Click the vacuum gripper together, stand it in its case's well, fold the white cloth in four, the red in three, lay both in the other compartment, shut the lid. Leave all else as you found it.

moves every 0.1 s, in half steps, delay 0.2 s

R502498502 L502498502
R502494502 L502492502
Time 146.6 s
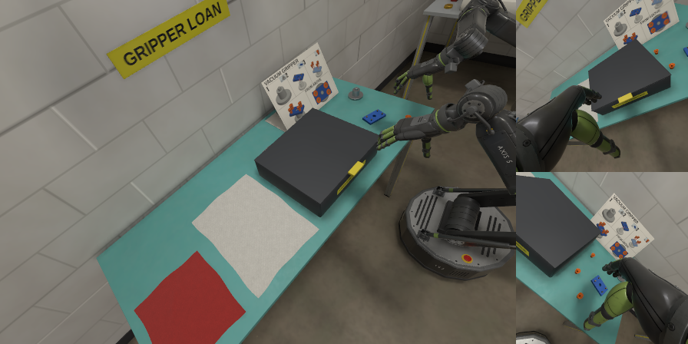C550 R621669461500600500419500558096t515488623i521606624m504606625r487607622l472604602e684628510 L581651380501600500581500441096t515512623i521394624m504394625r487393622l472396602e631644310

R504482501e498484498 L504482501e500488500
R504466499e498468498 L504468501e498476500
R502454500e499456496 L502454502e498460500
R502448502e499454496 L502446502e504448501
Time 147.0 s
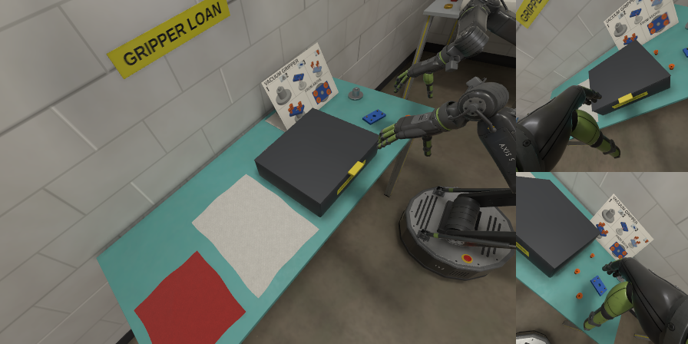C550 R621665461500600500419500558096t515488623i521606624m504606625r487607622l472604602e684624510 L582647380501600500581500441096t515512623i521394624m504394625r487393622l472396602e631640310

R504450501e500456498 L502448500e502452500
R504454501e500456498 L504452499e500458500
R502458500e498460498 L504458501e498464500
R502458500e498460498 L502456502e498462500
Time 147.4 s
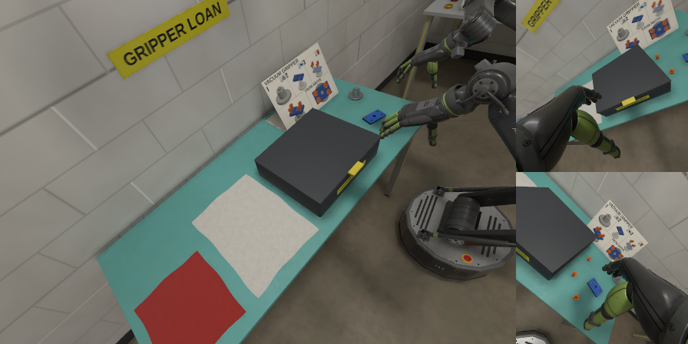C550 R621655461500600500419500558096t515488623i521606624m504606625r487607622l472604602e684615510 L582637380501600500581499441096t515512623i521394624m504394625r487393622l472396602e632629310

R502458500e498458498 L502456502e498462500
R504458501e500458498 L504456501e498464500
R504460501e500462498 L504460501e498466500
R504464501e498464498 L504464499e498470498
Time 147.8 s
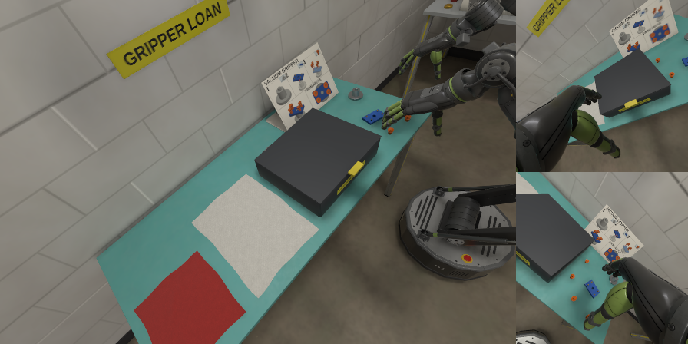C550 R620646461500600500419500558096t515488623i521606624m504606625r487607622l472604602e684606510 L581628380501600500581499441096t515512623i521394624m504394625r487393622l472396602e631621310

R504474501e496468501 L504472499e494482499
R502486500
R502496500
hold
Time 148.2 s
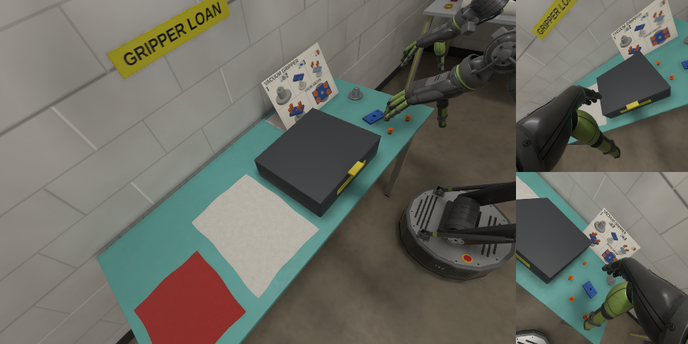C550 R620640461500600500419500558096t515488623i521606624m504606625r487607622l472604602e684599510 L581622380501600500581500442096t515512623i521394624m504394625r487393622l472396602e630616310

hold
hold
R504498501
R504500499498500500500
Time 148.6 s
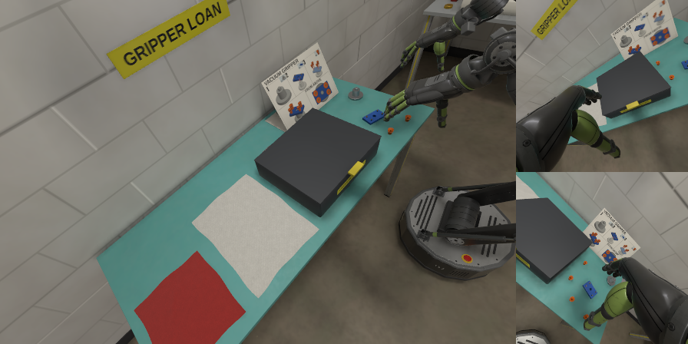C550 R621640461500600500419500558096t515488623i521606624m504606625r487607622l472604602e684599510 L582623379501600500581499441096t515512623i521394624m504394625r487393622l472396602e631616310

R503504495492500500500
R506508487481502498500
R508514478471502497500e502516512
R508516470463502497500e505520517
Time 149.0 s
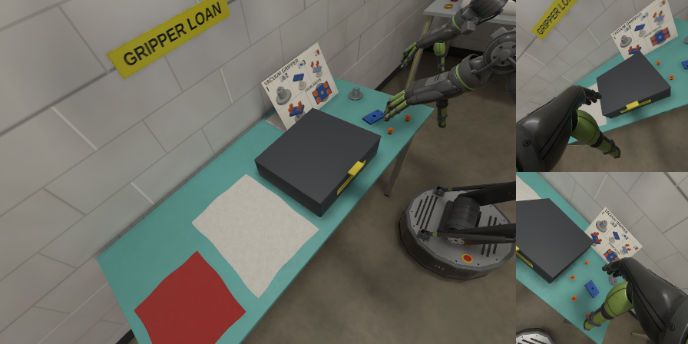C550 R621642459501600493419505559096t515488623i521606624m504606625r487607622l472604602e684601511 L581623380501600500581499441096t515512623i521394624m504394625r487393622l472396602e631616310

R511516463454506495500e504530522
R514514457444510493500e507536525
R515508450435512490500e510544529
R516496448426516486500e512552530
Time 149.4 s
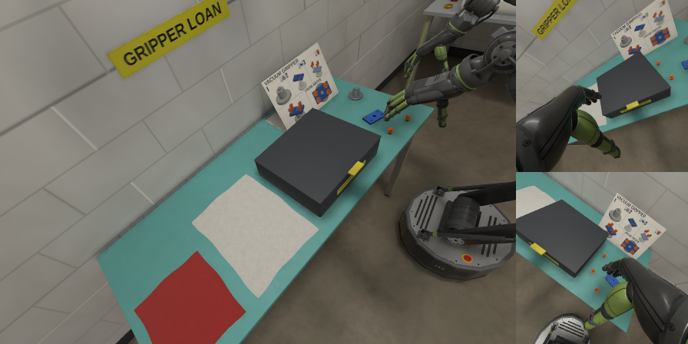C550 R622645449503591460422527557096t515488623i521606624m504606625r487607622l472604602e686607516 L582623380501600500581499441096t515512623i521394624m504394625r487393622l472396602e631616310

R518482448419520481500e519558535
R517466452412524478500e523560534
R511452463405530474500e529562535
R504436481400534466500e535570536
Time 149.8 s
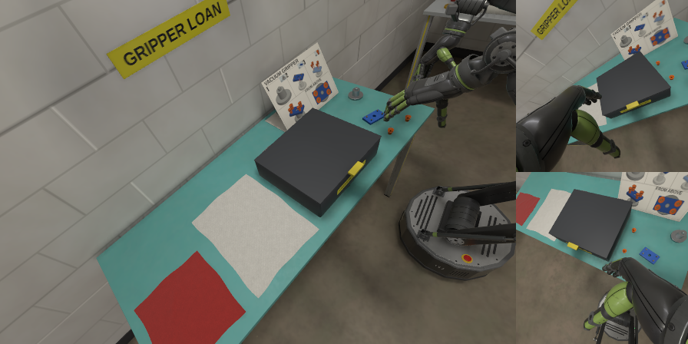C550 R625641436502552415435566538096t515488623i521606624m504606625r487607622l472604602e690619523 L581623380501600500581499441096t515512623i521394624m504394625r487393622l472396602e631616310

R497424505395538461500e539574531
R486418533390542456500e546578530
R478420563389542450500e554574528
R470428596384542447500e560570525
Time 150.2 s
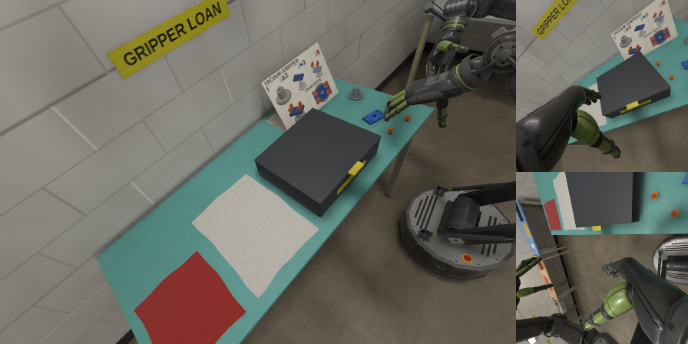C550 R623623436479479405463592488096t515488623i521606624m504606625r487607622l472604602e699634531 L581623380501600500581499441096t515512623i521394624m504394625r487393622l472396602e630616310

R463444625381544444500e565572520
R465470654381544442500
R467500676380544440500
R475534686381544442500
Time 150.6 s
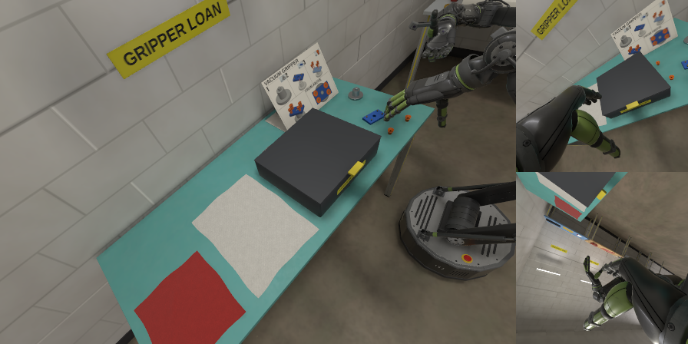C550 R614609465435434463481561423096t515488623i521606624m504606625r487607622l472604602e713649535 L582622380501600500581499441096t515512623i521394624m504394625r487393622l472396602e631616310

R490566691381546446500
R509594692382548448500
R529610684381550452500
R552620675378552458500
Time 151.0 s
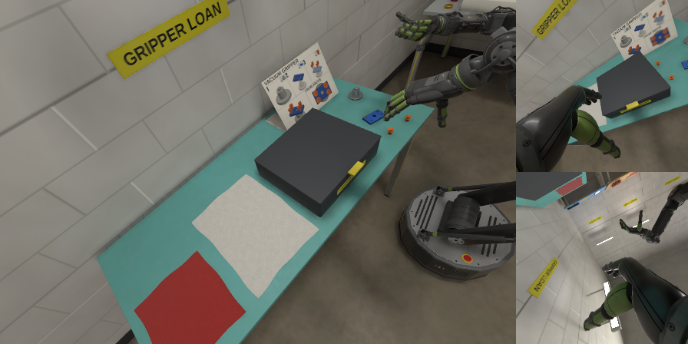C550 R611627514414478546457482411096t515488623i521606624m504606625r487607622l472604602e730659536 L581623380501600500581499441096t515512623i521394624m504394625r487393622l472396602e630616310

R571628657381554466500
R587632634388556469500
R600630607395556472500
R607622579406556476500
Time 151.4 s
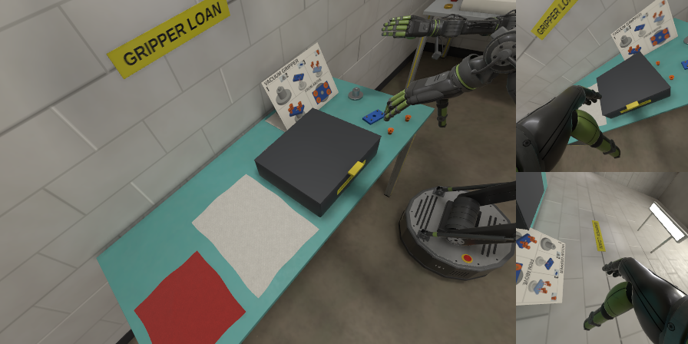C550 R625654544437541565426444464096t515488623i521606624m504606625r487607622l472604602e747664534 L582623380501600500581499441096t515512623i521394624m504394625r487393622l472396602e630617310

R611612556416556478500e557500489
R609598536426556478500e549500489
R606584520437552478500e543492492
R598570512445548480500e537488493
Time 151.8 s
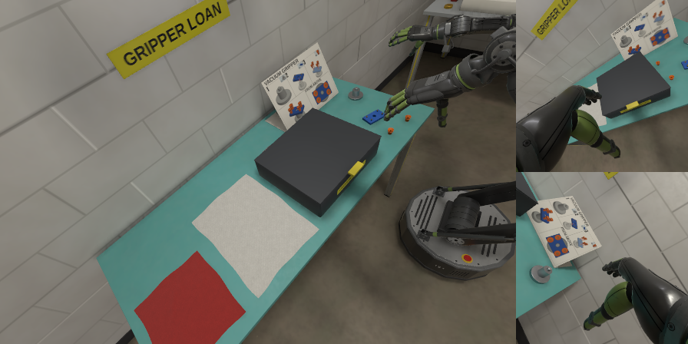C550 R650681556470586542417455532096t515488623i521606624m504606625r487607622l472604602e760663532 L582623380501600500581499441096t515512623i521394624m504394625r487393622l472396602e631616310

R588556501454544482500e531488494
R579542497462538483500e526486495
R566532493470530483500e518490497
R553524492477526486500
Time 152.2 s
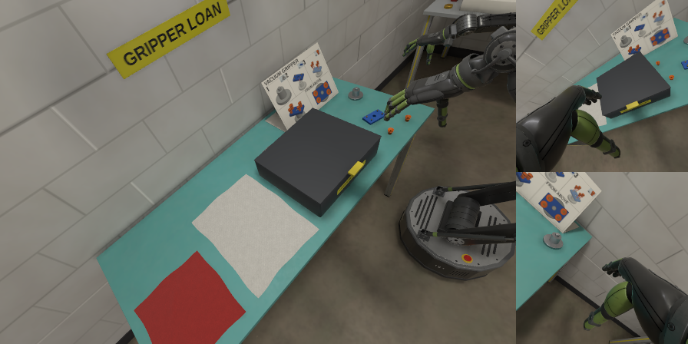C550 R670695556491599514430484569096t515488623i521606624m504606625r487607622l472604602e768660530 L582623380501600500581499441096t515512623i521394624m504394625r487393622l472396602e630616310

R539516492482520491500
R527508495489512494500
R516504497495506497500
hold
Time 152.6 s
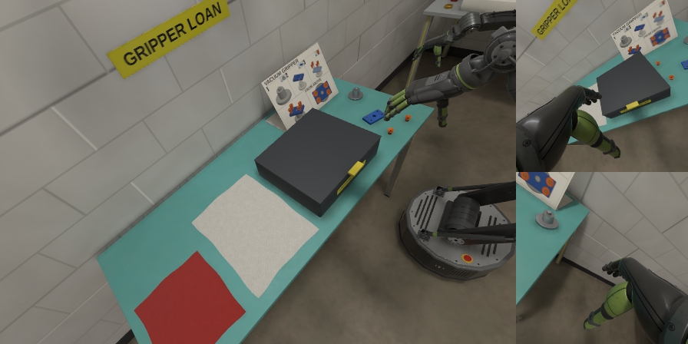C550 R679699554499600500441499581096t515488623i521606624m504606625r487607622l472604602e771658530 L582623380501600500581499441096t515512623i521394624m504394625r487393622l472396602e631616310

hold
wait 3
R502496500
hold
hold
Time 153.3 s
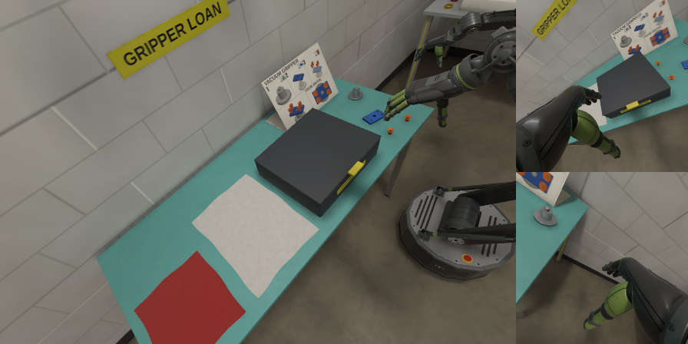C550 R680699553500600500441500581096t515488623i521606624m504606625r487607622l472604602e771658530 L582623380501600500581499441096t515512623i521394624m504394625r487393622l472396602e631616310

hold
B500501500
B502506499
B505514497
B509522496
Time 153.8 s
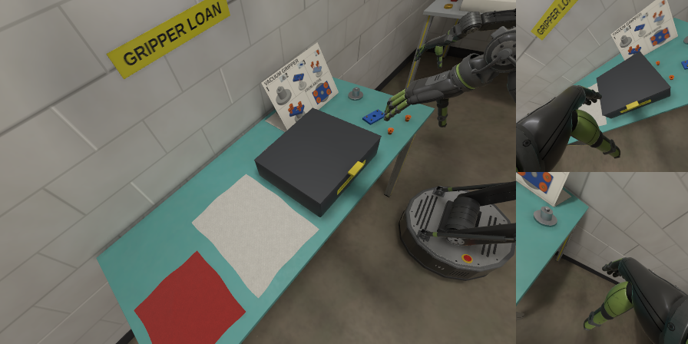C550 R680699553499600500442500581096t515488623i521606624m504606625r487607622l472604602e771658529 L582622380500600500581500441096t515512623i521394624m504394625r487393622l472396602e630616309

R495496495500500498500 B512530495
B514538493
B517544492
B519550491
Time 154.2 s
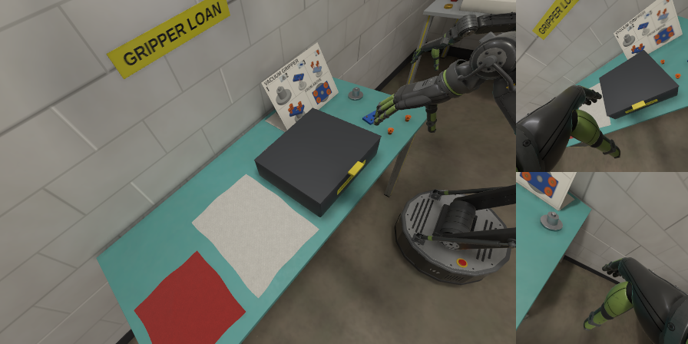C550 R671699546500600500443500582096t515488623i521606624m504606625r487607622l472604602e761658521 L570622374501600500580500440096t515512623i521394624m504394625r487393622l472396602e617617303

B521554490
B522558489
R498498498 B523560489
B524562489
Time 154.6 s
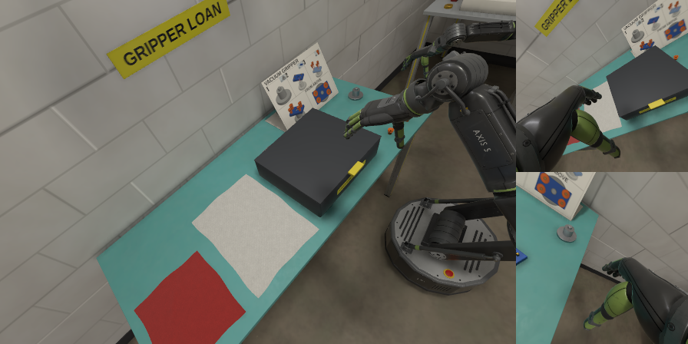C550 R654699534500600500445500584096t515488623i521606624m504606625r487607622l472604602e744657506 L548622365500600500578500438096t515512623i521394624m504394625r487393622l472396602e593616293

B524562489
B524562489
B523560489
B521557490
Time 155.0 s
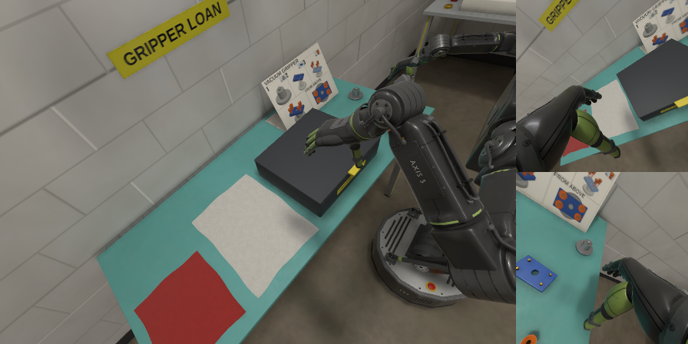C550 R633699520500600500448500586096t515488623i521606624m504606625r487607622l472604602e723658489 L521623355501600500576499435096t515512623i521394624m504394625r487393622l472396602e564616281

B519552491
B518547491
B516541492
B514535493
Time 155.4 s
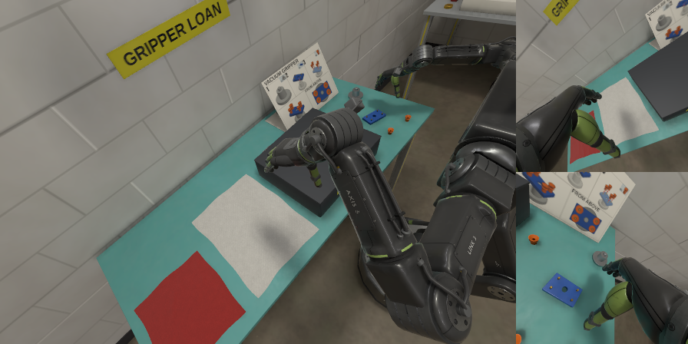C550 R615699508500600500451500587096t515488623i521606624m504606625r487607622l472604602e704658475 L498623346501600500574499433096t515512623i521394624m504394625r487393622l472396602e540616272

B511528495
B508520497
B504512498
hold
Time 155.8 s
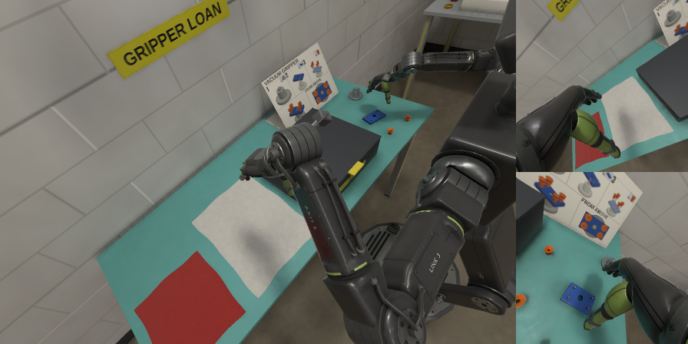C550 R605699503500600500452500588096t515488623i521606624m504606625r487607622l472604602e694657468 L486623343501600500573499432096t515512623i521394624m504394625r487393622l472396602e526616267

hold
hold
hold
hold
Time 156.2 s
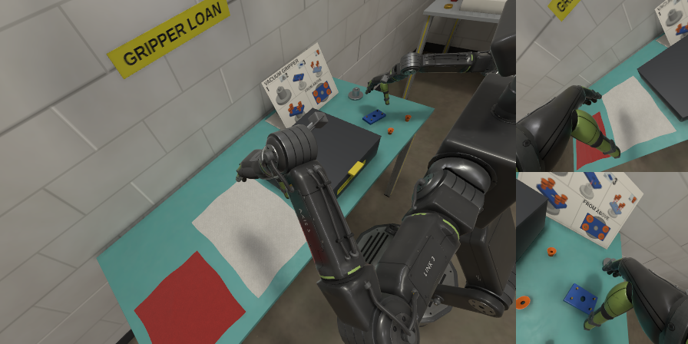C550 R606699502500600500452500588096t515488623i521606624m504606625r487607622l472604602e693657467 L486622343500600500573500432096t515512623i521394624m504394625r487393622l472396602e525616267

hold
hold
hold
hold
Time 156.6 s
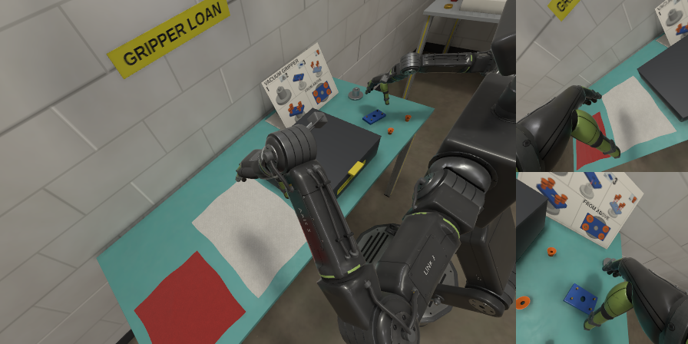C550 R605699502500600500452500588096t515488623i521606624m504606625r487607622l472604602e693658467 L485623342501600500573499432096t515512623i521394624m504394625r487393622l472396602e525616267

hold
Rr500497501
Ri501500500m501500500r500476499l501488505
Ri502500500m502500500r501442481l505457504
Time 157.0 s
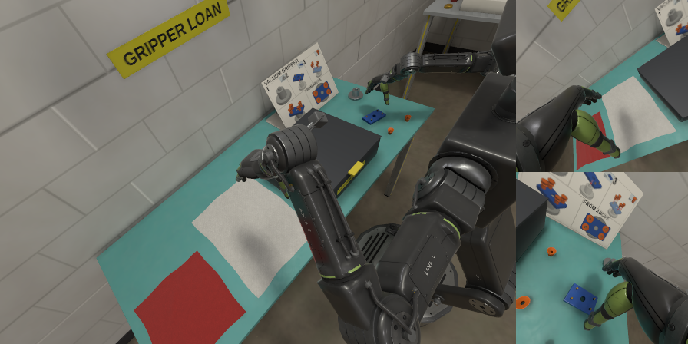C550 R605699502500600500452500588096t515488623i521606624m504606625r487606622l472604602e693658467 L486622343501600500573499432096t515512623i521394624m504394625r487393622l472396602e525616267

Rr502439455l507437481
Ri502500500r503460449l506449455
Rl502477457
Rr501499488l500498476
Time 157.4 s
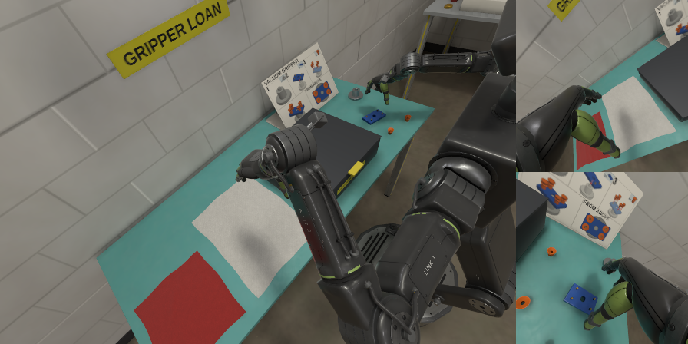C550 R605699502500600500452500588096t515488623i523606624m506606625r489541582l478541587e693658467 L486623343501600500573499432096t515512623i521394624m504394625r487393622l472396602e525616267

Rr500500498l501500495
R504508501t500508501i500492501m500492500r500501496l501500496
R509534506t500512501m500488500
R516558511500502500500t500508501i500493501m500488500
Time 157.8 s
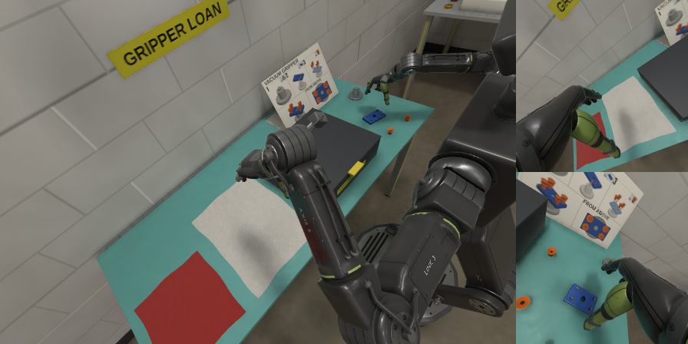C550 R606700502500600500452500588096t515489623i524604625m506605625r490540569l479538563e693658467 L486623343501600500573499432096t515512623i521394624m504394625r487393622l472396602e525616267

R516560511t500505500i500495500m500495500r500500499
R514550509t500507501m500498500
R511538506t500502500i500499500
R507526503i500499500
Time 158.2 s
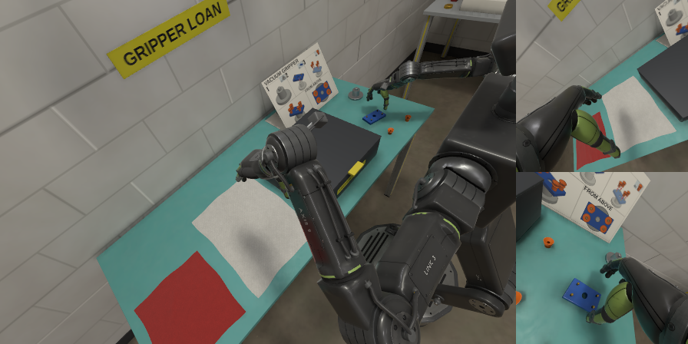C550 R609712505500600500453500588080t515500624i524594626m506594625r490540566l479539560e695660465 L486622343501600500573499432096t515512623i521394624m504394625r487393622l472396602e525616267

R504514501
R502506500
R502502498
R500502498
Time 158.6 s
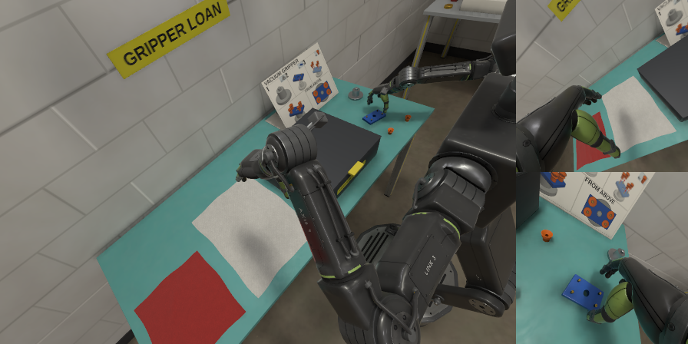C550 R609716505500600500453500588079t515500624i524594626m506594625r490540566l479539560e695661464 L486623343501600500573499432096t515512623i521394624m504394625r487393622l472396602e525616267

hold
hold
hold
R497522496500502502500
R493544493
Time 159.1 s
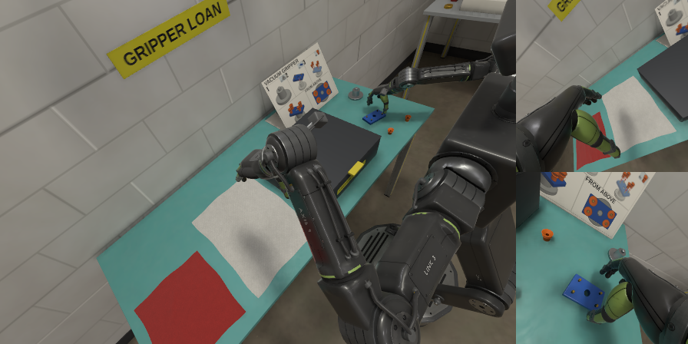C550 R609716505500600500453500588079t515500624i524593626m506594625r490540566l479539560e695661464 L486623343501600500573499432096t515512623i521394624m504394625r487393622l472396602e525616267

R492550491
R495542495
R500536498
R500530500
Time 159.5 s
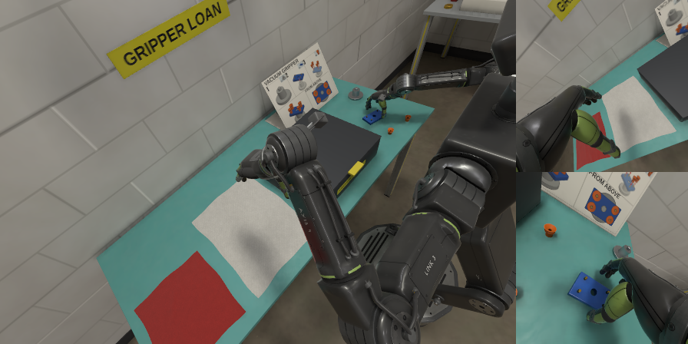C550 R608725504499600500454500589079t515500624i524593626m506594625r490540566l479539560e693668462 L486623343501600500573499432096t515512623i521394624m504394625r487393622l472396602e525616267

R502518500
hold
hold
Rm501499500
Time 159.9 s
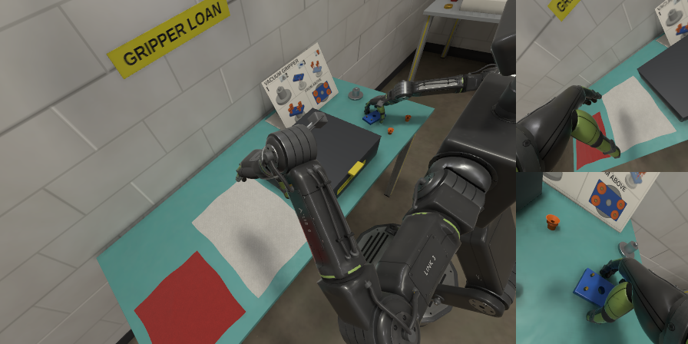C550 R607730504499600500454499589079t515500624i524593626m506594625r490540566l479539560e692670461 L486622342501600500573499432096t515512623i521394624m504394625r487393622l472396602e525616267

hold
Rm501499501
R502500498t500505500i500496500m500494501
hold
Rt500505500i500496500m500495500
Rt500505500i500496500m500495500
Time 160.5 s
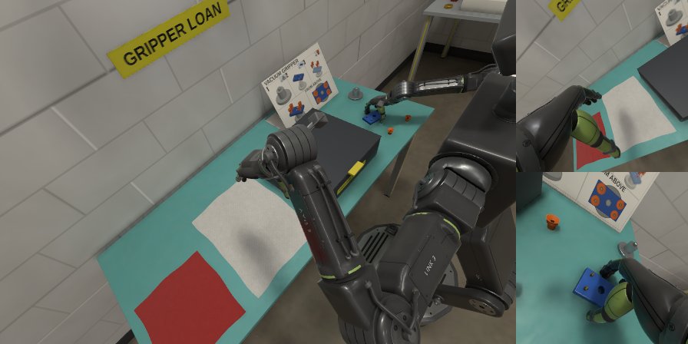C550 R608730504499600501454499589073t515503624i524590626m506591625r490540566l479539560e692670461 L486623342501600500573499432096t515512623i521394624m504394625r487393622l472396602e525616267

Rt500505500i500496500m500495500
Rt500505500i500496500m500495500
Rt500504500i500495500m500495500
Rt500504500m500495500
Rt500504500i500495500m500495500
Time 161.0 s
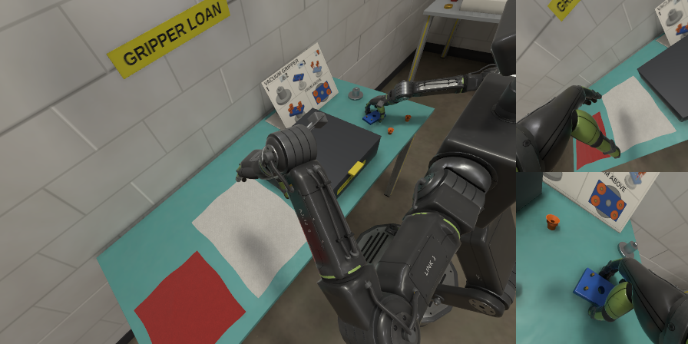C550 R608730504499600501454499589062t515509624i524585626m506587625r490540566l479539560e692670461 L486623342501600500573499432096t515512623i521394624m504394625r487393622l472396602e525616267

Rt500504500i500501500m500495500
Rt500504500m500495500
Rt499500500i500499500m500499500
Rt501516498i499491499m500492499r500500498l500500499
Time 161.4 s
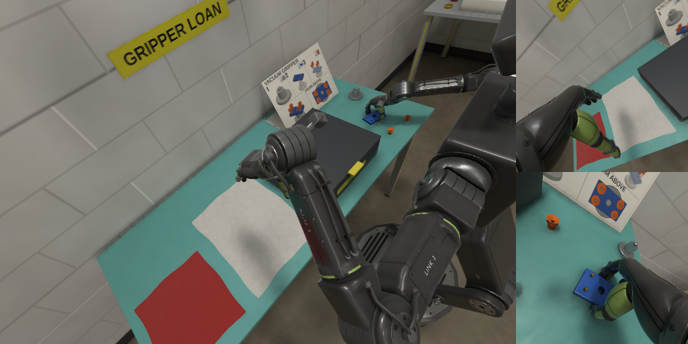C550 R608730504499600500454499589056t515512624i524583626m506583625r490540566l479539560e692670461 L486623342501600500573499432096t515512623i521394624m504394625r487393622l472396602e525616267

Rt502532493i499482498m499484497r500500497l500500497
R502496500t504544486i498477496m499478494
R502476500r500500497l501500497
R500450500t504544485i498476495m499477493r500500497l501501497
R500430502
R499422506r500500497l500500498
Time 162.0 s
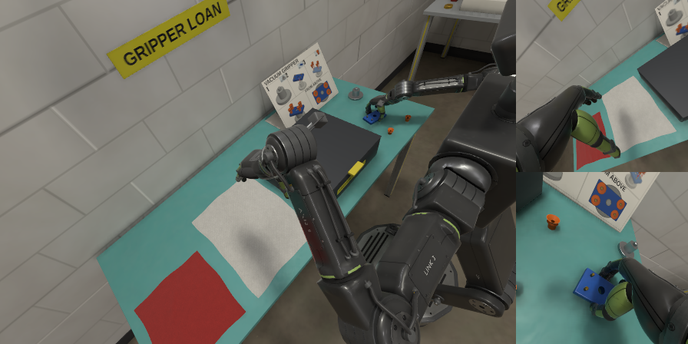C550 R608727504499600500454500589052t515515624i523582625m506582625r490540563l479539556e693668462 L486623343501600500573499432096t515512623i521394624m504394625r487393622l472396602e525616267

R498430521r500500497l500500498
R497446537500502500500
R495468558500504500500
R491484577500506500500r499501498l500501498
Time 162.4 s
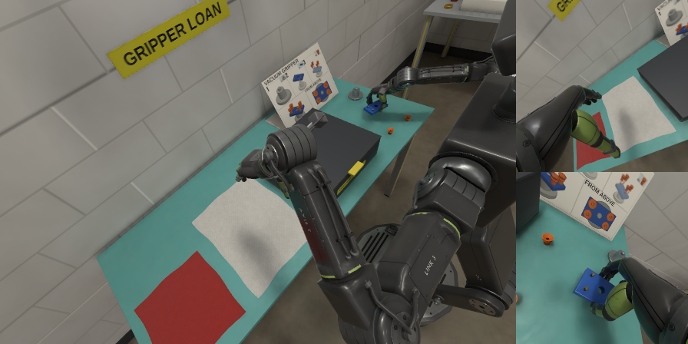C550 R607713507499600500454500589052t515515624i523581625m506582625r491540559l479540553e693662465 L486622342501600500573499432096t515512623i521394624m504394625r487393622l472396602e525616267

R491496589500506500500
R490500594500506500500
R488500596502506500500
R488500596502506500500r500502499l500501499
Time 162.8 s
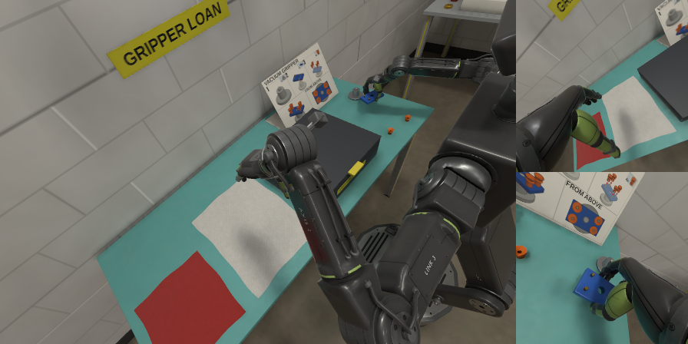C550 R606710525500600499458501591052t515515624i523581625m506582625r490541557l478541552e683666469 L486623343501600500573499432096t515512623i521394624m504394625r487393622l472396602e525616267

R490500596502506500500
R490500596504506499500
R490500598504506501500
R490500596502508502500
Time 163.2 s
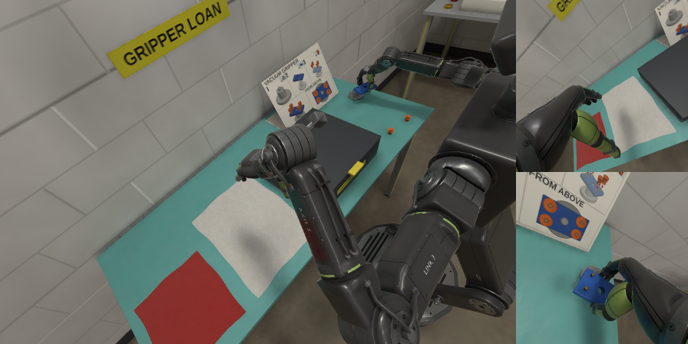C550 R603711546500600499462501592052t515515624i523581625m506582625r490542556l478542551e667667473 L486623343501600500573499432096t515512623i521394624m504394625r487393622l472396602e525616267

R491498581
R494498562504504499500
R498498533
hold
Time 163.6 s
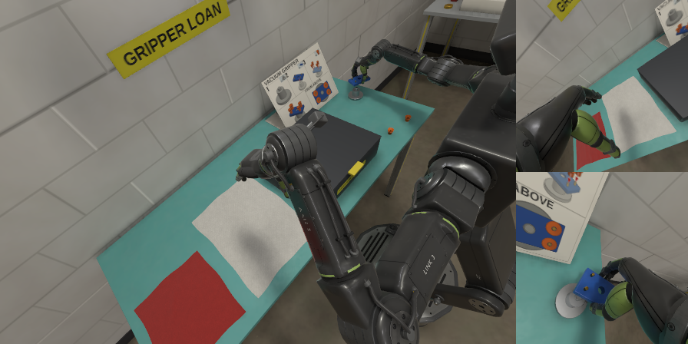C550 R601712565499600498466501594052t515515624i523581625m506582625r490543556l478542551e647660478 L485623343501600500573499432096t515512623i521394624m504394625r487393622l472396602e525617267

R504496499
hold
hold
hold
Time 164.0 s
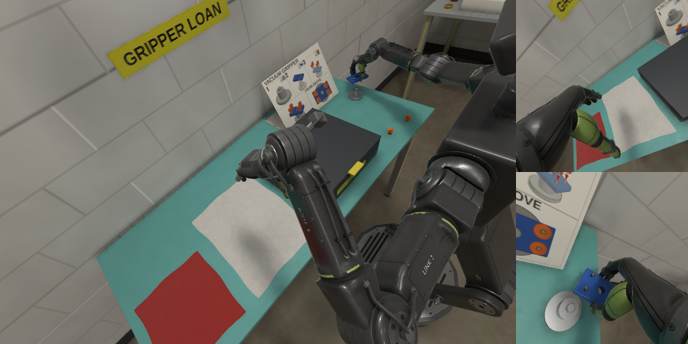C550 R601711568499600500467500594052t515515624i523581625m506582625r490543556l478542551e646660478 L486622343501600500573499432096t515512623i521394624m504394625r487393622l472396602e525617267

hold
hold
hold
Rt503543485m500477494
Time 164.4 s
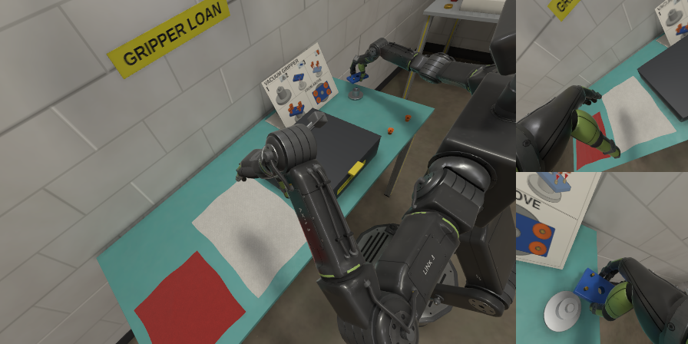C550 R601712568500600500467500594052t515515624i523581625m506582625r490543556l478542551e646660478 L485623343501600500573499432096t515512623i521394624m504394625r487393622l472396602e525617267

hold
R504496497
hold
hold
hold
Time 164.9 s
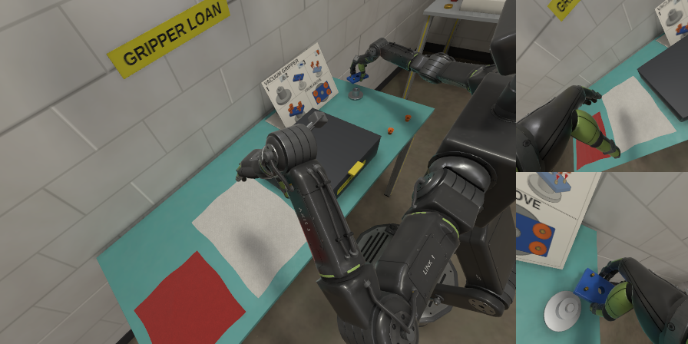C550 R601712568500600500467500594052t515515624i523581625m506582625r490543556l478542551e646660478 L486622343501600500573499432096t515512623i521394624m504394625r487393622l472396602e525617267

R497496482
R491498463
R489500451
R488502447
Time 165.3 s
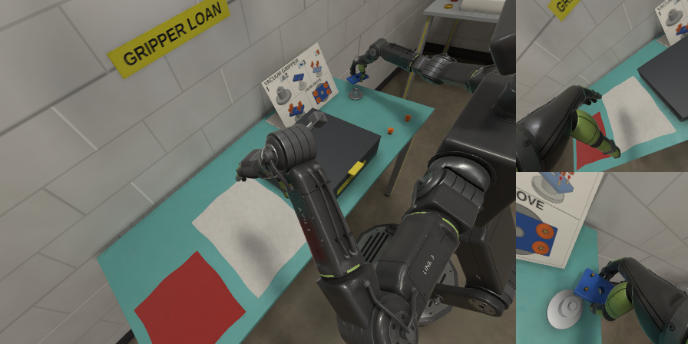C550 R600712564500600500467500594052t514515624i523581625m506582625r490543556l478542551e650663477 L485623343501600500573499432096t515512623i521394624m504394625r487393622l472396602e525617267

R488504449
R490508461e521510494
R496514478
R498520492
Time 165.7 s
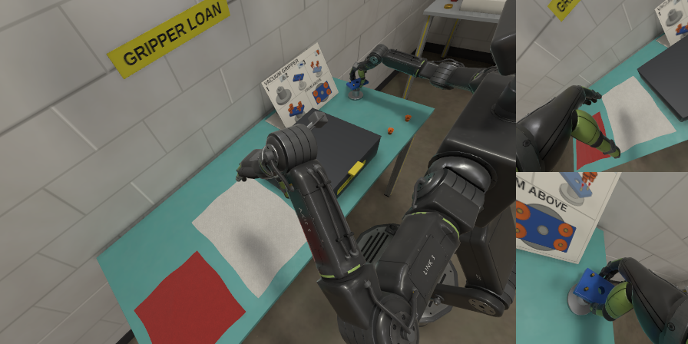C550 R597713554500600501467499594052t514515624i523581625m506582625r490543556l478542551e658667475 L486622343501600500573499432096t515512623i521394624m504394625r487393622l472396602e525617267

R501522496
R502518498
R502518498
R501518496
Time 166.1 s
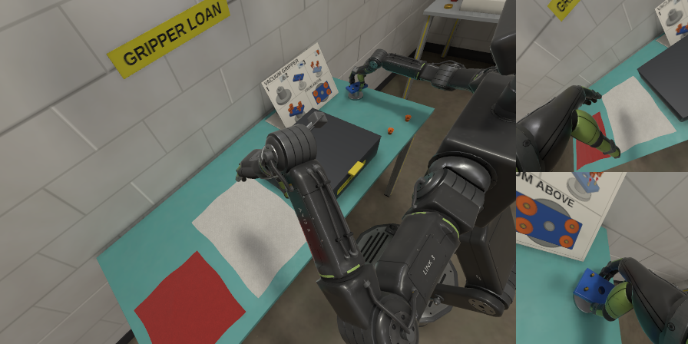C550 R597717553499600501467499594052t514515624i523581625m506582625r490543556l478542551e658669474 L485623343501600500573499432096t515512623i521394624m504394625r487393622l472396602e525617267

hold
hold
hold
R502514498
R502522498
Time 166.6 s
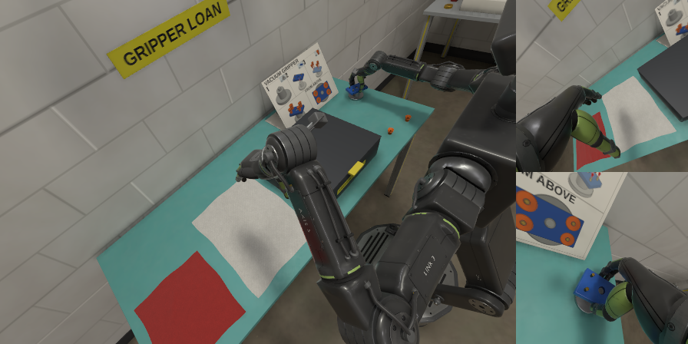C550 R597719553499600501467499594052t514515624i523581625m506582625r490543556l478542551e657669474 L485623342501600500573499432096t515512623i521394624m504394625r487393622l472396602e525616267

R504530497
R504536497498500498500
R504536497
R504532497
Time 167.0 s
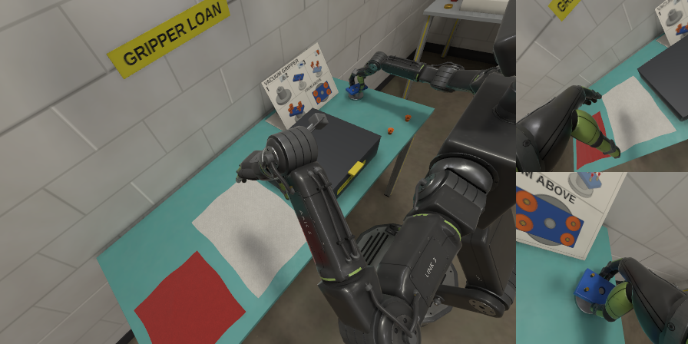C550 R597719553499600501467498594051t513515624i523581625m506581625r490543556l478542551e656670473 L486623342501600500573500432096t515512623i521394624m504394625r487393622l472396602e525616267

R504514497
R504492497
R502472498
R502452498
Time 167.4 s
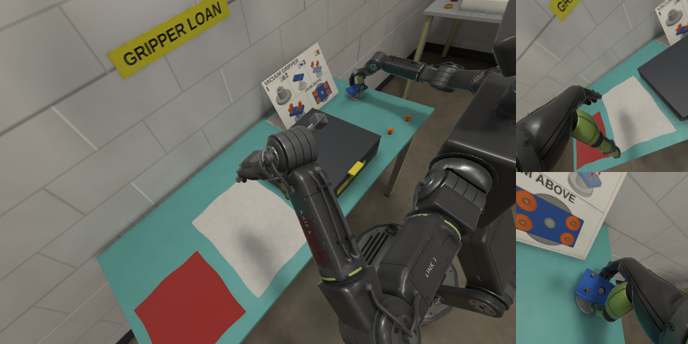C550 R597719553500600500467500594052t513515624i523581625m506581625r490543556l478542551e657669474 L486623343501600500573499432096t515512623i521394624m504394625r487393622l472396602e525616267

R502434498
R503436495
R502456498
R500478500
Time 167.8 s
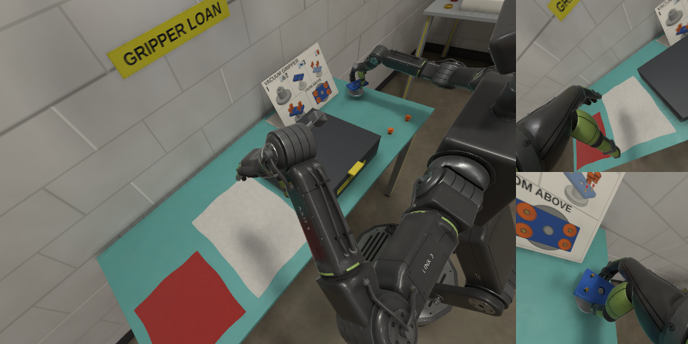C550 R597710553500600500467500594052t513514624i523580625m506581625r490543556l478542551e659667475 L486622343501600500573499432096t515512623i521394624m504394625r487393622l472396602e525617267

hold
hold
hold
hold
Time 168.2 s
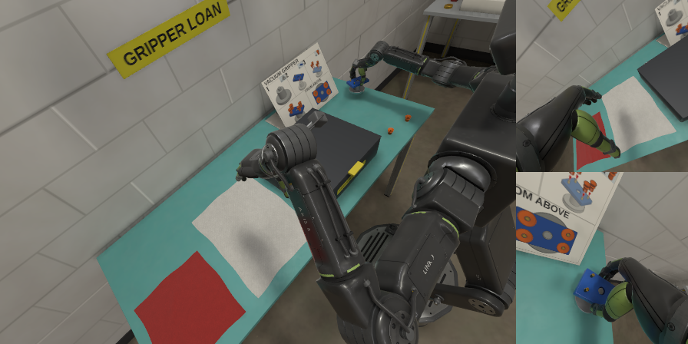C550 R597708553500600500467500594052t513514624i523580625m506581625r490543556l478542551e659666475 L485622343501600500573499432096t515512623i521394624m504394625r487393622l472396602e525617267

hold
hold
hold
R513490471500504500500
R527488440500510500500
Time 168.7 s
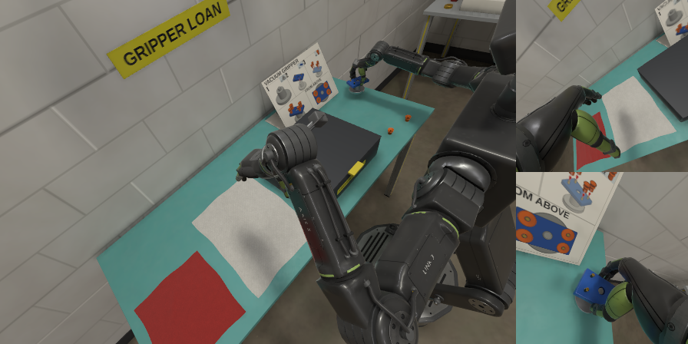C550 R597708553500600500467500594052t513514624i523580625m506581625r490543556l478542551e659666475 L486622343501600500573499432096t515512623i521394624m504394625r487393622l472396602e525617267

R539490419500514500500
R546488410500516500500e580498482
R547488405500518500500e578488483
R545488406498518500500e570484482
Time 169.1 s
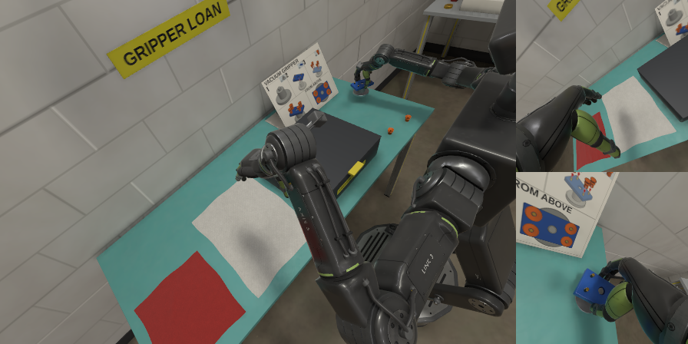C550 R602707540499600500474500597052t513514624i523580625m506581625r490543556l478542551e674668471 L486622343501600500573499432096t515512623i521394624m504394625r487393622l472396602e525617267

R545490406498518498500e564480482
R545494406498518498500
R541500415498516498500
R534512432500512498500
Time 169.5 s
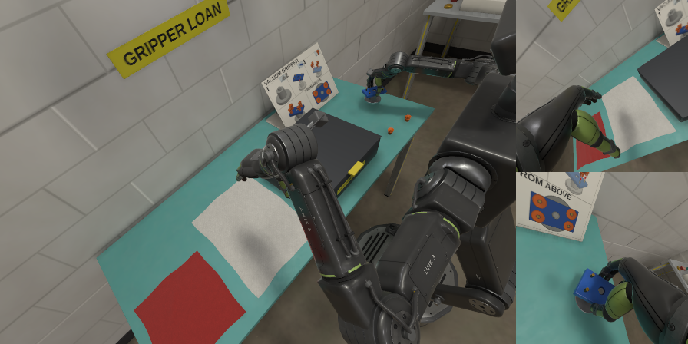C550 R612706520500600501487499599052t513514624i523580625m506581625r490543556l478542551e689663467 L486622343501600500573499432096t515512623i521394624m504394625r487393622l472396602e525616267

R523528459500508500500
R510542480
R505542493
R502534498
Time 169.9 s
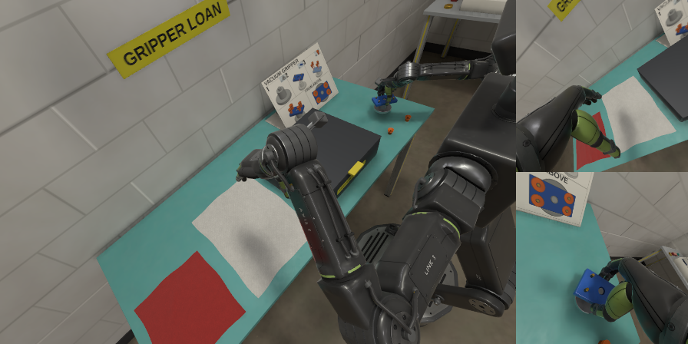C550 R617712508499600501495499600052t513514624i523580625m506581625r490543556l478542551e694663464 L486622343501600500573499432096t515512623i521394624m504394625r487393622l472396602e525616267

R502520500
R502508498
hold
hold
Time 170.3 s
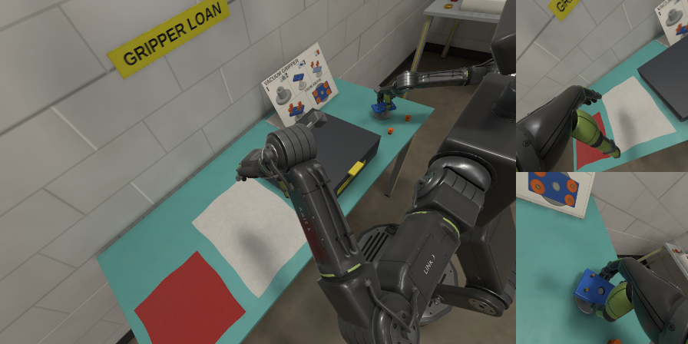C550 R617719508499600500495500600052t513514624i523580625m506581625r490543556l478542551e694666463 L486623343501600500573499432096t515512623i521394624m504394625r487393622l472396602e525616267

hold
R504506497t504534491i499482497m500483495
Rt501512499i500494500m500494499
Rt500499500i500501500m500501500
Rt500497500i500503500m500503500
Rt500495500i499505500m500505501
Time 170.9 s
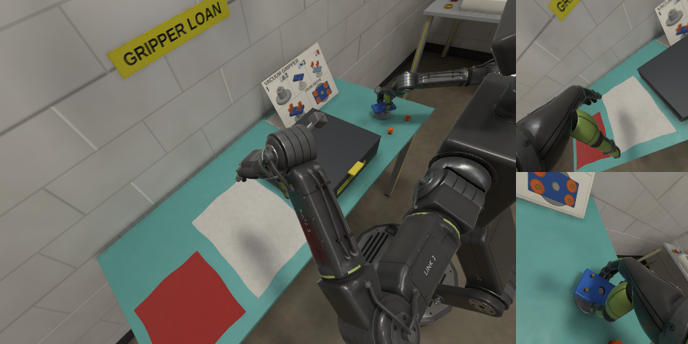C550 R617719507499600501495499600053t514514624i524581625m507582625r490543556l478542551e694666462 L486623342501600500573499432096t515512623i521394624m504394625r487393622l472396602e525616267

Rt501483499i500515500m500515500r500500503l500498504
Rt501487500i500515500m500514500r500499504l500499503
Rt501493500i500506500m500506500r500498507l501498506
R500494500i500497500m500497500r500499504l501499503
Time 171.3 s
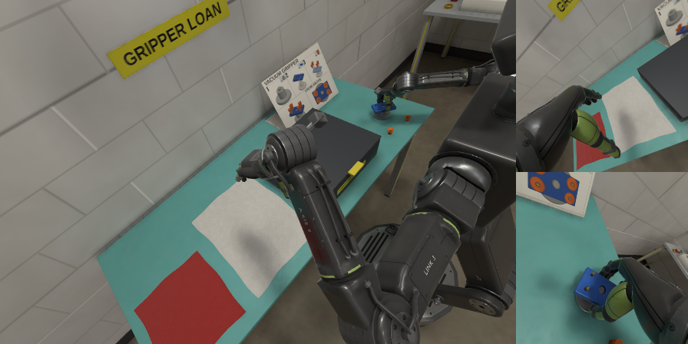C550 R618720507500600500495500600074t514503624i524592626m507592626r490542557l478541552e694666462 L486623343501600500573499432096t515512623i521394624m504394625r487393622l472396602e525616267

R500472500t500502500r500501504l500500502
R500450500r500500502l500500502
R502440500r500500502
R502442500
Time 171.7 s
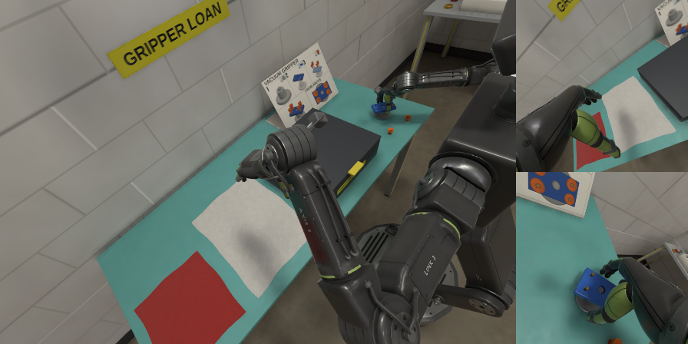C550 R618716507500600500495500600078t515500624i524593625m507593626r490542563l478540556e694664463 L486623343501600500573499432096t515512623i521394624m504394625r487393622l472396602e525616267

R502464500r500499501l500500502
R500488500r500499501
Rl501500501
Rr500500501
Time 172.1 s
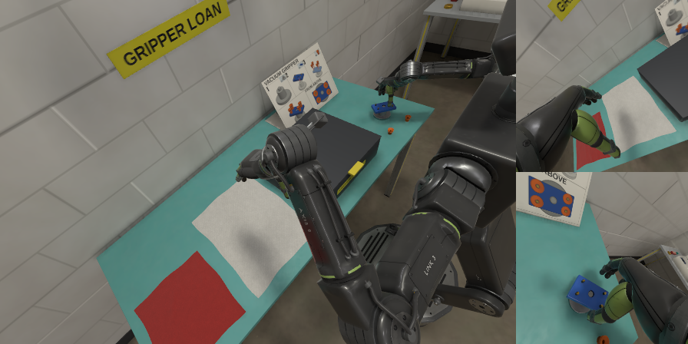C550 R618707507500600500495500600077t515501624i524593625m507592626r490541565l478539559e694661465 L486623342501600500573499432096t515512623i521394624m504394625r487393622l472396602e525616267

R502498500
hold
R504498497500496500500t500513500i500488500m500488500
R509500496500490500500
R513500493500484500500t500513500i500489500m500488500e525458501
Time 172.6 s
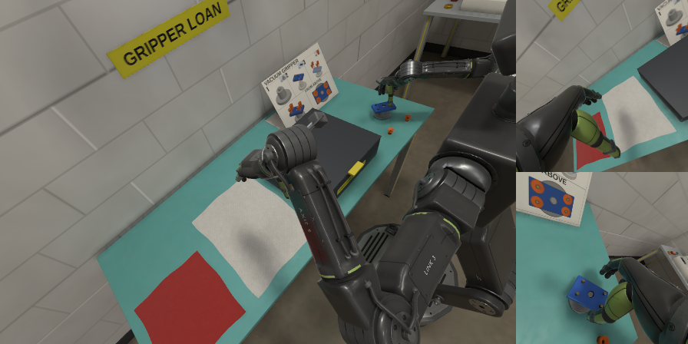C550 R617707507500600500494500600076t515501624i524592625m507592626r490540566l479539559e695661465 L486623343501600500573499432096t515512623i521394624m504394625r487393622l472396602e525616267

R515500493500478500500t500501500i500499500m500499500e529446501
R517500491500476500500t501511499i500495499m500494498r500500499l500500499
R517500491500476500500t500502500i500495500m500495500r500499500l500499500
R515500491500476500500t500504500
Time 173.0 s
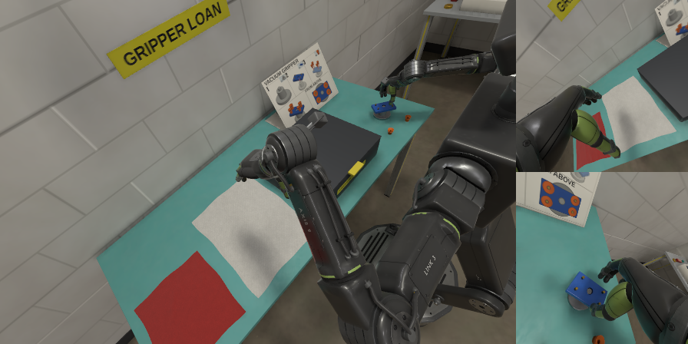C550 R620707506500600500481500598053t515513624i524581626m507581626r490540566l479539559e701650465 L486622343501600500573499432096t515512623i521394624m504394625r487393622l472396602e525616267

R515498493500476502500t501510499i500494500m500495500r500500499
R515500493498478502500t502526494i499487498m499488497r500500497l500501498
R515500491498478500500t500499500i500501500m500501500r500501500l500501500
R515500491500476500500i500504501l500500501
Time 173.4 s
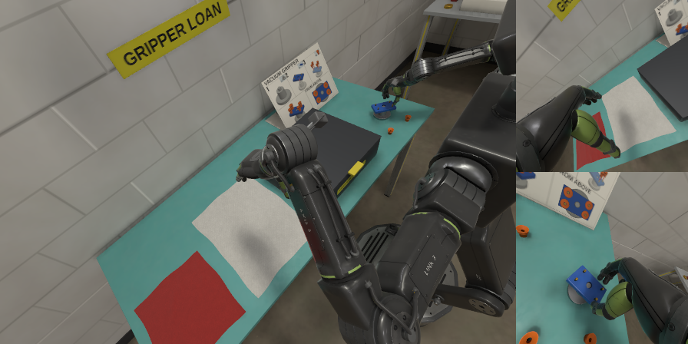C550 R623707504500600501463499593036t515523624i524574625m507573625r490540565l479539559e703631466 L486622343501600500573499432096t515512623i521394624m504394625r487393622l472396602e525616267

R515500493500476500500r500500502
R517500493500476500500i500502500
R517498493500476500500
R517498491500478500500
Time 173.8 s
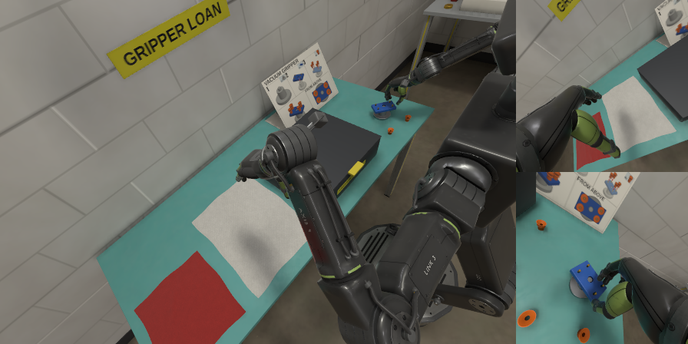C550 R626708502500600500447500585041t515519624i523575626m507575625r490540566l479539560e701616466 L486623342501600500573499432096t515512623i521394624m504394625r487393622l472396602e525616267

R515500491498478502500
R515500491498476502500
R515500493500476500500
R515500493500476500500
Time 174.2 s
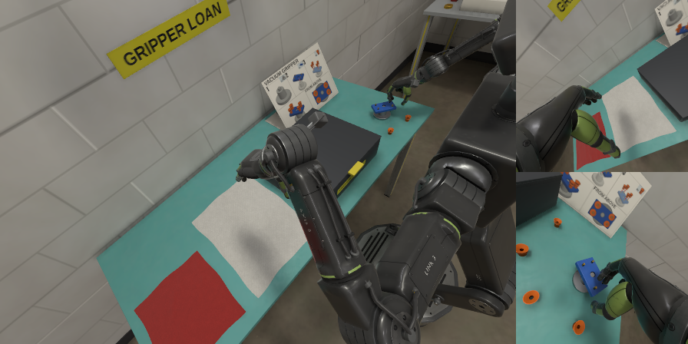C550 R629708501499600500433500574042t515518624i523575625m507575625r490540566l478539560e700609465 L486622342501600500573499432096t515512623i521394624m504394625r487393622l472396602e525616267

R515500491500476500500
R517500491500476500500
R515500491500476500500
R515500491500476500500
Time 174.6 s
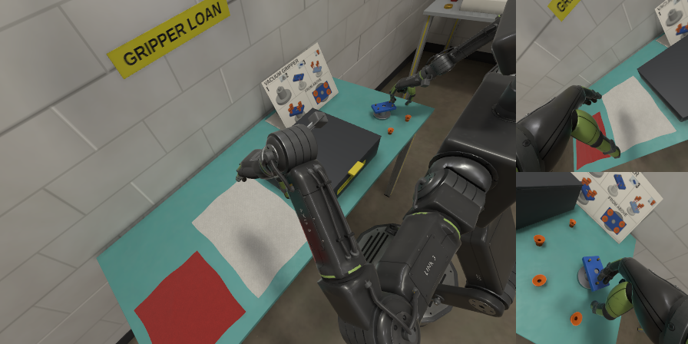C550 R632708499500600500420500561042t515518624i523575625m507575625r490540566l478539560e699604464 L486622343501600500573499432096t515512623i521394624m504394625r487393622l472396602e525616267

R518502490500474500500
R520502490500470500500
R522502490500466500500
R522502488500464500500
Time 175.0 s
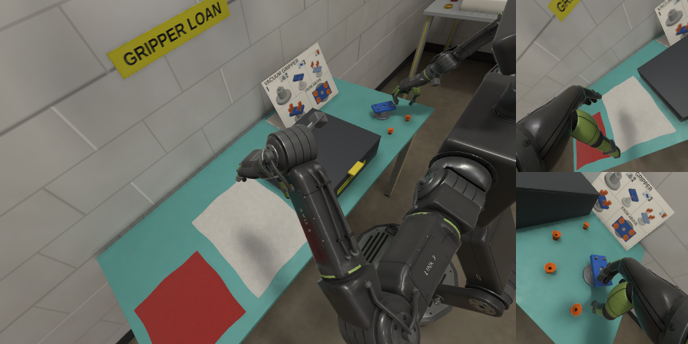C550 R636709497500600500410500544042t515518624i523575625m507575625r490540566l478539560e697602464 L486622343501600500573499432096t515512623i521394624m504394625r487393622l472396602e525616267

R520502488500468500500
R518504488498472500500
R518504490498472500500
R515506493500476500500
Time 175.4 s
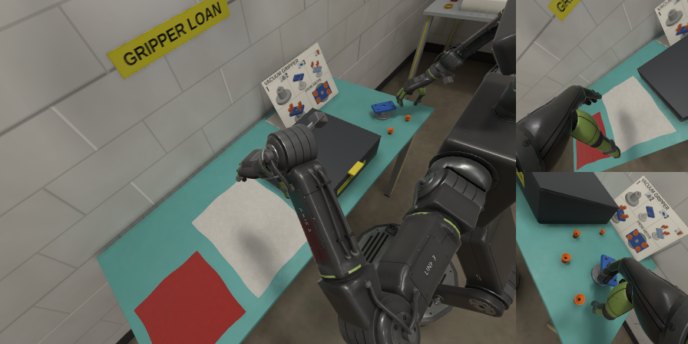C550 R640710494500600500402500520042t515518624i523575625m507575625r490540566l478539560e696600464 L486622343501600500573499432096t515512623i521394624m504394625r487393622l472396602e525616267

R513506493500480500500
R511506494500482500500
R511506492500484500500
R509508494500488500500
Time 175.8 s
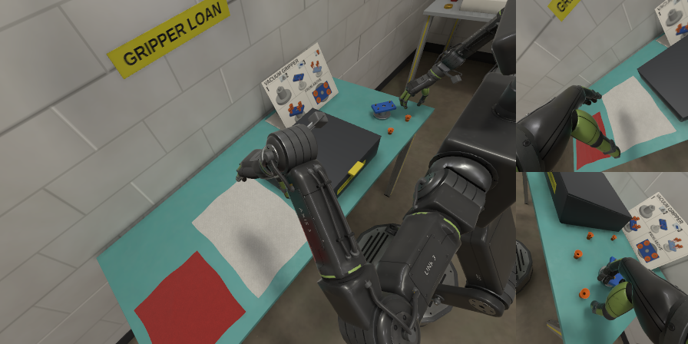C550 R643711493500600500400500502042t515518624i523575625m507575625r490540566l478539560e695601465 L486622343501600500573499432096t515512623i521394624m504394625r487393622l472396602e525616267

R506508497500490500500
R504512497
R502516500500496500500
R502520500
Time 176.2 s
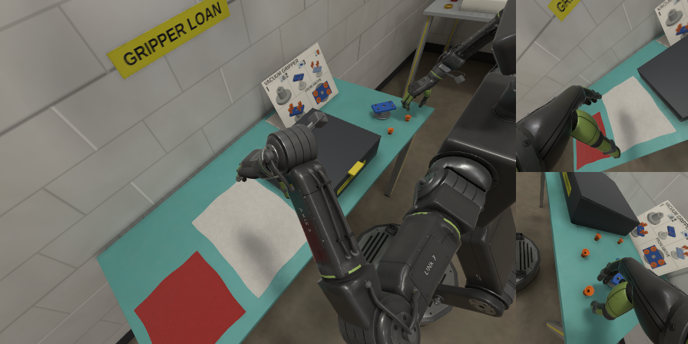C550 R645713492500600500400500493042t515518624i523575625m507575625r490540566l478539560e695603466 L486622343501600500573499432096t515512623i521394624m504394625r487393622l472396602e525616267

R502524498
R500520500
hold
hold
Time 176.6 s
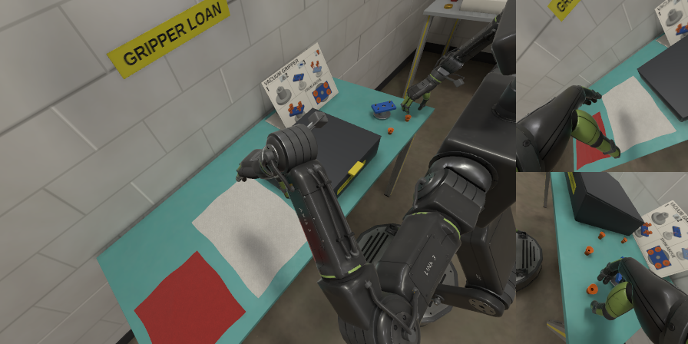C550 R645718492500600500400500492042t515518624i523575625m507575625r490540566l478539560e696608467 L486622343501600500573499432096t515512623i521394624m504394625r487393622l472396602e525616267

R500498498
hold
hold
hold
hold
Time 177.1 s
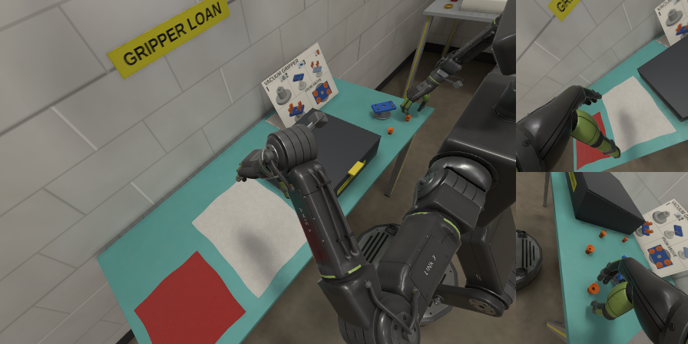C550 R645719492500600500400500492042t515518624i523575625m507575625r490540566l478539560e696608468 L486622343501600500573499432096t515512623i521394624m504394625r487393622l472396602e525616267

hold
R498498500
hold
R500500500
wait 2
R493514497
R485530495
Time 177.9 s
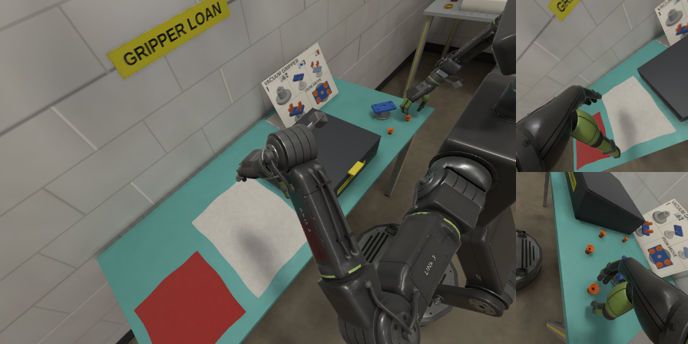C550 R645719492500600500400500492042t515518624i523575625m507575625r490540566l478539560e696609468 L486622343501600500573499432096t515512623i521394624m504394625r487393622l472396602e525616267

R489534494
R496530499
R500516500
hold
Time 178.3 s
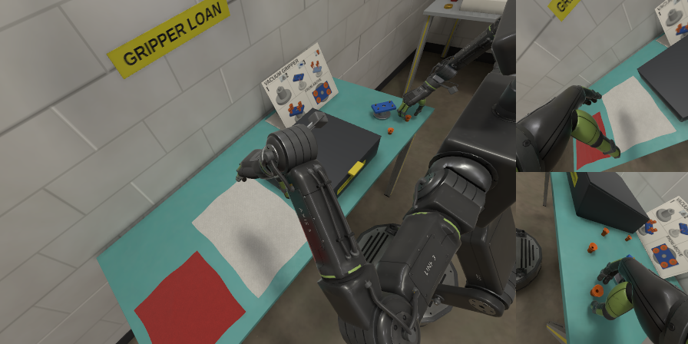C550 R642726491500600500400500492042t515518624i523575625m507575625r490540566l478539560e696615469 L486622343501600500573499432096t515512623i521394624m504394625r487393622l472396602e525616267

R500498500
Rt500506500i500494500m500494500
Rt500512500i500488500m500488500
Ri500488500m500488500
Rt500510500i500490500m500489500
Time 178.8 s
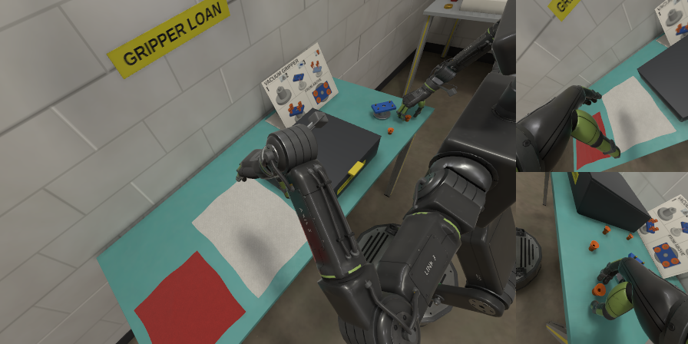C550 R643727491500600500400500492037t515521624i523572625m507573625r490540566l478539560e696616469 L486622343501600500573499432096t515512623i521394624m504394625r487393622l472396602e525616267

Rt500502500m500494500
Ri500499499m500499499
Rt501505498i499498499m499498498r500501498l500501498
Rt501508498r500500497l501500497
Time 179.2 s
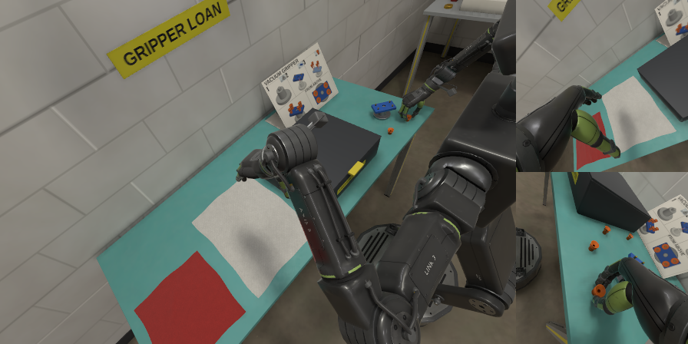C550 R642727491500600500400500492019t515528625i524562626m507562626r490540566l478539560e696616469 L486622343501600500573499432096t515512623i521394624m504394625r487393622l472396602e525616267

Rt501509498i500496500m500496499l501501497
Ri500495499r500500497l501501497
Rm500495498r500500497
Ri499495498l500500498
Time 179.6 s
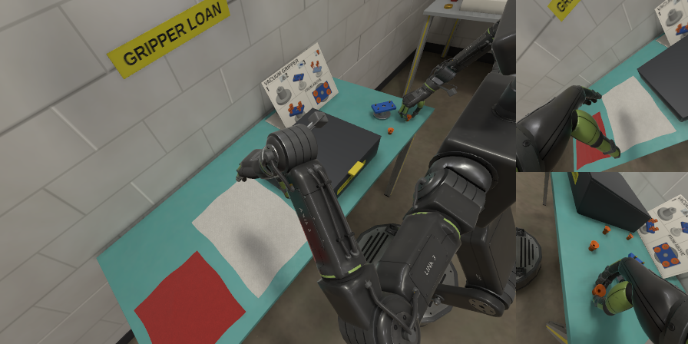C550 R643727491500600500400500492017t515530624i524562626m506563625r490540563l479539557e696616469 L486622343501600500573499432096t515512623i521394624m504394625r487393622l472396602e525616267

Rr500500497l500500498
R500492498
R500468500t500508498m500496499r500501497l500501498
R500438500
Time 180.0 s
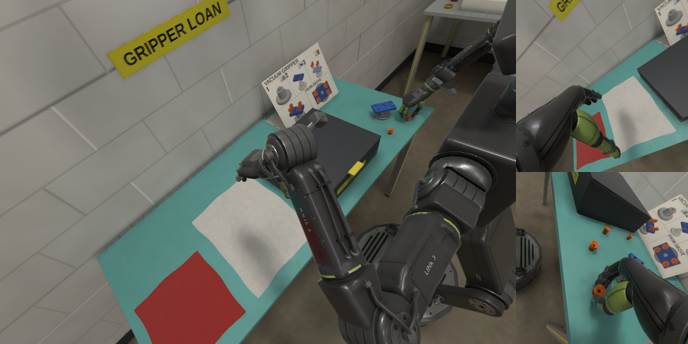C550 R643727491500600500400500492017t515530624i524561625m506562625r490540560l479540554e696616469 L486622343501600500573499432096t515512623i521394624m504394625r487393622l472396602e525616267

R500414498
R496406501r499501498l500501498
R478424512
R454450525
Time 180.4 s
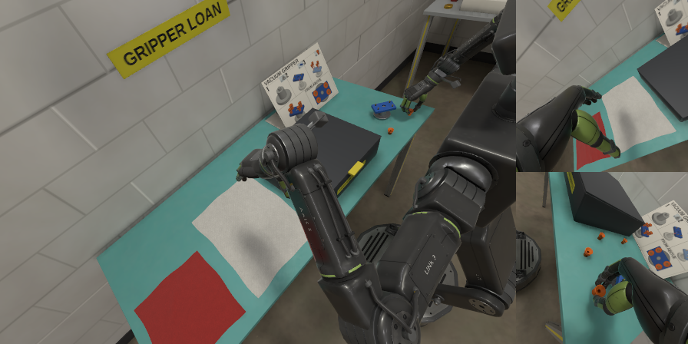C550 R642712491500600500400500492017t515530624i524561625m506562625r490541558l479541553e694600466 L486622343501600500573499432096t515512623i521394624m504394625r487393622l472396602e525616267

R432476538
R418492549r500502499
R412500552
R414500549
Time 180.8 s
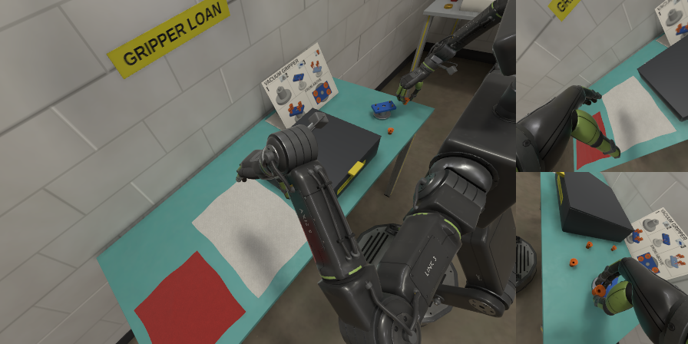C550 R631703498500600500400500492017t515530624i524561625m506562625r490542556l478542551e683597470 L486622342501600500573500432096t515512623i521394624m504394625r487393622l472396602e525616267

R419504544
R432508538
R461518522
R487522509
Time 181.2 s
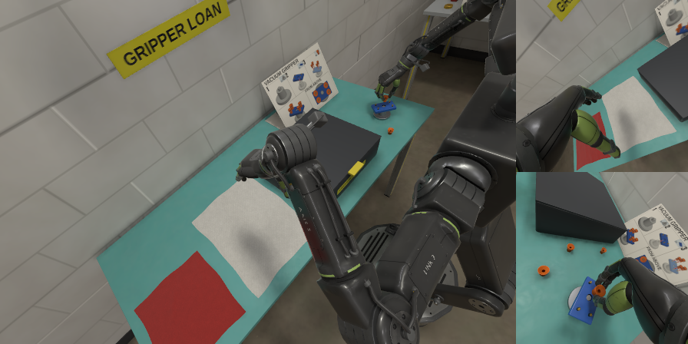C550 R612704508501600499400501492017t515530624i524561625m506562625r490543555l478542551e668602477 L485623343501600500573499432096t515512623i521394624m504394625r487393622l472396602e525616267

R502514502
hold
hold
hold
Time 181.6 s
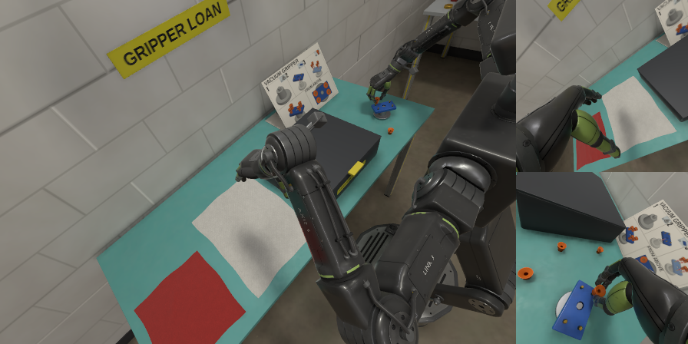C550 R609708510500600499400500492017t515530624i524561625m506562625r490543555l478542551e667605478 L486622343501600500573499432096t515512623i521394624m504394625r487393622l472396602e525617267

hold
R502504500
R504506499
R504506499
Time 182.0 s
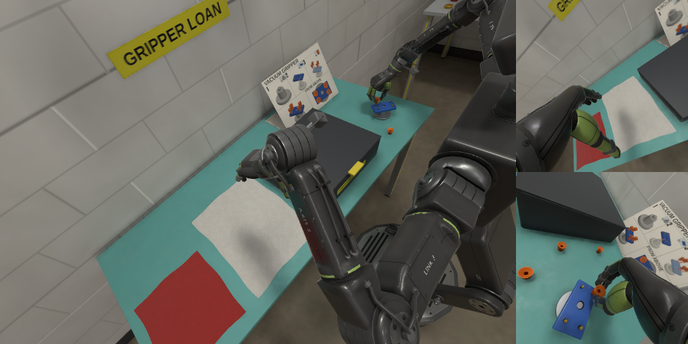C550 R609708510500600500400500492017t515530624i524561625m506562625r490543555l478542551e667606479 L485623343501600500573499432096t515512623i521394624m504394625r487393622l472396602e525616267

R500506502
R498506502
R500506502
R502508500
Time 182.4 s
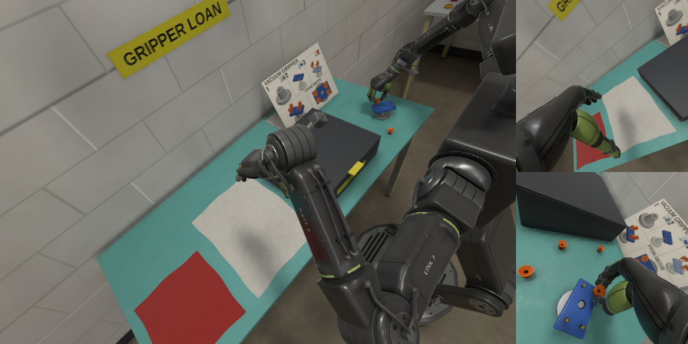C550 R609710510500600500400500492017t515530624i524561625m506562625r490543555l478542551e667607479 L486622343501600500573499432096t515512623i521394624m504394625r487393622l472396602e525616267

R504510497
R504508497
hold
hold
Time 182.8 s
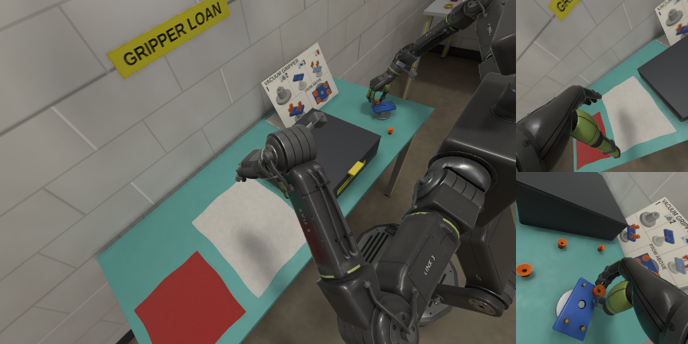C550 R608712510500600500400500492017t515530624i524561625m506562625r490543555l478542551e667609480 L485623343501600500573499432096t515512623i521394624m504394625r487393622l472396602e525616267

Rt500506499i499497500m500497499
Rt500502500i500499500m500499500
Rt500499500i500501500m500501500
Rt500497500i500503500m500503500
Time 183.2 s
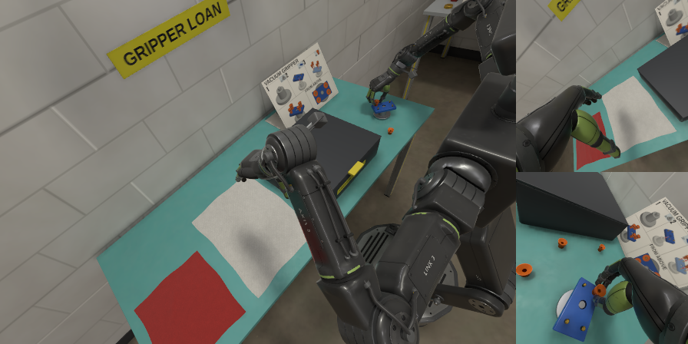C550 R608712510500600500400500492017t515530624i524562626m506563626r490543555l478542551e667609480 L485623342501600500573499432096t515512623i521394624m504394625r487393622l472396602e525616267

Rt500495500i500505500m500505500
Rt500492500i500509499m500509499r500498504l500498504
Rt500495500l500499503
Ri500504500m500504500r500498507l501498506
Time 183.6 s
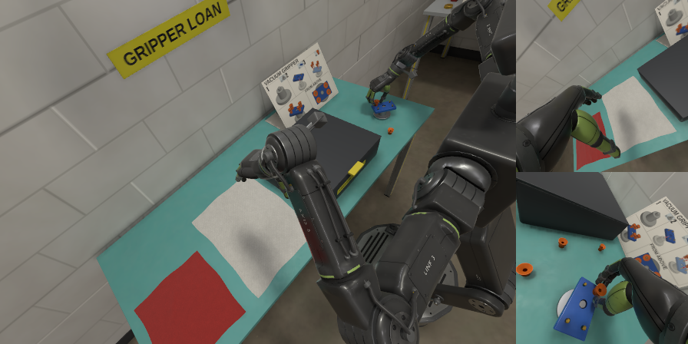C550 R609713510500600500400500492025t515527624i524566626m506567626r490543555l478542551e667609480 L485623343501600500573499432096t515512623i521394624m504394625r487393622l472396602e525616267

R500494500l500500503
R500480500m500499500r500500502l500500503
R501466496t500496500i500504500m500503500r500500502l500500502
R504464477r500500502
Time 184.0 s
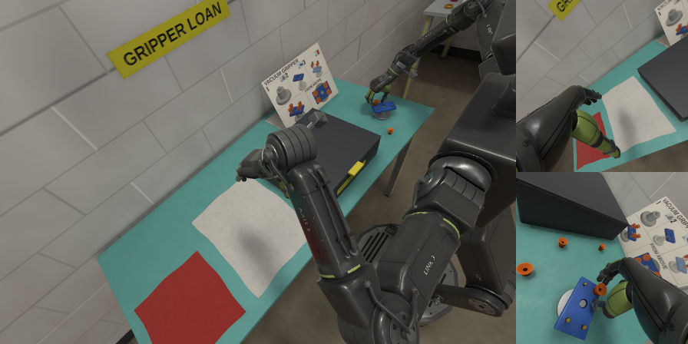C550 R609712511500600500400500492035t515523624i524571625m506572625r490541563l478540557e667608479 L486623343501600500573499432096t515512623i521394624m504394625r487393622l472396602e525616267

R510472457
R518486433r500500502l501500501
R520498415
R520504404
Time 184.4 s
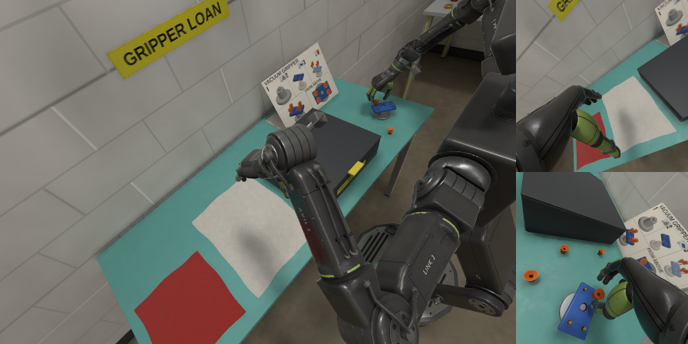C550 R610706504500600500400500492041t515519624i524575625m506575625r490541564l478540558e672601476 L485623343501600500573499432096t515512623i521394624m504394625r487393622l472396602e525616267

R522506402r500499501l500499501
R521512408
R519518419
R515530442
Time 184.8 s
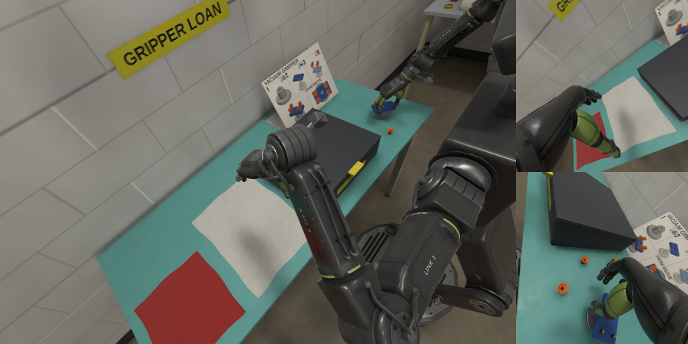C550 R614707484500600500400500492042t515519624i524576625m506575625r490540566l479539559e681600472 L486623343501600500573499432096t515512623i521394624m504394625r487393622l472396602e525616267

R510542468
R506544487
R502540498
R500522500
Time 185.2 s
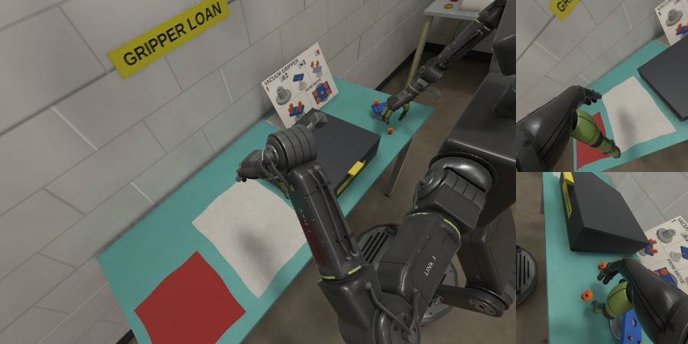C550 R617715473500600500400500492042t515519624i524576625m506575625r490540566l478539560e685608473 L486622342501600500573499432096t515512623i521394624m504394625r487393622l472396602e525616267

R502506500
hold
hold
hold
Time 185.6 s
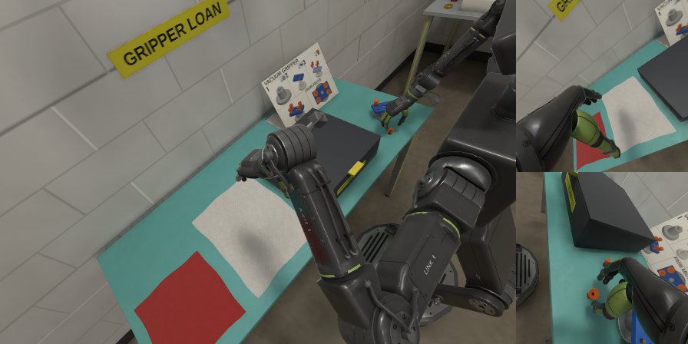C550 R617719473500600500400500492042t515519624i524576625m506575625r490540566l478539560e685611474 L486622343501600500573499432096t515512623i521394624m504394625r487393622l472396602e525616267

hold
R500516502
R503532504
R505534503
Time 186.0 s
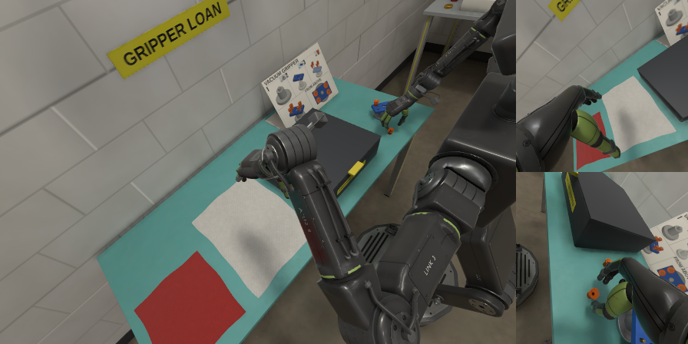C550 R617720473500600500400500492042t515519624i524576625m506575625r490540566l478539560e685612475 L486622342501600500573499432096t515512623i521394624m504394625r487393622l472396602e525616267

R503528504
R500516502
hold
R502498498
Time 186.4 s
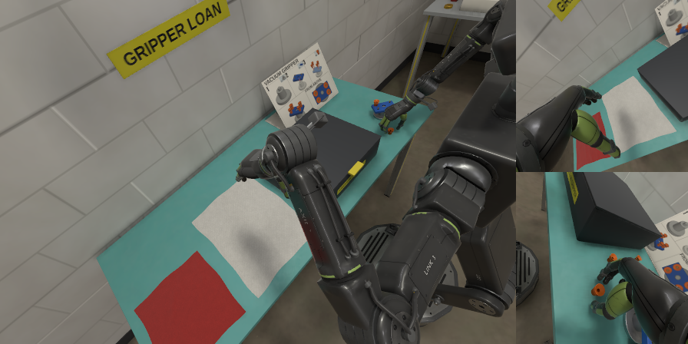C550 R617727474500600499400500492042t515519624i524576625m506575625r490540566l478539560e685618476 L486622343501600500573499432096t515512623i521394624m504394625r487393622l472396602e525616267

R502498498t500506500i500494500m500494500
Rt500512500i500488500m500488500
Ri500488500m500488500
Rt500510500i500489500m500489500
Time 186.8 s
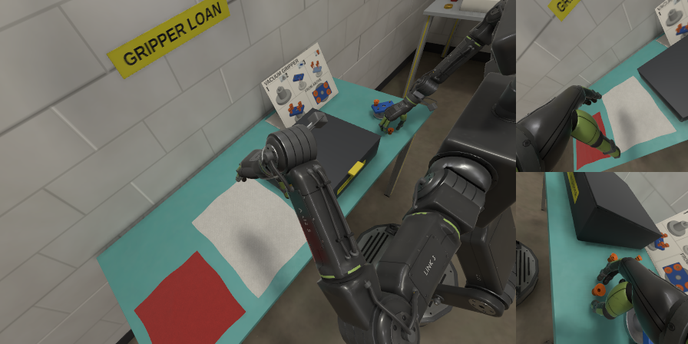C550 R617727474500600500400500492032t515523624i524570625m506570626r490540566l478539560e685618476 L486622342501600500573499432096t515512623i521394624m504394625r487393622l472396602e525616267

Rt500503500i500495500m500494500
Rt500501499i499499499m500499499
Rt501506498i499499499m500498498r500501498l500501498
Rt501509498i499498499m500497498r500500497l501500497
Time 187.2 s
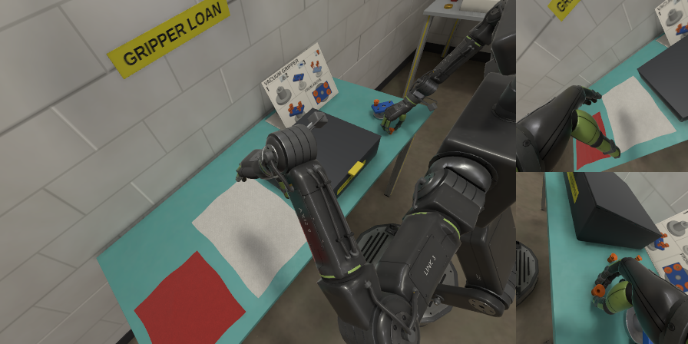C550 R617727474500600500400500492019t515528625i524562626m506563626r490540566l478539560e685618476 L486623342501600500573499432096t515512623i521394624m504394625r487393622l472396602e525616267

Rt501508498l501501497
Ri499495499m500495498r500500497l501501497
Rt501507498r500500497
Rl500500498
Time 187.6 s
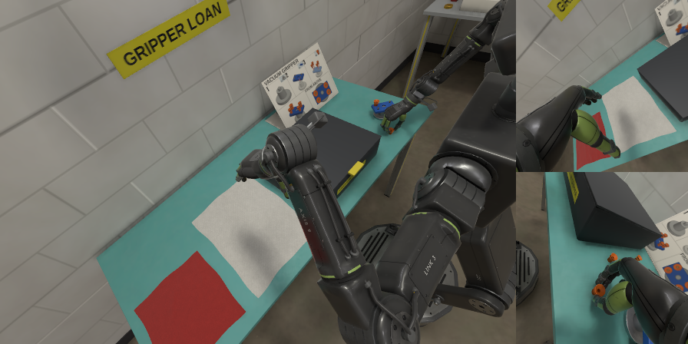C550 R617727474500600500400500492018t515531624i524563625m507563625r490540563l479540556e685618476 L486622343501600500573499432096t515512623i521394624m504394625r487393622l472396602e525616267

Rr500500497l500500498
R502494500
R500466498i500496499r500501497l500501498
R498436500
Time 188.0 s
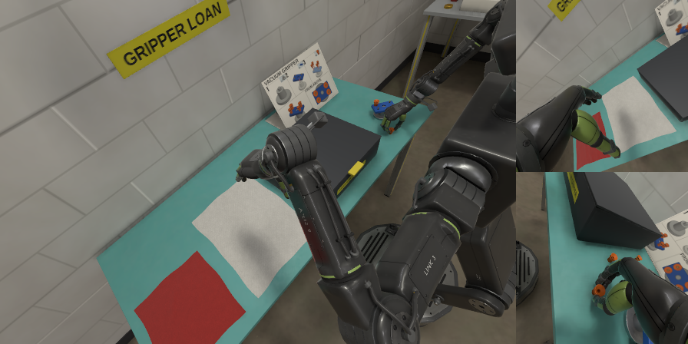C550 R617726474500600500400500492017t515530624i523562625m507562625r490540560l479540554e686618476 L486623343501600500573499432096t515512623i521394624m504394625r487393622l472396602e525616267

R499416504
R498412511t500507498m499496499r500501498l500501498
R492426532
R486450556
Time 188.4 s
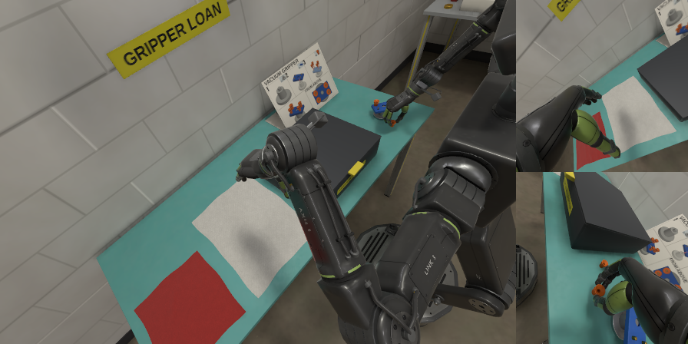C550 R617710475500600500400500492017t515530624i524562625m507562625r490541558l478541552e684602472 L486622342501600500573499432096t515512623i521394624m504394625r487393622l472396602e525616267

R483476579r499501499
R478492596500498500500
R477504594
R481510583500498500500
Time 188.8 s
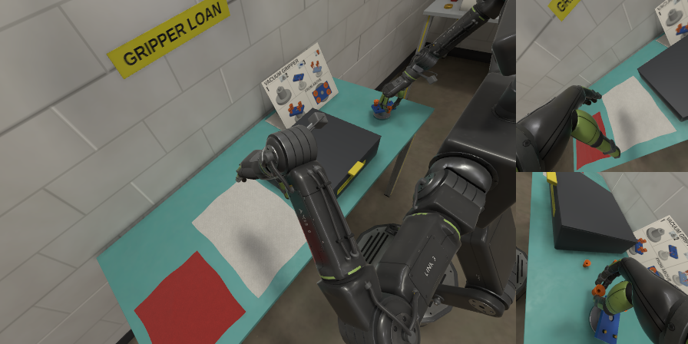C550 R613703491500600500400500492017t515530624i524562625m506562625r490542556l478542551e676596472 L486623342501600500573499432096t515512623i521394624m504394625r487393622l472396602e525616267

R489518549
R497522517
R502514502
hold
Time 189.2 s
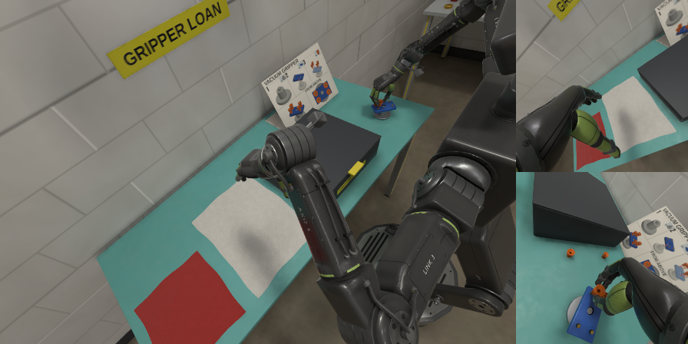C550 R610707503500600499400500490017t515530624i524562625m506562625r490542556l478542551e669602477 L485623343501600500573499432096t515512623i521394624m504394625r487393622l472396602e525616267

R502500498
hold
hold
hold
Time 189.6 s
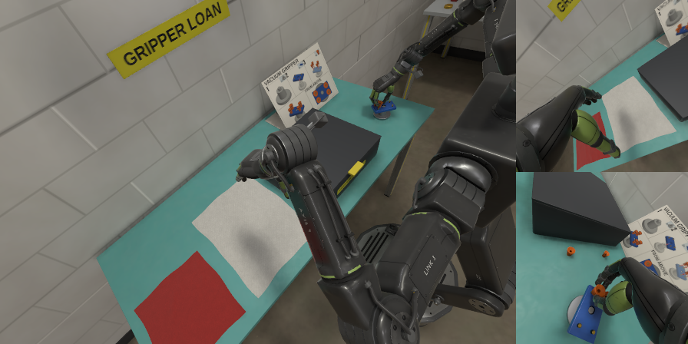C550 R610708503500600500400500491017t515530624i524562625m506562625r490542556l478542551e670603477 L486623343501600500573499432096t515512623i521394624m504394625r487393622l472396602e525616267

hold
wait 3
R504498499
hold
hold
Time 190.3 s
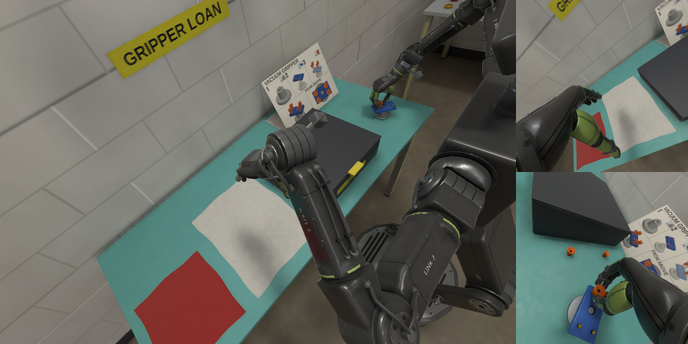C550 R610708503500600500400500491017t515530624i524562625m506562625r490542556l478542551e670603477 L485623343501600500573499432096t515512623i521394624m504394625r487393622l472396602e525616267

hold
R502502498
R499506496
R500506498
R500504500
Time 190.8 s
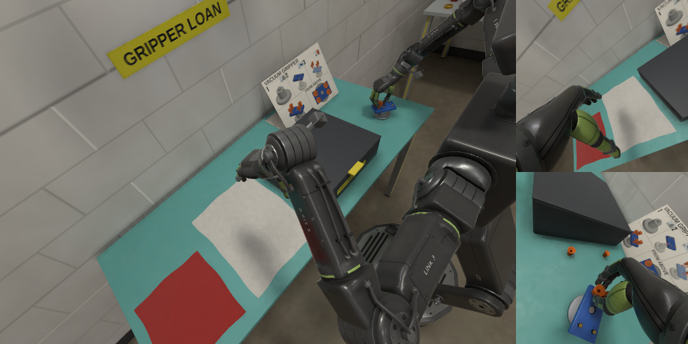C550 R610709502500600500400500491017t515530624i524562625m506562625r490542556l478542551e670603477 L485623343501600500573499432096t515512623i521394624m504394625r487393622l472396602e525616267

R500504502
R500506500
R500512500
R502512500
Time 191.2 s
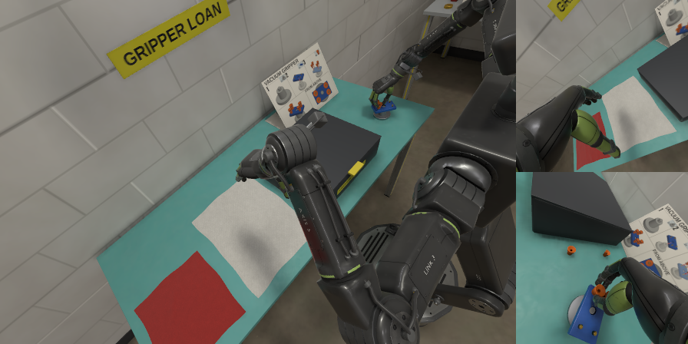C550 R609710503500600500400500490017t515530624i524562625m506562625r490542556l478542551e669605478 L486623343501600500573499432096t515512623i521394624m504394625r487393622l472396602e525616267

R504508499
hold
hold
hold
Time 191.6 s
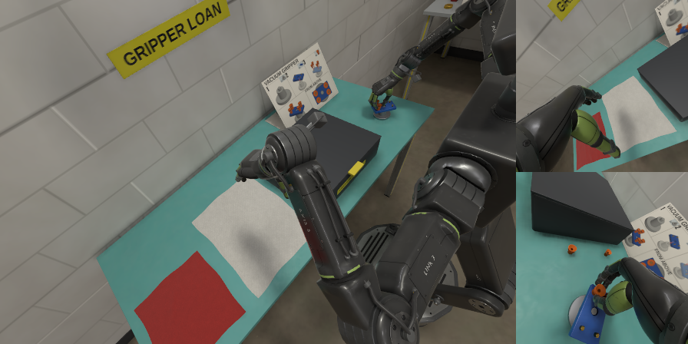C550 R609712503500600500400500490017t515530624i524562625m506562625r490542556l478542551e669606478 L485623342501600500573499432096t515512623i521394624m504394625r487393622l472396602e525616267

Rt500505499i499497499m500497499r500501500
Rt500502500i500499500m500499500r500501500
Rt500499500i500501500m500501500r500499500
Rt500497500i500503500m500503500r500499500
Rt500495500i500505500m500505500
Rt500492500i500509499m500509499r500499504l500498504
Rt500495501i500507500m500506500l500499503
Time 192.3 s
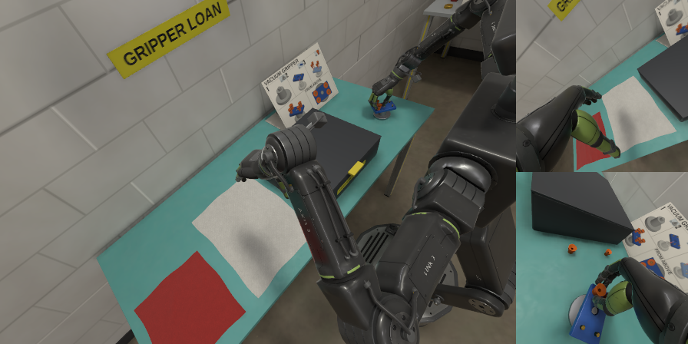C550 R610713503500600500400500491023t515528624i524565625m506566626r490542556l478542551e669606478 L485623343501600500573499432096t515512623i521394624m504394625r487393622l472396602e525616267

Ri500504500r500499507l501498506
R502494498
R502480498r500500504l500500503
R500464498r500500502l500500502
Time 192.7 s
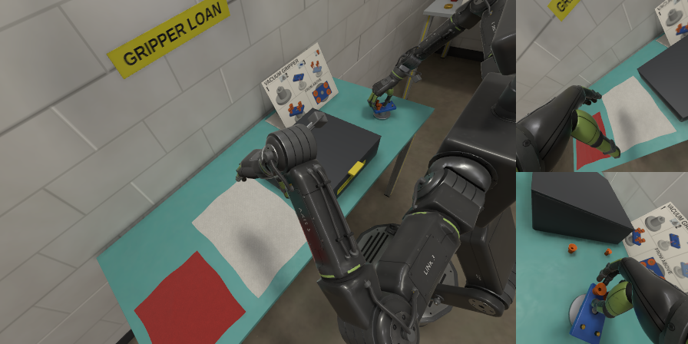C550 R610712503500600500400500491035t514522625i524572625m506572626r490540563l479539557e670606478 L486623343501600500573499432096t515512623i521394624m504394625r487393622l472396602e525616267

R500454498r500500502l500500502
R502456498
R502472500
Rr500500501
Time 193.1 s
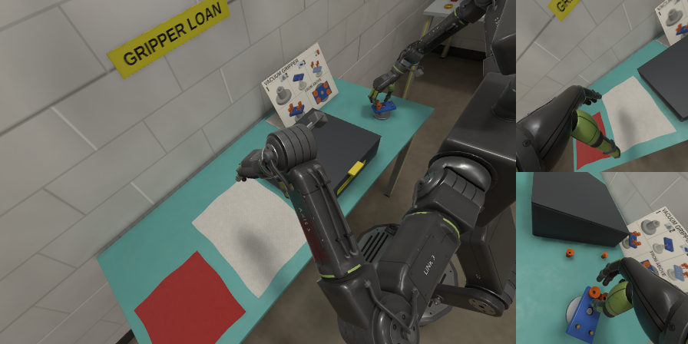C550 R610704503500600500400500491034t515522625i524572625m506572626r490540565l478539559e670599476 L486622343501600500573499432096t515512623i521394624m504394625r487393622l472396602e525616267

hold
hold
hold
hold
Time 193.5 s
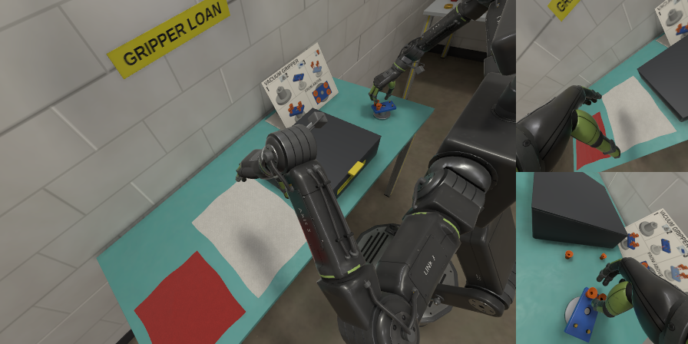C550 R610703503500600500400500491034t515522625i524572625m506572626r490540566l478539559e670599475 L485623343501600500573499432096t515512623i521394624m504394625r487393622l472396602e525616267

R502474498
R502452498
R502442500
R502446500
R500468498
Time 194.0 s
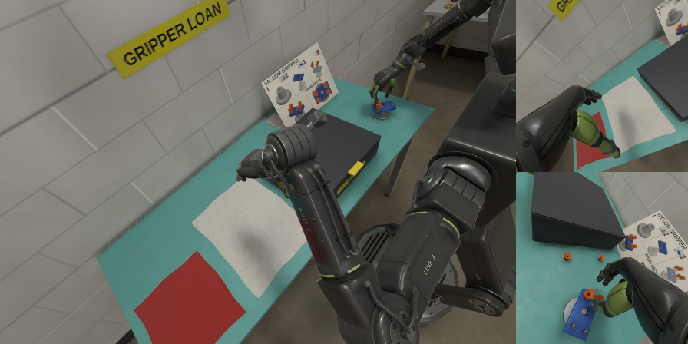C550 R610696503500600500400500491034t515522625i524572625m506572626r490540566l478539559e670593472 L486622343501600500573499432096t515512623i521394624m504394625r487393622l472396602e525616267

R500488498
R502498500
hold
hold
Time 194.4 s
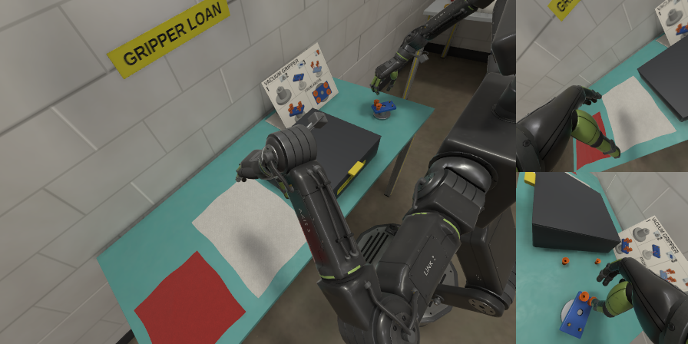C550 R609691502500600500400500491034t515522625i524572625m506572626r490540566l478539559e670590471 L485623342501600500573499432096t515512623i521394624m504394625r487393622l472396602e525616267

hold
B500499496
B499495483
B499489465
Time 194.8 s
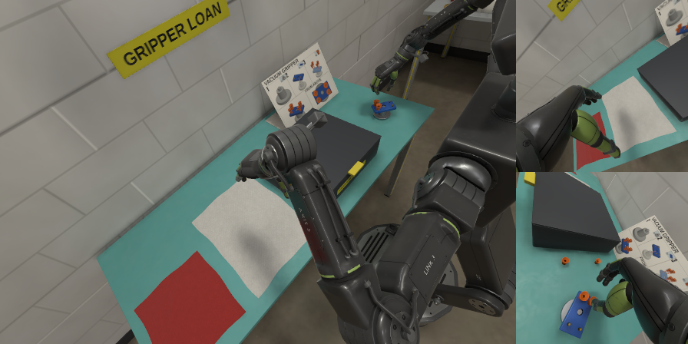C550 R610691503500600500400500491034t515522625i524572625m506572626r490540566l478539559e670590471 L485623343501600500573499431096t515512623i521394624m504394625r487393622l472396602e525616267

B498484450
B497481441
B497480438
B497481441
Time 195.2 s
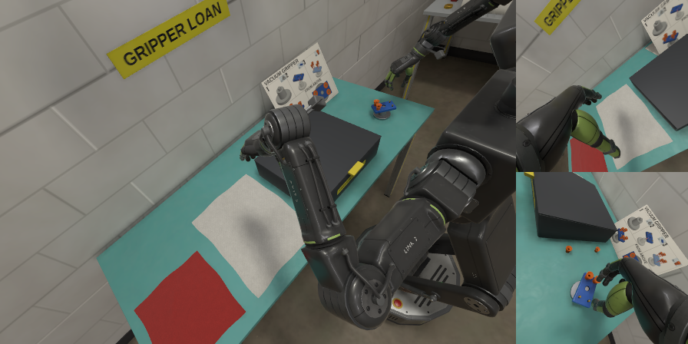C550 R635691507500600500400500505034t515523625i524572625m506572626r490540566l478539559e690590467 L490623366501600500563499422096t515512623i521394624m504394625r487393622l472396602e518616285

B498484450
B499489464
B499494482
hold
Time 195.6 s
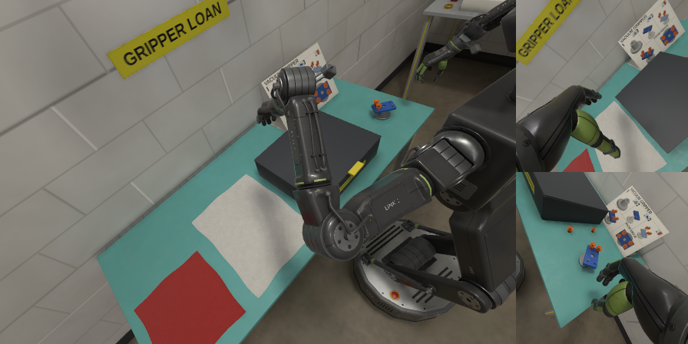C550 R664691508500600500402500520034t515523625i524572625m506572626r490540566l478539559e712590460 L499622391500600499550499413096t515512623i521394624m504394625r487393622l472396602e514616307

hold
hold
hold
hold
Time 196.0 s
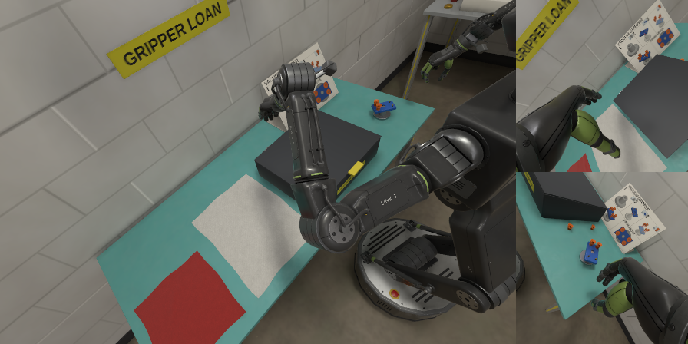C550 R665691507500600500402500521034t515523625i524572625m506572626r490540566l478539559e713590459 L499623391501600500549499413096t515512623i521394624m504394625r487393622l472396602e514616307

hold
R502498500
R505496503502504502500
R508492509507508505500
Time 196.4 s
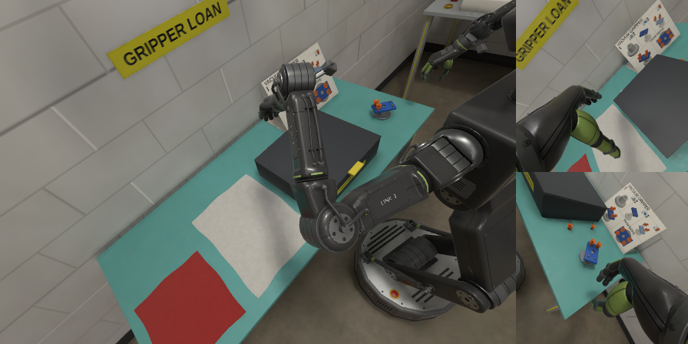C550 R665691508500600500402500521034t515523625i524572625m506572626r490540566l478539559e713590459 L499622392501600500549499413096t515512623i521394624m504394625r487393622l472396602e514616307

R513490516510512508500
R518490521512516510500
R521488526514520511500
R522488530515526513500
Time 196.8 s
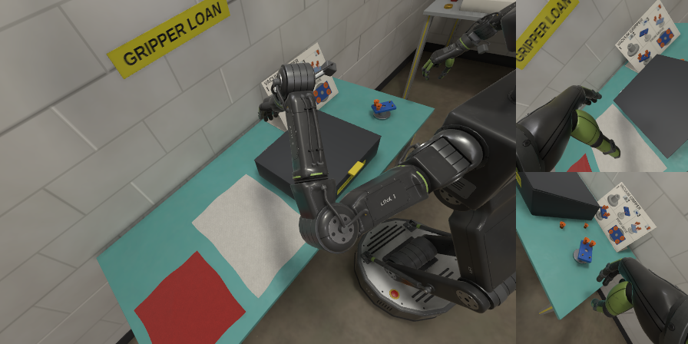C550 R667689512495600507405493529034t515523625i524572625m506572626r490540566l478539559e719592456 L499623391501600500549499413096t515512623i521394624m504394625r487393622l472396602e514616307

R526490532515530515500
R527492534516532517500
R525496532516534517500
R520504529514536518500
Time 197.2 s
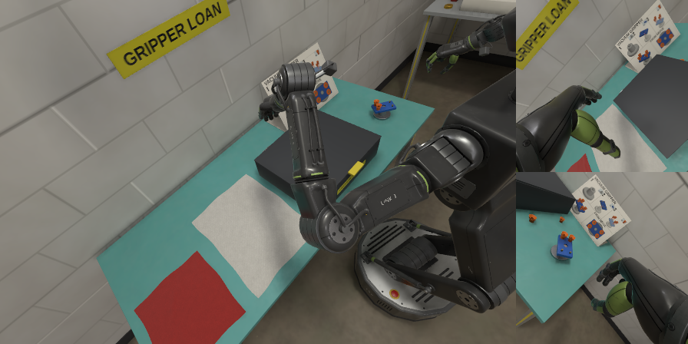C550 R672687519486597520415478547034t515523625i524572625m506572626r490540566l478539559e731599450 L499623392501600500549499413096t515512623i521394624m504394625r487393622l472396602e514616307

R511510524510538518500
R498518519506536519500
R480524512499534518500e528600488
R458528506493528518500e516604497
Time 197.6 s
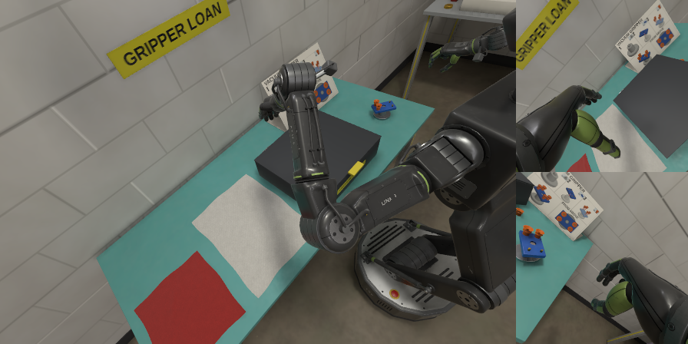C550 R675689525480593532435463566034t515523625i524572625m506572626r490540566l478539559e742616444 L499622391501600500549499413096t515512623i521394624m504394625r487393622l472396602e514616307

R436530496489522516500e499610506
R414528488486516513500e481610518
R394520478484508511500e465604527
R374506467482498510500e450594536
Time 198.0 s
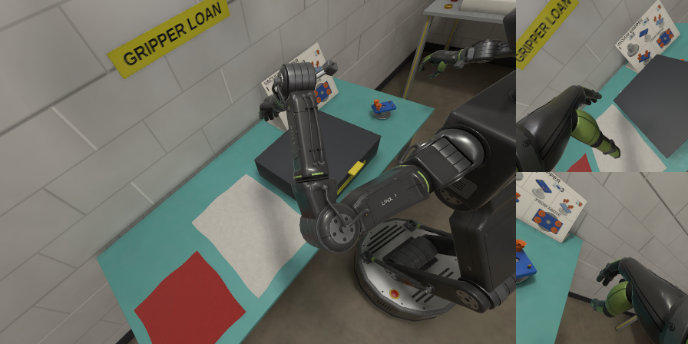C550 R659697524473593527453463581034t515523625i524572625m506572626r490540566l478539559e742639446 L499622391501600500549499413096t515512623i521394624m504394625r487393622l472396602e514616307

R367496456481492506500e435582543
R361484443484484501500e424568547
R365476436485478497500e416550551
R376468430488474492500
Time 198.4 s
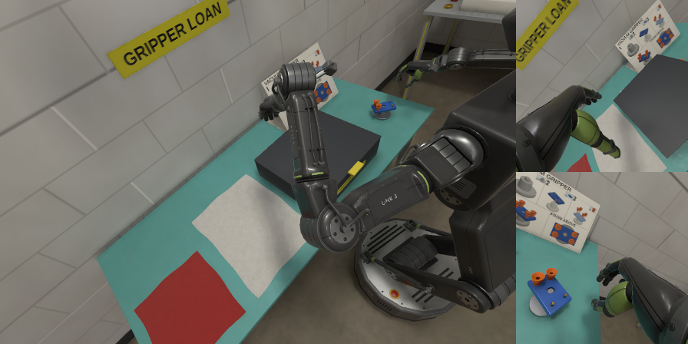C550 R632697516469594513450472582034t515523625i524572625m506572626r490540566l478539559e728658455 L499622392500600500549499413096t515512623i521394624m504394625r487393622l472396602e514616307

R387462424491472487500
R403458421493470485500
R420456422497468482500
R435458427501468482500
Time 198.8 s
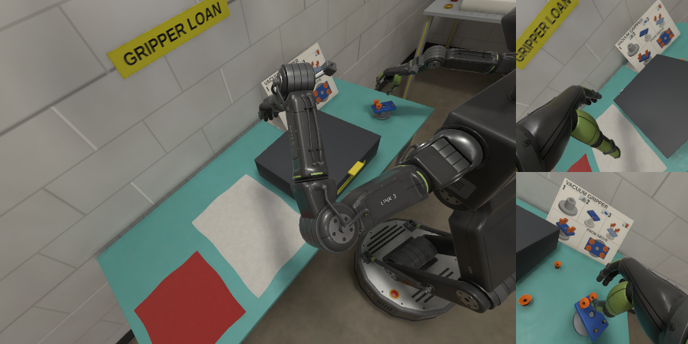C550 R607689499476597500432483571034t515523625i524572625m506572626r490540566l478539559e709664466 L499623392501600500549499413096t515512623i521394624m504394625r487393622l472396602e514616307

R448462433502470481500e429478532
R462466440503474483500
R474470450505478485500
R484476458506482487500
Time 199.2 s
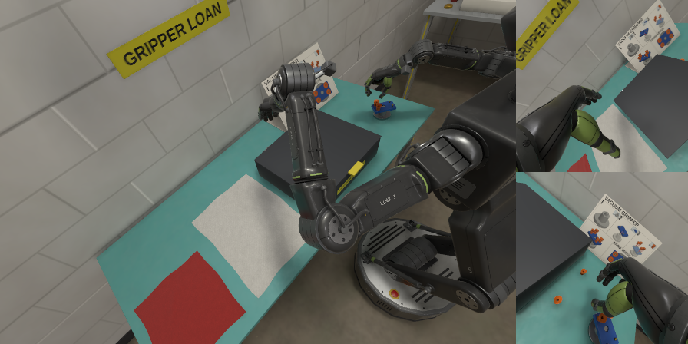C550 R595681485491600497416494554034t515523625i524572625m506572626r490540566l478539559e693660473 L499623391501600500549499413096t515512623i521394624m504394625r487393622l472396602e514616307

R490480467504486489500
R494486479502490491500
R498492490
hold
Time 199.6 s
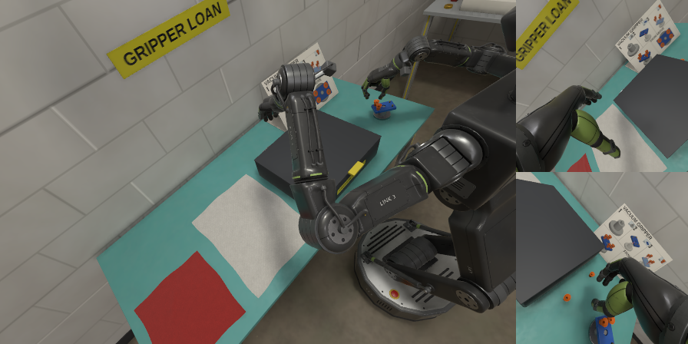C550 R592677477500600500410500543034t515523625i524572625m506572626r490540566l478539559e685657475 L499623391501600500549499413096t515512623i521394624m504394625r487393622l472396602e514616307

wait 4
R504498499
hold
hold
R499526494t500498500i500501500m500501500
R494558491t500496500i500504500m500504500
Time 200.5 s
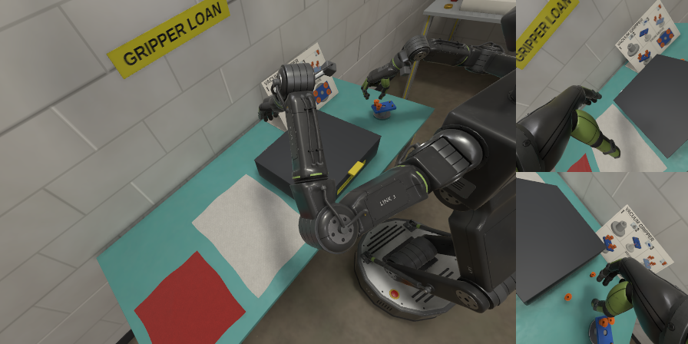C550 R592677477500600500410500544034t515523625i524572625m506572626r490540566l478539559e685657475 L499623391501600500549499413096t515512623i521394624m504394625r487393622l472396602e514616307

R489582486
R489592484
R489596486
R491594487
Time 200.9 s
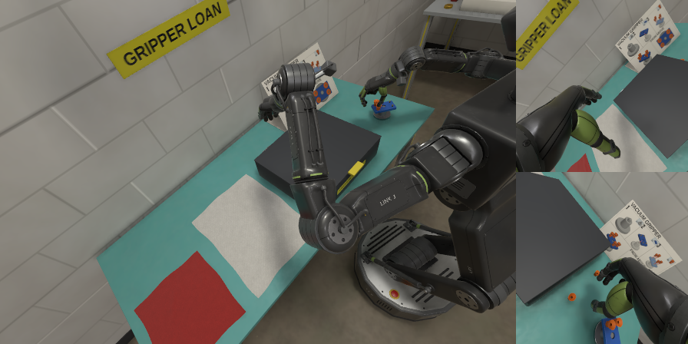C550 R590691475500600500410500544041t514519625i524575625m506575626r490540566l478539559e685665472 L499623391501600500549499413096t515512623i521394624m504394625r487393622l472396602e514616307

R496584491
R498572492
R501558496
R502544498
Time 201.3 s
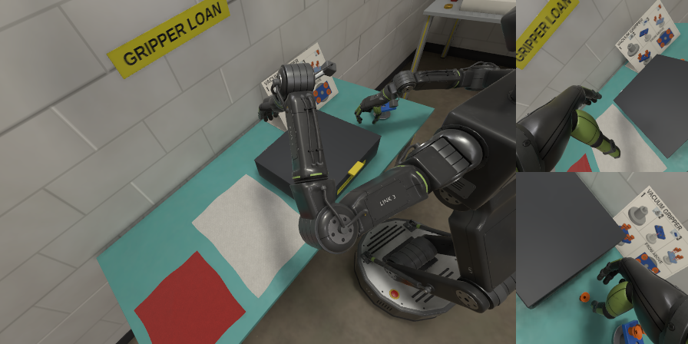C550 R588711473501600500410501544042t514519625i524576625m506576626r490540566l478539559e685674467 L499623391501600500549499413096t515512623i521394624m504394625r487393622l472396602e514616307

R502522500
hold
R502498502
hold
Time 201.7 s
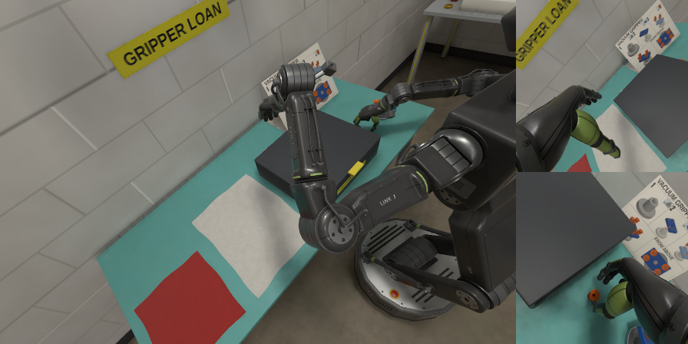C550 R587719473500600500410500543042t514519625i524576625m506576626r490540566l478539559e686676465 L499623391501600500549499413096t515512623i521394624m504394625r487393622l472396602e514616307

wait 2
R509514502e506498501
R513530504
R511534504
R504528501
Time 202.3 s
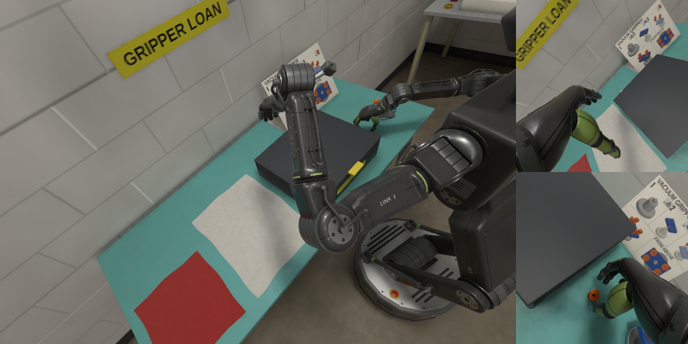C550 R588721474500600500410500544042t514519625i524576625m506576626r490540566l478539559e687676465 L499623391501600500549499413096t515512623i521394624m504394625r487393622l472396602e514616307

R502516500
hold
hold
Rt501508500i499494500m500494500
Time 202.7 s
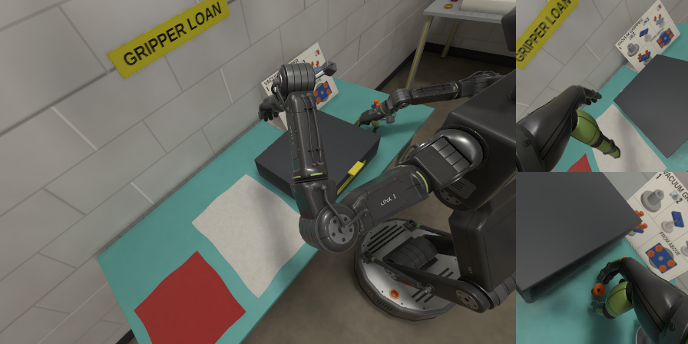C550 R589727474500600500410500543042t514519625i524576625m506576626r490540566l478539559e687678464 L499623391501600500549499413096t515512623i521394624m504394625r487393622l472396602e514616307

Rt501514500i499488500m500488500
Rt500514500i500488500m500487500
Rt500506500i500489500m500489500
Rt500500499i500495500m500497500
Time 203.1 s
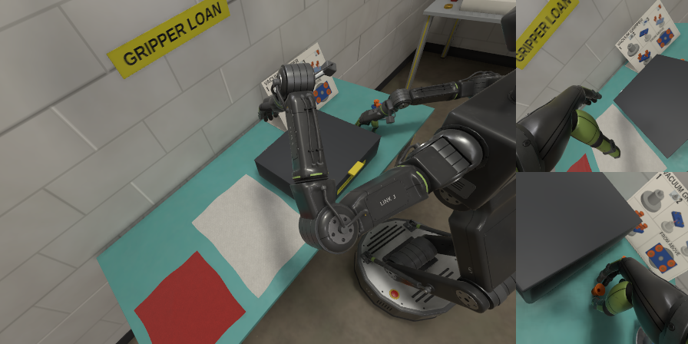C550 R589727474500600500410500544021t515530625i524566626m506566626r490540566l478539559e687678464 L499623391501600500549499413096t515512623i521394624m504394625r487393622l472396602e514616307

Rt500505498i499499499m500498498r500500499
Rt501512497i499499499m500498498r500500497l501500498
hold
Ri500497499m500496499r500500497l501500497
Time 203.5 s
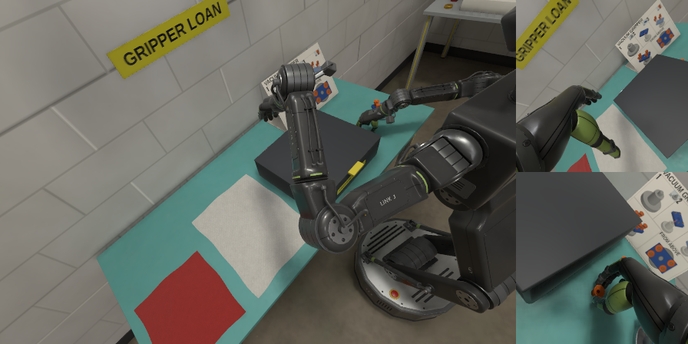C550 R589727474500600500410500544019t515530624i523564625m506564625r490540565l478539559e687678464 L499623391501600500549499413096t515512623i521394624m504394625r487393622l472396602e514616307

Rt501508498i500496499m500495498r500500497
Rl501500498
Rt500507498r500500497l500500498
hold
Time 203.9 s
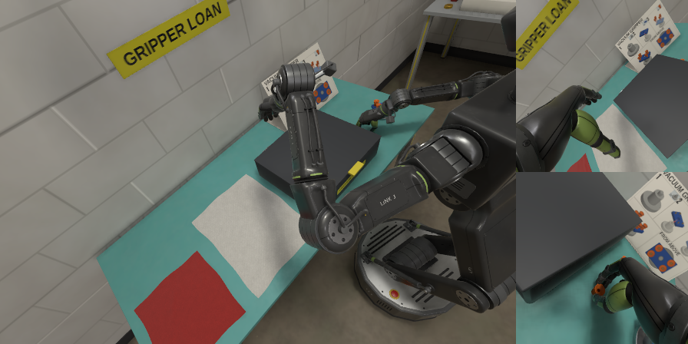C550 R589727474500600500410500544017t516532624i524564625m506564625r490540562l479540556e687678464 L499623391501600500549499413096t515512623i521394624m504394625r487393622l472396602e514616307

R502492500r500501497l500500498
R502466500
R504436499r500501497l500501498
R507416503500498500500
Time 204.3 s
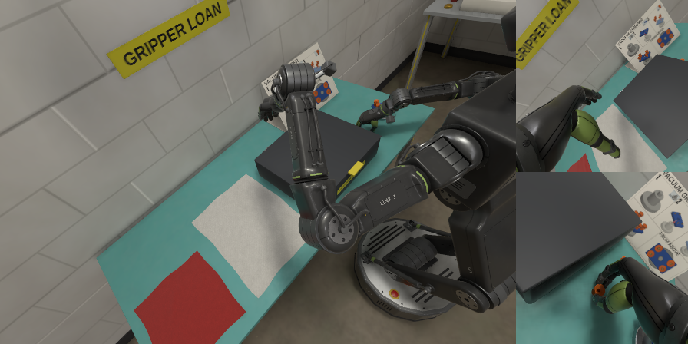C550 R589724474500600500410500544017t515532624i524564625m506564625r490541559l479540554e687677464 L499623391501600500549499413096t515512623i521394624m504394625r487393622l472396602e514616307

R512412510500494500500
R525426526500490500500r500501499l500501499
R543450541500484500500
R560474560500476500500
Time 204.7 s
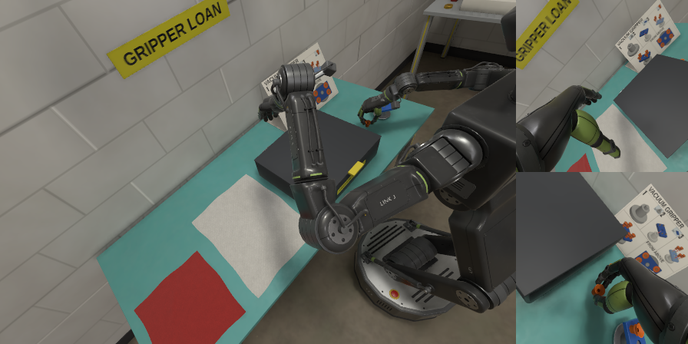C550 R591707476500600500408500540017t515532624i524564625m506564625r490541557l478541552e690669469 L499623391501600500549499413096t515512623i521394624m504394625r487393622l472396602e514616307

R571490572498472500500i499496499r499501499l500501499
R574496577498470500500
R574498579500468500500
R574498577500468500500
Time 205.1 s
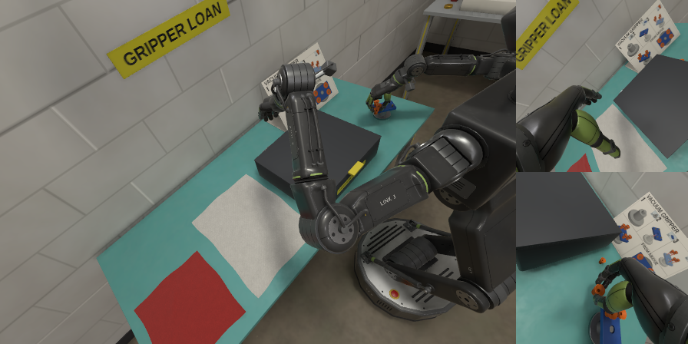C550 R606703491500600500402500521017t515532624i524564625m506564625r490543556l478542551e702661469 L499623391501600500549499413096t515512623i521394624m504394625r487393622l472396602e514616307

R574500575500470500500
R571504572500472500500
R563510561500474500500
R537518536500484500500
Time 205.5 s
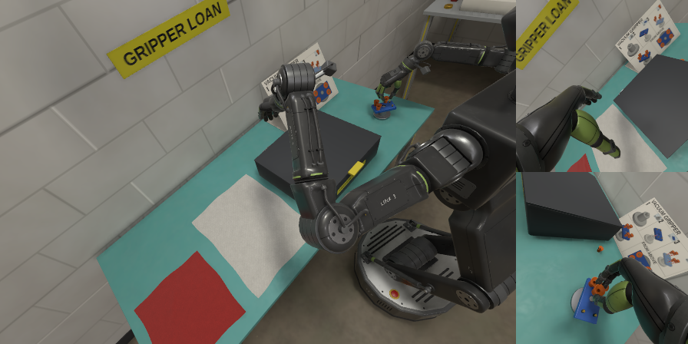C550 R622704508500600500400500499017t515532624i523564625m506564625r490543556l478542551e707658469 L499623391501600500549499413096t515512623i521394624m504394625r487393622l472396602e514616307

R512524512502494500500
R504518501502498500500
hold
hold
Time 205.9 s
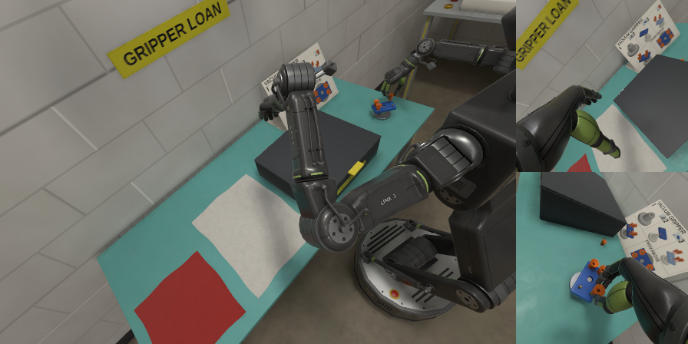C550 R626708513500600500400500491018t515531624i523564625m506564625r490543556l478542551e706659469 L499623392501600500549499413096t515512623i521394624m504394625r487393622l472396602e514616307

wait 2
R503502495
R503506493
R503506495
R500506500
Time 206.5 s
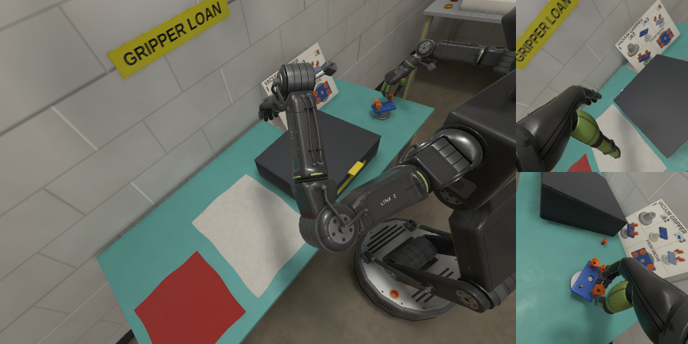C550 R627709512500600500400500491018t515531624i524564625m506564625r490543556l478542551e707659469 L499623392501600500549499413096t515512623i521394624m504394625r487393622l472396602e514616307

R500506502
R500506500
R500510498
R502512498
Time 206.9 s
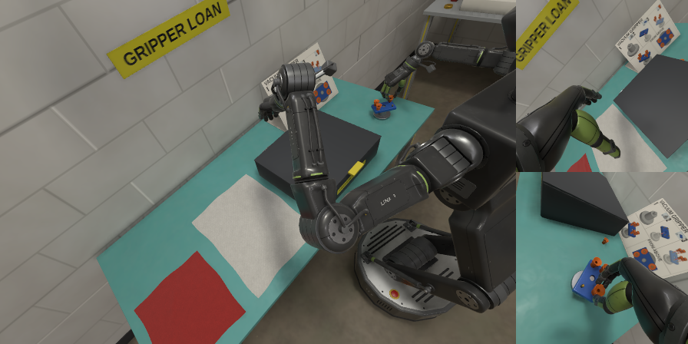C550 R627710512500600500400500491018t515531624i524564625m506564625r489543556l478542551e706660468 L499623391501600500549499413096t515512623i521394624m504394625r487393622l472396602e514616307

hold
hold
Rt501507498i500497499m500497499
Rt500502500i500499500m500499500
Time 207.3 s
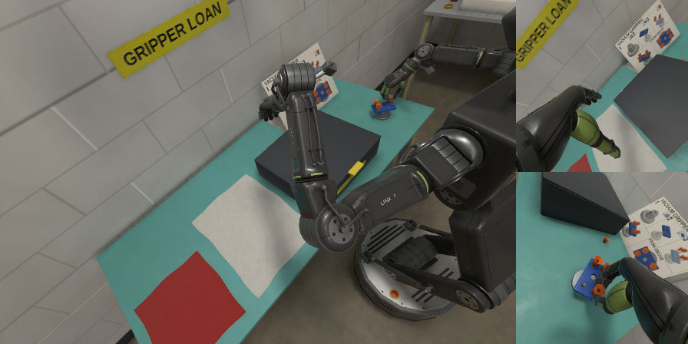C550 R627712512500600500400500491018t515531624i524564625m506564625r490543556l478542551e706661468 L499623391501600500549499413096t515512623i521394624m504394625r487393622l472396602e514616307

Rt500499500i500501500m500501500
R502502498t500497500i500504500m500503500
Rt500495500i500506500m500505500
Rt500492500i500507500m500507500r500500503l501498503
Rt500494500i500504500m500505500r500499504l501497504
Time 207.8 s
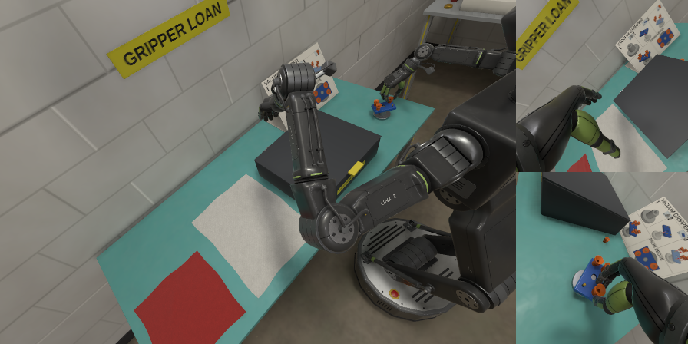C550 R627712512500600500400500491024t515528625i524567625m506567625r490543556l478542551e706661468 L499623392501600500549499413096t515512623i521394624m504394625r487393622l472396602e514616307

Rr500498507l500498504
Rr500499504l501498504
Rr500500504
R502496500r500500502l501499503
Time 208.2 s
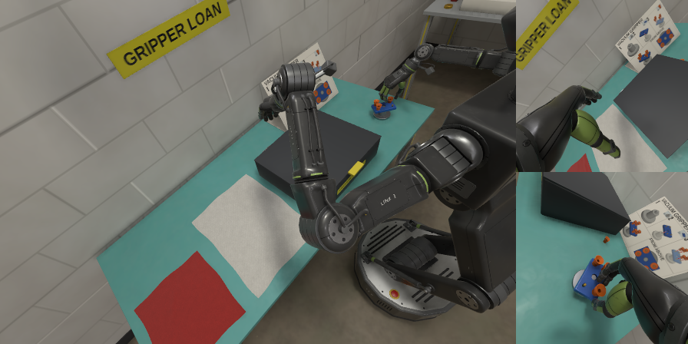C550 R626712512500600500400500491034t515522625i524571625m506571625r490541561l478540555e706661468 L499623391501600500549499413096t515512623i521394624m504394625r487393622l472396602e514616307

R502480500r500500502e503486506
R498464498t500496500i500504500m500504500r500500502
R476462494500506500500r500500502l500501501
R451472489500512500500
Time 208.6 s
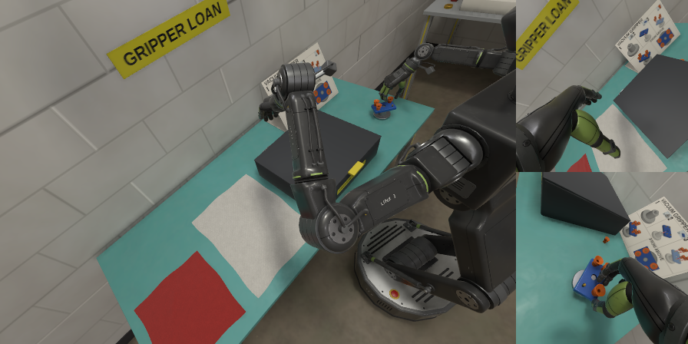C550 R626710512500600500400500491035t515522625i524571625m506571625r490541564l479538558e707659469 L499623392501600500549499413096t515512623i521394624m504394625r487393622l472396602e514616307

R424486484500516500500r500499501l500501501
R406498479500522500500
R398502477500524500500
R398502479500524502500
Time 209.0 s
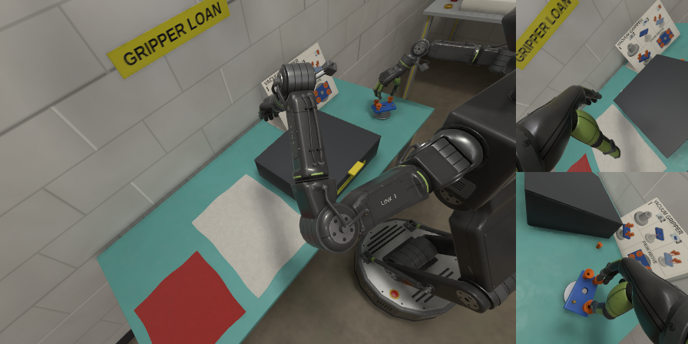C550 R614705510500600500400500501042t515518624i524575625m506575625r490540566l478539559e698659472 L499622391501600500549499413096t515512623i521394624m504394625r487393622l472396602e514616307

R400502479502524502500
R400502479502524502500
R400502479500524500500e413502503
R400502479500524500500e408498499
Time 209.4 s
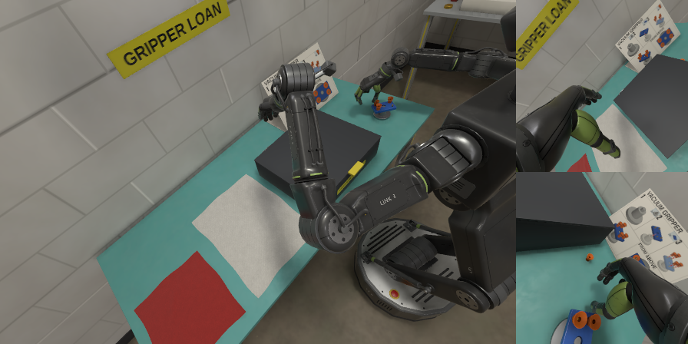C550 R591706506500600500402500519042t515518624i524575625m506575625r490540566l478539559e681662474 L499623391501600500549499413096t515512623i521394624m504394625r487393622l472396602e514616307

R400506481502524502500
R411514483502522502500
R436528486500516500500
R464540491500508500500
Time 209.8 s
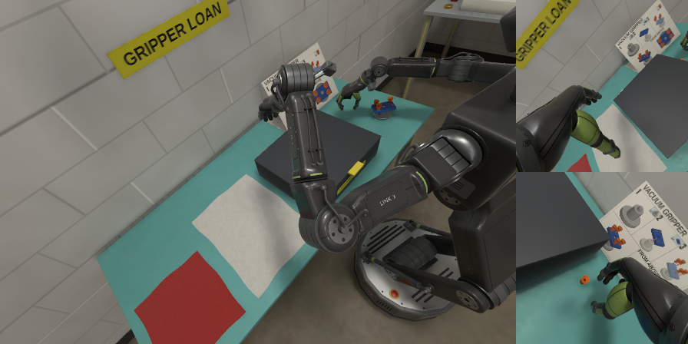C550 R568708502500600500407500536042t515518624i524575625m506575625r490540566l478539559e662662472 L499623391501600500549499413096t515512623i521394624m504394625r487393622l472396602e514616307

R487546496
R500540498
R504524499
hold
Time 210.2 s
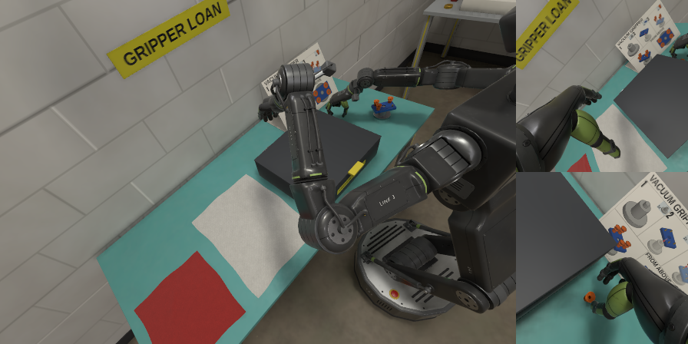C550 R561717500501600499409501541042t515518624i524575625m506575625r490540566l478539559e655666469 L499623391501600500549499413096t515512623i521394624m504394625r487393622l472396602e514616307

hold
hold
hold
hold
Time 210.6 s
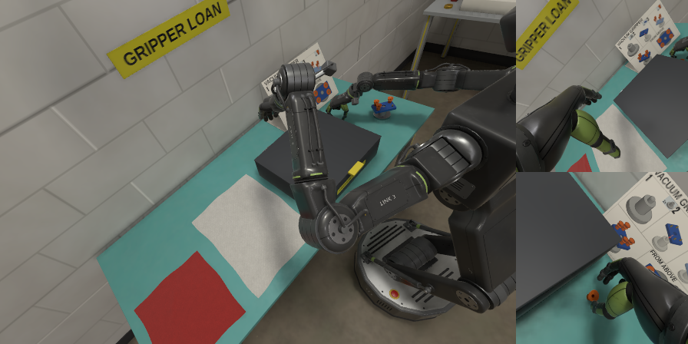C550 R561719500500600500409501541042t515518624i524575625m506575625r490540566l478539559e655666468 L499623391501600500549499413096t515512623i521394624m504394625r487393622l472396602e514616307

R510514500
R515530501
R513536502
R506528501500502502500
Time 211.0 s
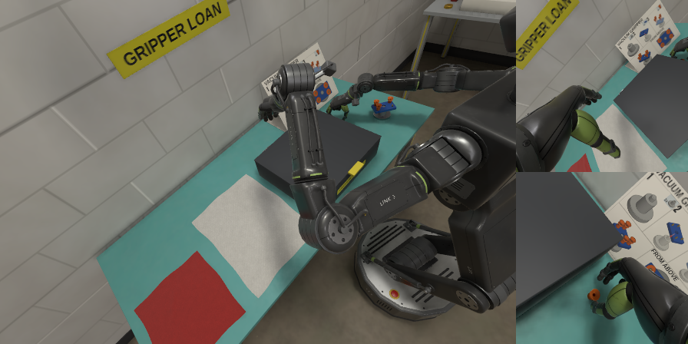C550 R562723501500600500409501541042t515518624i524575625m506575625r490540566l478539559e656668468 L499623391501600500549499413096t515512623i521394624m504394625r487393622l472396602e514616307

R504516497
hold
R502498500
Rt500507500i500494500m500494500
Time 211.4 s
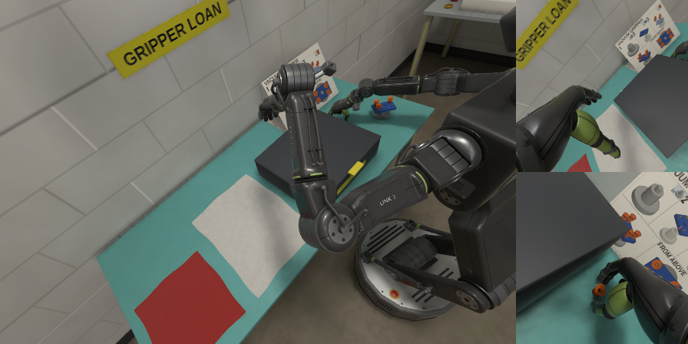C550 R563727501500600500409500542042t515518624i524575625m506575625r490540566l478539559e657670467 L499623391501600500549499413096t515512623i521394624m504394625r487393622l472396602e514616307

Rt500513500i500488500m500488500
Rt500513500i500488500m500488500
Ri500492500m500492500
Rt501504499i500498499m500498499r500500499
Rt501508497i499497499m500497498r500500497l501500497
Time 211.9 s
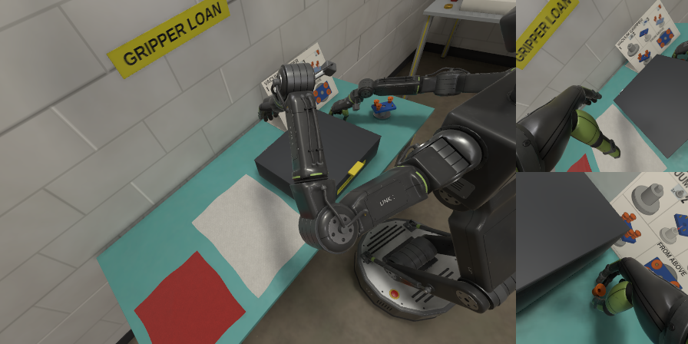C550 R563727501500600500409500542020t515529625i524564626m506565626r490540566l478539559e656670467 L499623391501600500549499413096t515512623i521394624m504394625r487393622l472396602e514616307

hold
Rt500508498i499496499m500495499r500500497
Ri499495499r500500497l501501498
Rt500506499l501501498
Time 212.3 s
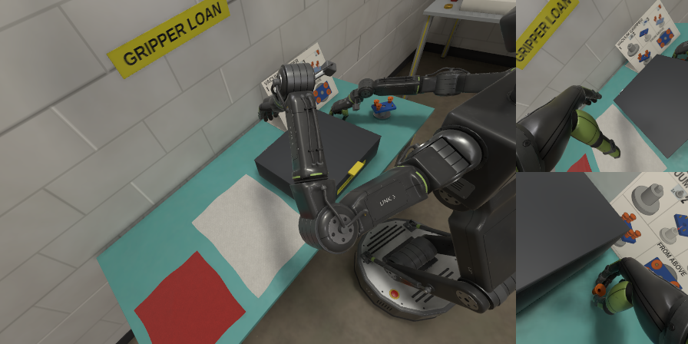C550 R563727501500600500409500542018t515531624i524564625m506564625r490540563l479539557e656670467 L499623391501600500549499413096t515512623i521394624m504394625r487393622l472396602e514616307

Rr500500497l500500498
R504492499t501507498r500500497l500500498
R504466499
R504436499i500497499r500501497l500501498e505472517
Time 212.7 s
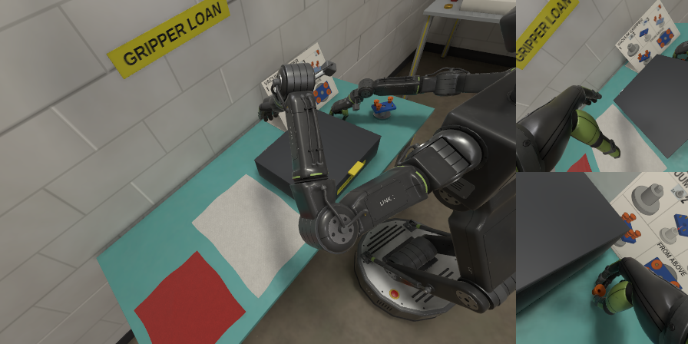C550 R563727501500600500409500542017t515531624i523562625m506563625r490540560l479540555e657670467 L499623391501600500549499413096t515512623i521394624m504394625r487393622l472396602e514616307

R508414500500498500500e511460524
R516410501500496498500
R537426501500492498500r500501499l500501498
R560448503500486500500
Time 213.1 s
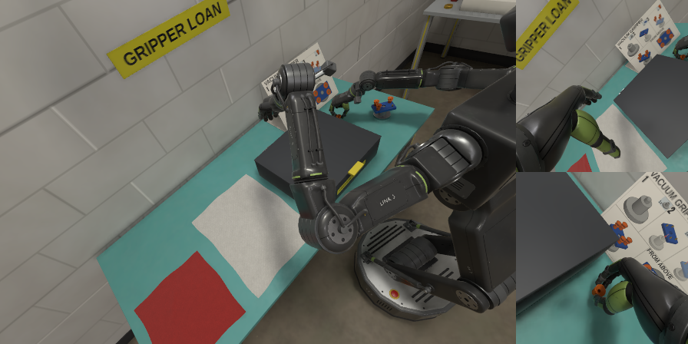C550 R563713501500600500409500541017t515531624i524562625m506563625r490541557l478541552e660663471 L499623391501600500549499413096t515512623i521394624m504394625r487393622l472396602e514616307

R585472506498482500500
R603490507498478500500r500501499
R609498507500476500500
R609500505500476500500
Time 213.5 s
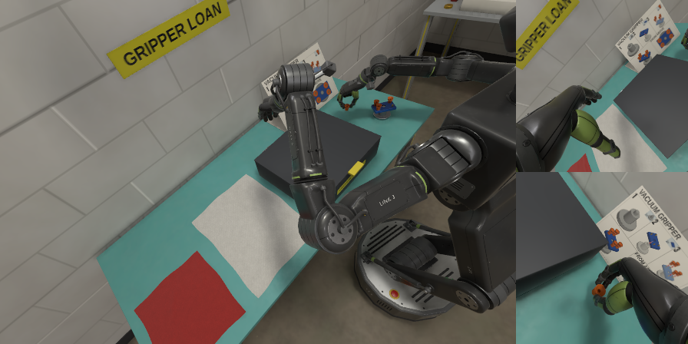C550 R578703501500600500405500531017t515531624i524563625m506563625r490541557l478542551e677661474 L499623391501600500549499413096t515512623i521394624m504394625r487393622l472396602e514616307

R609498505498474500500
R609500505498474500500
R611500507498476500500
R609500507498476500500
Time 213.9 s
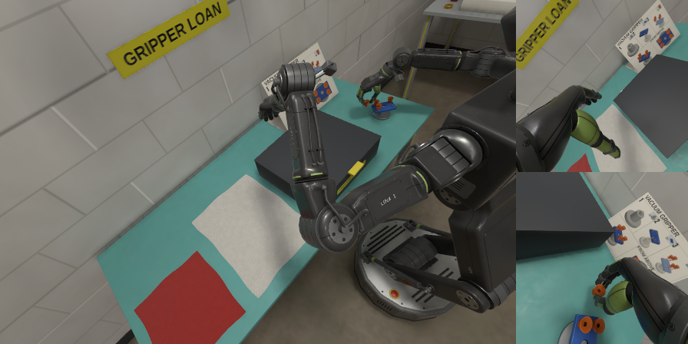C550 R604703503500600501401500510017t515531624i524563625m506563625r490542556l478542551e697660472 L499623391501600500549499413096t515512623i521394624m504394625r487393622l472396602e514616307

R603506507500476498500e568480481
R589512505500480498500
R553518502498488500500
R520524500
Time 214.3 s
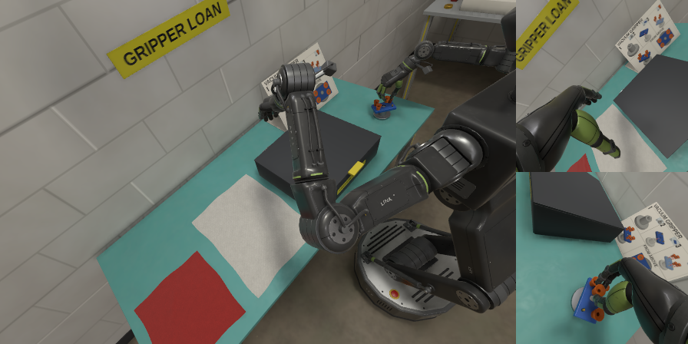C550 R624704504500600501400500495017t515531624i524563625m506563625r490542556l478542551e712656468 L499623391501600500549499413096t515512623i521394624m504394625r487393622l472396602e514616307

R504518501
hold
hold
hold
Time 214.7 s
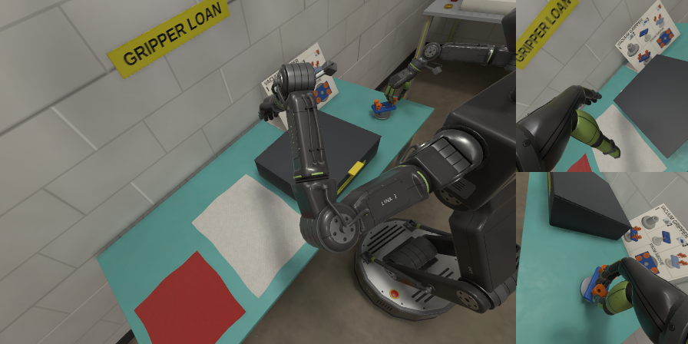C550 R628708504500600500400500491017t515531624i524563625m506563625r490542556l478542551e713657467 L499623392501600500549499413096t515512623i521394624m504394625r487393622l472396602e514616307

hold
R500502498
R498506498
R498508498
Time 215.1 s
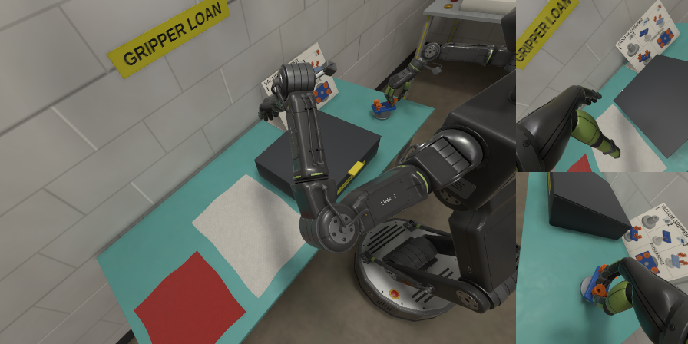C550 R628708504500600500400500492018t515530624i524563625m506563626r490542556l478542551e713657467 L499622391501600500549499413096t515512623i521394624m504394625r487393622l472396602e514616307

R498506500
R500506502
R500506502
R502508500
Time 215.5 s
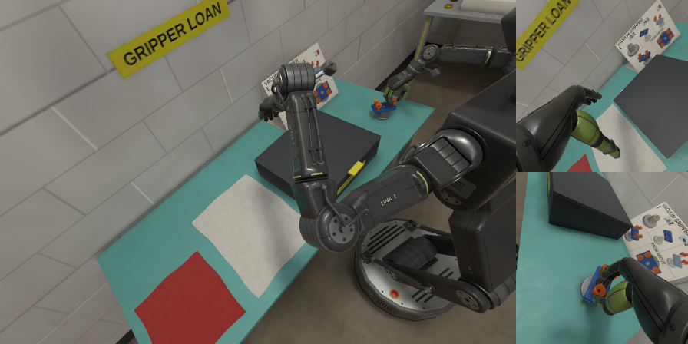C550 R627710504500600500400500492018t515530624i524563625m506563626r490542556l478542551e712658467 L499623392501600500549499413096t515512623i521394624m504394625r487393622l472396602e514616307

R502510498
R502508498t499507498m500496497r499501500
hold
hold
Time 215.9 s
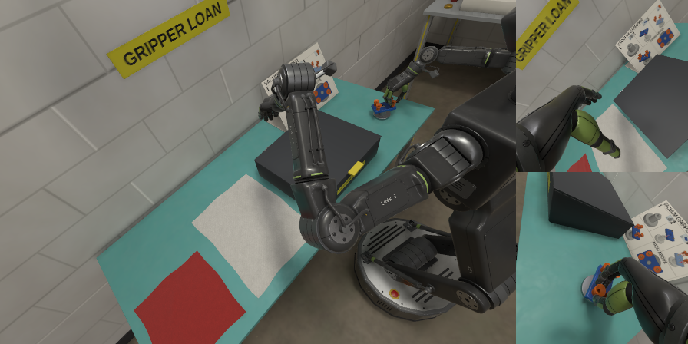C550 R627712504500600500400500492018t515530624i524563625m506563626r490542556l478542551e712659466 L499623391501600500549499413096t515512623i521394624m504394625r487393622l472396602e514616307

hold
Rt500505499i500498499m500497499
Rt500502500i500499500m500499500
Rt500499500i500501500m500501500
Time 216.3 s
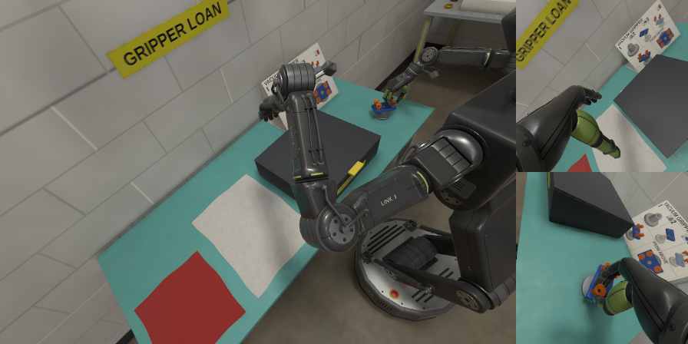C550 R627712504500600500400500492018t514530624i524562625m506564624r490543556l478542551e712659466 L499623391501600500549499413096t515512623i521394624m504394625r487393622l472396602e514616307

Rt500497500i500503500m500503500
Rt500495500i500506500m500505500
Rt501493500i500508500m500507500r500498503l500498504
Rt501495500m500505500r500498506l500499503
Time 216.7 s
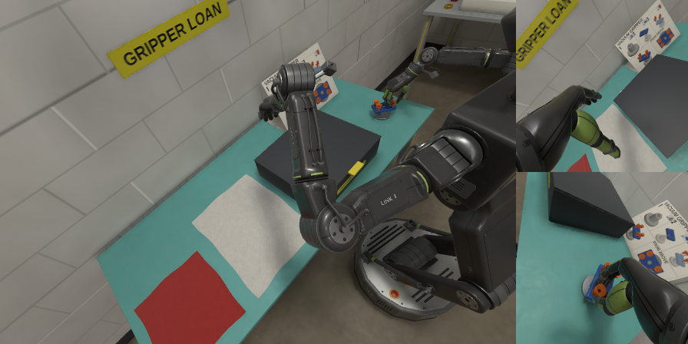C550 R627712504500600500400500492022t514528624i524564625m506566625r490543556l478542551e712659466 L499623392501600500549499413096t515512623i521394624m504394625r487393622l472396602e514616307

Rr500500505l501498506
R502494500r500500503l501499503
R502480500r500500502l500500502
R502464500t500505500i500496500m500496500r500499505l501500504
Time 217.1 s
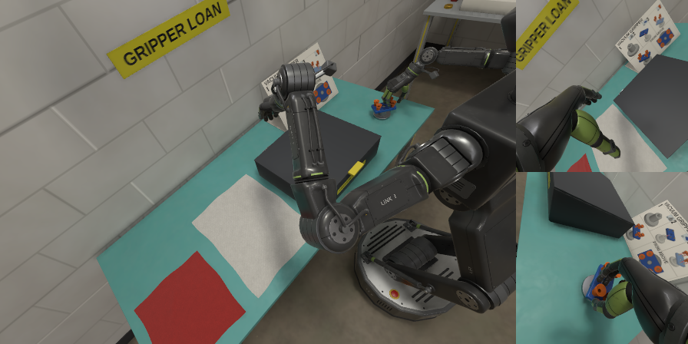C550 R627712504500600500400500492034t515523624i524571625m506571625r490541561l478540555e712659466 L499623391501600500549499413096t515512623i521394624m504394625r487393622l472396602e514616307

R502454498t500504500
R502456498l501499503
R502472500t500503500i500496500m500496500
Ri500496500
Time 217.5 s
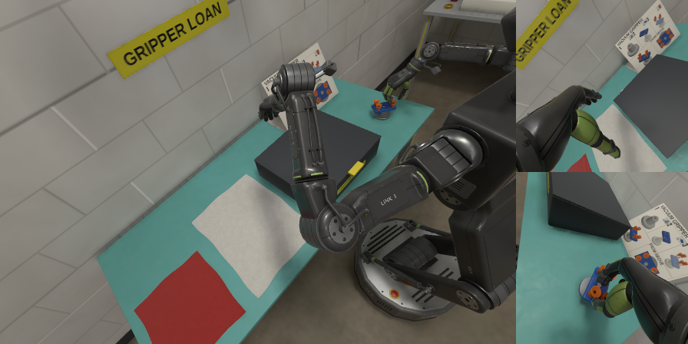C550 R627705504500600500400500492027t515526624i524568625m506568625r490541566l479539559e713656467 L499623392501600500549499413096t515512623i521394624m504394625r487393622l472396602e514616307

R502498500t500503500i500496500m500496500
Rt500503500i500496500m500496500
Rt500503500i500496500m500496500
R502498498t500503500i500496500m500496500
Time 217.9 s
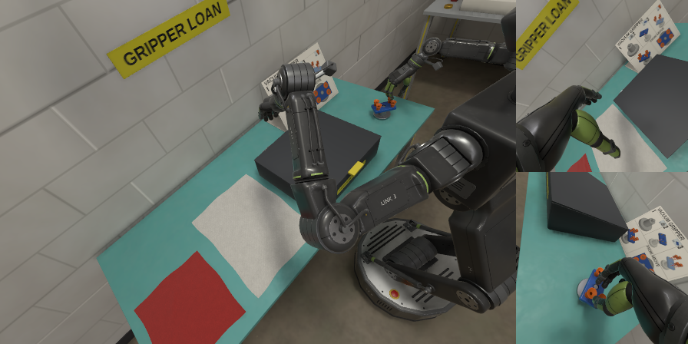C550 R627703504500600500400500492020t515529624i524564625m506564625r490541566l479539560e713656467 L499623392501600500549499413096t515512623i521394624m504394625r487393622l472396602e514616307

Rt500503500i500496500m500496500
Rt500503500i500496500m500496500
Rt500503500i500496500m500496500
Rt500501500i499499500m500499500r500500499
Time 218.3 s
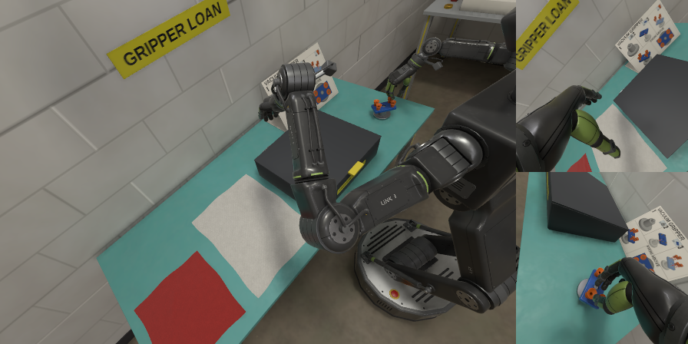C550 R627703504500600500400500492012t515532624i524559625m506559625r490541566l479539560e713656467 L499623391501600500549499413096t515512623i521394624m504394625r487393622l472396602e514616307

Ri500499500
hold
Rt500504499i500497499m500498499r500500499l500500499
R504516499t500502500i499500500m500501500r501500500l500501500
R506540499t500503500i499499500m500499500l500500499
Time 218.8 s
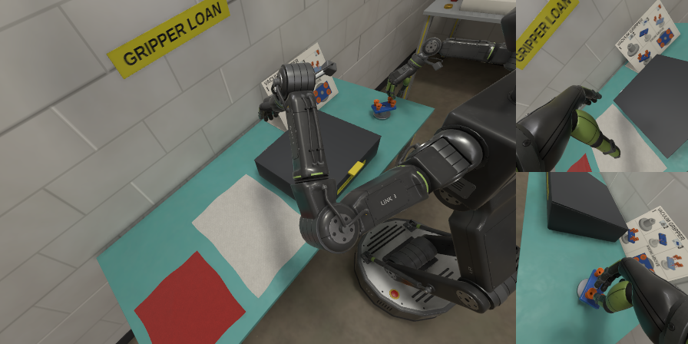C550 R627703504500600500400500492008t515534624i524556625m506557625r490541566l479539560e713656467 L499623391501600500549499413096t515512623i521394624m504394625r487393622l472396602e514616307

R504544497t500506498i499497499m500497499r500500497l501500498
R504532497t500499501i501500501m500500501r499500500l501500500
R504524499t500501500i501501500m500501500l500500501
R506526499t500504499i500500501m499500500r500500499l500501500
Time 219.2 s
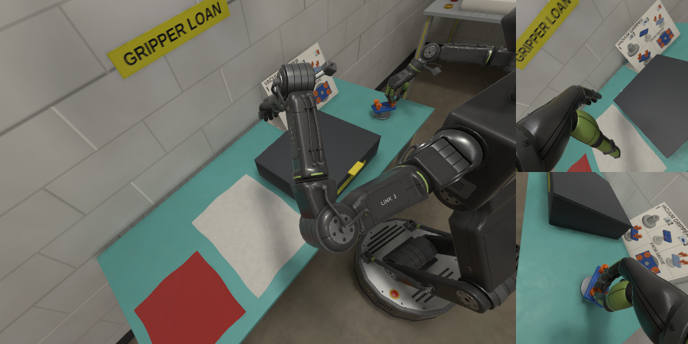C550 R627709504499600500400499492001t515538623i523553624m506555624r490540564l479539558e712659466 L499622391501600500549499413096t515512623i521394624m504394625r487393622l472396602e514616307

R506526501t500507498i500499500m500499500r500500497l500500497
Rl501500497
R508526500r500500497l501500498
Rr500500497l501501498
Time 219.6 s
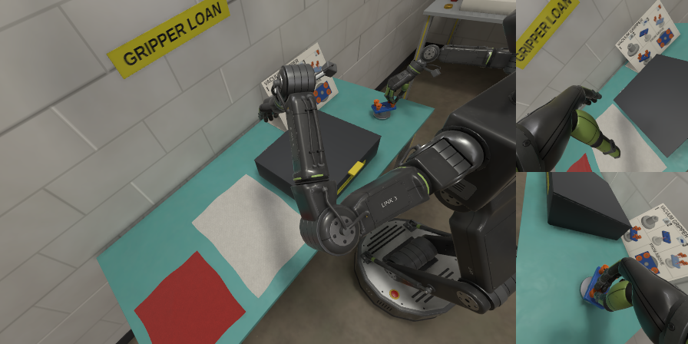C550 R627709504498600500400498492001t515537624i523551624m506554624r490540563l479539557e712659466 L499622391501600500549500413096t515512623i521394624m504394625r487393622l472396602e514616307

hold
R508528500r500501497l500500498
R508530500l500500498
R508532500
Rr500501498l500501498
R508512500
R508484500
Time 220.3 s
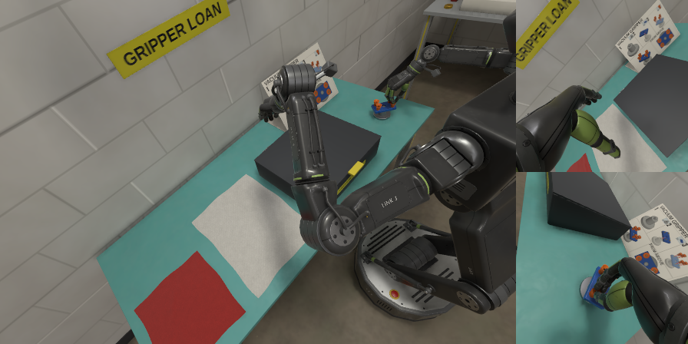C550 R627709504498600500400498492001t515537624i523551624m506554624r490541558l479540553e712659466 L499622390501600500549500413096t515512623i521394624m504394625r487393622l472396602e514616307

R502476522r500501499l500501499e490486510
R495478550t500496501i500504501m500502501r500500501l500500501e469490518
R496498542t500496502r500498506l500498505
R499516516m500502501
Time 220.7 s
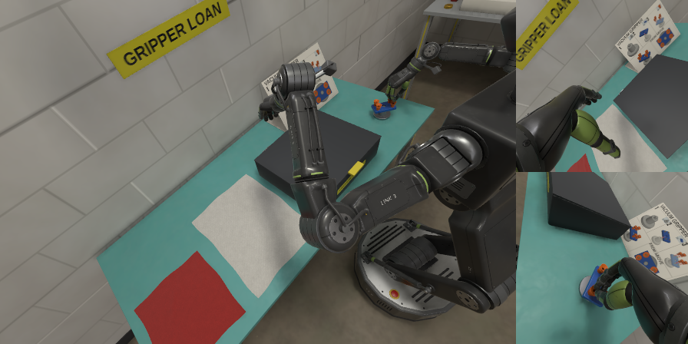C550 R628707508500600500400500492000t515542623i523552625m506554624r490542557l478541552e709657468 L499622392501600500549499413096t515512623i521394624m504394625r487393622l472396602e514616307

R502528502r500499505
R502532500l501500502
R506532499r500500502l501500502
R506532501i501502501r500500502
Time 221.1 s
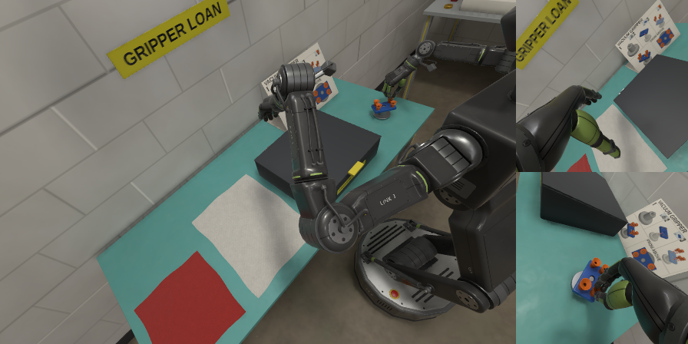C550 R627709512499600500400499492002t515538625i523555625m506555624r490540563l478539557e707659469 L499622391501600500549500413096t515512623i521394624m504394625r487393622l472396602e514616307

Rm500502501r500500502l500500502
Ri501503501r500500502
R506512499m500502502
R506486499t500501499i501504502
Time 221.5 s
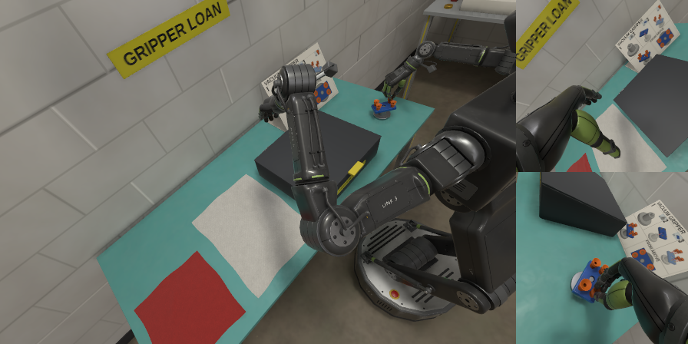C550 R626709512498600500400498492002t515537625i523553624m506555624r490540565l479539559e707659469 L499622390501600500549500413096t515512623i521394624m504394625r487393622l472396602e514616307

R481474498i501504502m501502502
R448474494i500501500m501501500
R428488487i499499499m500499499
R426498488i499498499
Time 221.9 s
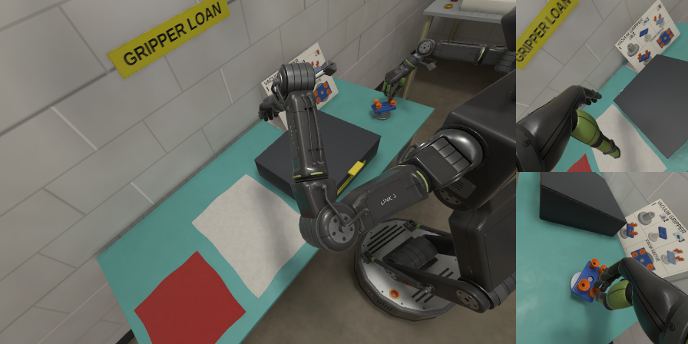C550 R623706512500600500400500492005t515538624i524558626m506557626r490540566l479539559e703658471 L499623392501600499549499413096t515512623i521394624m504394625r487393622l472396602e514616307

R448508494i500499500
R479520498
R500530500e496506499
R506534499
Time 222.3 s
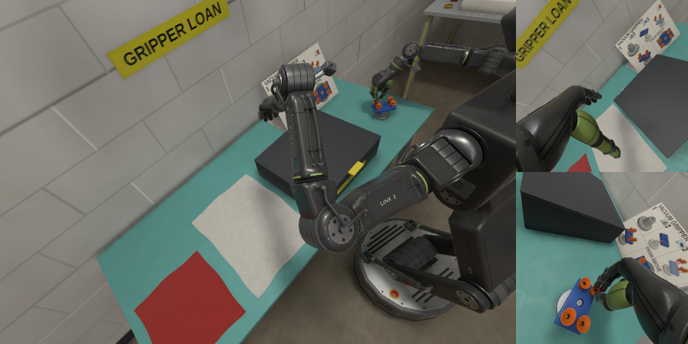C550 R610707511500600499400500492003t515538624i524556626m506556625r490540566l479539559e694661472 L498623391501600500549499413096t515512623i521394624m504394625r487393622l472396602e514616307

R510532498
R510532500
Rt500501501
R510532500m500502501
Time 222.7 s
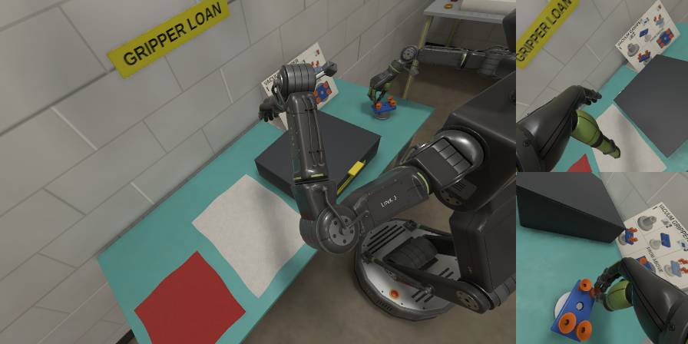C550 R609709510498600500400498492003t515537624i524554625m506555625r490540566l479539559e694661472 L499622390501600500549500413096t515512623i521394624m504394625r487393622l472396602e514616307

R510512500i500502501
R510486500i500503501m500503501
R510476478
R509478449m501500500
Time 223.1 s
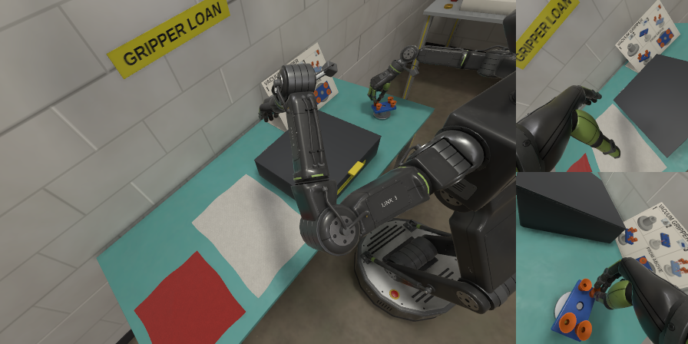C550 R610709511499600500400499492003t515538625i524556626m506556625r490540566l479539559e695660472 L499623391501600500549499413096t515512623i521394624m504394625r487393622l472396602e514616307

R509498449i500499500m500499500
R505506475
hold
hold
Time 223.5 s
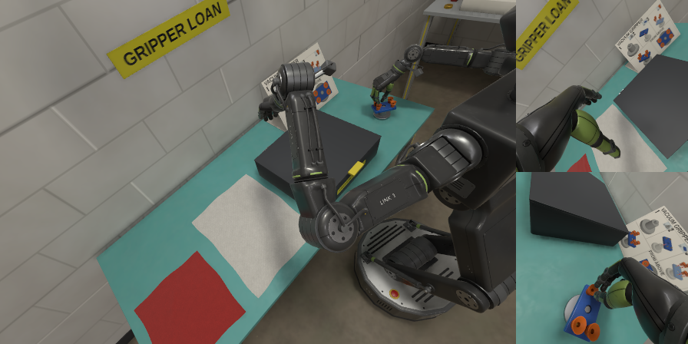C550 R611707503500600500400500492004t515538625i524557626m507556626r490540566l479539559e700660471 L499622391501600500549500413096t515512623i521394624m504394625r487393622l472396602e514616307

R502492502500502500500t500493500i500507500m500507500
R504484499500504500500t500481500i500517500m500518500
R506484499500510500500t500470499i500523500m500527500
R506488501500516500500t500468499i500530500m500529500
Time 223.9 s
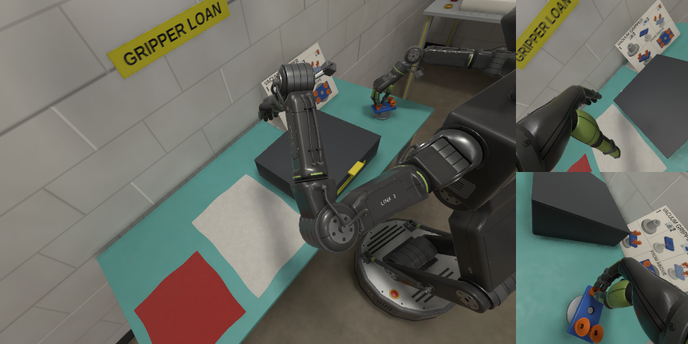C550 R611707503500600500400500493009t515535625i524559626m506559626r490540566l479539559e700660471 L499623392501600500549499413096t515512623i521394624m504394625r487393622l472396602e514616307

R507494503500526500500t500478499i500523499m500521499
R509496504500534500500i500514499
R509498504500534502500
R509498504500534500500
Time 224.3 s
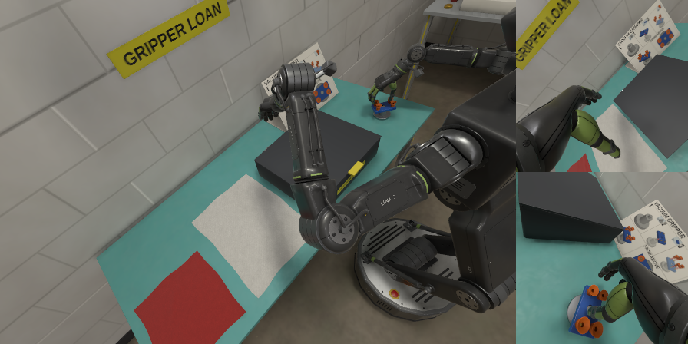C550 R612705503500600500400500508074t515502624i524591626m506591625r490540566l479539559e704659470 L499623391501600500549499413096t515512623i521394624m504394625r487393622l472396602e514616307

R507500503500532500500
R507498505500528500500
R509498504500528500500
R509498502502528500500
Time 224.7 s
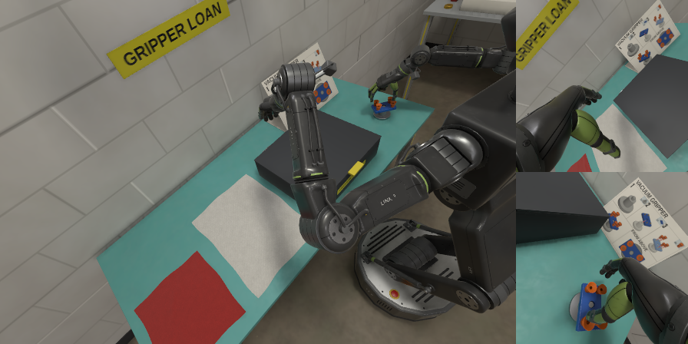C550 R613705505500600500405500533078t515500624i524593625m506593625r490540566l479539559e706659469 L499623391501600500549499413096t515512623i521394624m504394625r487393622l472396602e514616307

R507500503502526500500
R507498503500526500500
R507498503500528500500
R507498505500528500500
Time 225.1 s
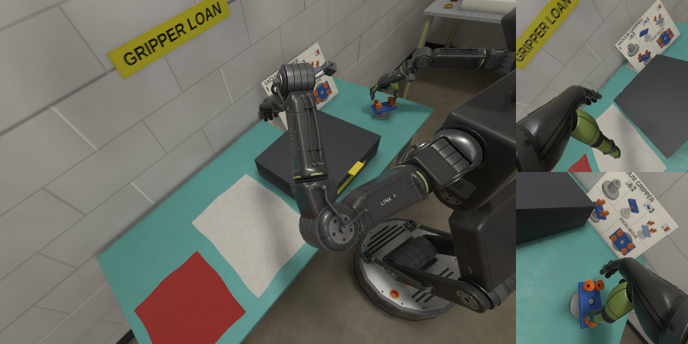C550 R615705506500600500414500551078t515500624i524593625m506593625r490540566l479539559e707659468 L499623391501600500549499413096t515512623i521394624m504394625r487393622l472396602e514616307

R507498503500526500500
R507500503500526500500
R507500503500528500500
R507498503500528500500
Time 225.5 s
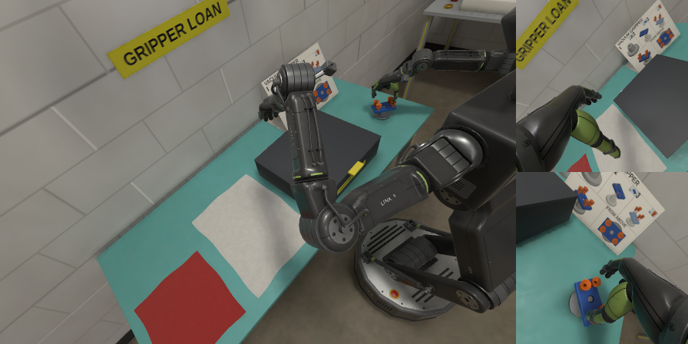C550 R616705507500600500427500568078t515500624i524593625m506593625r490540566l479539559e707661468 L499623391501600500549499413096t515512623i521394624m504394625r487393622l472396602e514616307

R507498505500528500500e493500503
R507498505500528500500
R507498503500526500500
R508500500500526500500
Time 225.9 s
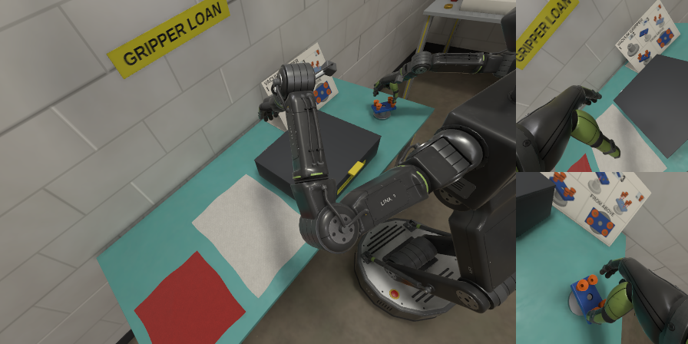C550 R617705508500600500443500582078t515500624i524593625m506593625r490540566l479539559e705662468 L499623391501600500549499413096t515512623i521394624m504394625r487393622l472396602e514616307

R509498502500528498500
R507498505500528498500
R507498505502526500500
R507498505502526500500
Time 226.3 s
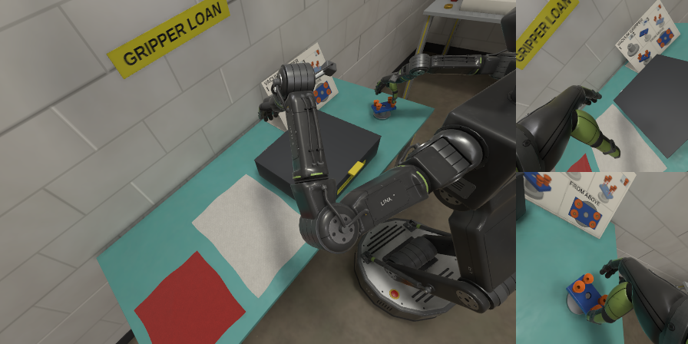C550 R618705508500600500461500592078t515500624i524593625m506593625r490540566l479539559e702664469 L499623391501600500549499413096t515512623i521394624m504394625r487393622l472396602e514616307

R507498503500526500500
R507498503500526500500
R507498503500524500500
R504500501500518500500
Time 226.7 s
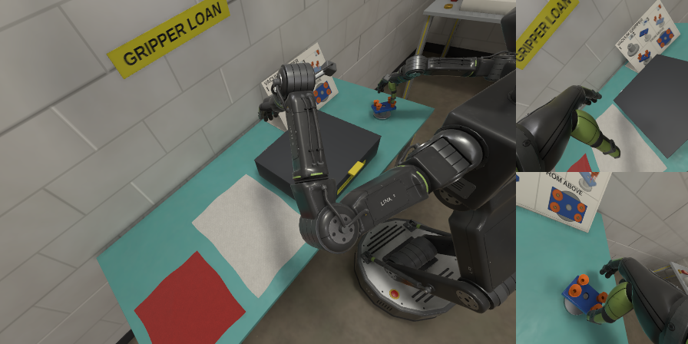C550 R619705509500600500481500598078t515500624i524593625m506593625r490540566l479539559e699665469 L499623391501600500549499413096t515512623i521394624m504394625r487393622l472396602e514616307

R504500501500510500500
hold
R504498499
hold
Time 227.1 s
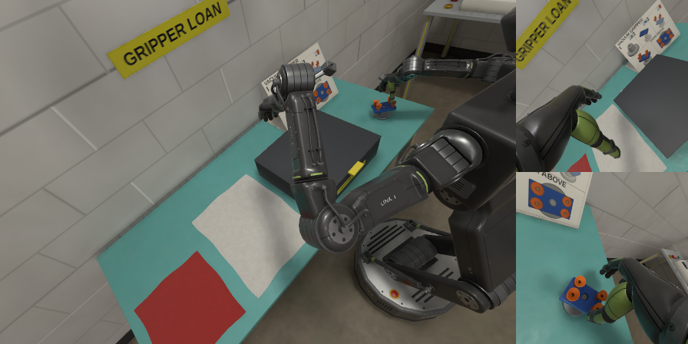C550 R620705510500600500492500600078t515500624i524593625m506593625r490540566l479539559e697666469 L499623391501600500549499413096t515512623i521394624m504394625r487393622l472396602e514616307

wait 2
R495498495t500513500i500487500m500488500
R489498488
R484498483t500512500i500488500m500488500
R482498481t500510500i500495500m500490500
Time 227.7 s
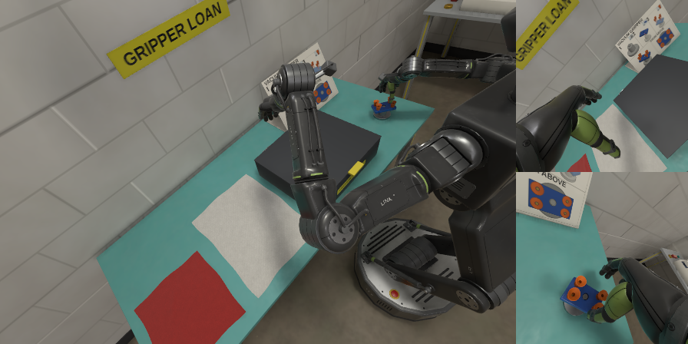C550 R619705509500600500492500600060t515509624i524583625m506584625r490540566l479539559e696667469 L499623391501600500549499413096t515512623i521394624m504394625r487393622l472396602e514616307

R480498481t500503500i500495500m500495500
R480498481t500502500i500495500m500495500
R480498481t500503500
R480498481t500503500i500499500r500500499
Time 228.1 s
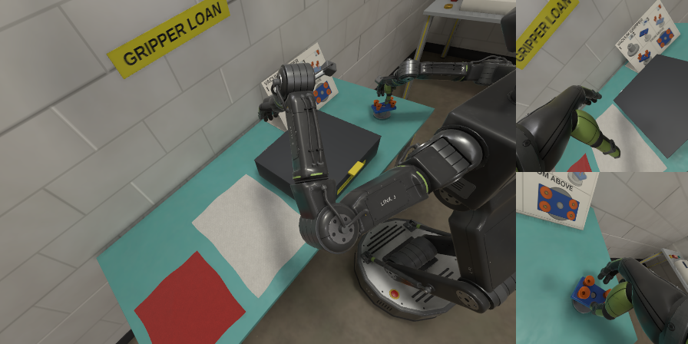C550 R614705505500600500492500600046t515516624i524576625m506576625r490540566l479539559e692668469 L499623391501600500549499413096t515512623i521394624m504394625r487393622l472396602e514616307

R485498485t500508499i500497499m500497499r500500497l500500498e482498503
R489498488t500501500i500499500m500499500r499500500l501500500
R495498493m500501500r500500501
Rl500500501
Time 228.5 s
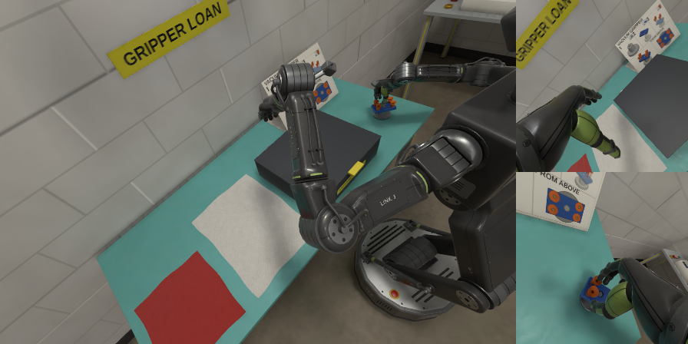C550 R610705502500600500492500600037t515521624i524573625m506573624r490540564l479539558e688669470 L499623391501600500549499413096t515512623i521394624m504394625r487393622l472396602e514616307

Rt500499500i500501500
R504498499t500505500i500495500m500496500
hold
Rt500505500
Rt500504500i500495500m500496500
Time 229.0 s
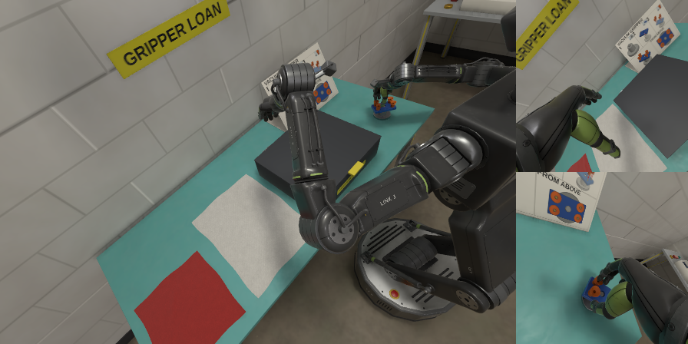C550 R609705501500600500492500600036t515521624i524572625m506573625r490540566l478539559e688669470 L499623391501600500549499413096t515512623i521394624m504394625r487393622l472396602e514616307

Rt500504500i500495500m500496500
Rt500504500i500495500m500496500
Rt500504500i500495500m500496500
Rt500504500i500495500m500496500
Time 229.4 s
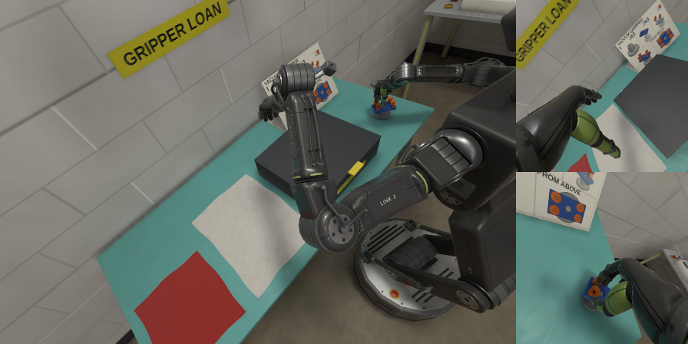C550 R609705501500600500492500600025t515527624i524566625m506568625r490540566l478539559e688669470 L499623391501600500549499413096t515512623i521394624m504394625r487393622l472396602e514616307

Rt500504500i500495500m500496500
Rt500504500i500495500m500496500
Rt500504500i500495500m500496500
Rt500504500m500496500
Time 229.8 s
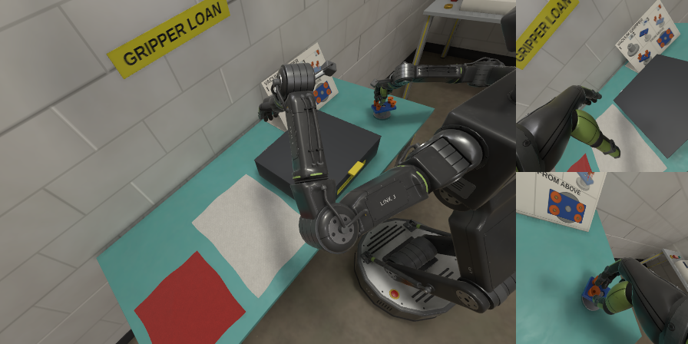C550 R609705501500600500492500600015t515531624i524560625m506563625r490540566l478539559e688669470 L499623391501600500549499413096t515512623i521394624m504394625r487393622l472396602e514616307

Rt500504500m500496500
Rt500502500m500498500
Rt500504498i499498499r500500499
Rt499502500i500501500m500498500r499500500
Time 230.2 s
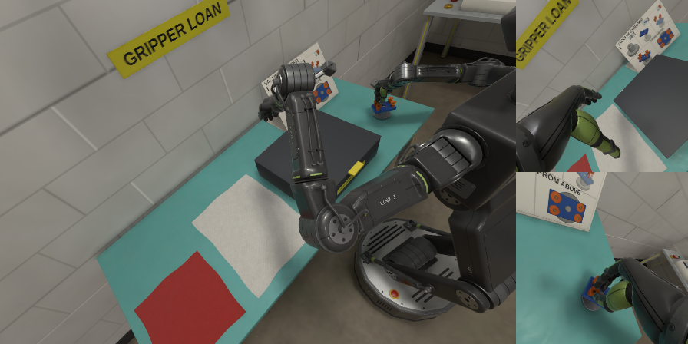C550 R610705501500600500492500600006t516536624i524556625m506558625r490540566l478539559e688669470 L499623391501600500549499413096t515512623i521394624m504394625r487393622l472396602e514616307

Rt500503499i500499499m500499499r500500499
Rt500506498i500497499m500497499r500500497l501500498
Rt501507498
Rr500500497l501501497
Rr500500497l501500497
R502502500t499494502i500502501m500502501r500500503l500500502
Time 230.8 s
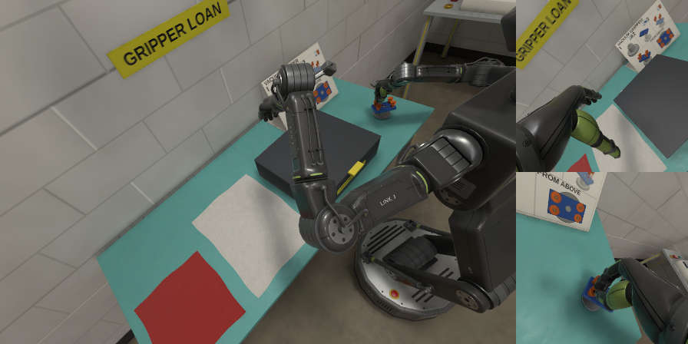C550 R609705501500600500492500600000t516543622i523553624m506555624r490540563l479539558e688669470 L499623391501600500549499413096t515512623i521394624m504394625r487393622l472396602e514616307

R504516499t499495502i500503501m500501501r500500502l500499503
R504530499l500500503
R504532501r500500502
R504524499t500499500l500500501
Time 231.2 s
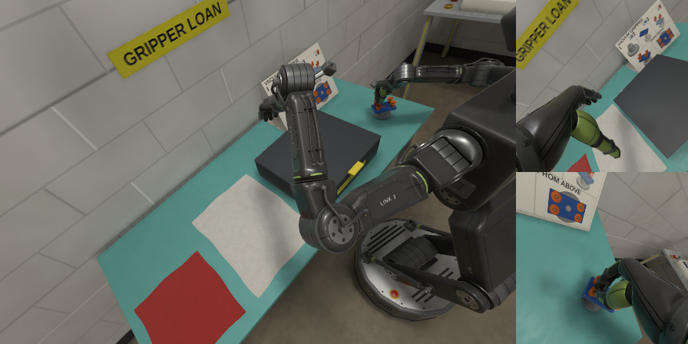C550 R610707501500600500492500600002t515539624i523555625m506556625r490540564l479539559e688670469 L499623391501600500549499413096t515512623i521394624m504394625r487393622l472396602e514616307

R506524497
R506528497i501503501m500502502
Rm501503502
Rt501501500i501505502m501504503
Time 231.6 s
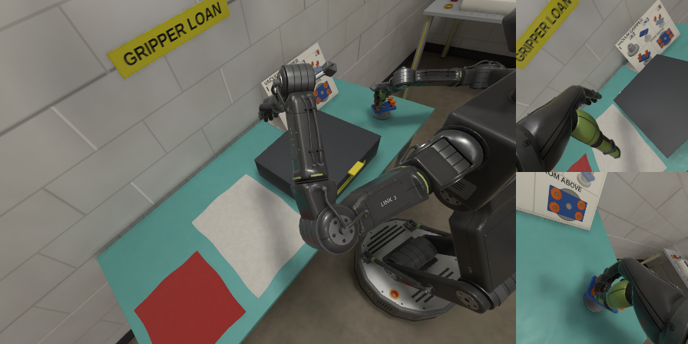C550 R609709502499600502492498600001t514537624i523553624m506553624r490540566l479539560e688671468 L499623391501600500549500413096t515512623i521394624m504394625r487393622l472396602e514616307

Rm501505503
Ri501506503
Ri502507503m501506504
R505530495t501501500m501507504
R505534495i502508503
Ri502509503m500508504
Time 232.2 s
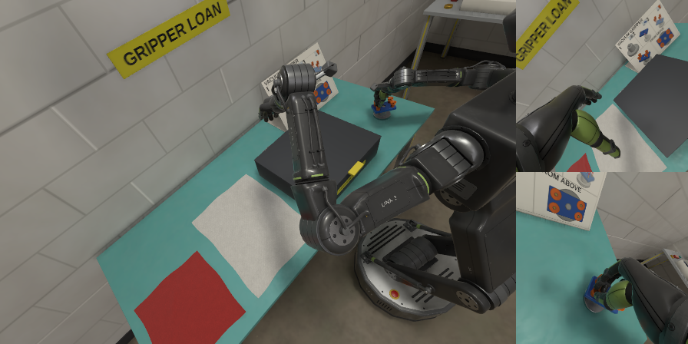C550 R609709502499600502492498600000t515537624i523553625m506553624r490540566l479539560e688671468 L499622391501600500549500413096t515512623i521394624m504394625r487393622l472396602e514616307

R506530497
R506506497i502510503m500509505 L501498506
R506482497i503511503
R504478501
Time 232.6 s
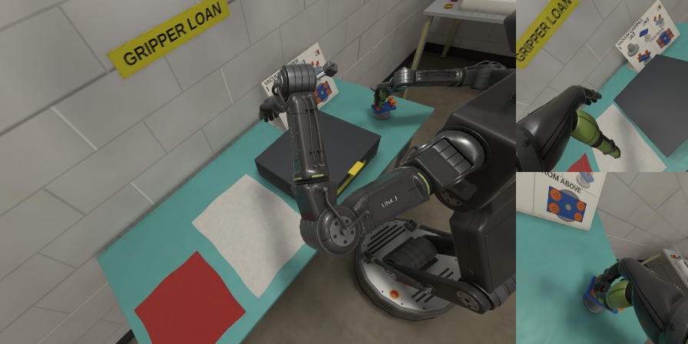C550 R610709502499600502492498600001t515538624i523554625m506555625r490540566l479539560e688671468 L499622391501600500549500413096t515512623i521394624m504394625r487393622l472396602e514616307

Ri500498499m500499499
Ri498494498m500495497
Rt499500500i498493498m500494497
R502496498
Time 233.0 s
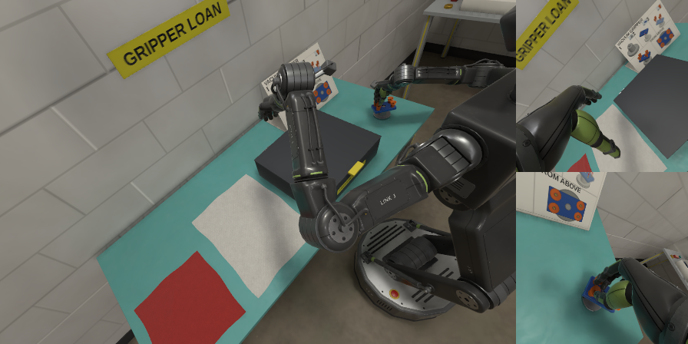C550 R610707502500600500492500600007t516538624i525560627m506560627r490540566l479539560e688670469 L499622392501600500549499413096t515512623i521394624m504394625r487393622l472396602e514616307

hold
Lm500501500
Li498500500m500515500r500508501l500501501
Li496500500m500547485r500538496l502520507
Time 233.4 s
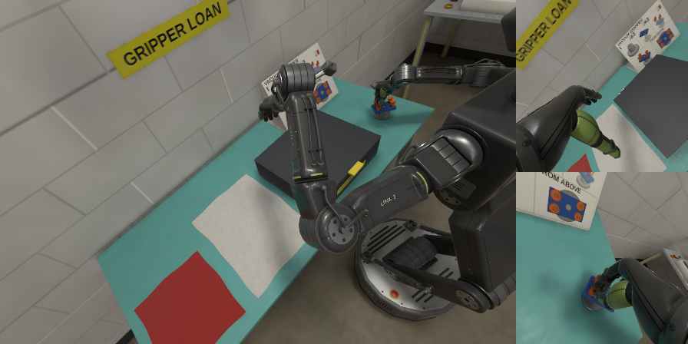C550 R610706501500600500492500600003t515538625i524556626m506556626r490540566l479539560e688670469 L499622391501600500549499413096t515512623i521394624m504394625r487393622l472396602e514616307

Li495500500m501556465r502563471l505552499
Lm502543453r502555450l507563472
Li498500500m502519463r502529451l505543452
Lr501506471
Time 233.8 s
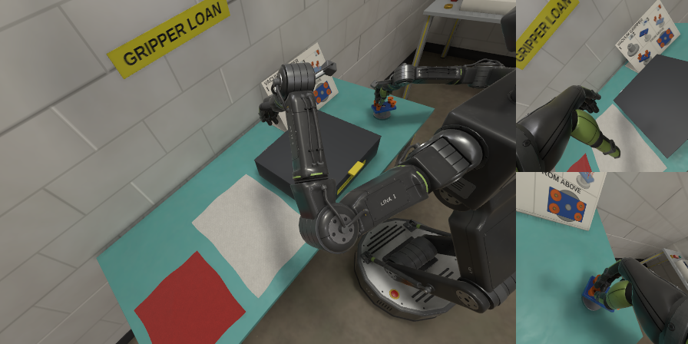C550 R610706501500600500492500600003t515538625i524556626m506556626r490540566l479539560e688670469 L499622391501600500549499413077t515512623i517395624m505446602r488445607l475432608e514616307

Ll500500481
Lr501499497
R504494501t500488500i500511500m500511500 L513510502502506500500t500495501i499504501m500500499l501500498
R507488503t500477500i500521500m500523500 L528530507502516498500
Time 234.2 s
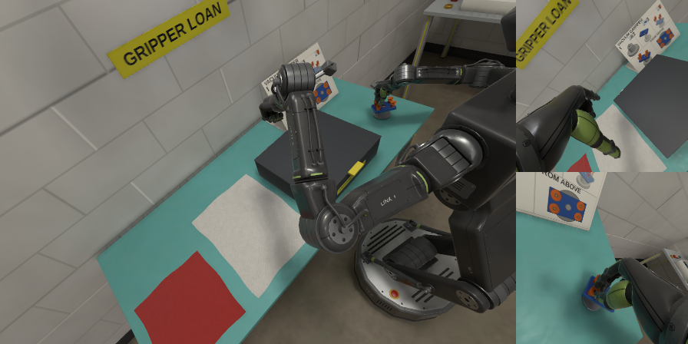C550 R610706501500600500492500600003t515538625i524556626m506556626r490540566l479539560e688670469 L499622391501600500549499413072t515512623i516395624m506457575r490460567l478461562e514616307

R509486506t500466500i500529500m500529500 L543550510504526497500t500494501i500504501r500500499
R516492511t500472500i500528500m500528500 L553562512503534495500t500494502i500506502l500500499
R521498514 L560570515503536495500t500481503i501520503m500500498r500500498l500500498
R521500512m500509499e517490503 L562570514503536495500t500493501i500508501m500500499r499500500l500500499
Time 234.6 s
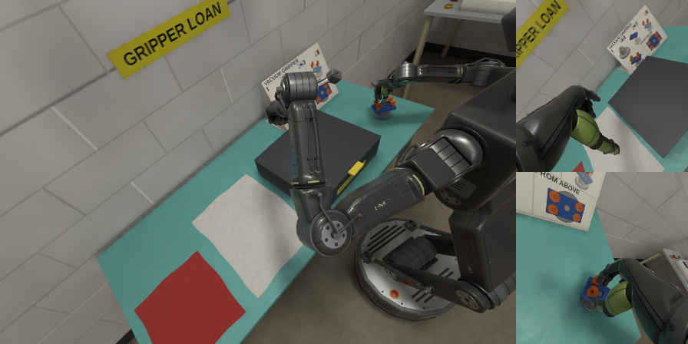C550 R611704503500600500492500600053t515512625i524580626m506580626r490540566l479539560e689669469 L505631393502600502536501407064t515506624i515399625m506456574r490459566l479461560e510634313

R521500512 L560568515503538495500t501480500i501519501m500500498r500500498l500500498
R521498512 L560570513503538495500t502469497i502529498m500500497r500500497l501500497
R518498511i500501500 L560570513503536495500t500509498i500492498m500500501r500500501l500500501
R519500513 L560572515503536493500t499520498i499480497
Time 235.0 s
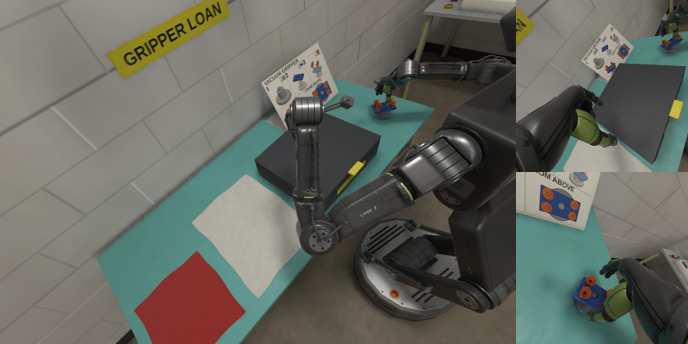C550 R615705506500600500492500600077t515501625i524593626m507593625r490540566l479539560e693667470 L518646396507600503509503400038t516490626i516417628m506456572r490460565l479461558e511656321

R518500511 L558570515503536493500r500500502l500500502
R516500509 L558570513505538495500i499490499r500500501l500500501
R511498506 L560570513505538495500
L560572513503536495500
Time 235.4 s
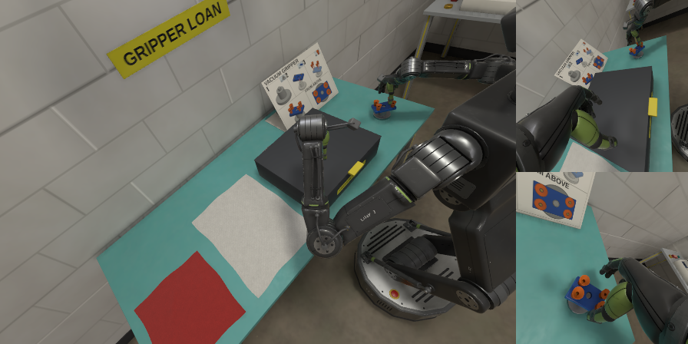C550 R619705508500600500492500600078t515501625i524593626m507593625r490540566l479539560e696666469 L531662399512599503482505402056t515502625i515405625m506456574r490460566l479461559e518671323

L558570515503536495500
L558572515505536495500
L558570513505536495500
L558570513505536495500
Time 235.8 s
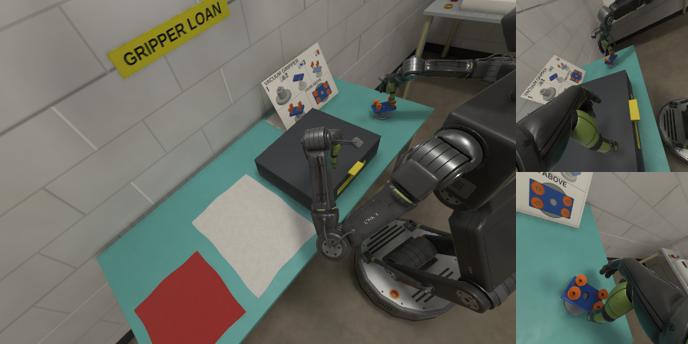C550 R620705509500600500492500600078t515501625i524593626m507593625r490540566l479539560e697666469 L543678402516599502455509411059t515504624i515404626m506456574r490460566l478461560e526682324

L553564512503532495500
L545550510503528495500
L530532506504518497500
L513514502502508500500
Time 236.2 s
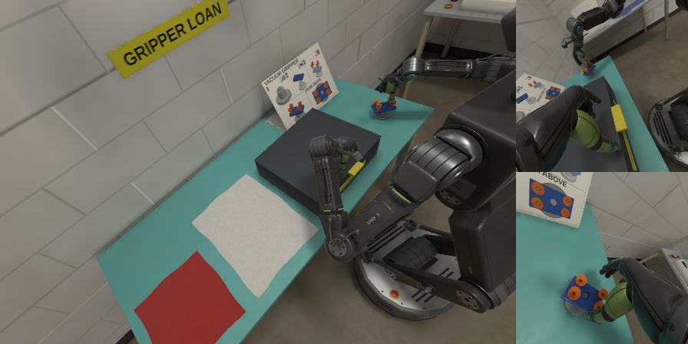C550 R620705509500600500492500600078t515501625i524593626m507593625r490540566l479539560e697666469 L555693405521598500435514426059t515504624i515404626m506456574r490460566l478461560e531688326

hold
hold
hold
hold
hold
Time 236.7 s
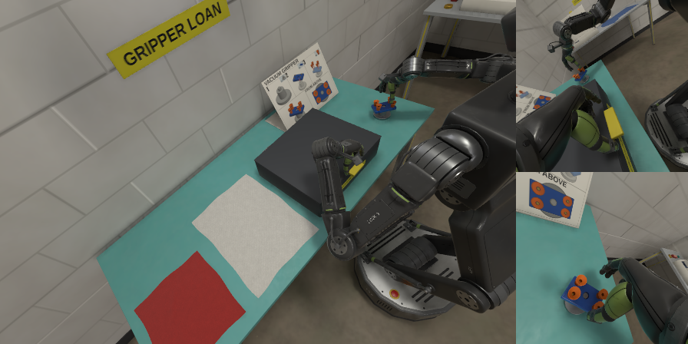C550 R620705509500600500492500600078t515501625i524593626m507593625r490540566l479539560e697666469 L558696406521598500431515430059t515504624i515404626m506456574r490460566l478461560e532689327

hold
L502496498
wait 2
L502498498
hold
L502502498
L500524492
L501548485e530514474
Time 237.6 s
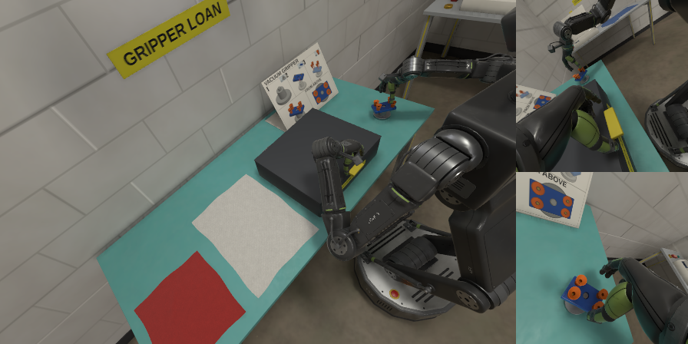C550 R620705509500600500492500600078t515501625i524593626m507593625r490540566l479539560e697666469 L558696406521598500431515430059t515504624i515404626m506456574r490460566l478461560e532689326

L506554489
L509548494
L508528498
Li500501500
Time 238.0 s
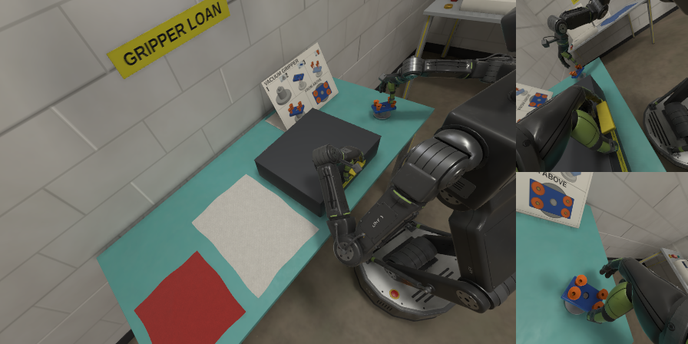C550 R620705509500600500492500600078t515501625i524593626m507593625r490540566l479539560e697666469 L558706404522598500431515430059t515504624i515403626m506456574r490460566l478461560e538692321

L500500498
Lt500493500i501500500
Lt500487500i500499500
Lt500487500
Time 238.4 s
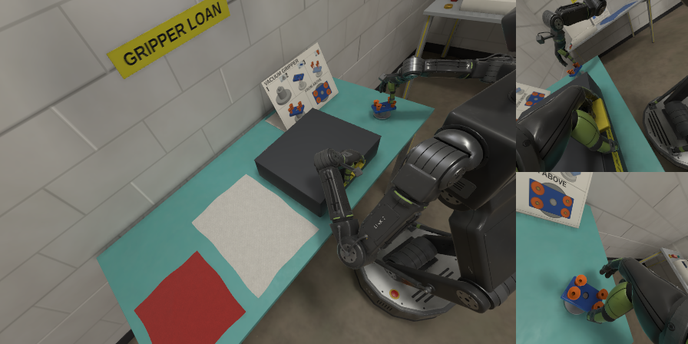C550 R620705509500600500492500600078t515501625i524593626m507593625r490540566l479539560e697666469 L559708404521598500431515430058t515502624i515402625m506456574r490460566l478461560e538692321

Lt500488500
Lt500499500i500507501r500500499l500500499
Lt500498501i500512502m500500498r500500497l501499498
Lt500494500i500516502m500500497l501500497
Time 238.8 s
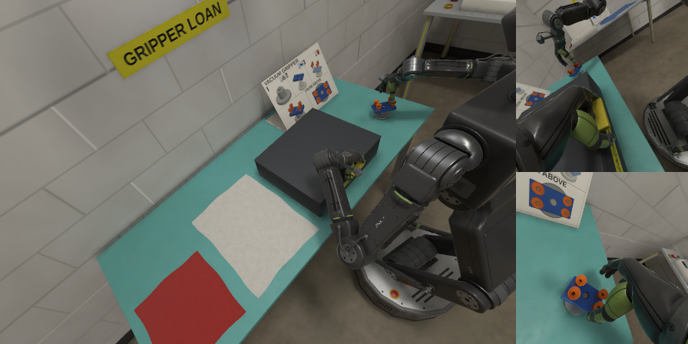C550 R620705509500600500492500600078t515501625i524593626m507593625r490540566l479539560e697666469 L559708404521598500431515430045t515488624i515401625m506456574r490460566l478461560e538692321

Lm500500497r500500497l501499497
Lt501491499i501515501m500500497r500500497
Li501513500m500500497r500500497l501500498
L497496494m500500497r500500497l500500498
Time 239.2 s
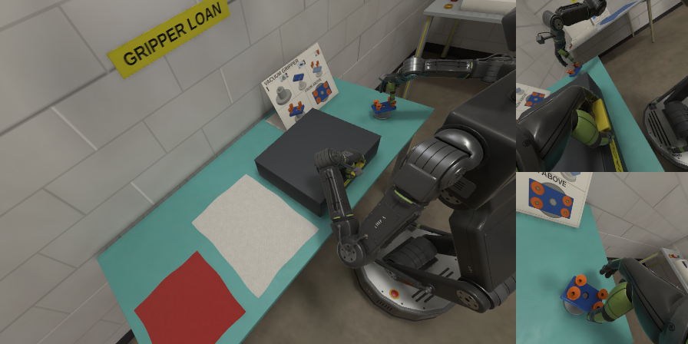C550 R620705509500600500492500600078t515501625i524593626m507593625r490540566l479539560e697666469 L559708404521598500431515430036t515484624i515408626m506456570r490460562l479460556e538692321

L497474496t500496500m500500497r500500497l500500498
L498446498501500504500i500509501m500500497l500500498
L496420501503500507500t500495500i500508501m500500497r500499497l500499498
L494404503505500507500t500494499m500500497l500499498
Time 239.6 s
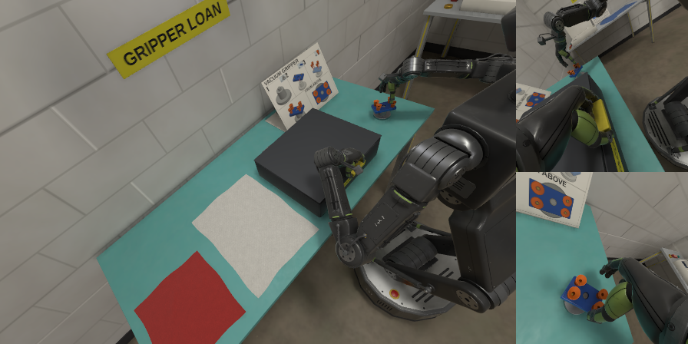C550 R620705509500600500492500600078t515501625i524593626m507593625r490540566l479539560e697666469 L559703404520598500430514430036t515484624i515411626m506456567r490460559l479460554e536691323

L491396508508500509500e451472550
L488396511508500511500e448466559
L487398515509500513500m500499499r499499499l500499499e445456564
L483400518509502513500e444448566
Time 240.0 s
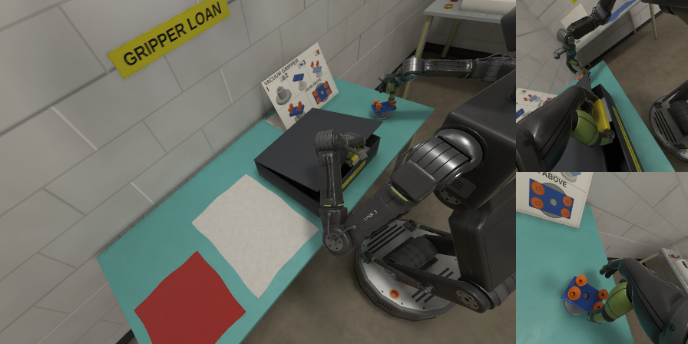C550 R619705509500600500492500600078t515501625i524593626m507593625r490540566l479539560e697666469 L557683407514599505430513430036t516485624i514411626m506456564r490459557l478459552e526685332

L480402522511502512500e442430556
L478402525511500514500r500498499e442418546
L475406527511500516500
L473410530511502516500
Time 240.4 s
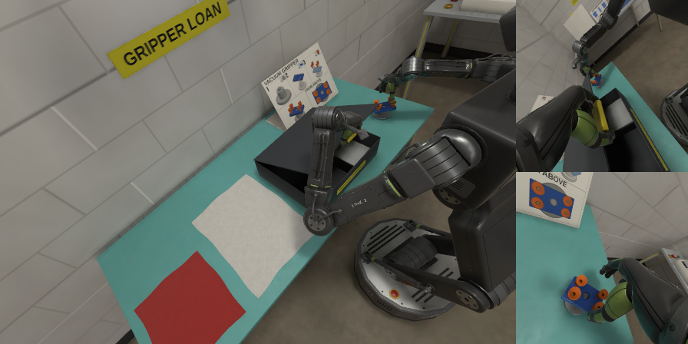C550 R619705509500600500492500600078t515501625i524593626m507593625r490540566l479539560e697666469 L551663412504599512429511431038t516486624i514411626m506455563r490458556l478458551e514671344

L470410534513502516500e468426545
L464412537513500516500t498492499i502507500e473426540
L463418540514500518500t498490499e482438544
L460422544514500520500e484436536
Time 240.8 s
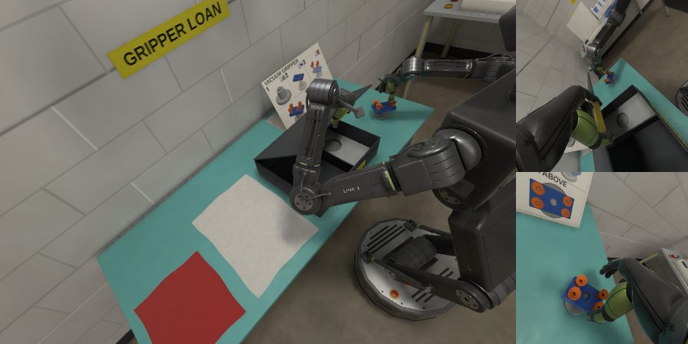C550 R619705509500600500492500600078t515501625i524593626m507593625r490540566l479539560e697666469 L543646421493598520428509431038t516487624i515412626m506455563r490457555l478458551e507656354

L457430549516500519500e490442532
L455430550516500519500t498485498i501509500
L455436552516500519500t498485498i501510500
L452444556516500519500t498486498i500510499
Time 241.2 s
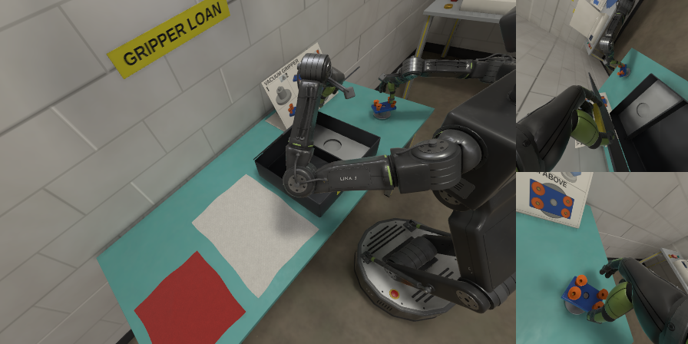C550 R619705509500600500492500600078t515501625i524593626m507593625r490540566l479539560e697667469 L531629433479593531427506432028t516480624i516419626m506455563r490457555l478458551e505644361

L449456561516500519500t500511501i499498499m500501511r500503511l501503509
L447462561516498521500t499517502i499495500
L444466560516498521500t499520501r500502509
L440468558518498521500t498514500r500500502l500500502
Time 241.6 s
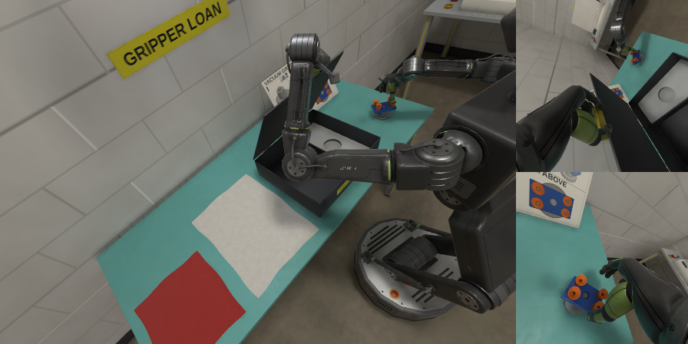C550 R620705509500600500492500600078t515501625i524593626m507593625r490540566l479539560e697667469 L521621445468586540426504432028t516482624i516421625m506457571r490460563l479461558e506638370

L440474558518498521500t498509500
L440478558518498521500t498505500
L442484560518498521500t498501500
L442490560518498521500t499494500
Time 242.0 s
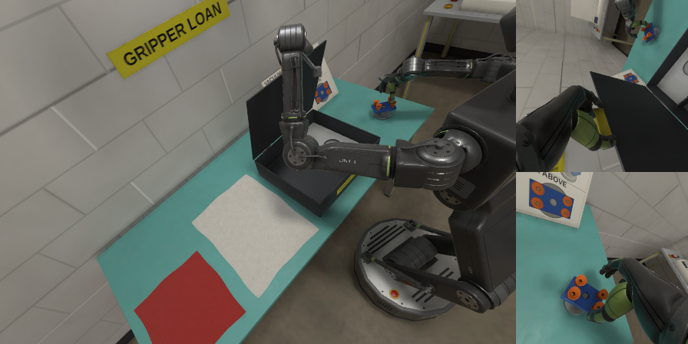C550 R620705509500600500492500600078t515501625i524593626m507593625r490540566l479539560e697666469 L507615459456574550427502432044t515496624i516418626m506456574r490460566l479461560e508635375

L446494555518498519500t500492500r500500501
L454498548516498517500t501492500i499501500
L466500535513500514500t501493500
L478500523508500511500
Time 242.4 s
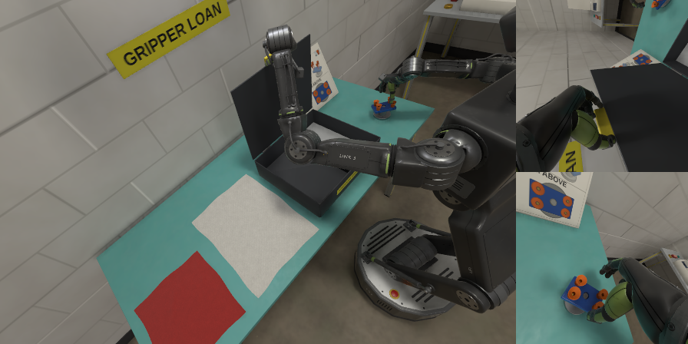C550 R619705509500600500492500600078t515501625i524593626m507593625r490540566l479539560e697666469 L495613472445561558428501431038t515490624i515418626m506456574r490460566l479461560e510635379

L490500510t500498500
L500498502502500502500
hold
hold
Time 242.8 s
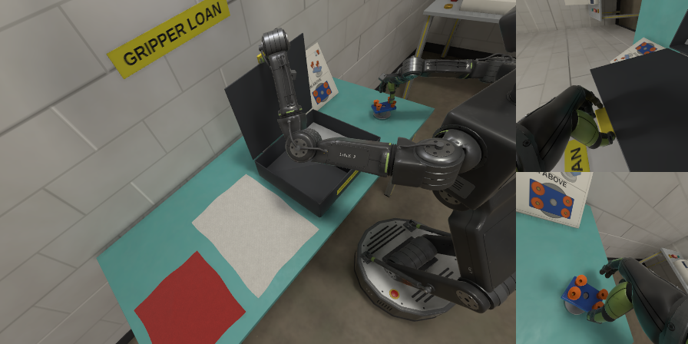C550 R619705509500600500492500600078t515501625i524593626m507593625r490540566l479539560e697666469 L491613476443556560428500431035t515487624i515419626m506456574r490460566l479461560e510636381

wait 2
Lt499499500
L506498499
hold
Lt500499500
L504496497
hold
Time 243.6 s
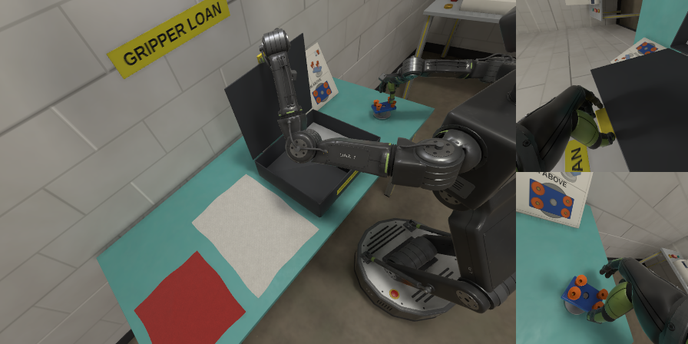C550 R619705509500600500492500600078t515501625i524593626m507593625r490540566l479539560e697666469 L492613476443556560428501431036t515488625i515419626m506456574r490460566l479461560e510636380

L511490492
L521480480
L527472470
L528470468
L524476475
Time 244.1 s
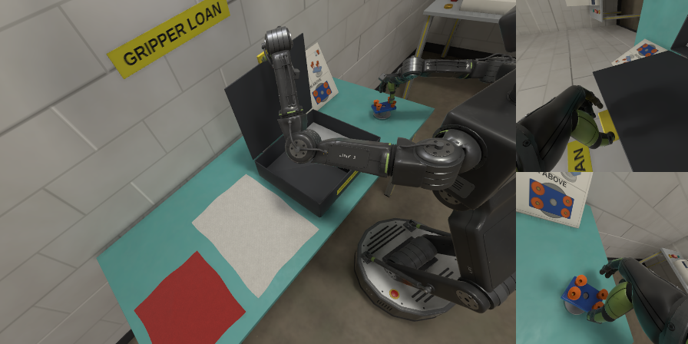C550 R620705509500600500492500600078t515501625i524593626m507593625r490540566l479539560e697666469 L495610473443556560428500431035t515487625i515419626m506456574r490460566l479461560e510635379

hold
hold
hold
hold
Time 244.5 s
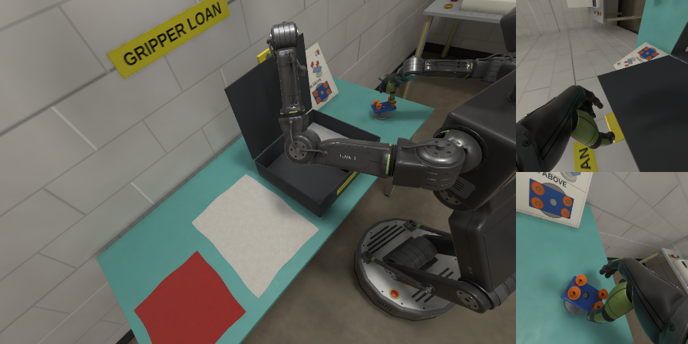C550 R620705509500600500492500600078t515501625i524593626m507593625r490540566l479539560e697666469 L498607470443556560428500431035t515487625i515419626m506456574r490460566l479461560e509634378

hold
hold
L501496496
hold
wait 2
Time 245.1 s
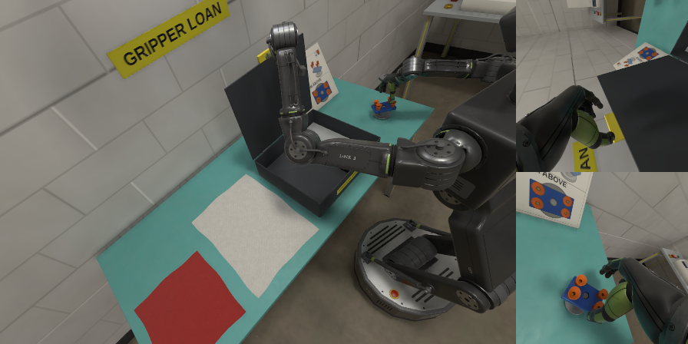C550 R620705509500600500492500600078t515501625i524593626m507593625r490540566l479539560e697666469 L498607469443556560428500431035t515487625i515419626m506456574r490460566l479461560e509634378

R496514489
R490532482
R491542485
R499544494
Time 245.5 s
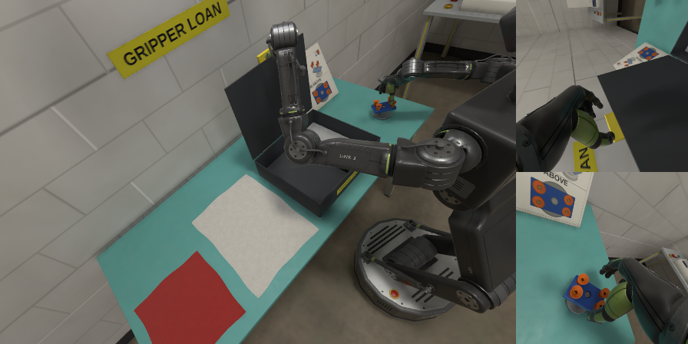C550 R618708507500600500492500600078t515501625i524593626m507593625r490540566l479539560e696668468 L498607469443556560428500431035t515487625i515419626m506456574r490460566l479461560e509634378

R502542498
R502540498e497508494
R502524498
hold
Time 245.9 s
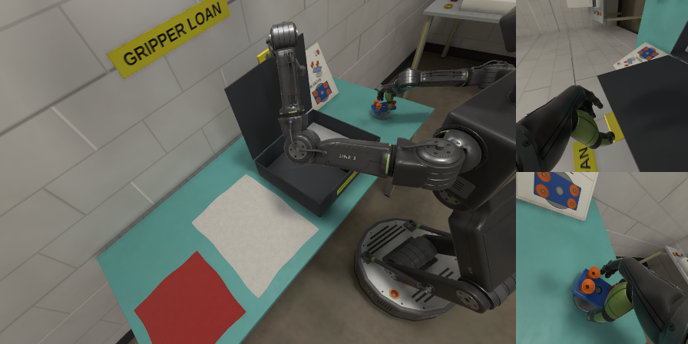C550 R618718506500600500492500600078t515501625i524593626m507593625r490540566l479539560e696672466 L498607469443556560428500431035t515487625i515419626m506456574r490460566l479461560e509634378

hold
Rt500503499i500497499m500495500
hold
Rt500503500i500496500m500495500
Rt500506500i500494500m500495500
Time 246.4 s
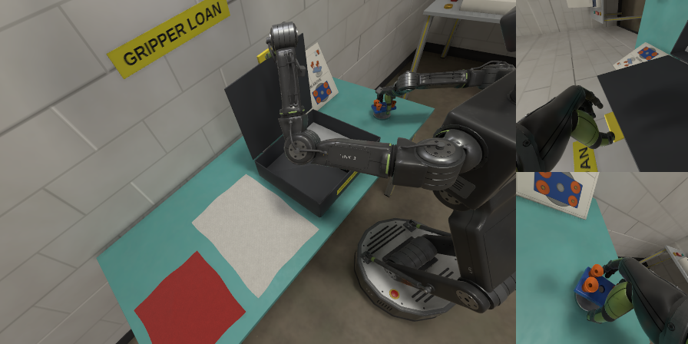C550 R618719507500600501492500600074t515502624i524591625m507591625r490540566l479539560e696671466 L498607469443556560428500431035t515487625i515419626m506456574r490460566l479461560e509634378

Rt500506500i500493500m500495500
Rm500495500
Rt500505500i500500501m500501500
Rt500505500m500501500
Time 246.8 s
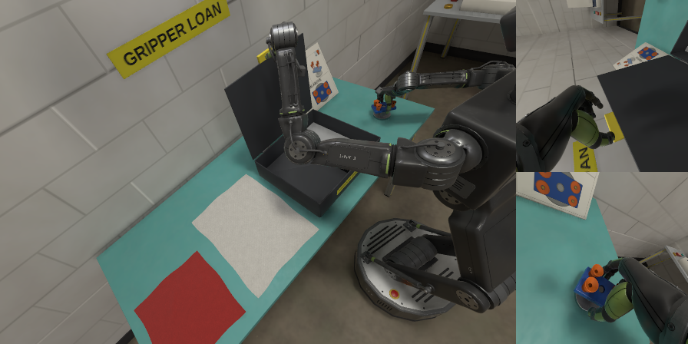C550 R618719507500600501492499600063t515508624i524586625m506586625r490540566l479539560e696671466 L498607469443556560428500431035t515487625i515419626m506456574r490460566l479461560e509634378

Rt500505500
Rt500504500i500502499
Rt500504500i500502499
Rt500504500
hold
Rt500506500i500495501m500496500
Rt502522496i499486500m499488498r500500498l500500498
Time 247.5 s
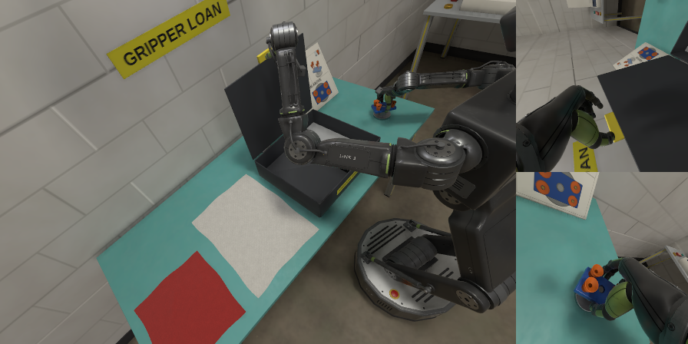C550 R618719507500600501492499600057t515516624i524589625m507587625r490540566l479539560e696671466 L498607469443556560428500431035t515487625i515419626m506456574r490460566l479461560e509634378

Rt503537488i498478498m499480496r500500497l501500497
Rt504541485i498478497m499478495
Rt504543485i498477497m500477495r500500497l501501497
Rr500500497
Rt504542484r500500497l500500498
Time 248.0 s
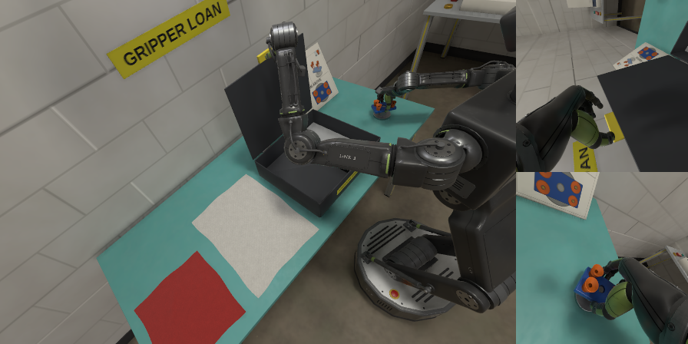C550 R618719507500600500491500600052t515518624i523585625m506585625r490540564l479539557e696671466 L498607469443556560428500431035t515487625i515419626m506456574r490460566l479461560e509634378

Rr500500497l500500498
Lt500501500i500499500
Rr500500497l500501498 Lt500503500i501496500m500500504
Lt500510501i503489501m499498520
Lt500518500i505480500m499478542
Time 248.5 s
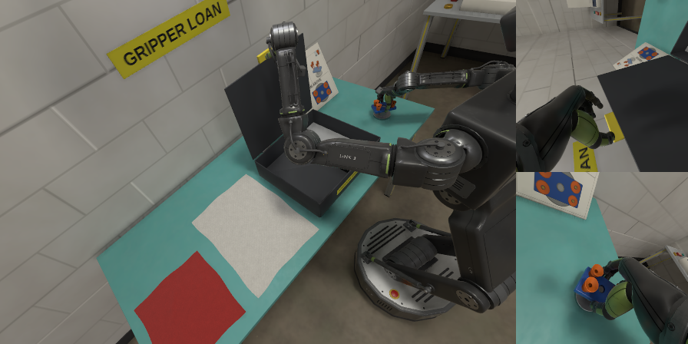C550 R618719507500600500492500600052t515518624i524585625m507585625r491540560l479540554e696671466 L498607469443556560428500431036t515488625i515418626m506456575r490460566l479461560e509634378

Rr499501498l500501498 Lt501520499i506480499m500445546
Li506488498m501447531
Lt500508498i504495499m501463510
Rr500501499l500501499 Lm501482500
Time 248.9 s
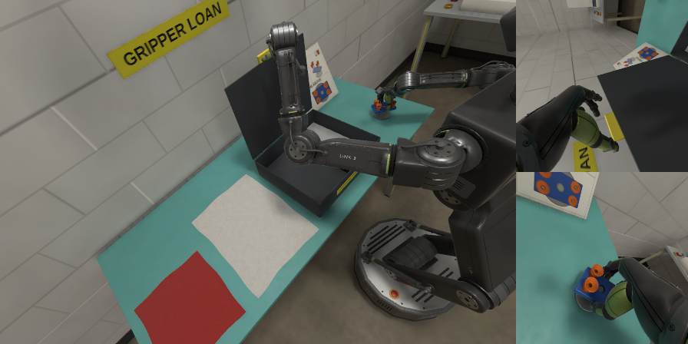C550 R618719507500600500492500600052t515518624i524585625m507585625r490541557l478541552e696671466 L498607469443556560428500431089t515509624i521397625m506412626r490460566l479461560e509634378

Lm500490499
hold
Rr500502499
R502490500 L503504493500496498500t500486501i500512501m500510500
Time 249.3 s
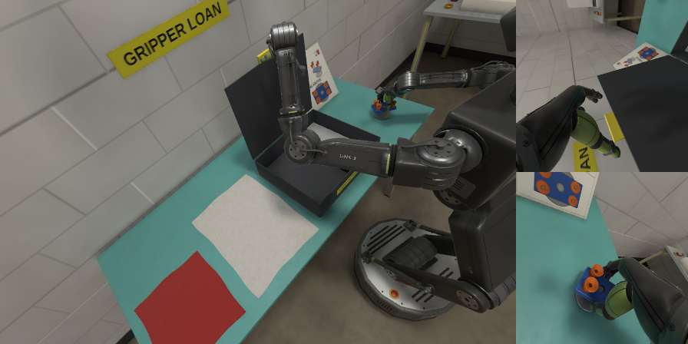C550 R618719507500600500492500600052t515518624i524585625m507585625r490541556l478542551e696671466 L498607469443556560428500431096t515512623i523395624m506394625r490460566l479461560e509634378

R502462500 L502518481498488492500t500483501i500515501m500512500
R502426500 L500534467499482484500t500485501i501513500m500512500
R500396500 L499544453498476478500t500488500i501511500m500512500
R497386496 L500550447497472476500t500486500i500512500m500512500
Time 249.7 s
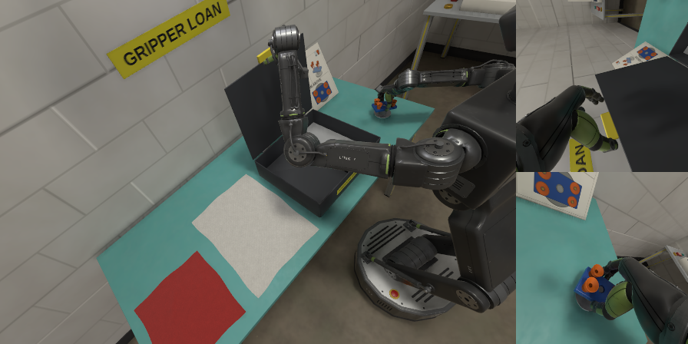C550 R618713507500600500492500600052t515518624i524585626m507585625r490543556l478542551e696669468 L498612466442560555433504426075t515497624i523409625m506405625r490460566l479461560e508637375

R493392493 L500552449497472476500t500486500i500512500m500512500
R486404491500494500500e478462523 L499554451497472476500t500489500i500511500m500512500
R474422483500490500500 L497554452495472476500t500498500i500505500m500511500
R461438475500484500500 L497554452495472476500t500498500i500504500m500505500
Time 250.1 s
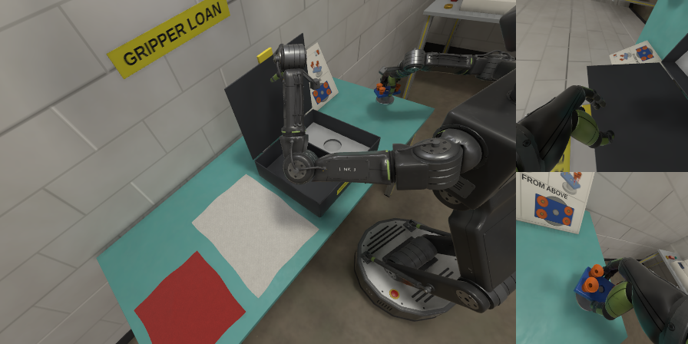C550 R616691506500600500490500600052t515518624i524585626m507585625r490543556l478542551e693662472 L497624455444571542452513413046t515482624i524422625m506419625r490460566l479461560e506645365

R444456464500480500500 L499554451495472474500t500501500i500501500m501500500
R433470458502476500500 L499552451497472474500t500495499i500504499m500501499r500500498l500500499
R423482452502470500500 L496552450497472476500t500499500i500501500m500501500r500500499l501500500
R418490447500468500500 L496554450495472476500t500495499i500503499m500504499r500500499l500500499
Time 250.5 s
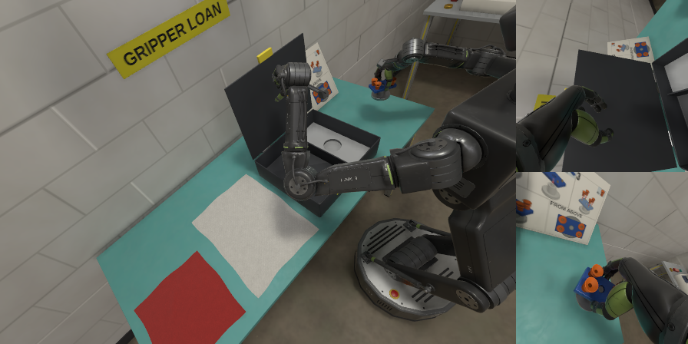C550 R605682499500600500476500597052t515518624i524585626m507585625r490543556l478542551e683659475 L497637444451583528474517405040t515481624i524426625m506424625r490460566l479461559e505650354

R416492445500468500500e435496500 L499554451495472476500t500499500i500499500m500500501r500500501l500500501
R414492445500468502500e436494498 L499552451495472476500t500501500i500499500m500501500
R414492447500466502500e436496494 L499552451495472476500
R416494447500466502500e435496490 L499552451497472476500
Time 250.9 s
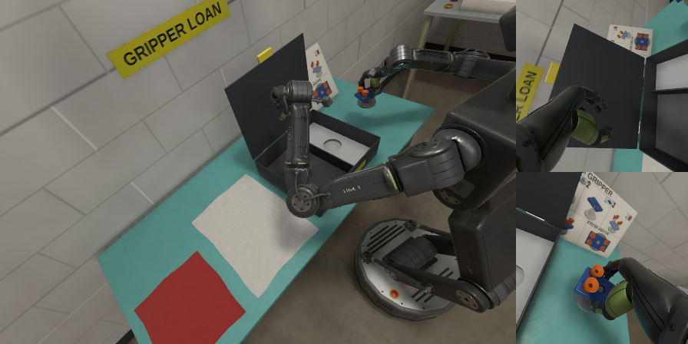C550 R585682488500600500453500588052t515518624i524585626m507585625r490543556l478542551e669659475 L496649433462591516499516401036t515478624i524427625m506426625r490460566l478461560e506654343

R416492447500468502500e435494488 L499554451497472476500
R416490447500468502500e432492485 L498554449495472476500
R416494445500468500500e433492480 L498554449495472476500
R421496448500468502500e437492478 L499554451495472476500
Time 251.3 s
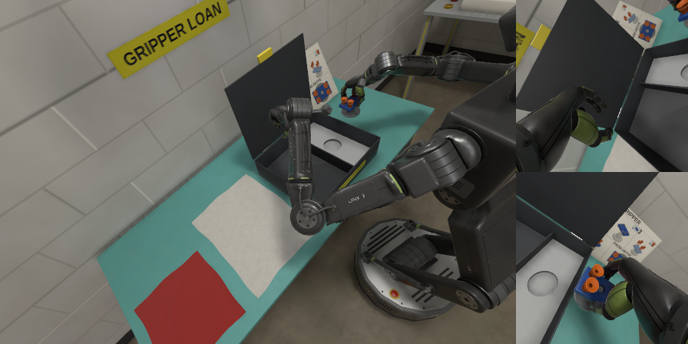C550 R566682477500600500432500574052t515518624i524585626m507585625r490543556l478542551e654658472 L495662422477597506522512403038t515480624i524427625m506427625r490460566l478461560e508655330

R430502454500472502500e447494478 L498554449495472476500
R446516464500478502500e459502479 L499550453496474478500
R467532476500486502500e476514482 L501542461497478482500
R486544489500494502500e493522487 L501528471497484486500
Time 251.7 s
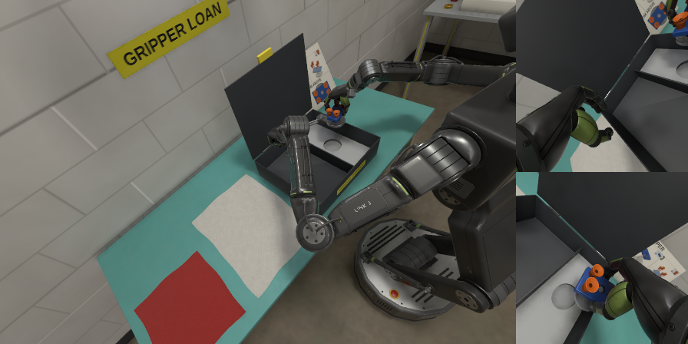C550 R550684467501600500418501558052t515518624i524585626m507585625r490543556l478542551e642657467 L495674412494600500543503410038t515480624i524427625m506427625r490460566l478461560e511654319

R500544498500498502500e502522491 L503512485
R504532499e505518493 L503500495500498498500
R504514499e501508496
Re498500498
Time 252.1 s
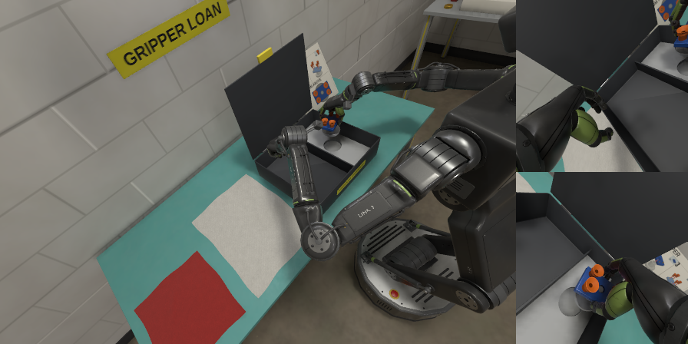C550 R547695465500600500417500555052t515518624i524585626m507585625r490543556l478542551e642662465 L495679408501600499550499413038t515480624i524427625m506427625r490460566l478461560e513655316

L504498497
hold
hold
hold
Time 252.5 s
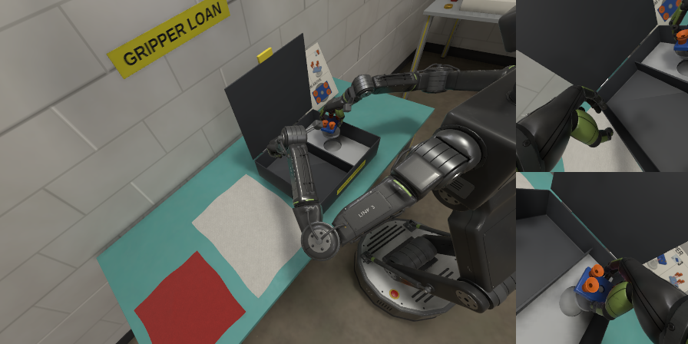C550 R547695465500600500417500555052t515518624i524585626m507585625r490543556l478542551e642662465 L495679408501600499550499413038t515480624i524427625m506427625r490460566l478461560e513655316

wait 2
L504496499
hold
L504498499
L504498499
hold
R504494499
R505508493
R508526486
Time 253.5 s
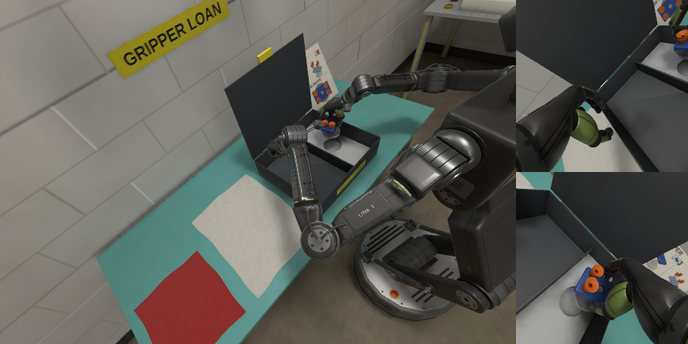C550 R547695465500600500417500555052t515518624i524585626m507585625r490543556l478542551e642662465 L495679408501600499550499413038t515480624i524427625m506427625r490460566l478461560e513655316

R508540480
R507546482
R506548487
R503546493
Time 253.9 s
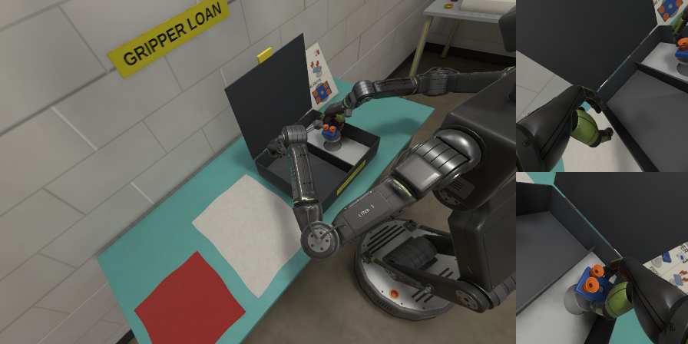C550 R548704462500600500417500555052t515518624i524585626m507585626r490543556l478542551e644668463 L495679408501600499550499413038t515480624i524427625m506427625r490460566l478461560e513655316

R504536497
R504526499e501508496
R502516500e500504498
R502510500e497502496
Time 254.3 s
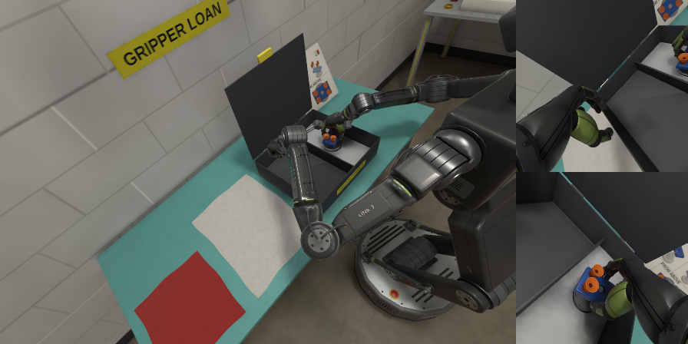C550 R548714462500600500417500555052t515518624i524585626m507585625r490543556l478542551e645672461 L495679408501600499550499413038t515480624i524427625m506427625r490460566l478461560e513655316

R502502498e497502496
Re498500498
hold
hold
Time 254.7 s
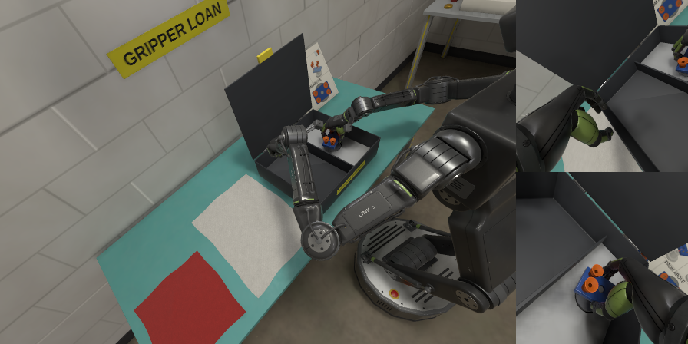C550 R548716462500600500417500555052t515518624i524585626m507585625r490543556l478542551e645672460 L495678408501600499550499413038t515480624i524427625m506427625r490460566l478461560e513655316

R504502499t502527493i500486499m499486497
Rt500505500i500498500m500497500
Rt500498500i500502500m500502500
Rt500496500i500504500m500504500
Rt500490499i500508500m500508500r500499501l500499501
Rt501481499i500513500m500513500r500499502
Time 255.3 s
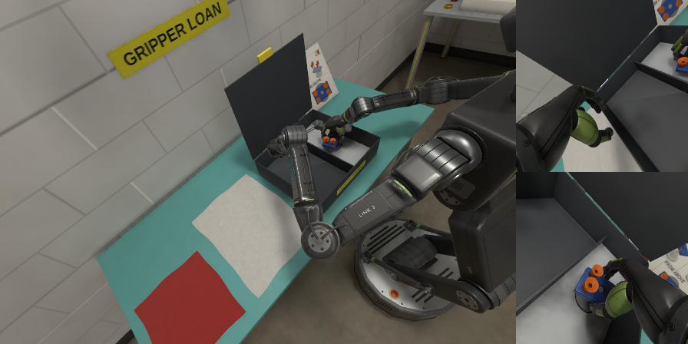C550 R548716462500600500417500555057t515515624i524587626m507587625r490543556l478542551e645672460 L495679408501600499550499413038t515480624i524427625m506427625r490460566l478461560e513655316

R504500499t500486500i500508500m500507500r500498507l501498505
Rt500494500i500500499m500499500r500498507l501499504
R502490500i500493500m500494500r500499507l501498506
R502462502r499501508
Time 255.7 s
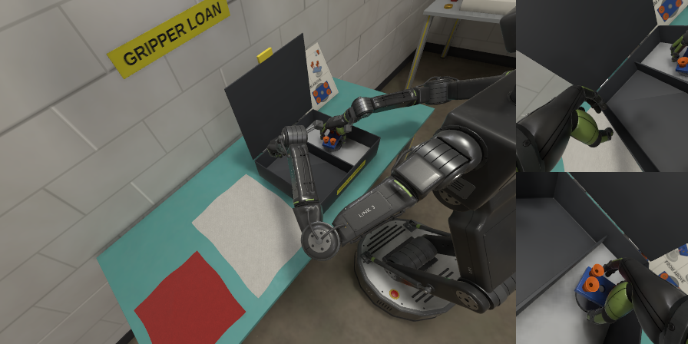C550 R548716461500600501417500555082t515500624i524597626m507596626r490540561l479540554e645673460 L495678408501600499550499413038t515480624i524427625m506427625r490460566l478461560e513655316

R502434500t500501500r500500505l500499504
R504424499r500500502l500500502
R504420499e487462515
R502416500r500500499e485456515
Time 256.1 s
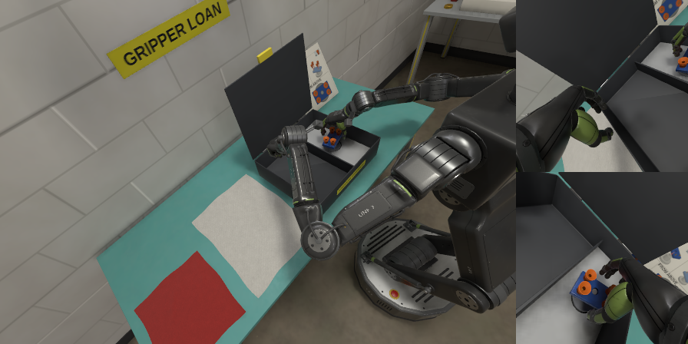C550 R548705462500600500417500555075t515502624i524592626m507592626r490540567l479539559e644668463 L495679408501600499550499413038t515480624i524427625m506427625r490460566l478461560e513655316

R502426500r500500499
R502460498
R504488499
hold
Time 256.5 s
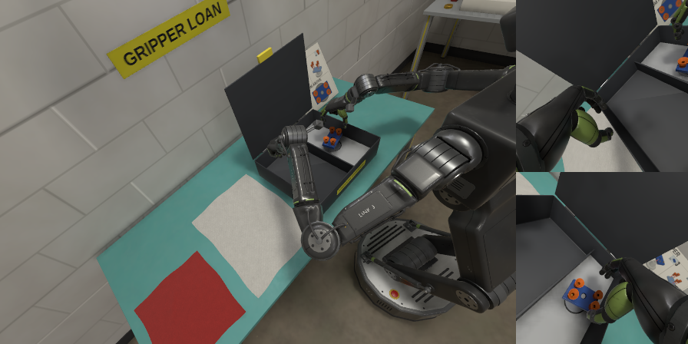C550 R548691461500600500417500555075t515502624i524592626m507592626r490540566l479539559e642661465 L495679408501600499550499413038t515480624i524427625m506427625r490460566l478461560e513655316

hold
hold
B500501500
B500504501
B499510503
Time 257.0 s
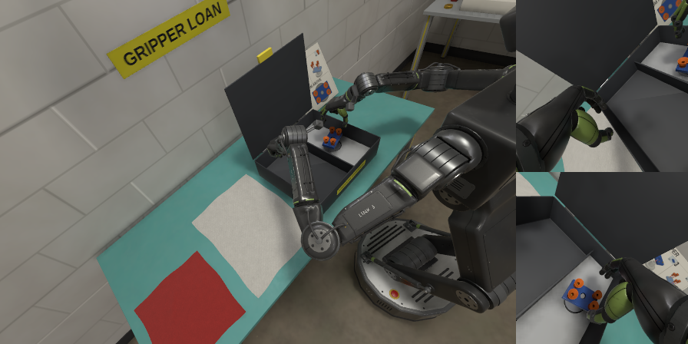C550 R548691462500600500417500555075t515502624i524592626m507592626r490540566l479539559e642661465 L495678408501600499550499413038t515480624i524427625m506427625r490460566l478461560e513655316

B498516505
B498522507
B498528509
R500498498 B497533510
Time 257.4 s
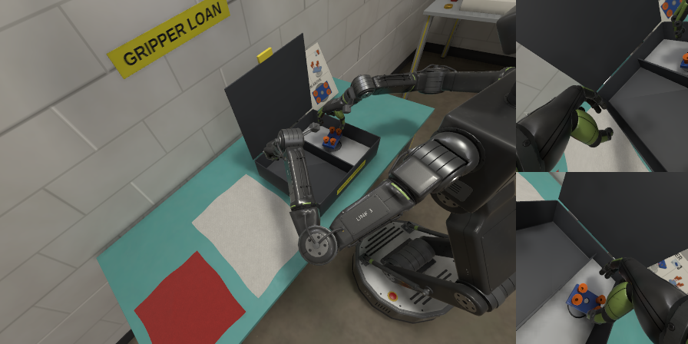C550 R542691457500600500416500554075t515502624i524592626m507592626r490540566l479539559e635661461 L489678403501600499551499414038t515480624i524427625m506427625r490460566l478461560e508655310

B496538511
B496542513
B495546515
B495549515
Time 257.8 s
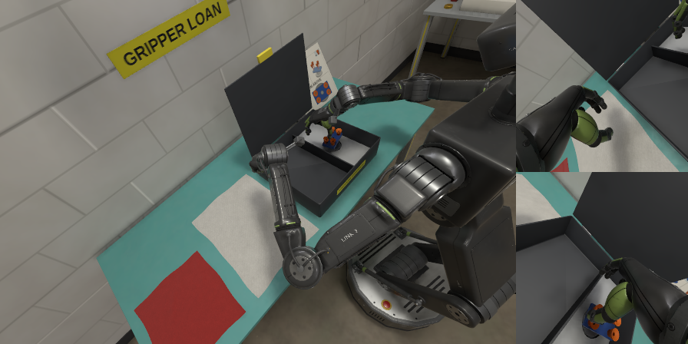C550 R525691444500600500414500551075t515502624i524592626m507592626r490540566l479539559e618661452 L474678388501600499554499416038t515480624i524427625m506427625r490460566l478461560e497655297

B495552516
B494555517
B494558518
B494558518
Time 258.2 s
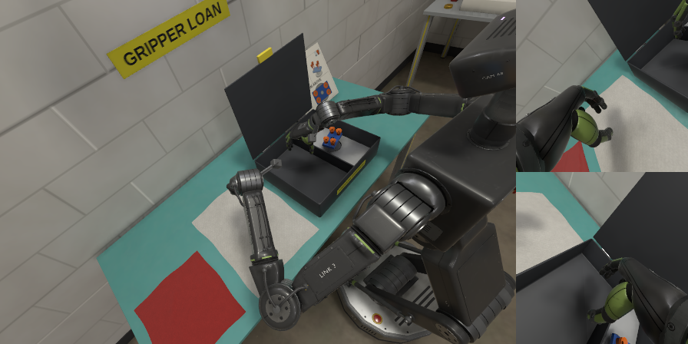C550 R503691425500600500412500547075t515502624i524592626m507592626r490540566l479539559e596661437 L455679367501600499558499418038t515480624i524427625m506427625r490460566l478461560e482655276

B494558518
B494559518
B494558518
B494557518
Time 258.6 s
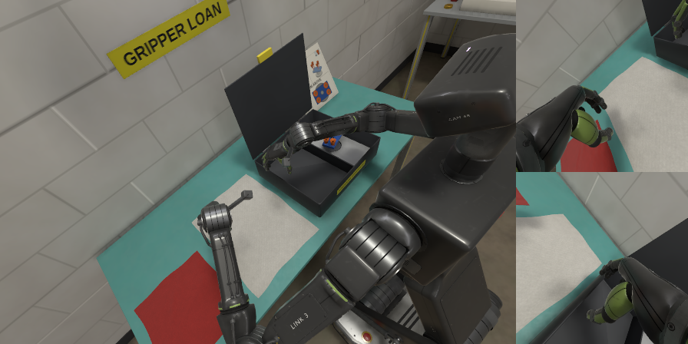C550 R479691402500600500409500542075t515502624i524592626m507592626r490540566l479539559e571661420 L434679341501600499562499422038t515480624i524427625m506427625r490460566l478461560e466655253

B494555517
B495553516
B495549515
B495546514
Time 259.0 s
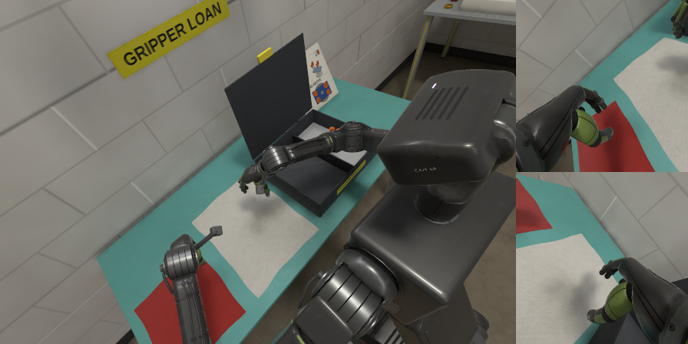C550 R457691379500600500407500537075t515502624i524592626m507592626r490540566l479539559e549661402 L416679316501600499566499425038t515480624i524427625m506427625r490460566l478461560e453655230

B496543513
B496538512
B497533510
R504498501 B497528508
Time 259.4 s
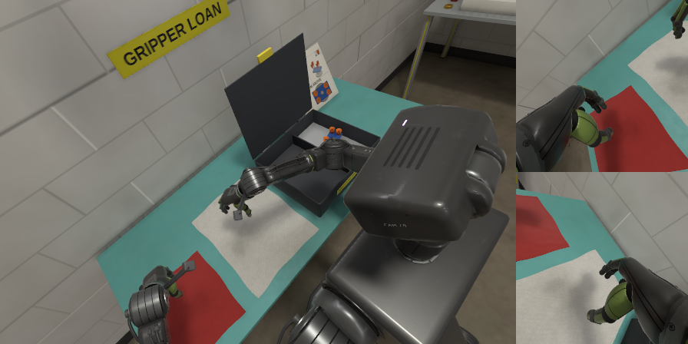C550 R442691361500600500406500533075t515502624i524592626m507592626r490540566l479539559e532661387 L403679296501600499569499428038t515480624i524427625m506427625r490460566l478461560e443655211

B498522507
B499516505
B499511503
hold
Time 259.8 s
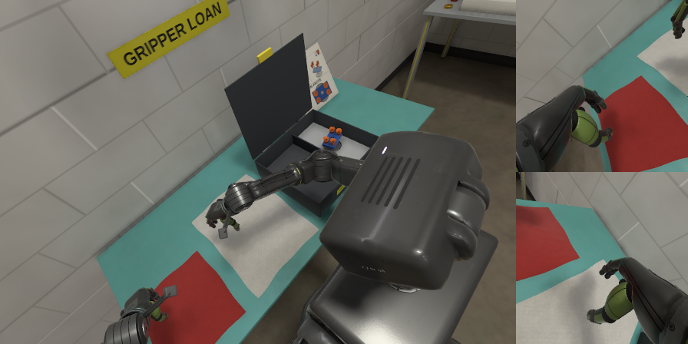C550 R434691351500600500405500531075t515502624i524592626m507592626r490540566l479539559e523661379 L396679285501600499571499429038t515480624i524427625m506427625r490460566l478461560e438655201

hold
hold
hold
hold
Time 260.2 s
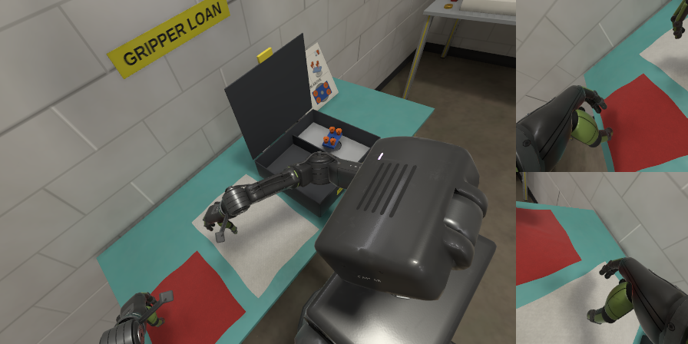C550 R433691350500600500405500531075t515502624i524592626m507592626r490540566l479539559e522661378 L396678284501600499571499430038t515480624i524427625m506427625r490460566l478461560e437655200

hold
hold
hold
hold
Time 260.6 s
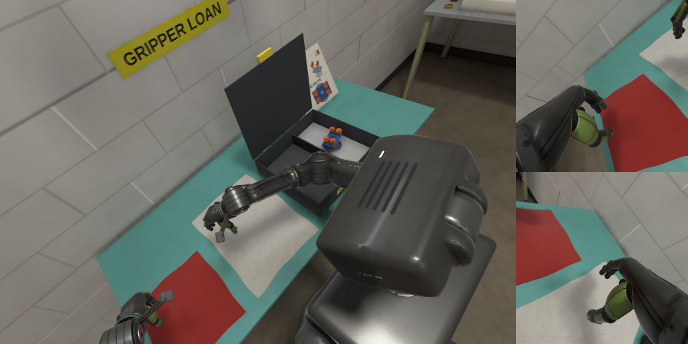C550 R433691349500600500405500531075t515502624i524592626m507592626r490540566l479539559e522661378 L395679284501600499571499430038t515480624i524427625m506427625r490460566l478461560e437655200

R518506517500506500500t500511501i500492500m500491500 L513510524
R531516533500510500500t500513501i500489500m500488500 L524526548
R542524547500514500500t500512500i500489500m500488500 L530536570
R549528554500518500500t500509500i500489500m500489500 L534540579500502500500
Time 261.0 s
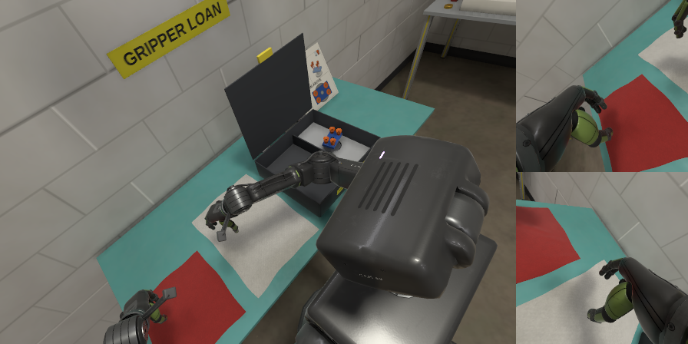C550 R436693353500600500406500535061t515509625i524585626m507585626r490540566l479539559e525663380 L398682289501600499571498430038t515480624i524427625m506427625r490460566l478461560e436657203

R549528556498518500500t500507500i500495500m500494500 L536542581
R549528554498518498500t500502500i500495500m500495500 L538544580500502502500
R549528554500518498500t500503500i500497500 L538544580
R549528554500518500500t501503499i500496499m500496499e549510521 L536544579
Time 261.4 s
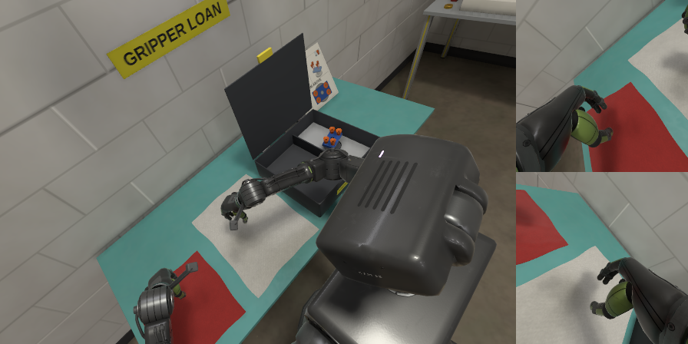C550 R446700365500600499412500547042t515518625i524576626m506575626r490540566l479539559e536668385 L405691306501600499570498429038t515480624i524427625m506427625r490460566l478461560e433669219

R549528556500518500500t501511498i499493499m500494498r500500497l500500498e551508521 L536542579500502500500
R549528556500518500500t500501500i500499500m500500499r500500499l501500500e550508517 L536542581
R549528554500518500500i500502500m500502500r500500501l500500501 L536544581500502502500
R549528556500518500500r500500502 L538544580
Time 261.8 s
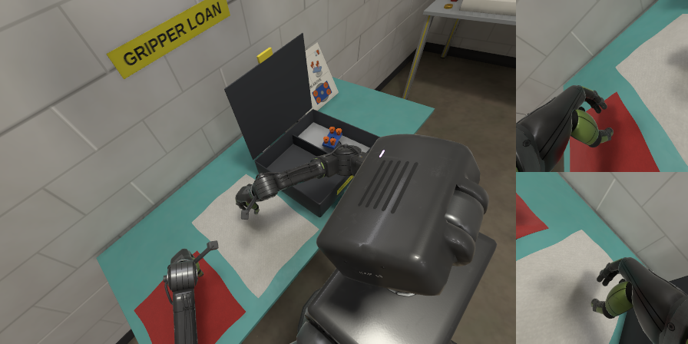C550 R457706377500600499419501559030t516525624i523570625m506570624r490540565l479539558e548670390 L412701324502600499569498428038t515480624i524427625m506427625r490460566l478461560e434679235

R549528556500518498500r500500501 L538544578
R549526552500518498500 L535542577500502502500
R541522545500514500500 L529534566
R531518533500510500500 L522526549
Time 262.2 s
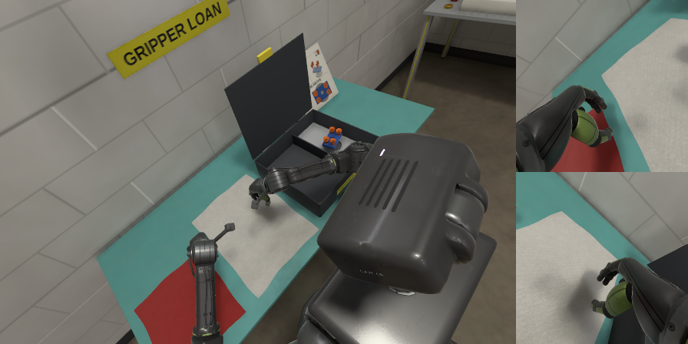C550 R468713390501600499429501570038t515521625i524574625m506573625r490540566l478539560e559672392 L421713343501600499569498427038t515480624i524427625m506427625r490460566l478461560e439685251

R518508517500506500500 L513514526
R507502505
hold
hold
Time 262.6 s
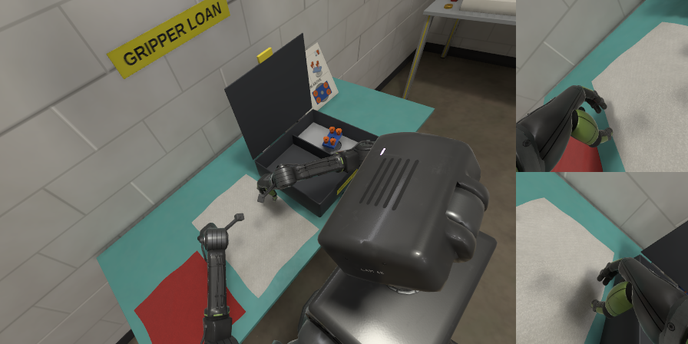C550 R472715394500600499431501573038t515521625i524574625m506573625r490540566l478539560e564672392 L423715348501600499569499427038t515480624i524427625m506427625r490460566l478461560e441687257

hold
hold
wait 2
R499498496 L500498498
L499498496
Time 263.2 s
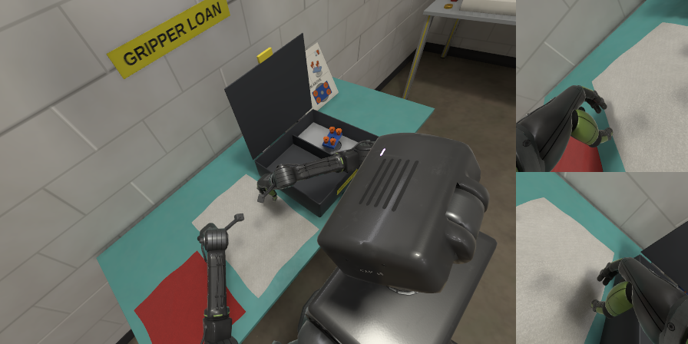C550 R471715394501600499431501573038t515521625i524574625m506573625r490540566l478539560e564672392 L423715348501600499569499427038t515480624i524427625m506427625r490460566l478461560e441687257

hold
hold
hold
R502524502 L503526506
R503552506e505512493 L506554509
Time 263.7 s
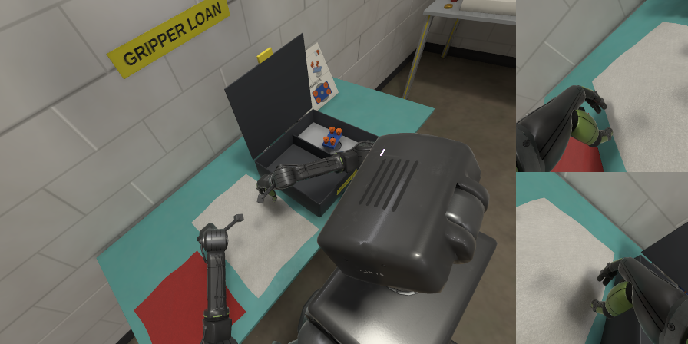C550 R471715393501600499431501573038t515521625i524574625m506573625r490540566l478539560e563673392 L423715348501600499569499427038t515480624i524427625m506427625r490460566l478461560e441687256

R505558505 L507558507
R505544505 L505544505
R502536500 L502536502
R502530498 L502530498
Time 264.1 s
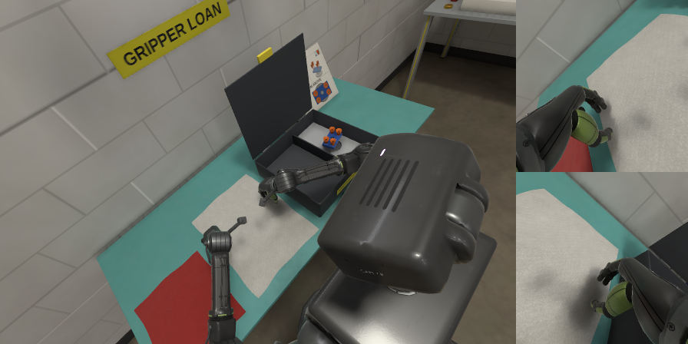C550 R472726395501600499431502573038t515521625i524574625m506573625r490540566l478539560e565676390 L423726350501600499569499427038t515480624i524427625m506427625r490460566l478461560e445690257

R502516498 L502516498
L502504500
Rm500501501
Ri500500501
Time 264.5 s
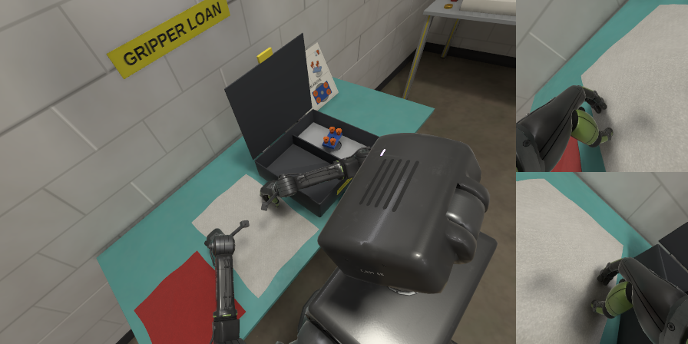C550 R472730395500600499431501573038t515521625i524573625m506573625r490540566l478539560e565677389 L424731350500600499569499427038t515480624i524427625m506427625r490460566l478461560e446691256

Rt500506500i500496501m500496501 Lt500496500i500504500m500504500
L502502498
Ri500494500m500495500 Lm500504500
Rt500505500i500493500m500494500 Lt500496500i500503500m500504500
Rt500505500i500493500m500494500 Li500503500m500504500
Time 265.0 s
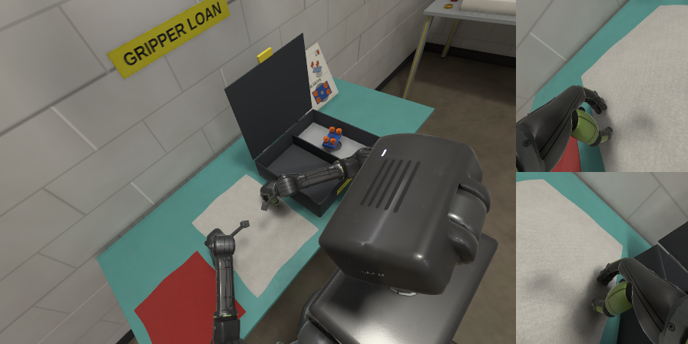C550 R471730395500600499431500573030t515525625i524570626m506570626r490540566l478539560e565677389 L424731350500600500569500427031t515477624i524430625m506430625r490460566l478461560e446691256

Rt500505500i500494500m500495500 Lt500497500m500504500
Rt500505500i500493500m500494500 Lt500496500i500503500m500504500
Rt500505500i500493500m500495500 Lm500504500
Rt500505500i500493500m500494500 Lt500496500i500503500m500504500
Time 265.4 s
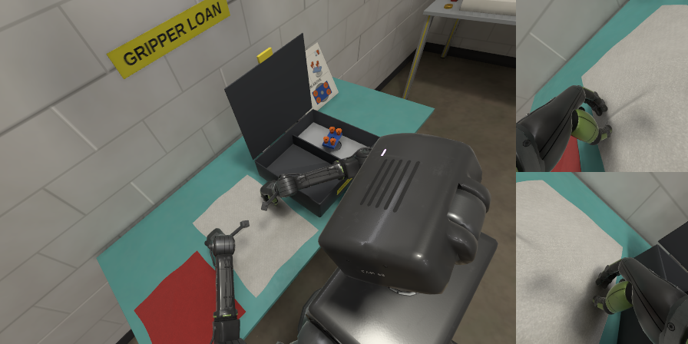C550 R471730395500600499431500573018t515531625i524563626m506563625r490540566l478539560e565677389 L424731350501600500569499427025t515474624i524433625m506435625r490460566l478461560e446691256

Rt500505500i500493500m500494500 Lt500496500m500504500
Rt500505500i500493500m500494500 Lt500496500i500503500m500504500
Rt500506500i500493499m500494500 Lt500496500i500503501m500504500
Rt500506499i500493498m500494499 Lt500496500m500504500
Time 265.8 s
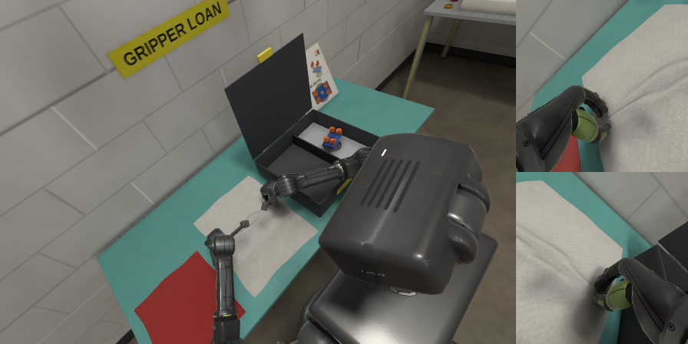C550 R471730395500600499431500573004t515536625i524555626m506556626r490540566l478539560e565677389 L424731350501600499569499427018t515470624i524436625m506440625r490460566l478461560e446691256

Rt500507500m500494500 Lt500496500i500504500m500504500
Rt500507499m500495500 Lt500496500i500505500m500505500
Lt500496500i500505500m500505500
R502504500i499499500m499498499 Lt500496500i500504500m500505500
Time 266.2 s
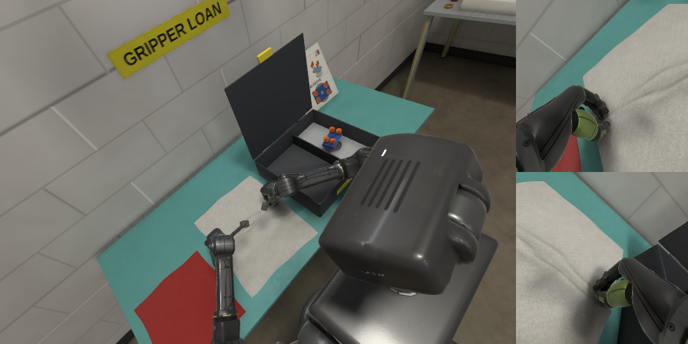C550 R472730395500600499431501573000t515541625i524548625m507549626r490540566l478539560e565677389 L424730350501600500569499427009t515466624i524440625m506444625r490460566l478461560e446691256

Rt501510496i498497499m499496497r500500498l501500498 Lt500495500i500505500m500505500
Rt501515494i497494498m499494496r500500497 Lt500495500i500505500m500505500
Rt501516494l501500497 Lt500493500i500506500m500505500
Rr500500497l501500497 Lt500498499i500506499m500502499
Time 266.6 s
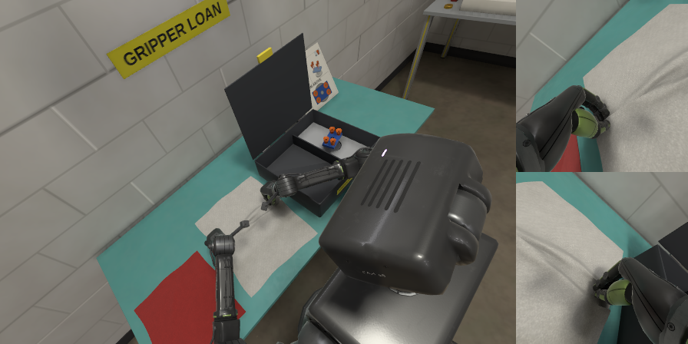C550 R472730395500600499431501573000t515542625i524549625m506548625r490540565l479539559e564677389 L424730350500600500569499427002t515464625i524445626m506449626r490460566l478461560e446691256

Rr500500497 Li499507498
Rr500500497l501500497 Lt500489497i498505498m499506497r500500499l500500499
Rr500500497 Lt501483496i498506498m499508497r500500497l501500498
Rr500500497l500500498 Lt501479494i498507497m499510496l501500497
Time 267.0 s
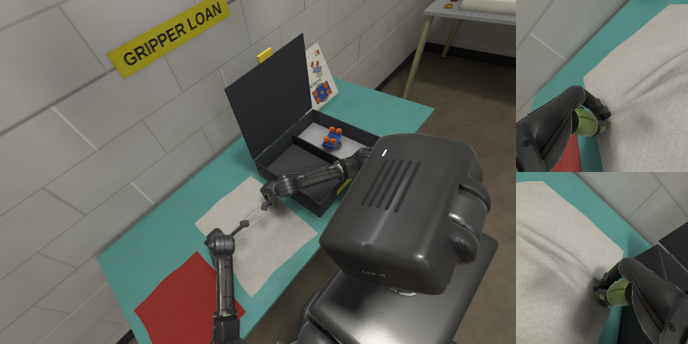C550 R472730395500600499431501573000t515543625i524549625m506548625r490540562l479539556e564677389 L424730350501600500569499427001t515465625i525449626m507449626r490460566l478461560e446691256

Rl500500498 Lr500500497
R502498500r500501497l500501498 L499502496r500500497l501500497
R502474500t501514495 L500478498r500500497
R502444500l500501499 L500450498r500500497l501499498
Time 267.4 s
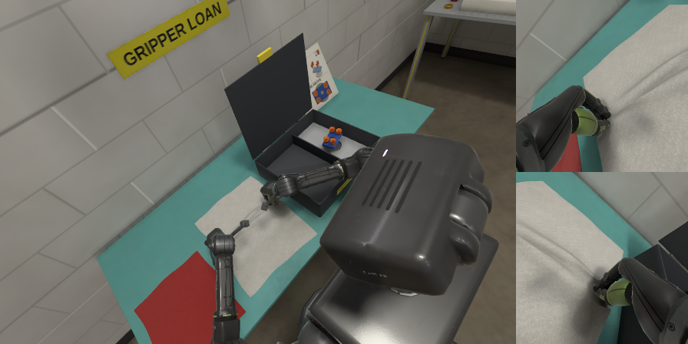C550 R472730395500600499431501573000t515543625i524549625m506548625r491540559l479539553e564677389 L424730350501600500569499427000t515463626i525449626m507451626r490460563l479461557e446691257

R502428500r499501499l500501499 L502430498r500500497l500500498
R504432497 L503432495l500500498
R502456498r499501499l500501499e492480512 L502456498r500499497l500500498
Rt500501499i500501500m500502500r500501502l500500502 Ll500499498
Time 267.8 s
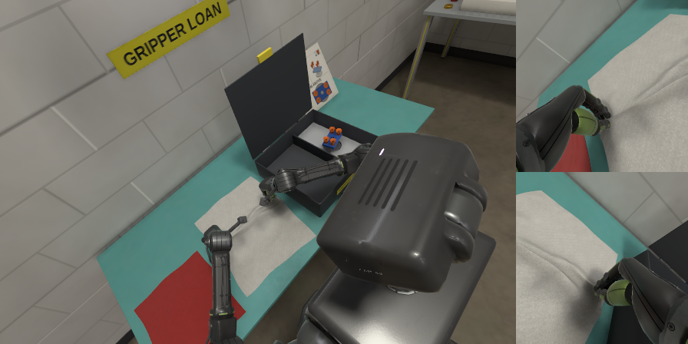C550 R472719395500600499431501573000t515543625i524549625m506548625r490541557l479541551e564673392 L424720350501600499569499427000t515463626i524450625m507450627r490460559l479461554e443688258

Rr500500505l500499505
Rt500502499r500499507l501498506 Lr499499499l500499499
Rt500505499i500500499m500500499 L502496500l500499499
Rm500499500 Lr499499499
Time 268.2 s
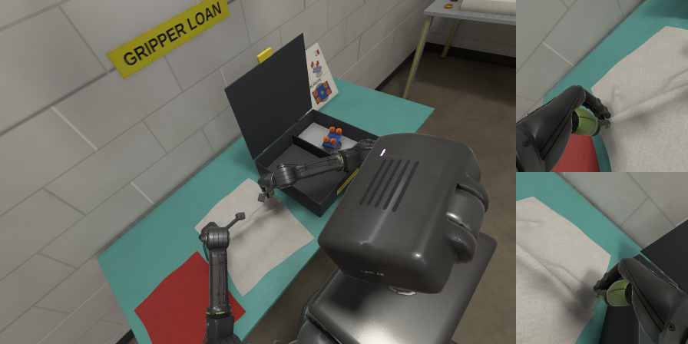C550 R472716395501600499431501573000t515541625i523549625m506550625r490541560l478540554e564672393 L423716350501600499569499427000t515463626i524450625m507450627r490459557l479460552e442688258

Lr500499499l500499499
Rt500503499i500502500m500499500 L502498498r500498499
Rt500502499m500500499r500500501l500500501
Ri501502501m500501500
Rt500503499i501502500m500501500r500500501l500500501
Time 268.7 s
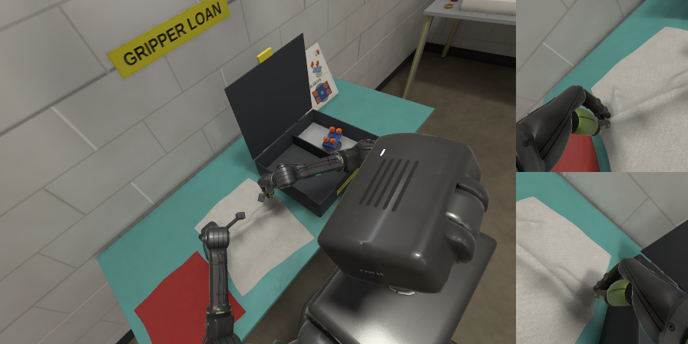C550 R472716395500600499431501573000t514541625i523548625m506550625r490541564l479539557e564672393 L424716350501600499569499427000t515463626i524450625m507450627r490457556l478458551e442688258

Rt500504498m500499500
hold
Rl500500499
Rt500504499r500500499
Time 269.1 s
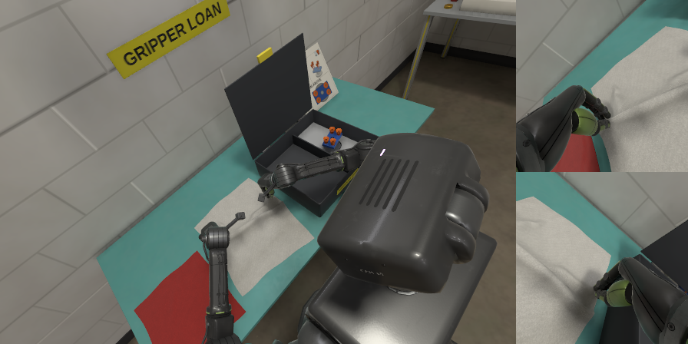C550 R472716395500600499431501573000t515541624i524548625m506550625r490541564l479539558e564672393 L424716350501600499569499427000t515463626i524450625m507450627r490457556l478458551e442688258

Rt500505499
hold
Rt500504499r500500499
Rt500503499
Rm500500499r500500501
Ri501502500m499500500r500500501
Rm499500500
Rm500499500
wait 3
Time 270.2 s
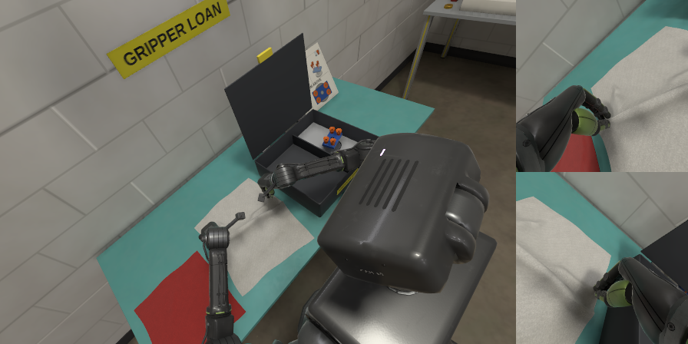C550 R472716395500600499431501573000t514541625i524548625m506550625r490541564l478539557e564672393 L424716350501600499569499427000t515463626i524450625m507450627r490457556l478458551e442688258

Ri501503500
Rl501500501
hold
Rt500503499
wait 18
Ri500502500
hold
hold
hold
hold
Rl500500499
Ri501502500
R502498498i502505501m500500499
R503502495t499495500i503511503m500507501l500500501
R505506493t499484500i502519502m500515501r500500501
R506508491t499478500i502523501m500519501r500500502l500500502
R508508490i499517499m500517500
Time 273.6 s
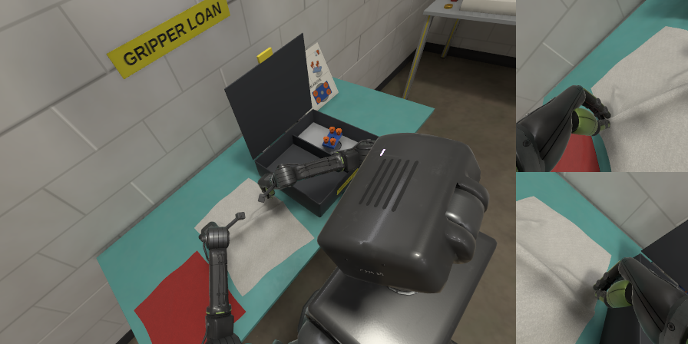C550 R472717394501600499431501573005t514537625i526557627m506556626r490541564l479539558e564672392 L424716350501600499569499427000t515463626i524450625m507450627r490457556l478458551e442688258

R508508490i499510498
R506508491t501497500i498504499
R506508489i499501499
R508508488t501501500i499500500
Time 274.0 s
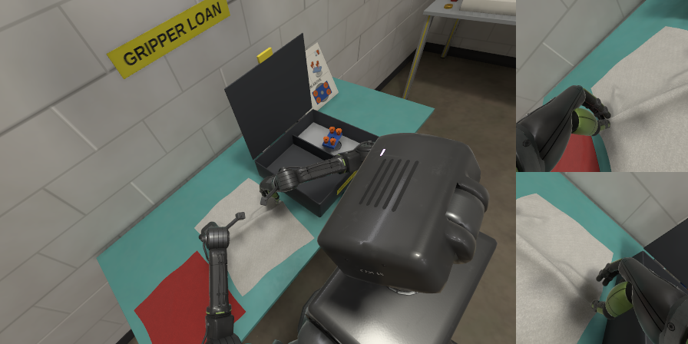C550 R473719392500600499431501573039t514520624i525573626m506573626r490541566l479539560e566673392 L424716350501600499569499427000t515463626i524450625m507450627r490457556l478458551e442688258

R508508488t501501500
R506508491
R506508491
R505506493
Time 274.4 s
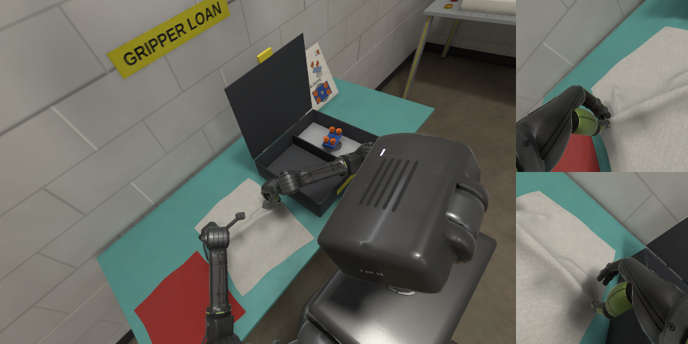C550 R475721390500600499431501573038t515520624i524574626m506573626r490541566l479539560e567675391 L424716350501600499569499427000t515463626i524450625m507450627r490457556l478458551e442688258

hold
hold
R502516500
R502534498
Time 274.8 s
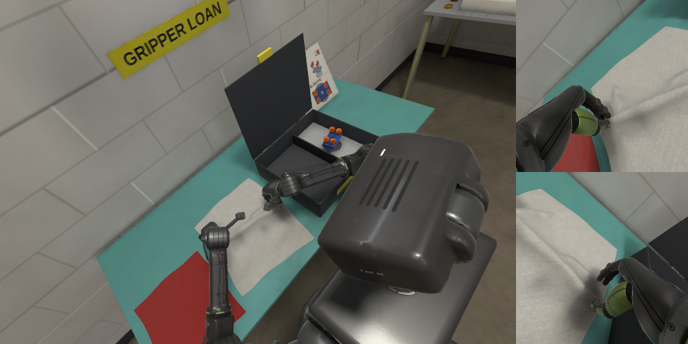C550 R475722390501600499431501573038t515520624i524574626m506573626r490541566l479539560e567675391 L424716350501600499569499427000t515463626i524450625m507450627r490457556l478458551e442688258

R502540498
R500532498
R500518498
R502504498
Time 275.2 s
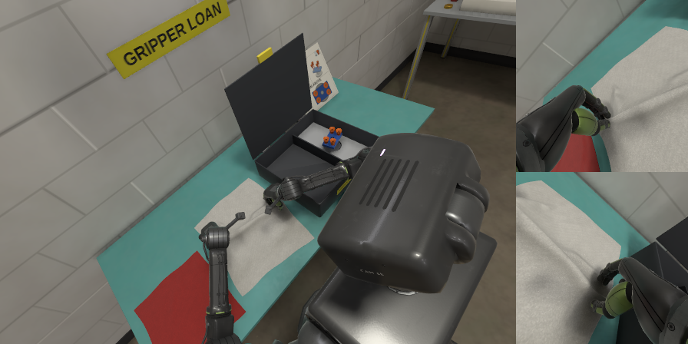C550 R475730390501600499431501573038t515520624i524574626m506573626r490541566l479539560e567678389 L424716350501600499569499427000t515463626i524450625m507450627r490457556l478458551e442688258

Rm500501500
hold
Rt500505500i500494500m500496500
hold
Rt500505500m500496500
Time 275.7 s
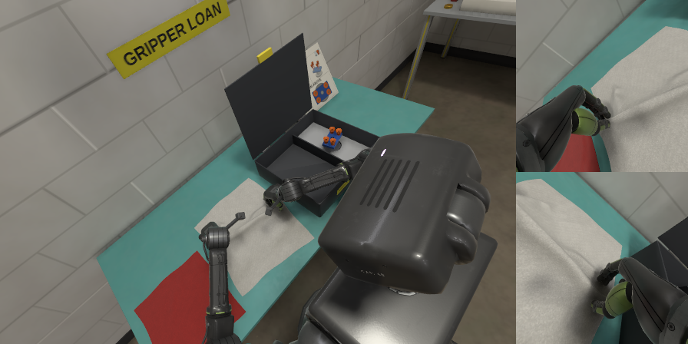C550 R475730390500600499431500573036t515521624i524572626m506572625r490541566l479539560e567678388 L424716350501600499569499427000t515463626i524450625m507450627r490457556l478458551e442688258

Rt500505500i500494500m500495500
Rt500504500i500494500
Rt500504500i500494500m500496500
Rt500505500i500494500m500495500
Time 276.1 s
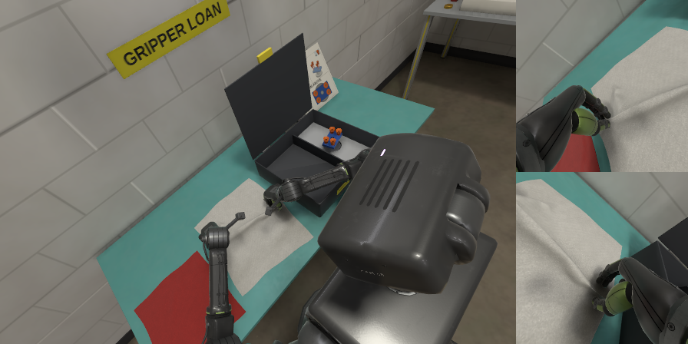C550 R475730390500600499431500573023t515527625i524565626m506566625r490541566l479539560e567678388 L424716350501600499569499427000t515463626i524450625m507450627r490457556l478458551e442688258

Ri500494500
Rt500505500i500494500m500495500
Rt500505500i500494500m500495500
Rt500505500i500494500m500495500
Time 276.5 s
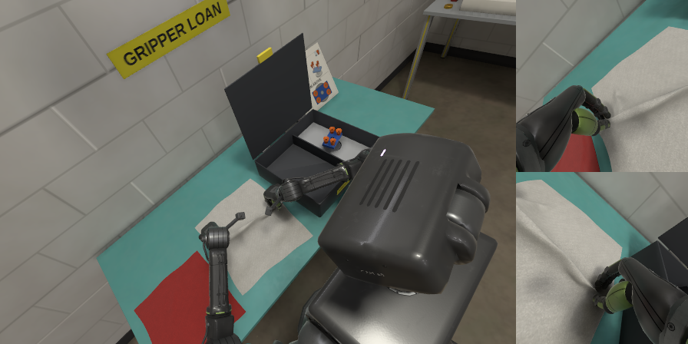C550 R475730390500600499431501573013t515532625i524558626m506561625r490541566l479539560e567678388 L424716350501600499569499427000t515463626i524450625m507450627r490457556l478458551e442688258

Rt500505500i500494500m500495500
Rt500505500i500494499m500495500
Rt500506499i500494498m500495500
Rt500507500m500495500
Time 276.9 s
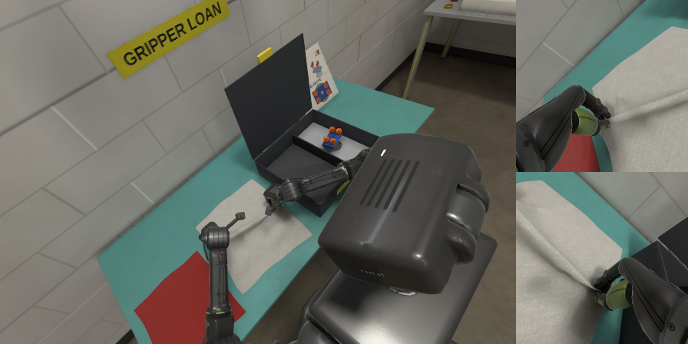C550 R475730390500600499431501573002t515536625i524552626m506555625r490541566l479539560e567678388 L424716350501600499569499427000t515463626i524450625m507450627r490457556l478458551e442688258

Rt500503500m500494500
Rt501502499m500494499
Rt501507498i499499500m500498499
Rt502513496i498497499m500497497r500500499l500500499
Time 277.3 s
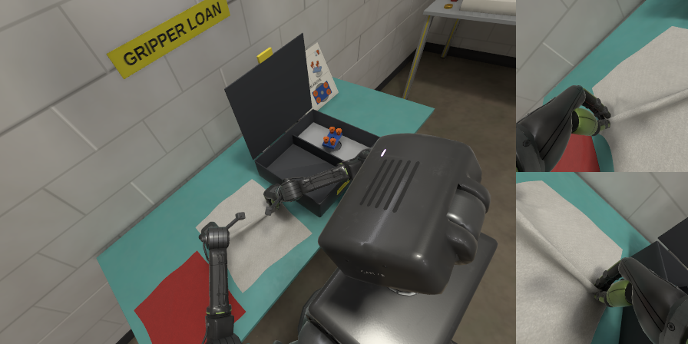C550 R475730390500600499431501573000t514537626i525549625m506551626r490541566l479539560e567678389 L424716350501600499569499427000t515463626i524450625m507450627r490457556l478458551e442688258

Rt502518495i497495498m499495497r500500497l501500497
Rt502518494i497493497m499493496
Rr500500497
R502502500r500500497l501501497
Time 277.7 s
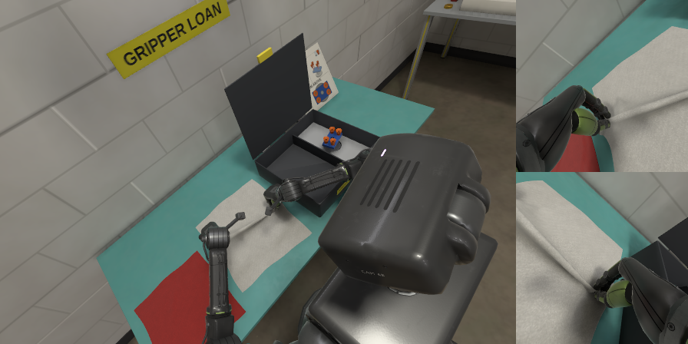C550 R475730390500600499431501573000t514539625i524551626m506552626r490541564l479539557e567678388 L424716350501600499569499427000t515463626i524450625m507450627r490457556l478458551e442688258

R499484506
R494466513r500500497
R491454516t503517494r500500497l500500498e489476516
R491450514l500500498
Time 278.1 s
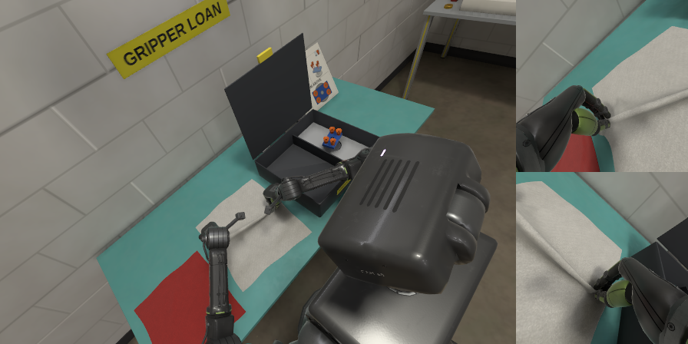C550 R474727391501600499431501573000t514539625i523550625m506552625r490540561l479540554e567677389 L424716350501600499569499427000t515463626i524450625m507450627r490457556l478458551e442688258

R492450514r500501497l500500498
R492452514l500501498
R495472507
Rr499501499
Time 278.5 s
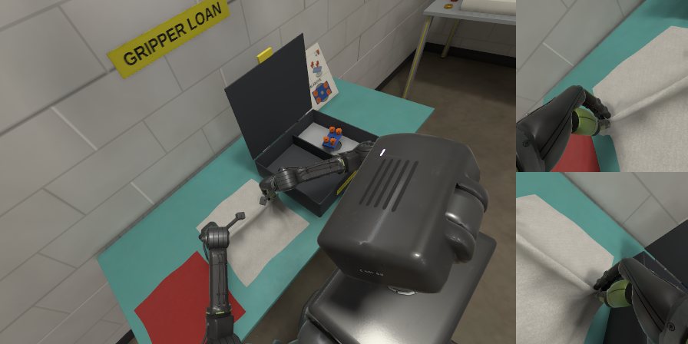C550 R472717394501600499431501573000t514539625i523550625m506552625r490541557l479540552e564672392 L424716350501600499569499427000t515463626i524450625m507450627r490457556l478458551e442688258

Rl500501499
Rr500501499
Rr500501499
hold
hold
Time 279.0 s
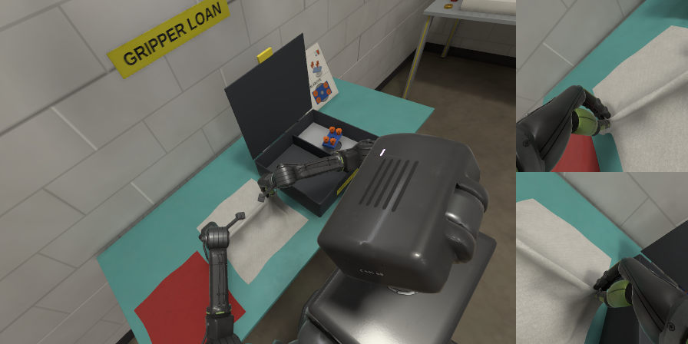C550 R472716395501600499431501573000t514539625i523550625m506552625r490543556l478542551e564672393 L424716350501600499569499427000t514463626i524450625m507450627r490457556l478458551e442688258

hold
hold
R502496500
hold
hold
hold
hold
hold
R502498498
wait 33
R492470510 L491470508e485482515
R481440520 L481438518
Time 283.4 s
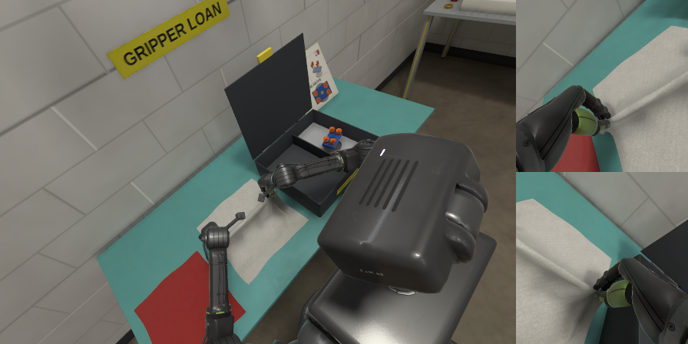C550 R472716395500600499431501573000t514539625i523550625m506552625r490543556l478542551e564672393 L424716350501600499569499427000t514463626i524451625m507450627r490457556l478458551e442688258

R475418527 L474416525
R471406530 L471406530
R470402532 L470402532
R470400532e456446513 L470398532
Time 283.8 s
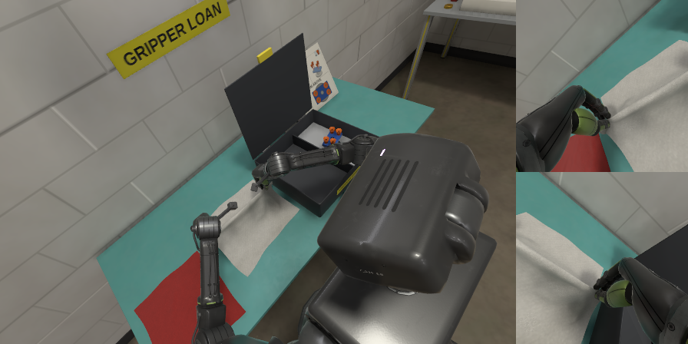C550 R466700400500600499431501573000t514539625i523550625m506552625r490543556l478542551e558665395 L418700355501600499569499427000t514463626i524451625m507450627r490457556l478458551e437680267

R469402530e457444510 L471402530
R473412528502500500500e460450506 L474412525
R488458512 L488458512
R505508495 L505510495
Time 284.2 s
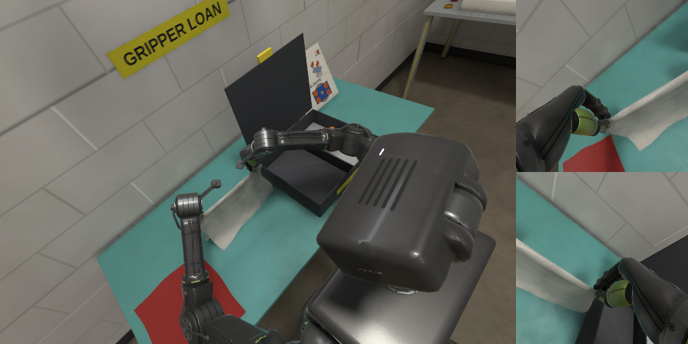C550 R460680407501600499431501573000t514539625i523550625m506552625r490543556l478542551e550654398 L412680362501600499568499427000t514463626i524451625m507450627r490457556l478458551e433668278

R527548472503500504500 L525552473503500504500
R542566455505500505500 L540568456505500505500
R552570445505500507500 L551570447507500505500
R554568443505500507500 L554568443507500507500
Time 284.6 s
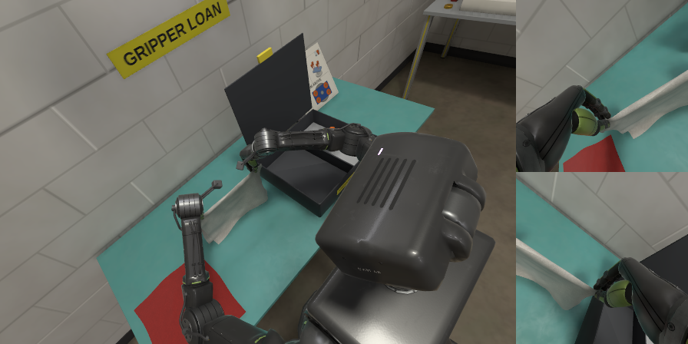C550 R464688403499600501431499573000t514539625i523550625m506552625r490543556l478542551e555659397 L416688358499600501568501427000t514463626i524451625m507450627r490457556l478458551e435675272

R554566445507500507500 L554568443507500507500
R554568445507500505500e551536488 L554570443505500507500
R554568443505500505500e550534486 L554570445505500507500
R554566443505500507500e547536481 L552566445507500505500
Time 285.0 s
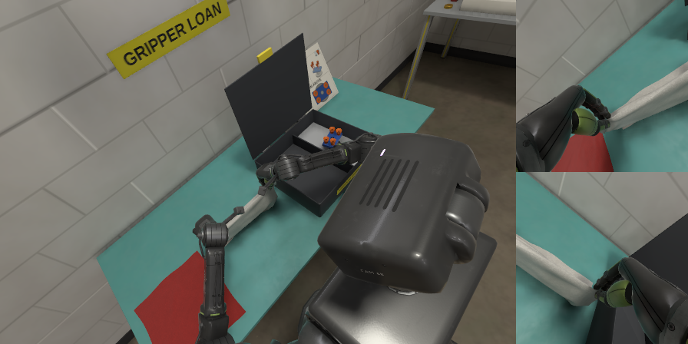C550 R475703391494600506432491572000t514539625i523550625m506552625r490543556l478542551e567669395 L427703346493600506568509428000t514463626i524451625m507450627r490457556l478458551e441687254

R554566443507500507500 L554568443507500505500
R554566443507500507500 L554568443505500507500e536518422
R552564445505500507500 L551566445505500507500
R549560450505500505500 L547560450505502505500
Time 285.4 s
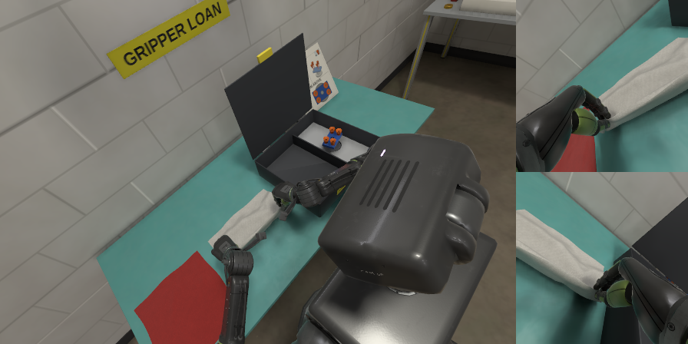C550 R487718379489599512432484572000t514539625i523550625m506552625r490543556l478542551e578677390 L439718334489599511568516428000t514463626i524451625m507450627r490457556l478458551e448693237

R536546465 L537546462
R522528477m500493497 L522530477m498509495
R510514490t502510496i499498499m500498498r500499502l500499501 L510514490500500500500t502488495i499500499m499504496r500501502l500501501
Rt502498498i500508500m500507499r500498506l501499503 Lt501499498i500491501m499493498r500501504l501502505
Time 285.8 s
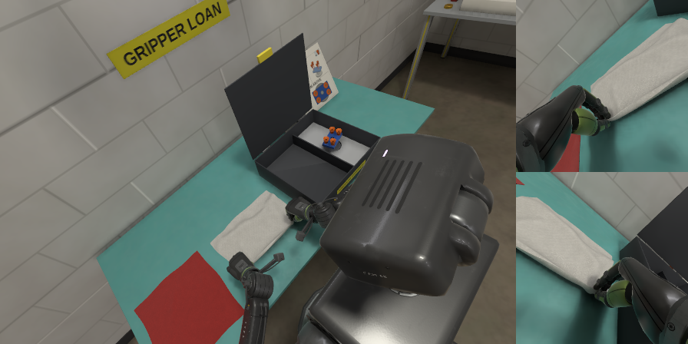C550 R494728370486598514433480571000t514539625i523550625m506552625r490543556l478542551e584682385 L446728326487598514567519428000t514463626i524451625m507450627r490457556l478458551e455695226

Rt501490499i500513500m500513500l501498507 Lt501508499i500485501m500486499r500504507l501502508
Rt501487500i501516500m500513500l500499505 Lt501510499i500486500m499485499r500502508
Rt500489501i500510500r500500502l500499503 Lt500510500m500490500
Rt500496500i500504500m500503500r500500502l500500502 Lt500504500l500500502
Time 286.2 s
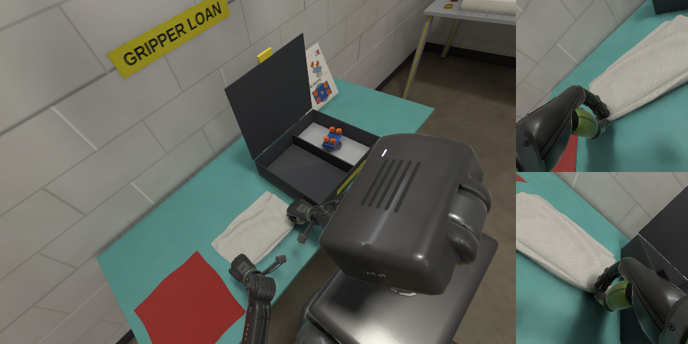C550 R495729370487598514432481571015t515532624i524562625m506562625r490541562l479540556e585682384 L447729325487598514567519428015t515468624i524438625m506438625r490460563l479461558e455695226

Rr500500502
Ri500499500r500500502 Lr500500501
Rr500500502l500500502
Rr500500502
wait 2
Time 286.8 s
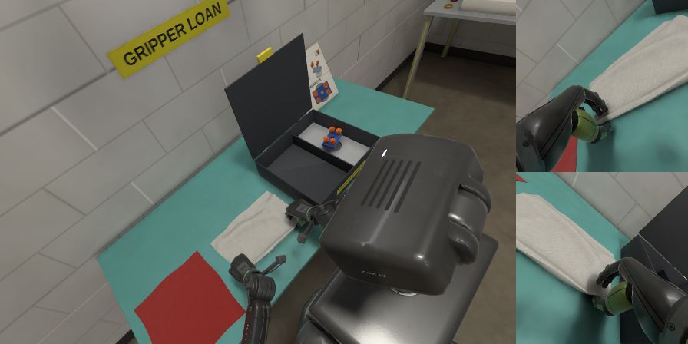C550 R495729370487598514432481571022t515528624i524565625m506566625r490540565l478539559e585682384 L447729325487598514567519428022t515472624i524434625m506434625r490460566l479461560e455695226

R507482493t500487500i500513500m500513500 L507482493t500513500i500488500m500487500
R510466488t500483500i500517500m500516500e500492508 L510466490t500517500i500484500m500484500
R506458487500494500500e497484515 L510458498500506500500t500515500m500486500
R498456488500486498500 L504456509498514500500i500493500
R490460490499478496500m500502500 L498458523496522501500
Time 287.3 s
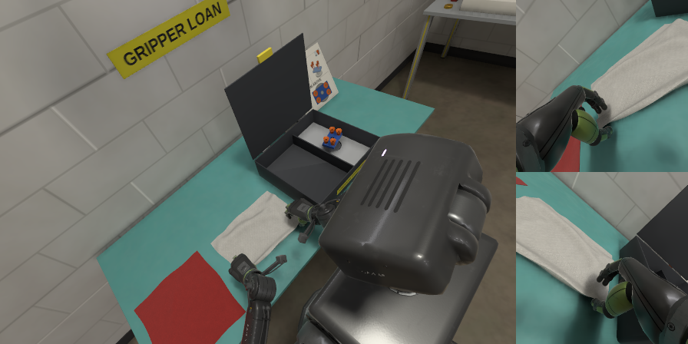C550 R496724369486598514432480571047t515516624i524578626m506578625r490541566l478539560e584681386 L448725324487598514567519428047t515484624i524422625m506422625r490460566l479461560e454694226

R482464493501474496500 L496462531496526501500
R482472493502476498500 L494470534496526499500
R484478493500478498500 L496476529496526499500
R486482491499476496500 L497478529496526501500
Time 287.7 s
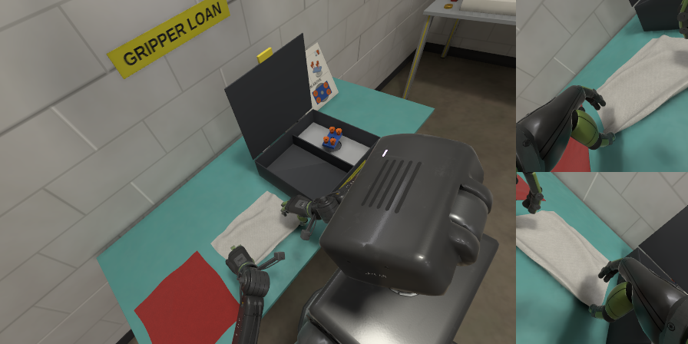C550 R493716367487598512421482559056t515511624i524582625m506582625r490541566l478539560e583676390 L448716330489598514553518417055t515489624i524418625m506418625r490460566l479461560e447690231

R486482489499474496500 L500482531496528501500
R484486489499472496500 L498488533496530499500
R483490487499470496500 L498490533496530499500
R483492485499468496500 L500494533496532499500
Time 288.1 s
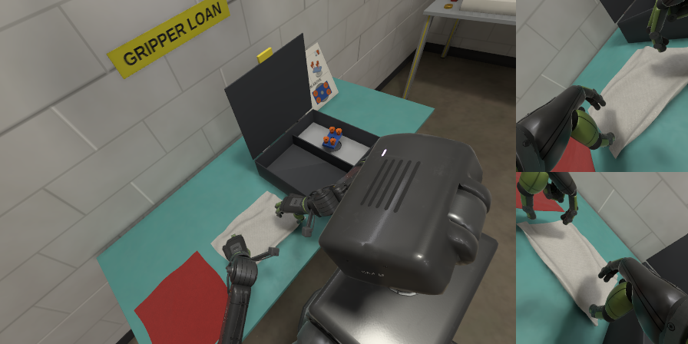C550 R489713365488599509411485543056t515511624i524582625m506582625r490541566l478539560e581672393 L447713337491599512535514407055t515489624i524418625m506418625r490460566l479461560e441686237

R481494485499466496500 L500496533496532499500
R480496483499466496500e485474515 L500496531498530500500e475478529
R482498483499468496500 L502498530498528500500
R484498483499468496500 L501498528496528499500
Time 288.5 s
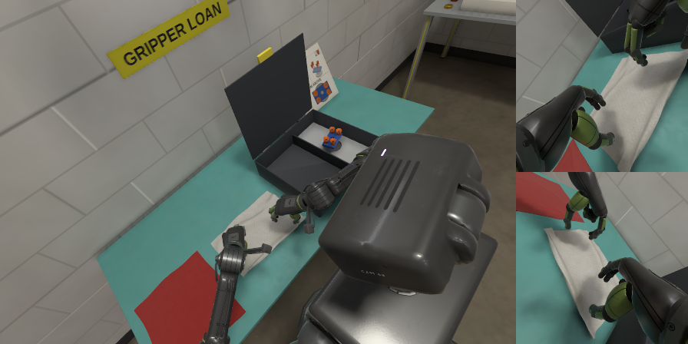C550 R485712362490599506403488520056t515511624i524582625m506582625r490541566l478539560e578667396 L447712344494599510512511401055t515489624i524418625m506418625r490460566l479461560e435682243

R485498485499470496500 L501498528496528499500
R485500487499472496500 L499498529496528501500
R485500485499472496500 L501498528496530501500
R485500485499470496500 L501498528496530499500
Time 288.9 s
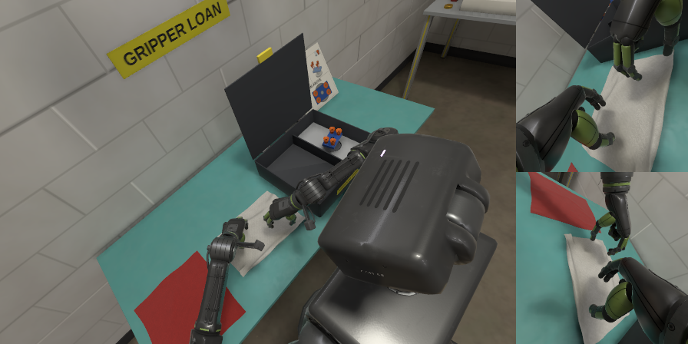C550 R481712359492600504400492496056t515511624i524582625m506582625r490541566l478539560e574663398 L447712351496600508491508401055t515489624i524418625m506418625r490460566l479461560e432678251

R487498486501470496500 L501498528496528499500
R487498486502472498500 L502498530496528501500
R485498485499472496500 L502498530496528501500
R485500485499472496500 L501500528496528499500
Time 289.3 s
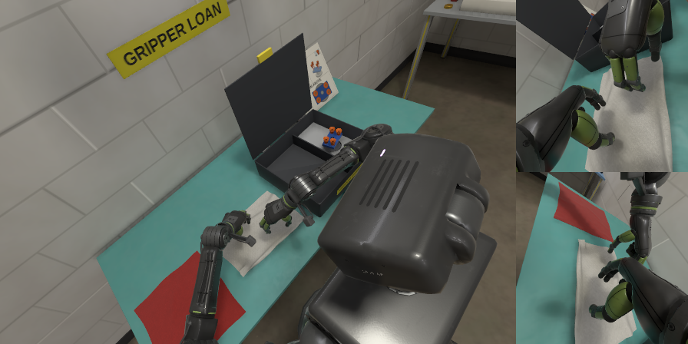C550 R478712356494600502404495474056t515511624i524582625m506582625r490541566l478539560e569660399 L447712357498600506469505405055t515489624i524418625m506418625r490460566l479461560e431675260

R485500485499472496500 L499498529496528499500
R485498485499472496500 L499498529496528501500
R485498485499470496500 L501498528496530501500
R487500484499470496500e463486497 L501498528496530501500
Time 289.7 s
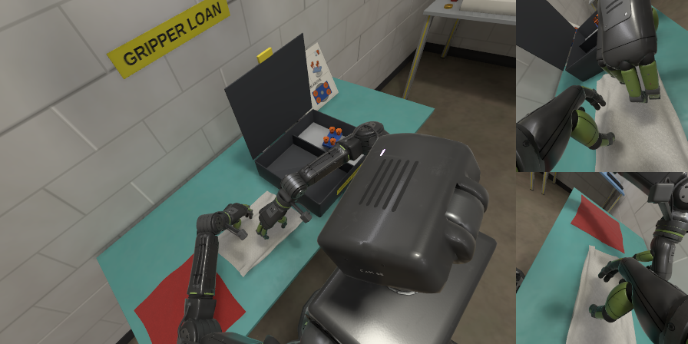C550 R474712353497600501411498454056t515511624i524582625m506582625r490541566l478539560e561657399 L447713364499600503449502414055t515489624i524418625m506418625r490460566l479461560e432672271

R485498487501472496500 L501498528496528501500
R488498488502478498500 L502498522496522501500
R492500489500482498500 L503498516498518500500
R497498493 L502496508
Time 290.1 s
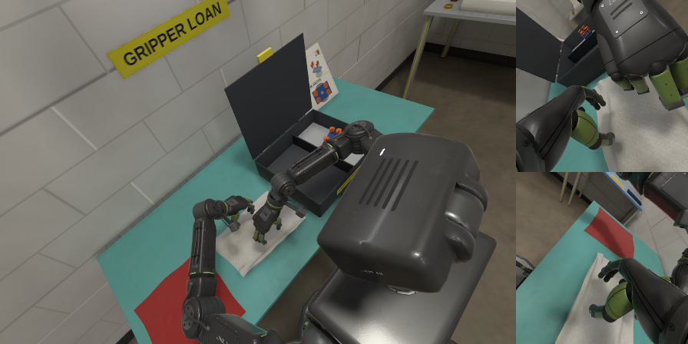C550 R470712350500600501423501436056t515511624i524582625m506582625r490541566l478539560e554655399 L447713371499600500432499427055t515489624i524418625m506418625r490460566l479461560e435668282

hold
R502498498500500500500 L502498498500500500500
hold
hold
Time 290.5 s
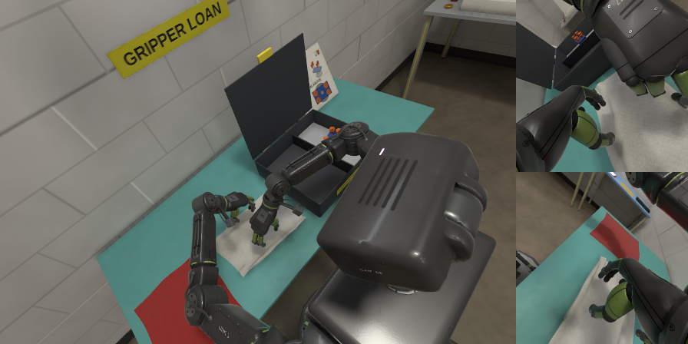C550 R470713349501600500427501431056t515511624i524582625m506582625r490541566l478539560e552655398 L447713372499600499427499431055t515489624i524418625m506418625r490460566l479461560e436667285

R496530503500502500500 L502530502500502500500
R495562505500504500500 L501560504500504500500
R495568505500504500500 L501566504500504500500
R496556503500504500500 L500554502500504502500
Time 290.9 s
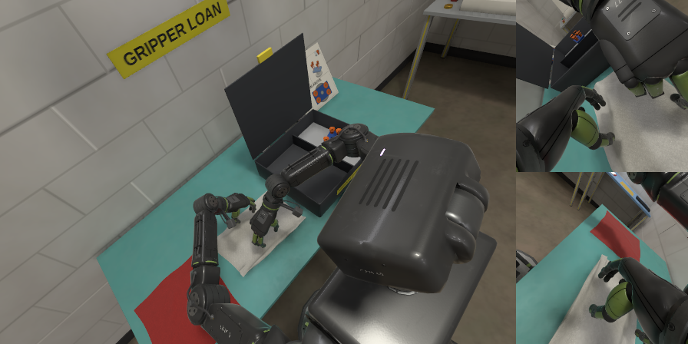C550 R469719350501600500426501432056t515511624i524582625m506582625r490541566l478539560e552659397 L448720373499600499426499433055t515489624i524418625m506418625r490460566l479461560e438669286

R498544498 L502546500
R500536498e495512493 L502534498
R502520498 L502518498
hold
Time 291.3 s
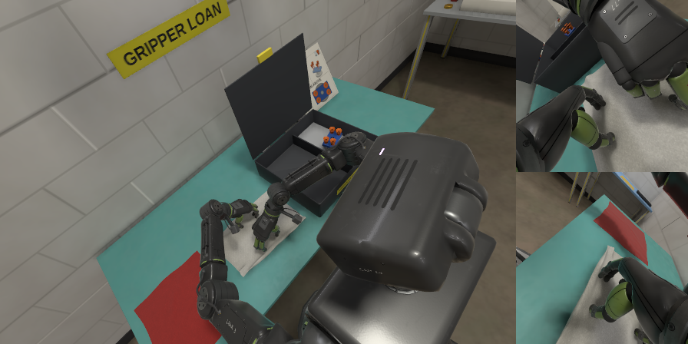C550 R468730350501600500425501434056t515511624i524582625m506581625r490541566l478539560e551663394 L448730374499600499425498434055t515489624i524418625m506418625r490460566l479461560e442672288

L500506498500500500500
Rm500501501
Li500499501m500499501
Rm500502501
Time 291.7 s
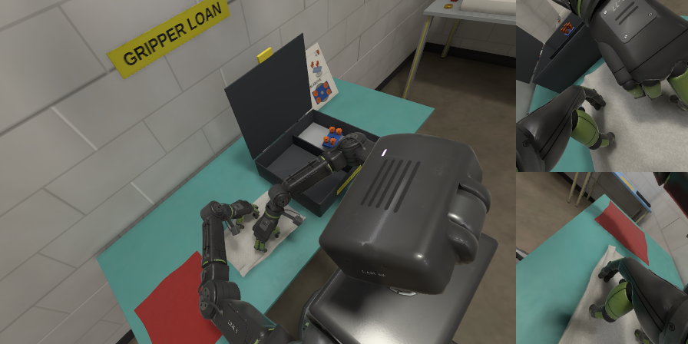C550 R468730350500600500425500434055t515511624i524582625m506581625r490541566l478539560e551663394 L448730374499600500425500434055t515489624i524419625m507419625r490460566l479461560e442672288

L499504496
Rt500506501i500495500m500496501 L499502496t500494500i500505500m500504500
Lm500505500
Ri500495500m500495500
R504504499t500505500i500495500m500495500 Lt500496500i500505500m500505500
Ri500495500m500495500 Lt500496500i500505500m500505500
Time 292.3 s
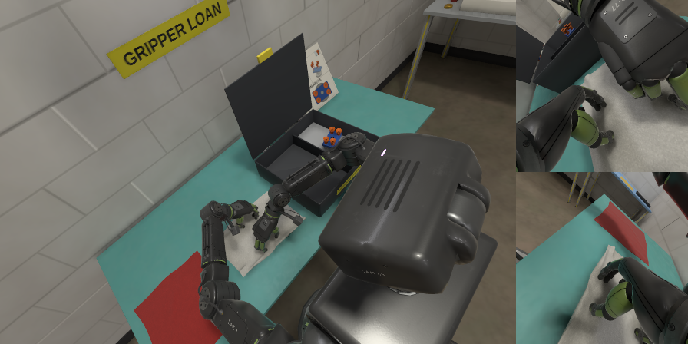C550 R468730350500600500425500434048t515515625i524577625m506577625r490541566l478539560e551663394 L448730374499600500425500434046t515484624i524422625m507423625r490460566l479461560e442672288

Rt500504499i500495500m500495500 Li500505500m500505500
Rt500505500i500495500m500495500 Lt500496500i500505500m500505500
Rt500505500i500495500m500496500 Lt500496500i500505500m500505500
Rt500504500i500495500m500496500 Lt500496500i500505500m500505500
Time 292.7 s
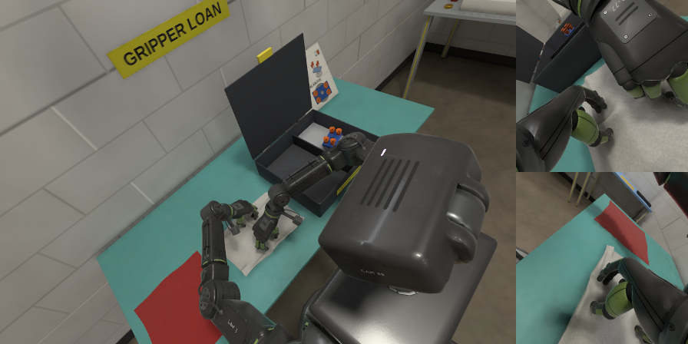C550 R468730350501600500425501434038t515519624i524572625m506572625r490541566l478539560e551663394 L448730374499600500425499434037t515480624i524427625m507428625r490460566l479461560e442672288

Rt500505500i500495500m500496500 Lt500496500i500505500m500505500
Rt500505500i500495500m500496500 Lt500496500i500505500m500505500
Rt500505500i500495500m500496500 Lt500495500i500505500m500505500
Rt500505500i500495500m500496500 Lt500495500i500505500m500505500
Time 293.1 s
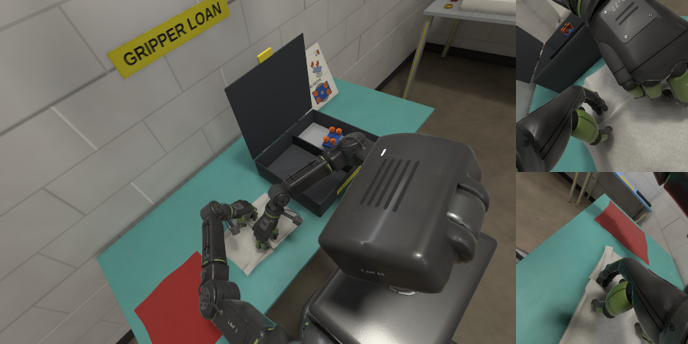C550 R468730350501600500425501434029t515523625i524566625m506567625r490541566l478539560e551663394 L448730374499600500425499434027t515475625i524433625m507434625r490460566l479461560e442672288

Rt500506500i500495500m500496500 Lt500495500i500505500m500505500
Rt500506500i500495500m500496500 Lt500495500i500505500m500505500
Rt500506500i500495500m500496500 Lt500494500i499505500m500505500
Rt500506500i500495500m500496500 Lt500494500i499506500m500505500
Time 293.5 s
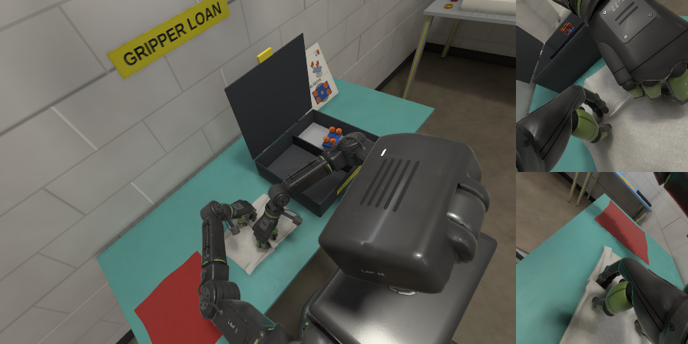C550 R468730350501600500425501434019t515528625i524561625m506562625r490541566l478539560e551663394 L448730374499600500425499434017t515471625i524438626m507440625r490460566l479461560e442672288

Rt500506500i500495500m500496501 Lt500494500i500506500m500505500
Rt500507500i500494500m500496501 Lt500493500i500507500m500506500
Rt500507499i500494500m500495500 Lt500493499i500507499m500506499
Rt500503499i500493499m500494499 Lt500492499i499508499m500506500
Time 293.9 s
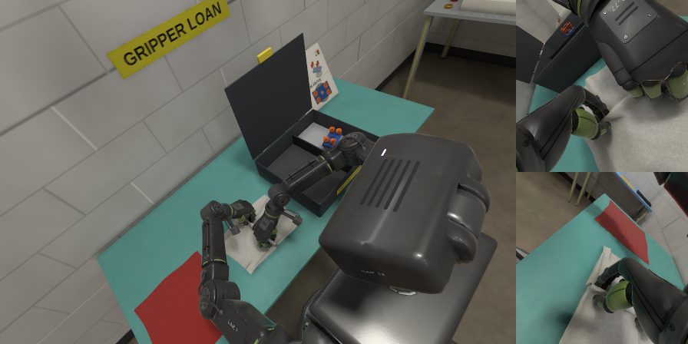C550 R468730350501600500425501434010t515532625i524556626m506557626r490541566l478539560e551663395 L448730374499600500425499434007t515466625i524443626m507446626r490460566l479461560e442672288

Ri500493498m500494499 Lt499496498i499508498m500507499
Rm500494500 Lt499495499i499505499m499502499
Rm500495500 Lt500488497i499504498m499505497r500500499l500500499
Rm500494500 Lt501483495i498505498m499507496r500500497l500500497
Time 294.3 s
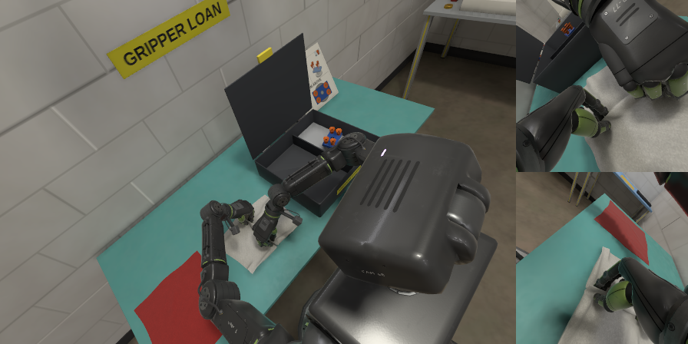C550 R468730350501600500425501434003t515533625i525549625m507552625r490541566l478539560e551663394 L448730374499600500425499434002t515467626i524450626m507449627r490460566l479461560e442672288

Rt501507499i498499500m500498499 Lt501480494i498507497m499508496l501500497
Rt501513497i498496499m499497498r500500498l501500498 Lr500500497
Rt502517495i497494498m499495497r500500497 Lr500500497l501499498
Ri498492497m499494497l501500497 Ll501499498
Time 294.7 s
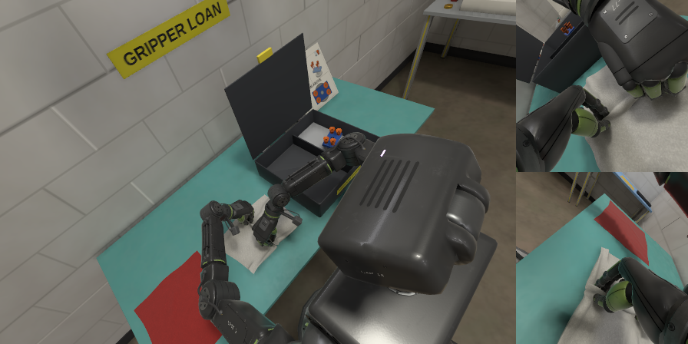C550 R468730350501600500425501434001t515534625i524550626m507549625r490541566l478539559e551663394 L447730374499600500425499434000t515464625i524449626m506450625r490460563l479461557e442672288

Rt502516495r500500497 Lr500500497l500500498
Rr500500497l501500498 Lr500500497l500500498
Rl501500498 Ll500500498
Rr500500497l500500498 Lr500499497l500499498
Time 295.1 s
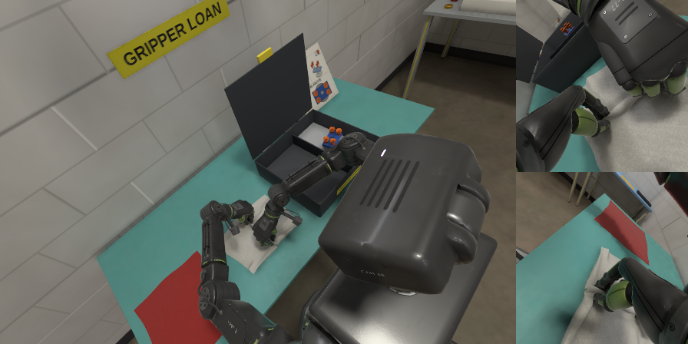C550 R468730350501600500425501434000t515534625i525549625m506549625r490540562l479539556e551663394 L447730374499600500425499434000t515464625i524449626m506450625r490460560l479460554e442672288

Rl500500498 Ll500499498
R504500499r500501497l500500498 L502500498
R504480499l500501498 L502480498r500499499l500499499
R502458500t502517495r500501498l500501498 L502456498l500499499
R502442498m499493496 L502442498r499499499e481476496
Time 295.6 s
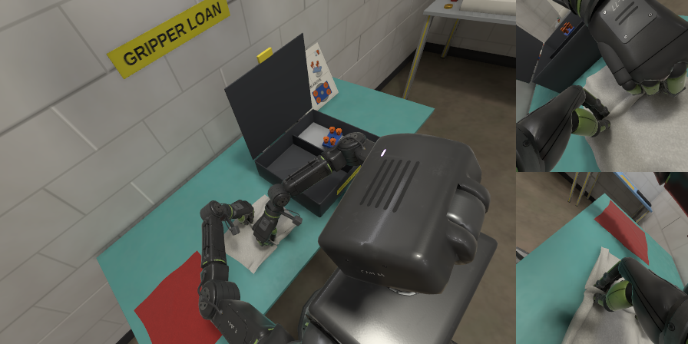C550 R468730350501600500425501434000t515534625i525548625m506549626r490541558l479540553e551663395 L447730374499600499425499434000t515463625i524449626m506450625r490459557l478459552e442672288

R502444498r499501499l500501499 L502444498r499499499
R502464498l500501499 L502464498r499498499
R502486498r500501499
Rr500501499 L502496498r500499500
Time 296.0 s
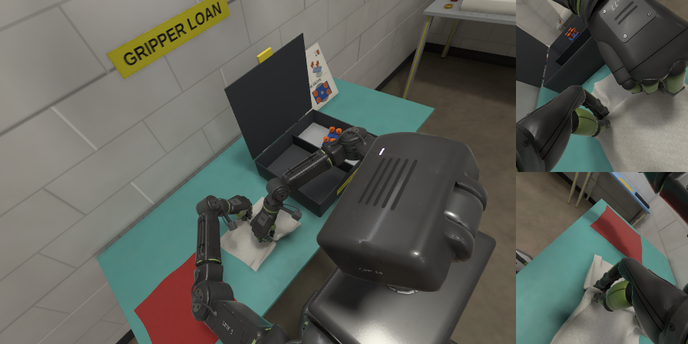C550 R468719350501600500425501434000t515534625i525548625m506550626r490542557l478541552e552658397 L447719374499600500425499434000t515463625i524449626m506450625r490458556l478458551e438668287

hold
hold
hold
hold
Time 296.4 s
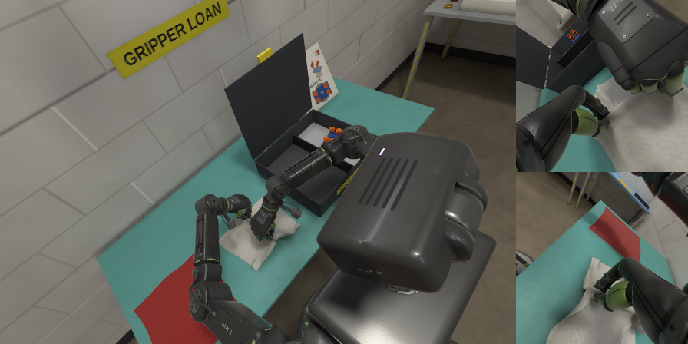C550 R468719350501600500425501434000t515534625i525548625m506550626r490543556l478542551e552658397 L448719374499600499425499434000t515463625i524449626m506450625r490457556l478458551e438668287

R494468491 L495468493
R487434486 L487434486
R482408481 L482408481
R479402478502500500500 L479402478
R472406473e459452498 L472404473
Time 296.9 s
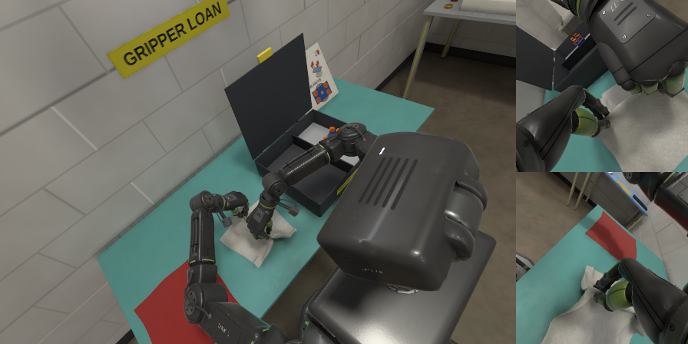C550 R466707348501600500425501434000t515534625i525548625m506550626r490543556l478542551e549653398 L445707371499600500425499434000t515463625i524449626m506450625r490457556l478458551e434664284

R465418466e447452490 L465416466
R450440455 L450440453
R438460441 L438462441
R430482434 L430480434500500498500e475482454
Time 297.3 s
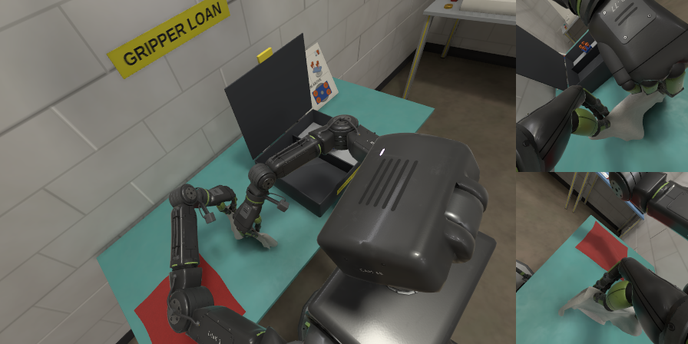C550 R457689341501600501425501434000t515534625i525548625m506550626r490543556l478542551e538643396 L437689364498600500425498434000t515463625i524449626m506450625r490457556l478458551e428657279

R433498436 L434498435
R462530461 L460530461
R497560493 L497562493498500500500
R530574527497500505500 L531572525496500503500
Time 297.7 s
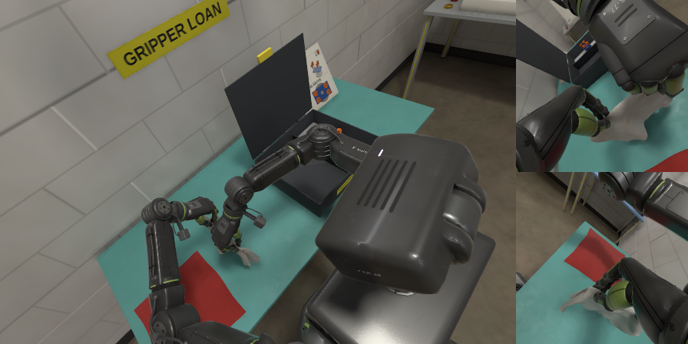C550 R444690328502600501425502434000t515534625i525548625m506550626r490543556l478542551e523644386 L423690352499600500425499434000t515463625i524449626m506450625r490457556l478458551e424656270

R552572545493500507500 L552572545495500507500
R563570553493500507500e576542536 L561570553494500509500
R563568553493500507500e582538533 L563566553493500507500
R561564551493500507500e583538527 L561562551493500507500
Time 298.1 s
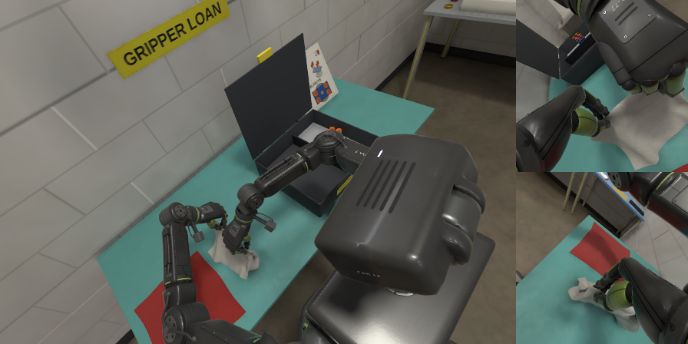C550 R452706337498600497425497434000t515534625i525548625m506550626r490543556l478542551e536654392 L432707360496600496425494434000t515463625i524449626m506450625r490457556l478458551e429663276

R561566549493500507500e585538520 L561564551494500509500
R559562550493500507500e580532513 L559562550496500509500
R556560548495500505500 L556558546497500507500
R541546535 L541544533499500504500
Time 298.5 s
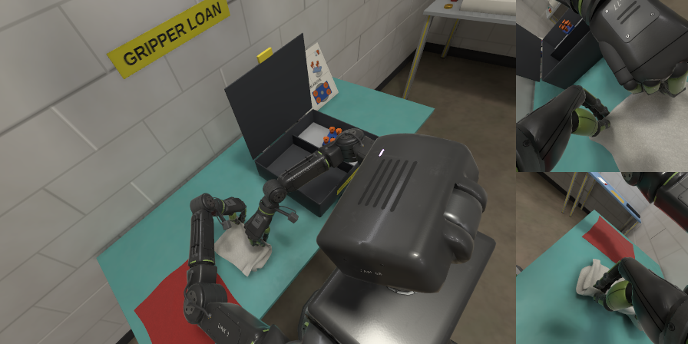C550 R465721348492599492426489434000t515534625i525548625m506550626r490543556l478542551e554661396 L445721371490599491426487435000t515463625i524449626m506450625r490457556l478458551e438667289

R524528520500500502500 L524528520t501483494
R509512506t501511496i498499499m500498498r500499502l500499501 L509512506t501489496i498502499m500502498r500501502l500501501
Rt501501499i501511502m500509500r500499503l500499503 Lt500501498i500492500m500492499r500501503l501501503
Rt500494499i500516501m500516500r500498508l501497506 Lt500509499i500488500m500485500r500502508l501503506
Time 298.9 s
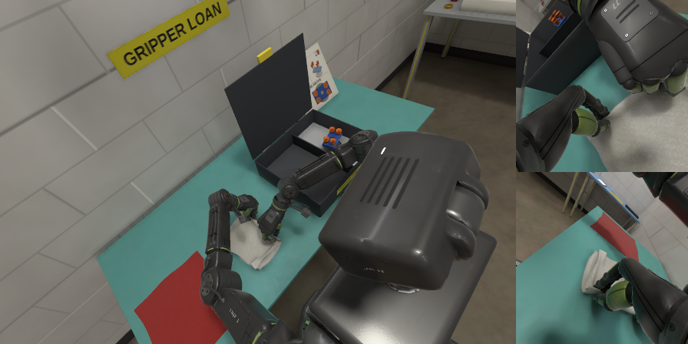C550 R472728354490599492426487434000t515534625i524549625m506550625r490542556l478541551e562664396 L451728377488599490426485435000t515463625i524449626m506449625r490457556l478458551e444668295

Rt500492500i501518500m500516500r500499505l501498507 Lt500511500i500484500m500485501r500501505l501502507
Rt500492500i499509498 Li500489500m500490501
Ri499506499m500504500r500500502 Li500495500r500500502
Rr500500502 Lt500501500r500500502l500500501
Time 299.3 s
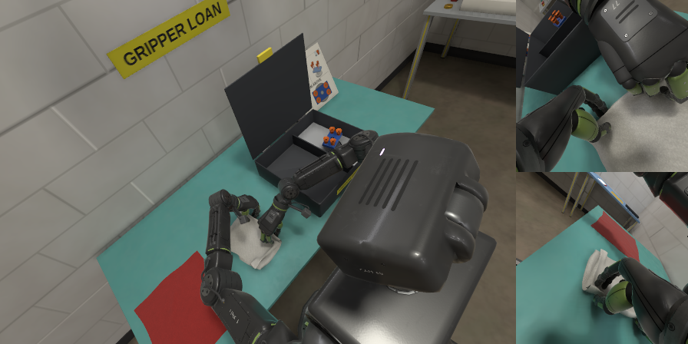C550 R472728353490599492426487434022t515528624i524564625m506566625r490541563l479539558e561664396 L451728377488599490426485435023t515472624i524434626m506434626r490459563l479461558e444668294

R502492498t500495500i500506500m500504500r500500502 L502492498t500504500i500497500m500496500r500500502
R506466501500500498500t500493500i500507500m500506500r500500502 L507466503t500507500i500494500m500494500
R507436505502500498500 L507436505502500498500r500501501
R493416493507500495500 L494416491507500493500
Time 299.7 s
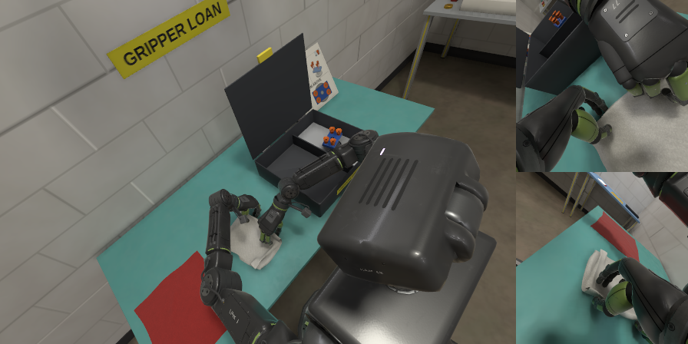C550 R472725354491599491426488434031t515524624i523570625m506570625r490540565l479539559e562663397 L451726377488599490426485435030t515476625i524431626m506430626r490459565l478461559e444667294

R477408476510500490500 L477408476510500488500r500501501
R465404466511500486500i500501500e432440505 L467404466512500488500e456474462
R467410468511500486500e431440499 L467410468510500488500
R482444481e459462498 L482444479504500491500
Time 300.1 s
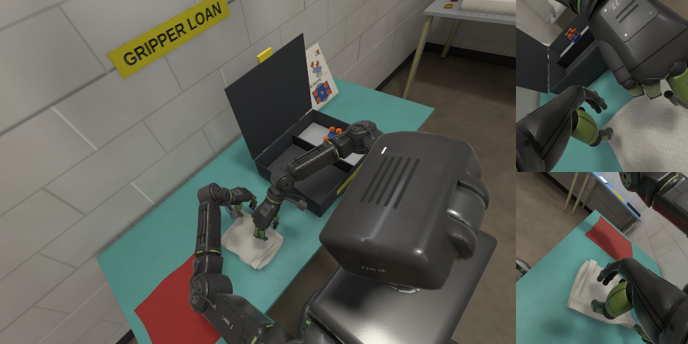C550 R468706351498600498425497434038t515520624i523573625m506573625r490540566l479539559e554652399 L448706374495600497425494434037t515480625i524427626m506427626r490460566l478461559e436663288

R497480493e487490498 L497480493
L504496501500500500500
hold
hold
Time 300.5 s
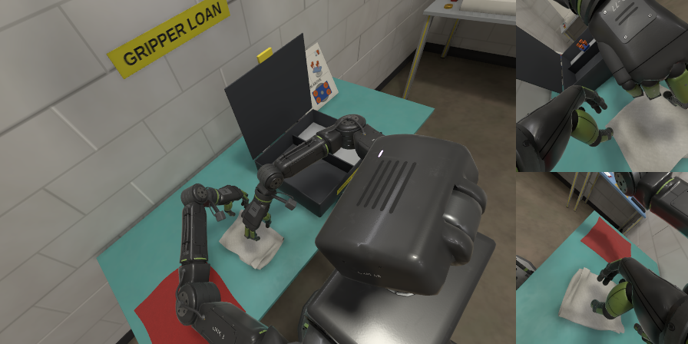C550 R466699348501600500425501434038t515520624i523573625m506573625r490540566l479539559e549647399 L445699372499600499425499434038t515480625i524427626m506427626r490460566l478461559e433661285

hold
hold
hold
B500502499
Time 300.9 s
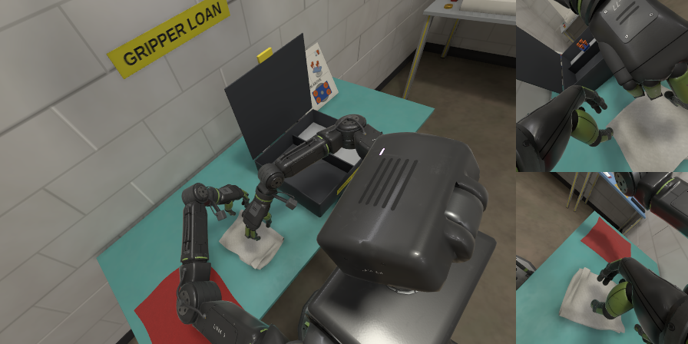C550 R466699348501600500425501434038t515520624i523573625m506573625r490540566l479539559e549648399 L445699372499600499425499434038t515480625i524427626m506427626r490460566l478461559e433661285

B500509498
B500519495
B500529493
R494498491 B500537491
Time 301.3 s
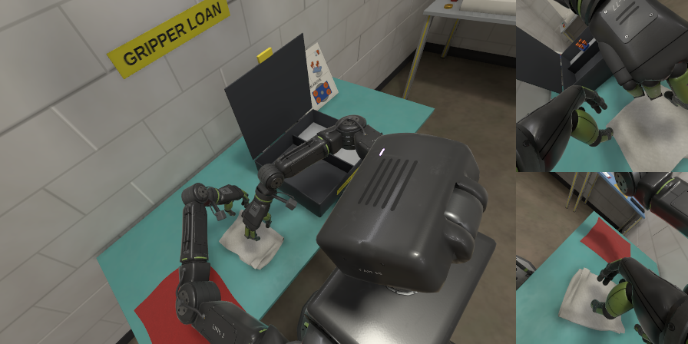C550 R465699347501600500425500434038t515520624i523573625m506573625r490540566l479539559e547648396 L444699371498600499424498435038t515480625i524427626m506427626r490460566l478461559e430661283

B501545489
B501552486
B501557485
B501560484
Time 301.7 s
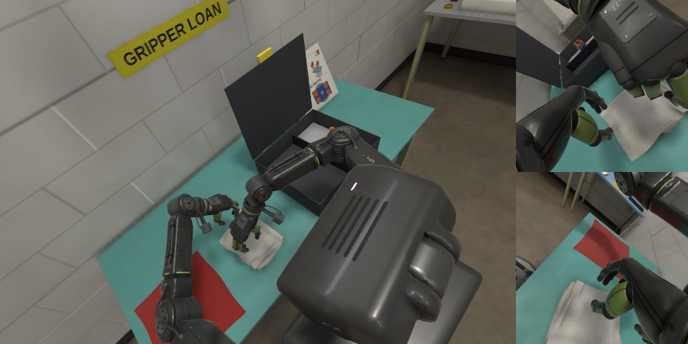C550 R452699336501600500423501437038t515520624i523573625m506573625r490540566l479539559e537648383 L433699360499600499422499437038t515480625i524427626m506427626r490460566l478461559e417661274

B501561484
B500563484
B500561485
B501558485
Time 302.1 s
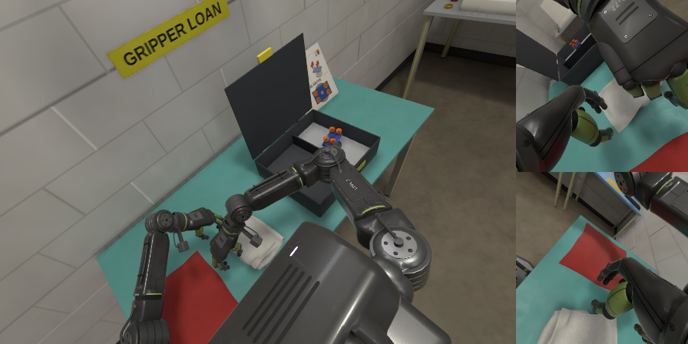C550 R436699321501600500420501441038t515520624i523573625m506573625r490540566l479539559e523648364 L418700346499600499419499441038t515480625i524427626m506427626r490460566l478461559e398661261

B501552486
B501547488
L504498501 B500539490
B500531492
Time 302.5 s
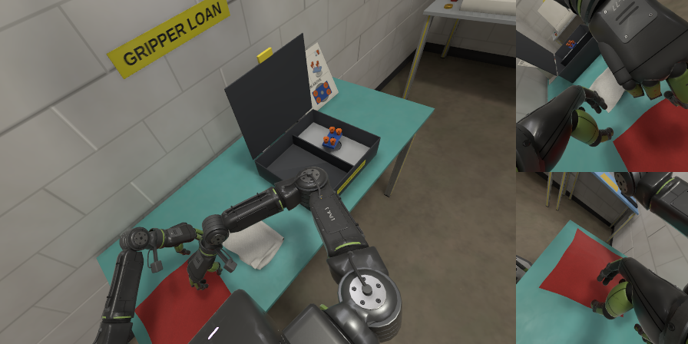C550 R420699309501600500417501444038t515520624i523573625m506573625r490540566l479539559e510648349 L403700335499600499417499444038t515480625i524427626m506427626r490460566l478461559e380661251

B500522494
B500512497
hold
hold
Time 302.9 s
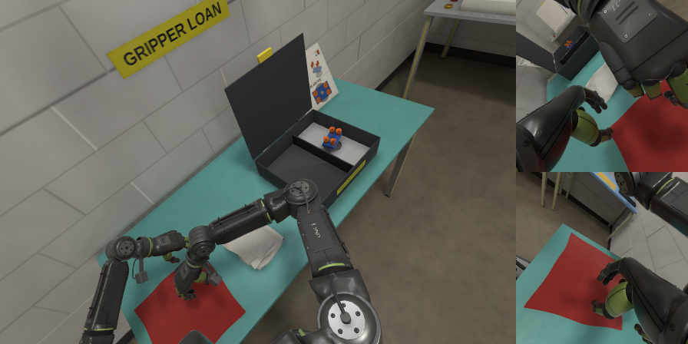C550 R414699304501600500416501446038t515520624i523573625m506573625r490540566l479539559e504648342 L397699330499600500416499446038t515480625i524427626m506427626r490460566l478461559e373661247

R495508474500498500500 L481508485500496500500 B500500500
R483518444500494500500 L451518469500494500500
R473526424502490500500 L428526455500492500500
R471530416502490500500 L423530450500490500500
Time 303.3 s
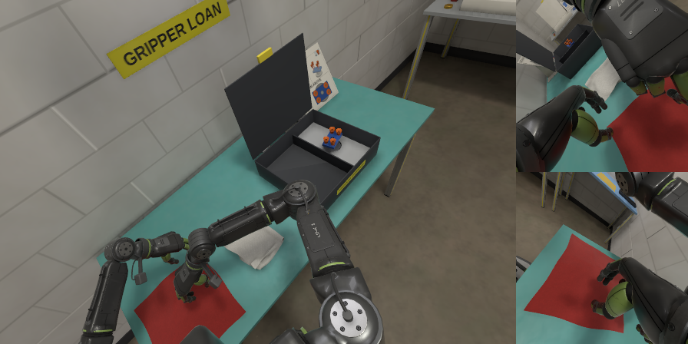C550 R413702299501600500417501444038t515520624i523573625m506573625r490540566l479539559e500649341 L393702328498600499417498444038t515480625i524427626m506427626r490460566l478461559e370662243

R473532412500490502500 L421532450500490500500
R475532415500490502500 L426532453500490500500
R477532415500490500500 L424530456500490500500
R476530417500490502500e440520463 L426530455500490500500
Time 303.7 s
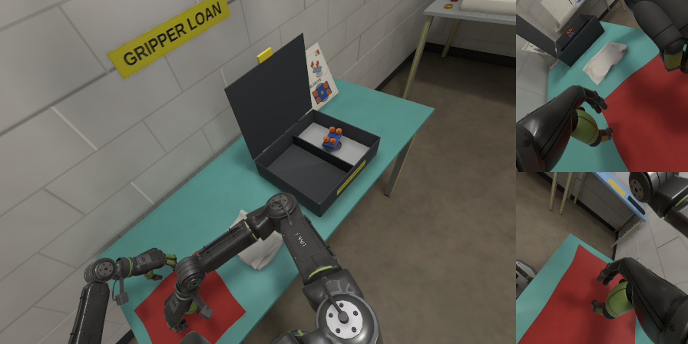C550 R406709280501600501422501437038t515520624i523573625m506573625r490540566l479539559e487655335 L375709317499600499422499438038t515480625i524427626m506427626r490460566l478461559e365665232

R480526428500492502500 L437526461500492500500
R485518446500494502500 L453520468498494500500
R494508471 L477508484
L495500495500498502500
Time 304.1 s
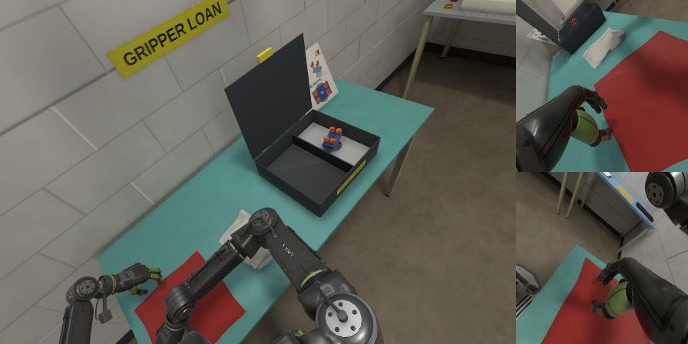C550 R401715265501600501426501433038t515520624i523573625m506573625r490540566l479539559e476659328 L360715309499600499426499433038t515480625i524427626m506427626r490460566l478461559e363666226

R504498501
hold
L504498499
hold
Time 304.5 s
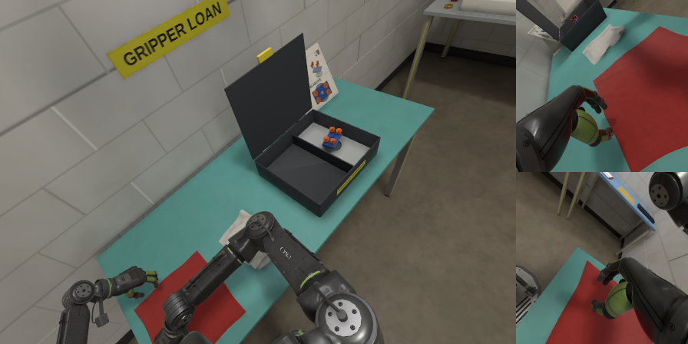C550 R401715264500600501426501433038t515520624i523573625m506573625r490540566l479539559e476659327 L360715309499600499426498432038t515480625i524427626m506427626r490460566l478461559e362666225

hold
R502498500
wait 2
R504498501 L504496501
hold
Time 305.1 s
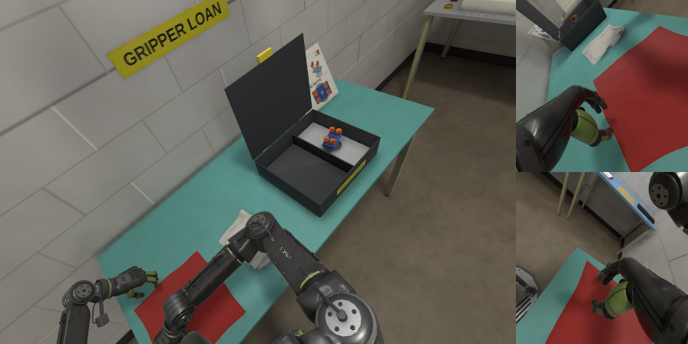C550 R400715264500600501426501433038t515520624i523573625m506573625r490540566l479539559e476659327 L360716309499600499426498432038t515480625i524427626m506427626r490460566l478461559e363666225

hold
hold
R508526500 L513526495e504506499
R513554504 L523552492
R513556504 L523556492
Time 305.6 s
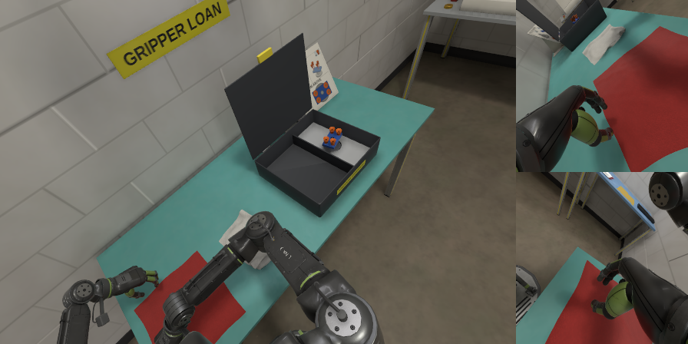C550 R401716264500600501426501433038t515520624i523573625m506573625r490540566l479539559e477661327 L360716309499600499426498432038t515480625i524427626m506427626r490460566l478461559e363667225

R509546502500500500500 L516544497
R506536501 L508536498
R504530499 L506532499
R502516500 L504518499
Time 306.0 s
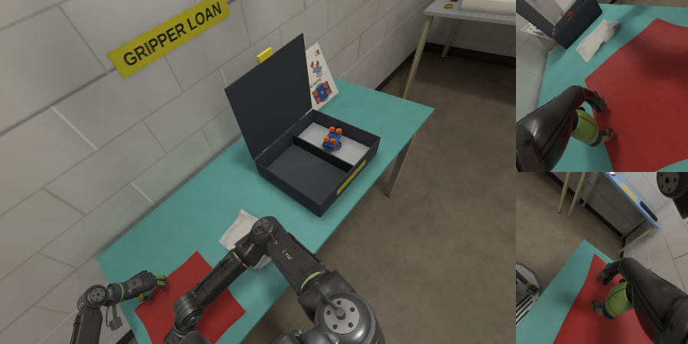C550 R403728265501600501426501433038t515520624i523573625m506573625r490540566l479539559e479666325 L364728308499600499426498432038t515480625i524427626m506427626r490460566l478461559e365671224

L502504498
Li500498500m500499500
hold
Rt500504500i501496500m500496500 Lt500494500i500504500m500505500
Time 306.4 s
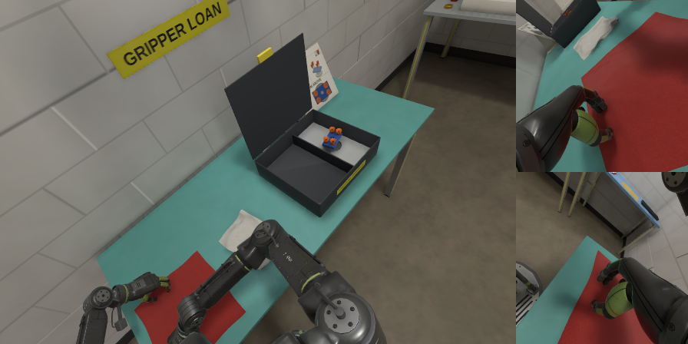C550 R403731265500600501426501433038t515520624i523573625m506573625r490540566l479539559e479667325 L364730308499600500426499432037t515480625i524428625m506428625r490460566l478461559e366672224

Lm500505500
Rt500504500i500496500m500496500 Lt500494500
Rt500504500i500496500m500496500 Lt500495500i500505500m500505500
Ri500496500m500496500 Lt500495500m500505500
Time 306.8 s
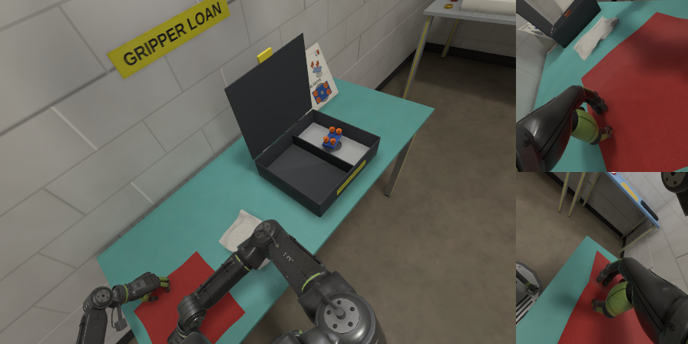C550 R402731265500600501426501433031t515523624i524569625m506569625r490540566l479539559e479667325 L364730308499600500426499432028t515474625i524431625m506432625r490460566l478461559e366672224

Rt500504500i500496500m500496500 Lt500495500i500504500m500505500
Rt500504500i500496500m500496500 Lt500495500i500504500m500505500
Rt500504500i500496500m500496500 Lt500495500i500504500m500505500
Rt500504500i500496500m500496500 Lt500495500i500504500m500505500
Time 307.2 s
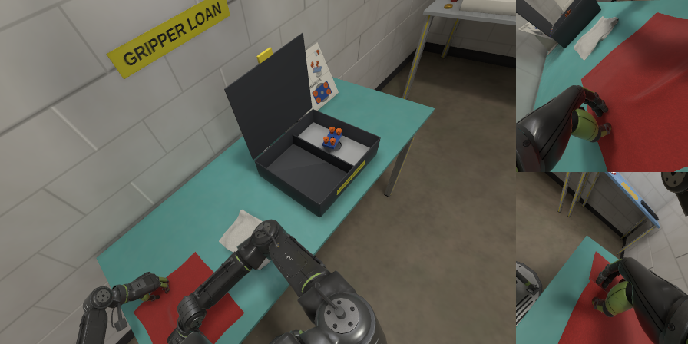C550 R402731265500600501426501433023t515527624i524565625m506564625r490540566l479539559e479667325 L364731308499600500426499432017t515469625i524436625m506437625r490460566l478461559e366672224

Rt500504500i500496500m500496500 Lt500495500i500504501m500505500
Rt500504500i500496500m500496500 Lt500495500i500504501m500505500
Rt500504500i500496500m500496500 Lt500495500i500504500m500505500
Rt500504500i500496500m500496500 Lt499495500i500506500m500505500
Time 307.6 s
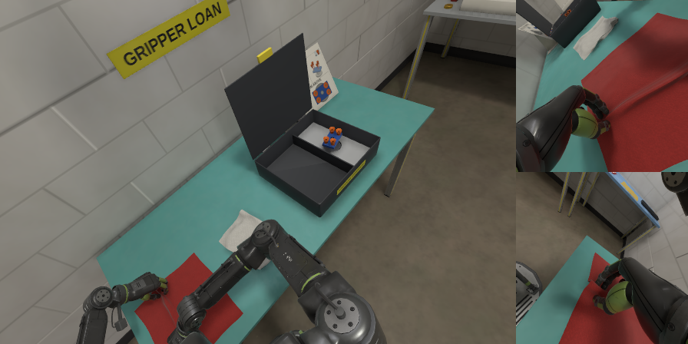C550 R402731265501600501426501433014t515531624i524560625m506560625r490540566l479539559e479667325 L364730308499600499426499432006t516463625i524441626m506443625r490460566l478461559e366672224

Rt500504500i500496500m500496500 Lt499494500i500506500m500505500
Rt500505500i500496500m500496500 Lt500493500i500505500m500506500
Rt500506500i500496500m500495500 Lt500493499i500506499m500506499
Rt500503500i500495500m500495500 Lt500495498i500505499m500503499
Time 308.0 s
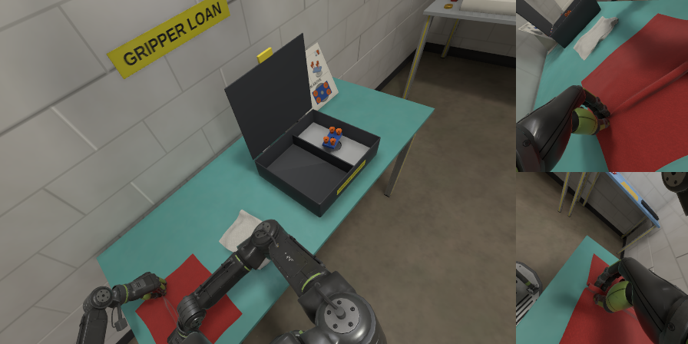C550 R402730265501600501426501433008t515533625i524556625m506556625r490540566l479539559e479667325 L364730308499600500426499432000t515461626i524447626m507447626r490460566l478461559e366672224

Rt500502499i500495500m500494500 Lt500488496i498507498m499507497r500500499
Ri500495500m500494500 Lt501482494i497508497m499509496r500500497l501499498
Ri500495499 Lt501479494i497509497m499510496
Rt501506499i499499499m500499499 Lr500500497l501499497
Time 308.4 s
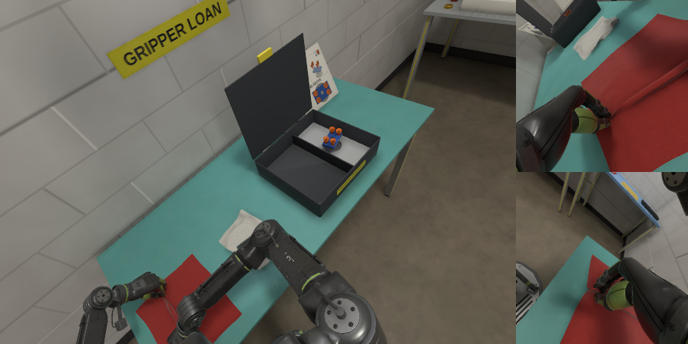C550 R402730265500600501426501433001t514534625i524551626m506550626r490540566l479539559e479667325 L364730308499600499426499432000t515461626i524449626m507448626r490460565l478461559e366672224

R504504501t501512497i498497499m500498498r500500498l500501499 Lt501479493r500500497
Rt502517495i498496498m499496497r500500497l501500497 Li497510496m498511495l500500498
Rt502516495i498494498m499494497 Lr500500497l500500498
Rt502516495r500500497l501501497 Ll500500498
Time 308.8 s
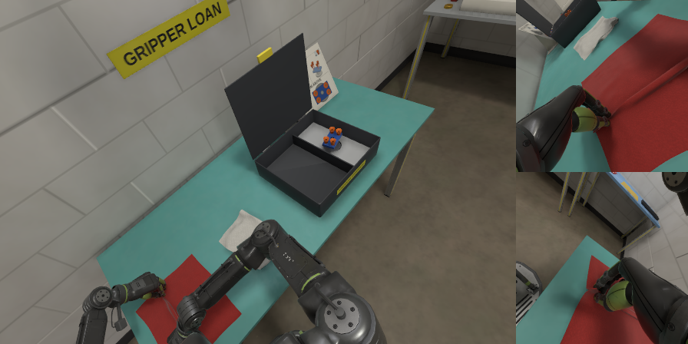C550 R402730265501600501426501433000t514535625i523550626m507549625r490540564l479539558e479667325 L364730308499600500426499432000t516460626i525449626m507448627r490460561l479460556e366672224

Rr500500497l501501497 Lr500499497l500499498
R504500501 L502502498r500499497l500499498
R512484508r500500497l500500498 L509486504l500499498
R519466515l500500498 L517466513r500499498l500499498
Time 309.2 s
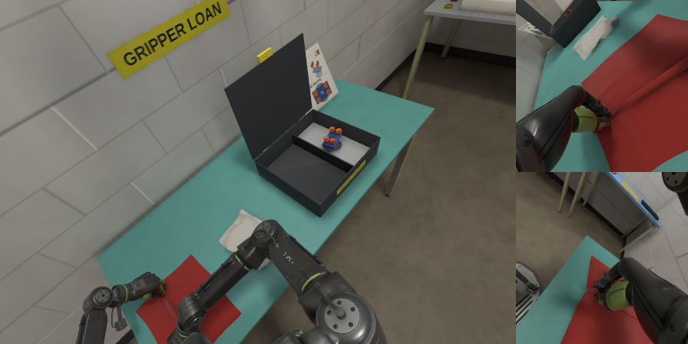C550 R403730265501600501426501433000t514536625i523550626m506550625r490540561l479540554e479667325 L364730308499600499426499432000t516460626i525449626m507449627r490459558l478459553e366672224

R522452518r500501497l500500498 L522452518
R524450518l500501498 L524448518r500499499
R524452518 L524450518r500498499
R520456517r499501499 L521454516
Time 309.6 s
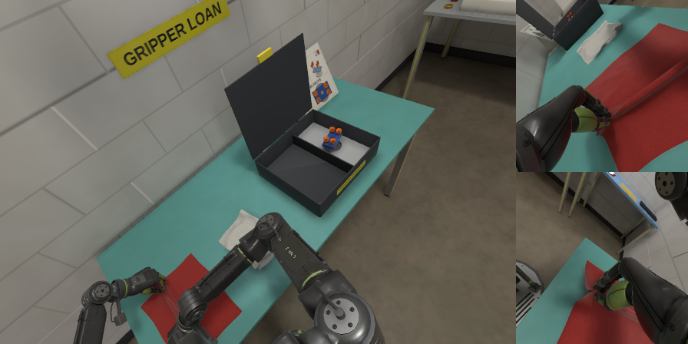C550 R407722269501600501426501433000t514536625i523550626m506550625r490541558l479540552e483663330 L368722311499600499426498432000t516460626i525449626m507449627r490459556l478458551e365670226

R512472510r499501499l500501499 L512472510
R507490503
Rr500501499 L502496500
hold
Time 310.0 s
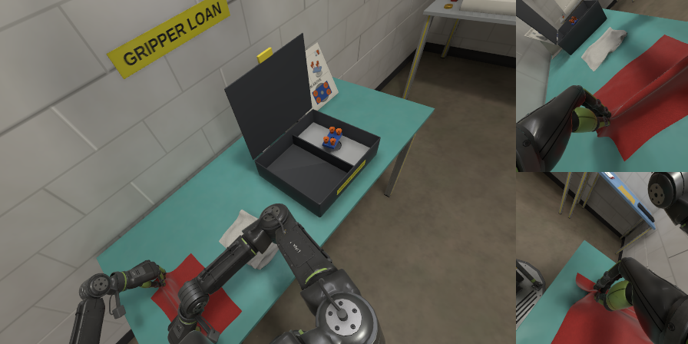C550 R409716271501600501426501433000t514536625i523550626m506550625r490542556l478542551e486659332 L370716314499600499426498432000t516460626i525449626m507449627r490457556l478458551e365668227

Rr500501499
hold
R504496501 L507496503
R520488517 L521488516
R537478534e540478527 L537478532
R554480547e559476531 L554478547e513488544
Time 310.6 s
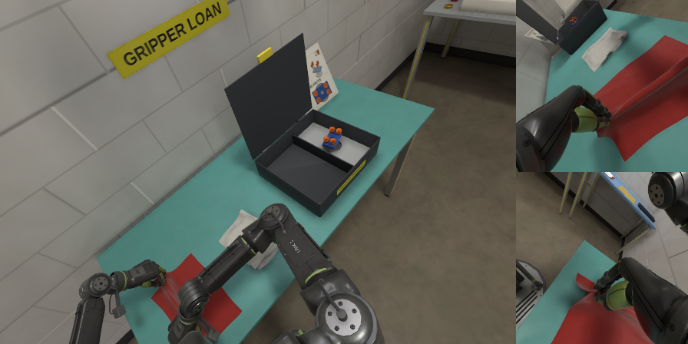C550 R410715272501600501426501433000t514536625i523550626m506550625r490543556l478542551e487659333 L372715315499600499426498432000t516460626i525449626m507449627r490457556l478458551e365668229

R562488555e573482531 L564486555
R561504553496500503500e580492523 L562502555498500502500
R557522550495500505500 L557520550495500505500
R551538543491500508500 L549536543492500512500
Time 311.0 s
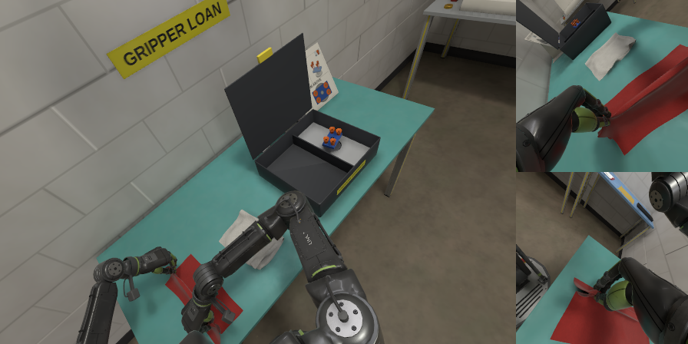C550 R423713284499600500426500433000t514536625i523550626m506550625r490543556l478542551e503655340 L384713326498600498426497433000t516460626i525449626m507449627r490457556l478458551e370666239

R544548538486500513500 L544546538489500514500
R537550534486500513500 L539548531489500514500
R532546528490500510500 L532544526490500512500
R521536516495500507500 L520532517495500507500
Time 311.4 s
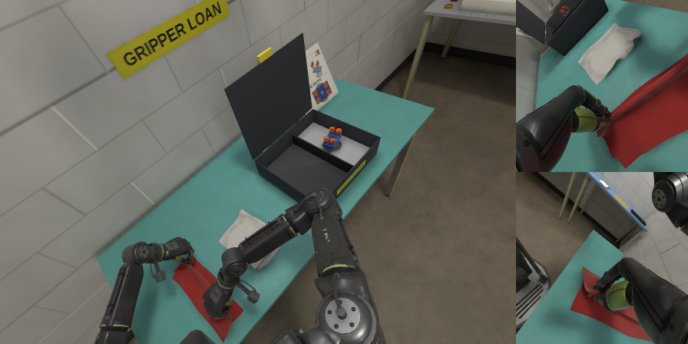C550 R432723292491599492427488433000t514536625i523550626m506550625r490543556l478542551e520659339 L394723335489599490427485433000t516460626i525449626m507449627r490457556l478458551e380666252

R512524508 L512520508499500504500r499500500
R504510501t502510497i500499499m500499498r500499502l500499501 L504510501t500487496i498504499m499504497r499501502l500501501
R500502498500500500500t501500499i501509501m500508500r500498507l501499503 Lt499501498i500492501m500493498r500502506l501501502
Rt501493500i500514501m500515500r500498506l501498507 Lt499511499i500486501m500486499r500501506l501502507
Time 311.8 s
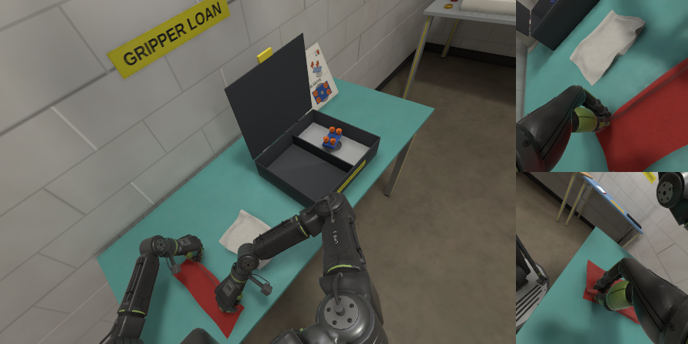C550 R435729295488599489427484433000t514536625i523550626m506550625r490543556l478542551e525662338 L397729338486598487428480434000t516460626i525449626m506449627r490457556l478458551e386666256

Rt501491500i500517501m500515500l500499505 Lt499513498i500486499m500486499r500502508
Ri500509499m500510500r500500502l500499503 L501498496i499491498m500490500r500501505l500501505
Ri500503499m500503500r500500502l500500502 Li499497499m500496500l500501503
Rt500499500i500499499r500500502 Lm500499500r500500501l500500501
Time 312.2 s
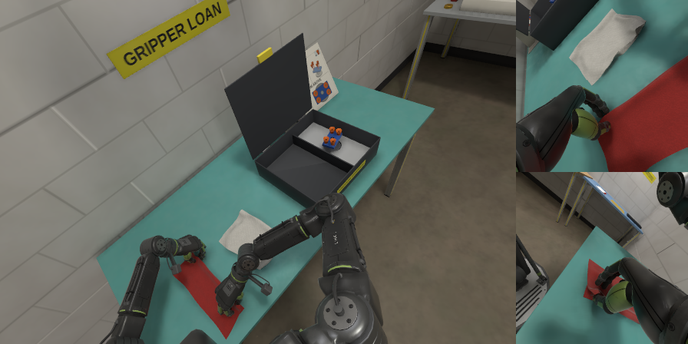C550 R435729295488599489427484434022t515529624i524567626m506565625r490541562l478540557e525662338 L397729338486598487428481434020t515470624i525435626m506435625r490460565l479460558e386666256

R502494498t500495500i500504500m500505500r500500502l500500502 L500496498t500506500i499495500m500495500r500500501
R504480501t500484500i500516500m500516500r500500502 L505480503t500516501i500484500m500484500
R507466505 L509464504l501500501
R500462502502500498500l501500501 L506460497504500497500t500511500i500489500
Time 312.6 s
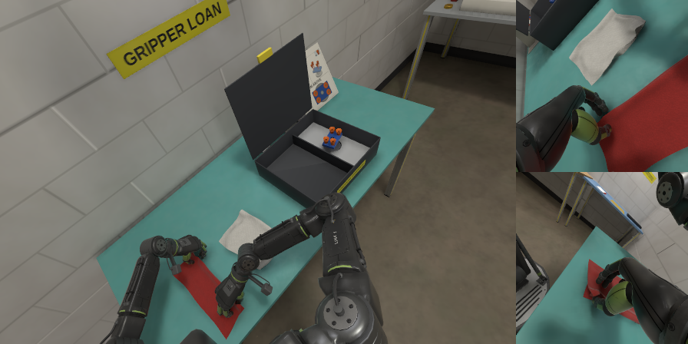C550 R436727296488599489427484434033t515524624i524571626m506571625r490541565l478539559e526661338 L397727338486598487428481434033t515477624i524429625m506429625r490460566l478461559e386665257

R489466498505500495500 L499466486505500495500
R478472490507500493500 L492472477507500493500
R475478487508500490500 L488478472506500491500
R473480487509500492500e457482508 L488482470506500491500
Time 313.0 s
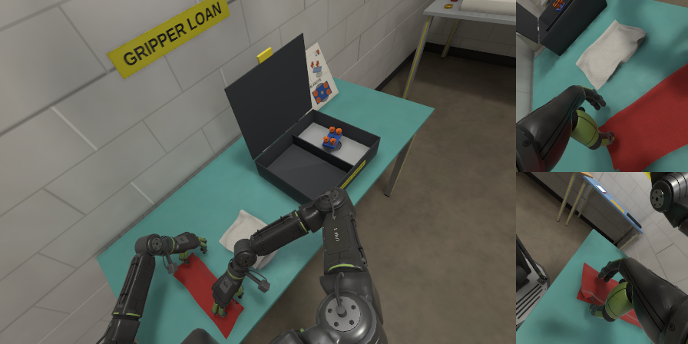C550 R434720296491599492427488433054t515512624i524582626m506582625r490541566l479539560e523658340 L397720337489599490427485433055t515488624i524418625m506418625r490460566l479461560e381665253

R473480487507500493500 L488482472507500493500
R475482488507500493500 L489482474507500493500
R477482488507500493500 L491484473507500493500
R480484490507500495500 L492484477505500493500
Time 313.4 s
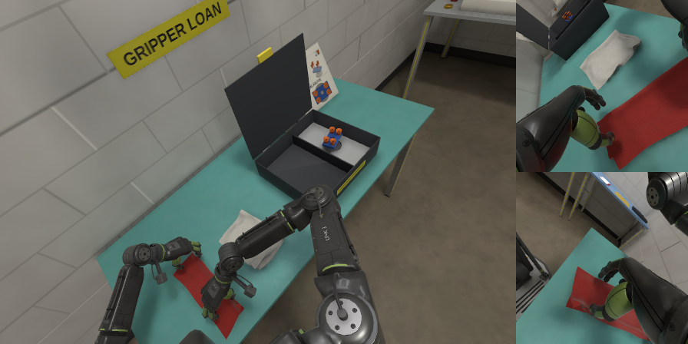C550 R428717294497600497426496433055t515512624i524582626m506582625r490541566l479539560e514655341 L394716331495600496426493433055t515488624i524418625m506418625r490460566l479461560e375668244

R484486491506500497500 L495486483505500495500
R493492493 L498492488
hold
hold
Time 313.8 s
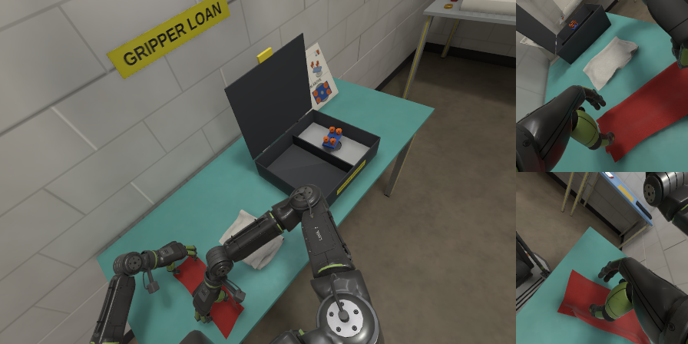C550 R425714292500600501426501433055t515512624i524582626m506582625r490541566l479539560e508653341 L393714327498600499426498432055t515488624i524418625m506418625r490460566l479461560e372669239

hold
hold
L500498498
hold
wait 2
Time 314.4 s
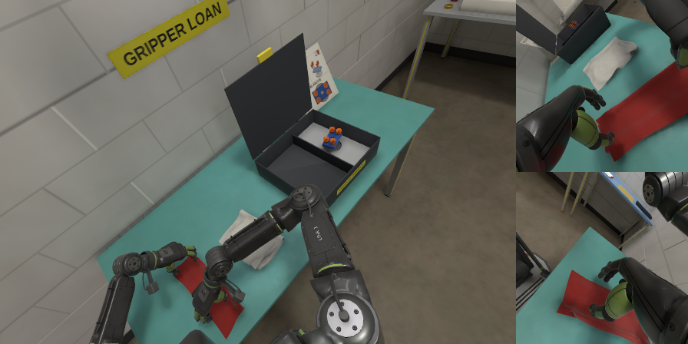C550 R425714292500600501426501433055t515512624i524582626m506582625r490541566l479539560e508653341 L393714327498600499426498432055t515488624i524418625m506418625r490460566l479461560e372669239

hold
R500498498
L500500498
hold
L502498498500500498500
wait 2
R506530499500494498500 L497528494500494500500
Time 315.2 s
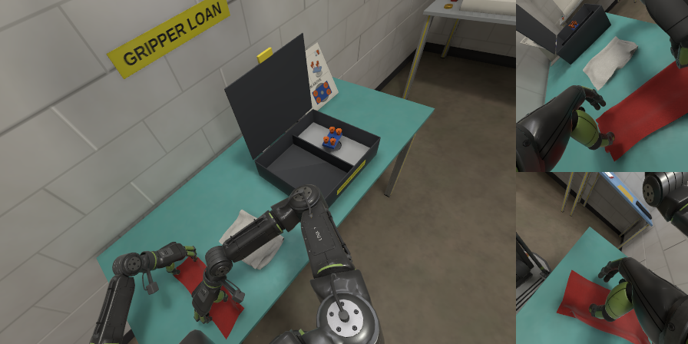C550 R425714292500600501426501433055t515512624i524582626m506582625r490541566l479539560e508653341 L393714327499600499426498432055t515488624i524418625m506418625r490460566l479461560e372669239

R510558500500488498500 L493556493500490502500
R511562502500490500500 L491562494500490502500e506518491
R507550503500494502500 L495548495500494500500
R504542499 L497540496500496500500
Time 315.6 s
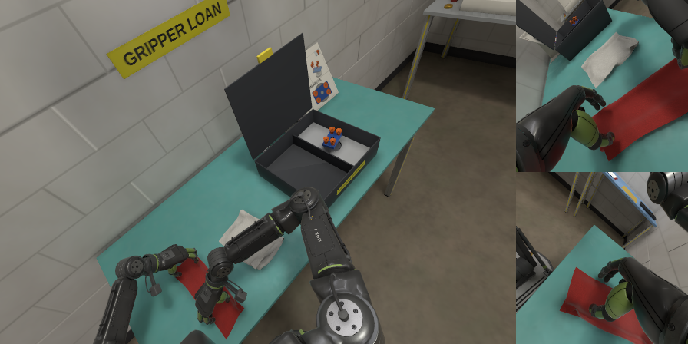C550 R426722293501600501430501429055t515512624i524582626m506582625r490541566l479539560e508658339 L392722327499600499430498429055t515488624i524418625m506418625r490460566l479461560e373672238

R504534497502498500500 L502532498
R502518498 L502518498
hold
hold
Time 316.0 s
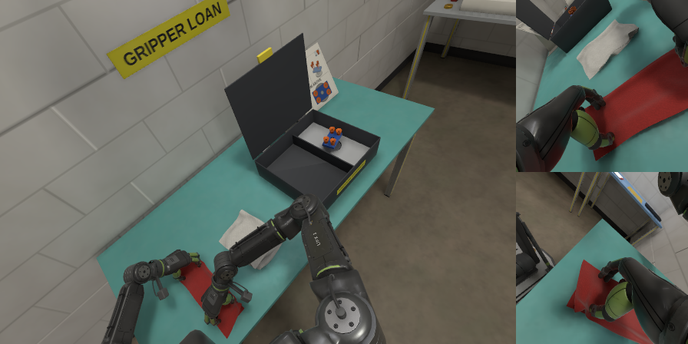C550 R426730293500600501431501427054t515512624i524581625m506581625r490541566l479539560e507661338 L391730327499600499431499427054t515488624i524419625m506419625r490460566l479461560e375674237

Rt499500500m500502501
L501506496i500499500
R504504499i500501500 L501502496
Rt500506500i500495500m500496501 Lt500494500i500505500m500504500
R502504500
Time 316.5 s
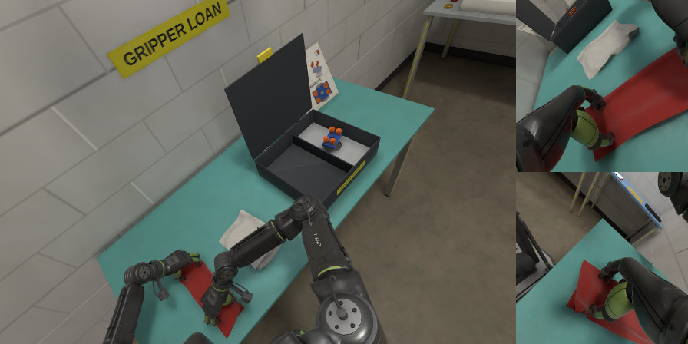C550 R426730293500600501431501427055t515512624i524581625m506581625r490541566l479539560e507661338 L391730327499600499431499427054t515488624i524419625m506419625r490460566l479461560e375675237

Rm500495500 Lm500505500
Rt500504500i500495500m500495500 Lt500496500i500505500m500504500
Rt500504500i500495500m500495500 Lt500496500m500504500
Rt500504500i500495500 Li500505500m500504500
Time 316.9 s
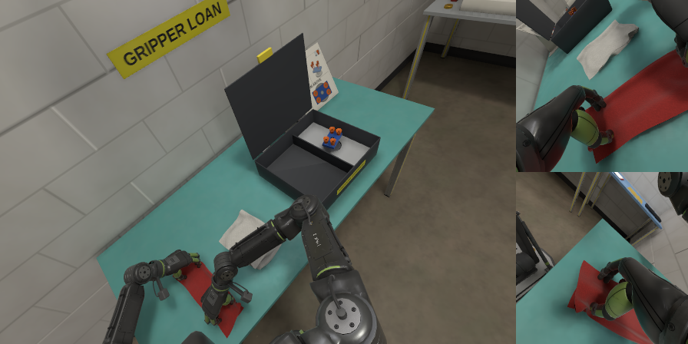C550 R426730293500600501431501427046t515516624i524577625m506577625r490541566l479539560e507661338 L391730327499600499431499427045t515483624i524423625m506423625r490460566l479461560e375675237

Rt500504500i500495500m500496500 Lt500497500i500504500m500504500
Rt500504500i500495500m500496500 Lt500496500i500504500m500504500
Rt500504500i500495500m500496500 Li500504500m500504500
Rt500499500i500495500m500496500 Lt500496500i500504500m500504500
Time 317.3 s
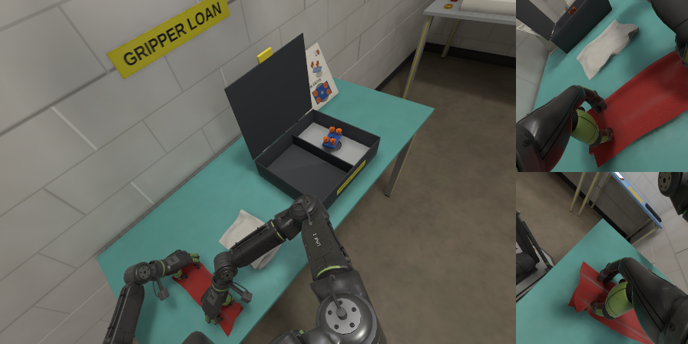C550 R426730293500600501431501427039t515518624i524572625m506572625r490541566l479539560e507661338 L391730327499600499431499427036t515479624i524427625m506428625r490460566l479461560e375675237

Rt500499500i500495500m500496500 Lt500496500i500504500m500504500
Ri500495500m500496500 Lt500496500i500504500m500504500
Ri500495500m500496500 Lt500496500i500504500m500504500
Ri500495500m500496500 Lt500496500i500504500m500504500
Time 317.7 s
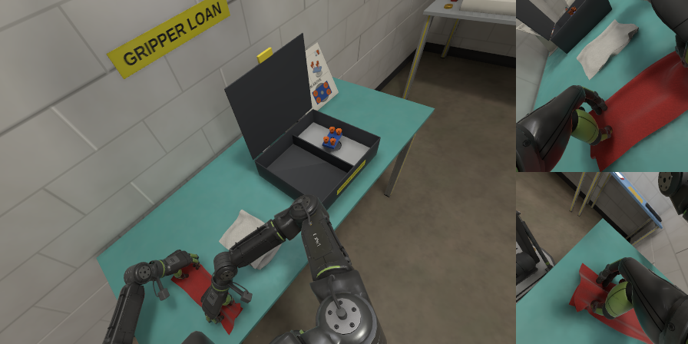C550 R426730293500600501431501427033t515519624i524566625m506567625r490541566l479539560e507661338 L391730327499600499431499427027t515474624i524431625m506433625r490460566l479461560e375675237

Ri500495500m500496500 Lt500496500i500504500m500504500
Ri500495500m500496500 Lt500496500i500504500m500504500
Ri500495500m500496500 Lt500496500i500504500m500504500
R504504499500500500500i500495500m500496500 Lt500496500i500504500m500504500
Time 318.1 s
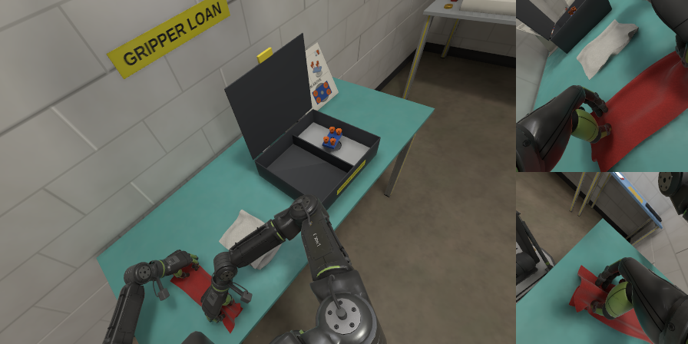C550 R426730293500600501431501427027t515519624i524560625m506562625r490541566l479539560e507661338 L391730327499600499431499427018t515470624i524436625m506437625r490460566l479461560e375675237

Ri500495500m500496500 Lt500496500i500504500m500504500
Ri500495500m500496500 Lt500496500i500504501m500504501
Ri500495500m500496500 Lt500495500i500504501m500504501
Ri500495499m500496500 Lt499495500i500504500m500504500
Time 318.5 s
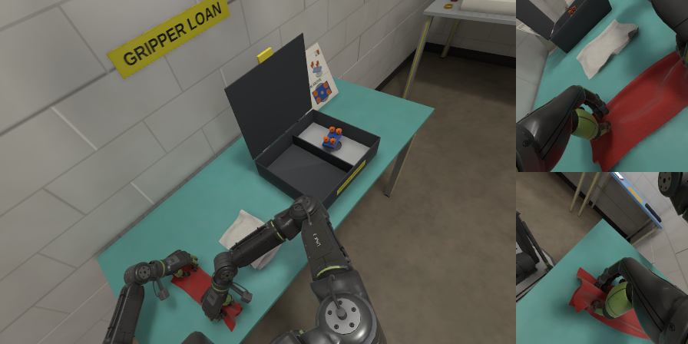C550 R426730293500600501432501427022t515519624i524553626m506557625r490541566l479539560e507661338 L391730327499600499431498427008t516465624i524441625m506443625r490460566l479461560e375675237

Ri500495499m500496500 Lt499495500i500506500m500506500
Rm500496500 Lt500495500i500506500m500506500
Rm500496500 Lt500494500i500506500m500505500
Rm500496500 Lt500492499i500507498m500506499
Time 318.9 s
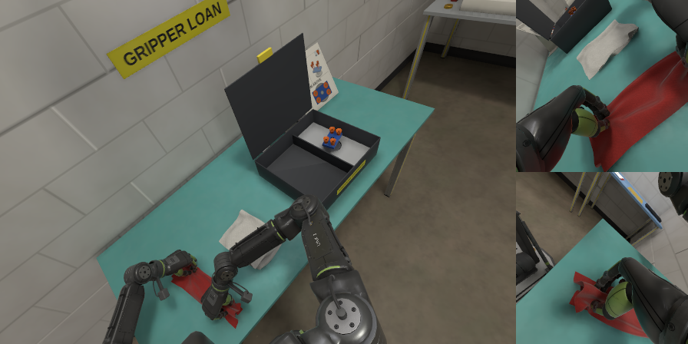C550 R426730293500600501432501427017t515519624i524548625m506553625r490541566l479539560e507661338 L391730327499600499431498427000t515461625i524446626m506447626r490460566l479461560e375675237

Rm500496500 Lt500493498i499504499m500504498
Rt501507500i499498499m500501500 Lt501488496i498506498m499507497r500500498l500500498
Rt501512499i499496499m500499499r500500499l500500499 Lt501483493i497508497m498509495r500500497
Rt501517498i498495498m500497498r500500497l500500497 Lt501482493l501500497
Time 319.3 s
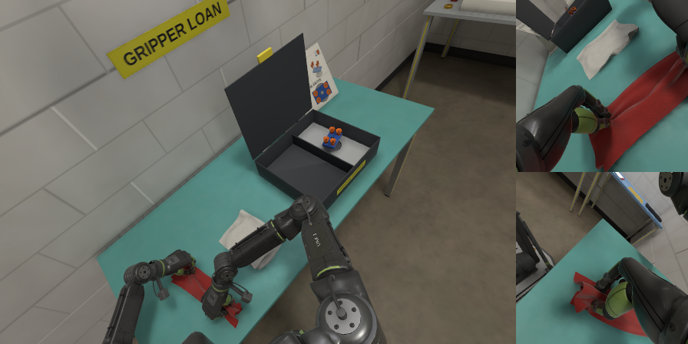C550 R426730293500600501432501427014t515519624i524547625m506548625r490541566l479539560e507661338 L391730326499600499431498427000t515461626i525450626m507449627r490460566l479461560e375674237

Rt502516497i498495498m500495498 Lr500500497l501500497
Rt502514497m499494498r500500497 Lt502482494r500500497
Rt502513497r500500497l501501498 Ll500500498
Rt502513497l501501498 Lr500500497l500500498
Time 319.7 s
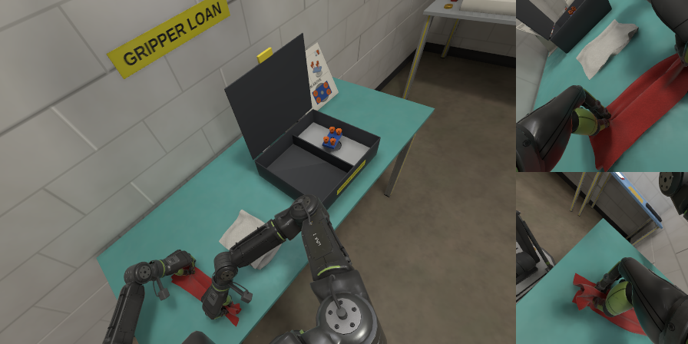C550 R427730293500600501432501427004t514527624i523544624m506547623r490541563l479539557e507661338 L391730327499600499431498427000t514461625i524451625m505450626r490460563l479461556e375674237

Rr500500497l501501498 Ll500500498
Rt502514497m500496499r500500497l500500498 Lr500499497l500499498
R502488500l500500498e499488504 L500488498r500499497l500499498
R502462500r500501497l500500498 L500460498l500499498
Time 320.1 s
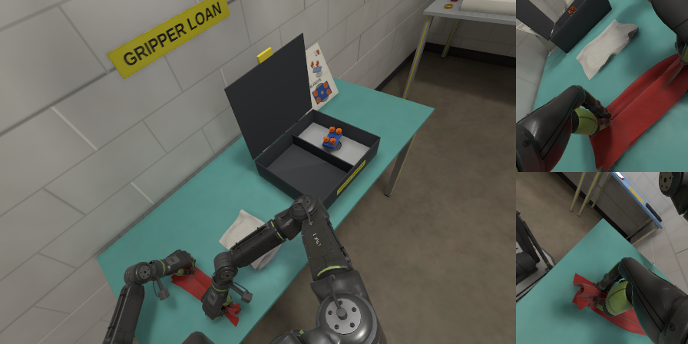C550 R427730293500600501432501427003t514527624i523545624m505546624r490541560l479540554e507661338 L391730327499600499431498427000t514461625i524451625m505450626r490460559l479460554e375674237

R502440498m500495497l500501498 L500438498r500499498
R502430498t502514496 L502430498l500499499
R502446498m499494497r499501499l500501499 L504444497r499499499l500499499
R502474498l500501499 L502472500r499498499
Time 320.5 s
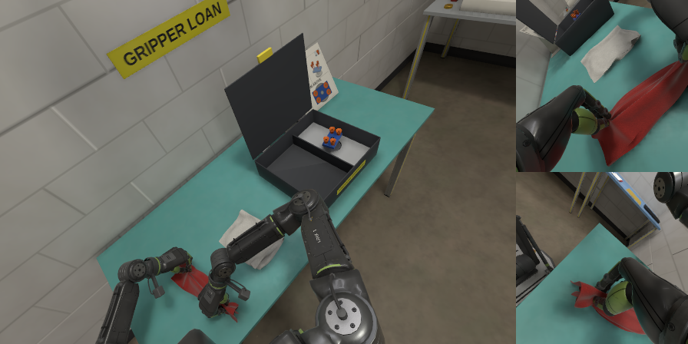C550 R426720293500600501431501427002t514528624i523545624m507546624r490541557l479541552e508655340 L391719326499600499431498427000t514460625i524451625m505450626r490459557l478459552e372671237

Rr500501499
Rr500501499
R502498498
hold
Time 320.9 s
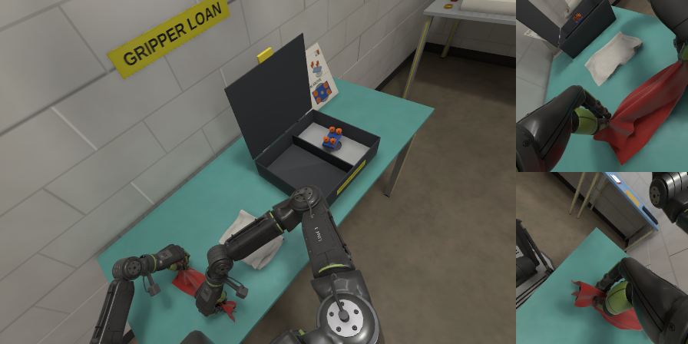C550 R427716293500600501431501427002t514528624i523545624m506546625r490542556l478542551e508654341 L391716326499600498431498427000t514460625i524451625m505450626r490457556l478458551e371670237

hold
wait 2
L500520498
L502542498
L501546496
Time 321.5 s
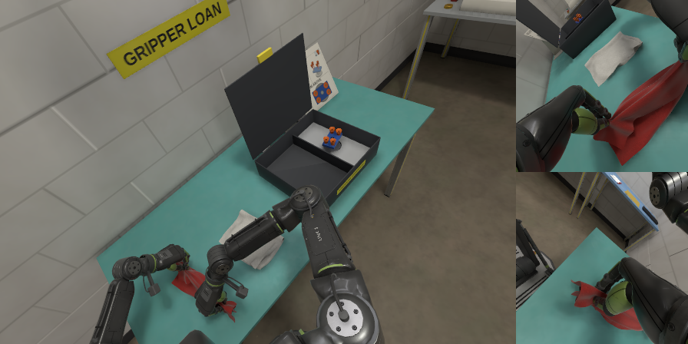C550 R427716293500600501431501427002t514528624i523545624m506546625r490543556l478542551e508654341 L391717327499600499431498427000t514460625i524451625m505450626r490457556l478458551e371670237

L502540498
L502536498
L500528498t502484494
L498516498t501494498i499497501m501498499r500501502l500501501
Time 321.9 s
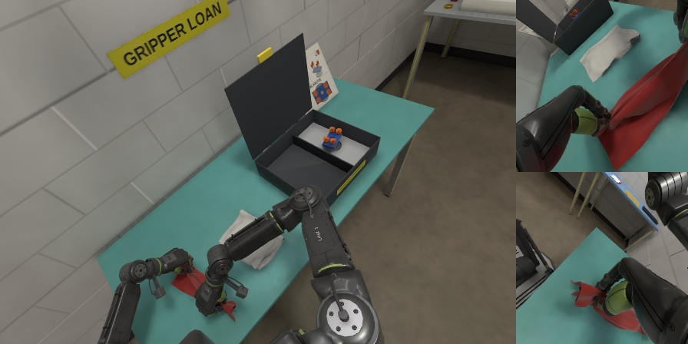C550 R427716293500600501431501427002t514528624i523545624m506546625r490543556l478542551e508654341 L391727326499600498431498427000t514460625i524451625m505450626r490457556l478458551e374674237

Lt501515500i501479502m501480501r500501503l500501503
Rt503514497 Lt501529499i500469500m501472500r500502508l501503506
Lt500533499i499471499m500470499r500501505l501502507
Lt500521499i498475496m500477498
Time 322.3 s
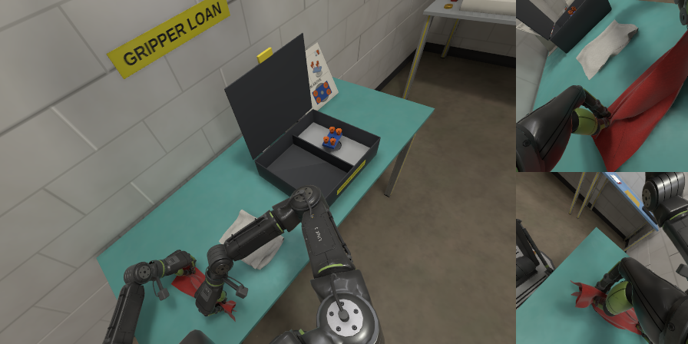C550 R427716293501600501432501427002t514528624i523545624m506546625r490543556l478542551e508654341 L391730326499600498431498427008t515464625i525442627m506440626r490458558l478459553e375675237

Lt500508499i497482496m500484497r500500502
Li498487497m500490498r500500502
Li500497500m500498500l500500501
Li501505502m500504501r500500502
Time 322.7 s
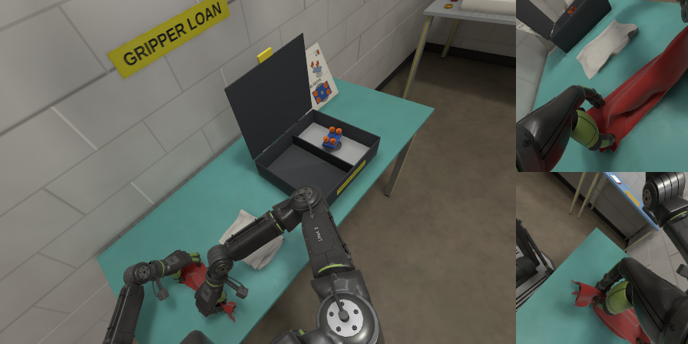C550 R427716293501600501431501427002t514529624i523545624m506546625r490543556l478542551e508654341 L391730326499600498431498427065t515491624i522411623m506411624r490459563l478461559e375675237

Li501508503m500506502
Lt500494500m500501501
Lt500489500i500506501m500501501r500500498l501499498
Lt500484499i500507500m500503500r500500497
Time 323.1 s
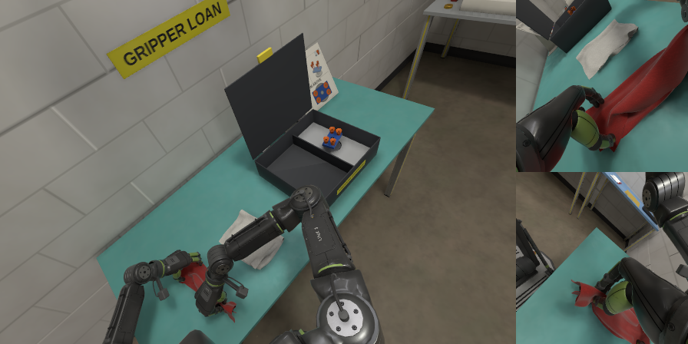C550 R427716293500600501431501427002t514529624i523545624m506546625r490543556l478542551e508654341 L391730326499600498431498427062t515491624i523413625m506414625r490459565l478461560e375675237

Lt500489500l501499497
Lt500495500i500505500m500504500r500500497l501500497
Lt500514501i501496500m500499500r500500502l500500502
Li501494500m500499500r500500502l500501503
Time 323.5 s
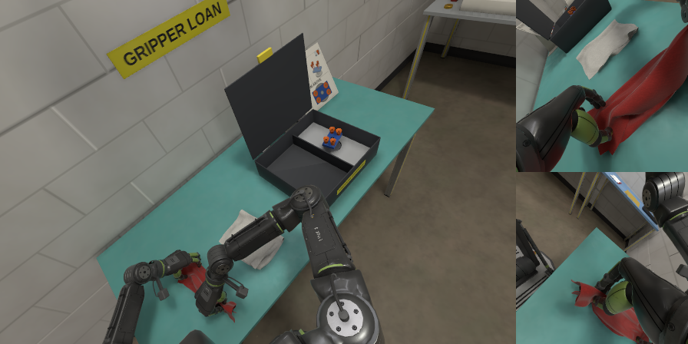C550 R427716293500600501431501427002t514529624i523545624m506546625r490543556l478542551e508654341 L391730326499600499431498427043t516476624i523420626m506416625r490459563l479460557e375675237

Ll500501502
Li500496500r500500502l500500501
hold
Li500501500
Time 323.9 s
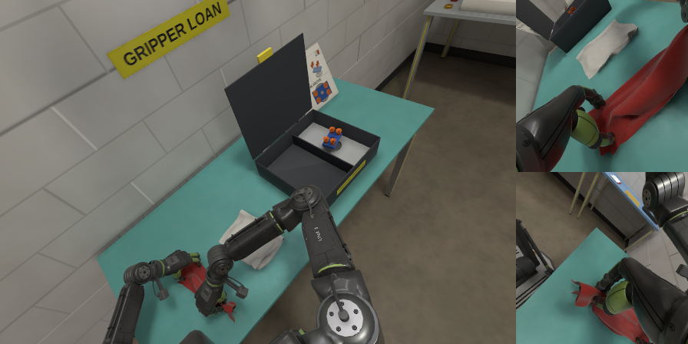C550 R427716293501600501431501427002t514529624i523545624m506546625r490543556l478542551e508654341 L391730326499600499431498427060t515490625i524415626m506416625r490459564l479461559e375675237

L502494500t500497500i500500499m500501500
L502484498t500492500i500503500m500503500r500500499l500500499
L501476494t500487499i499505500m500506499r500500497l501500497
L497476486t500502500i500502500m500500501r500501500l501500500
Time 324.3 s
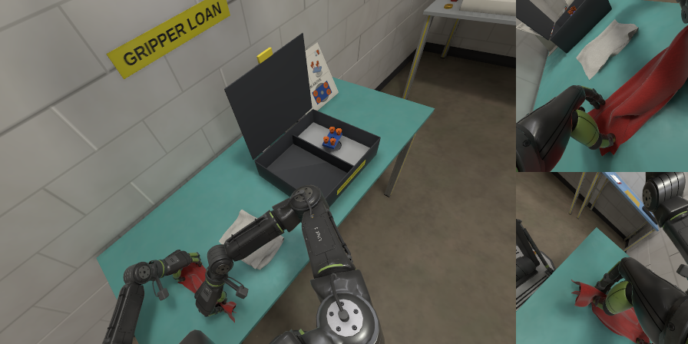C550 R427716293501600501431501427002t514529624i523545624m506546625r490543556l478542551e508654341 L391729326499600498431498427057t515488625i524415625m506417625r490459566l478461559e374674237

L495482485m500498500r500500501
Lr500500502l500500502
hold
L502498498
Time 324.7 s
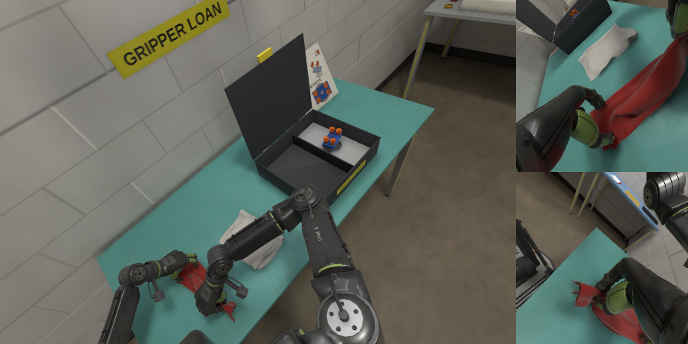C550 R427716293500600501431501427002t514529624i523545624m506546625r490543556l478542551e508654341 L390725324499600499431498427057t515489625i524417625m506417625r490460566l479461559e372674235

hold
L502498498
L502502498
L502512500
L502520500502500500500
L502522500
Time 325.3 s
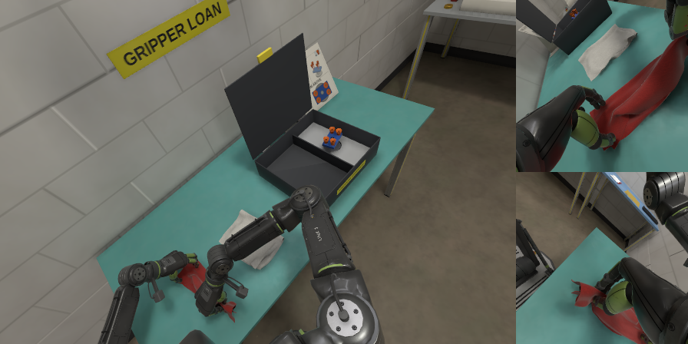C550 R427716293501600501431501427002t514529624i523545624m506546625r490543556l478542551e508654341 L390726324499600498431498427058t515490625i524417625m506417625r490460566l479461560e373674235

L500518498
hold
hold
hold
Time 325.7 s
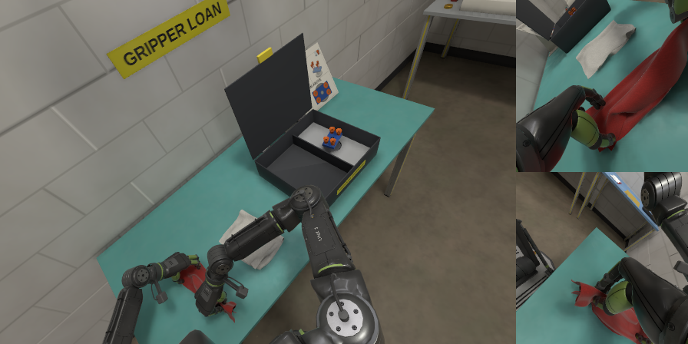C550 R427716293500600501431501427002t514529624i523545624m506546625r490543556l478542551e508654341 L390730324499600500431499427058t515490625i524417625m506417625r490460566l479461560e374676235

L502504498
L502506498t500494500i500506501m500504501
L502506498498500500500
Lm500505501
Lt500496500i500505500m500505500
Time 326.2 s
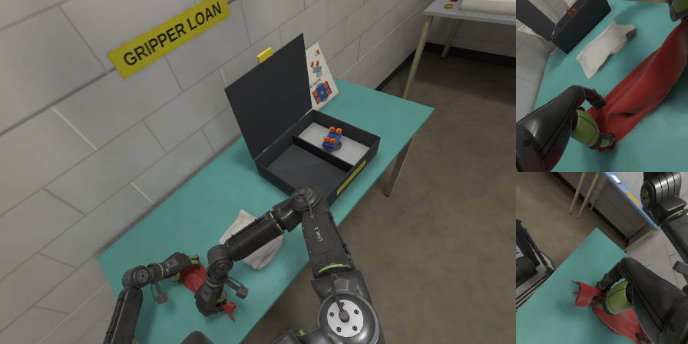C550 R427716293500600501431501427002t514529624i523545624m506546625r490543556l478542551e508654341 L391730325500600500431500427052t515486625i524420626m506419625r490460566l479461560e374676235

Lt500496500i500506500m500505500
Li500506500m500506500
Lt500496500i500506500m500505500
Lt500496500i500506500m500505500
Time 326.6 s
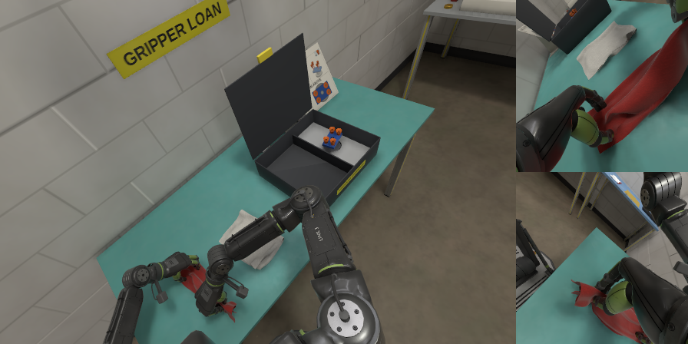C550 R427716293500600501431501427002t514529624i523545624m506546625r490543556l478542551e508654341 L391730325500600500431500427042t515482625i524424626m507425625r490460566l479461560e374676235

Lt499496500i500507500m500505500
Lt499495500i500507500m500505500
Lt500495500i500507500m500505500
Lt500495500i500507500m500505500
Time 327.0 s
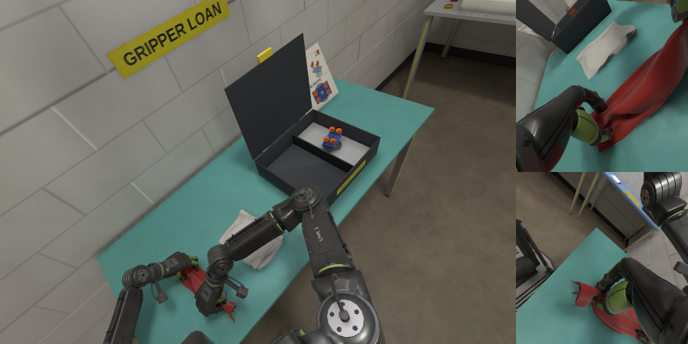C550 R427716293500600501431501427002t514529624i523545624m506546625r490543556l478542551e508654341 L391730325500600500431500427032t515478625i524431626m507431625r490460566l479461560e374676235

Lt500494500i500507500m500505500
Lt500494500i500507500m500505500
Lt500494500i500507500m500505500
Lt500494500i500507500m500505500
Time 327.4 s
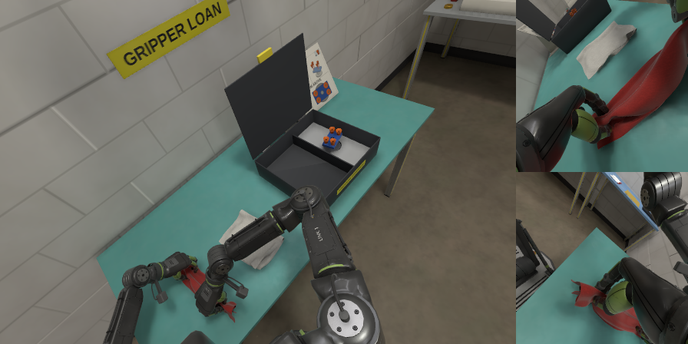C550 R427716293500600501431501427002t514529624i523545624m506546625r490543556l478542551e508654341 L391730325500600500431500427019t515472625i524438626m507437625r490460566l479461560e374676235

Lt500494499i499507499m500505500
Lt500493499i499507499m500505500
Lt500493499i500507499m500506499
Lm500506500
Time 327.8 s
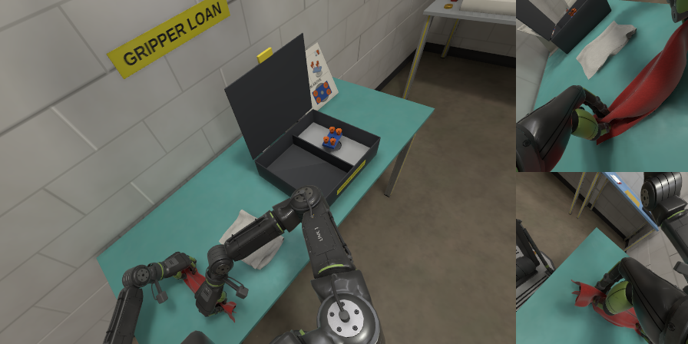C550 R427716293500600501431501427002t514529624i523545624m506546625r490543556l478542551e508654341 L391730325500600499431499427008t515467625i524446626m507443626r490460566l479461560e374676235

Lt500499500i500502500m500506500
Li499500499m499506499
L499508494t500495499i499503499m499503499
Lt500489497i498505498m499504497r500500499l500500499
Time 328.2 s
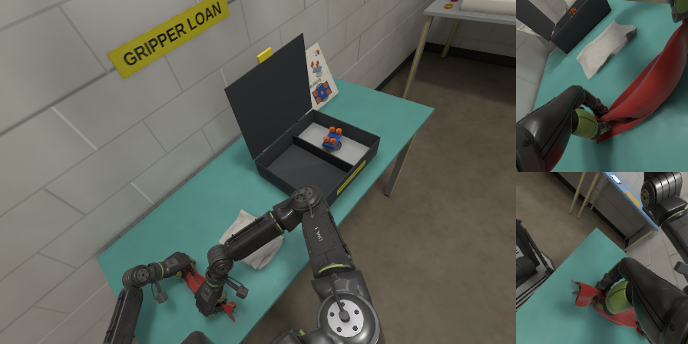C550 R427716293500600501431501427002t514529624i523545624m506546625r490543556l478542551e508654341 L391730325499600499431499427005t515467625i524448626m507447626r490460566l479461560e374676235

Lt501485496i498508498m499505497r500500497l500500497
Lt501483494i498509497m499507496l501500497
Li498509497r500500497
Lr500500497l501499498
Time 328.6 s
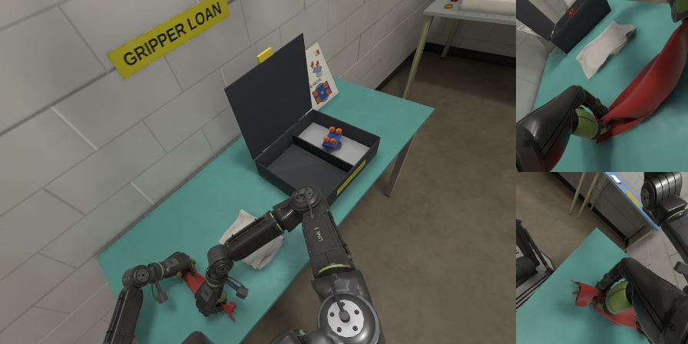C550 R427716293500600501431501427002t514529624i523545624m506546625r490543556l478542551e508654341 L391730325499600499431499427003t515466625i524449626m506447626r490460563l479461557e374676235

Lt501483495l501499498
Lm500507497r500500497l500500498
Lr500500497l500500498
Ll500500498
L499504496r500499497l500499498
L499488496l500499498
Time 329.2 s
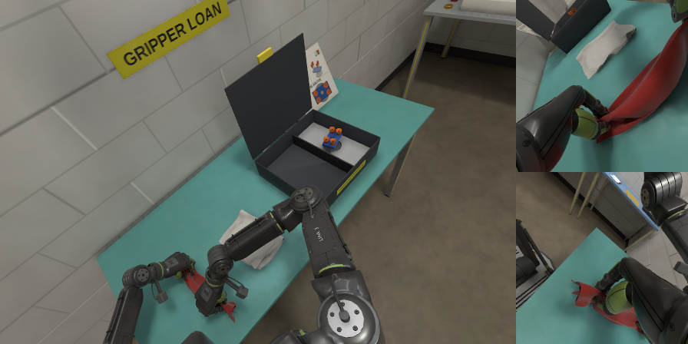C550 R427716293500600501431501427002t514529624i523545624m506546625r490543556l478542551e508654341 L391730325499600499431499427003t515466625i525449626m506448626r490460559l479460554e374676235

L499468496
L499454496r500499499l500499499
L502450498l500499499
L502450498r499499499
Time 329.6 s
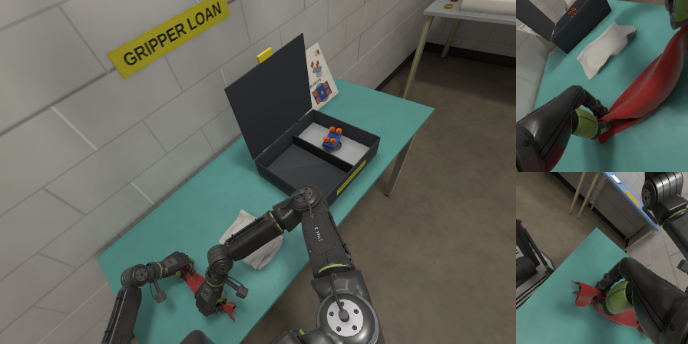C550 R427716293501600501431501427002t514529624i523545624m506546625r490543556l478542551e508654341 L390726324499600499431499427003t515466625i525449626m506448626r490459557l478459552e372674235

L502454500r499499499
L502472500
Lr500499500
L502496498
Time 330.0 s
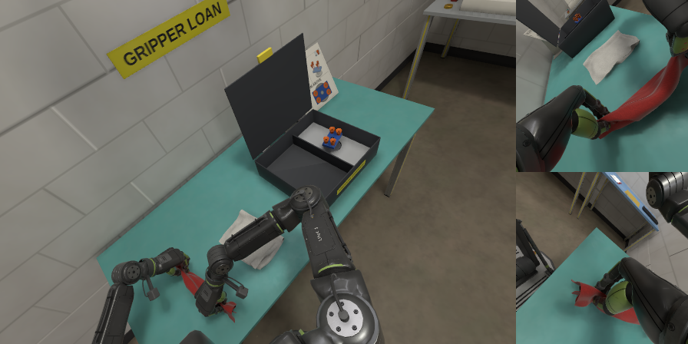C550 R427716293500600501431501427002t514529624i523545624m506546625r490543556l478542551e508654341 L390716324499600499431499427003t515466625i525449626m506448626r490458556l478458551e370671235

hold
hold
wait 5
R502472498 L502476498
R502444498 L502452498
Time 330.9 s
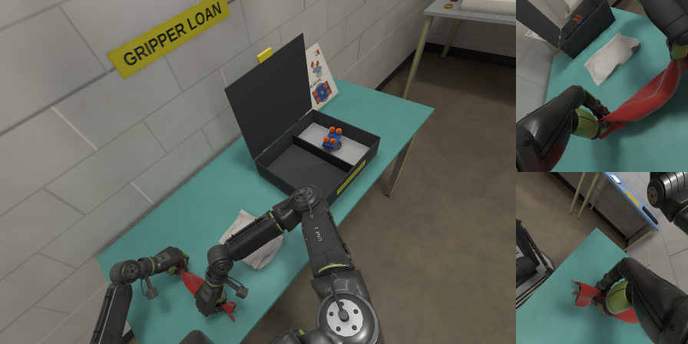C550 R427716293501600501431501427002t514529624i523545624m506546625r490543556l478542551e508654341 L390716324499600499431499427003t515466625i525449626m506448626r490457556l478458551e370671235

R497430496 L498436498
R488428492500502500500 L495432497500502500500
R475428485500506498500 L487432494502504502500
R461432477500510498500 L476434490503508504500
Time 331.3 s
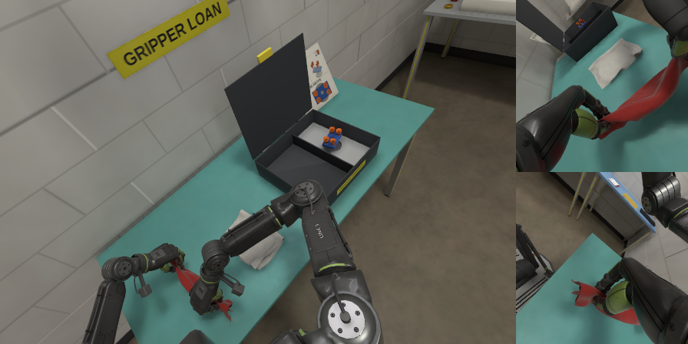C550 R425703292500600501431501428002t514529624i523545624m506546625r490543556l478542551e507648342 L390704324499600499431499428003t515466625i525449626m506448626r490457556l478458551e368666236

R445438470500512500500e442464495 L465434486503512506500
R438442465500512500500e428462487 L454434484503512506500
R436444464500514500500 L452436483505514505500e479458498
R440448465500514500500 L456444484505514505500
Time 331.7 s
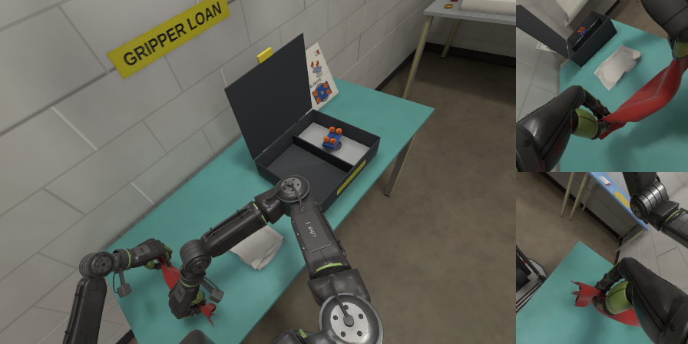C550 R414689286501600501425501434002t514529624i523545624m506546625r490543556l478542551e495640341 L382690322495600502426498433003t516466625i525449626m506448626r490457556l478458551e364659235

R449456469500512500500 L461452487503512506500
R463466477500508500500 L471464489501510504500
R481480487 L487478494501506504500
R497492496500502500500 L498490498
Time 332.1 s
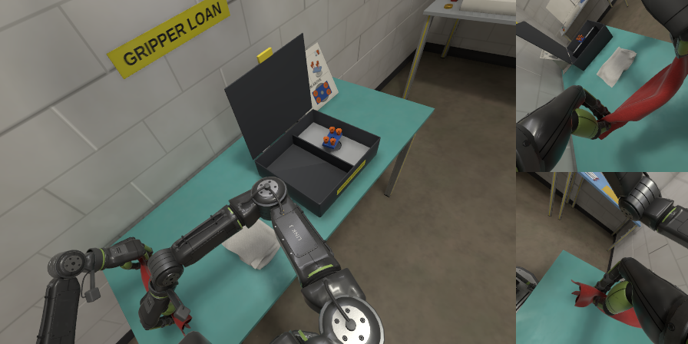C550 R402680280502600500420502440002t514529624i523545624m506546625r490543556l478542551e483634337 L373680320492600506420497440003t516466625i525449626m506448626r490457556l478458551e361653235

L504496499
hold
hold
hold
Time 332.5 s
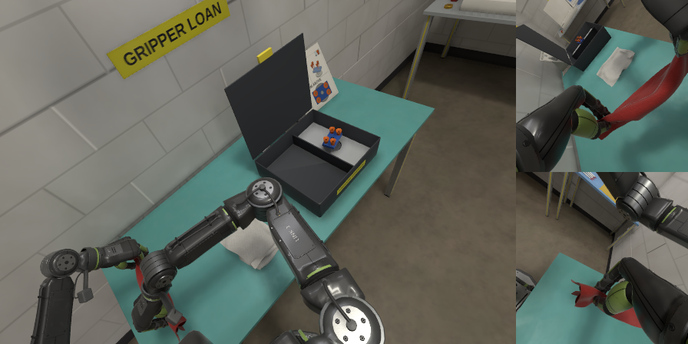C550 R402679280502600500419502441002t514529624i523545624m506546625r490543556l478542551e482633337 L372679319491599506419496441003t516466625i525449626m506448625r490457556l478458551e361652235

hold
B500499500
B500496500
B501491501
B502485502
L507498503500500500500 B502480502
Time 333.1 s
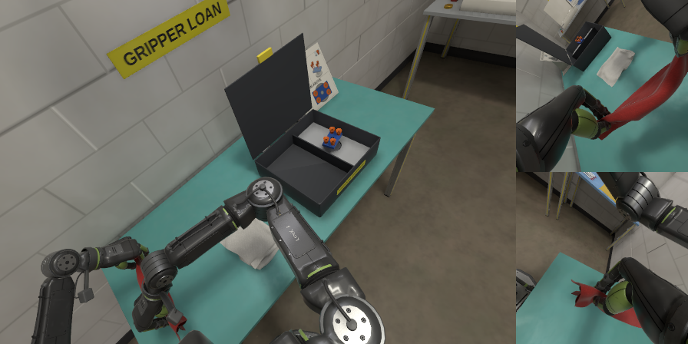C550 R403679280502600500419502441002t514529624i523545624m506546625r490543556l478542551e483633338 L373679320491599506419497441003t516466625i525449626m506448625r490457556l478458551e362652236

B502475503
B503470504
L502496498 B503464504
R502498500 B503460504
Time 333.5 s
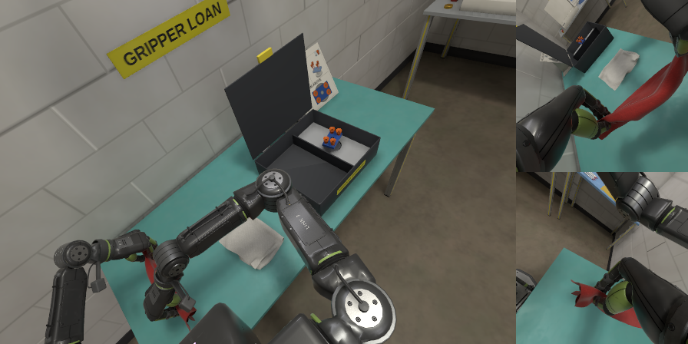C550 R410679287502600500420502440002t514529624i523545624m506546625r490543556l478542551e490634345 L380679327492599506420497440003t516466625i525449626m506448625r490457556l478458551e370652242

B504456505
B505452506
B505447506
B505444506
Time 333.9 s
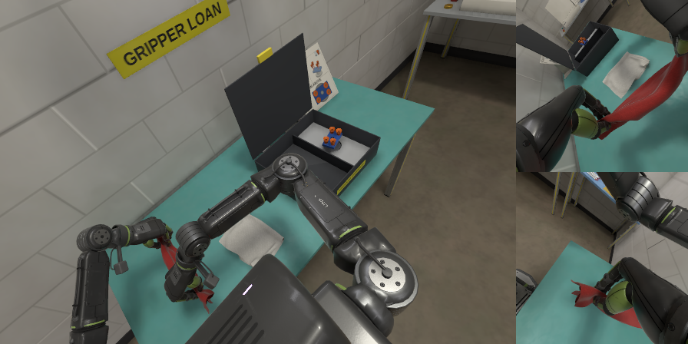C550 R424679299502600500421502439002t514529624i523545624m506546625r490543556l478542551e502634358 L393679338491599506421497439003t516466625i525449626m506448625r490457556l478458551e384652253

B506442507
B506438507
B506436507
B506434507
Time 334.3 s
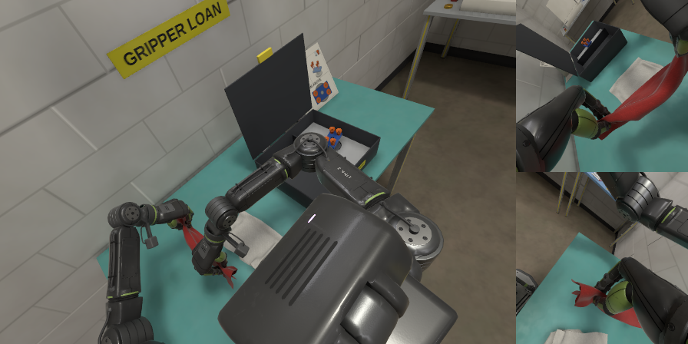C550 R441679315502600500422502437002t514529624i523545624m506546625r490543556l478542551e519634376 L410679354491599506422497437003t516466625i525449626m506448625r490457556l478458551e402652269

B507432508
B507430508
B507430508
B506430508
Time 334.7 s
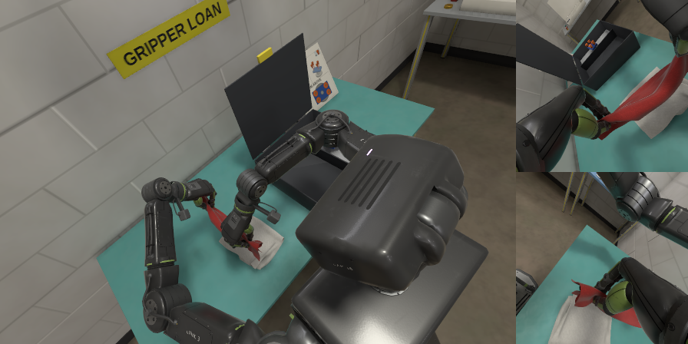C550 R461679335502600500424502435002t514529624i523545624m506546625r490543556l478542551e537634397 L428679372491599505424497435003t516466625i525449626m506448625r490457556l478458551e423652287

B507430508
B507431508
B507432508
L502498500 B506432508
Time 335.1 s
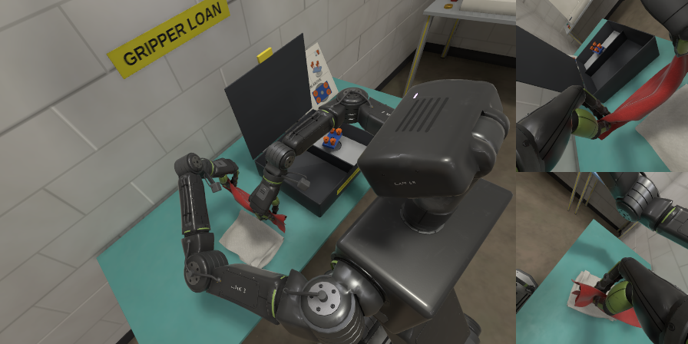C550 R481679355502600500425502434002t514529624i523545624m506546625r490543556l478542551e555634419 L448679392491599505425497434003t516466625i525449626m506448625r490457556l478458551e445652306

B506434507
B506436507
B506439507
B506442507
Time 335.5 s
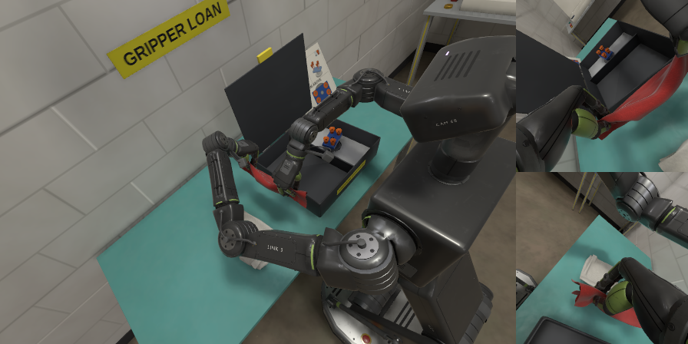C550 R500679375502600500427502432002t514529624i523545624m506546625r490543556l478542551e572634441 L466679411491599505427497432003t516466625i525449626m506448625r490457556l478458551e464652325

B505445506
B505448506
B504453506
B504457505
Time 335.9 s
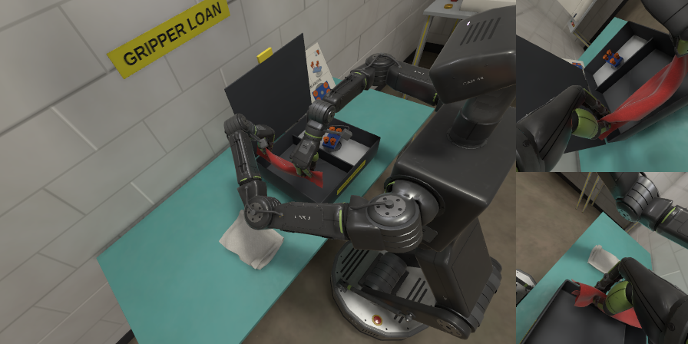C550 R515679392502600500428502431002t514529624i523545624m506546625r490543556l478542551e586634459 L480679427491599505428497431003t516466625i525449626m506448625r490457556l478458551e480652341

B504461504
B503466504
B502471504
B502476503
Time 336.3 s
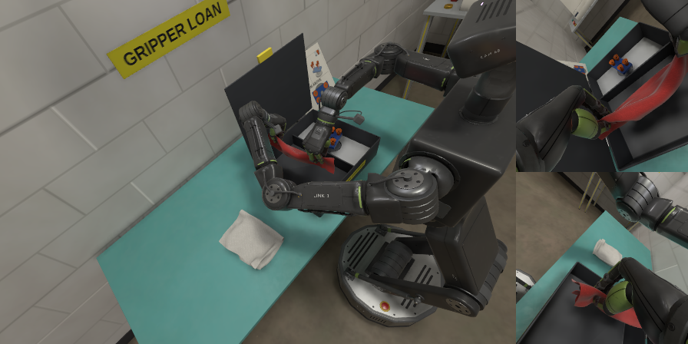C550 R526679404502600500429502429002t514529624i523545624m506546625r490543556l478542551e596634472 L490679439491599505429497429003t516466625i525449626m506448625r490457556l478458551e492652353

B502481502
B502486501
B501492501
hold
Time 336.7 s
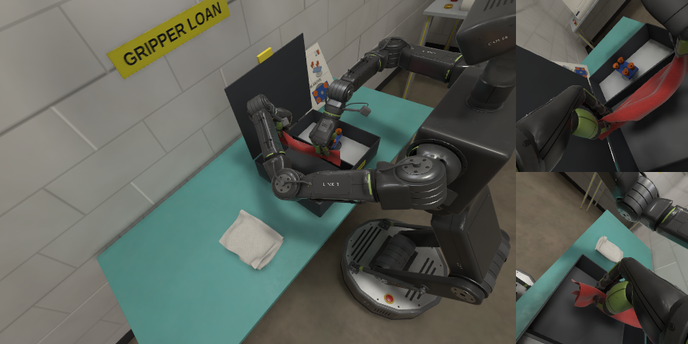C550 R531679410502600500430502429002t514529624i523545624m506546625r490543556l478542551e601634479 L496679445491599504430497429003t516466625i525449626m506448625r490457556l478458551e497652359

hold
hold
hold
hold
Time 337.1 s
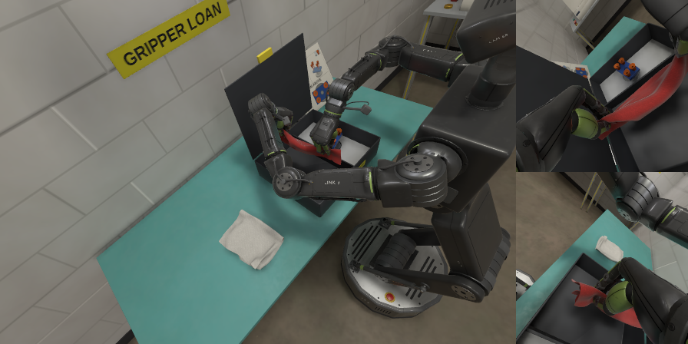C550 R531679410502600501430502429002t514529624i523545624m506546625r490543556l478542551e601634479 L495679445491599505430497429003t516466625i525449626m506448625r490457556l478458551e498652359

hold
hold
hold
hold
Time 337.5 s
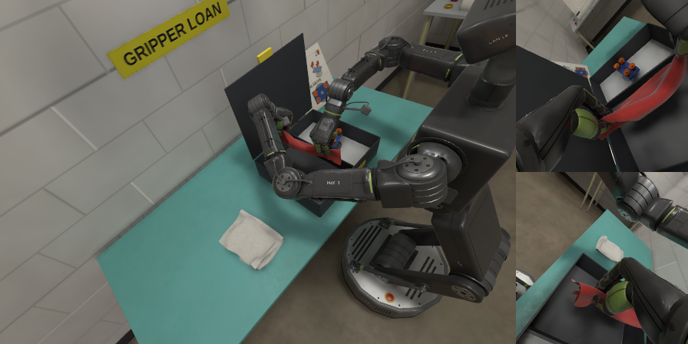C550 R531679411502600501430502429002t514529624i523545624m506546625r490543556l478542551e601634479 L495679445491599505430497429003t516466625i525449626m506448625r490457556l478458551e498652360

hold
R518516511500502500500 L521514512500502500500
R530536521500504500500 L536534526
R528562519 L534558526500502502500
R518580511 L523578516500502502500
R509590502 L511590504
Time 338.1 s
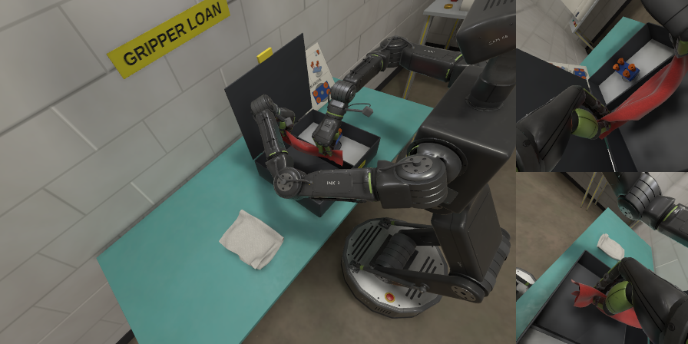C550 R534685413502600501428502430002t514529624i523545624m506546625r490543556l478542551e606638482 L500684448491599505429497430003t516466625i525449626m506448625r490457556l478458551e500656362

R504594499e507548495 L504594499
R502594498 L500594498
R502590498 L502592498
R504582499 L504584497
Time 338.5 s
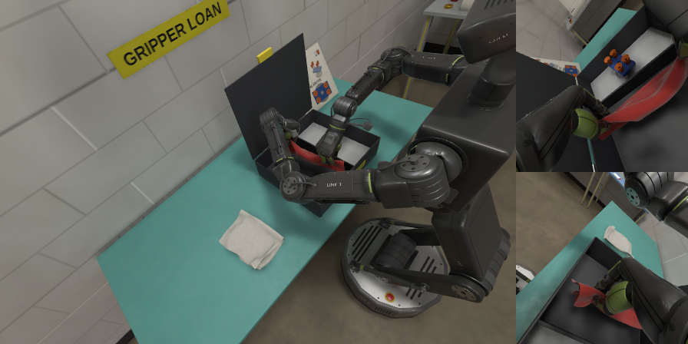C550 R536708414502600501428502430002t514529624i523545624m506546625r490543556l478542551e607649481 L501707450491599505429497430003t516466625i525449626m506448625r490457556l478458551e504665361

R504570499 L504572499
R502552500 L502554500
R502540500 L502542498
R502528500 L502528500
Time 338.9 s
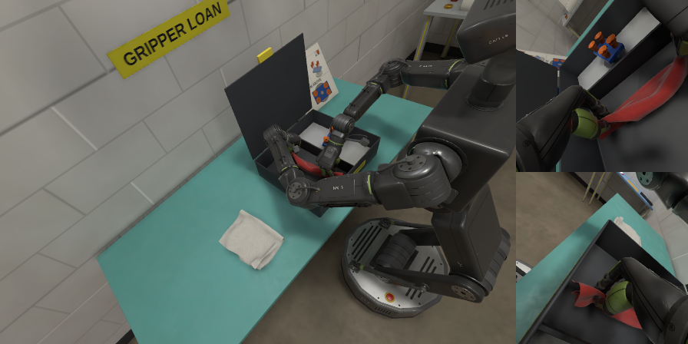C550 R536723414503600501429502430002t514529624i523545624m506546625r490543556l478542551e608658478 L502722450491599505429497430003t516466625i525449626m506448625r490457556l478458551e508671362

R502520500 L502520500
R502510500 L502510500
hold
hold
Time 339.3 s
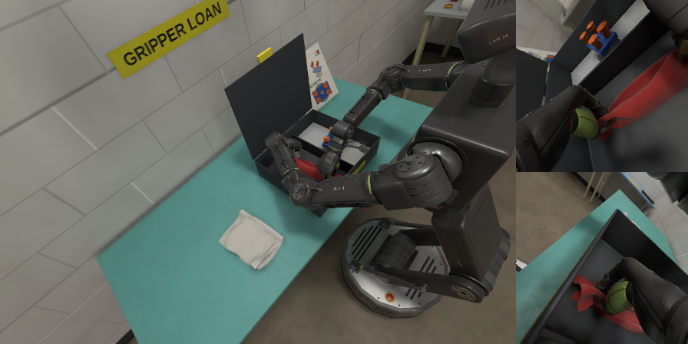C550 R536729414502600501428502430002t514529624i523545624m506546625r490543556l478542551e608661477 L502728450491599505429497430003t516466625i525449626m506448626r490457556l478458551e509673362

hold
Rt502511497i499499499m500498498r500500501l500499501 L502500498t501486496i498505498m500504498l500500501
R502500500t501500499i502514503m501514501r500499504l501498502 L502498498t500501499i500491501m500490500r500501504
Rt501487500i503529503m501525502r500498508l501499505 Lt500517500i502475501m500480500r500502508l501501504
Rt501482500i503534501m500534501r500499505l500498505 Lt500523499i500474500m500477499r500501506l501502505
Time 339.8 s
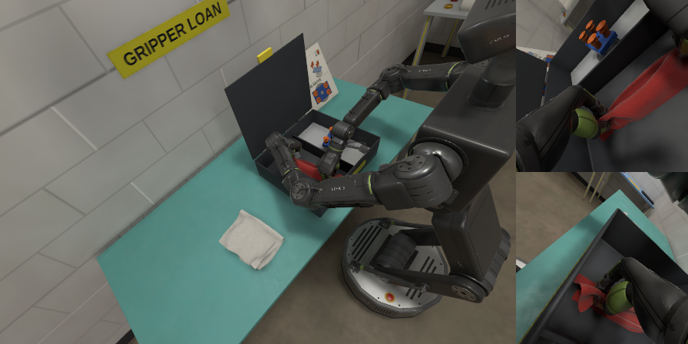C550 R536729414502600501428502430003t514529624i523547624m506548624r490542557l478541552e608661477 L502728450491599505429497430004t515466625i524448626m506446626r490457557l478458551e509673362

Rt501481500i499529498m500530499l500499504 Lt500522500i499477499m500478500r500501503
Rt500491500i497524495m499523497r500500502 Lt500511500i497478497r500500502
Ri496515496m500515498l501500502 Lt500504500i497483497r500500502l500500502
Ri498508498m500509499r500500502 Li498486497r500500502
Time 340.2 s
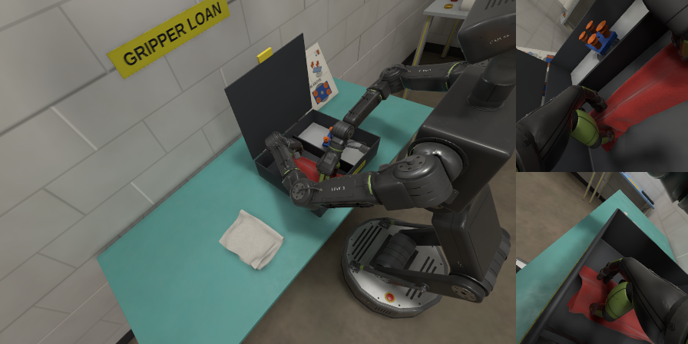C550 R536729414502600501428502430057t515511624i524582625m506583624r490541562l478539557e608661477 L502728450491599505429497430052t515488625i523421625m506420625r490459563l478460556e509673362

Rt500501500i501497502m500500501r500500502l500500502 Lr500500502l500500502
Rt500505500m500500502r500499502 Li500497500
Rt501510499i501492502m500496501r500499501 Li501501501r500501501
Rt501514499i500492501m500494501r500500497l501500497 Li502503502
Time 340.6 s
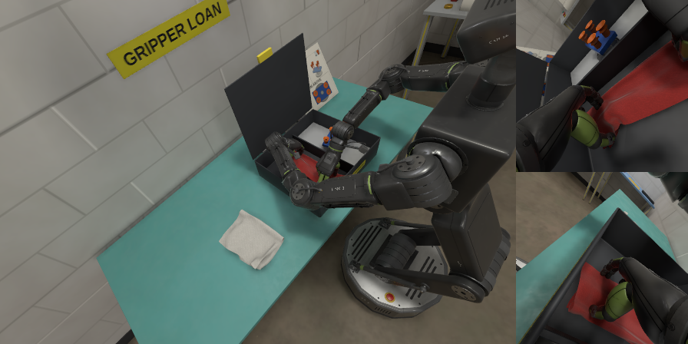C550 R536729414502600501428502430062t515512624i523587625m506590624r490541565l478539559e608661477 L502728450491599505429497430061t515489625i521409623m506417626r490459566l478460558e509673362

Rt501513498i500493500m500493500r500500497 Lt500496500i502505502m500502500l501501501
Rt500509499i500494500m500494500r500500497 Lt500491499i501508502m500505499r500500498l501501499
Rt500503500r500500497l501501498 Lt500486499i500510501m500507499r500500497l501500497
Ri500497500m500498500l500501498 Li500509500m500506499
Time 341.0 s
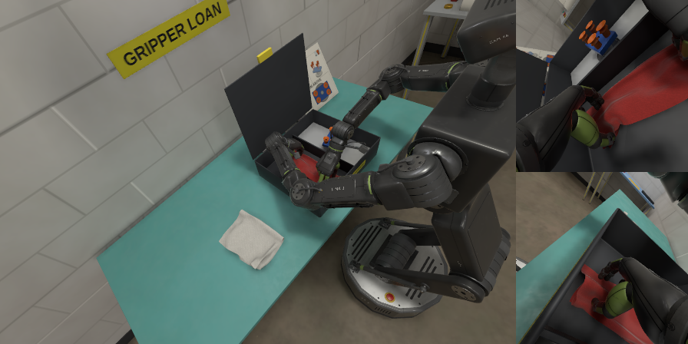C550 R536729414502600501428502430040t516526623i523578625m506584625r490540563l479539556e608661477 L502728450491599505429497430055t515486624i523413625m506419625r490460566l479461559e509673362

Rt500498501r500500497l500500498 Lt500495500r500500497
Rm500499500r500501498l500500499 Li500505500m500503500r500500497l500500498
Rr500501500 Lm500503500l500500498
R502494500t500499500r500501502l500500501 L502496500t500501500r500499498l500499498
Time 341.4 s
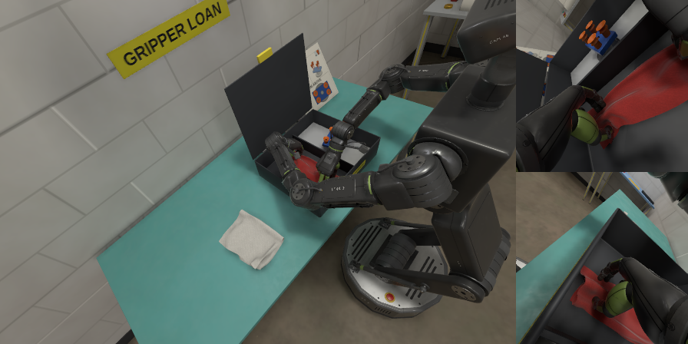C550 R536729414502600501428502430038t516525624i523575625m506582625r490540560l479540554e608661477 L502728450491599505429497430038t515476624i523422625m506425624r490460562l479460556e509673362

R502476500t500499500l500500502 L502476500l500499500
R502452500t500498500r500500503l500500503e496472511 L502452500i500501500r500499500l500500501e485478499
R504432499t499487500i501507500m500501500r500499505l500499504e497460515 L502430500t500508500i501497500m500494501r500502503l501503504
R504422499r500498503l500499504e497458515 L504420499t500512500i501494500m500490501l501502504
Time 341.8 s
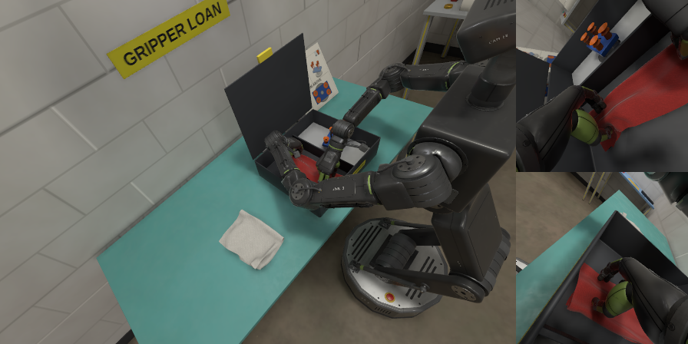C550 R536724414502600501428502430039t516524624i523575625m506582625r490541562l478540556e608658478 L501724450490599505429497430036t515477624i523424625m506428624r490459560l478459554e507671361

R502414500r500500502e497454515 L504412499r500501503
R502410500t500496500i500502500r500500501e494448513 L504408499i500496500r500500502
R502406500 L502404500l500500501
R502408500 L502406500r500499501
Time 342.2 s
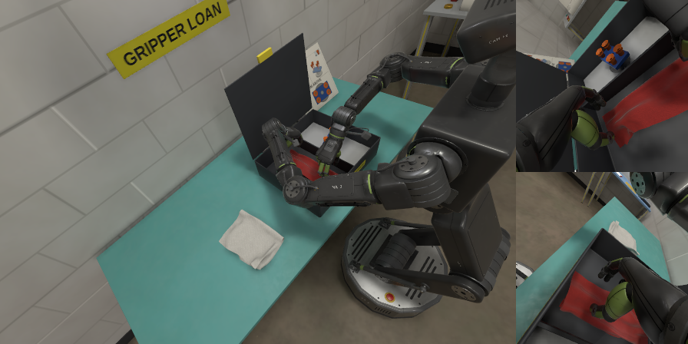C550 R536706414502600501428502430055t514512624i524582625m506582625r490540565l478539560e607648481 L502705450490599505429497430055t515488624i524418625m506418625r490461564l479462558e503664361

R502420498 L502420500r500499501l500499501
R502440500 L504440499
R502466500 L502464500r500499501
R504488499
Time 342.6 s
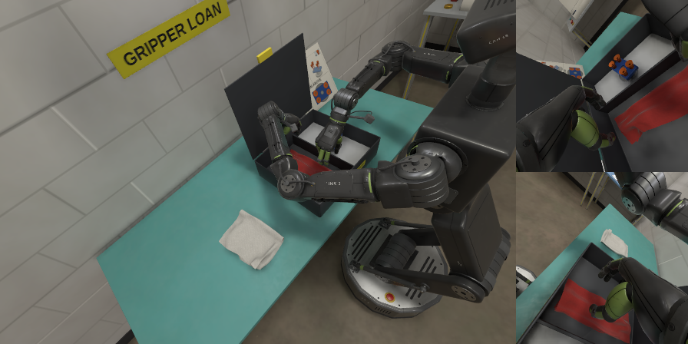C550 R536689414502600501428502430056t515512624i524582625m506582625r490540566l478539560e607639483 L502689449490599505429497430056t515489624i524418625m506418625r490460565l479461559e500657362

hold
hold
L504498499
B500506500
B500517500
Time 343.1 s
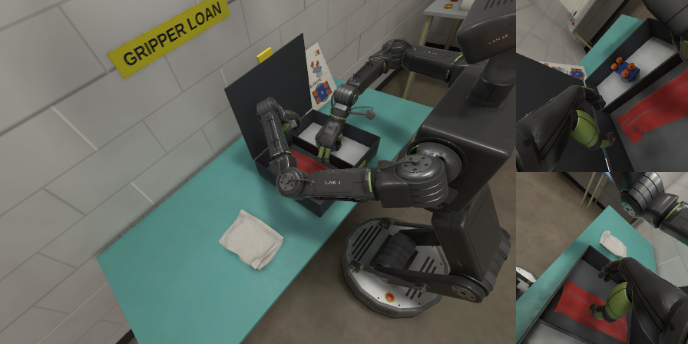C550 R536688414502600501428502430056t515512624i524582625m506582625r490540566l478539560e607638483 L501687450490599505429497430056t515489624i524418625m506418625r490460566l479461559e500657362

B501528500
B501538500
B501547500
B501553500
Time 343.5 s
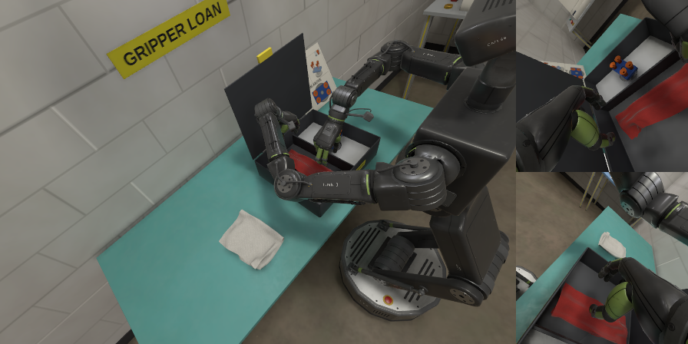C550 R531687409502600500428501430056t515512624i524582625m506582625r490540566l478539560e598638475 L496687444490599505428496430056t515489624i524418625m506418625r490460566l479461559e492657354

L502498498 B501555500
B501556499
B501554499
B501549500
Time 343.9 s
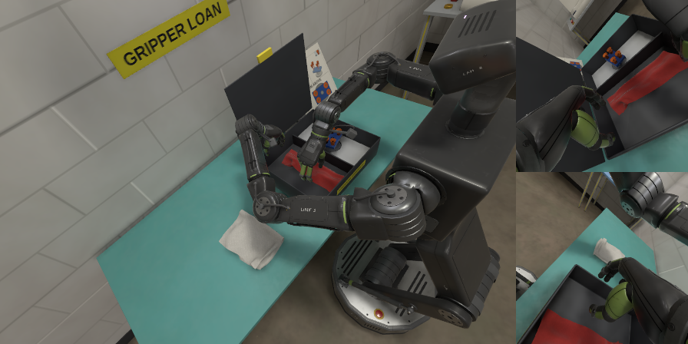C550 R513688392502600501428502430056t515512624i524582625m506582625r490540566l478539560e582638458 L479687427491599505428497430056t515489624i524418625m506418625r490460566l479461559e476657338

B501542500
R505498503 B501533500
B501523500
B500511500
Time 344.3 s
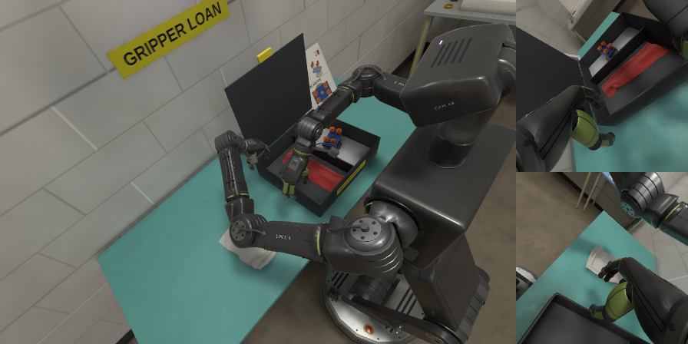C550 R499688377502600501428502430056t515512624i524582625m506582625r490540566l478539560e569638445 L464687413491599505428497430056t515489624i524418625m506418625r490460566l479461559e462657325

hold
hold
hold
hold
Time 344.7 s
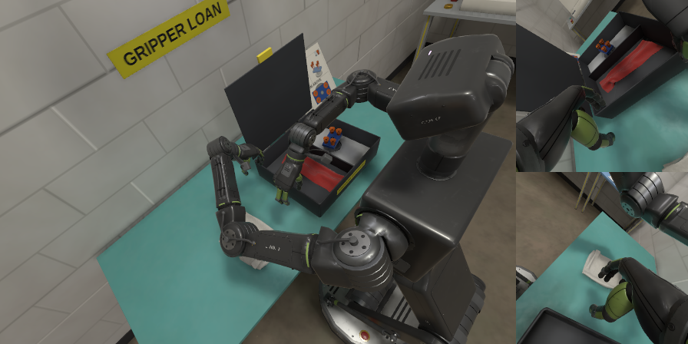C550 R496688375502600501428502430056t515512624i524582625m506582625r490540566l478539560e567638443 L462687410490599505428497430056t515489624i524418625m506418625r490460566l479461559e460657323

hold
hold
hold
hold
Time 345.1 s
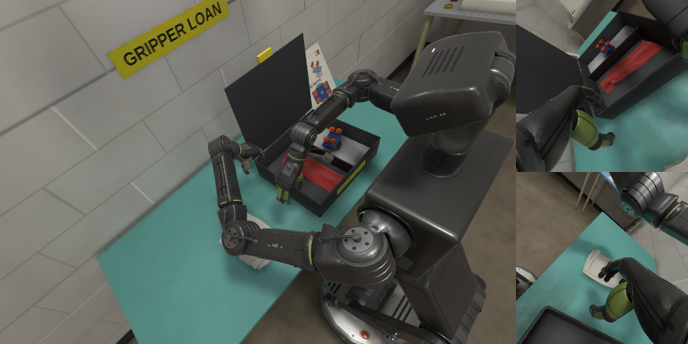C550 R496688375502600501428502430056t515512624i524582625m506582625r490540566l478539560e566638443 L461687410491599505428497430056t515489624i524418625m506418625r490460566l479461559e460657323

R491516487500498500500t500504500i500498500m500498500 L496516480500498498500t500497500i500502500m500503500
R477534474500496500500t500506500i500495500m500496500 L485534456497496496500t500494500i500505500m500505500
R466548462500494502500m500496500 L478548439497494496500m500505500
R461554457500494502500t500504500i500495500m500496500 L475554432497494496500t500495500i500505500m500505500
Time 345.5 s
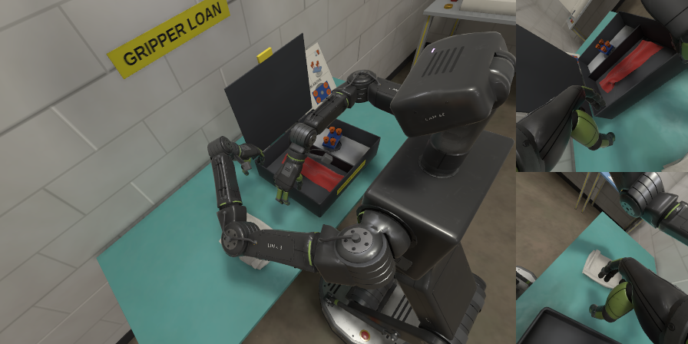C550 R494690373502600500429502430053t515513624i524581625m506582625r490540566l478539560e563641440 L461690407491600504429497430054t515488624i524419625m506419625r490460566l479461559e460659318

R461556457500494502500t500504500i500495500m500496500 L474558428497494494500t500496500i500505500m500505500
R461556457500492502500m500496500 L476556429497492494500t500496500
R461556459500492502500t500500501i500499500m501500500 L478558431497492494500i500501500
R462554461500494502500t501504500i500498500m500498500r500500499l501500499 L477556433497494494500i500501500
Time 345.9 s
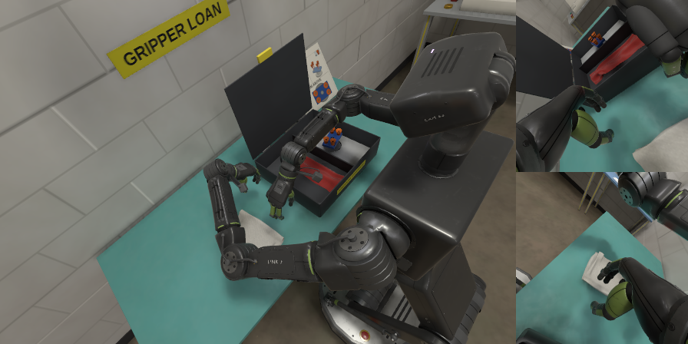C550 R485703364502600501433502426042t515519624i524575625m506576625r490540566l478539560e554649431 L454702392495600502433498426041t515482624i524425625m506426625r490460566l479461559e459665304

R469546465500496502500t500501500i500499500m500499500r499500500l501500500 L481546443497496494500t500497500i500502500m500502499
R476534472498496502500t501506499i500496500m500496500r500500499l501500499 L485534456497496496500t499501500i500500501m500500499
R489516486t500499500i500501500m500499500r500500501l500500501 L493518475t499500500i500500501m500499500
Ri500501500 Li500499500
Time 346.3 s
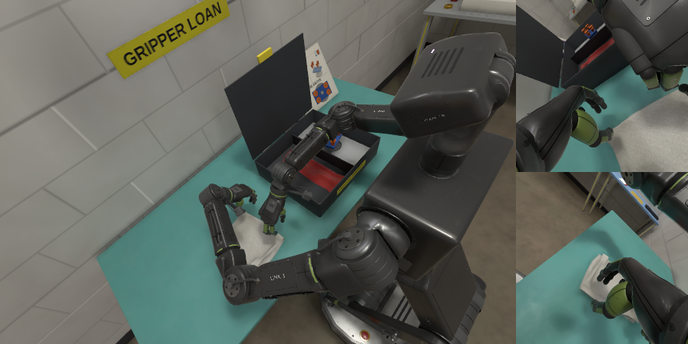C550 R476715355502600501436502423037t515522624i524572625m506574625r490540565l479539559e547655421 L449715378499600499436499423036t515479624i524427625m506428625r490460566l479461559e461668294

R502498502500500502500
R502498502 Li500500499
Rl500500499
hold
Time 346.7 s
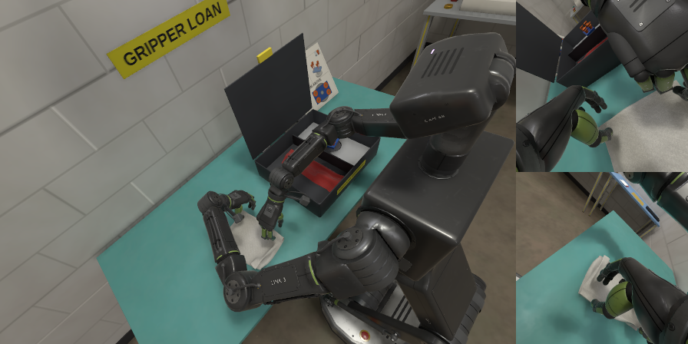C550 R476716355501600501437501423038t515521624i524573625m506573625r490540566l479539560e547656421 L449715377499600499436499423038t515480624i524426626m506426625r490460566l479461559e461669293

hold
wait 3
R504496501
R505496503 L504496501
hold
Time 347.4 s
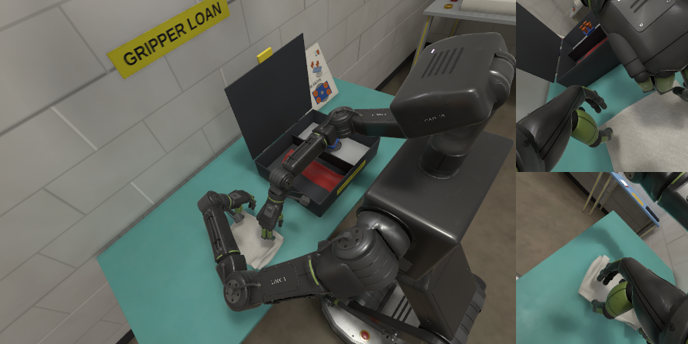C550 R476715355501600501437501423038t515520624i524573625m506574625r490540566l478539559e547656421 L449715377499600499436499423038t515480624i524426625m506426625r490460566l479461559e461669293

hold
hold
R501526496500502500500e505536485 L502526500
R499552494e509558474 L502554500500502500500
R501558496500502500500 L502558500500504500500
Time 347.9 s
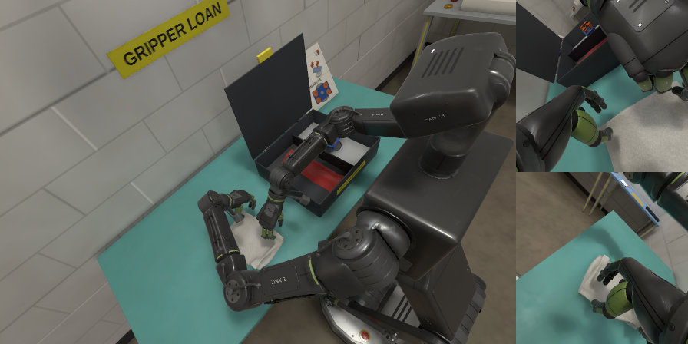C550 R475716355501600501436501423038t515520624i524573625m506574625r490540566l478539559e548659420 L449716377499600499436499423038t515480624i524426625m506426625r490460566l479461559e461669293

R500544498500502502500 L502544500
R502536498 L504536499
R502528500 L504528499
R504516499e504518489 L502516500
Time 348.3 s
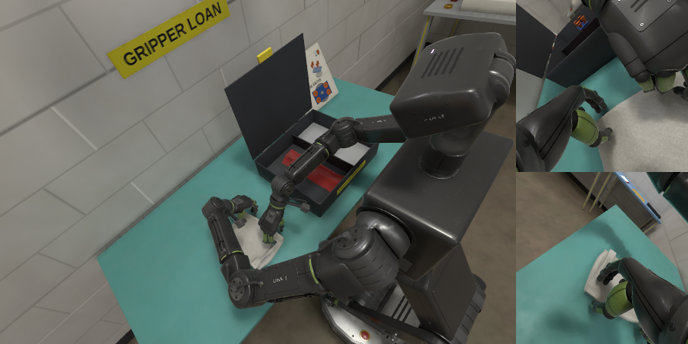C550 R475728355501600501435501424038t515520624i524573625m506574625r490540566l478539559e549666416 L449728377499600499435499424038t515480624i524426625m506426625r490460566l479461559e463673295

hold
hold
Rm500500501
Rt500504500i500496500m500496501 Lt500496500i500504500m500505500
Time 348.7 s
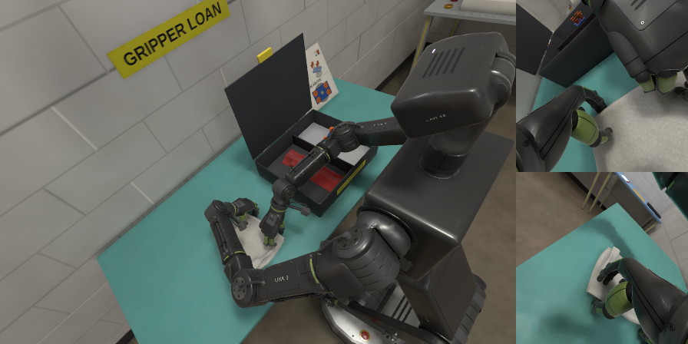C550 R475730354500600501435501424038t515520624i524573625m506573625r490540566l478539559e550669415 L449730377499600499435499424038t515479624i524427625m506426625r490460566l479461559e464674296

hold
Rt500504500m500495500 Lm500505500
Rt500504500i500496500m500495500 Lt500496500i500504500m500505500
Ri500496500m500495500 Li500504500m500505500
R505502503t500503500m500496500 Li500504500m500505500
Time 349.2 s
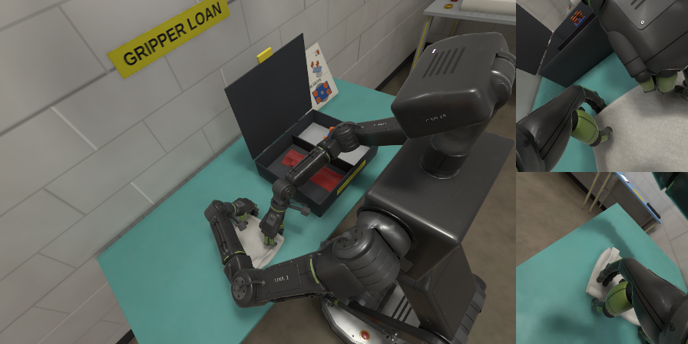C550 R475730354500600501435500424030t515524624i524569625m506569625r490540566l478539559e550669415 L449730377499600499435499424031t515477624i524430625m506431625r490460566l479461559e464674296

Rt500504500i500496500m500496500 Lt500496500i500504500m500505500
Rm500496500 Li500504500m500505500
Rt500504500i500497500m500496500 Lt500496500i500504500m500505500
Rt500504500i500496500m500496500 Lt501495500i500504500m500505500
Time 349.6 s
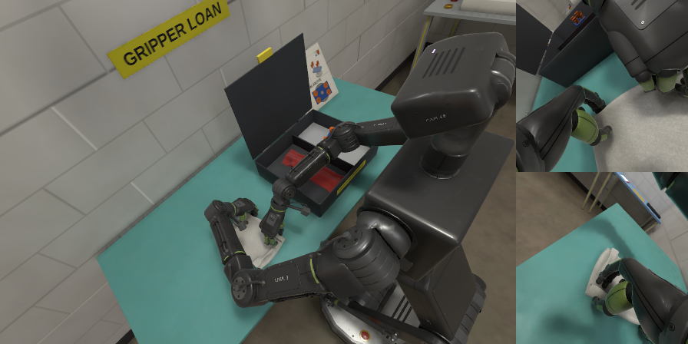C550 R475730354500600500435500424021t515528624i524565625m506564625r490540566l478539559e550669415 L449730377499600499435499424024t515475624i524435625m506438625r490460566l479461559e464674296

Rt500504500m500496500 Li500504500m500505500
Rt500504500i500497500m500496500 Lt501495500i500504500m500506499
Rt500505500i500496500m500496500 Lt500494500i500504500m500506499
Rt500505500m500495500 Lt500494500i500505500m500506500
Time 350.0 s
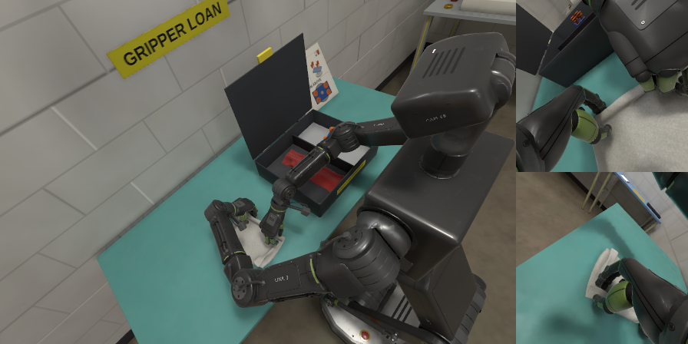C550 R475730354500600500435500424014t515532625i524561625m506560625r490540566l478539559e550669415 L449730377499600499435499424016t515472624i524440625m506443626r490460566l479461559e464674296

Rt500506499i500496500m500495500 Lt500494500i500505500m500505500
Rt500507499i500495500m500495500 Lt500497500i500505500m500506500
Rt500508499i500495500m500495500 Li500506500m500506499
Rt500505500i500494500m500494500 Li499506500
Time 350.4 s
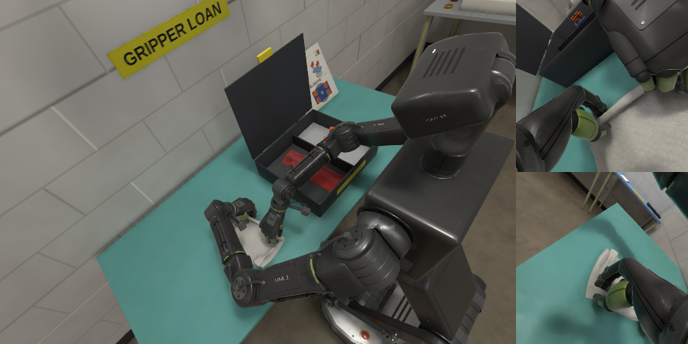C550 R475730354500600501435501424008t515534625i524558625m506556626r490540566l478539559e550669415 L449730377499600499435499424009t515470625i524445626m506448626r490460566l479461559e464674296

Rt500502499i500494500m500499499 Li499507499
Ri500494499 Lt501491498i499504498m499504498
Rt500504499i499495499m500498499 Lt501485496i499504498m499506497r500500498l500500498
Rt500511497m500494498r500500499 Lt502481495i498505498m499508496r500500497
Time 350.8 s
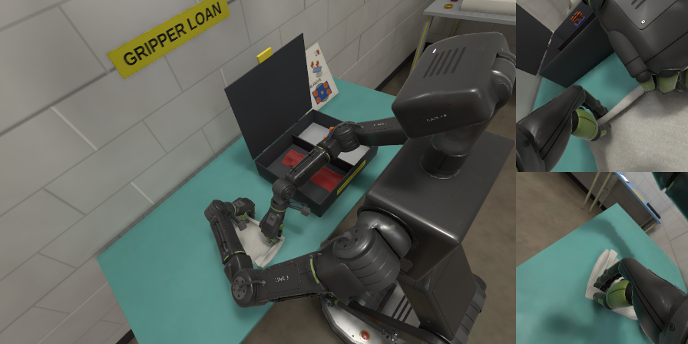C550 R475730354500600501435501424004t515534625i524552626m506554626r490540566l478539559e550669415 L449730377499600499435499424003t514470625i524451625m506452626r490460566l479461559e464674296

Rt501516496i498496498m499492498r500500497l501501498 Ll501500497
Rt501519494i498494497m499491496 Lr500500497
Rr500500497l501500497 Lt502483495i498506498r499500497l501499498
Rr500500497l500500498 Ll500500498
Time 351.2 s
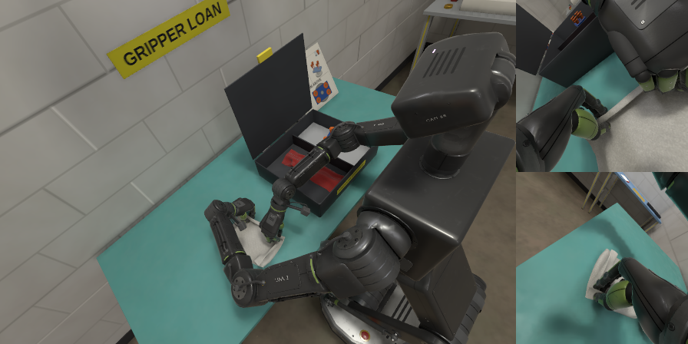C550 R475730354500600501435501424002t515536625i524551626m506553626r490540565l479539558e550668415 L449730377499600499435499424000t515467625i523451625m507452626r491460563l479461557e464674296

R502502502r500500497l500500498 L502498498r500500497l500500498
R497486494m499492496r500500497l500500498 L496482491i499507498l500500498
R491466487r500500497l500501498 L491464483r500499497l500499498
R488452482l500501498 L488452482l500499498
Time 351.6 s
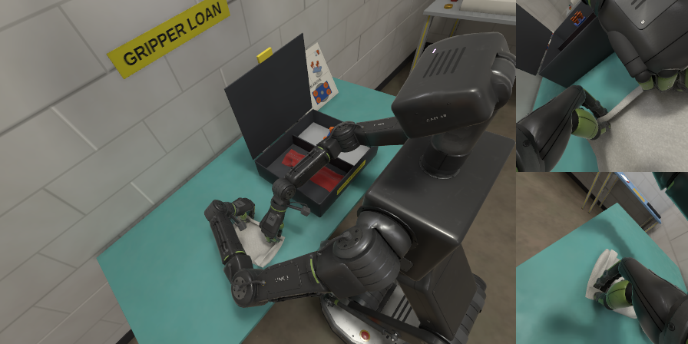C550 R475730354500600501435501424001t515536625i524552626m506553626r490540561l479540555e549668415 L449730377499600499435499424000t515467625i523451625m507452626r490460560l479460555e463673295

R490450482r500501497l500501498 L488450482r500499498l500499498
R490450482l500501498 L489450484r500499498l500499498e486474489
R489454486l500501498 L489454484
R494472491r499501499 L494470491r499499499
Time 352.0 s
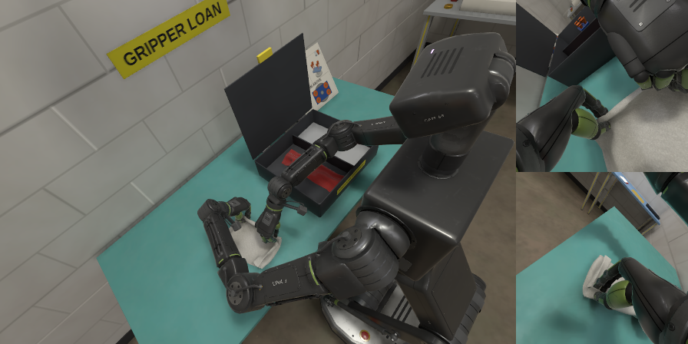C550 R472721350501600501435501424000t515537625i524551626m506553626r490540558l479541553e546663413 L445721373499600499435499424000t515467625i524451625m507452626r490459557l478459552e461669291

R500490498 Lr499498499
Rr499501499
Rr500502499
R504498499
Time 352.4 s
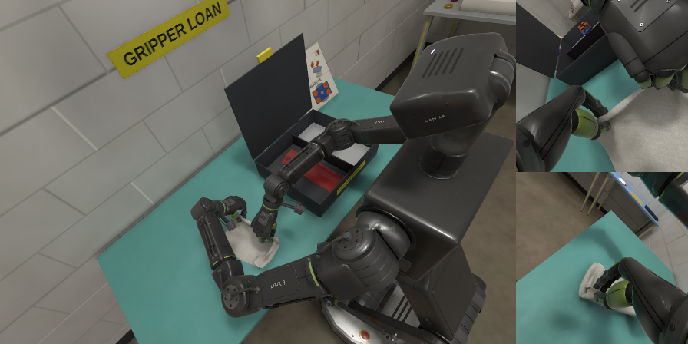C550 R470716349501600501435501424000t515537625i524551626m506553626r490541557l478542551e544662413 L444716371499600499435499424000t515467625i524451625m507452626r490457556l478458551e460667290

hold
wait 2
R502466500 L504466499
R502434502 L504432499
R502410502 L502406500
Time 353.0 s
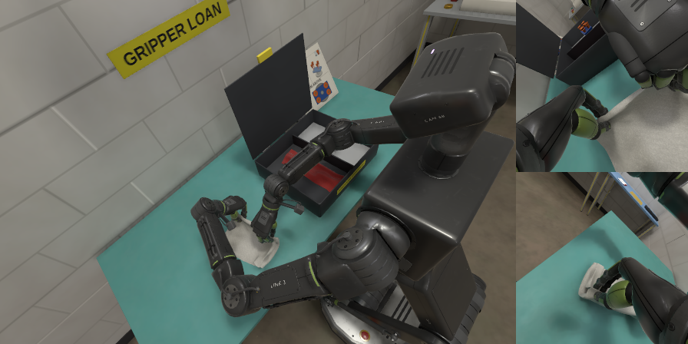C550 R470716349501600501435501424000t515537625i524551626m506553626r490543556l478542551e544661413 L444715371499600499435499424000t515467625i524451625m507452626r490457556l478458551e460666290

R504400501e483430516 L504396499
R504396499e483414516 L504390501
R504396499e486412511 L502392502
R502394500e486412503 L502390500
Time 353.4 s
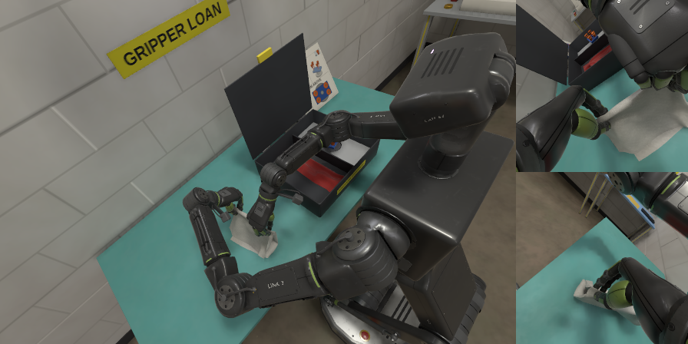C550 R470696349500600501435501424000t515537625i524551626m506553626r490543556l478542551e541647417 L444695371499600499435499424000t515467625i524451625m507452626r490457556l478458551e456659290

R505396503e493408503 L504392501
R509402506e501408504 L512400508e495476515
R517414515500502498500e510422510 L524416518e490466531
R534436528e523450526 L539438533498502498500
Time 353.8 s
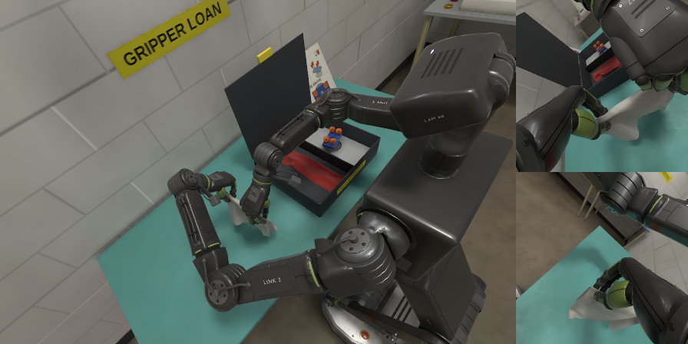C550 R470673349500600501435501424000t515537625i524551626m506553626r490543556l478542551e541626419 L444672372498600499435499424000t515467625i524451625m507452626r490457556l478458551e453651294

R549456541500502500500 L554458549500504500500
R564478557500504500500 L569482562500504500500
R574490567500506500500 L579492570500504500500
R578496568 L581496572500504500500
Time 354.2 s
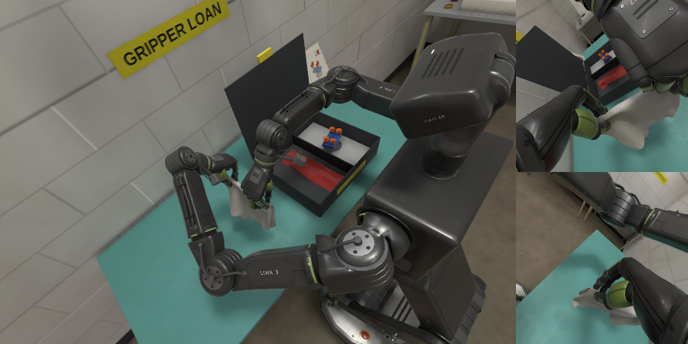C550 R478661356501600501434501425000t515537625i524551626m506553626r490543556l478542551e549619428 L453660380499600499433499425000t515467625i524451625m507452626r490457556l478458551e453646304

R580498568500504498500 L583498571500504500500
R580500568500504498500 L583498570500504500500
R578500568500504498500 L581498570502504500500
R580500568500504498500 L581498572502504502500
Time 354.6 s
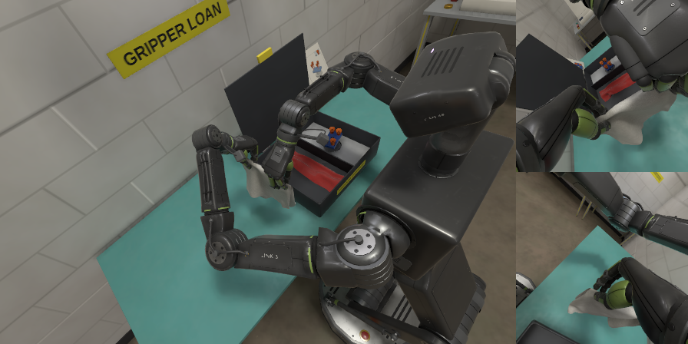C550 R495660371500600501431501428000t515537625i524551626m506553626r490543556l478542551e566620443 L471660395499600498431498427000t515467625i524451625m507452626r490457556l478458551e456647318

R578498566500504498500 L578498568500504502500
R566498558500504498500 L568498558500504500500e524486559
R551500543 L553498545502504500500e521490545
R527500521 L529498521
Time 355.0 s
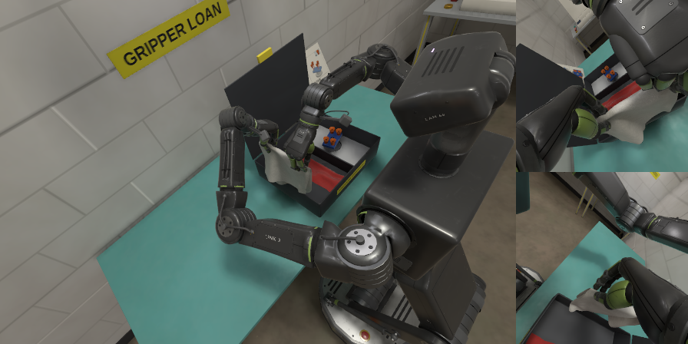C550 R512660386501600500429501430000t515537625i524551626m506553626r490543556l478542551e586623451 L488660410499600498429498430000t515467625i524451625m507452626r490457556l478458551e461645333

R507498505
hold
L497498496
hold
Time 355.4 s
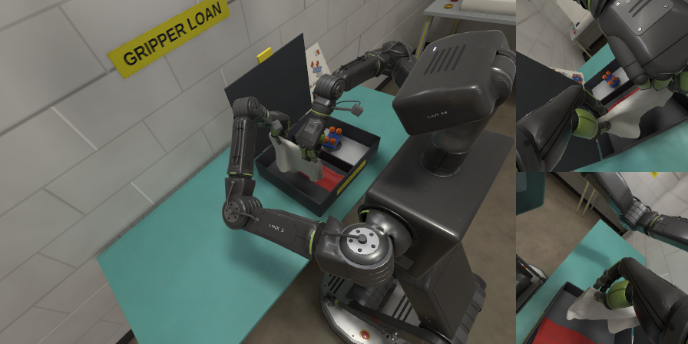C550 R517660390501600500428501430000t515537625i524551626m506553626r490543556l478542551e591624453 L493660415499600499428498431000t515467625i524451625m507452626r490457556l478458551e463645336

hold
hold
hold
R499498496 L499498496
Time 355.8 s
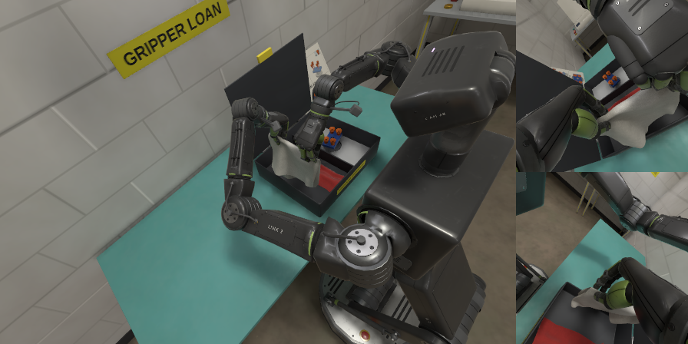C550 R517660390502600500428501430000t515537625i524551626m506553626r490543556l478542551e591624453 L493660415499600499428499431000t515467625i524451625m507452626r490457556l478458551e463645336

R499498494 L499498494
hold
hold
hold
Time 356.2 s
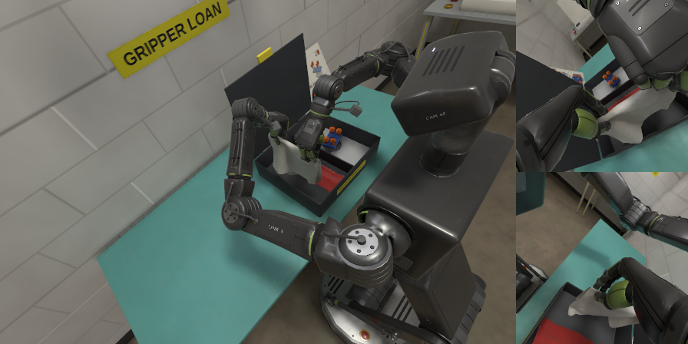C550 R517660390502600500428501430000t515537625i524551626m506553626r490543556l478542551e591624452 L493660415499600499428499431000t515467625i524451625m507452626r490457556l478458551e463645335

hold
hold
hold
hold
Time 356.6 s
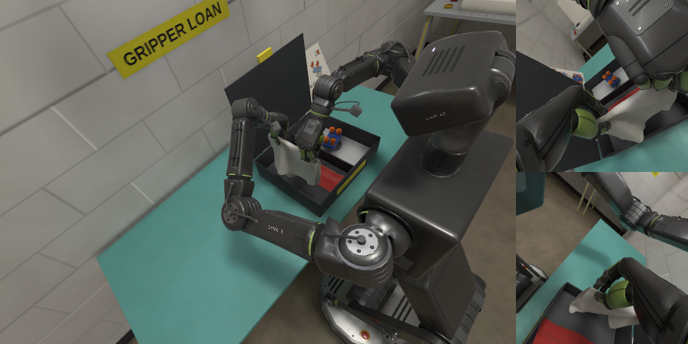C550 R517660390501600500428501430000t515537625i524551626m506553626r490543556l478542551e591624452 L493660415499600499428499431000t515467625i524451625m507452626r490457556l478458551e463645335

hold
hold
hold
hold
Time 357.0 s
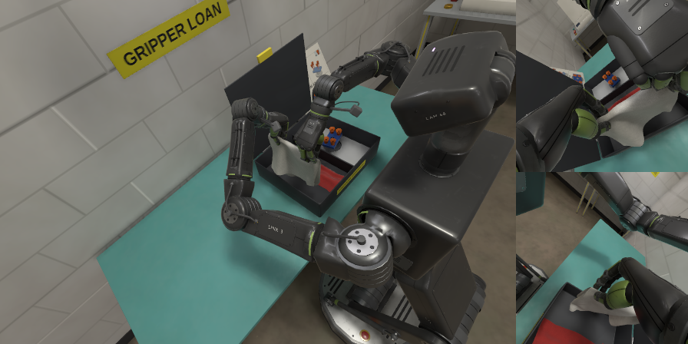C550 R517660390501600500428501430000t515537625i524551626m506553626r490543556l478542551e591624452 L493660415499600499428499431000t515467625i524451625m507452626r490457556l478458551e463645335

hold
hold
hold
hold
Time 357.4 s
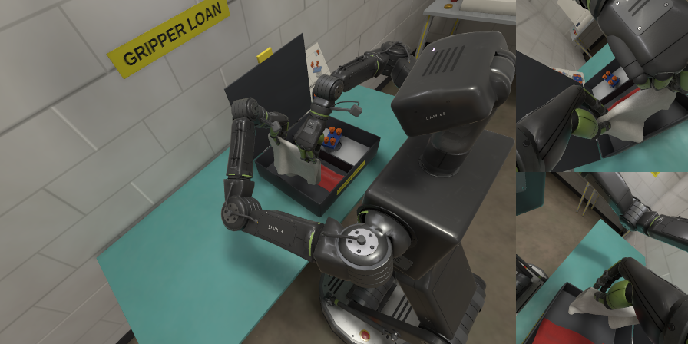C550 R517660390502600500428501430000t515537625i524551626m506553626r490543556l478542551e591624452 L493660415499600499428499431000t515467625i524451625m507452626r490457556l478458551e463645335

hold
R499524496 L500524498
R497554496 L495554497
R492580491 L490580492
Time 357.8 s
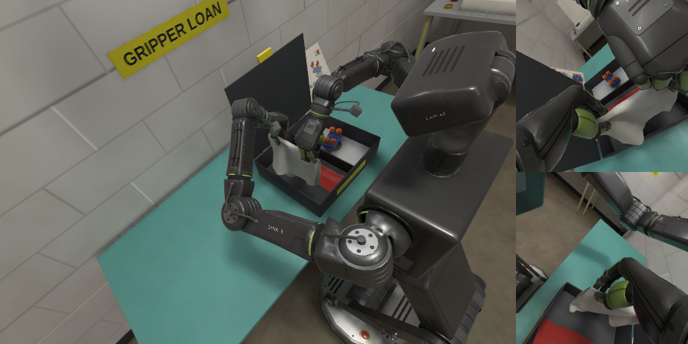C550 R517661390501600500428501430000t515537625i524551626m506553626r490543556l478542551e590625453 L493661415499600499428499431000t515467625i524451625m507452626r490457556l478458551e463646335

R488594488 L489594488
R489598484e485544495 L489600484
R491594485 L489596486
R501586496500502502500 L499588496
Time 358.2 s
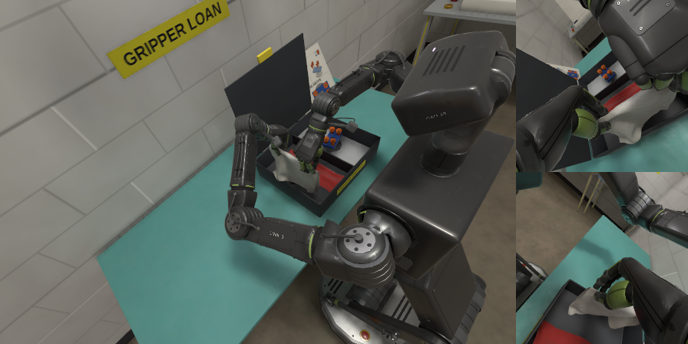C550 R514682388502600500428501430000t515537625i524551626m506553626r490543556l478542551e588635452 L490682413499600499428499430000t515467625i524451625m507452626r490457556l478458551e463658329

R516580509498502502500 L512580510498500502500
R532570528499500504500 L532570528
R545564542497500505500 L547564542497500505500
R550558547 L550558545497500505500
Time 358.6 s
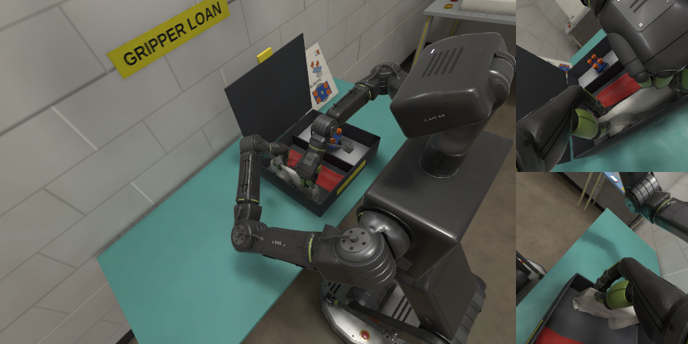C550 R515699389501600500428501431000t515537625i524552626m506553626r490543556l478542551e593645452 L491699414499600498428498430000t515467625i524451625m507452626r490457556l478458551e467666329

R552558545496500503500 L550558545497500505500e538510548
R549558543496500503500 L550558545
R547558544498500502500 L547556544499500504500
R545556542498500502500 L544556540
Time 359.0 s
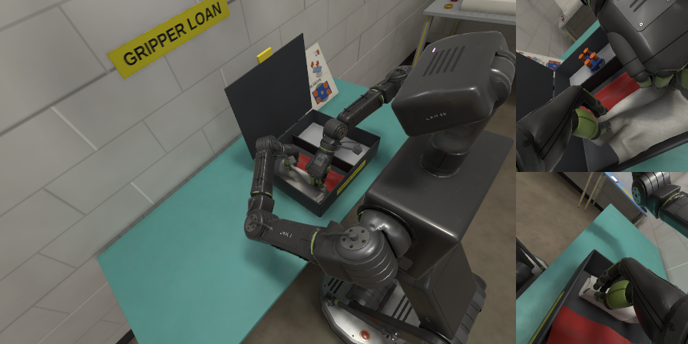C550 R526712399499600497428497431000t515537625i524552626m506553626r490543556l478542551e610649452 L502712424496600495428494431000t515467625i524451625m507452626r490457556l478458551e476669339

R542550539498500502500e546506493 L542550539500500502500
R532538528498500502500e529504494 L532538528500500502500
R520526517e518502497 L520524517e523496522
R507512507t501510497i499498499m500497498r500499502l500499501e506502499 L507510505t501488496i499500499m499502497r500501502l500501501e506492511
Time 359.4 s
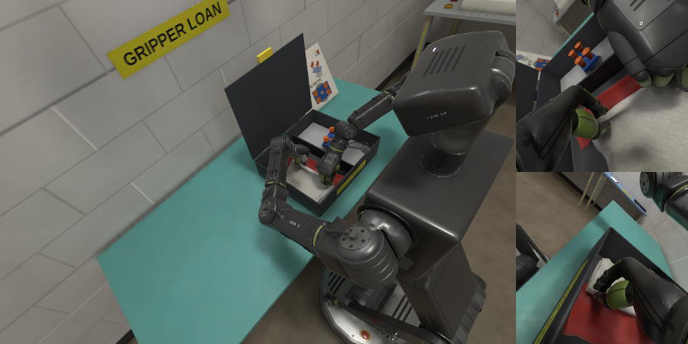C550 R536724408497600496428495431000t515537625i524552626m506553626r490543556l478542551e620651450 L512724434494600494428492431000t515467625i524451625m507452626r490457556l478458551e486671348

Rt501499499i500508500m500507499r500499504l501497503 Lt500498498i500490501m499490499r500503506l500501503
Rt500491499i501516501m500513499r500497507l501498507 Lt500505499i500487500m500482500r500502509l501503506
Rt500489500i500515500m500513500r500498508 Lt500509500i500483501m499483500r500502507l501502507
Ri499509499 Li499489500m500489500
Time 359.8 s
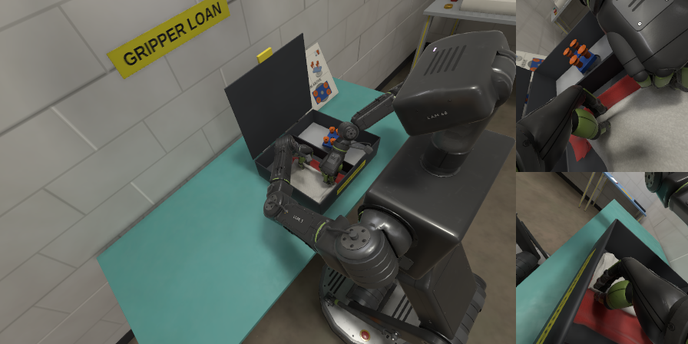C550 R537727410496600495428494431003t515537624i524555625m506556625r490542559l478540553e621651450 L513727435494600494428491431003t515464624i524446625m507447625r490459559l478459553e487670349

Rt500496500i499502499r500500502l500500502 Lt500504501m500497500r500500502
Rr500500501 Lt500501500i500499499l500500501
Rl500500501 Lr500500501
hold
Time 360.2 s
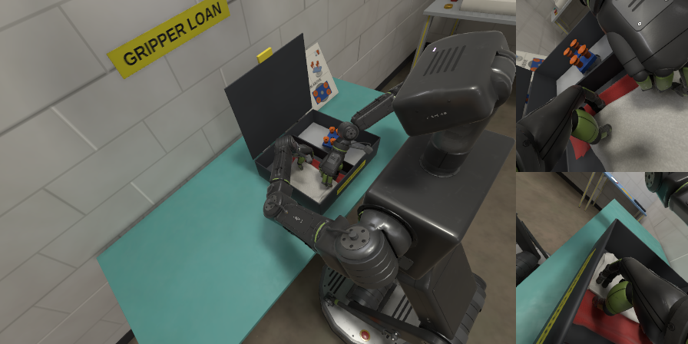C550 R538727410496600495428494431025t515527624i524567625m506567625r490540565l479539559e621651450 L513727435494600494428492431025t515473625i523433625m507433625r490460565l478461559e487670349

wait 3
R506478501t500494500i500506500m500506500 L507478503t500506500i500494500m500494499e496484509
R511456506 L510456508m500494499e489466514
R509434506502500498500 L507432507502500500500m500495500e478452514
R505420503504500497500 L504418501502500498500e473450507
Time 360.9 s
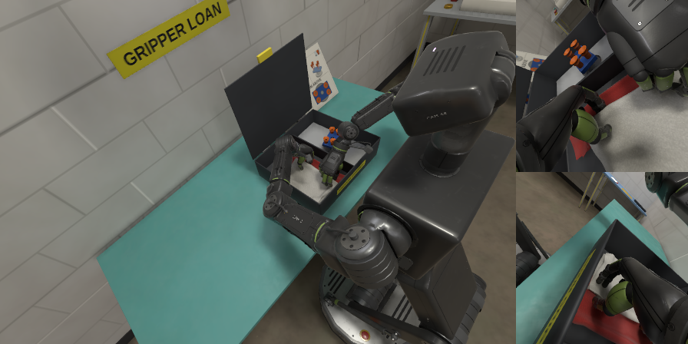C550 R538724411496600495428494431030t515525624i524569625m506570625r490540566l479539559e623649450 L514724436494600494428492431030t515475624i524431625m507431625r490460566l478461559e485667351

R502410498504500497500 L502410498503500495500e476458503
R499406496503500495500 L499406496503500495500e480460502
R498404498503500495500 L502402498503500495500e482456503
R500408498503500495500 L502406498503500495500
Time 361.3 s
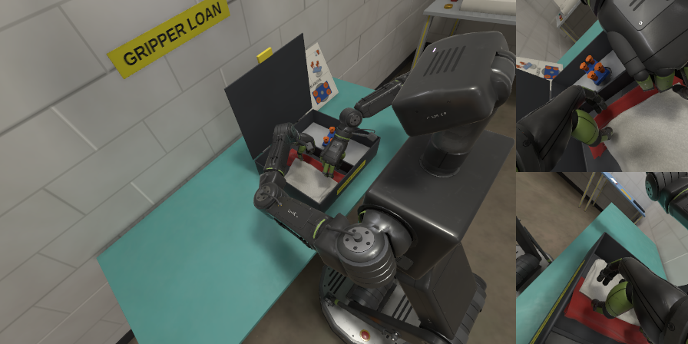C550 R539706412498600497428497431036t515521624i524572625m506573625r490540566l479539559e626641451 L515706437496600496428494431036t515479624i524427625m507428625r490460566l478461559e479657351

R501420496503500495500 L500420498504500497500
R499440496504500497500 L501438496504500497500
R499466496 L501464496
hold
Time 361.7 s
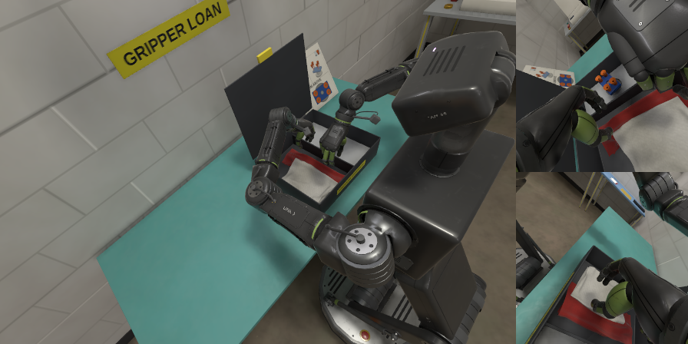C550 R540688412501600500428500431036t515521624i524572625m506573625r490540566l479539559e626635452 L515688437498600499428498431036t515479624i524427625m507428625r490460566l478461559e476650351

R500498498 L500498498
hold
hold
hold
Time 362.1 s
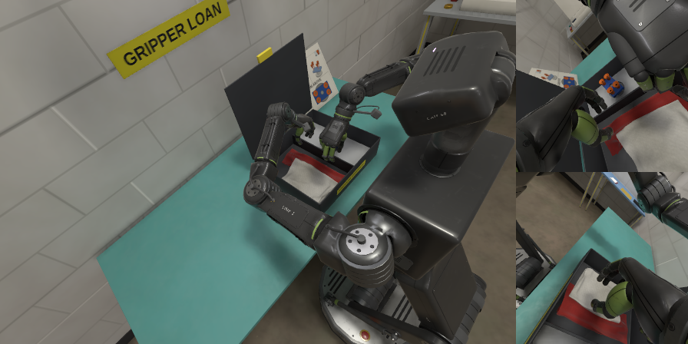C550 R539685412501600500428501431036t515521624i524572625m506573625r490540566l479539559e626634452 L515685437499600499428499431036t515479624i524427625m507428625r490460566l478461559e476649352

hold
hold
R499498496
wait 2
R499498496
hold
R495500495 L497502494
R479520488504500497500 L483520485504500497500
R461542479507500493500 L466544472505500493500
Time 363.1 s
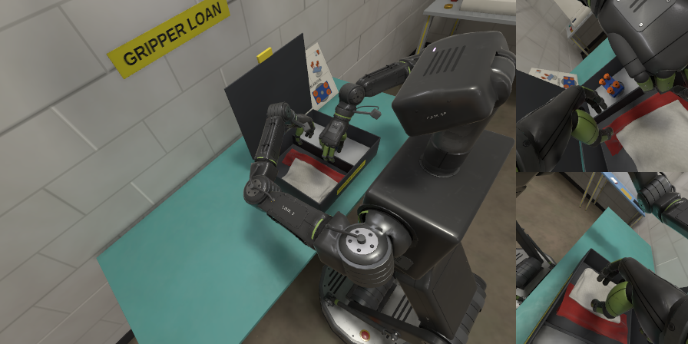C550 R539685412501600500428501431036t515521624i524572625m506573625r490540566l479539559e625634452 L515685437499600499428499431036t515479624i524427625m507428625r490460566l478461559e476649351

R445560470509500492500 L450562463506500491500
R443572468509500492500e407524502 L449574459508500490500
R459582475507500495500 L463584468507500495500
R477590484506500497500 L480592479506500497500
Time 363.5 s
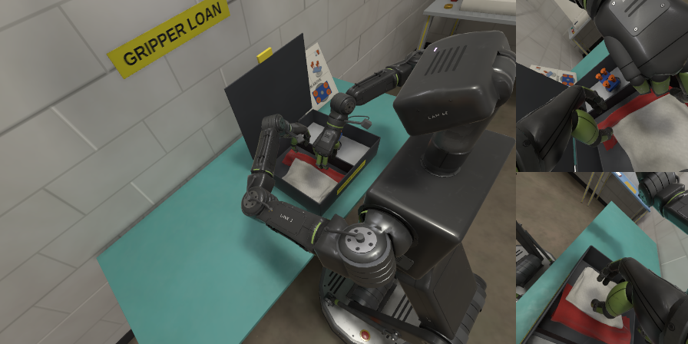C550 R530696408506600505428508431036t515521624i524572625m506573625r490540566l479539559e608639454 L507696432504600503428505431036t515479624i524427625m507428625r490460566l478461559e471660341

R493592493 L494592491
R500590498 L499590496
R504574497 L502572498
R502554498 L502552498e515516505
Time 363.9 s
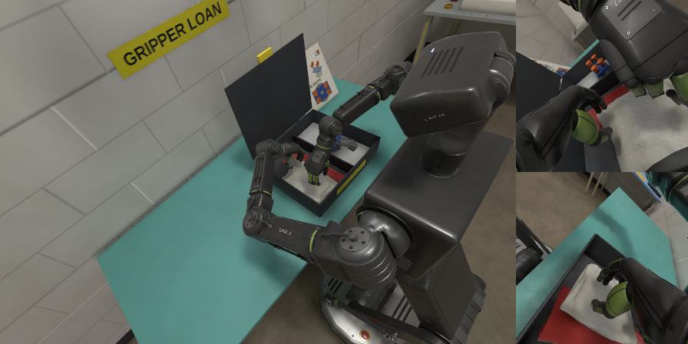C550 R525716405509599508428512431036t515521624i524572625m506573625r490540566l479539559e601649452 L503716428507600506428509431036t515479624i524427625m507428625r490460566l478461559e474670336

R499536496 L500534498e509508506
R499524496 L499524496
L501512496
hold
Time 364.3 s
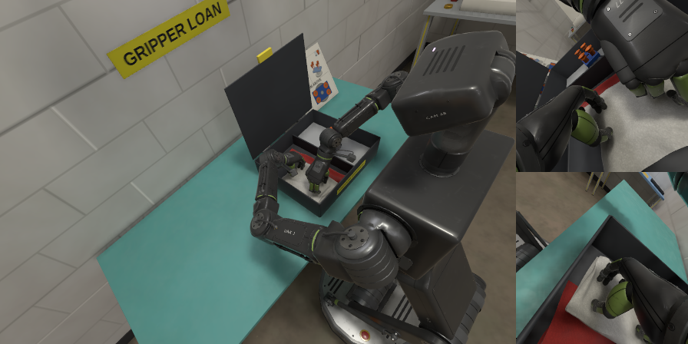C550 R525728405509599508428512431036t515521624i524572625m506573625r490540566l479539559e600654451 L503727429506600506429509431036t515479624i524427625m507428625r490460566l478461559e477673337

R502500500
Li500500501
Lt500501501
hold
R502502500i500500501 L500502498i499500500
R502504500 L500504498
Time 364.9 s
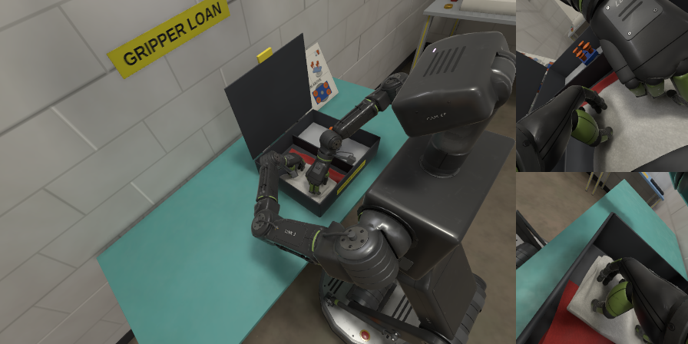C550 R525728405508599508428511431036t515521624i524572625m506572625r490540566l479539559e600654451 L503728428506600507429509431035t515478624i524428626m507428625r490460566l478461559e477673337

R505504503 L504504501
R510504508 L509504506t500502500
R517504513i500501500e513492504 L512504512
R519504515e513490504 L517504513i501500500
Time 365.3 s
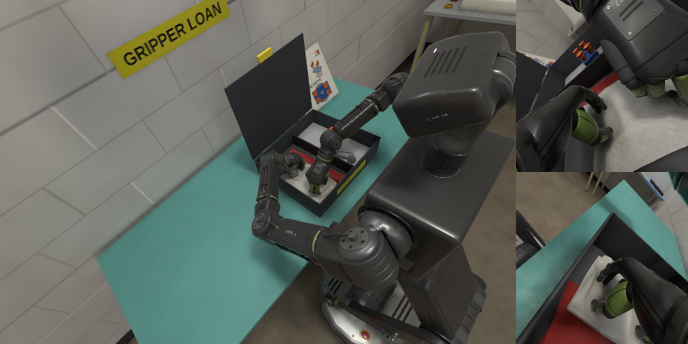C550 R526728406508599508428511431036t515521624i524572626m506573625r490540566l479539559e601653451 L504728429506600507429509431037t515480625i523428626m507428625r490460566l478461559e477673338

R520504517 L517504513t500499500
R520504517 L517504513
R517504513 L514504509t500498500
R512504510m500499500 L511504506i500499500
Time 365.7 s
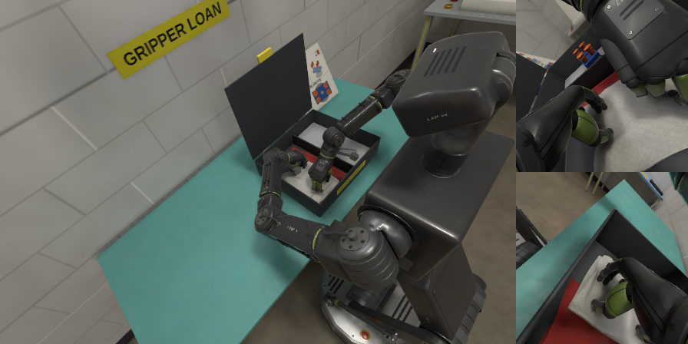C550 R529728409508599507428511431037t515521624i524573626m506573625r490540566l479539559e605652451 L507728433506600506429509431037t515481625i524428625m507428625r490460566l478461559e480673341

R507504505 L507504503
R504502501i501499500 L504502499t501498500
R504486501 L502486498t501497500
R504464501 L502464498
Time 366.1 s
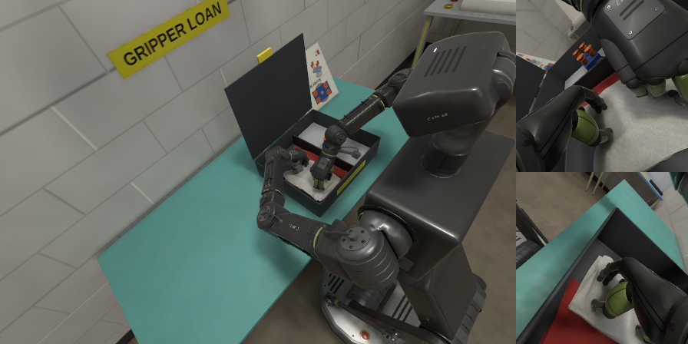C550 R530728410508599507428511431036t515521624i524573625m506572625r490540566l479539559e607651451 L509728434506600506429509431037t514480625i524428625m507428625r490460566l478461559e481672342

R502440500500500502500 L502438500500500500500t501499500
R504426499i499500500 L504422501498500502500t500501500
R507410503496500503500 L509408504497500505500
R510400508495500505500 L511400506495500505500e485442525
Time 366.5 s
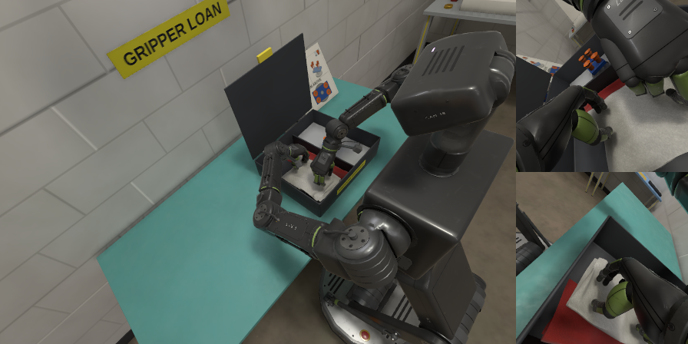C550 R531717411507599508428511431036t515521624i524572625m506572625r490540566l479539559e610646453 L509717434505600506428508431035t515478625i524428625m507428625r490460566l478461559e478668343

R510396510493500507500 L514394509493500505500
R512400510493500505500e535458501 L512396510493500505500
R509416506494500503500e527464501 L510412508495500505500
R505434505496500503500 L507432503497500505500
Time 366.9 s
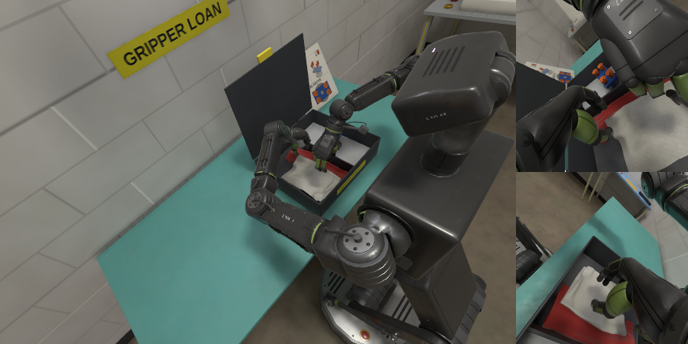C550 R534695413503600503428504431036t515521624i524572625m506572625r490540566l479539559e618637453 L511695436501600501428501431036t515479625i524428625m507428625r490460566l478461559e476655348

R504464499 L504462499
R502486498498500500500 L502488498498500500500
L500498498
hold
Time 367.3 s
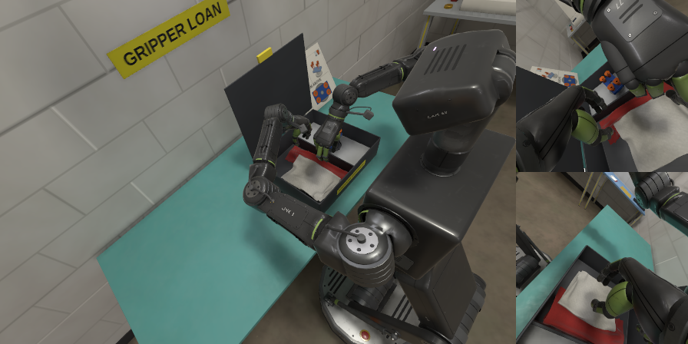C550 R534686414501600501428501431036t515521624i524572625m506572625r490540566l479539559e621634453 L512686437499600499428498431036t515479625i524428625m507428625r490460566l478461559e476650351

hold
hold
B497503501
B489513503
B480524505
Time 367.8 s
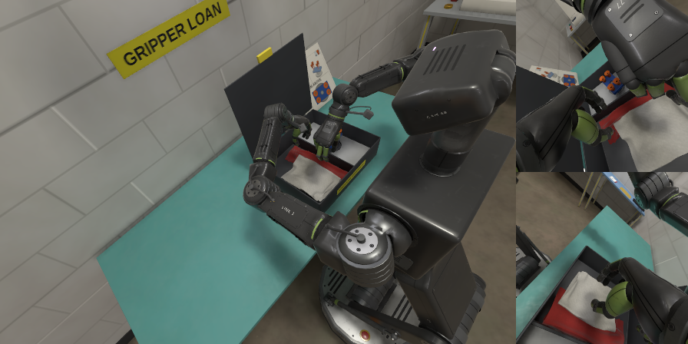C550 R534687414501600500428501431036t515521624i524572625m506572625r490540566l479539559e621634452 L512686437499600499428498431036t515479625i524428625m507428625r490460566l478461559e476649350

B475530507
B476528507
B483519504
hold
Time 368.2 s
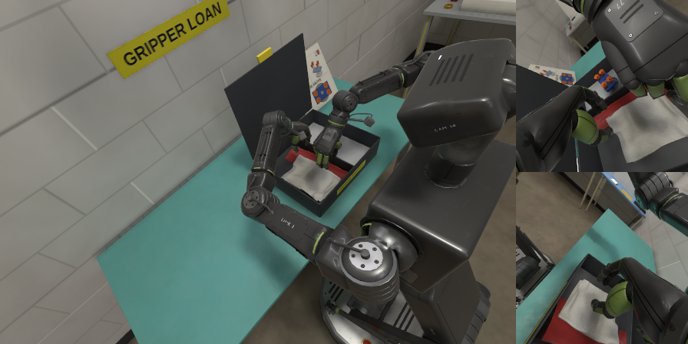C550 R532686399501600501429501429036t515521624i524572625m506572625r490540566l479539559e617634439 L509686422499600499429498429036t515479625i524428625m507428625r490460566l478461559e474650333

R504506520498500500500
hold
R498500502
hold
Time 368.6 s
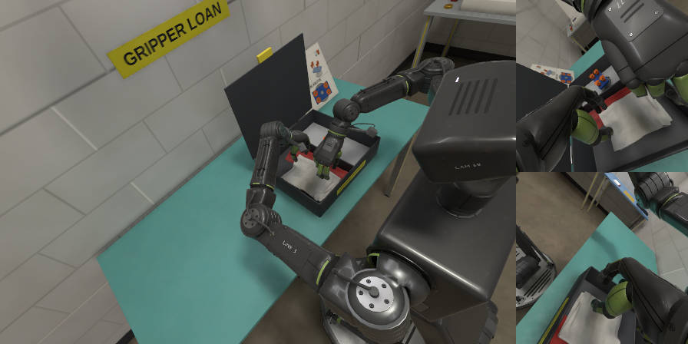C550 R532687396501600501429501429036t515521624i524572625m506572625r490540566l479539559e618634436 L509687418499600499429498429036t515479625i524428625m507428625r490460566l478461559e475649332

hold
hold
hold
hold
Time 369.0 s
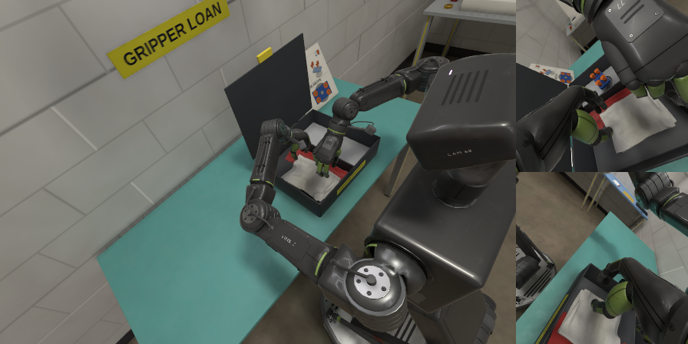C550 R531686395501600501430501429036t515521624i524572625m506572625r490540566l479539559e617634436 L509686418499600499429499429036t515479625i524428625m507428625r490460566l478461559e474649331

hold
Ri500501500
Rt500494501i499508501m500494497
Rt500483502i497520502m499481483
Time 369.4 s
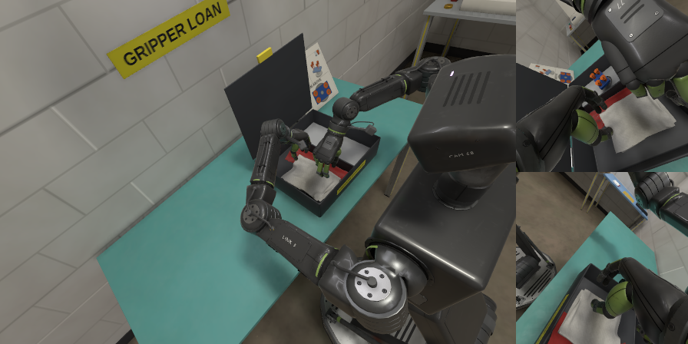C550 R532687396501600500429501429036t515521624i524572625m506572625r490540566l479539559e617634436 L509687419499600499429498429036t515479625i524428625m507428625r490460566l478461559e475649332

Rt500473500i494527500m499473464
Rt500473498i493524497m500479455
Rt500482497i494514496
Rt500491498m501498487
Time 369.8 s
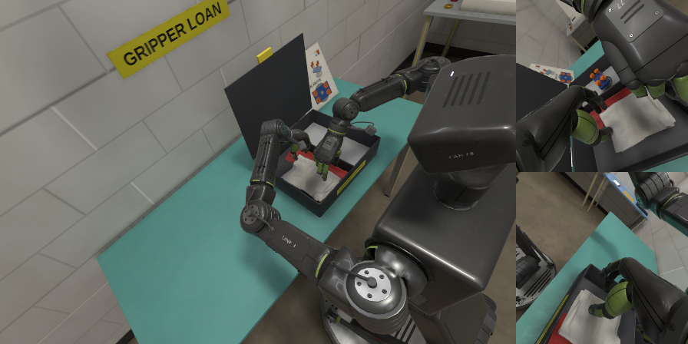C550 R531687395501600501430501429056t515501626i519596627m505548599r490540566l479539559e617634436 L509686418499600499430498429036t515479625i524428625m507428625r490460566l478461559e475649331

Rm501500495
hold
R497490505500504500500t500509501i500491500 L492498489
R488470525496512503500t500511501i500488500 L470498473500502500500
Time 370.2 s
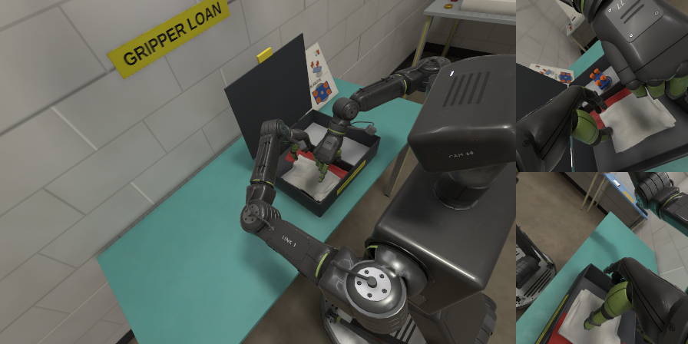C550 R531687396501600501429501429070t515488623i515602625m506543576r490540566l479539559e617634436 L509686418499600499429498429036t515479625i524428625m507428625r490460566l478461559e475649331

R480448545493522507500t500514501 L449500457500506500500
R475434558493530507500t500512500i500489500 L434500444500508500500
R470426567491534508500t500512500i500486500 L427500439500508498500
R471424569491534508500t500512500i500487500 L423500438500508498500
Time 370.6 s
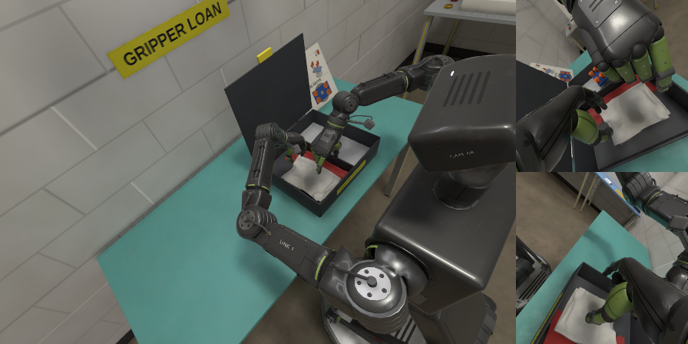C550 R528679403497600497422496438051t515501624i515590625m507543574r490540566l479539559e620632436 L501687412498600499428498431036t515479625i524428625m507428625r490460566l478461559e469651324

R471424571491534508500t500512500i500495500 L423502438500508500500
R471424571492534510500t500501500i500499500e500478500 L425502437500508500500e471498446
R471424569492534510500t500504500i500494500m500500499r500500499l500500499e498478500 L429500440498508500500
R473424568491534508500i500498500m499500500r500500501l500499500e492482502 L441498448498506500500
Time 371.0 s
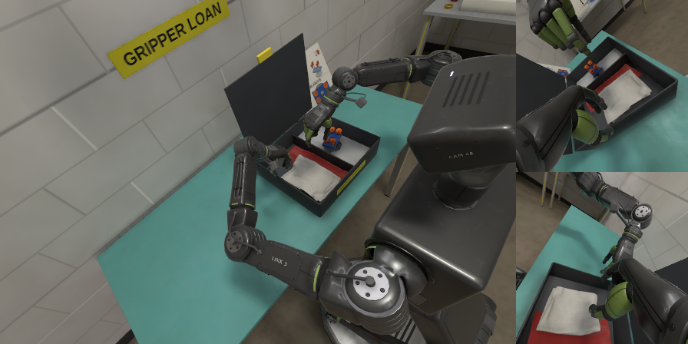C550 R522663418490599492409487461031t515515624i515578625m507543574r490540566l479539559e622628436 L484687399499600500424499436036t515479625i524428625m507428625r490460566l478461559e462652311

R472424567491534508500e484478501 L458500463500504500500
R471426569492534510500t500502500m500500501r500500501l500500501 L480500481
R470426567492534510500 L497498493498502500500
R471422569492534510500
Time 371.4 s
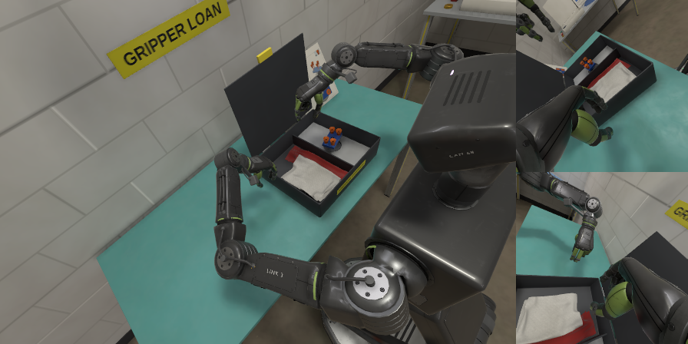C550 R515647434481597488403479486028t515517624i515576625m506543574r490540566l478539559e619624436 L473688390499600500421499439036t515479625i524428625m507428625r490460566l478461559e459653305

R473426568491534508500
R470426567491534508500
R468428565492534510500 L500498498
R465434564494534509500e457468498
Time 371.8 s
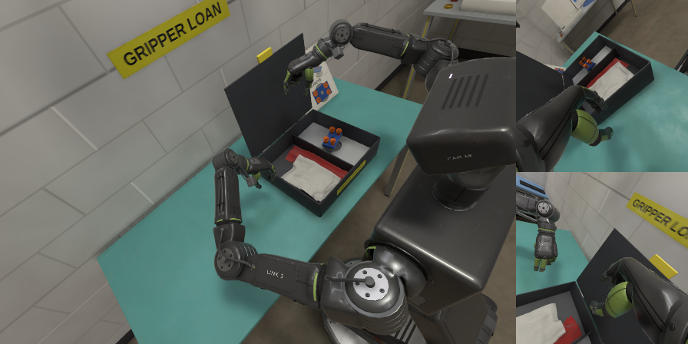C550 R509630450471595487405473513028t515517624i515576625m506543575r490540566l478539560e612618436 L473688390499600499421498439036t515479625i524428625m507428625r490460566l478461559e459652306

R464436564494536509500e452462495
R460440565492536510500e444464493
R456448566491534508500e436468486
R454450566493534507500
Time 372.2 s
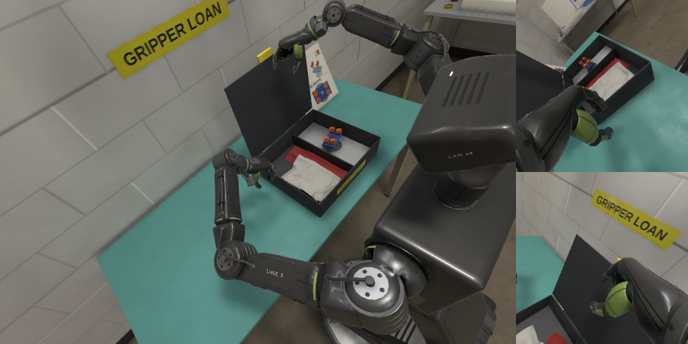C550 R501616465462592489414468539028t515517624i515576625m506543575r490540566l478539560e602611435 L473688390498600499421498439036t515479625i524428625m507428625r490460566l478461559e459651306

R456452559494534509500
R463460550495528507500
R474472534497520505500
R489486514
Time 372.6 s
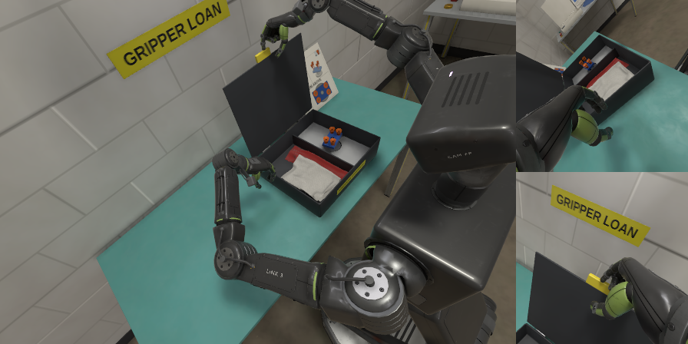C550 R491606480454588493428467561027t515517624i515576625m506543575r490540566l478539560e587604431 L472688390498600499421498439036t515479625i524428625m507428625r490460566l478461559e459651306

R498496502502504502500
hold
hold
hold
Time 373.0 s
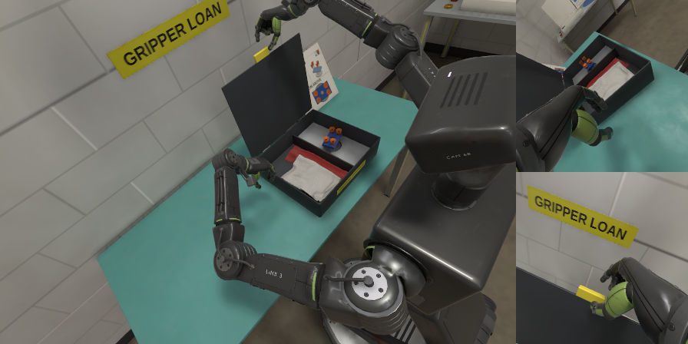C550 R489603484452588496433466566028t515517624i515576625m506543575r490540566l478539560e584603430 L472688390499600499421498439036t515479625i524428625m507428625r490460566l478461559e459651306

hold
hold
hold
R503498493
R503496493
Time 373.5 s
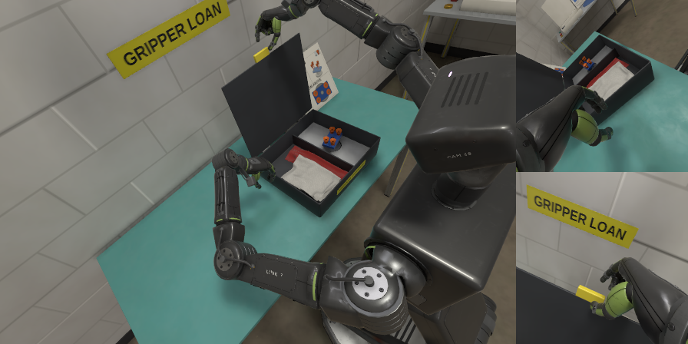C550 R489603484452588496433466566028t515517624i515576625m506543575r490540566l478539560e584603430 L472688390499600499421498439036t515479625i524428625m507428625r490460566l478461559e459651306

hold
hold
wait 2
Re486512501
Re482522501
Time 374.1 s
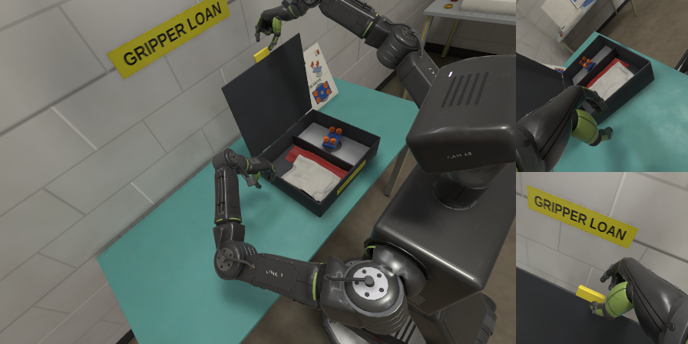C550 R489603483452588496433466566028t515517624i515576625m506543575r490540566l478539560e584603430 L473688390499600499421498439036t515479625i524428625m507428625r490460566l478461559e459651306

Re480524502
Re478520502
Re478520500
Re475522499
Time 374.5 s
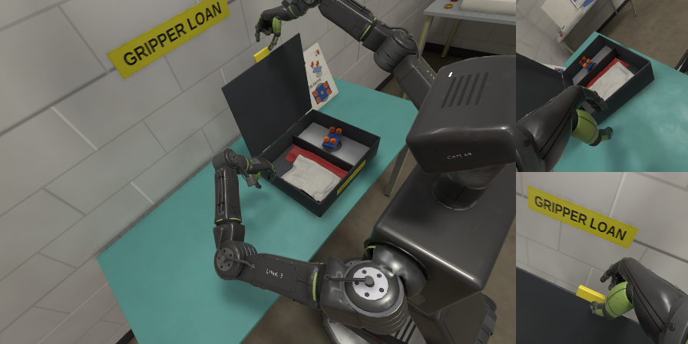C550 R489603483452588496433466566028t515517624i515576625m506543575r490540566l478539560e581607430 L473688390499600499421498439036t515479625i524428625m507428625r490460566l478461559e459651306

R501498494e475520497
Re475518495
Re473514495
Re472514493
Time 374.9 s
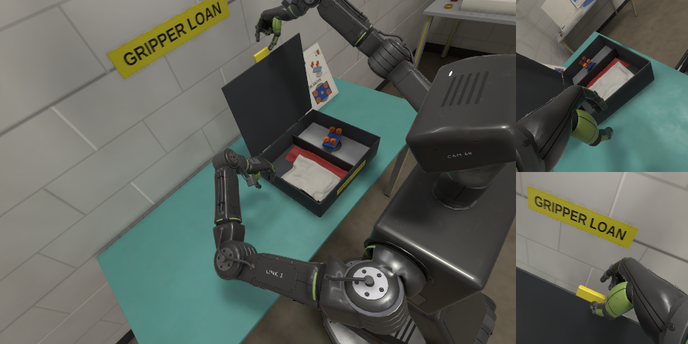C550 R489603483452588496433466566028t515517624i515576625m506543575r490540566l478539560e578612430 L473688390499600499421498439036t515479625i524428625m507428625r490460566l478461559e459651306

Re472516491
Re469514490
R501496496e471510487
Re477506488
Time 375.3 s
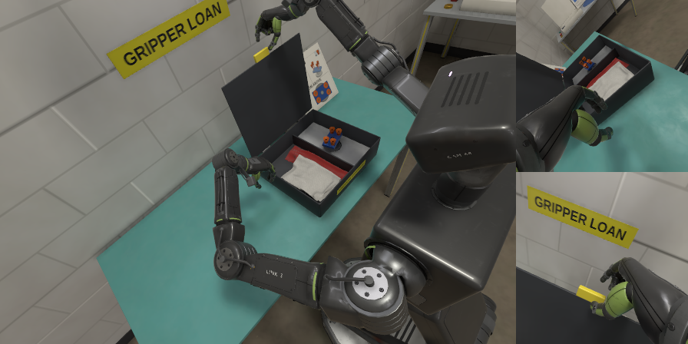C550 R489603483452588496433466566028t515517624i515576625m506543575r490540566l478539560e572616429 L472688390498600499421498439036t515479625i524428625m507428625r490460566l478461559e459651306

R501498496
hold
hold
hold
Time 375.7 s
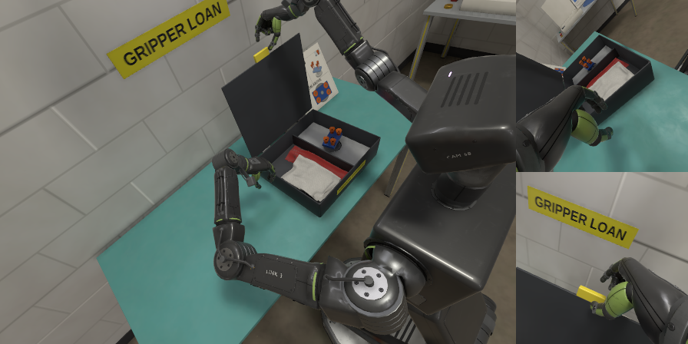C550 R489603483452588496433467566028t515517624i515576625m506543575r490540566l478539560e570617428 L472688390499600499421498439036t515479625i524428625m507428625r490460566l478461559e459651306

R491516496500502500500
R483534495498502500500
R482544491498502500500
R488540490
R496538489
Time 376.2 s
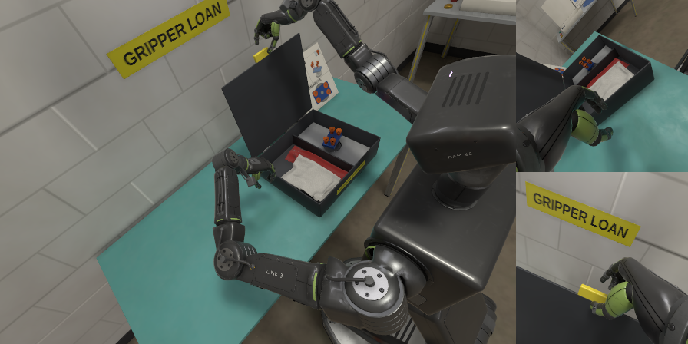C550 R486608483452588495433467567028t515517624i515576625m506543575r490540566l478539560e569622429 L472688390499600499421498439036t515479625i524428625m507428625r490460566l478461559e459651306

R503534485
R514516479500498500500
R527504470500496500500t500502500i500499500
R539500458502492502500t501506499i501493499m500500499r500500498l501500499
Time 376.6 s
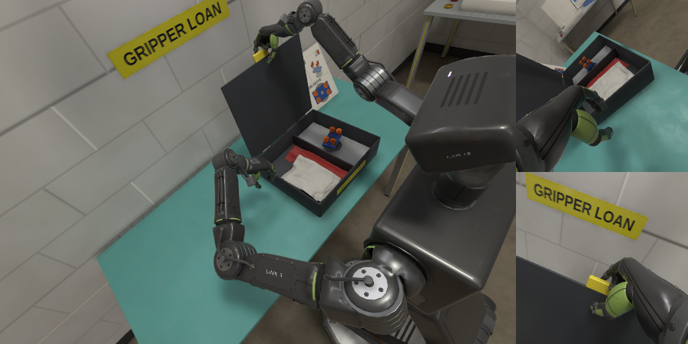C550 R486615481451587497434466567028t515517624i515578625m506543575r490540567l478539560e571630430 L473688390499600499421498439036t515479625i524428625m507428625r490460566l478461559e459651306

R551500445503488504500t501509499i501489499m500500497r500500497l501500497
R564502433503486506500t501511498i502486498r500500497
R573506425503484506500t500505499i501490499m500500497r500500497l501500497
R574512420505482505500t500505499i501490498m500500497r500500497l501500498
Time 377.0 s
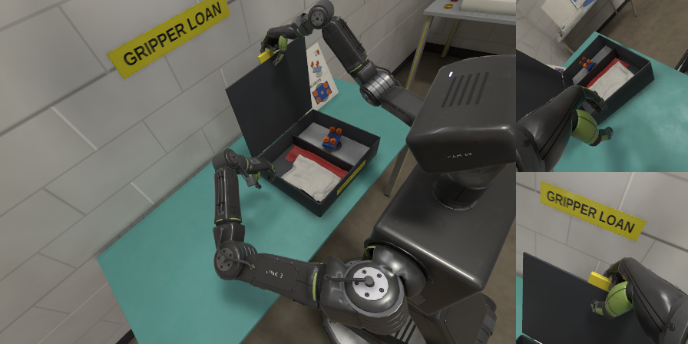C550 R495614472449586497431462562021t516524624i515575625m506544573r490540564l479539558e581641433 L473688390499600499421498439036t515479625i524428625m507428625r490460566l478461559e459651306

R573518423505482505500t500499500i500497499m500500497l501500498
R573522423505482505500t500502500i500495499m500500497r500500497l500500498
R573528425505482505500t500498500i500501500m500500497r500501497l500500498
R571534427505482507500t500507499i501493499m500500497l500500498
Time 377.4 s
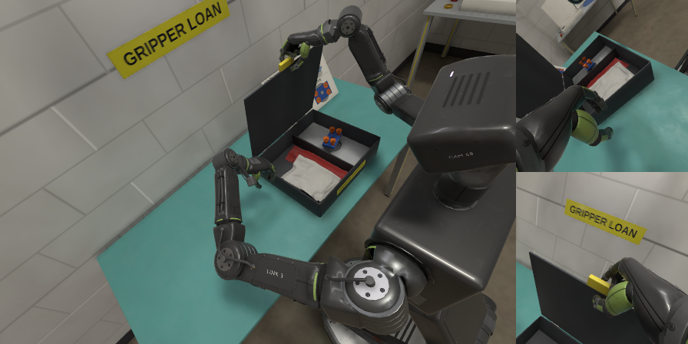C550 R511617456445584496427455552012t516528623i516566624m506543569r490540560l479539555e595653433 L473688390499600499421498439036t515479625i524428625m507428625r490460566l478461559e459651306

R570540429507482507500t500504500i500497500m500500497r500501498l500501498
R568546432509482506500t500507499i500494499m500500497r499501498
R565552434509480506500t500501500i500500501l500501498e565570457
R561558437509480506500t500503499i500498500m500501498r499501499l500501499e557576446
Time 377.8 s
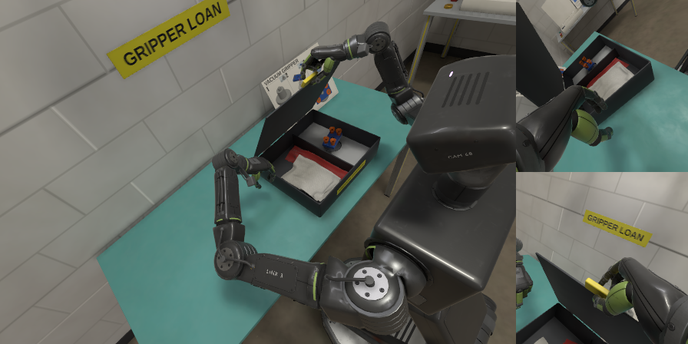C550 R525625440442581494424448539006t516532623i516562623m507544565r491541558l479540553e611666428 L473688390499600499421498439036t515479625i524428625m507428625r490460566l478461559e459651306

R558564440510480508500t500503499i500498500m500501499e552580433
R556568444512480508500t500501500i500499500m500500502r500500501l500500501e546582420
R554572445514478508500t499496501i499505501m500499504r500499505l500499503e537580407
R551574447514478508500t499493502i499508502m500499509l501498507e531574398
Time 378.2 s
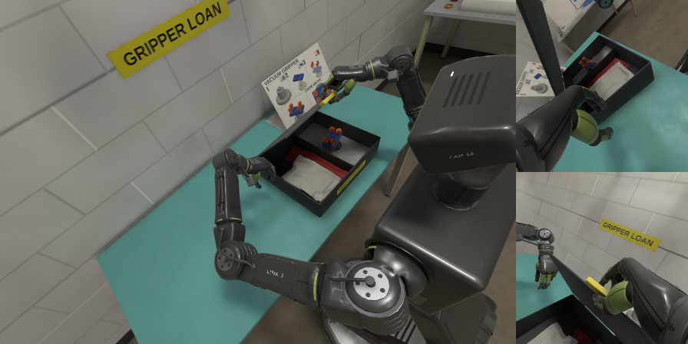C550 R538639427438578492423441524005t516533622i516560623m507544563r490542556l478541551e623684413 L473688390499600499421498439036t515479625i524428625m507428625r490460566l478461559e459651306

R550578452514478509500t499491501i499509501m500500506r500499508e526568391
R547582456516478509500t499493501m500500504e521558386
R541586459518476509500t499493500i500505500m500500502r500500504l500500502e517544387
R536590465518476509500t498495500m500500502e514530393
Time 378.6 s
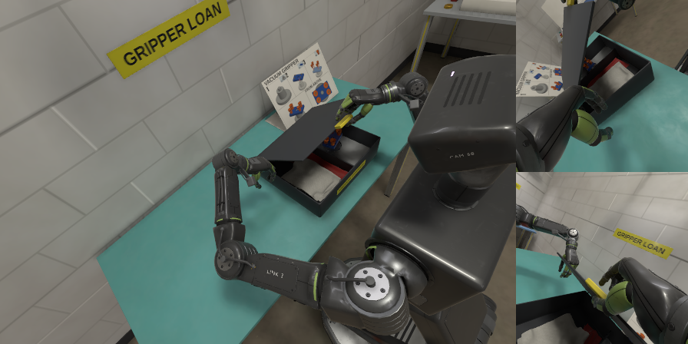C550 R549656416434574490425434506017t516524624i515569625m507543571r490540563l479539558e629699389 L473688390499600499421498439036t515479625i524428625m507428625r490460566l478461559e459652306

R532594467520476508500t498495500i500504501m500500502l500500501e510522402
R529596472522474510500m500501502e507514419
R526596477522472510500t498496499i500504500e502506436
R519590484520474508500t497498499e500502457
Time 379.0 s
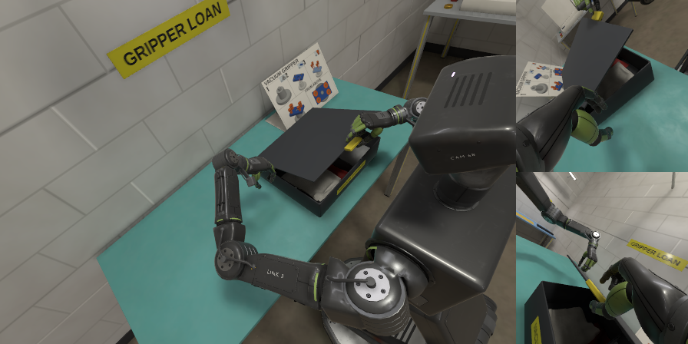C550 R556676409431571489431430483027t516516625i515573626m507543573r490540566l478539559e631704366 L473688390499600499421498439036t515479625i524428625m507428625r490460566l478461559e459651306

R514582489520478508500t497497499i500504499e512496477
R511570492518482507500e514496489
R507558493515484505500t497500500i500502500
R503546495513486504500t497502500
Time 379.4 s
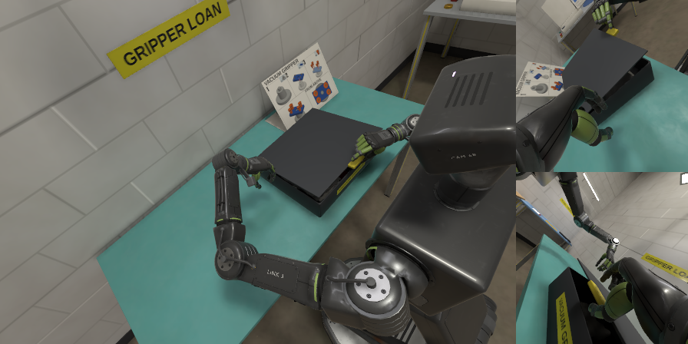C550 R560695405428568487440430461034t516512624i515577625m507544574r490540566l479539560e632704359 L473688390499600499421498439036t515479625i524428625m507428625r490460566l478461559e459651306

R504532497509490502500
R502514498t498504500
R501504496502498500500t501503500
Rt502502500
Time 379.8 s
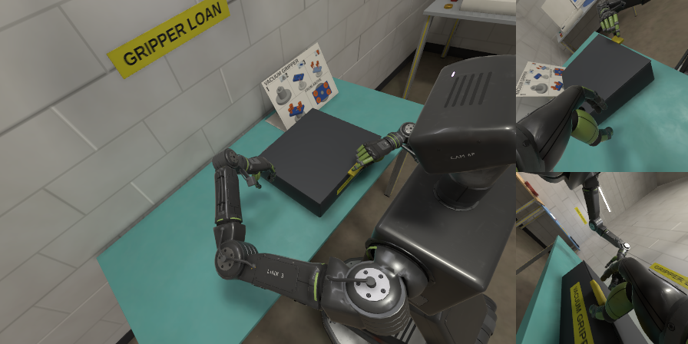C550 R561704405427567486446431451034t513512624i515579625m507544574r490540566l479539560e632704359 L473688390499600499421498439036t515479625i524428625m507428625r490460566l478461559e459651306

hold
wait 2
R500498500
R500498502
hold
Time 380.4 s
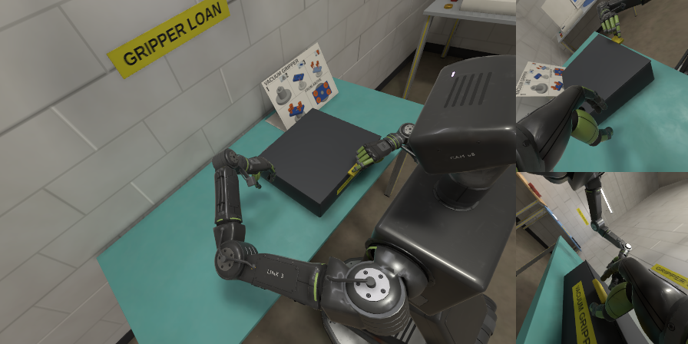C550 R561704405427567486446432451032t514514624i515579625m507544574r490540566l479539560e632704359 L473688390499600499421498439036t515479625i524428625m507428625r490460566l478461559e459651306

hold
hold
R515498493
R528496488e532488488
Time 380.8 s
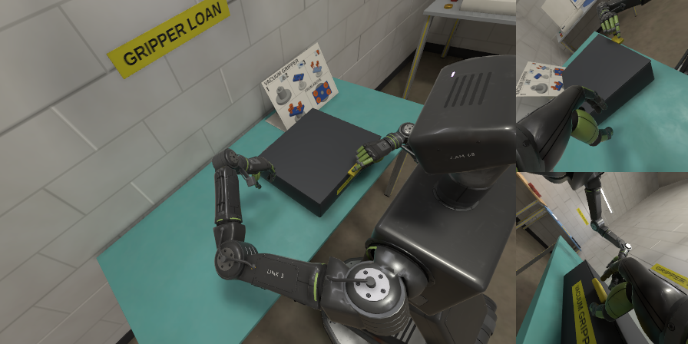C550 R561704405427567486446432451032t514514624i515579625m507544574r490540566l479539560e632704360 L473688390499600499421498439036t515479625i524428625m507428625r490460566l478461559e459651306

R540492486e551480488
R547482489e547478491
R549462499
R546444507
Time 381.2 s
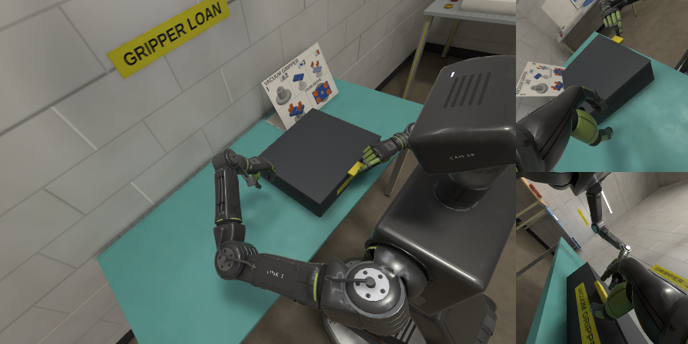C550 R569703403427567486446432451032t514514624i515579625m507544574r490540566l478539560e641701357 L473688390499600499421498439036t515479625i524428625m507428625r490460566l478461559e459651306

R538444509
R530454508
R517472503
R506490499
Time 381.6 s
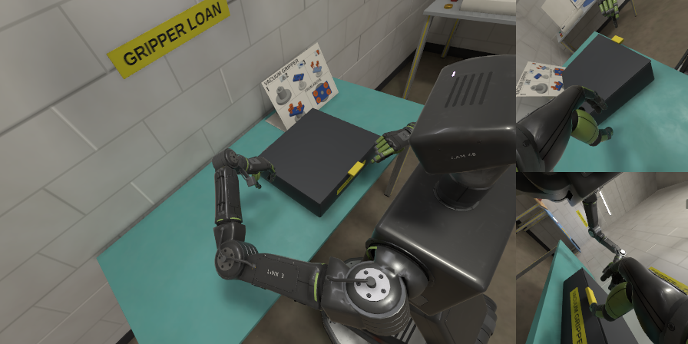C550 R577692405427568486446432451032t514514624i515579625m507544574r490540566l479539560e646697360 L473688390499600499421498439036t515479625i524428625m507428625r490460566l478461559e459651306

hold
hold
hold
hold
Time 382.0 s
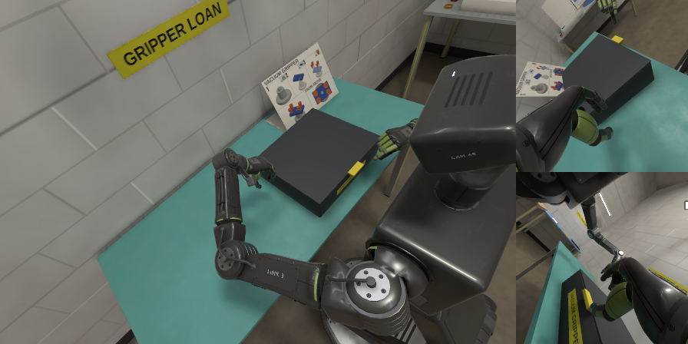C550 R578691405427567486446432451032t514514624i515579625m507544574r490540566l479539560e647697361 L473688390499600499421498439036t515479625i524428625m507428625r490460566l478461559e459651306

hold
hold
hold
hold
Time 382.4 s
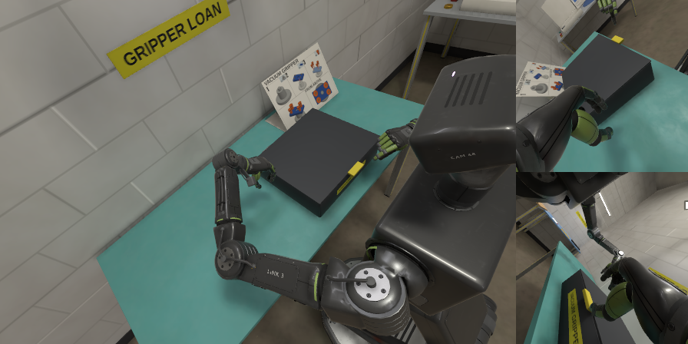C550 R578691405427567486446432451032t514514624i515579625m507544574r490540566l479539560e647697361 L473688390499600499421498439036t515479625i524428625m507428625r490460566l478461559e459651306

hold
hold
hold
hold
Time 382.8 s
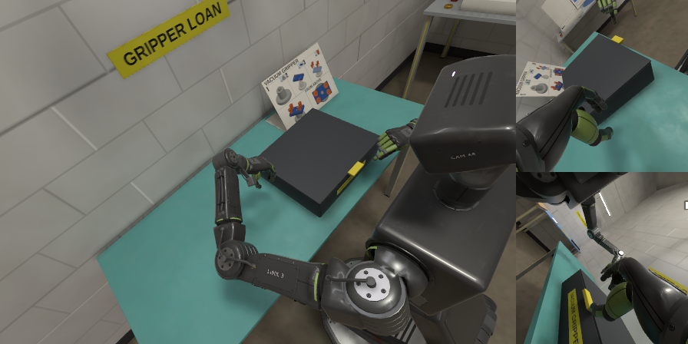C550 R578691405427567486446432451032t514514624i515579625m507544574r490540566l479539560e647697361 L473688390499600499421498439036t515479625i524428625m507428625r490460566l478461559e459651306

done
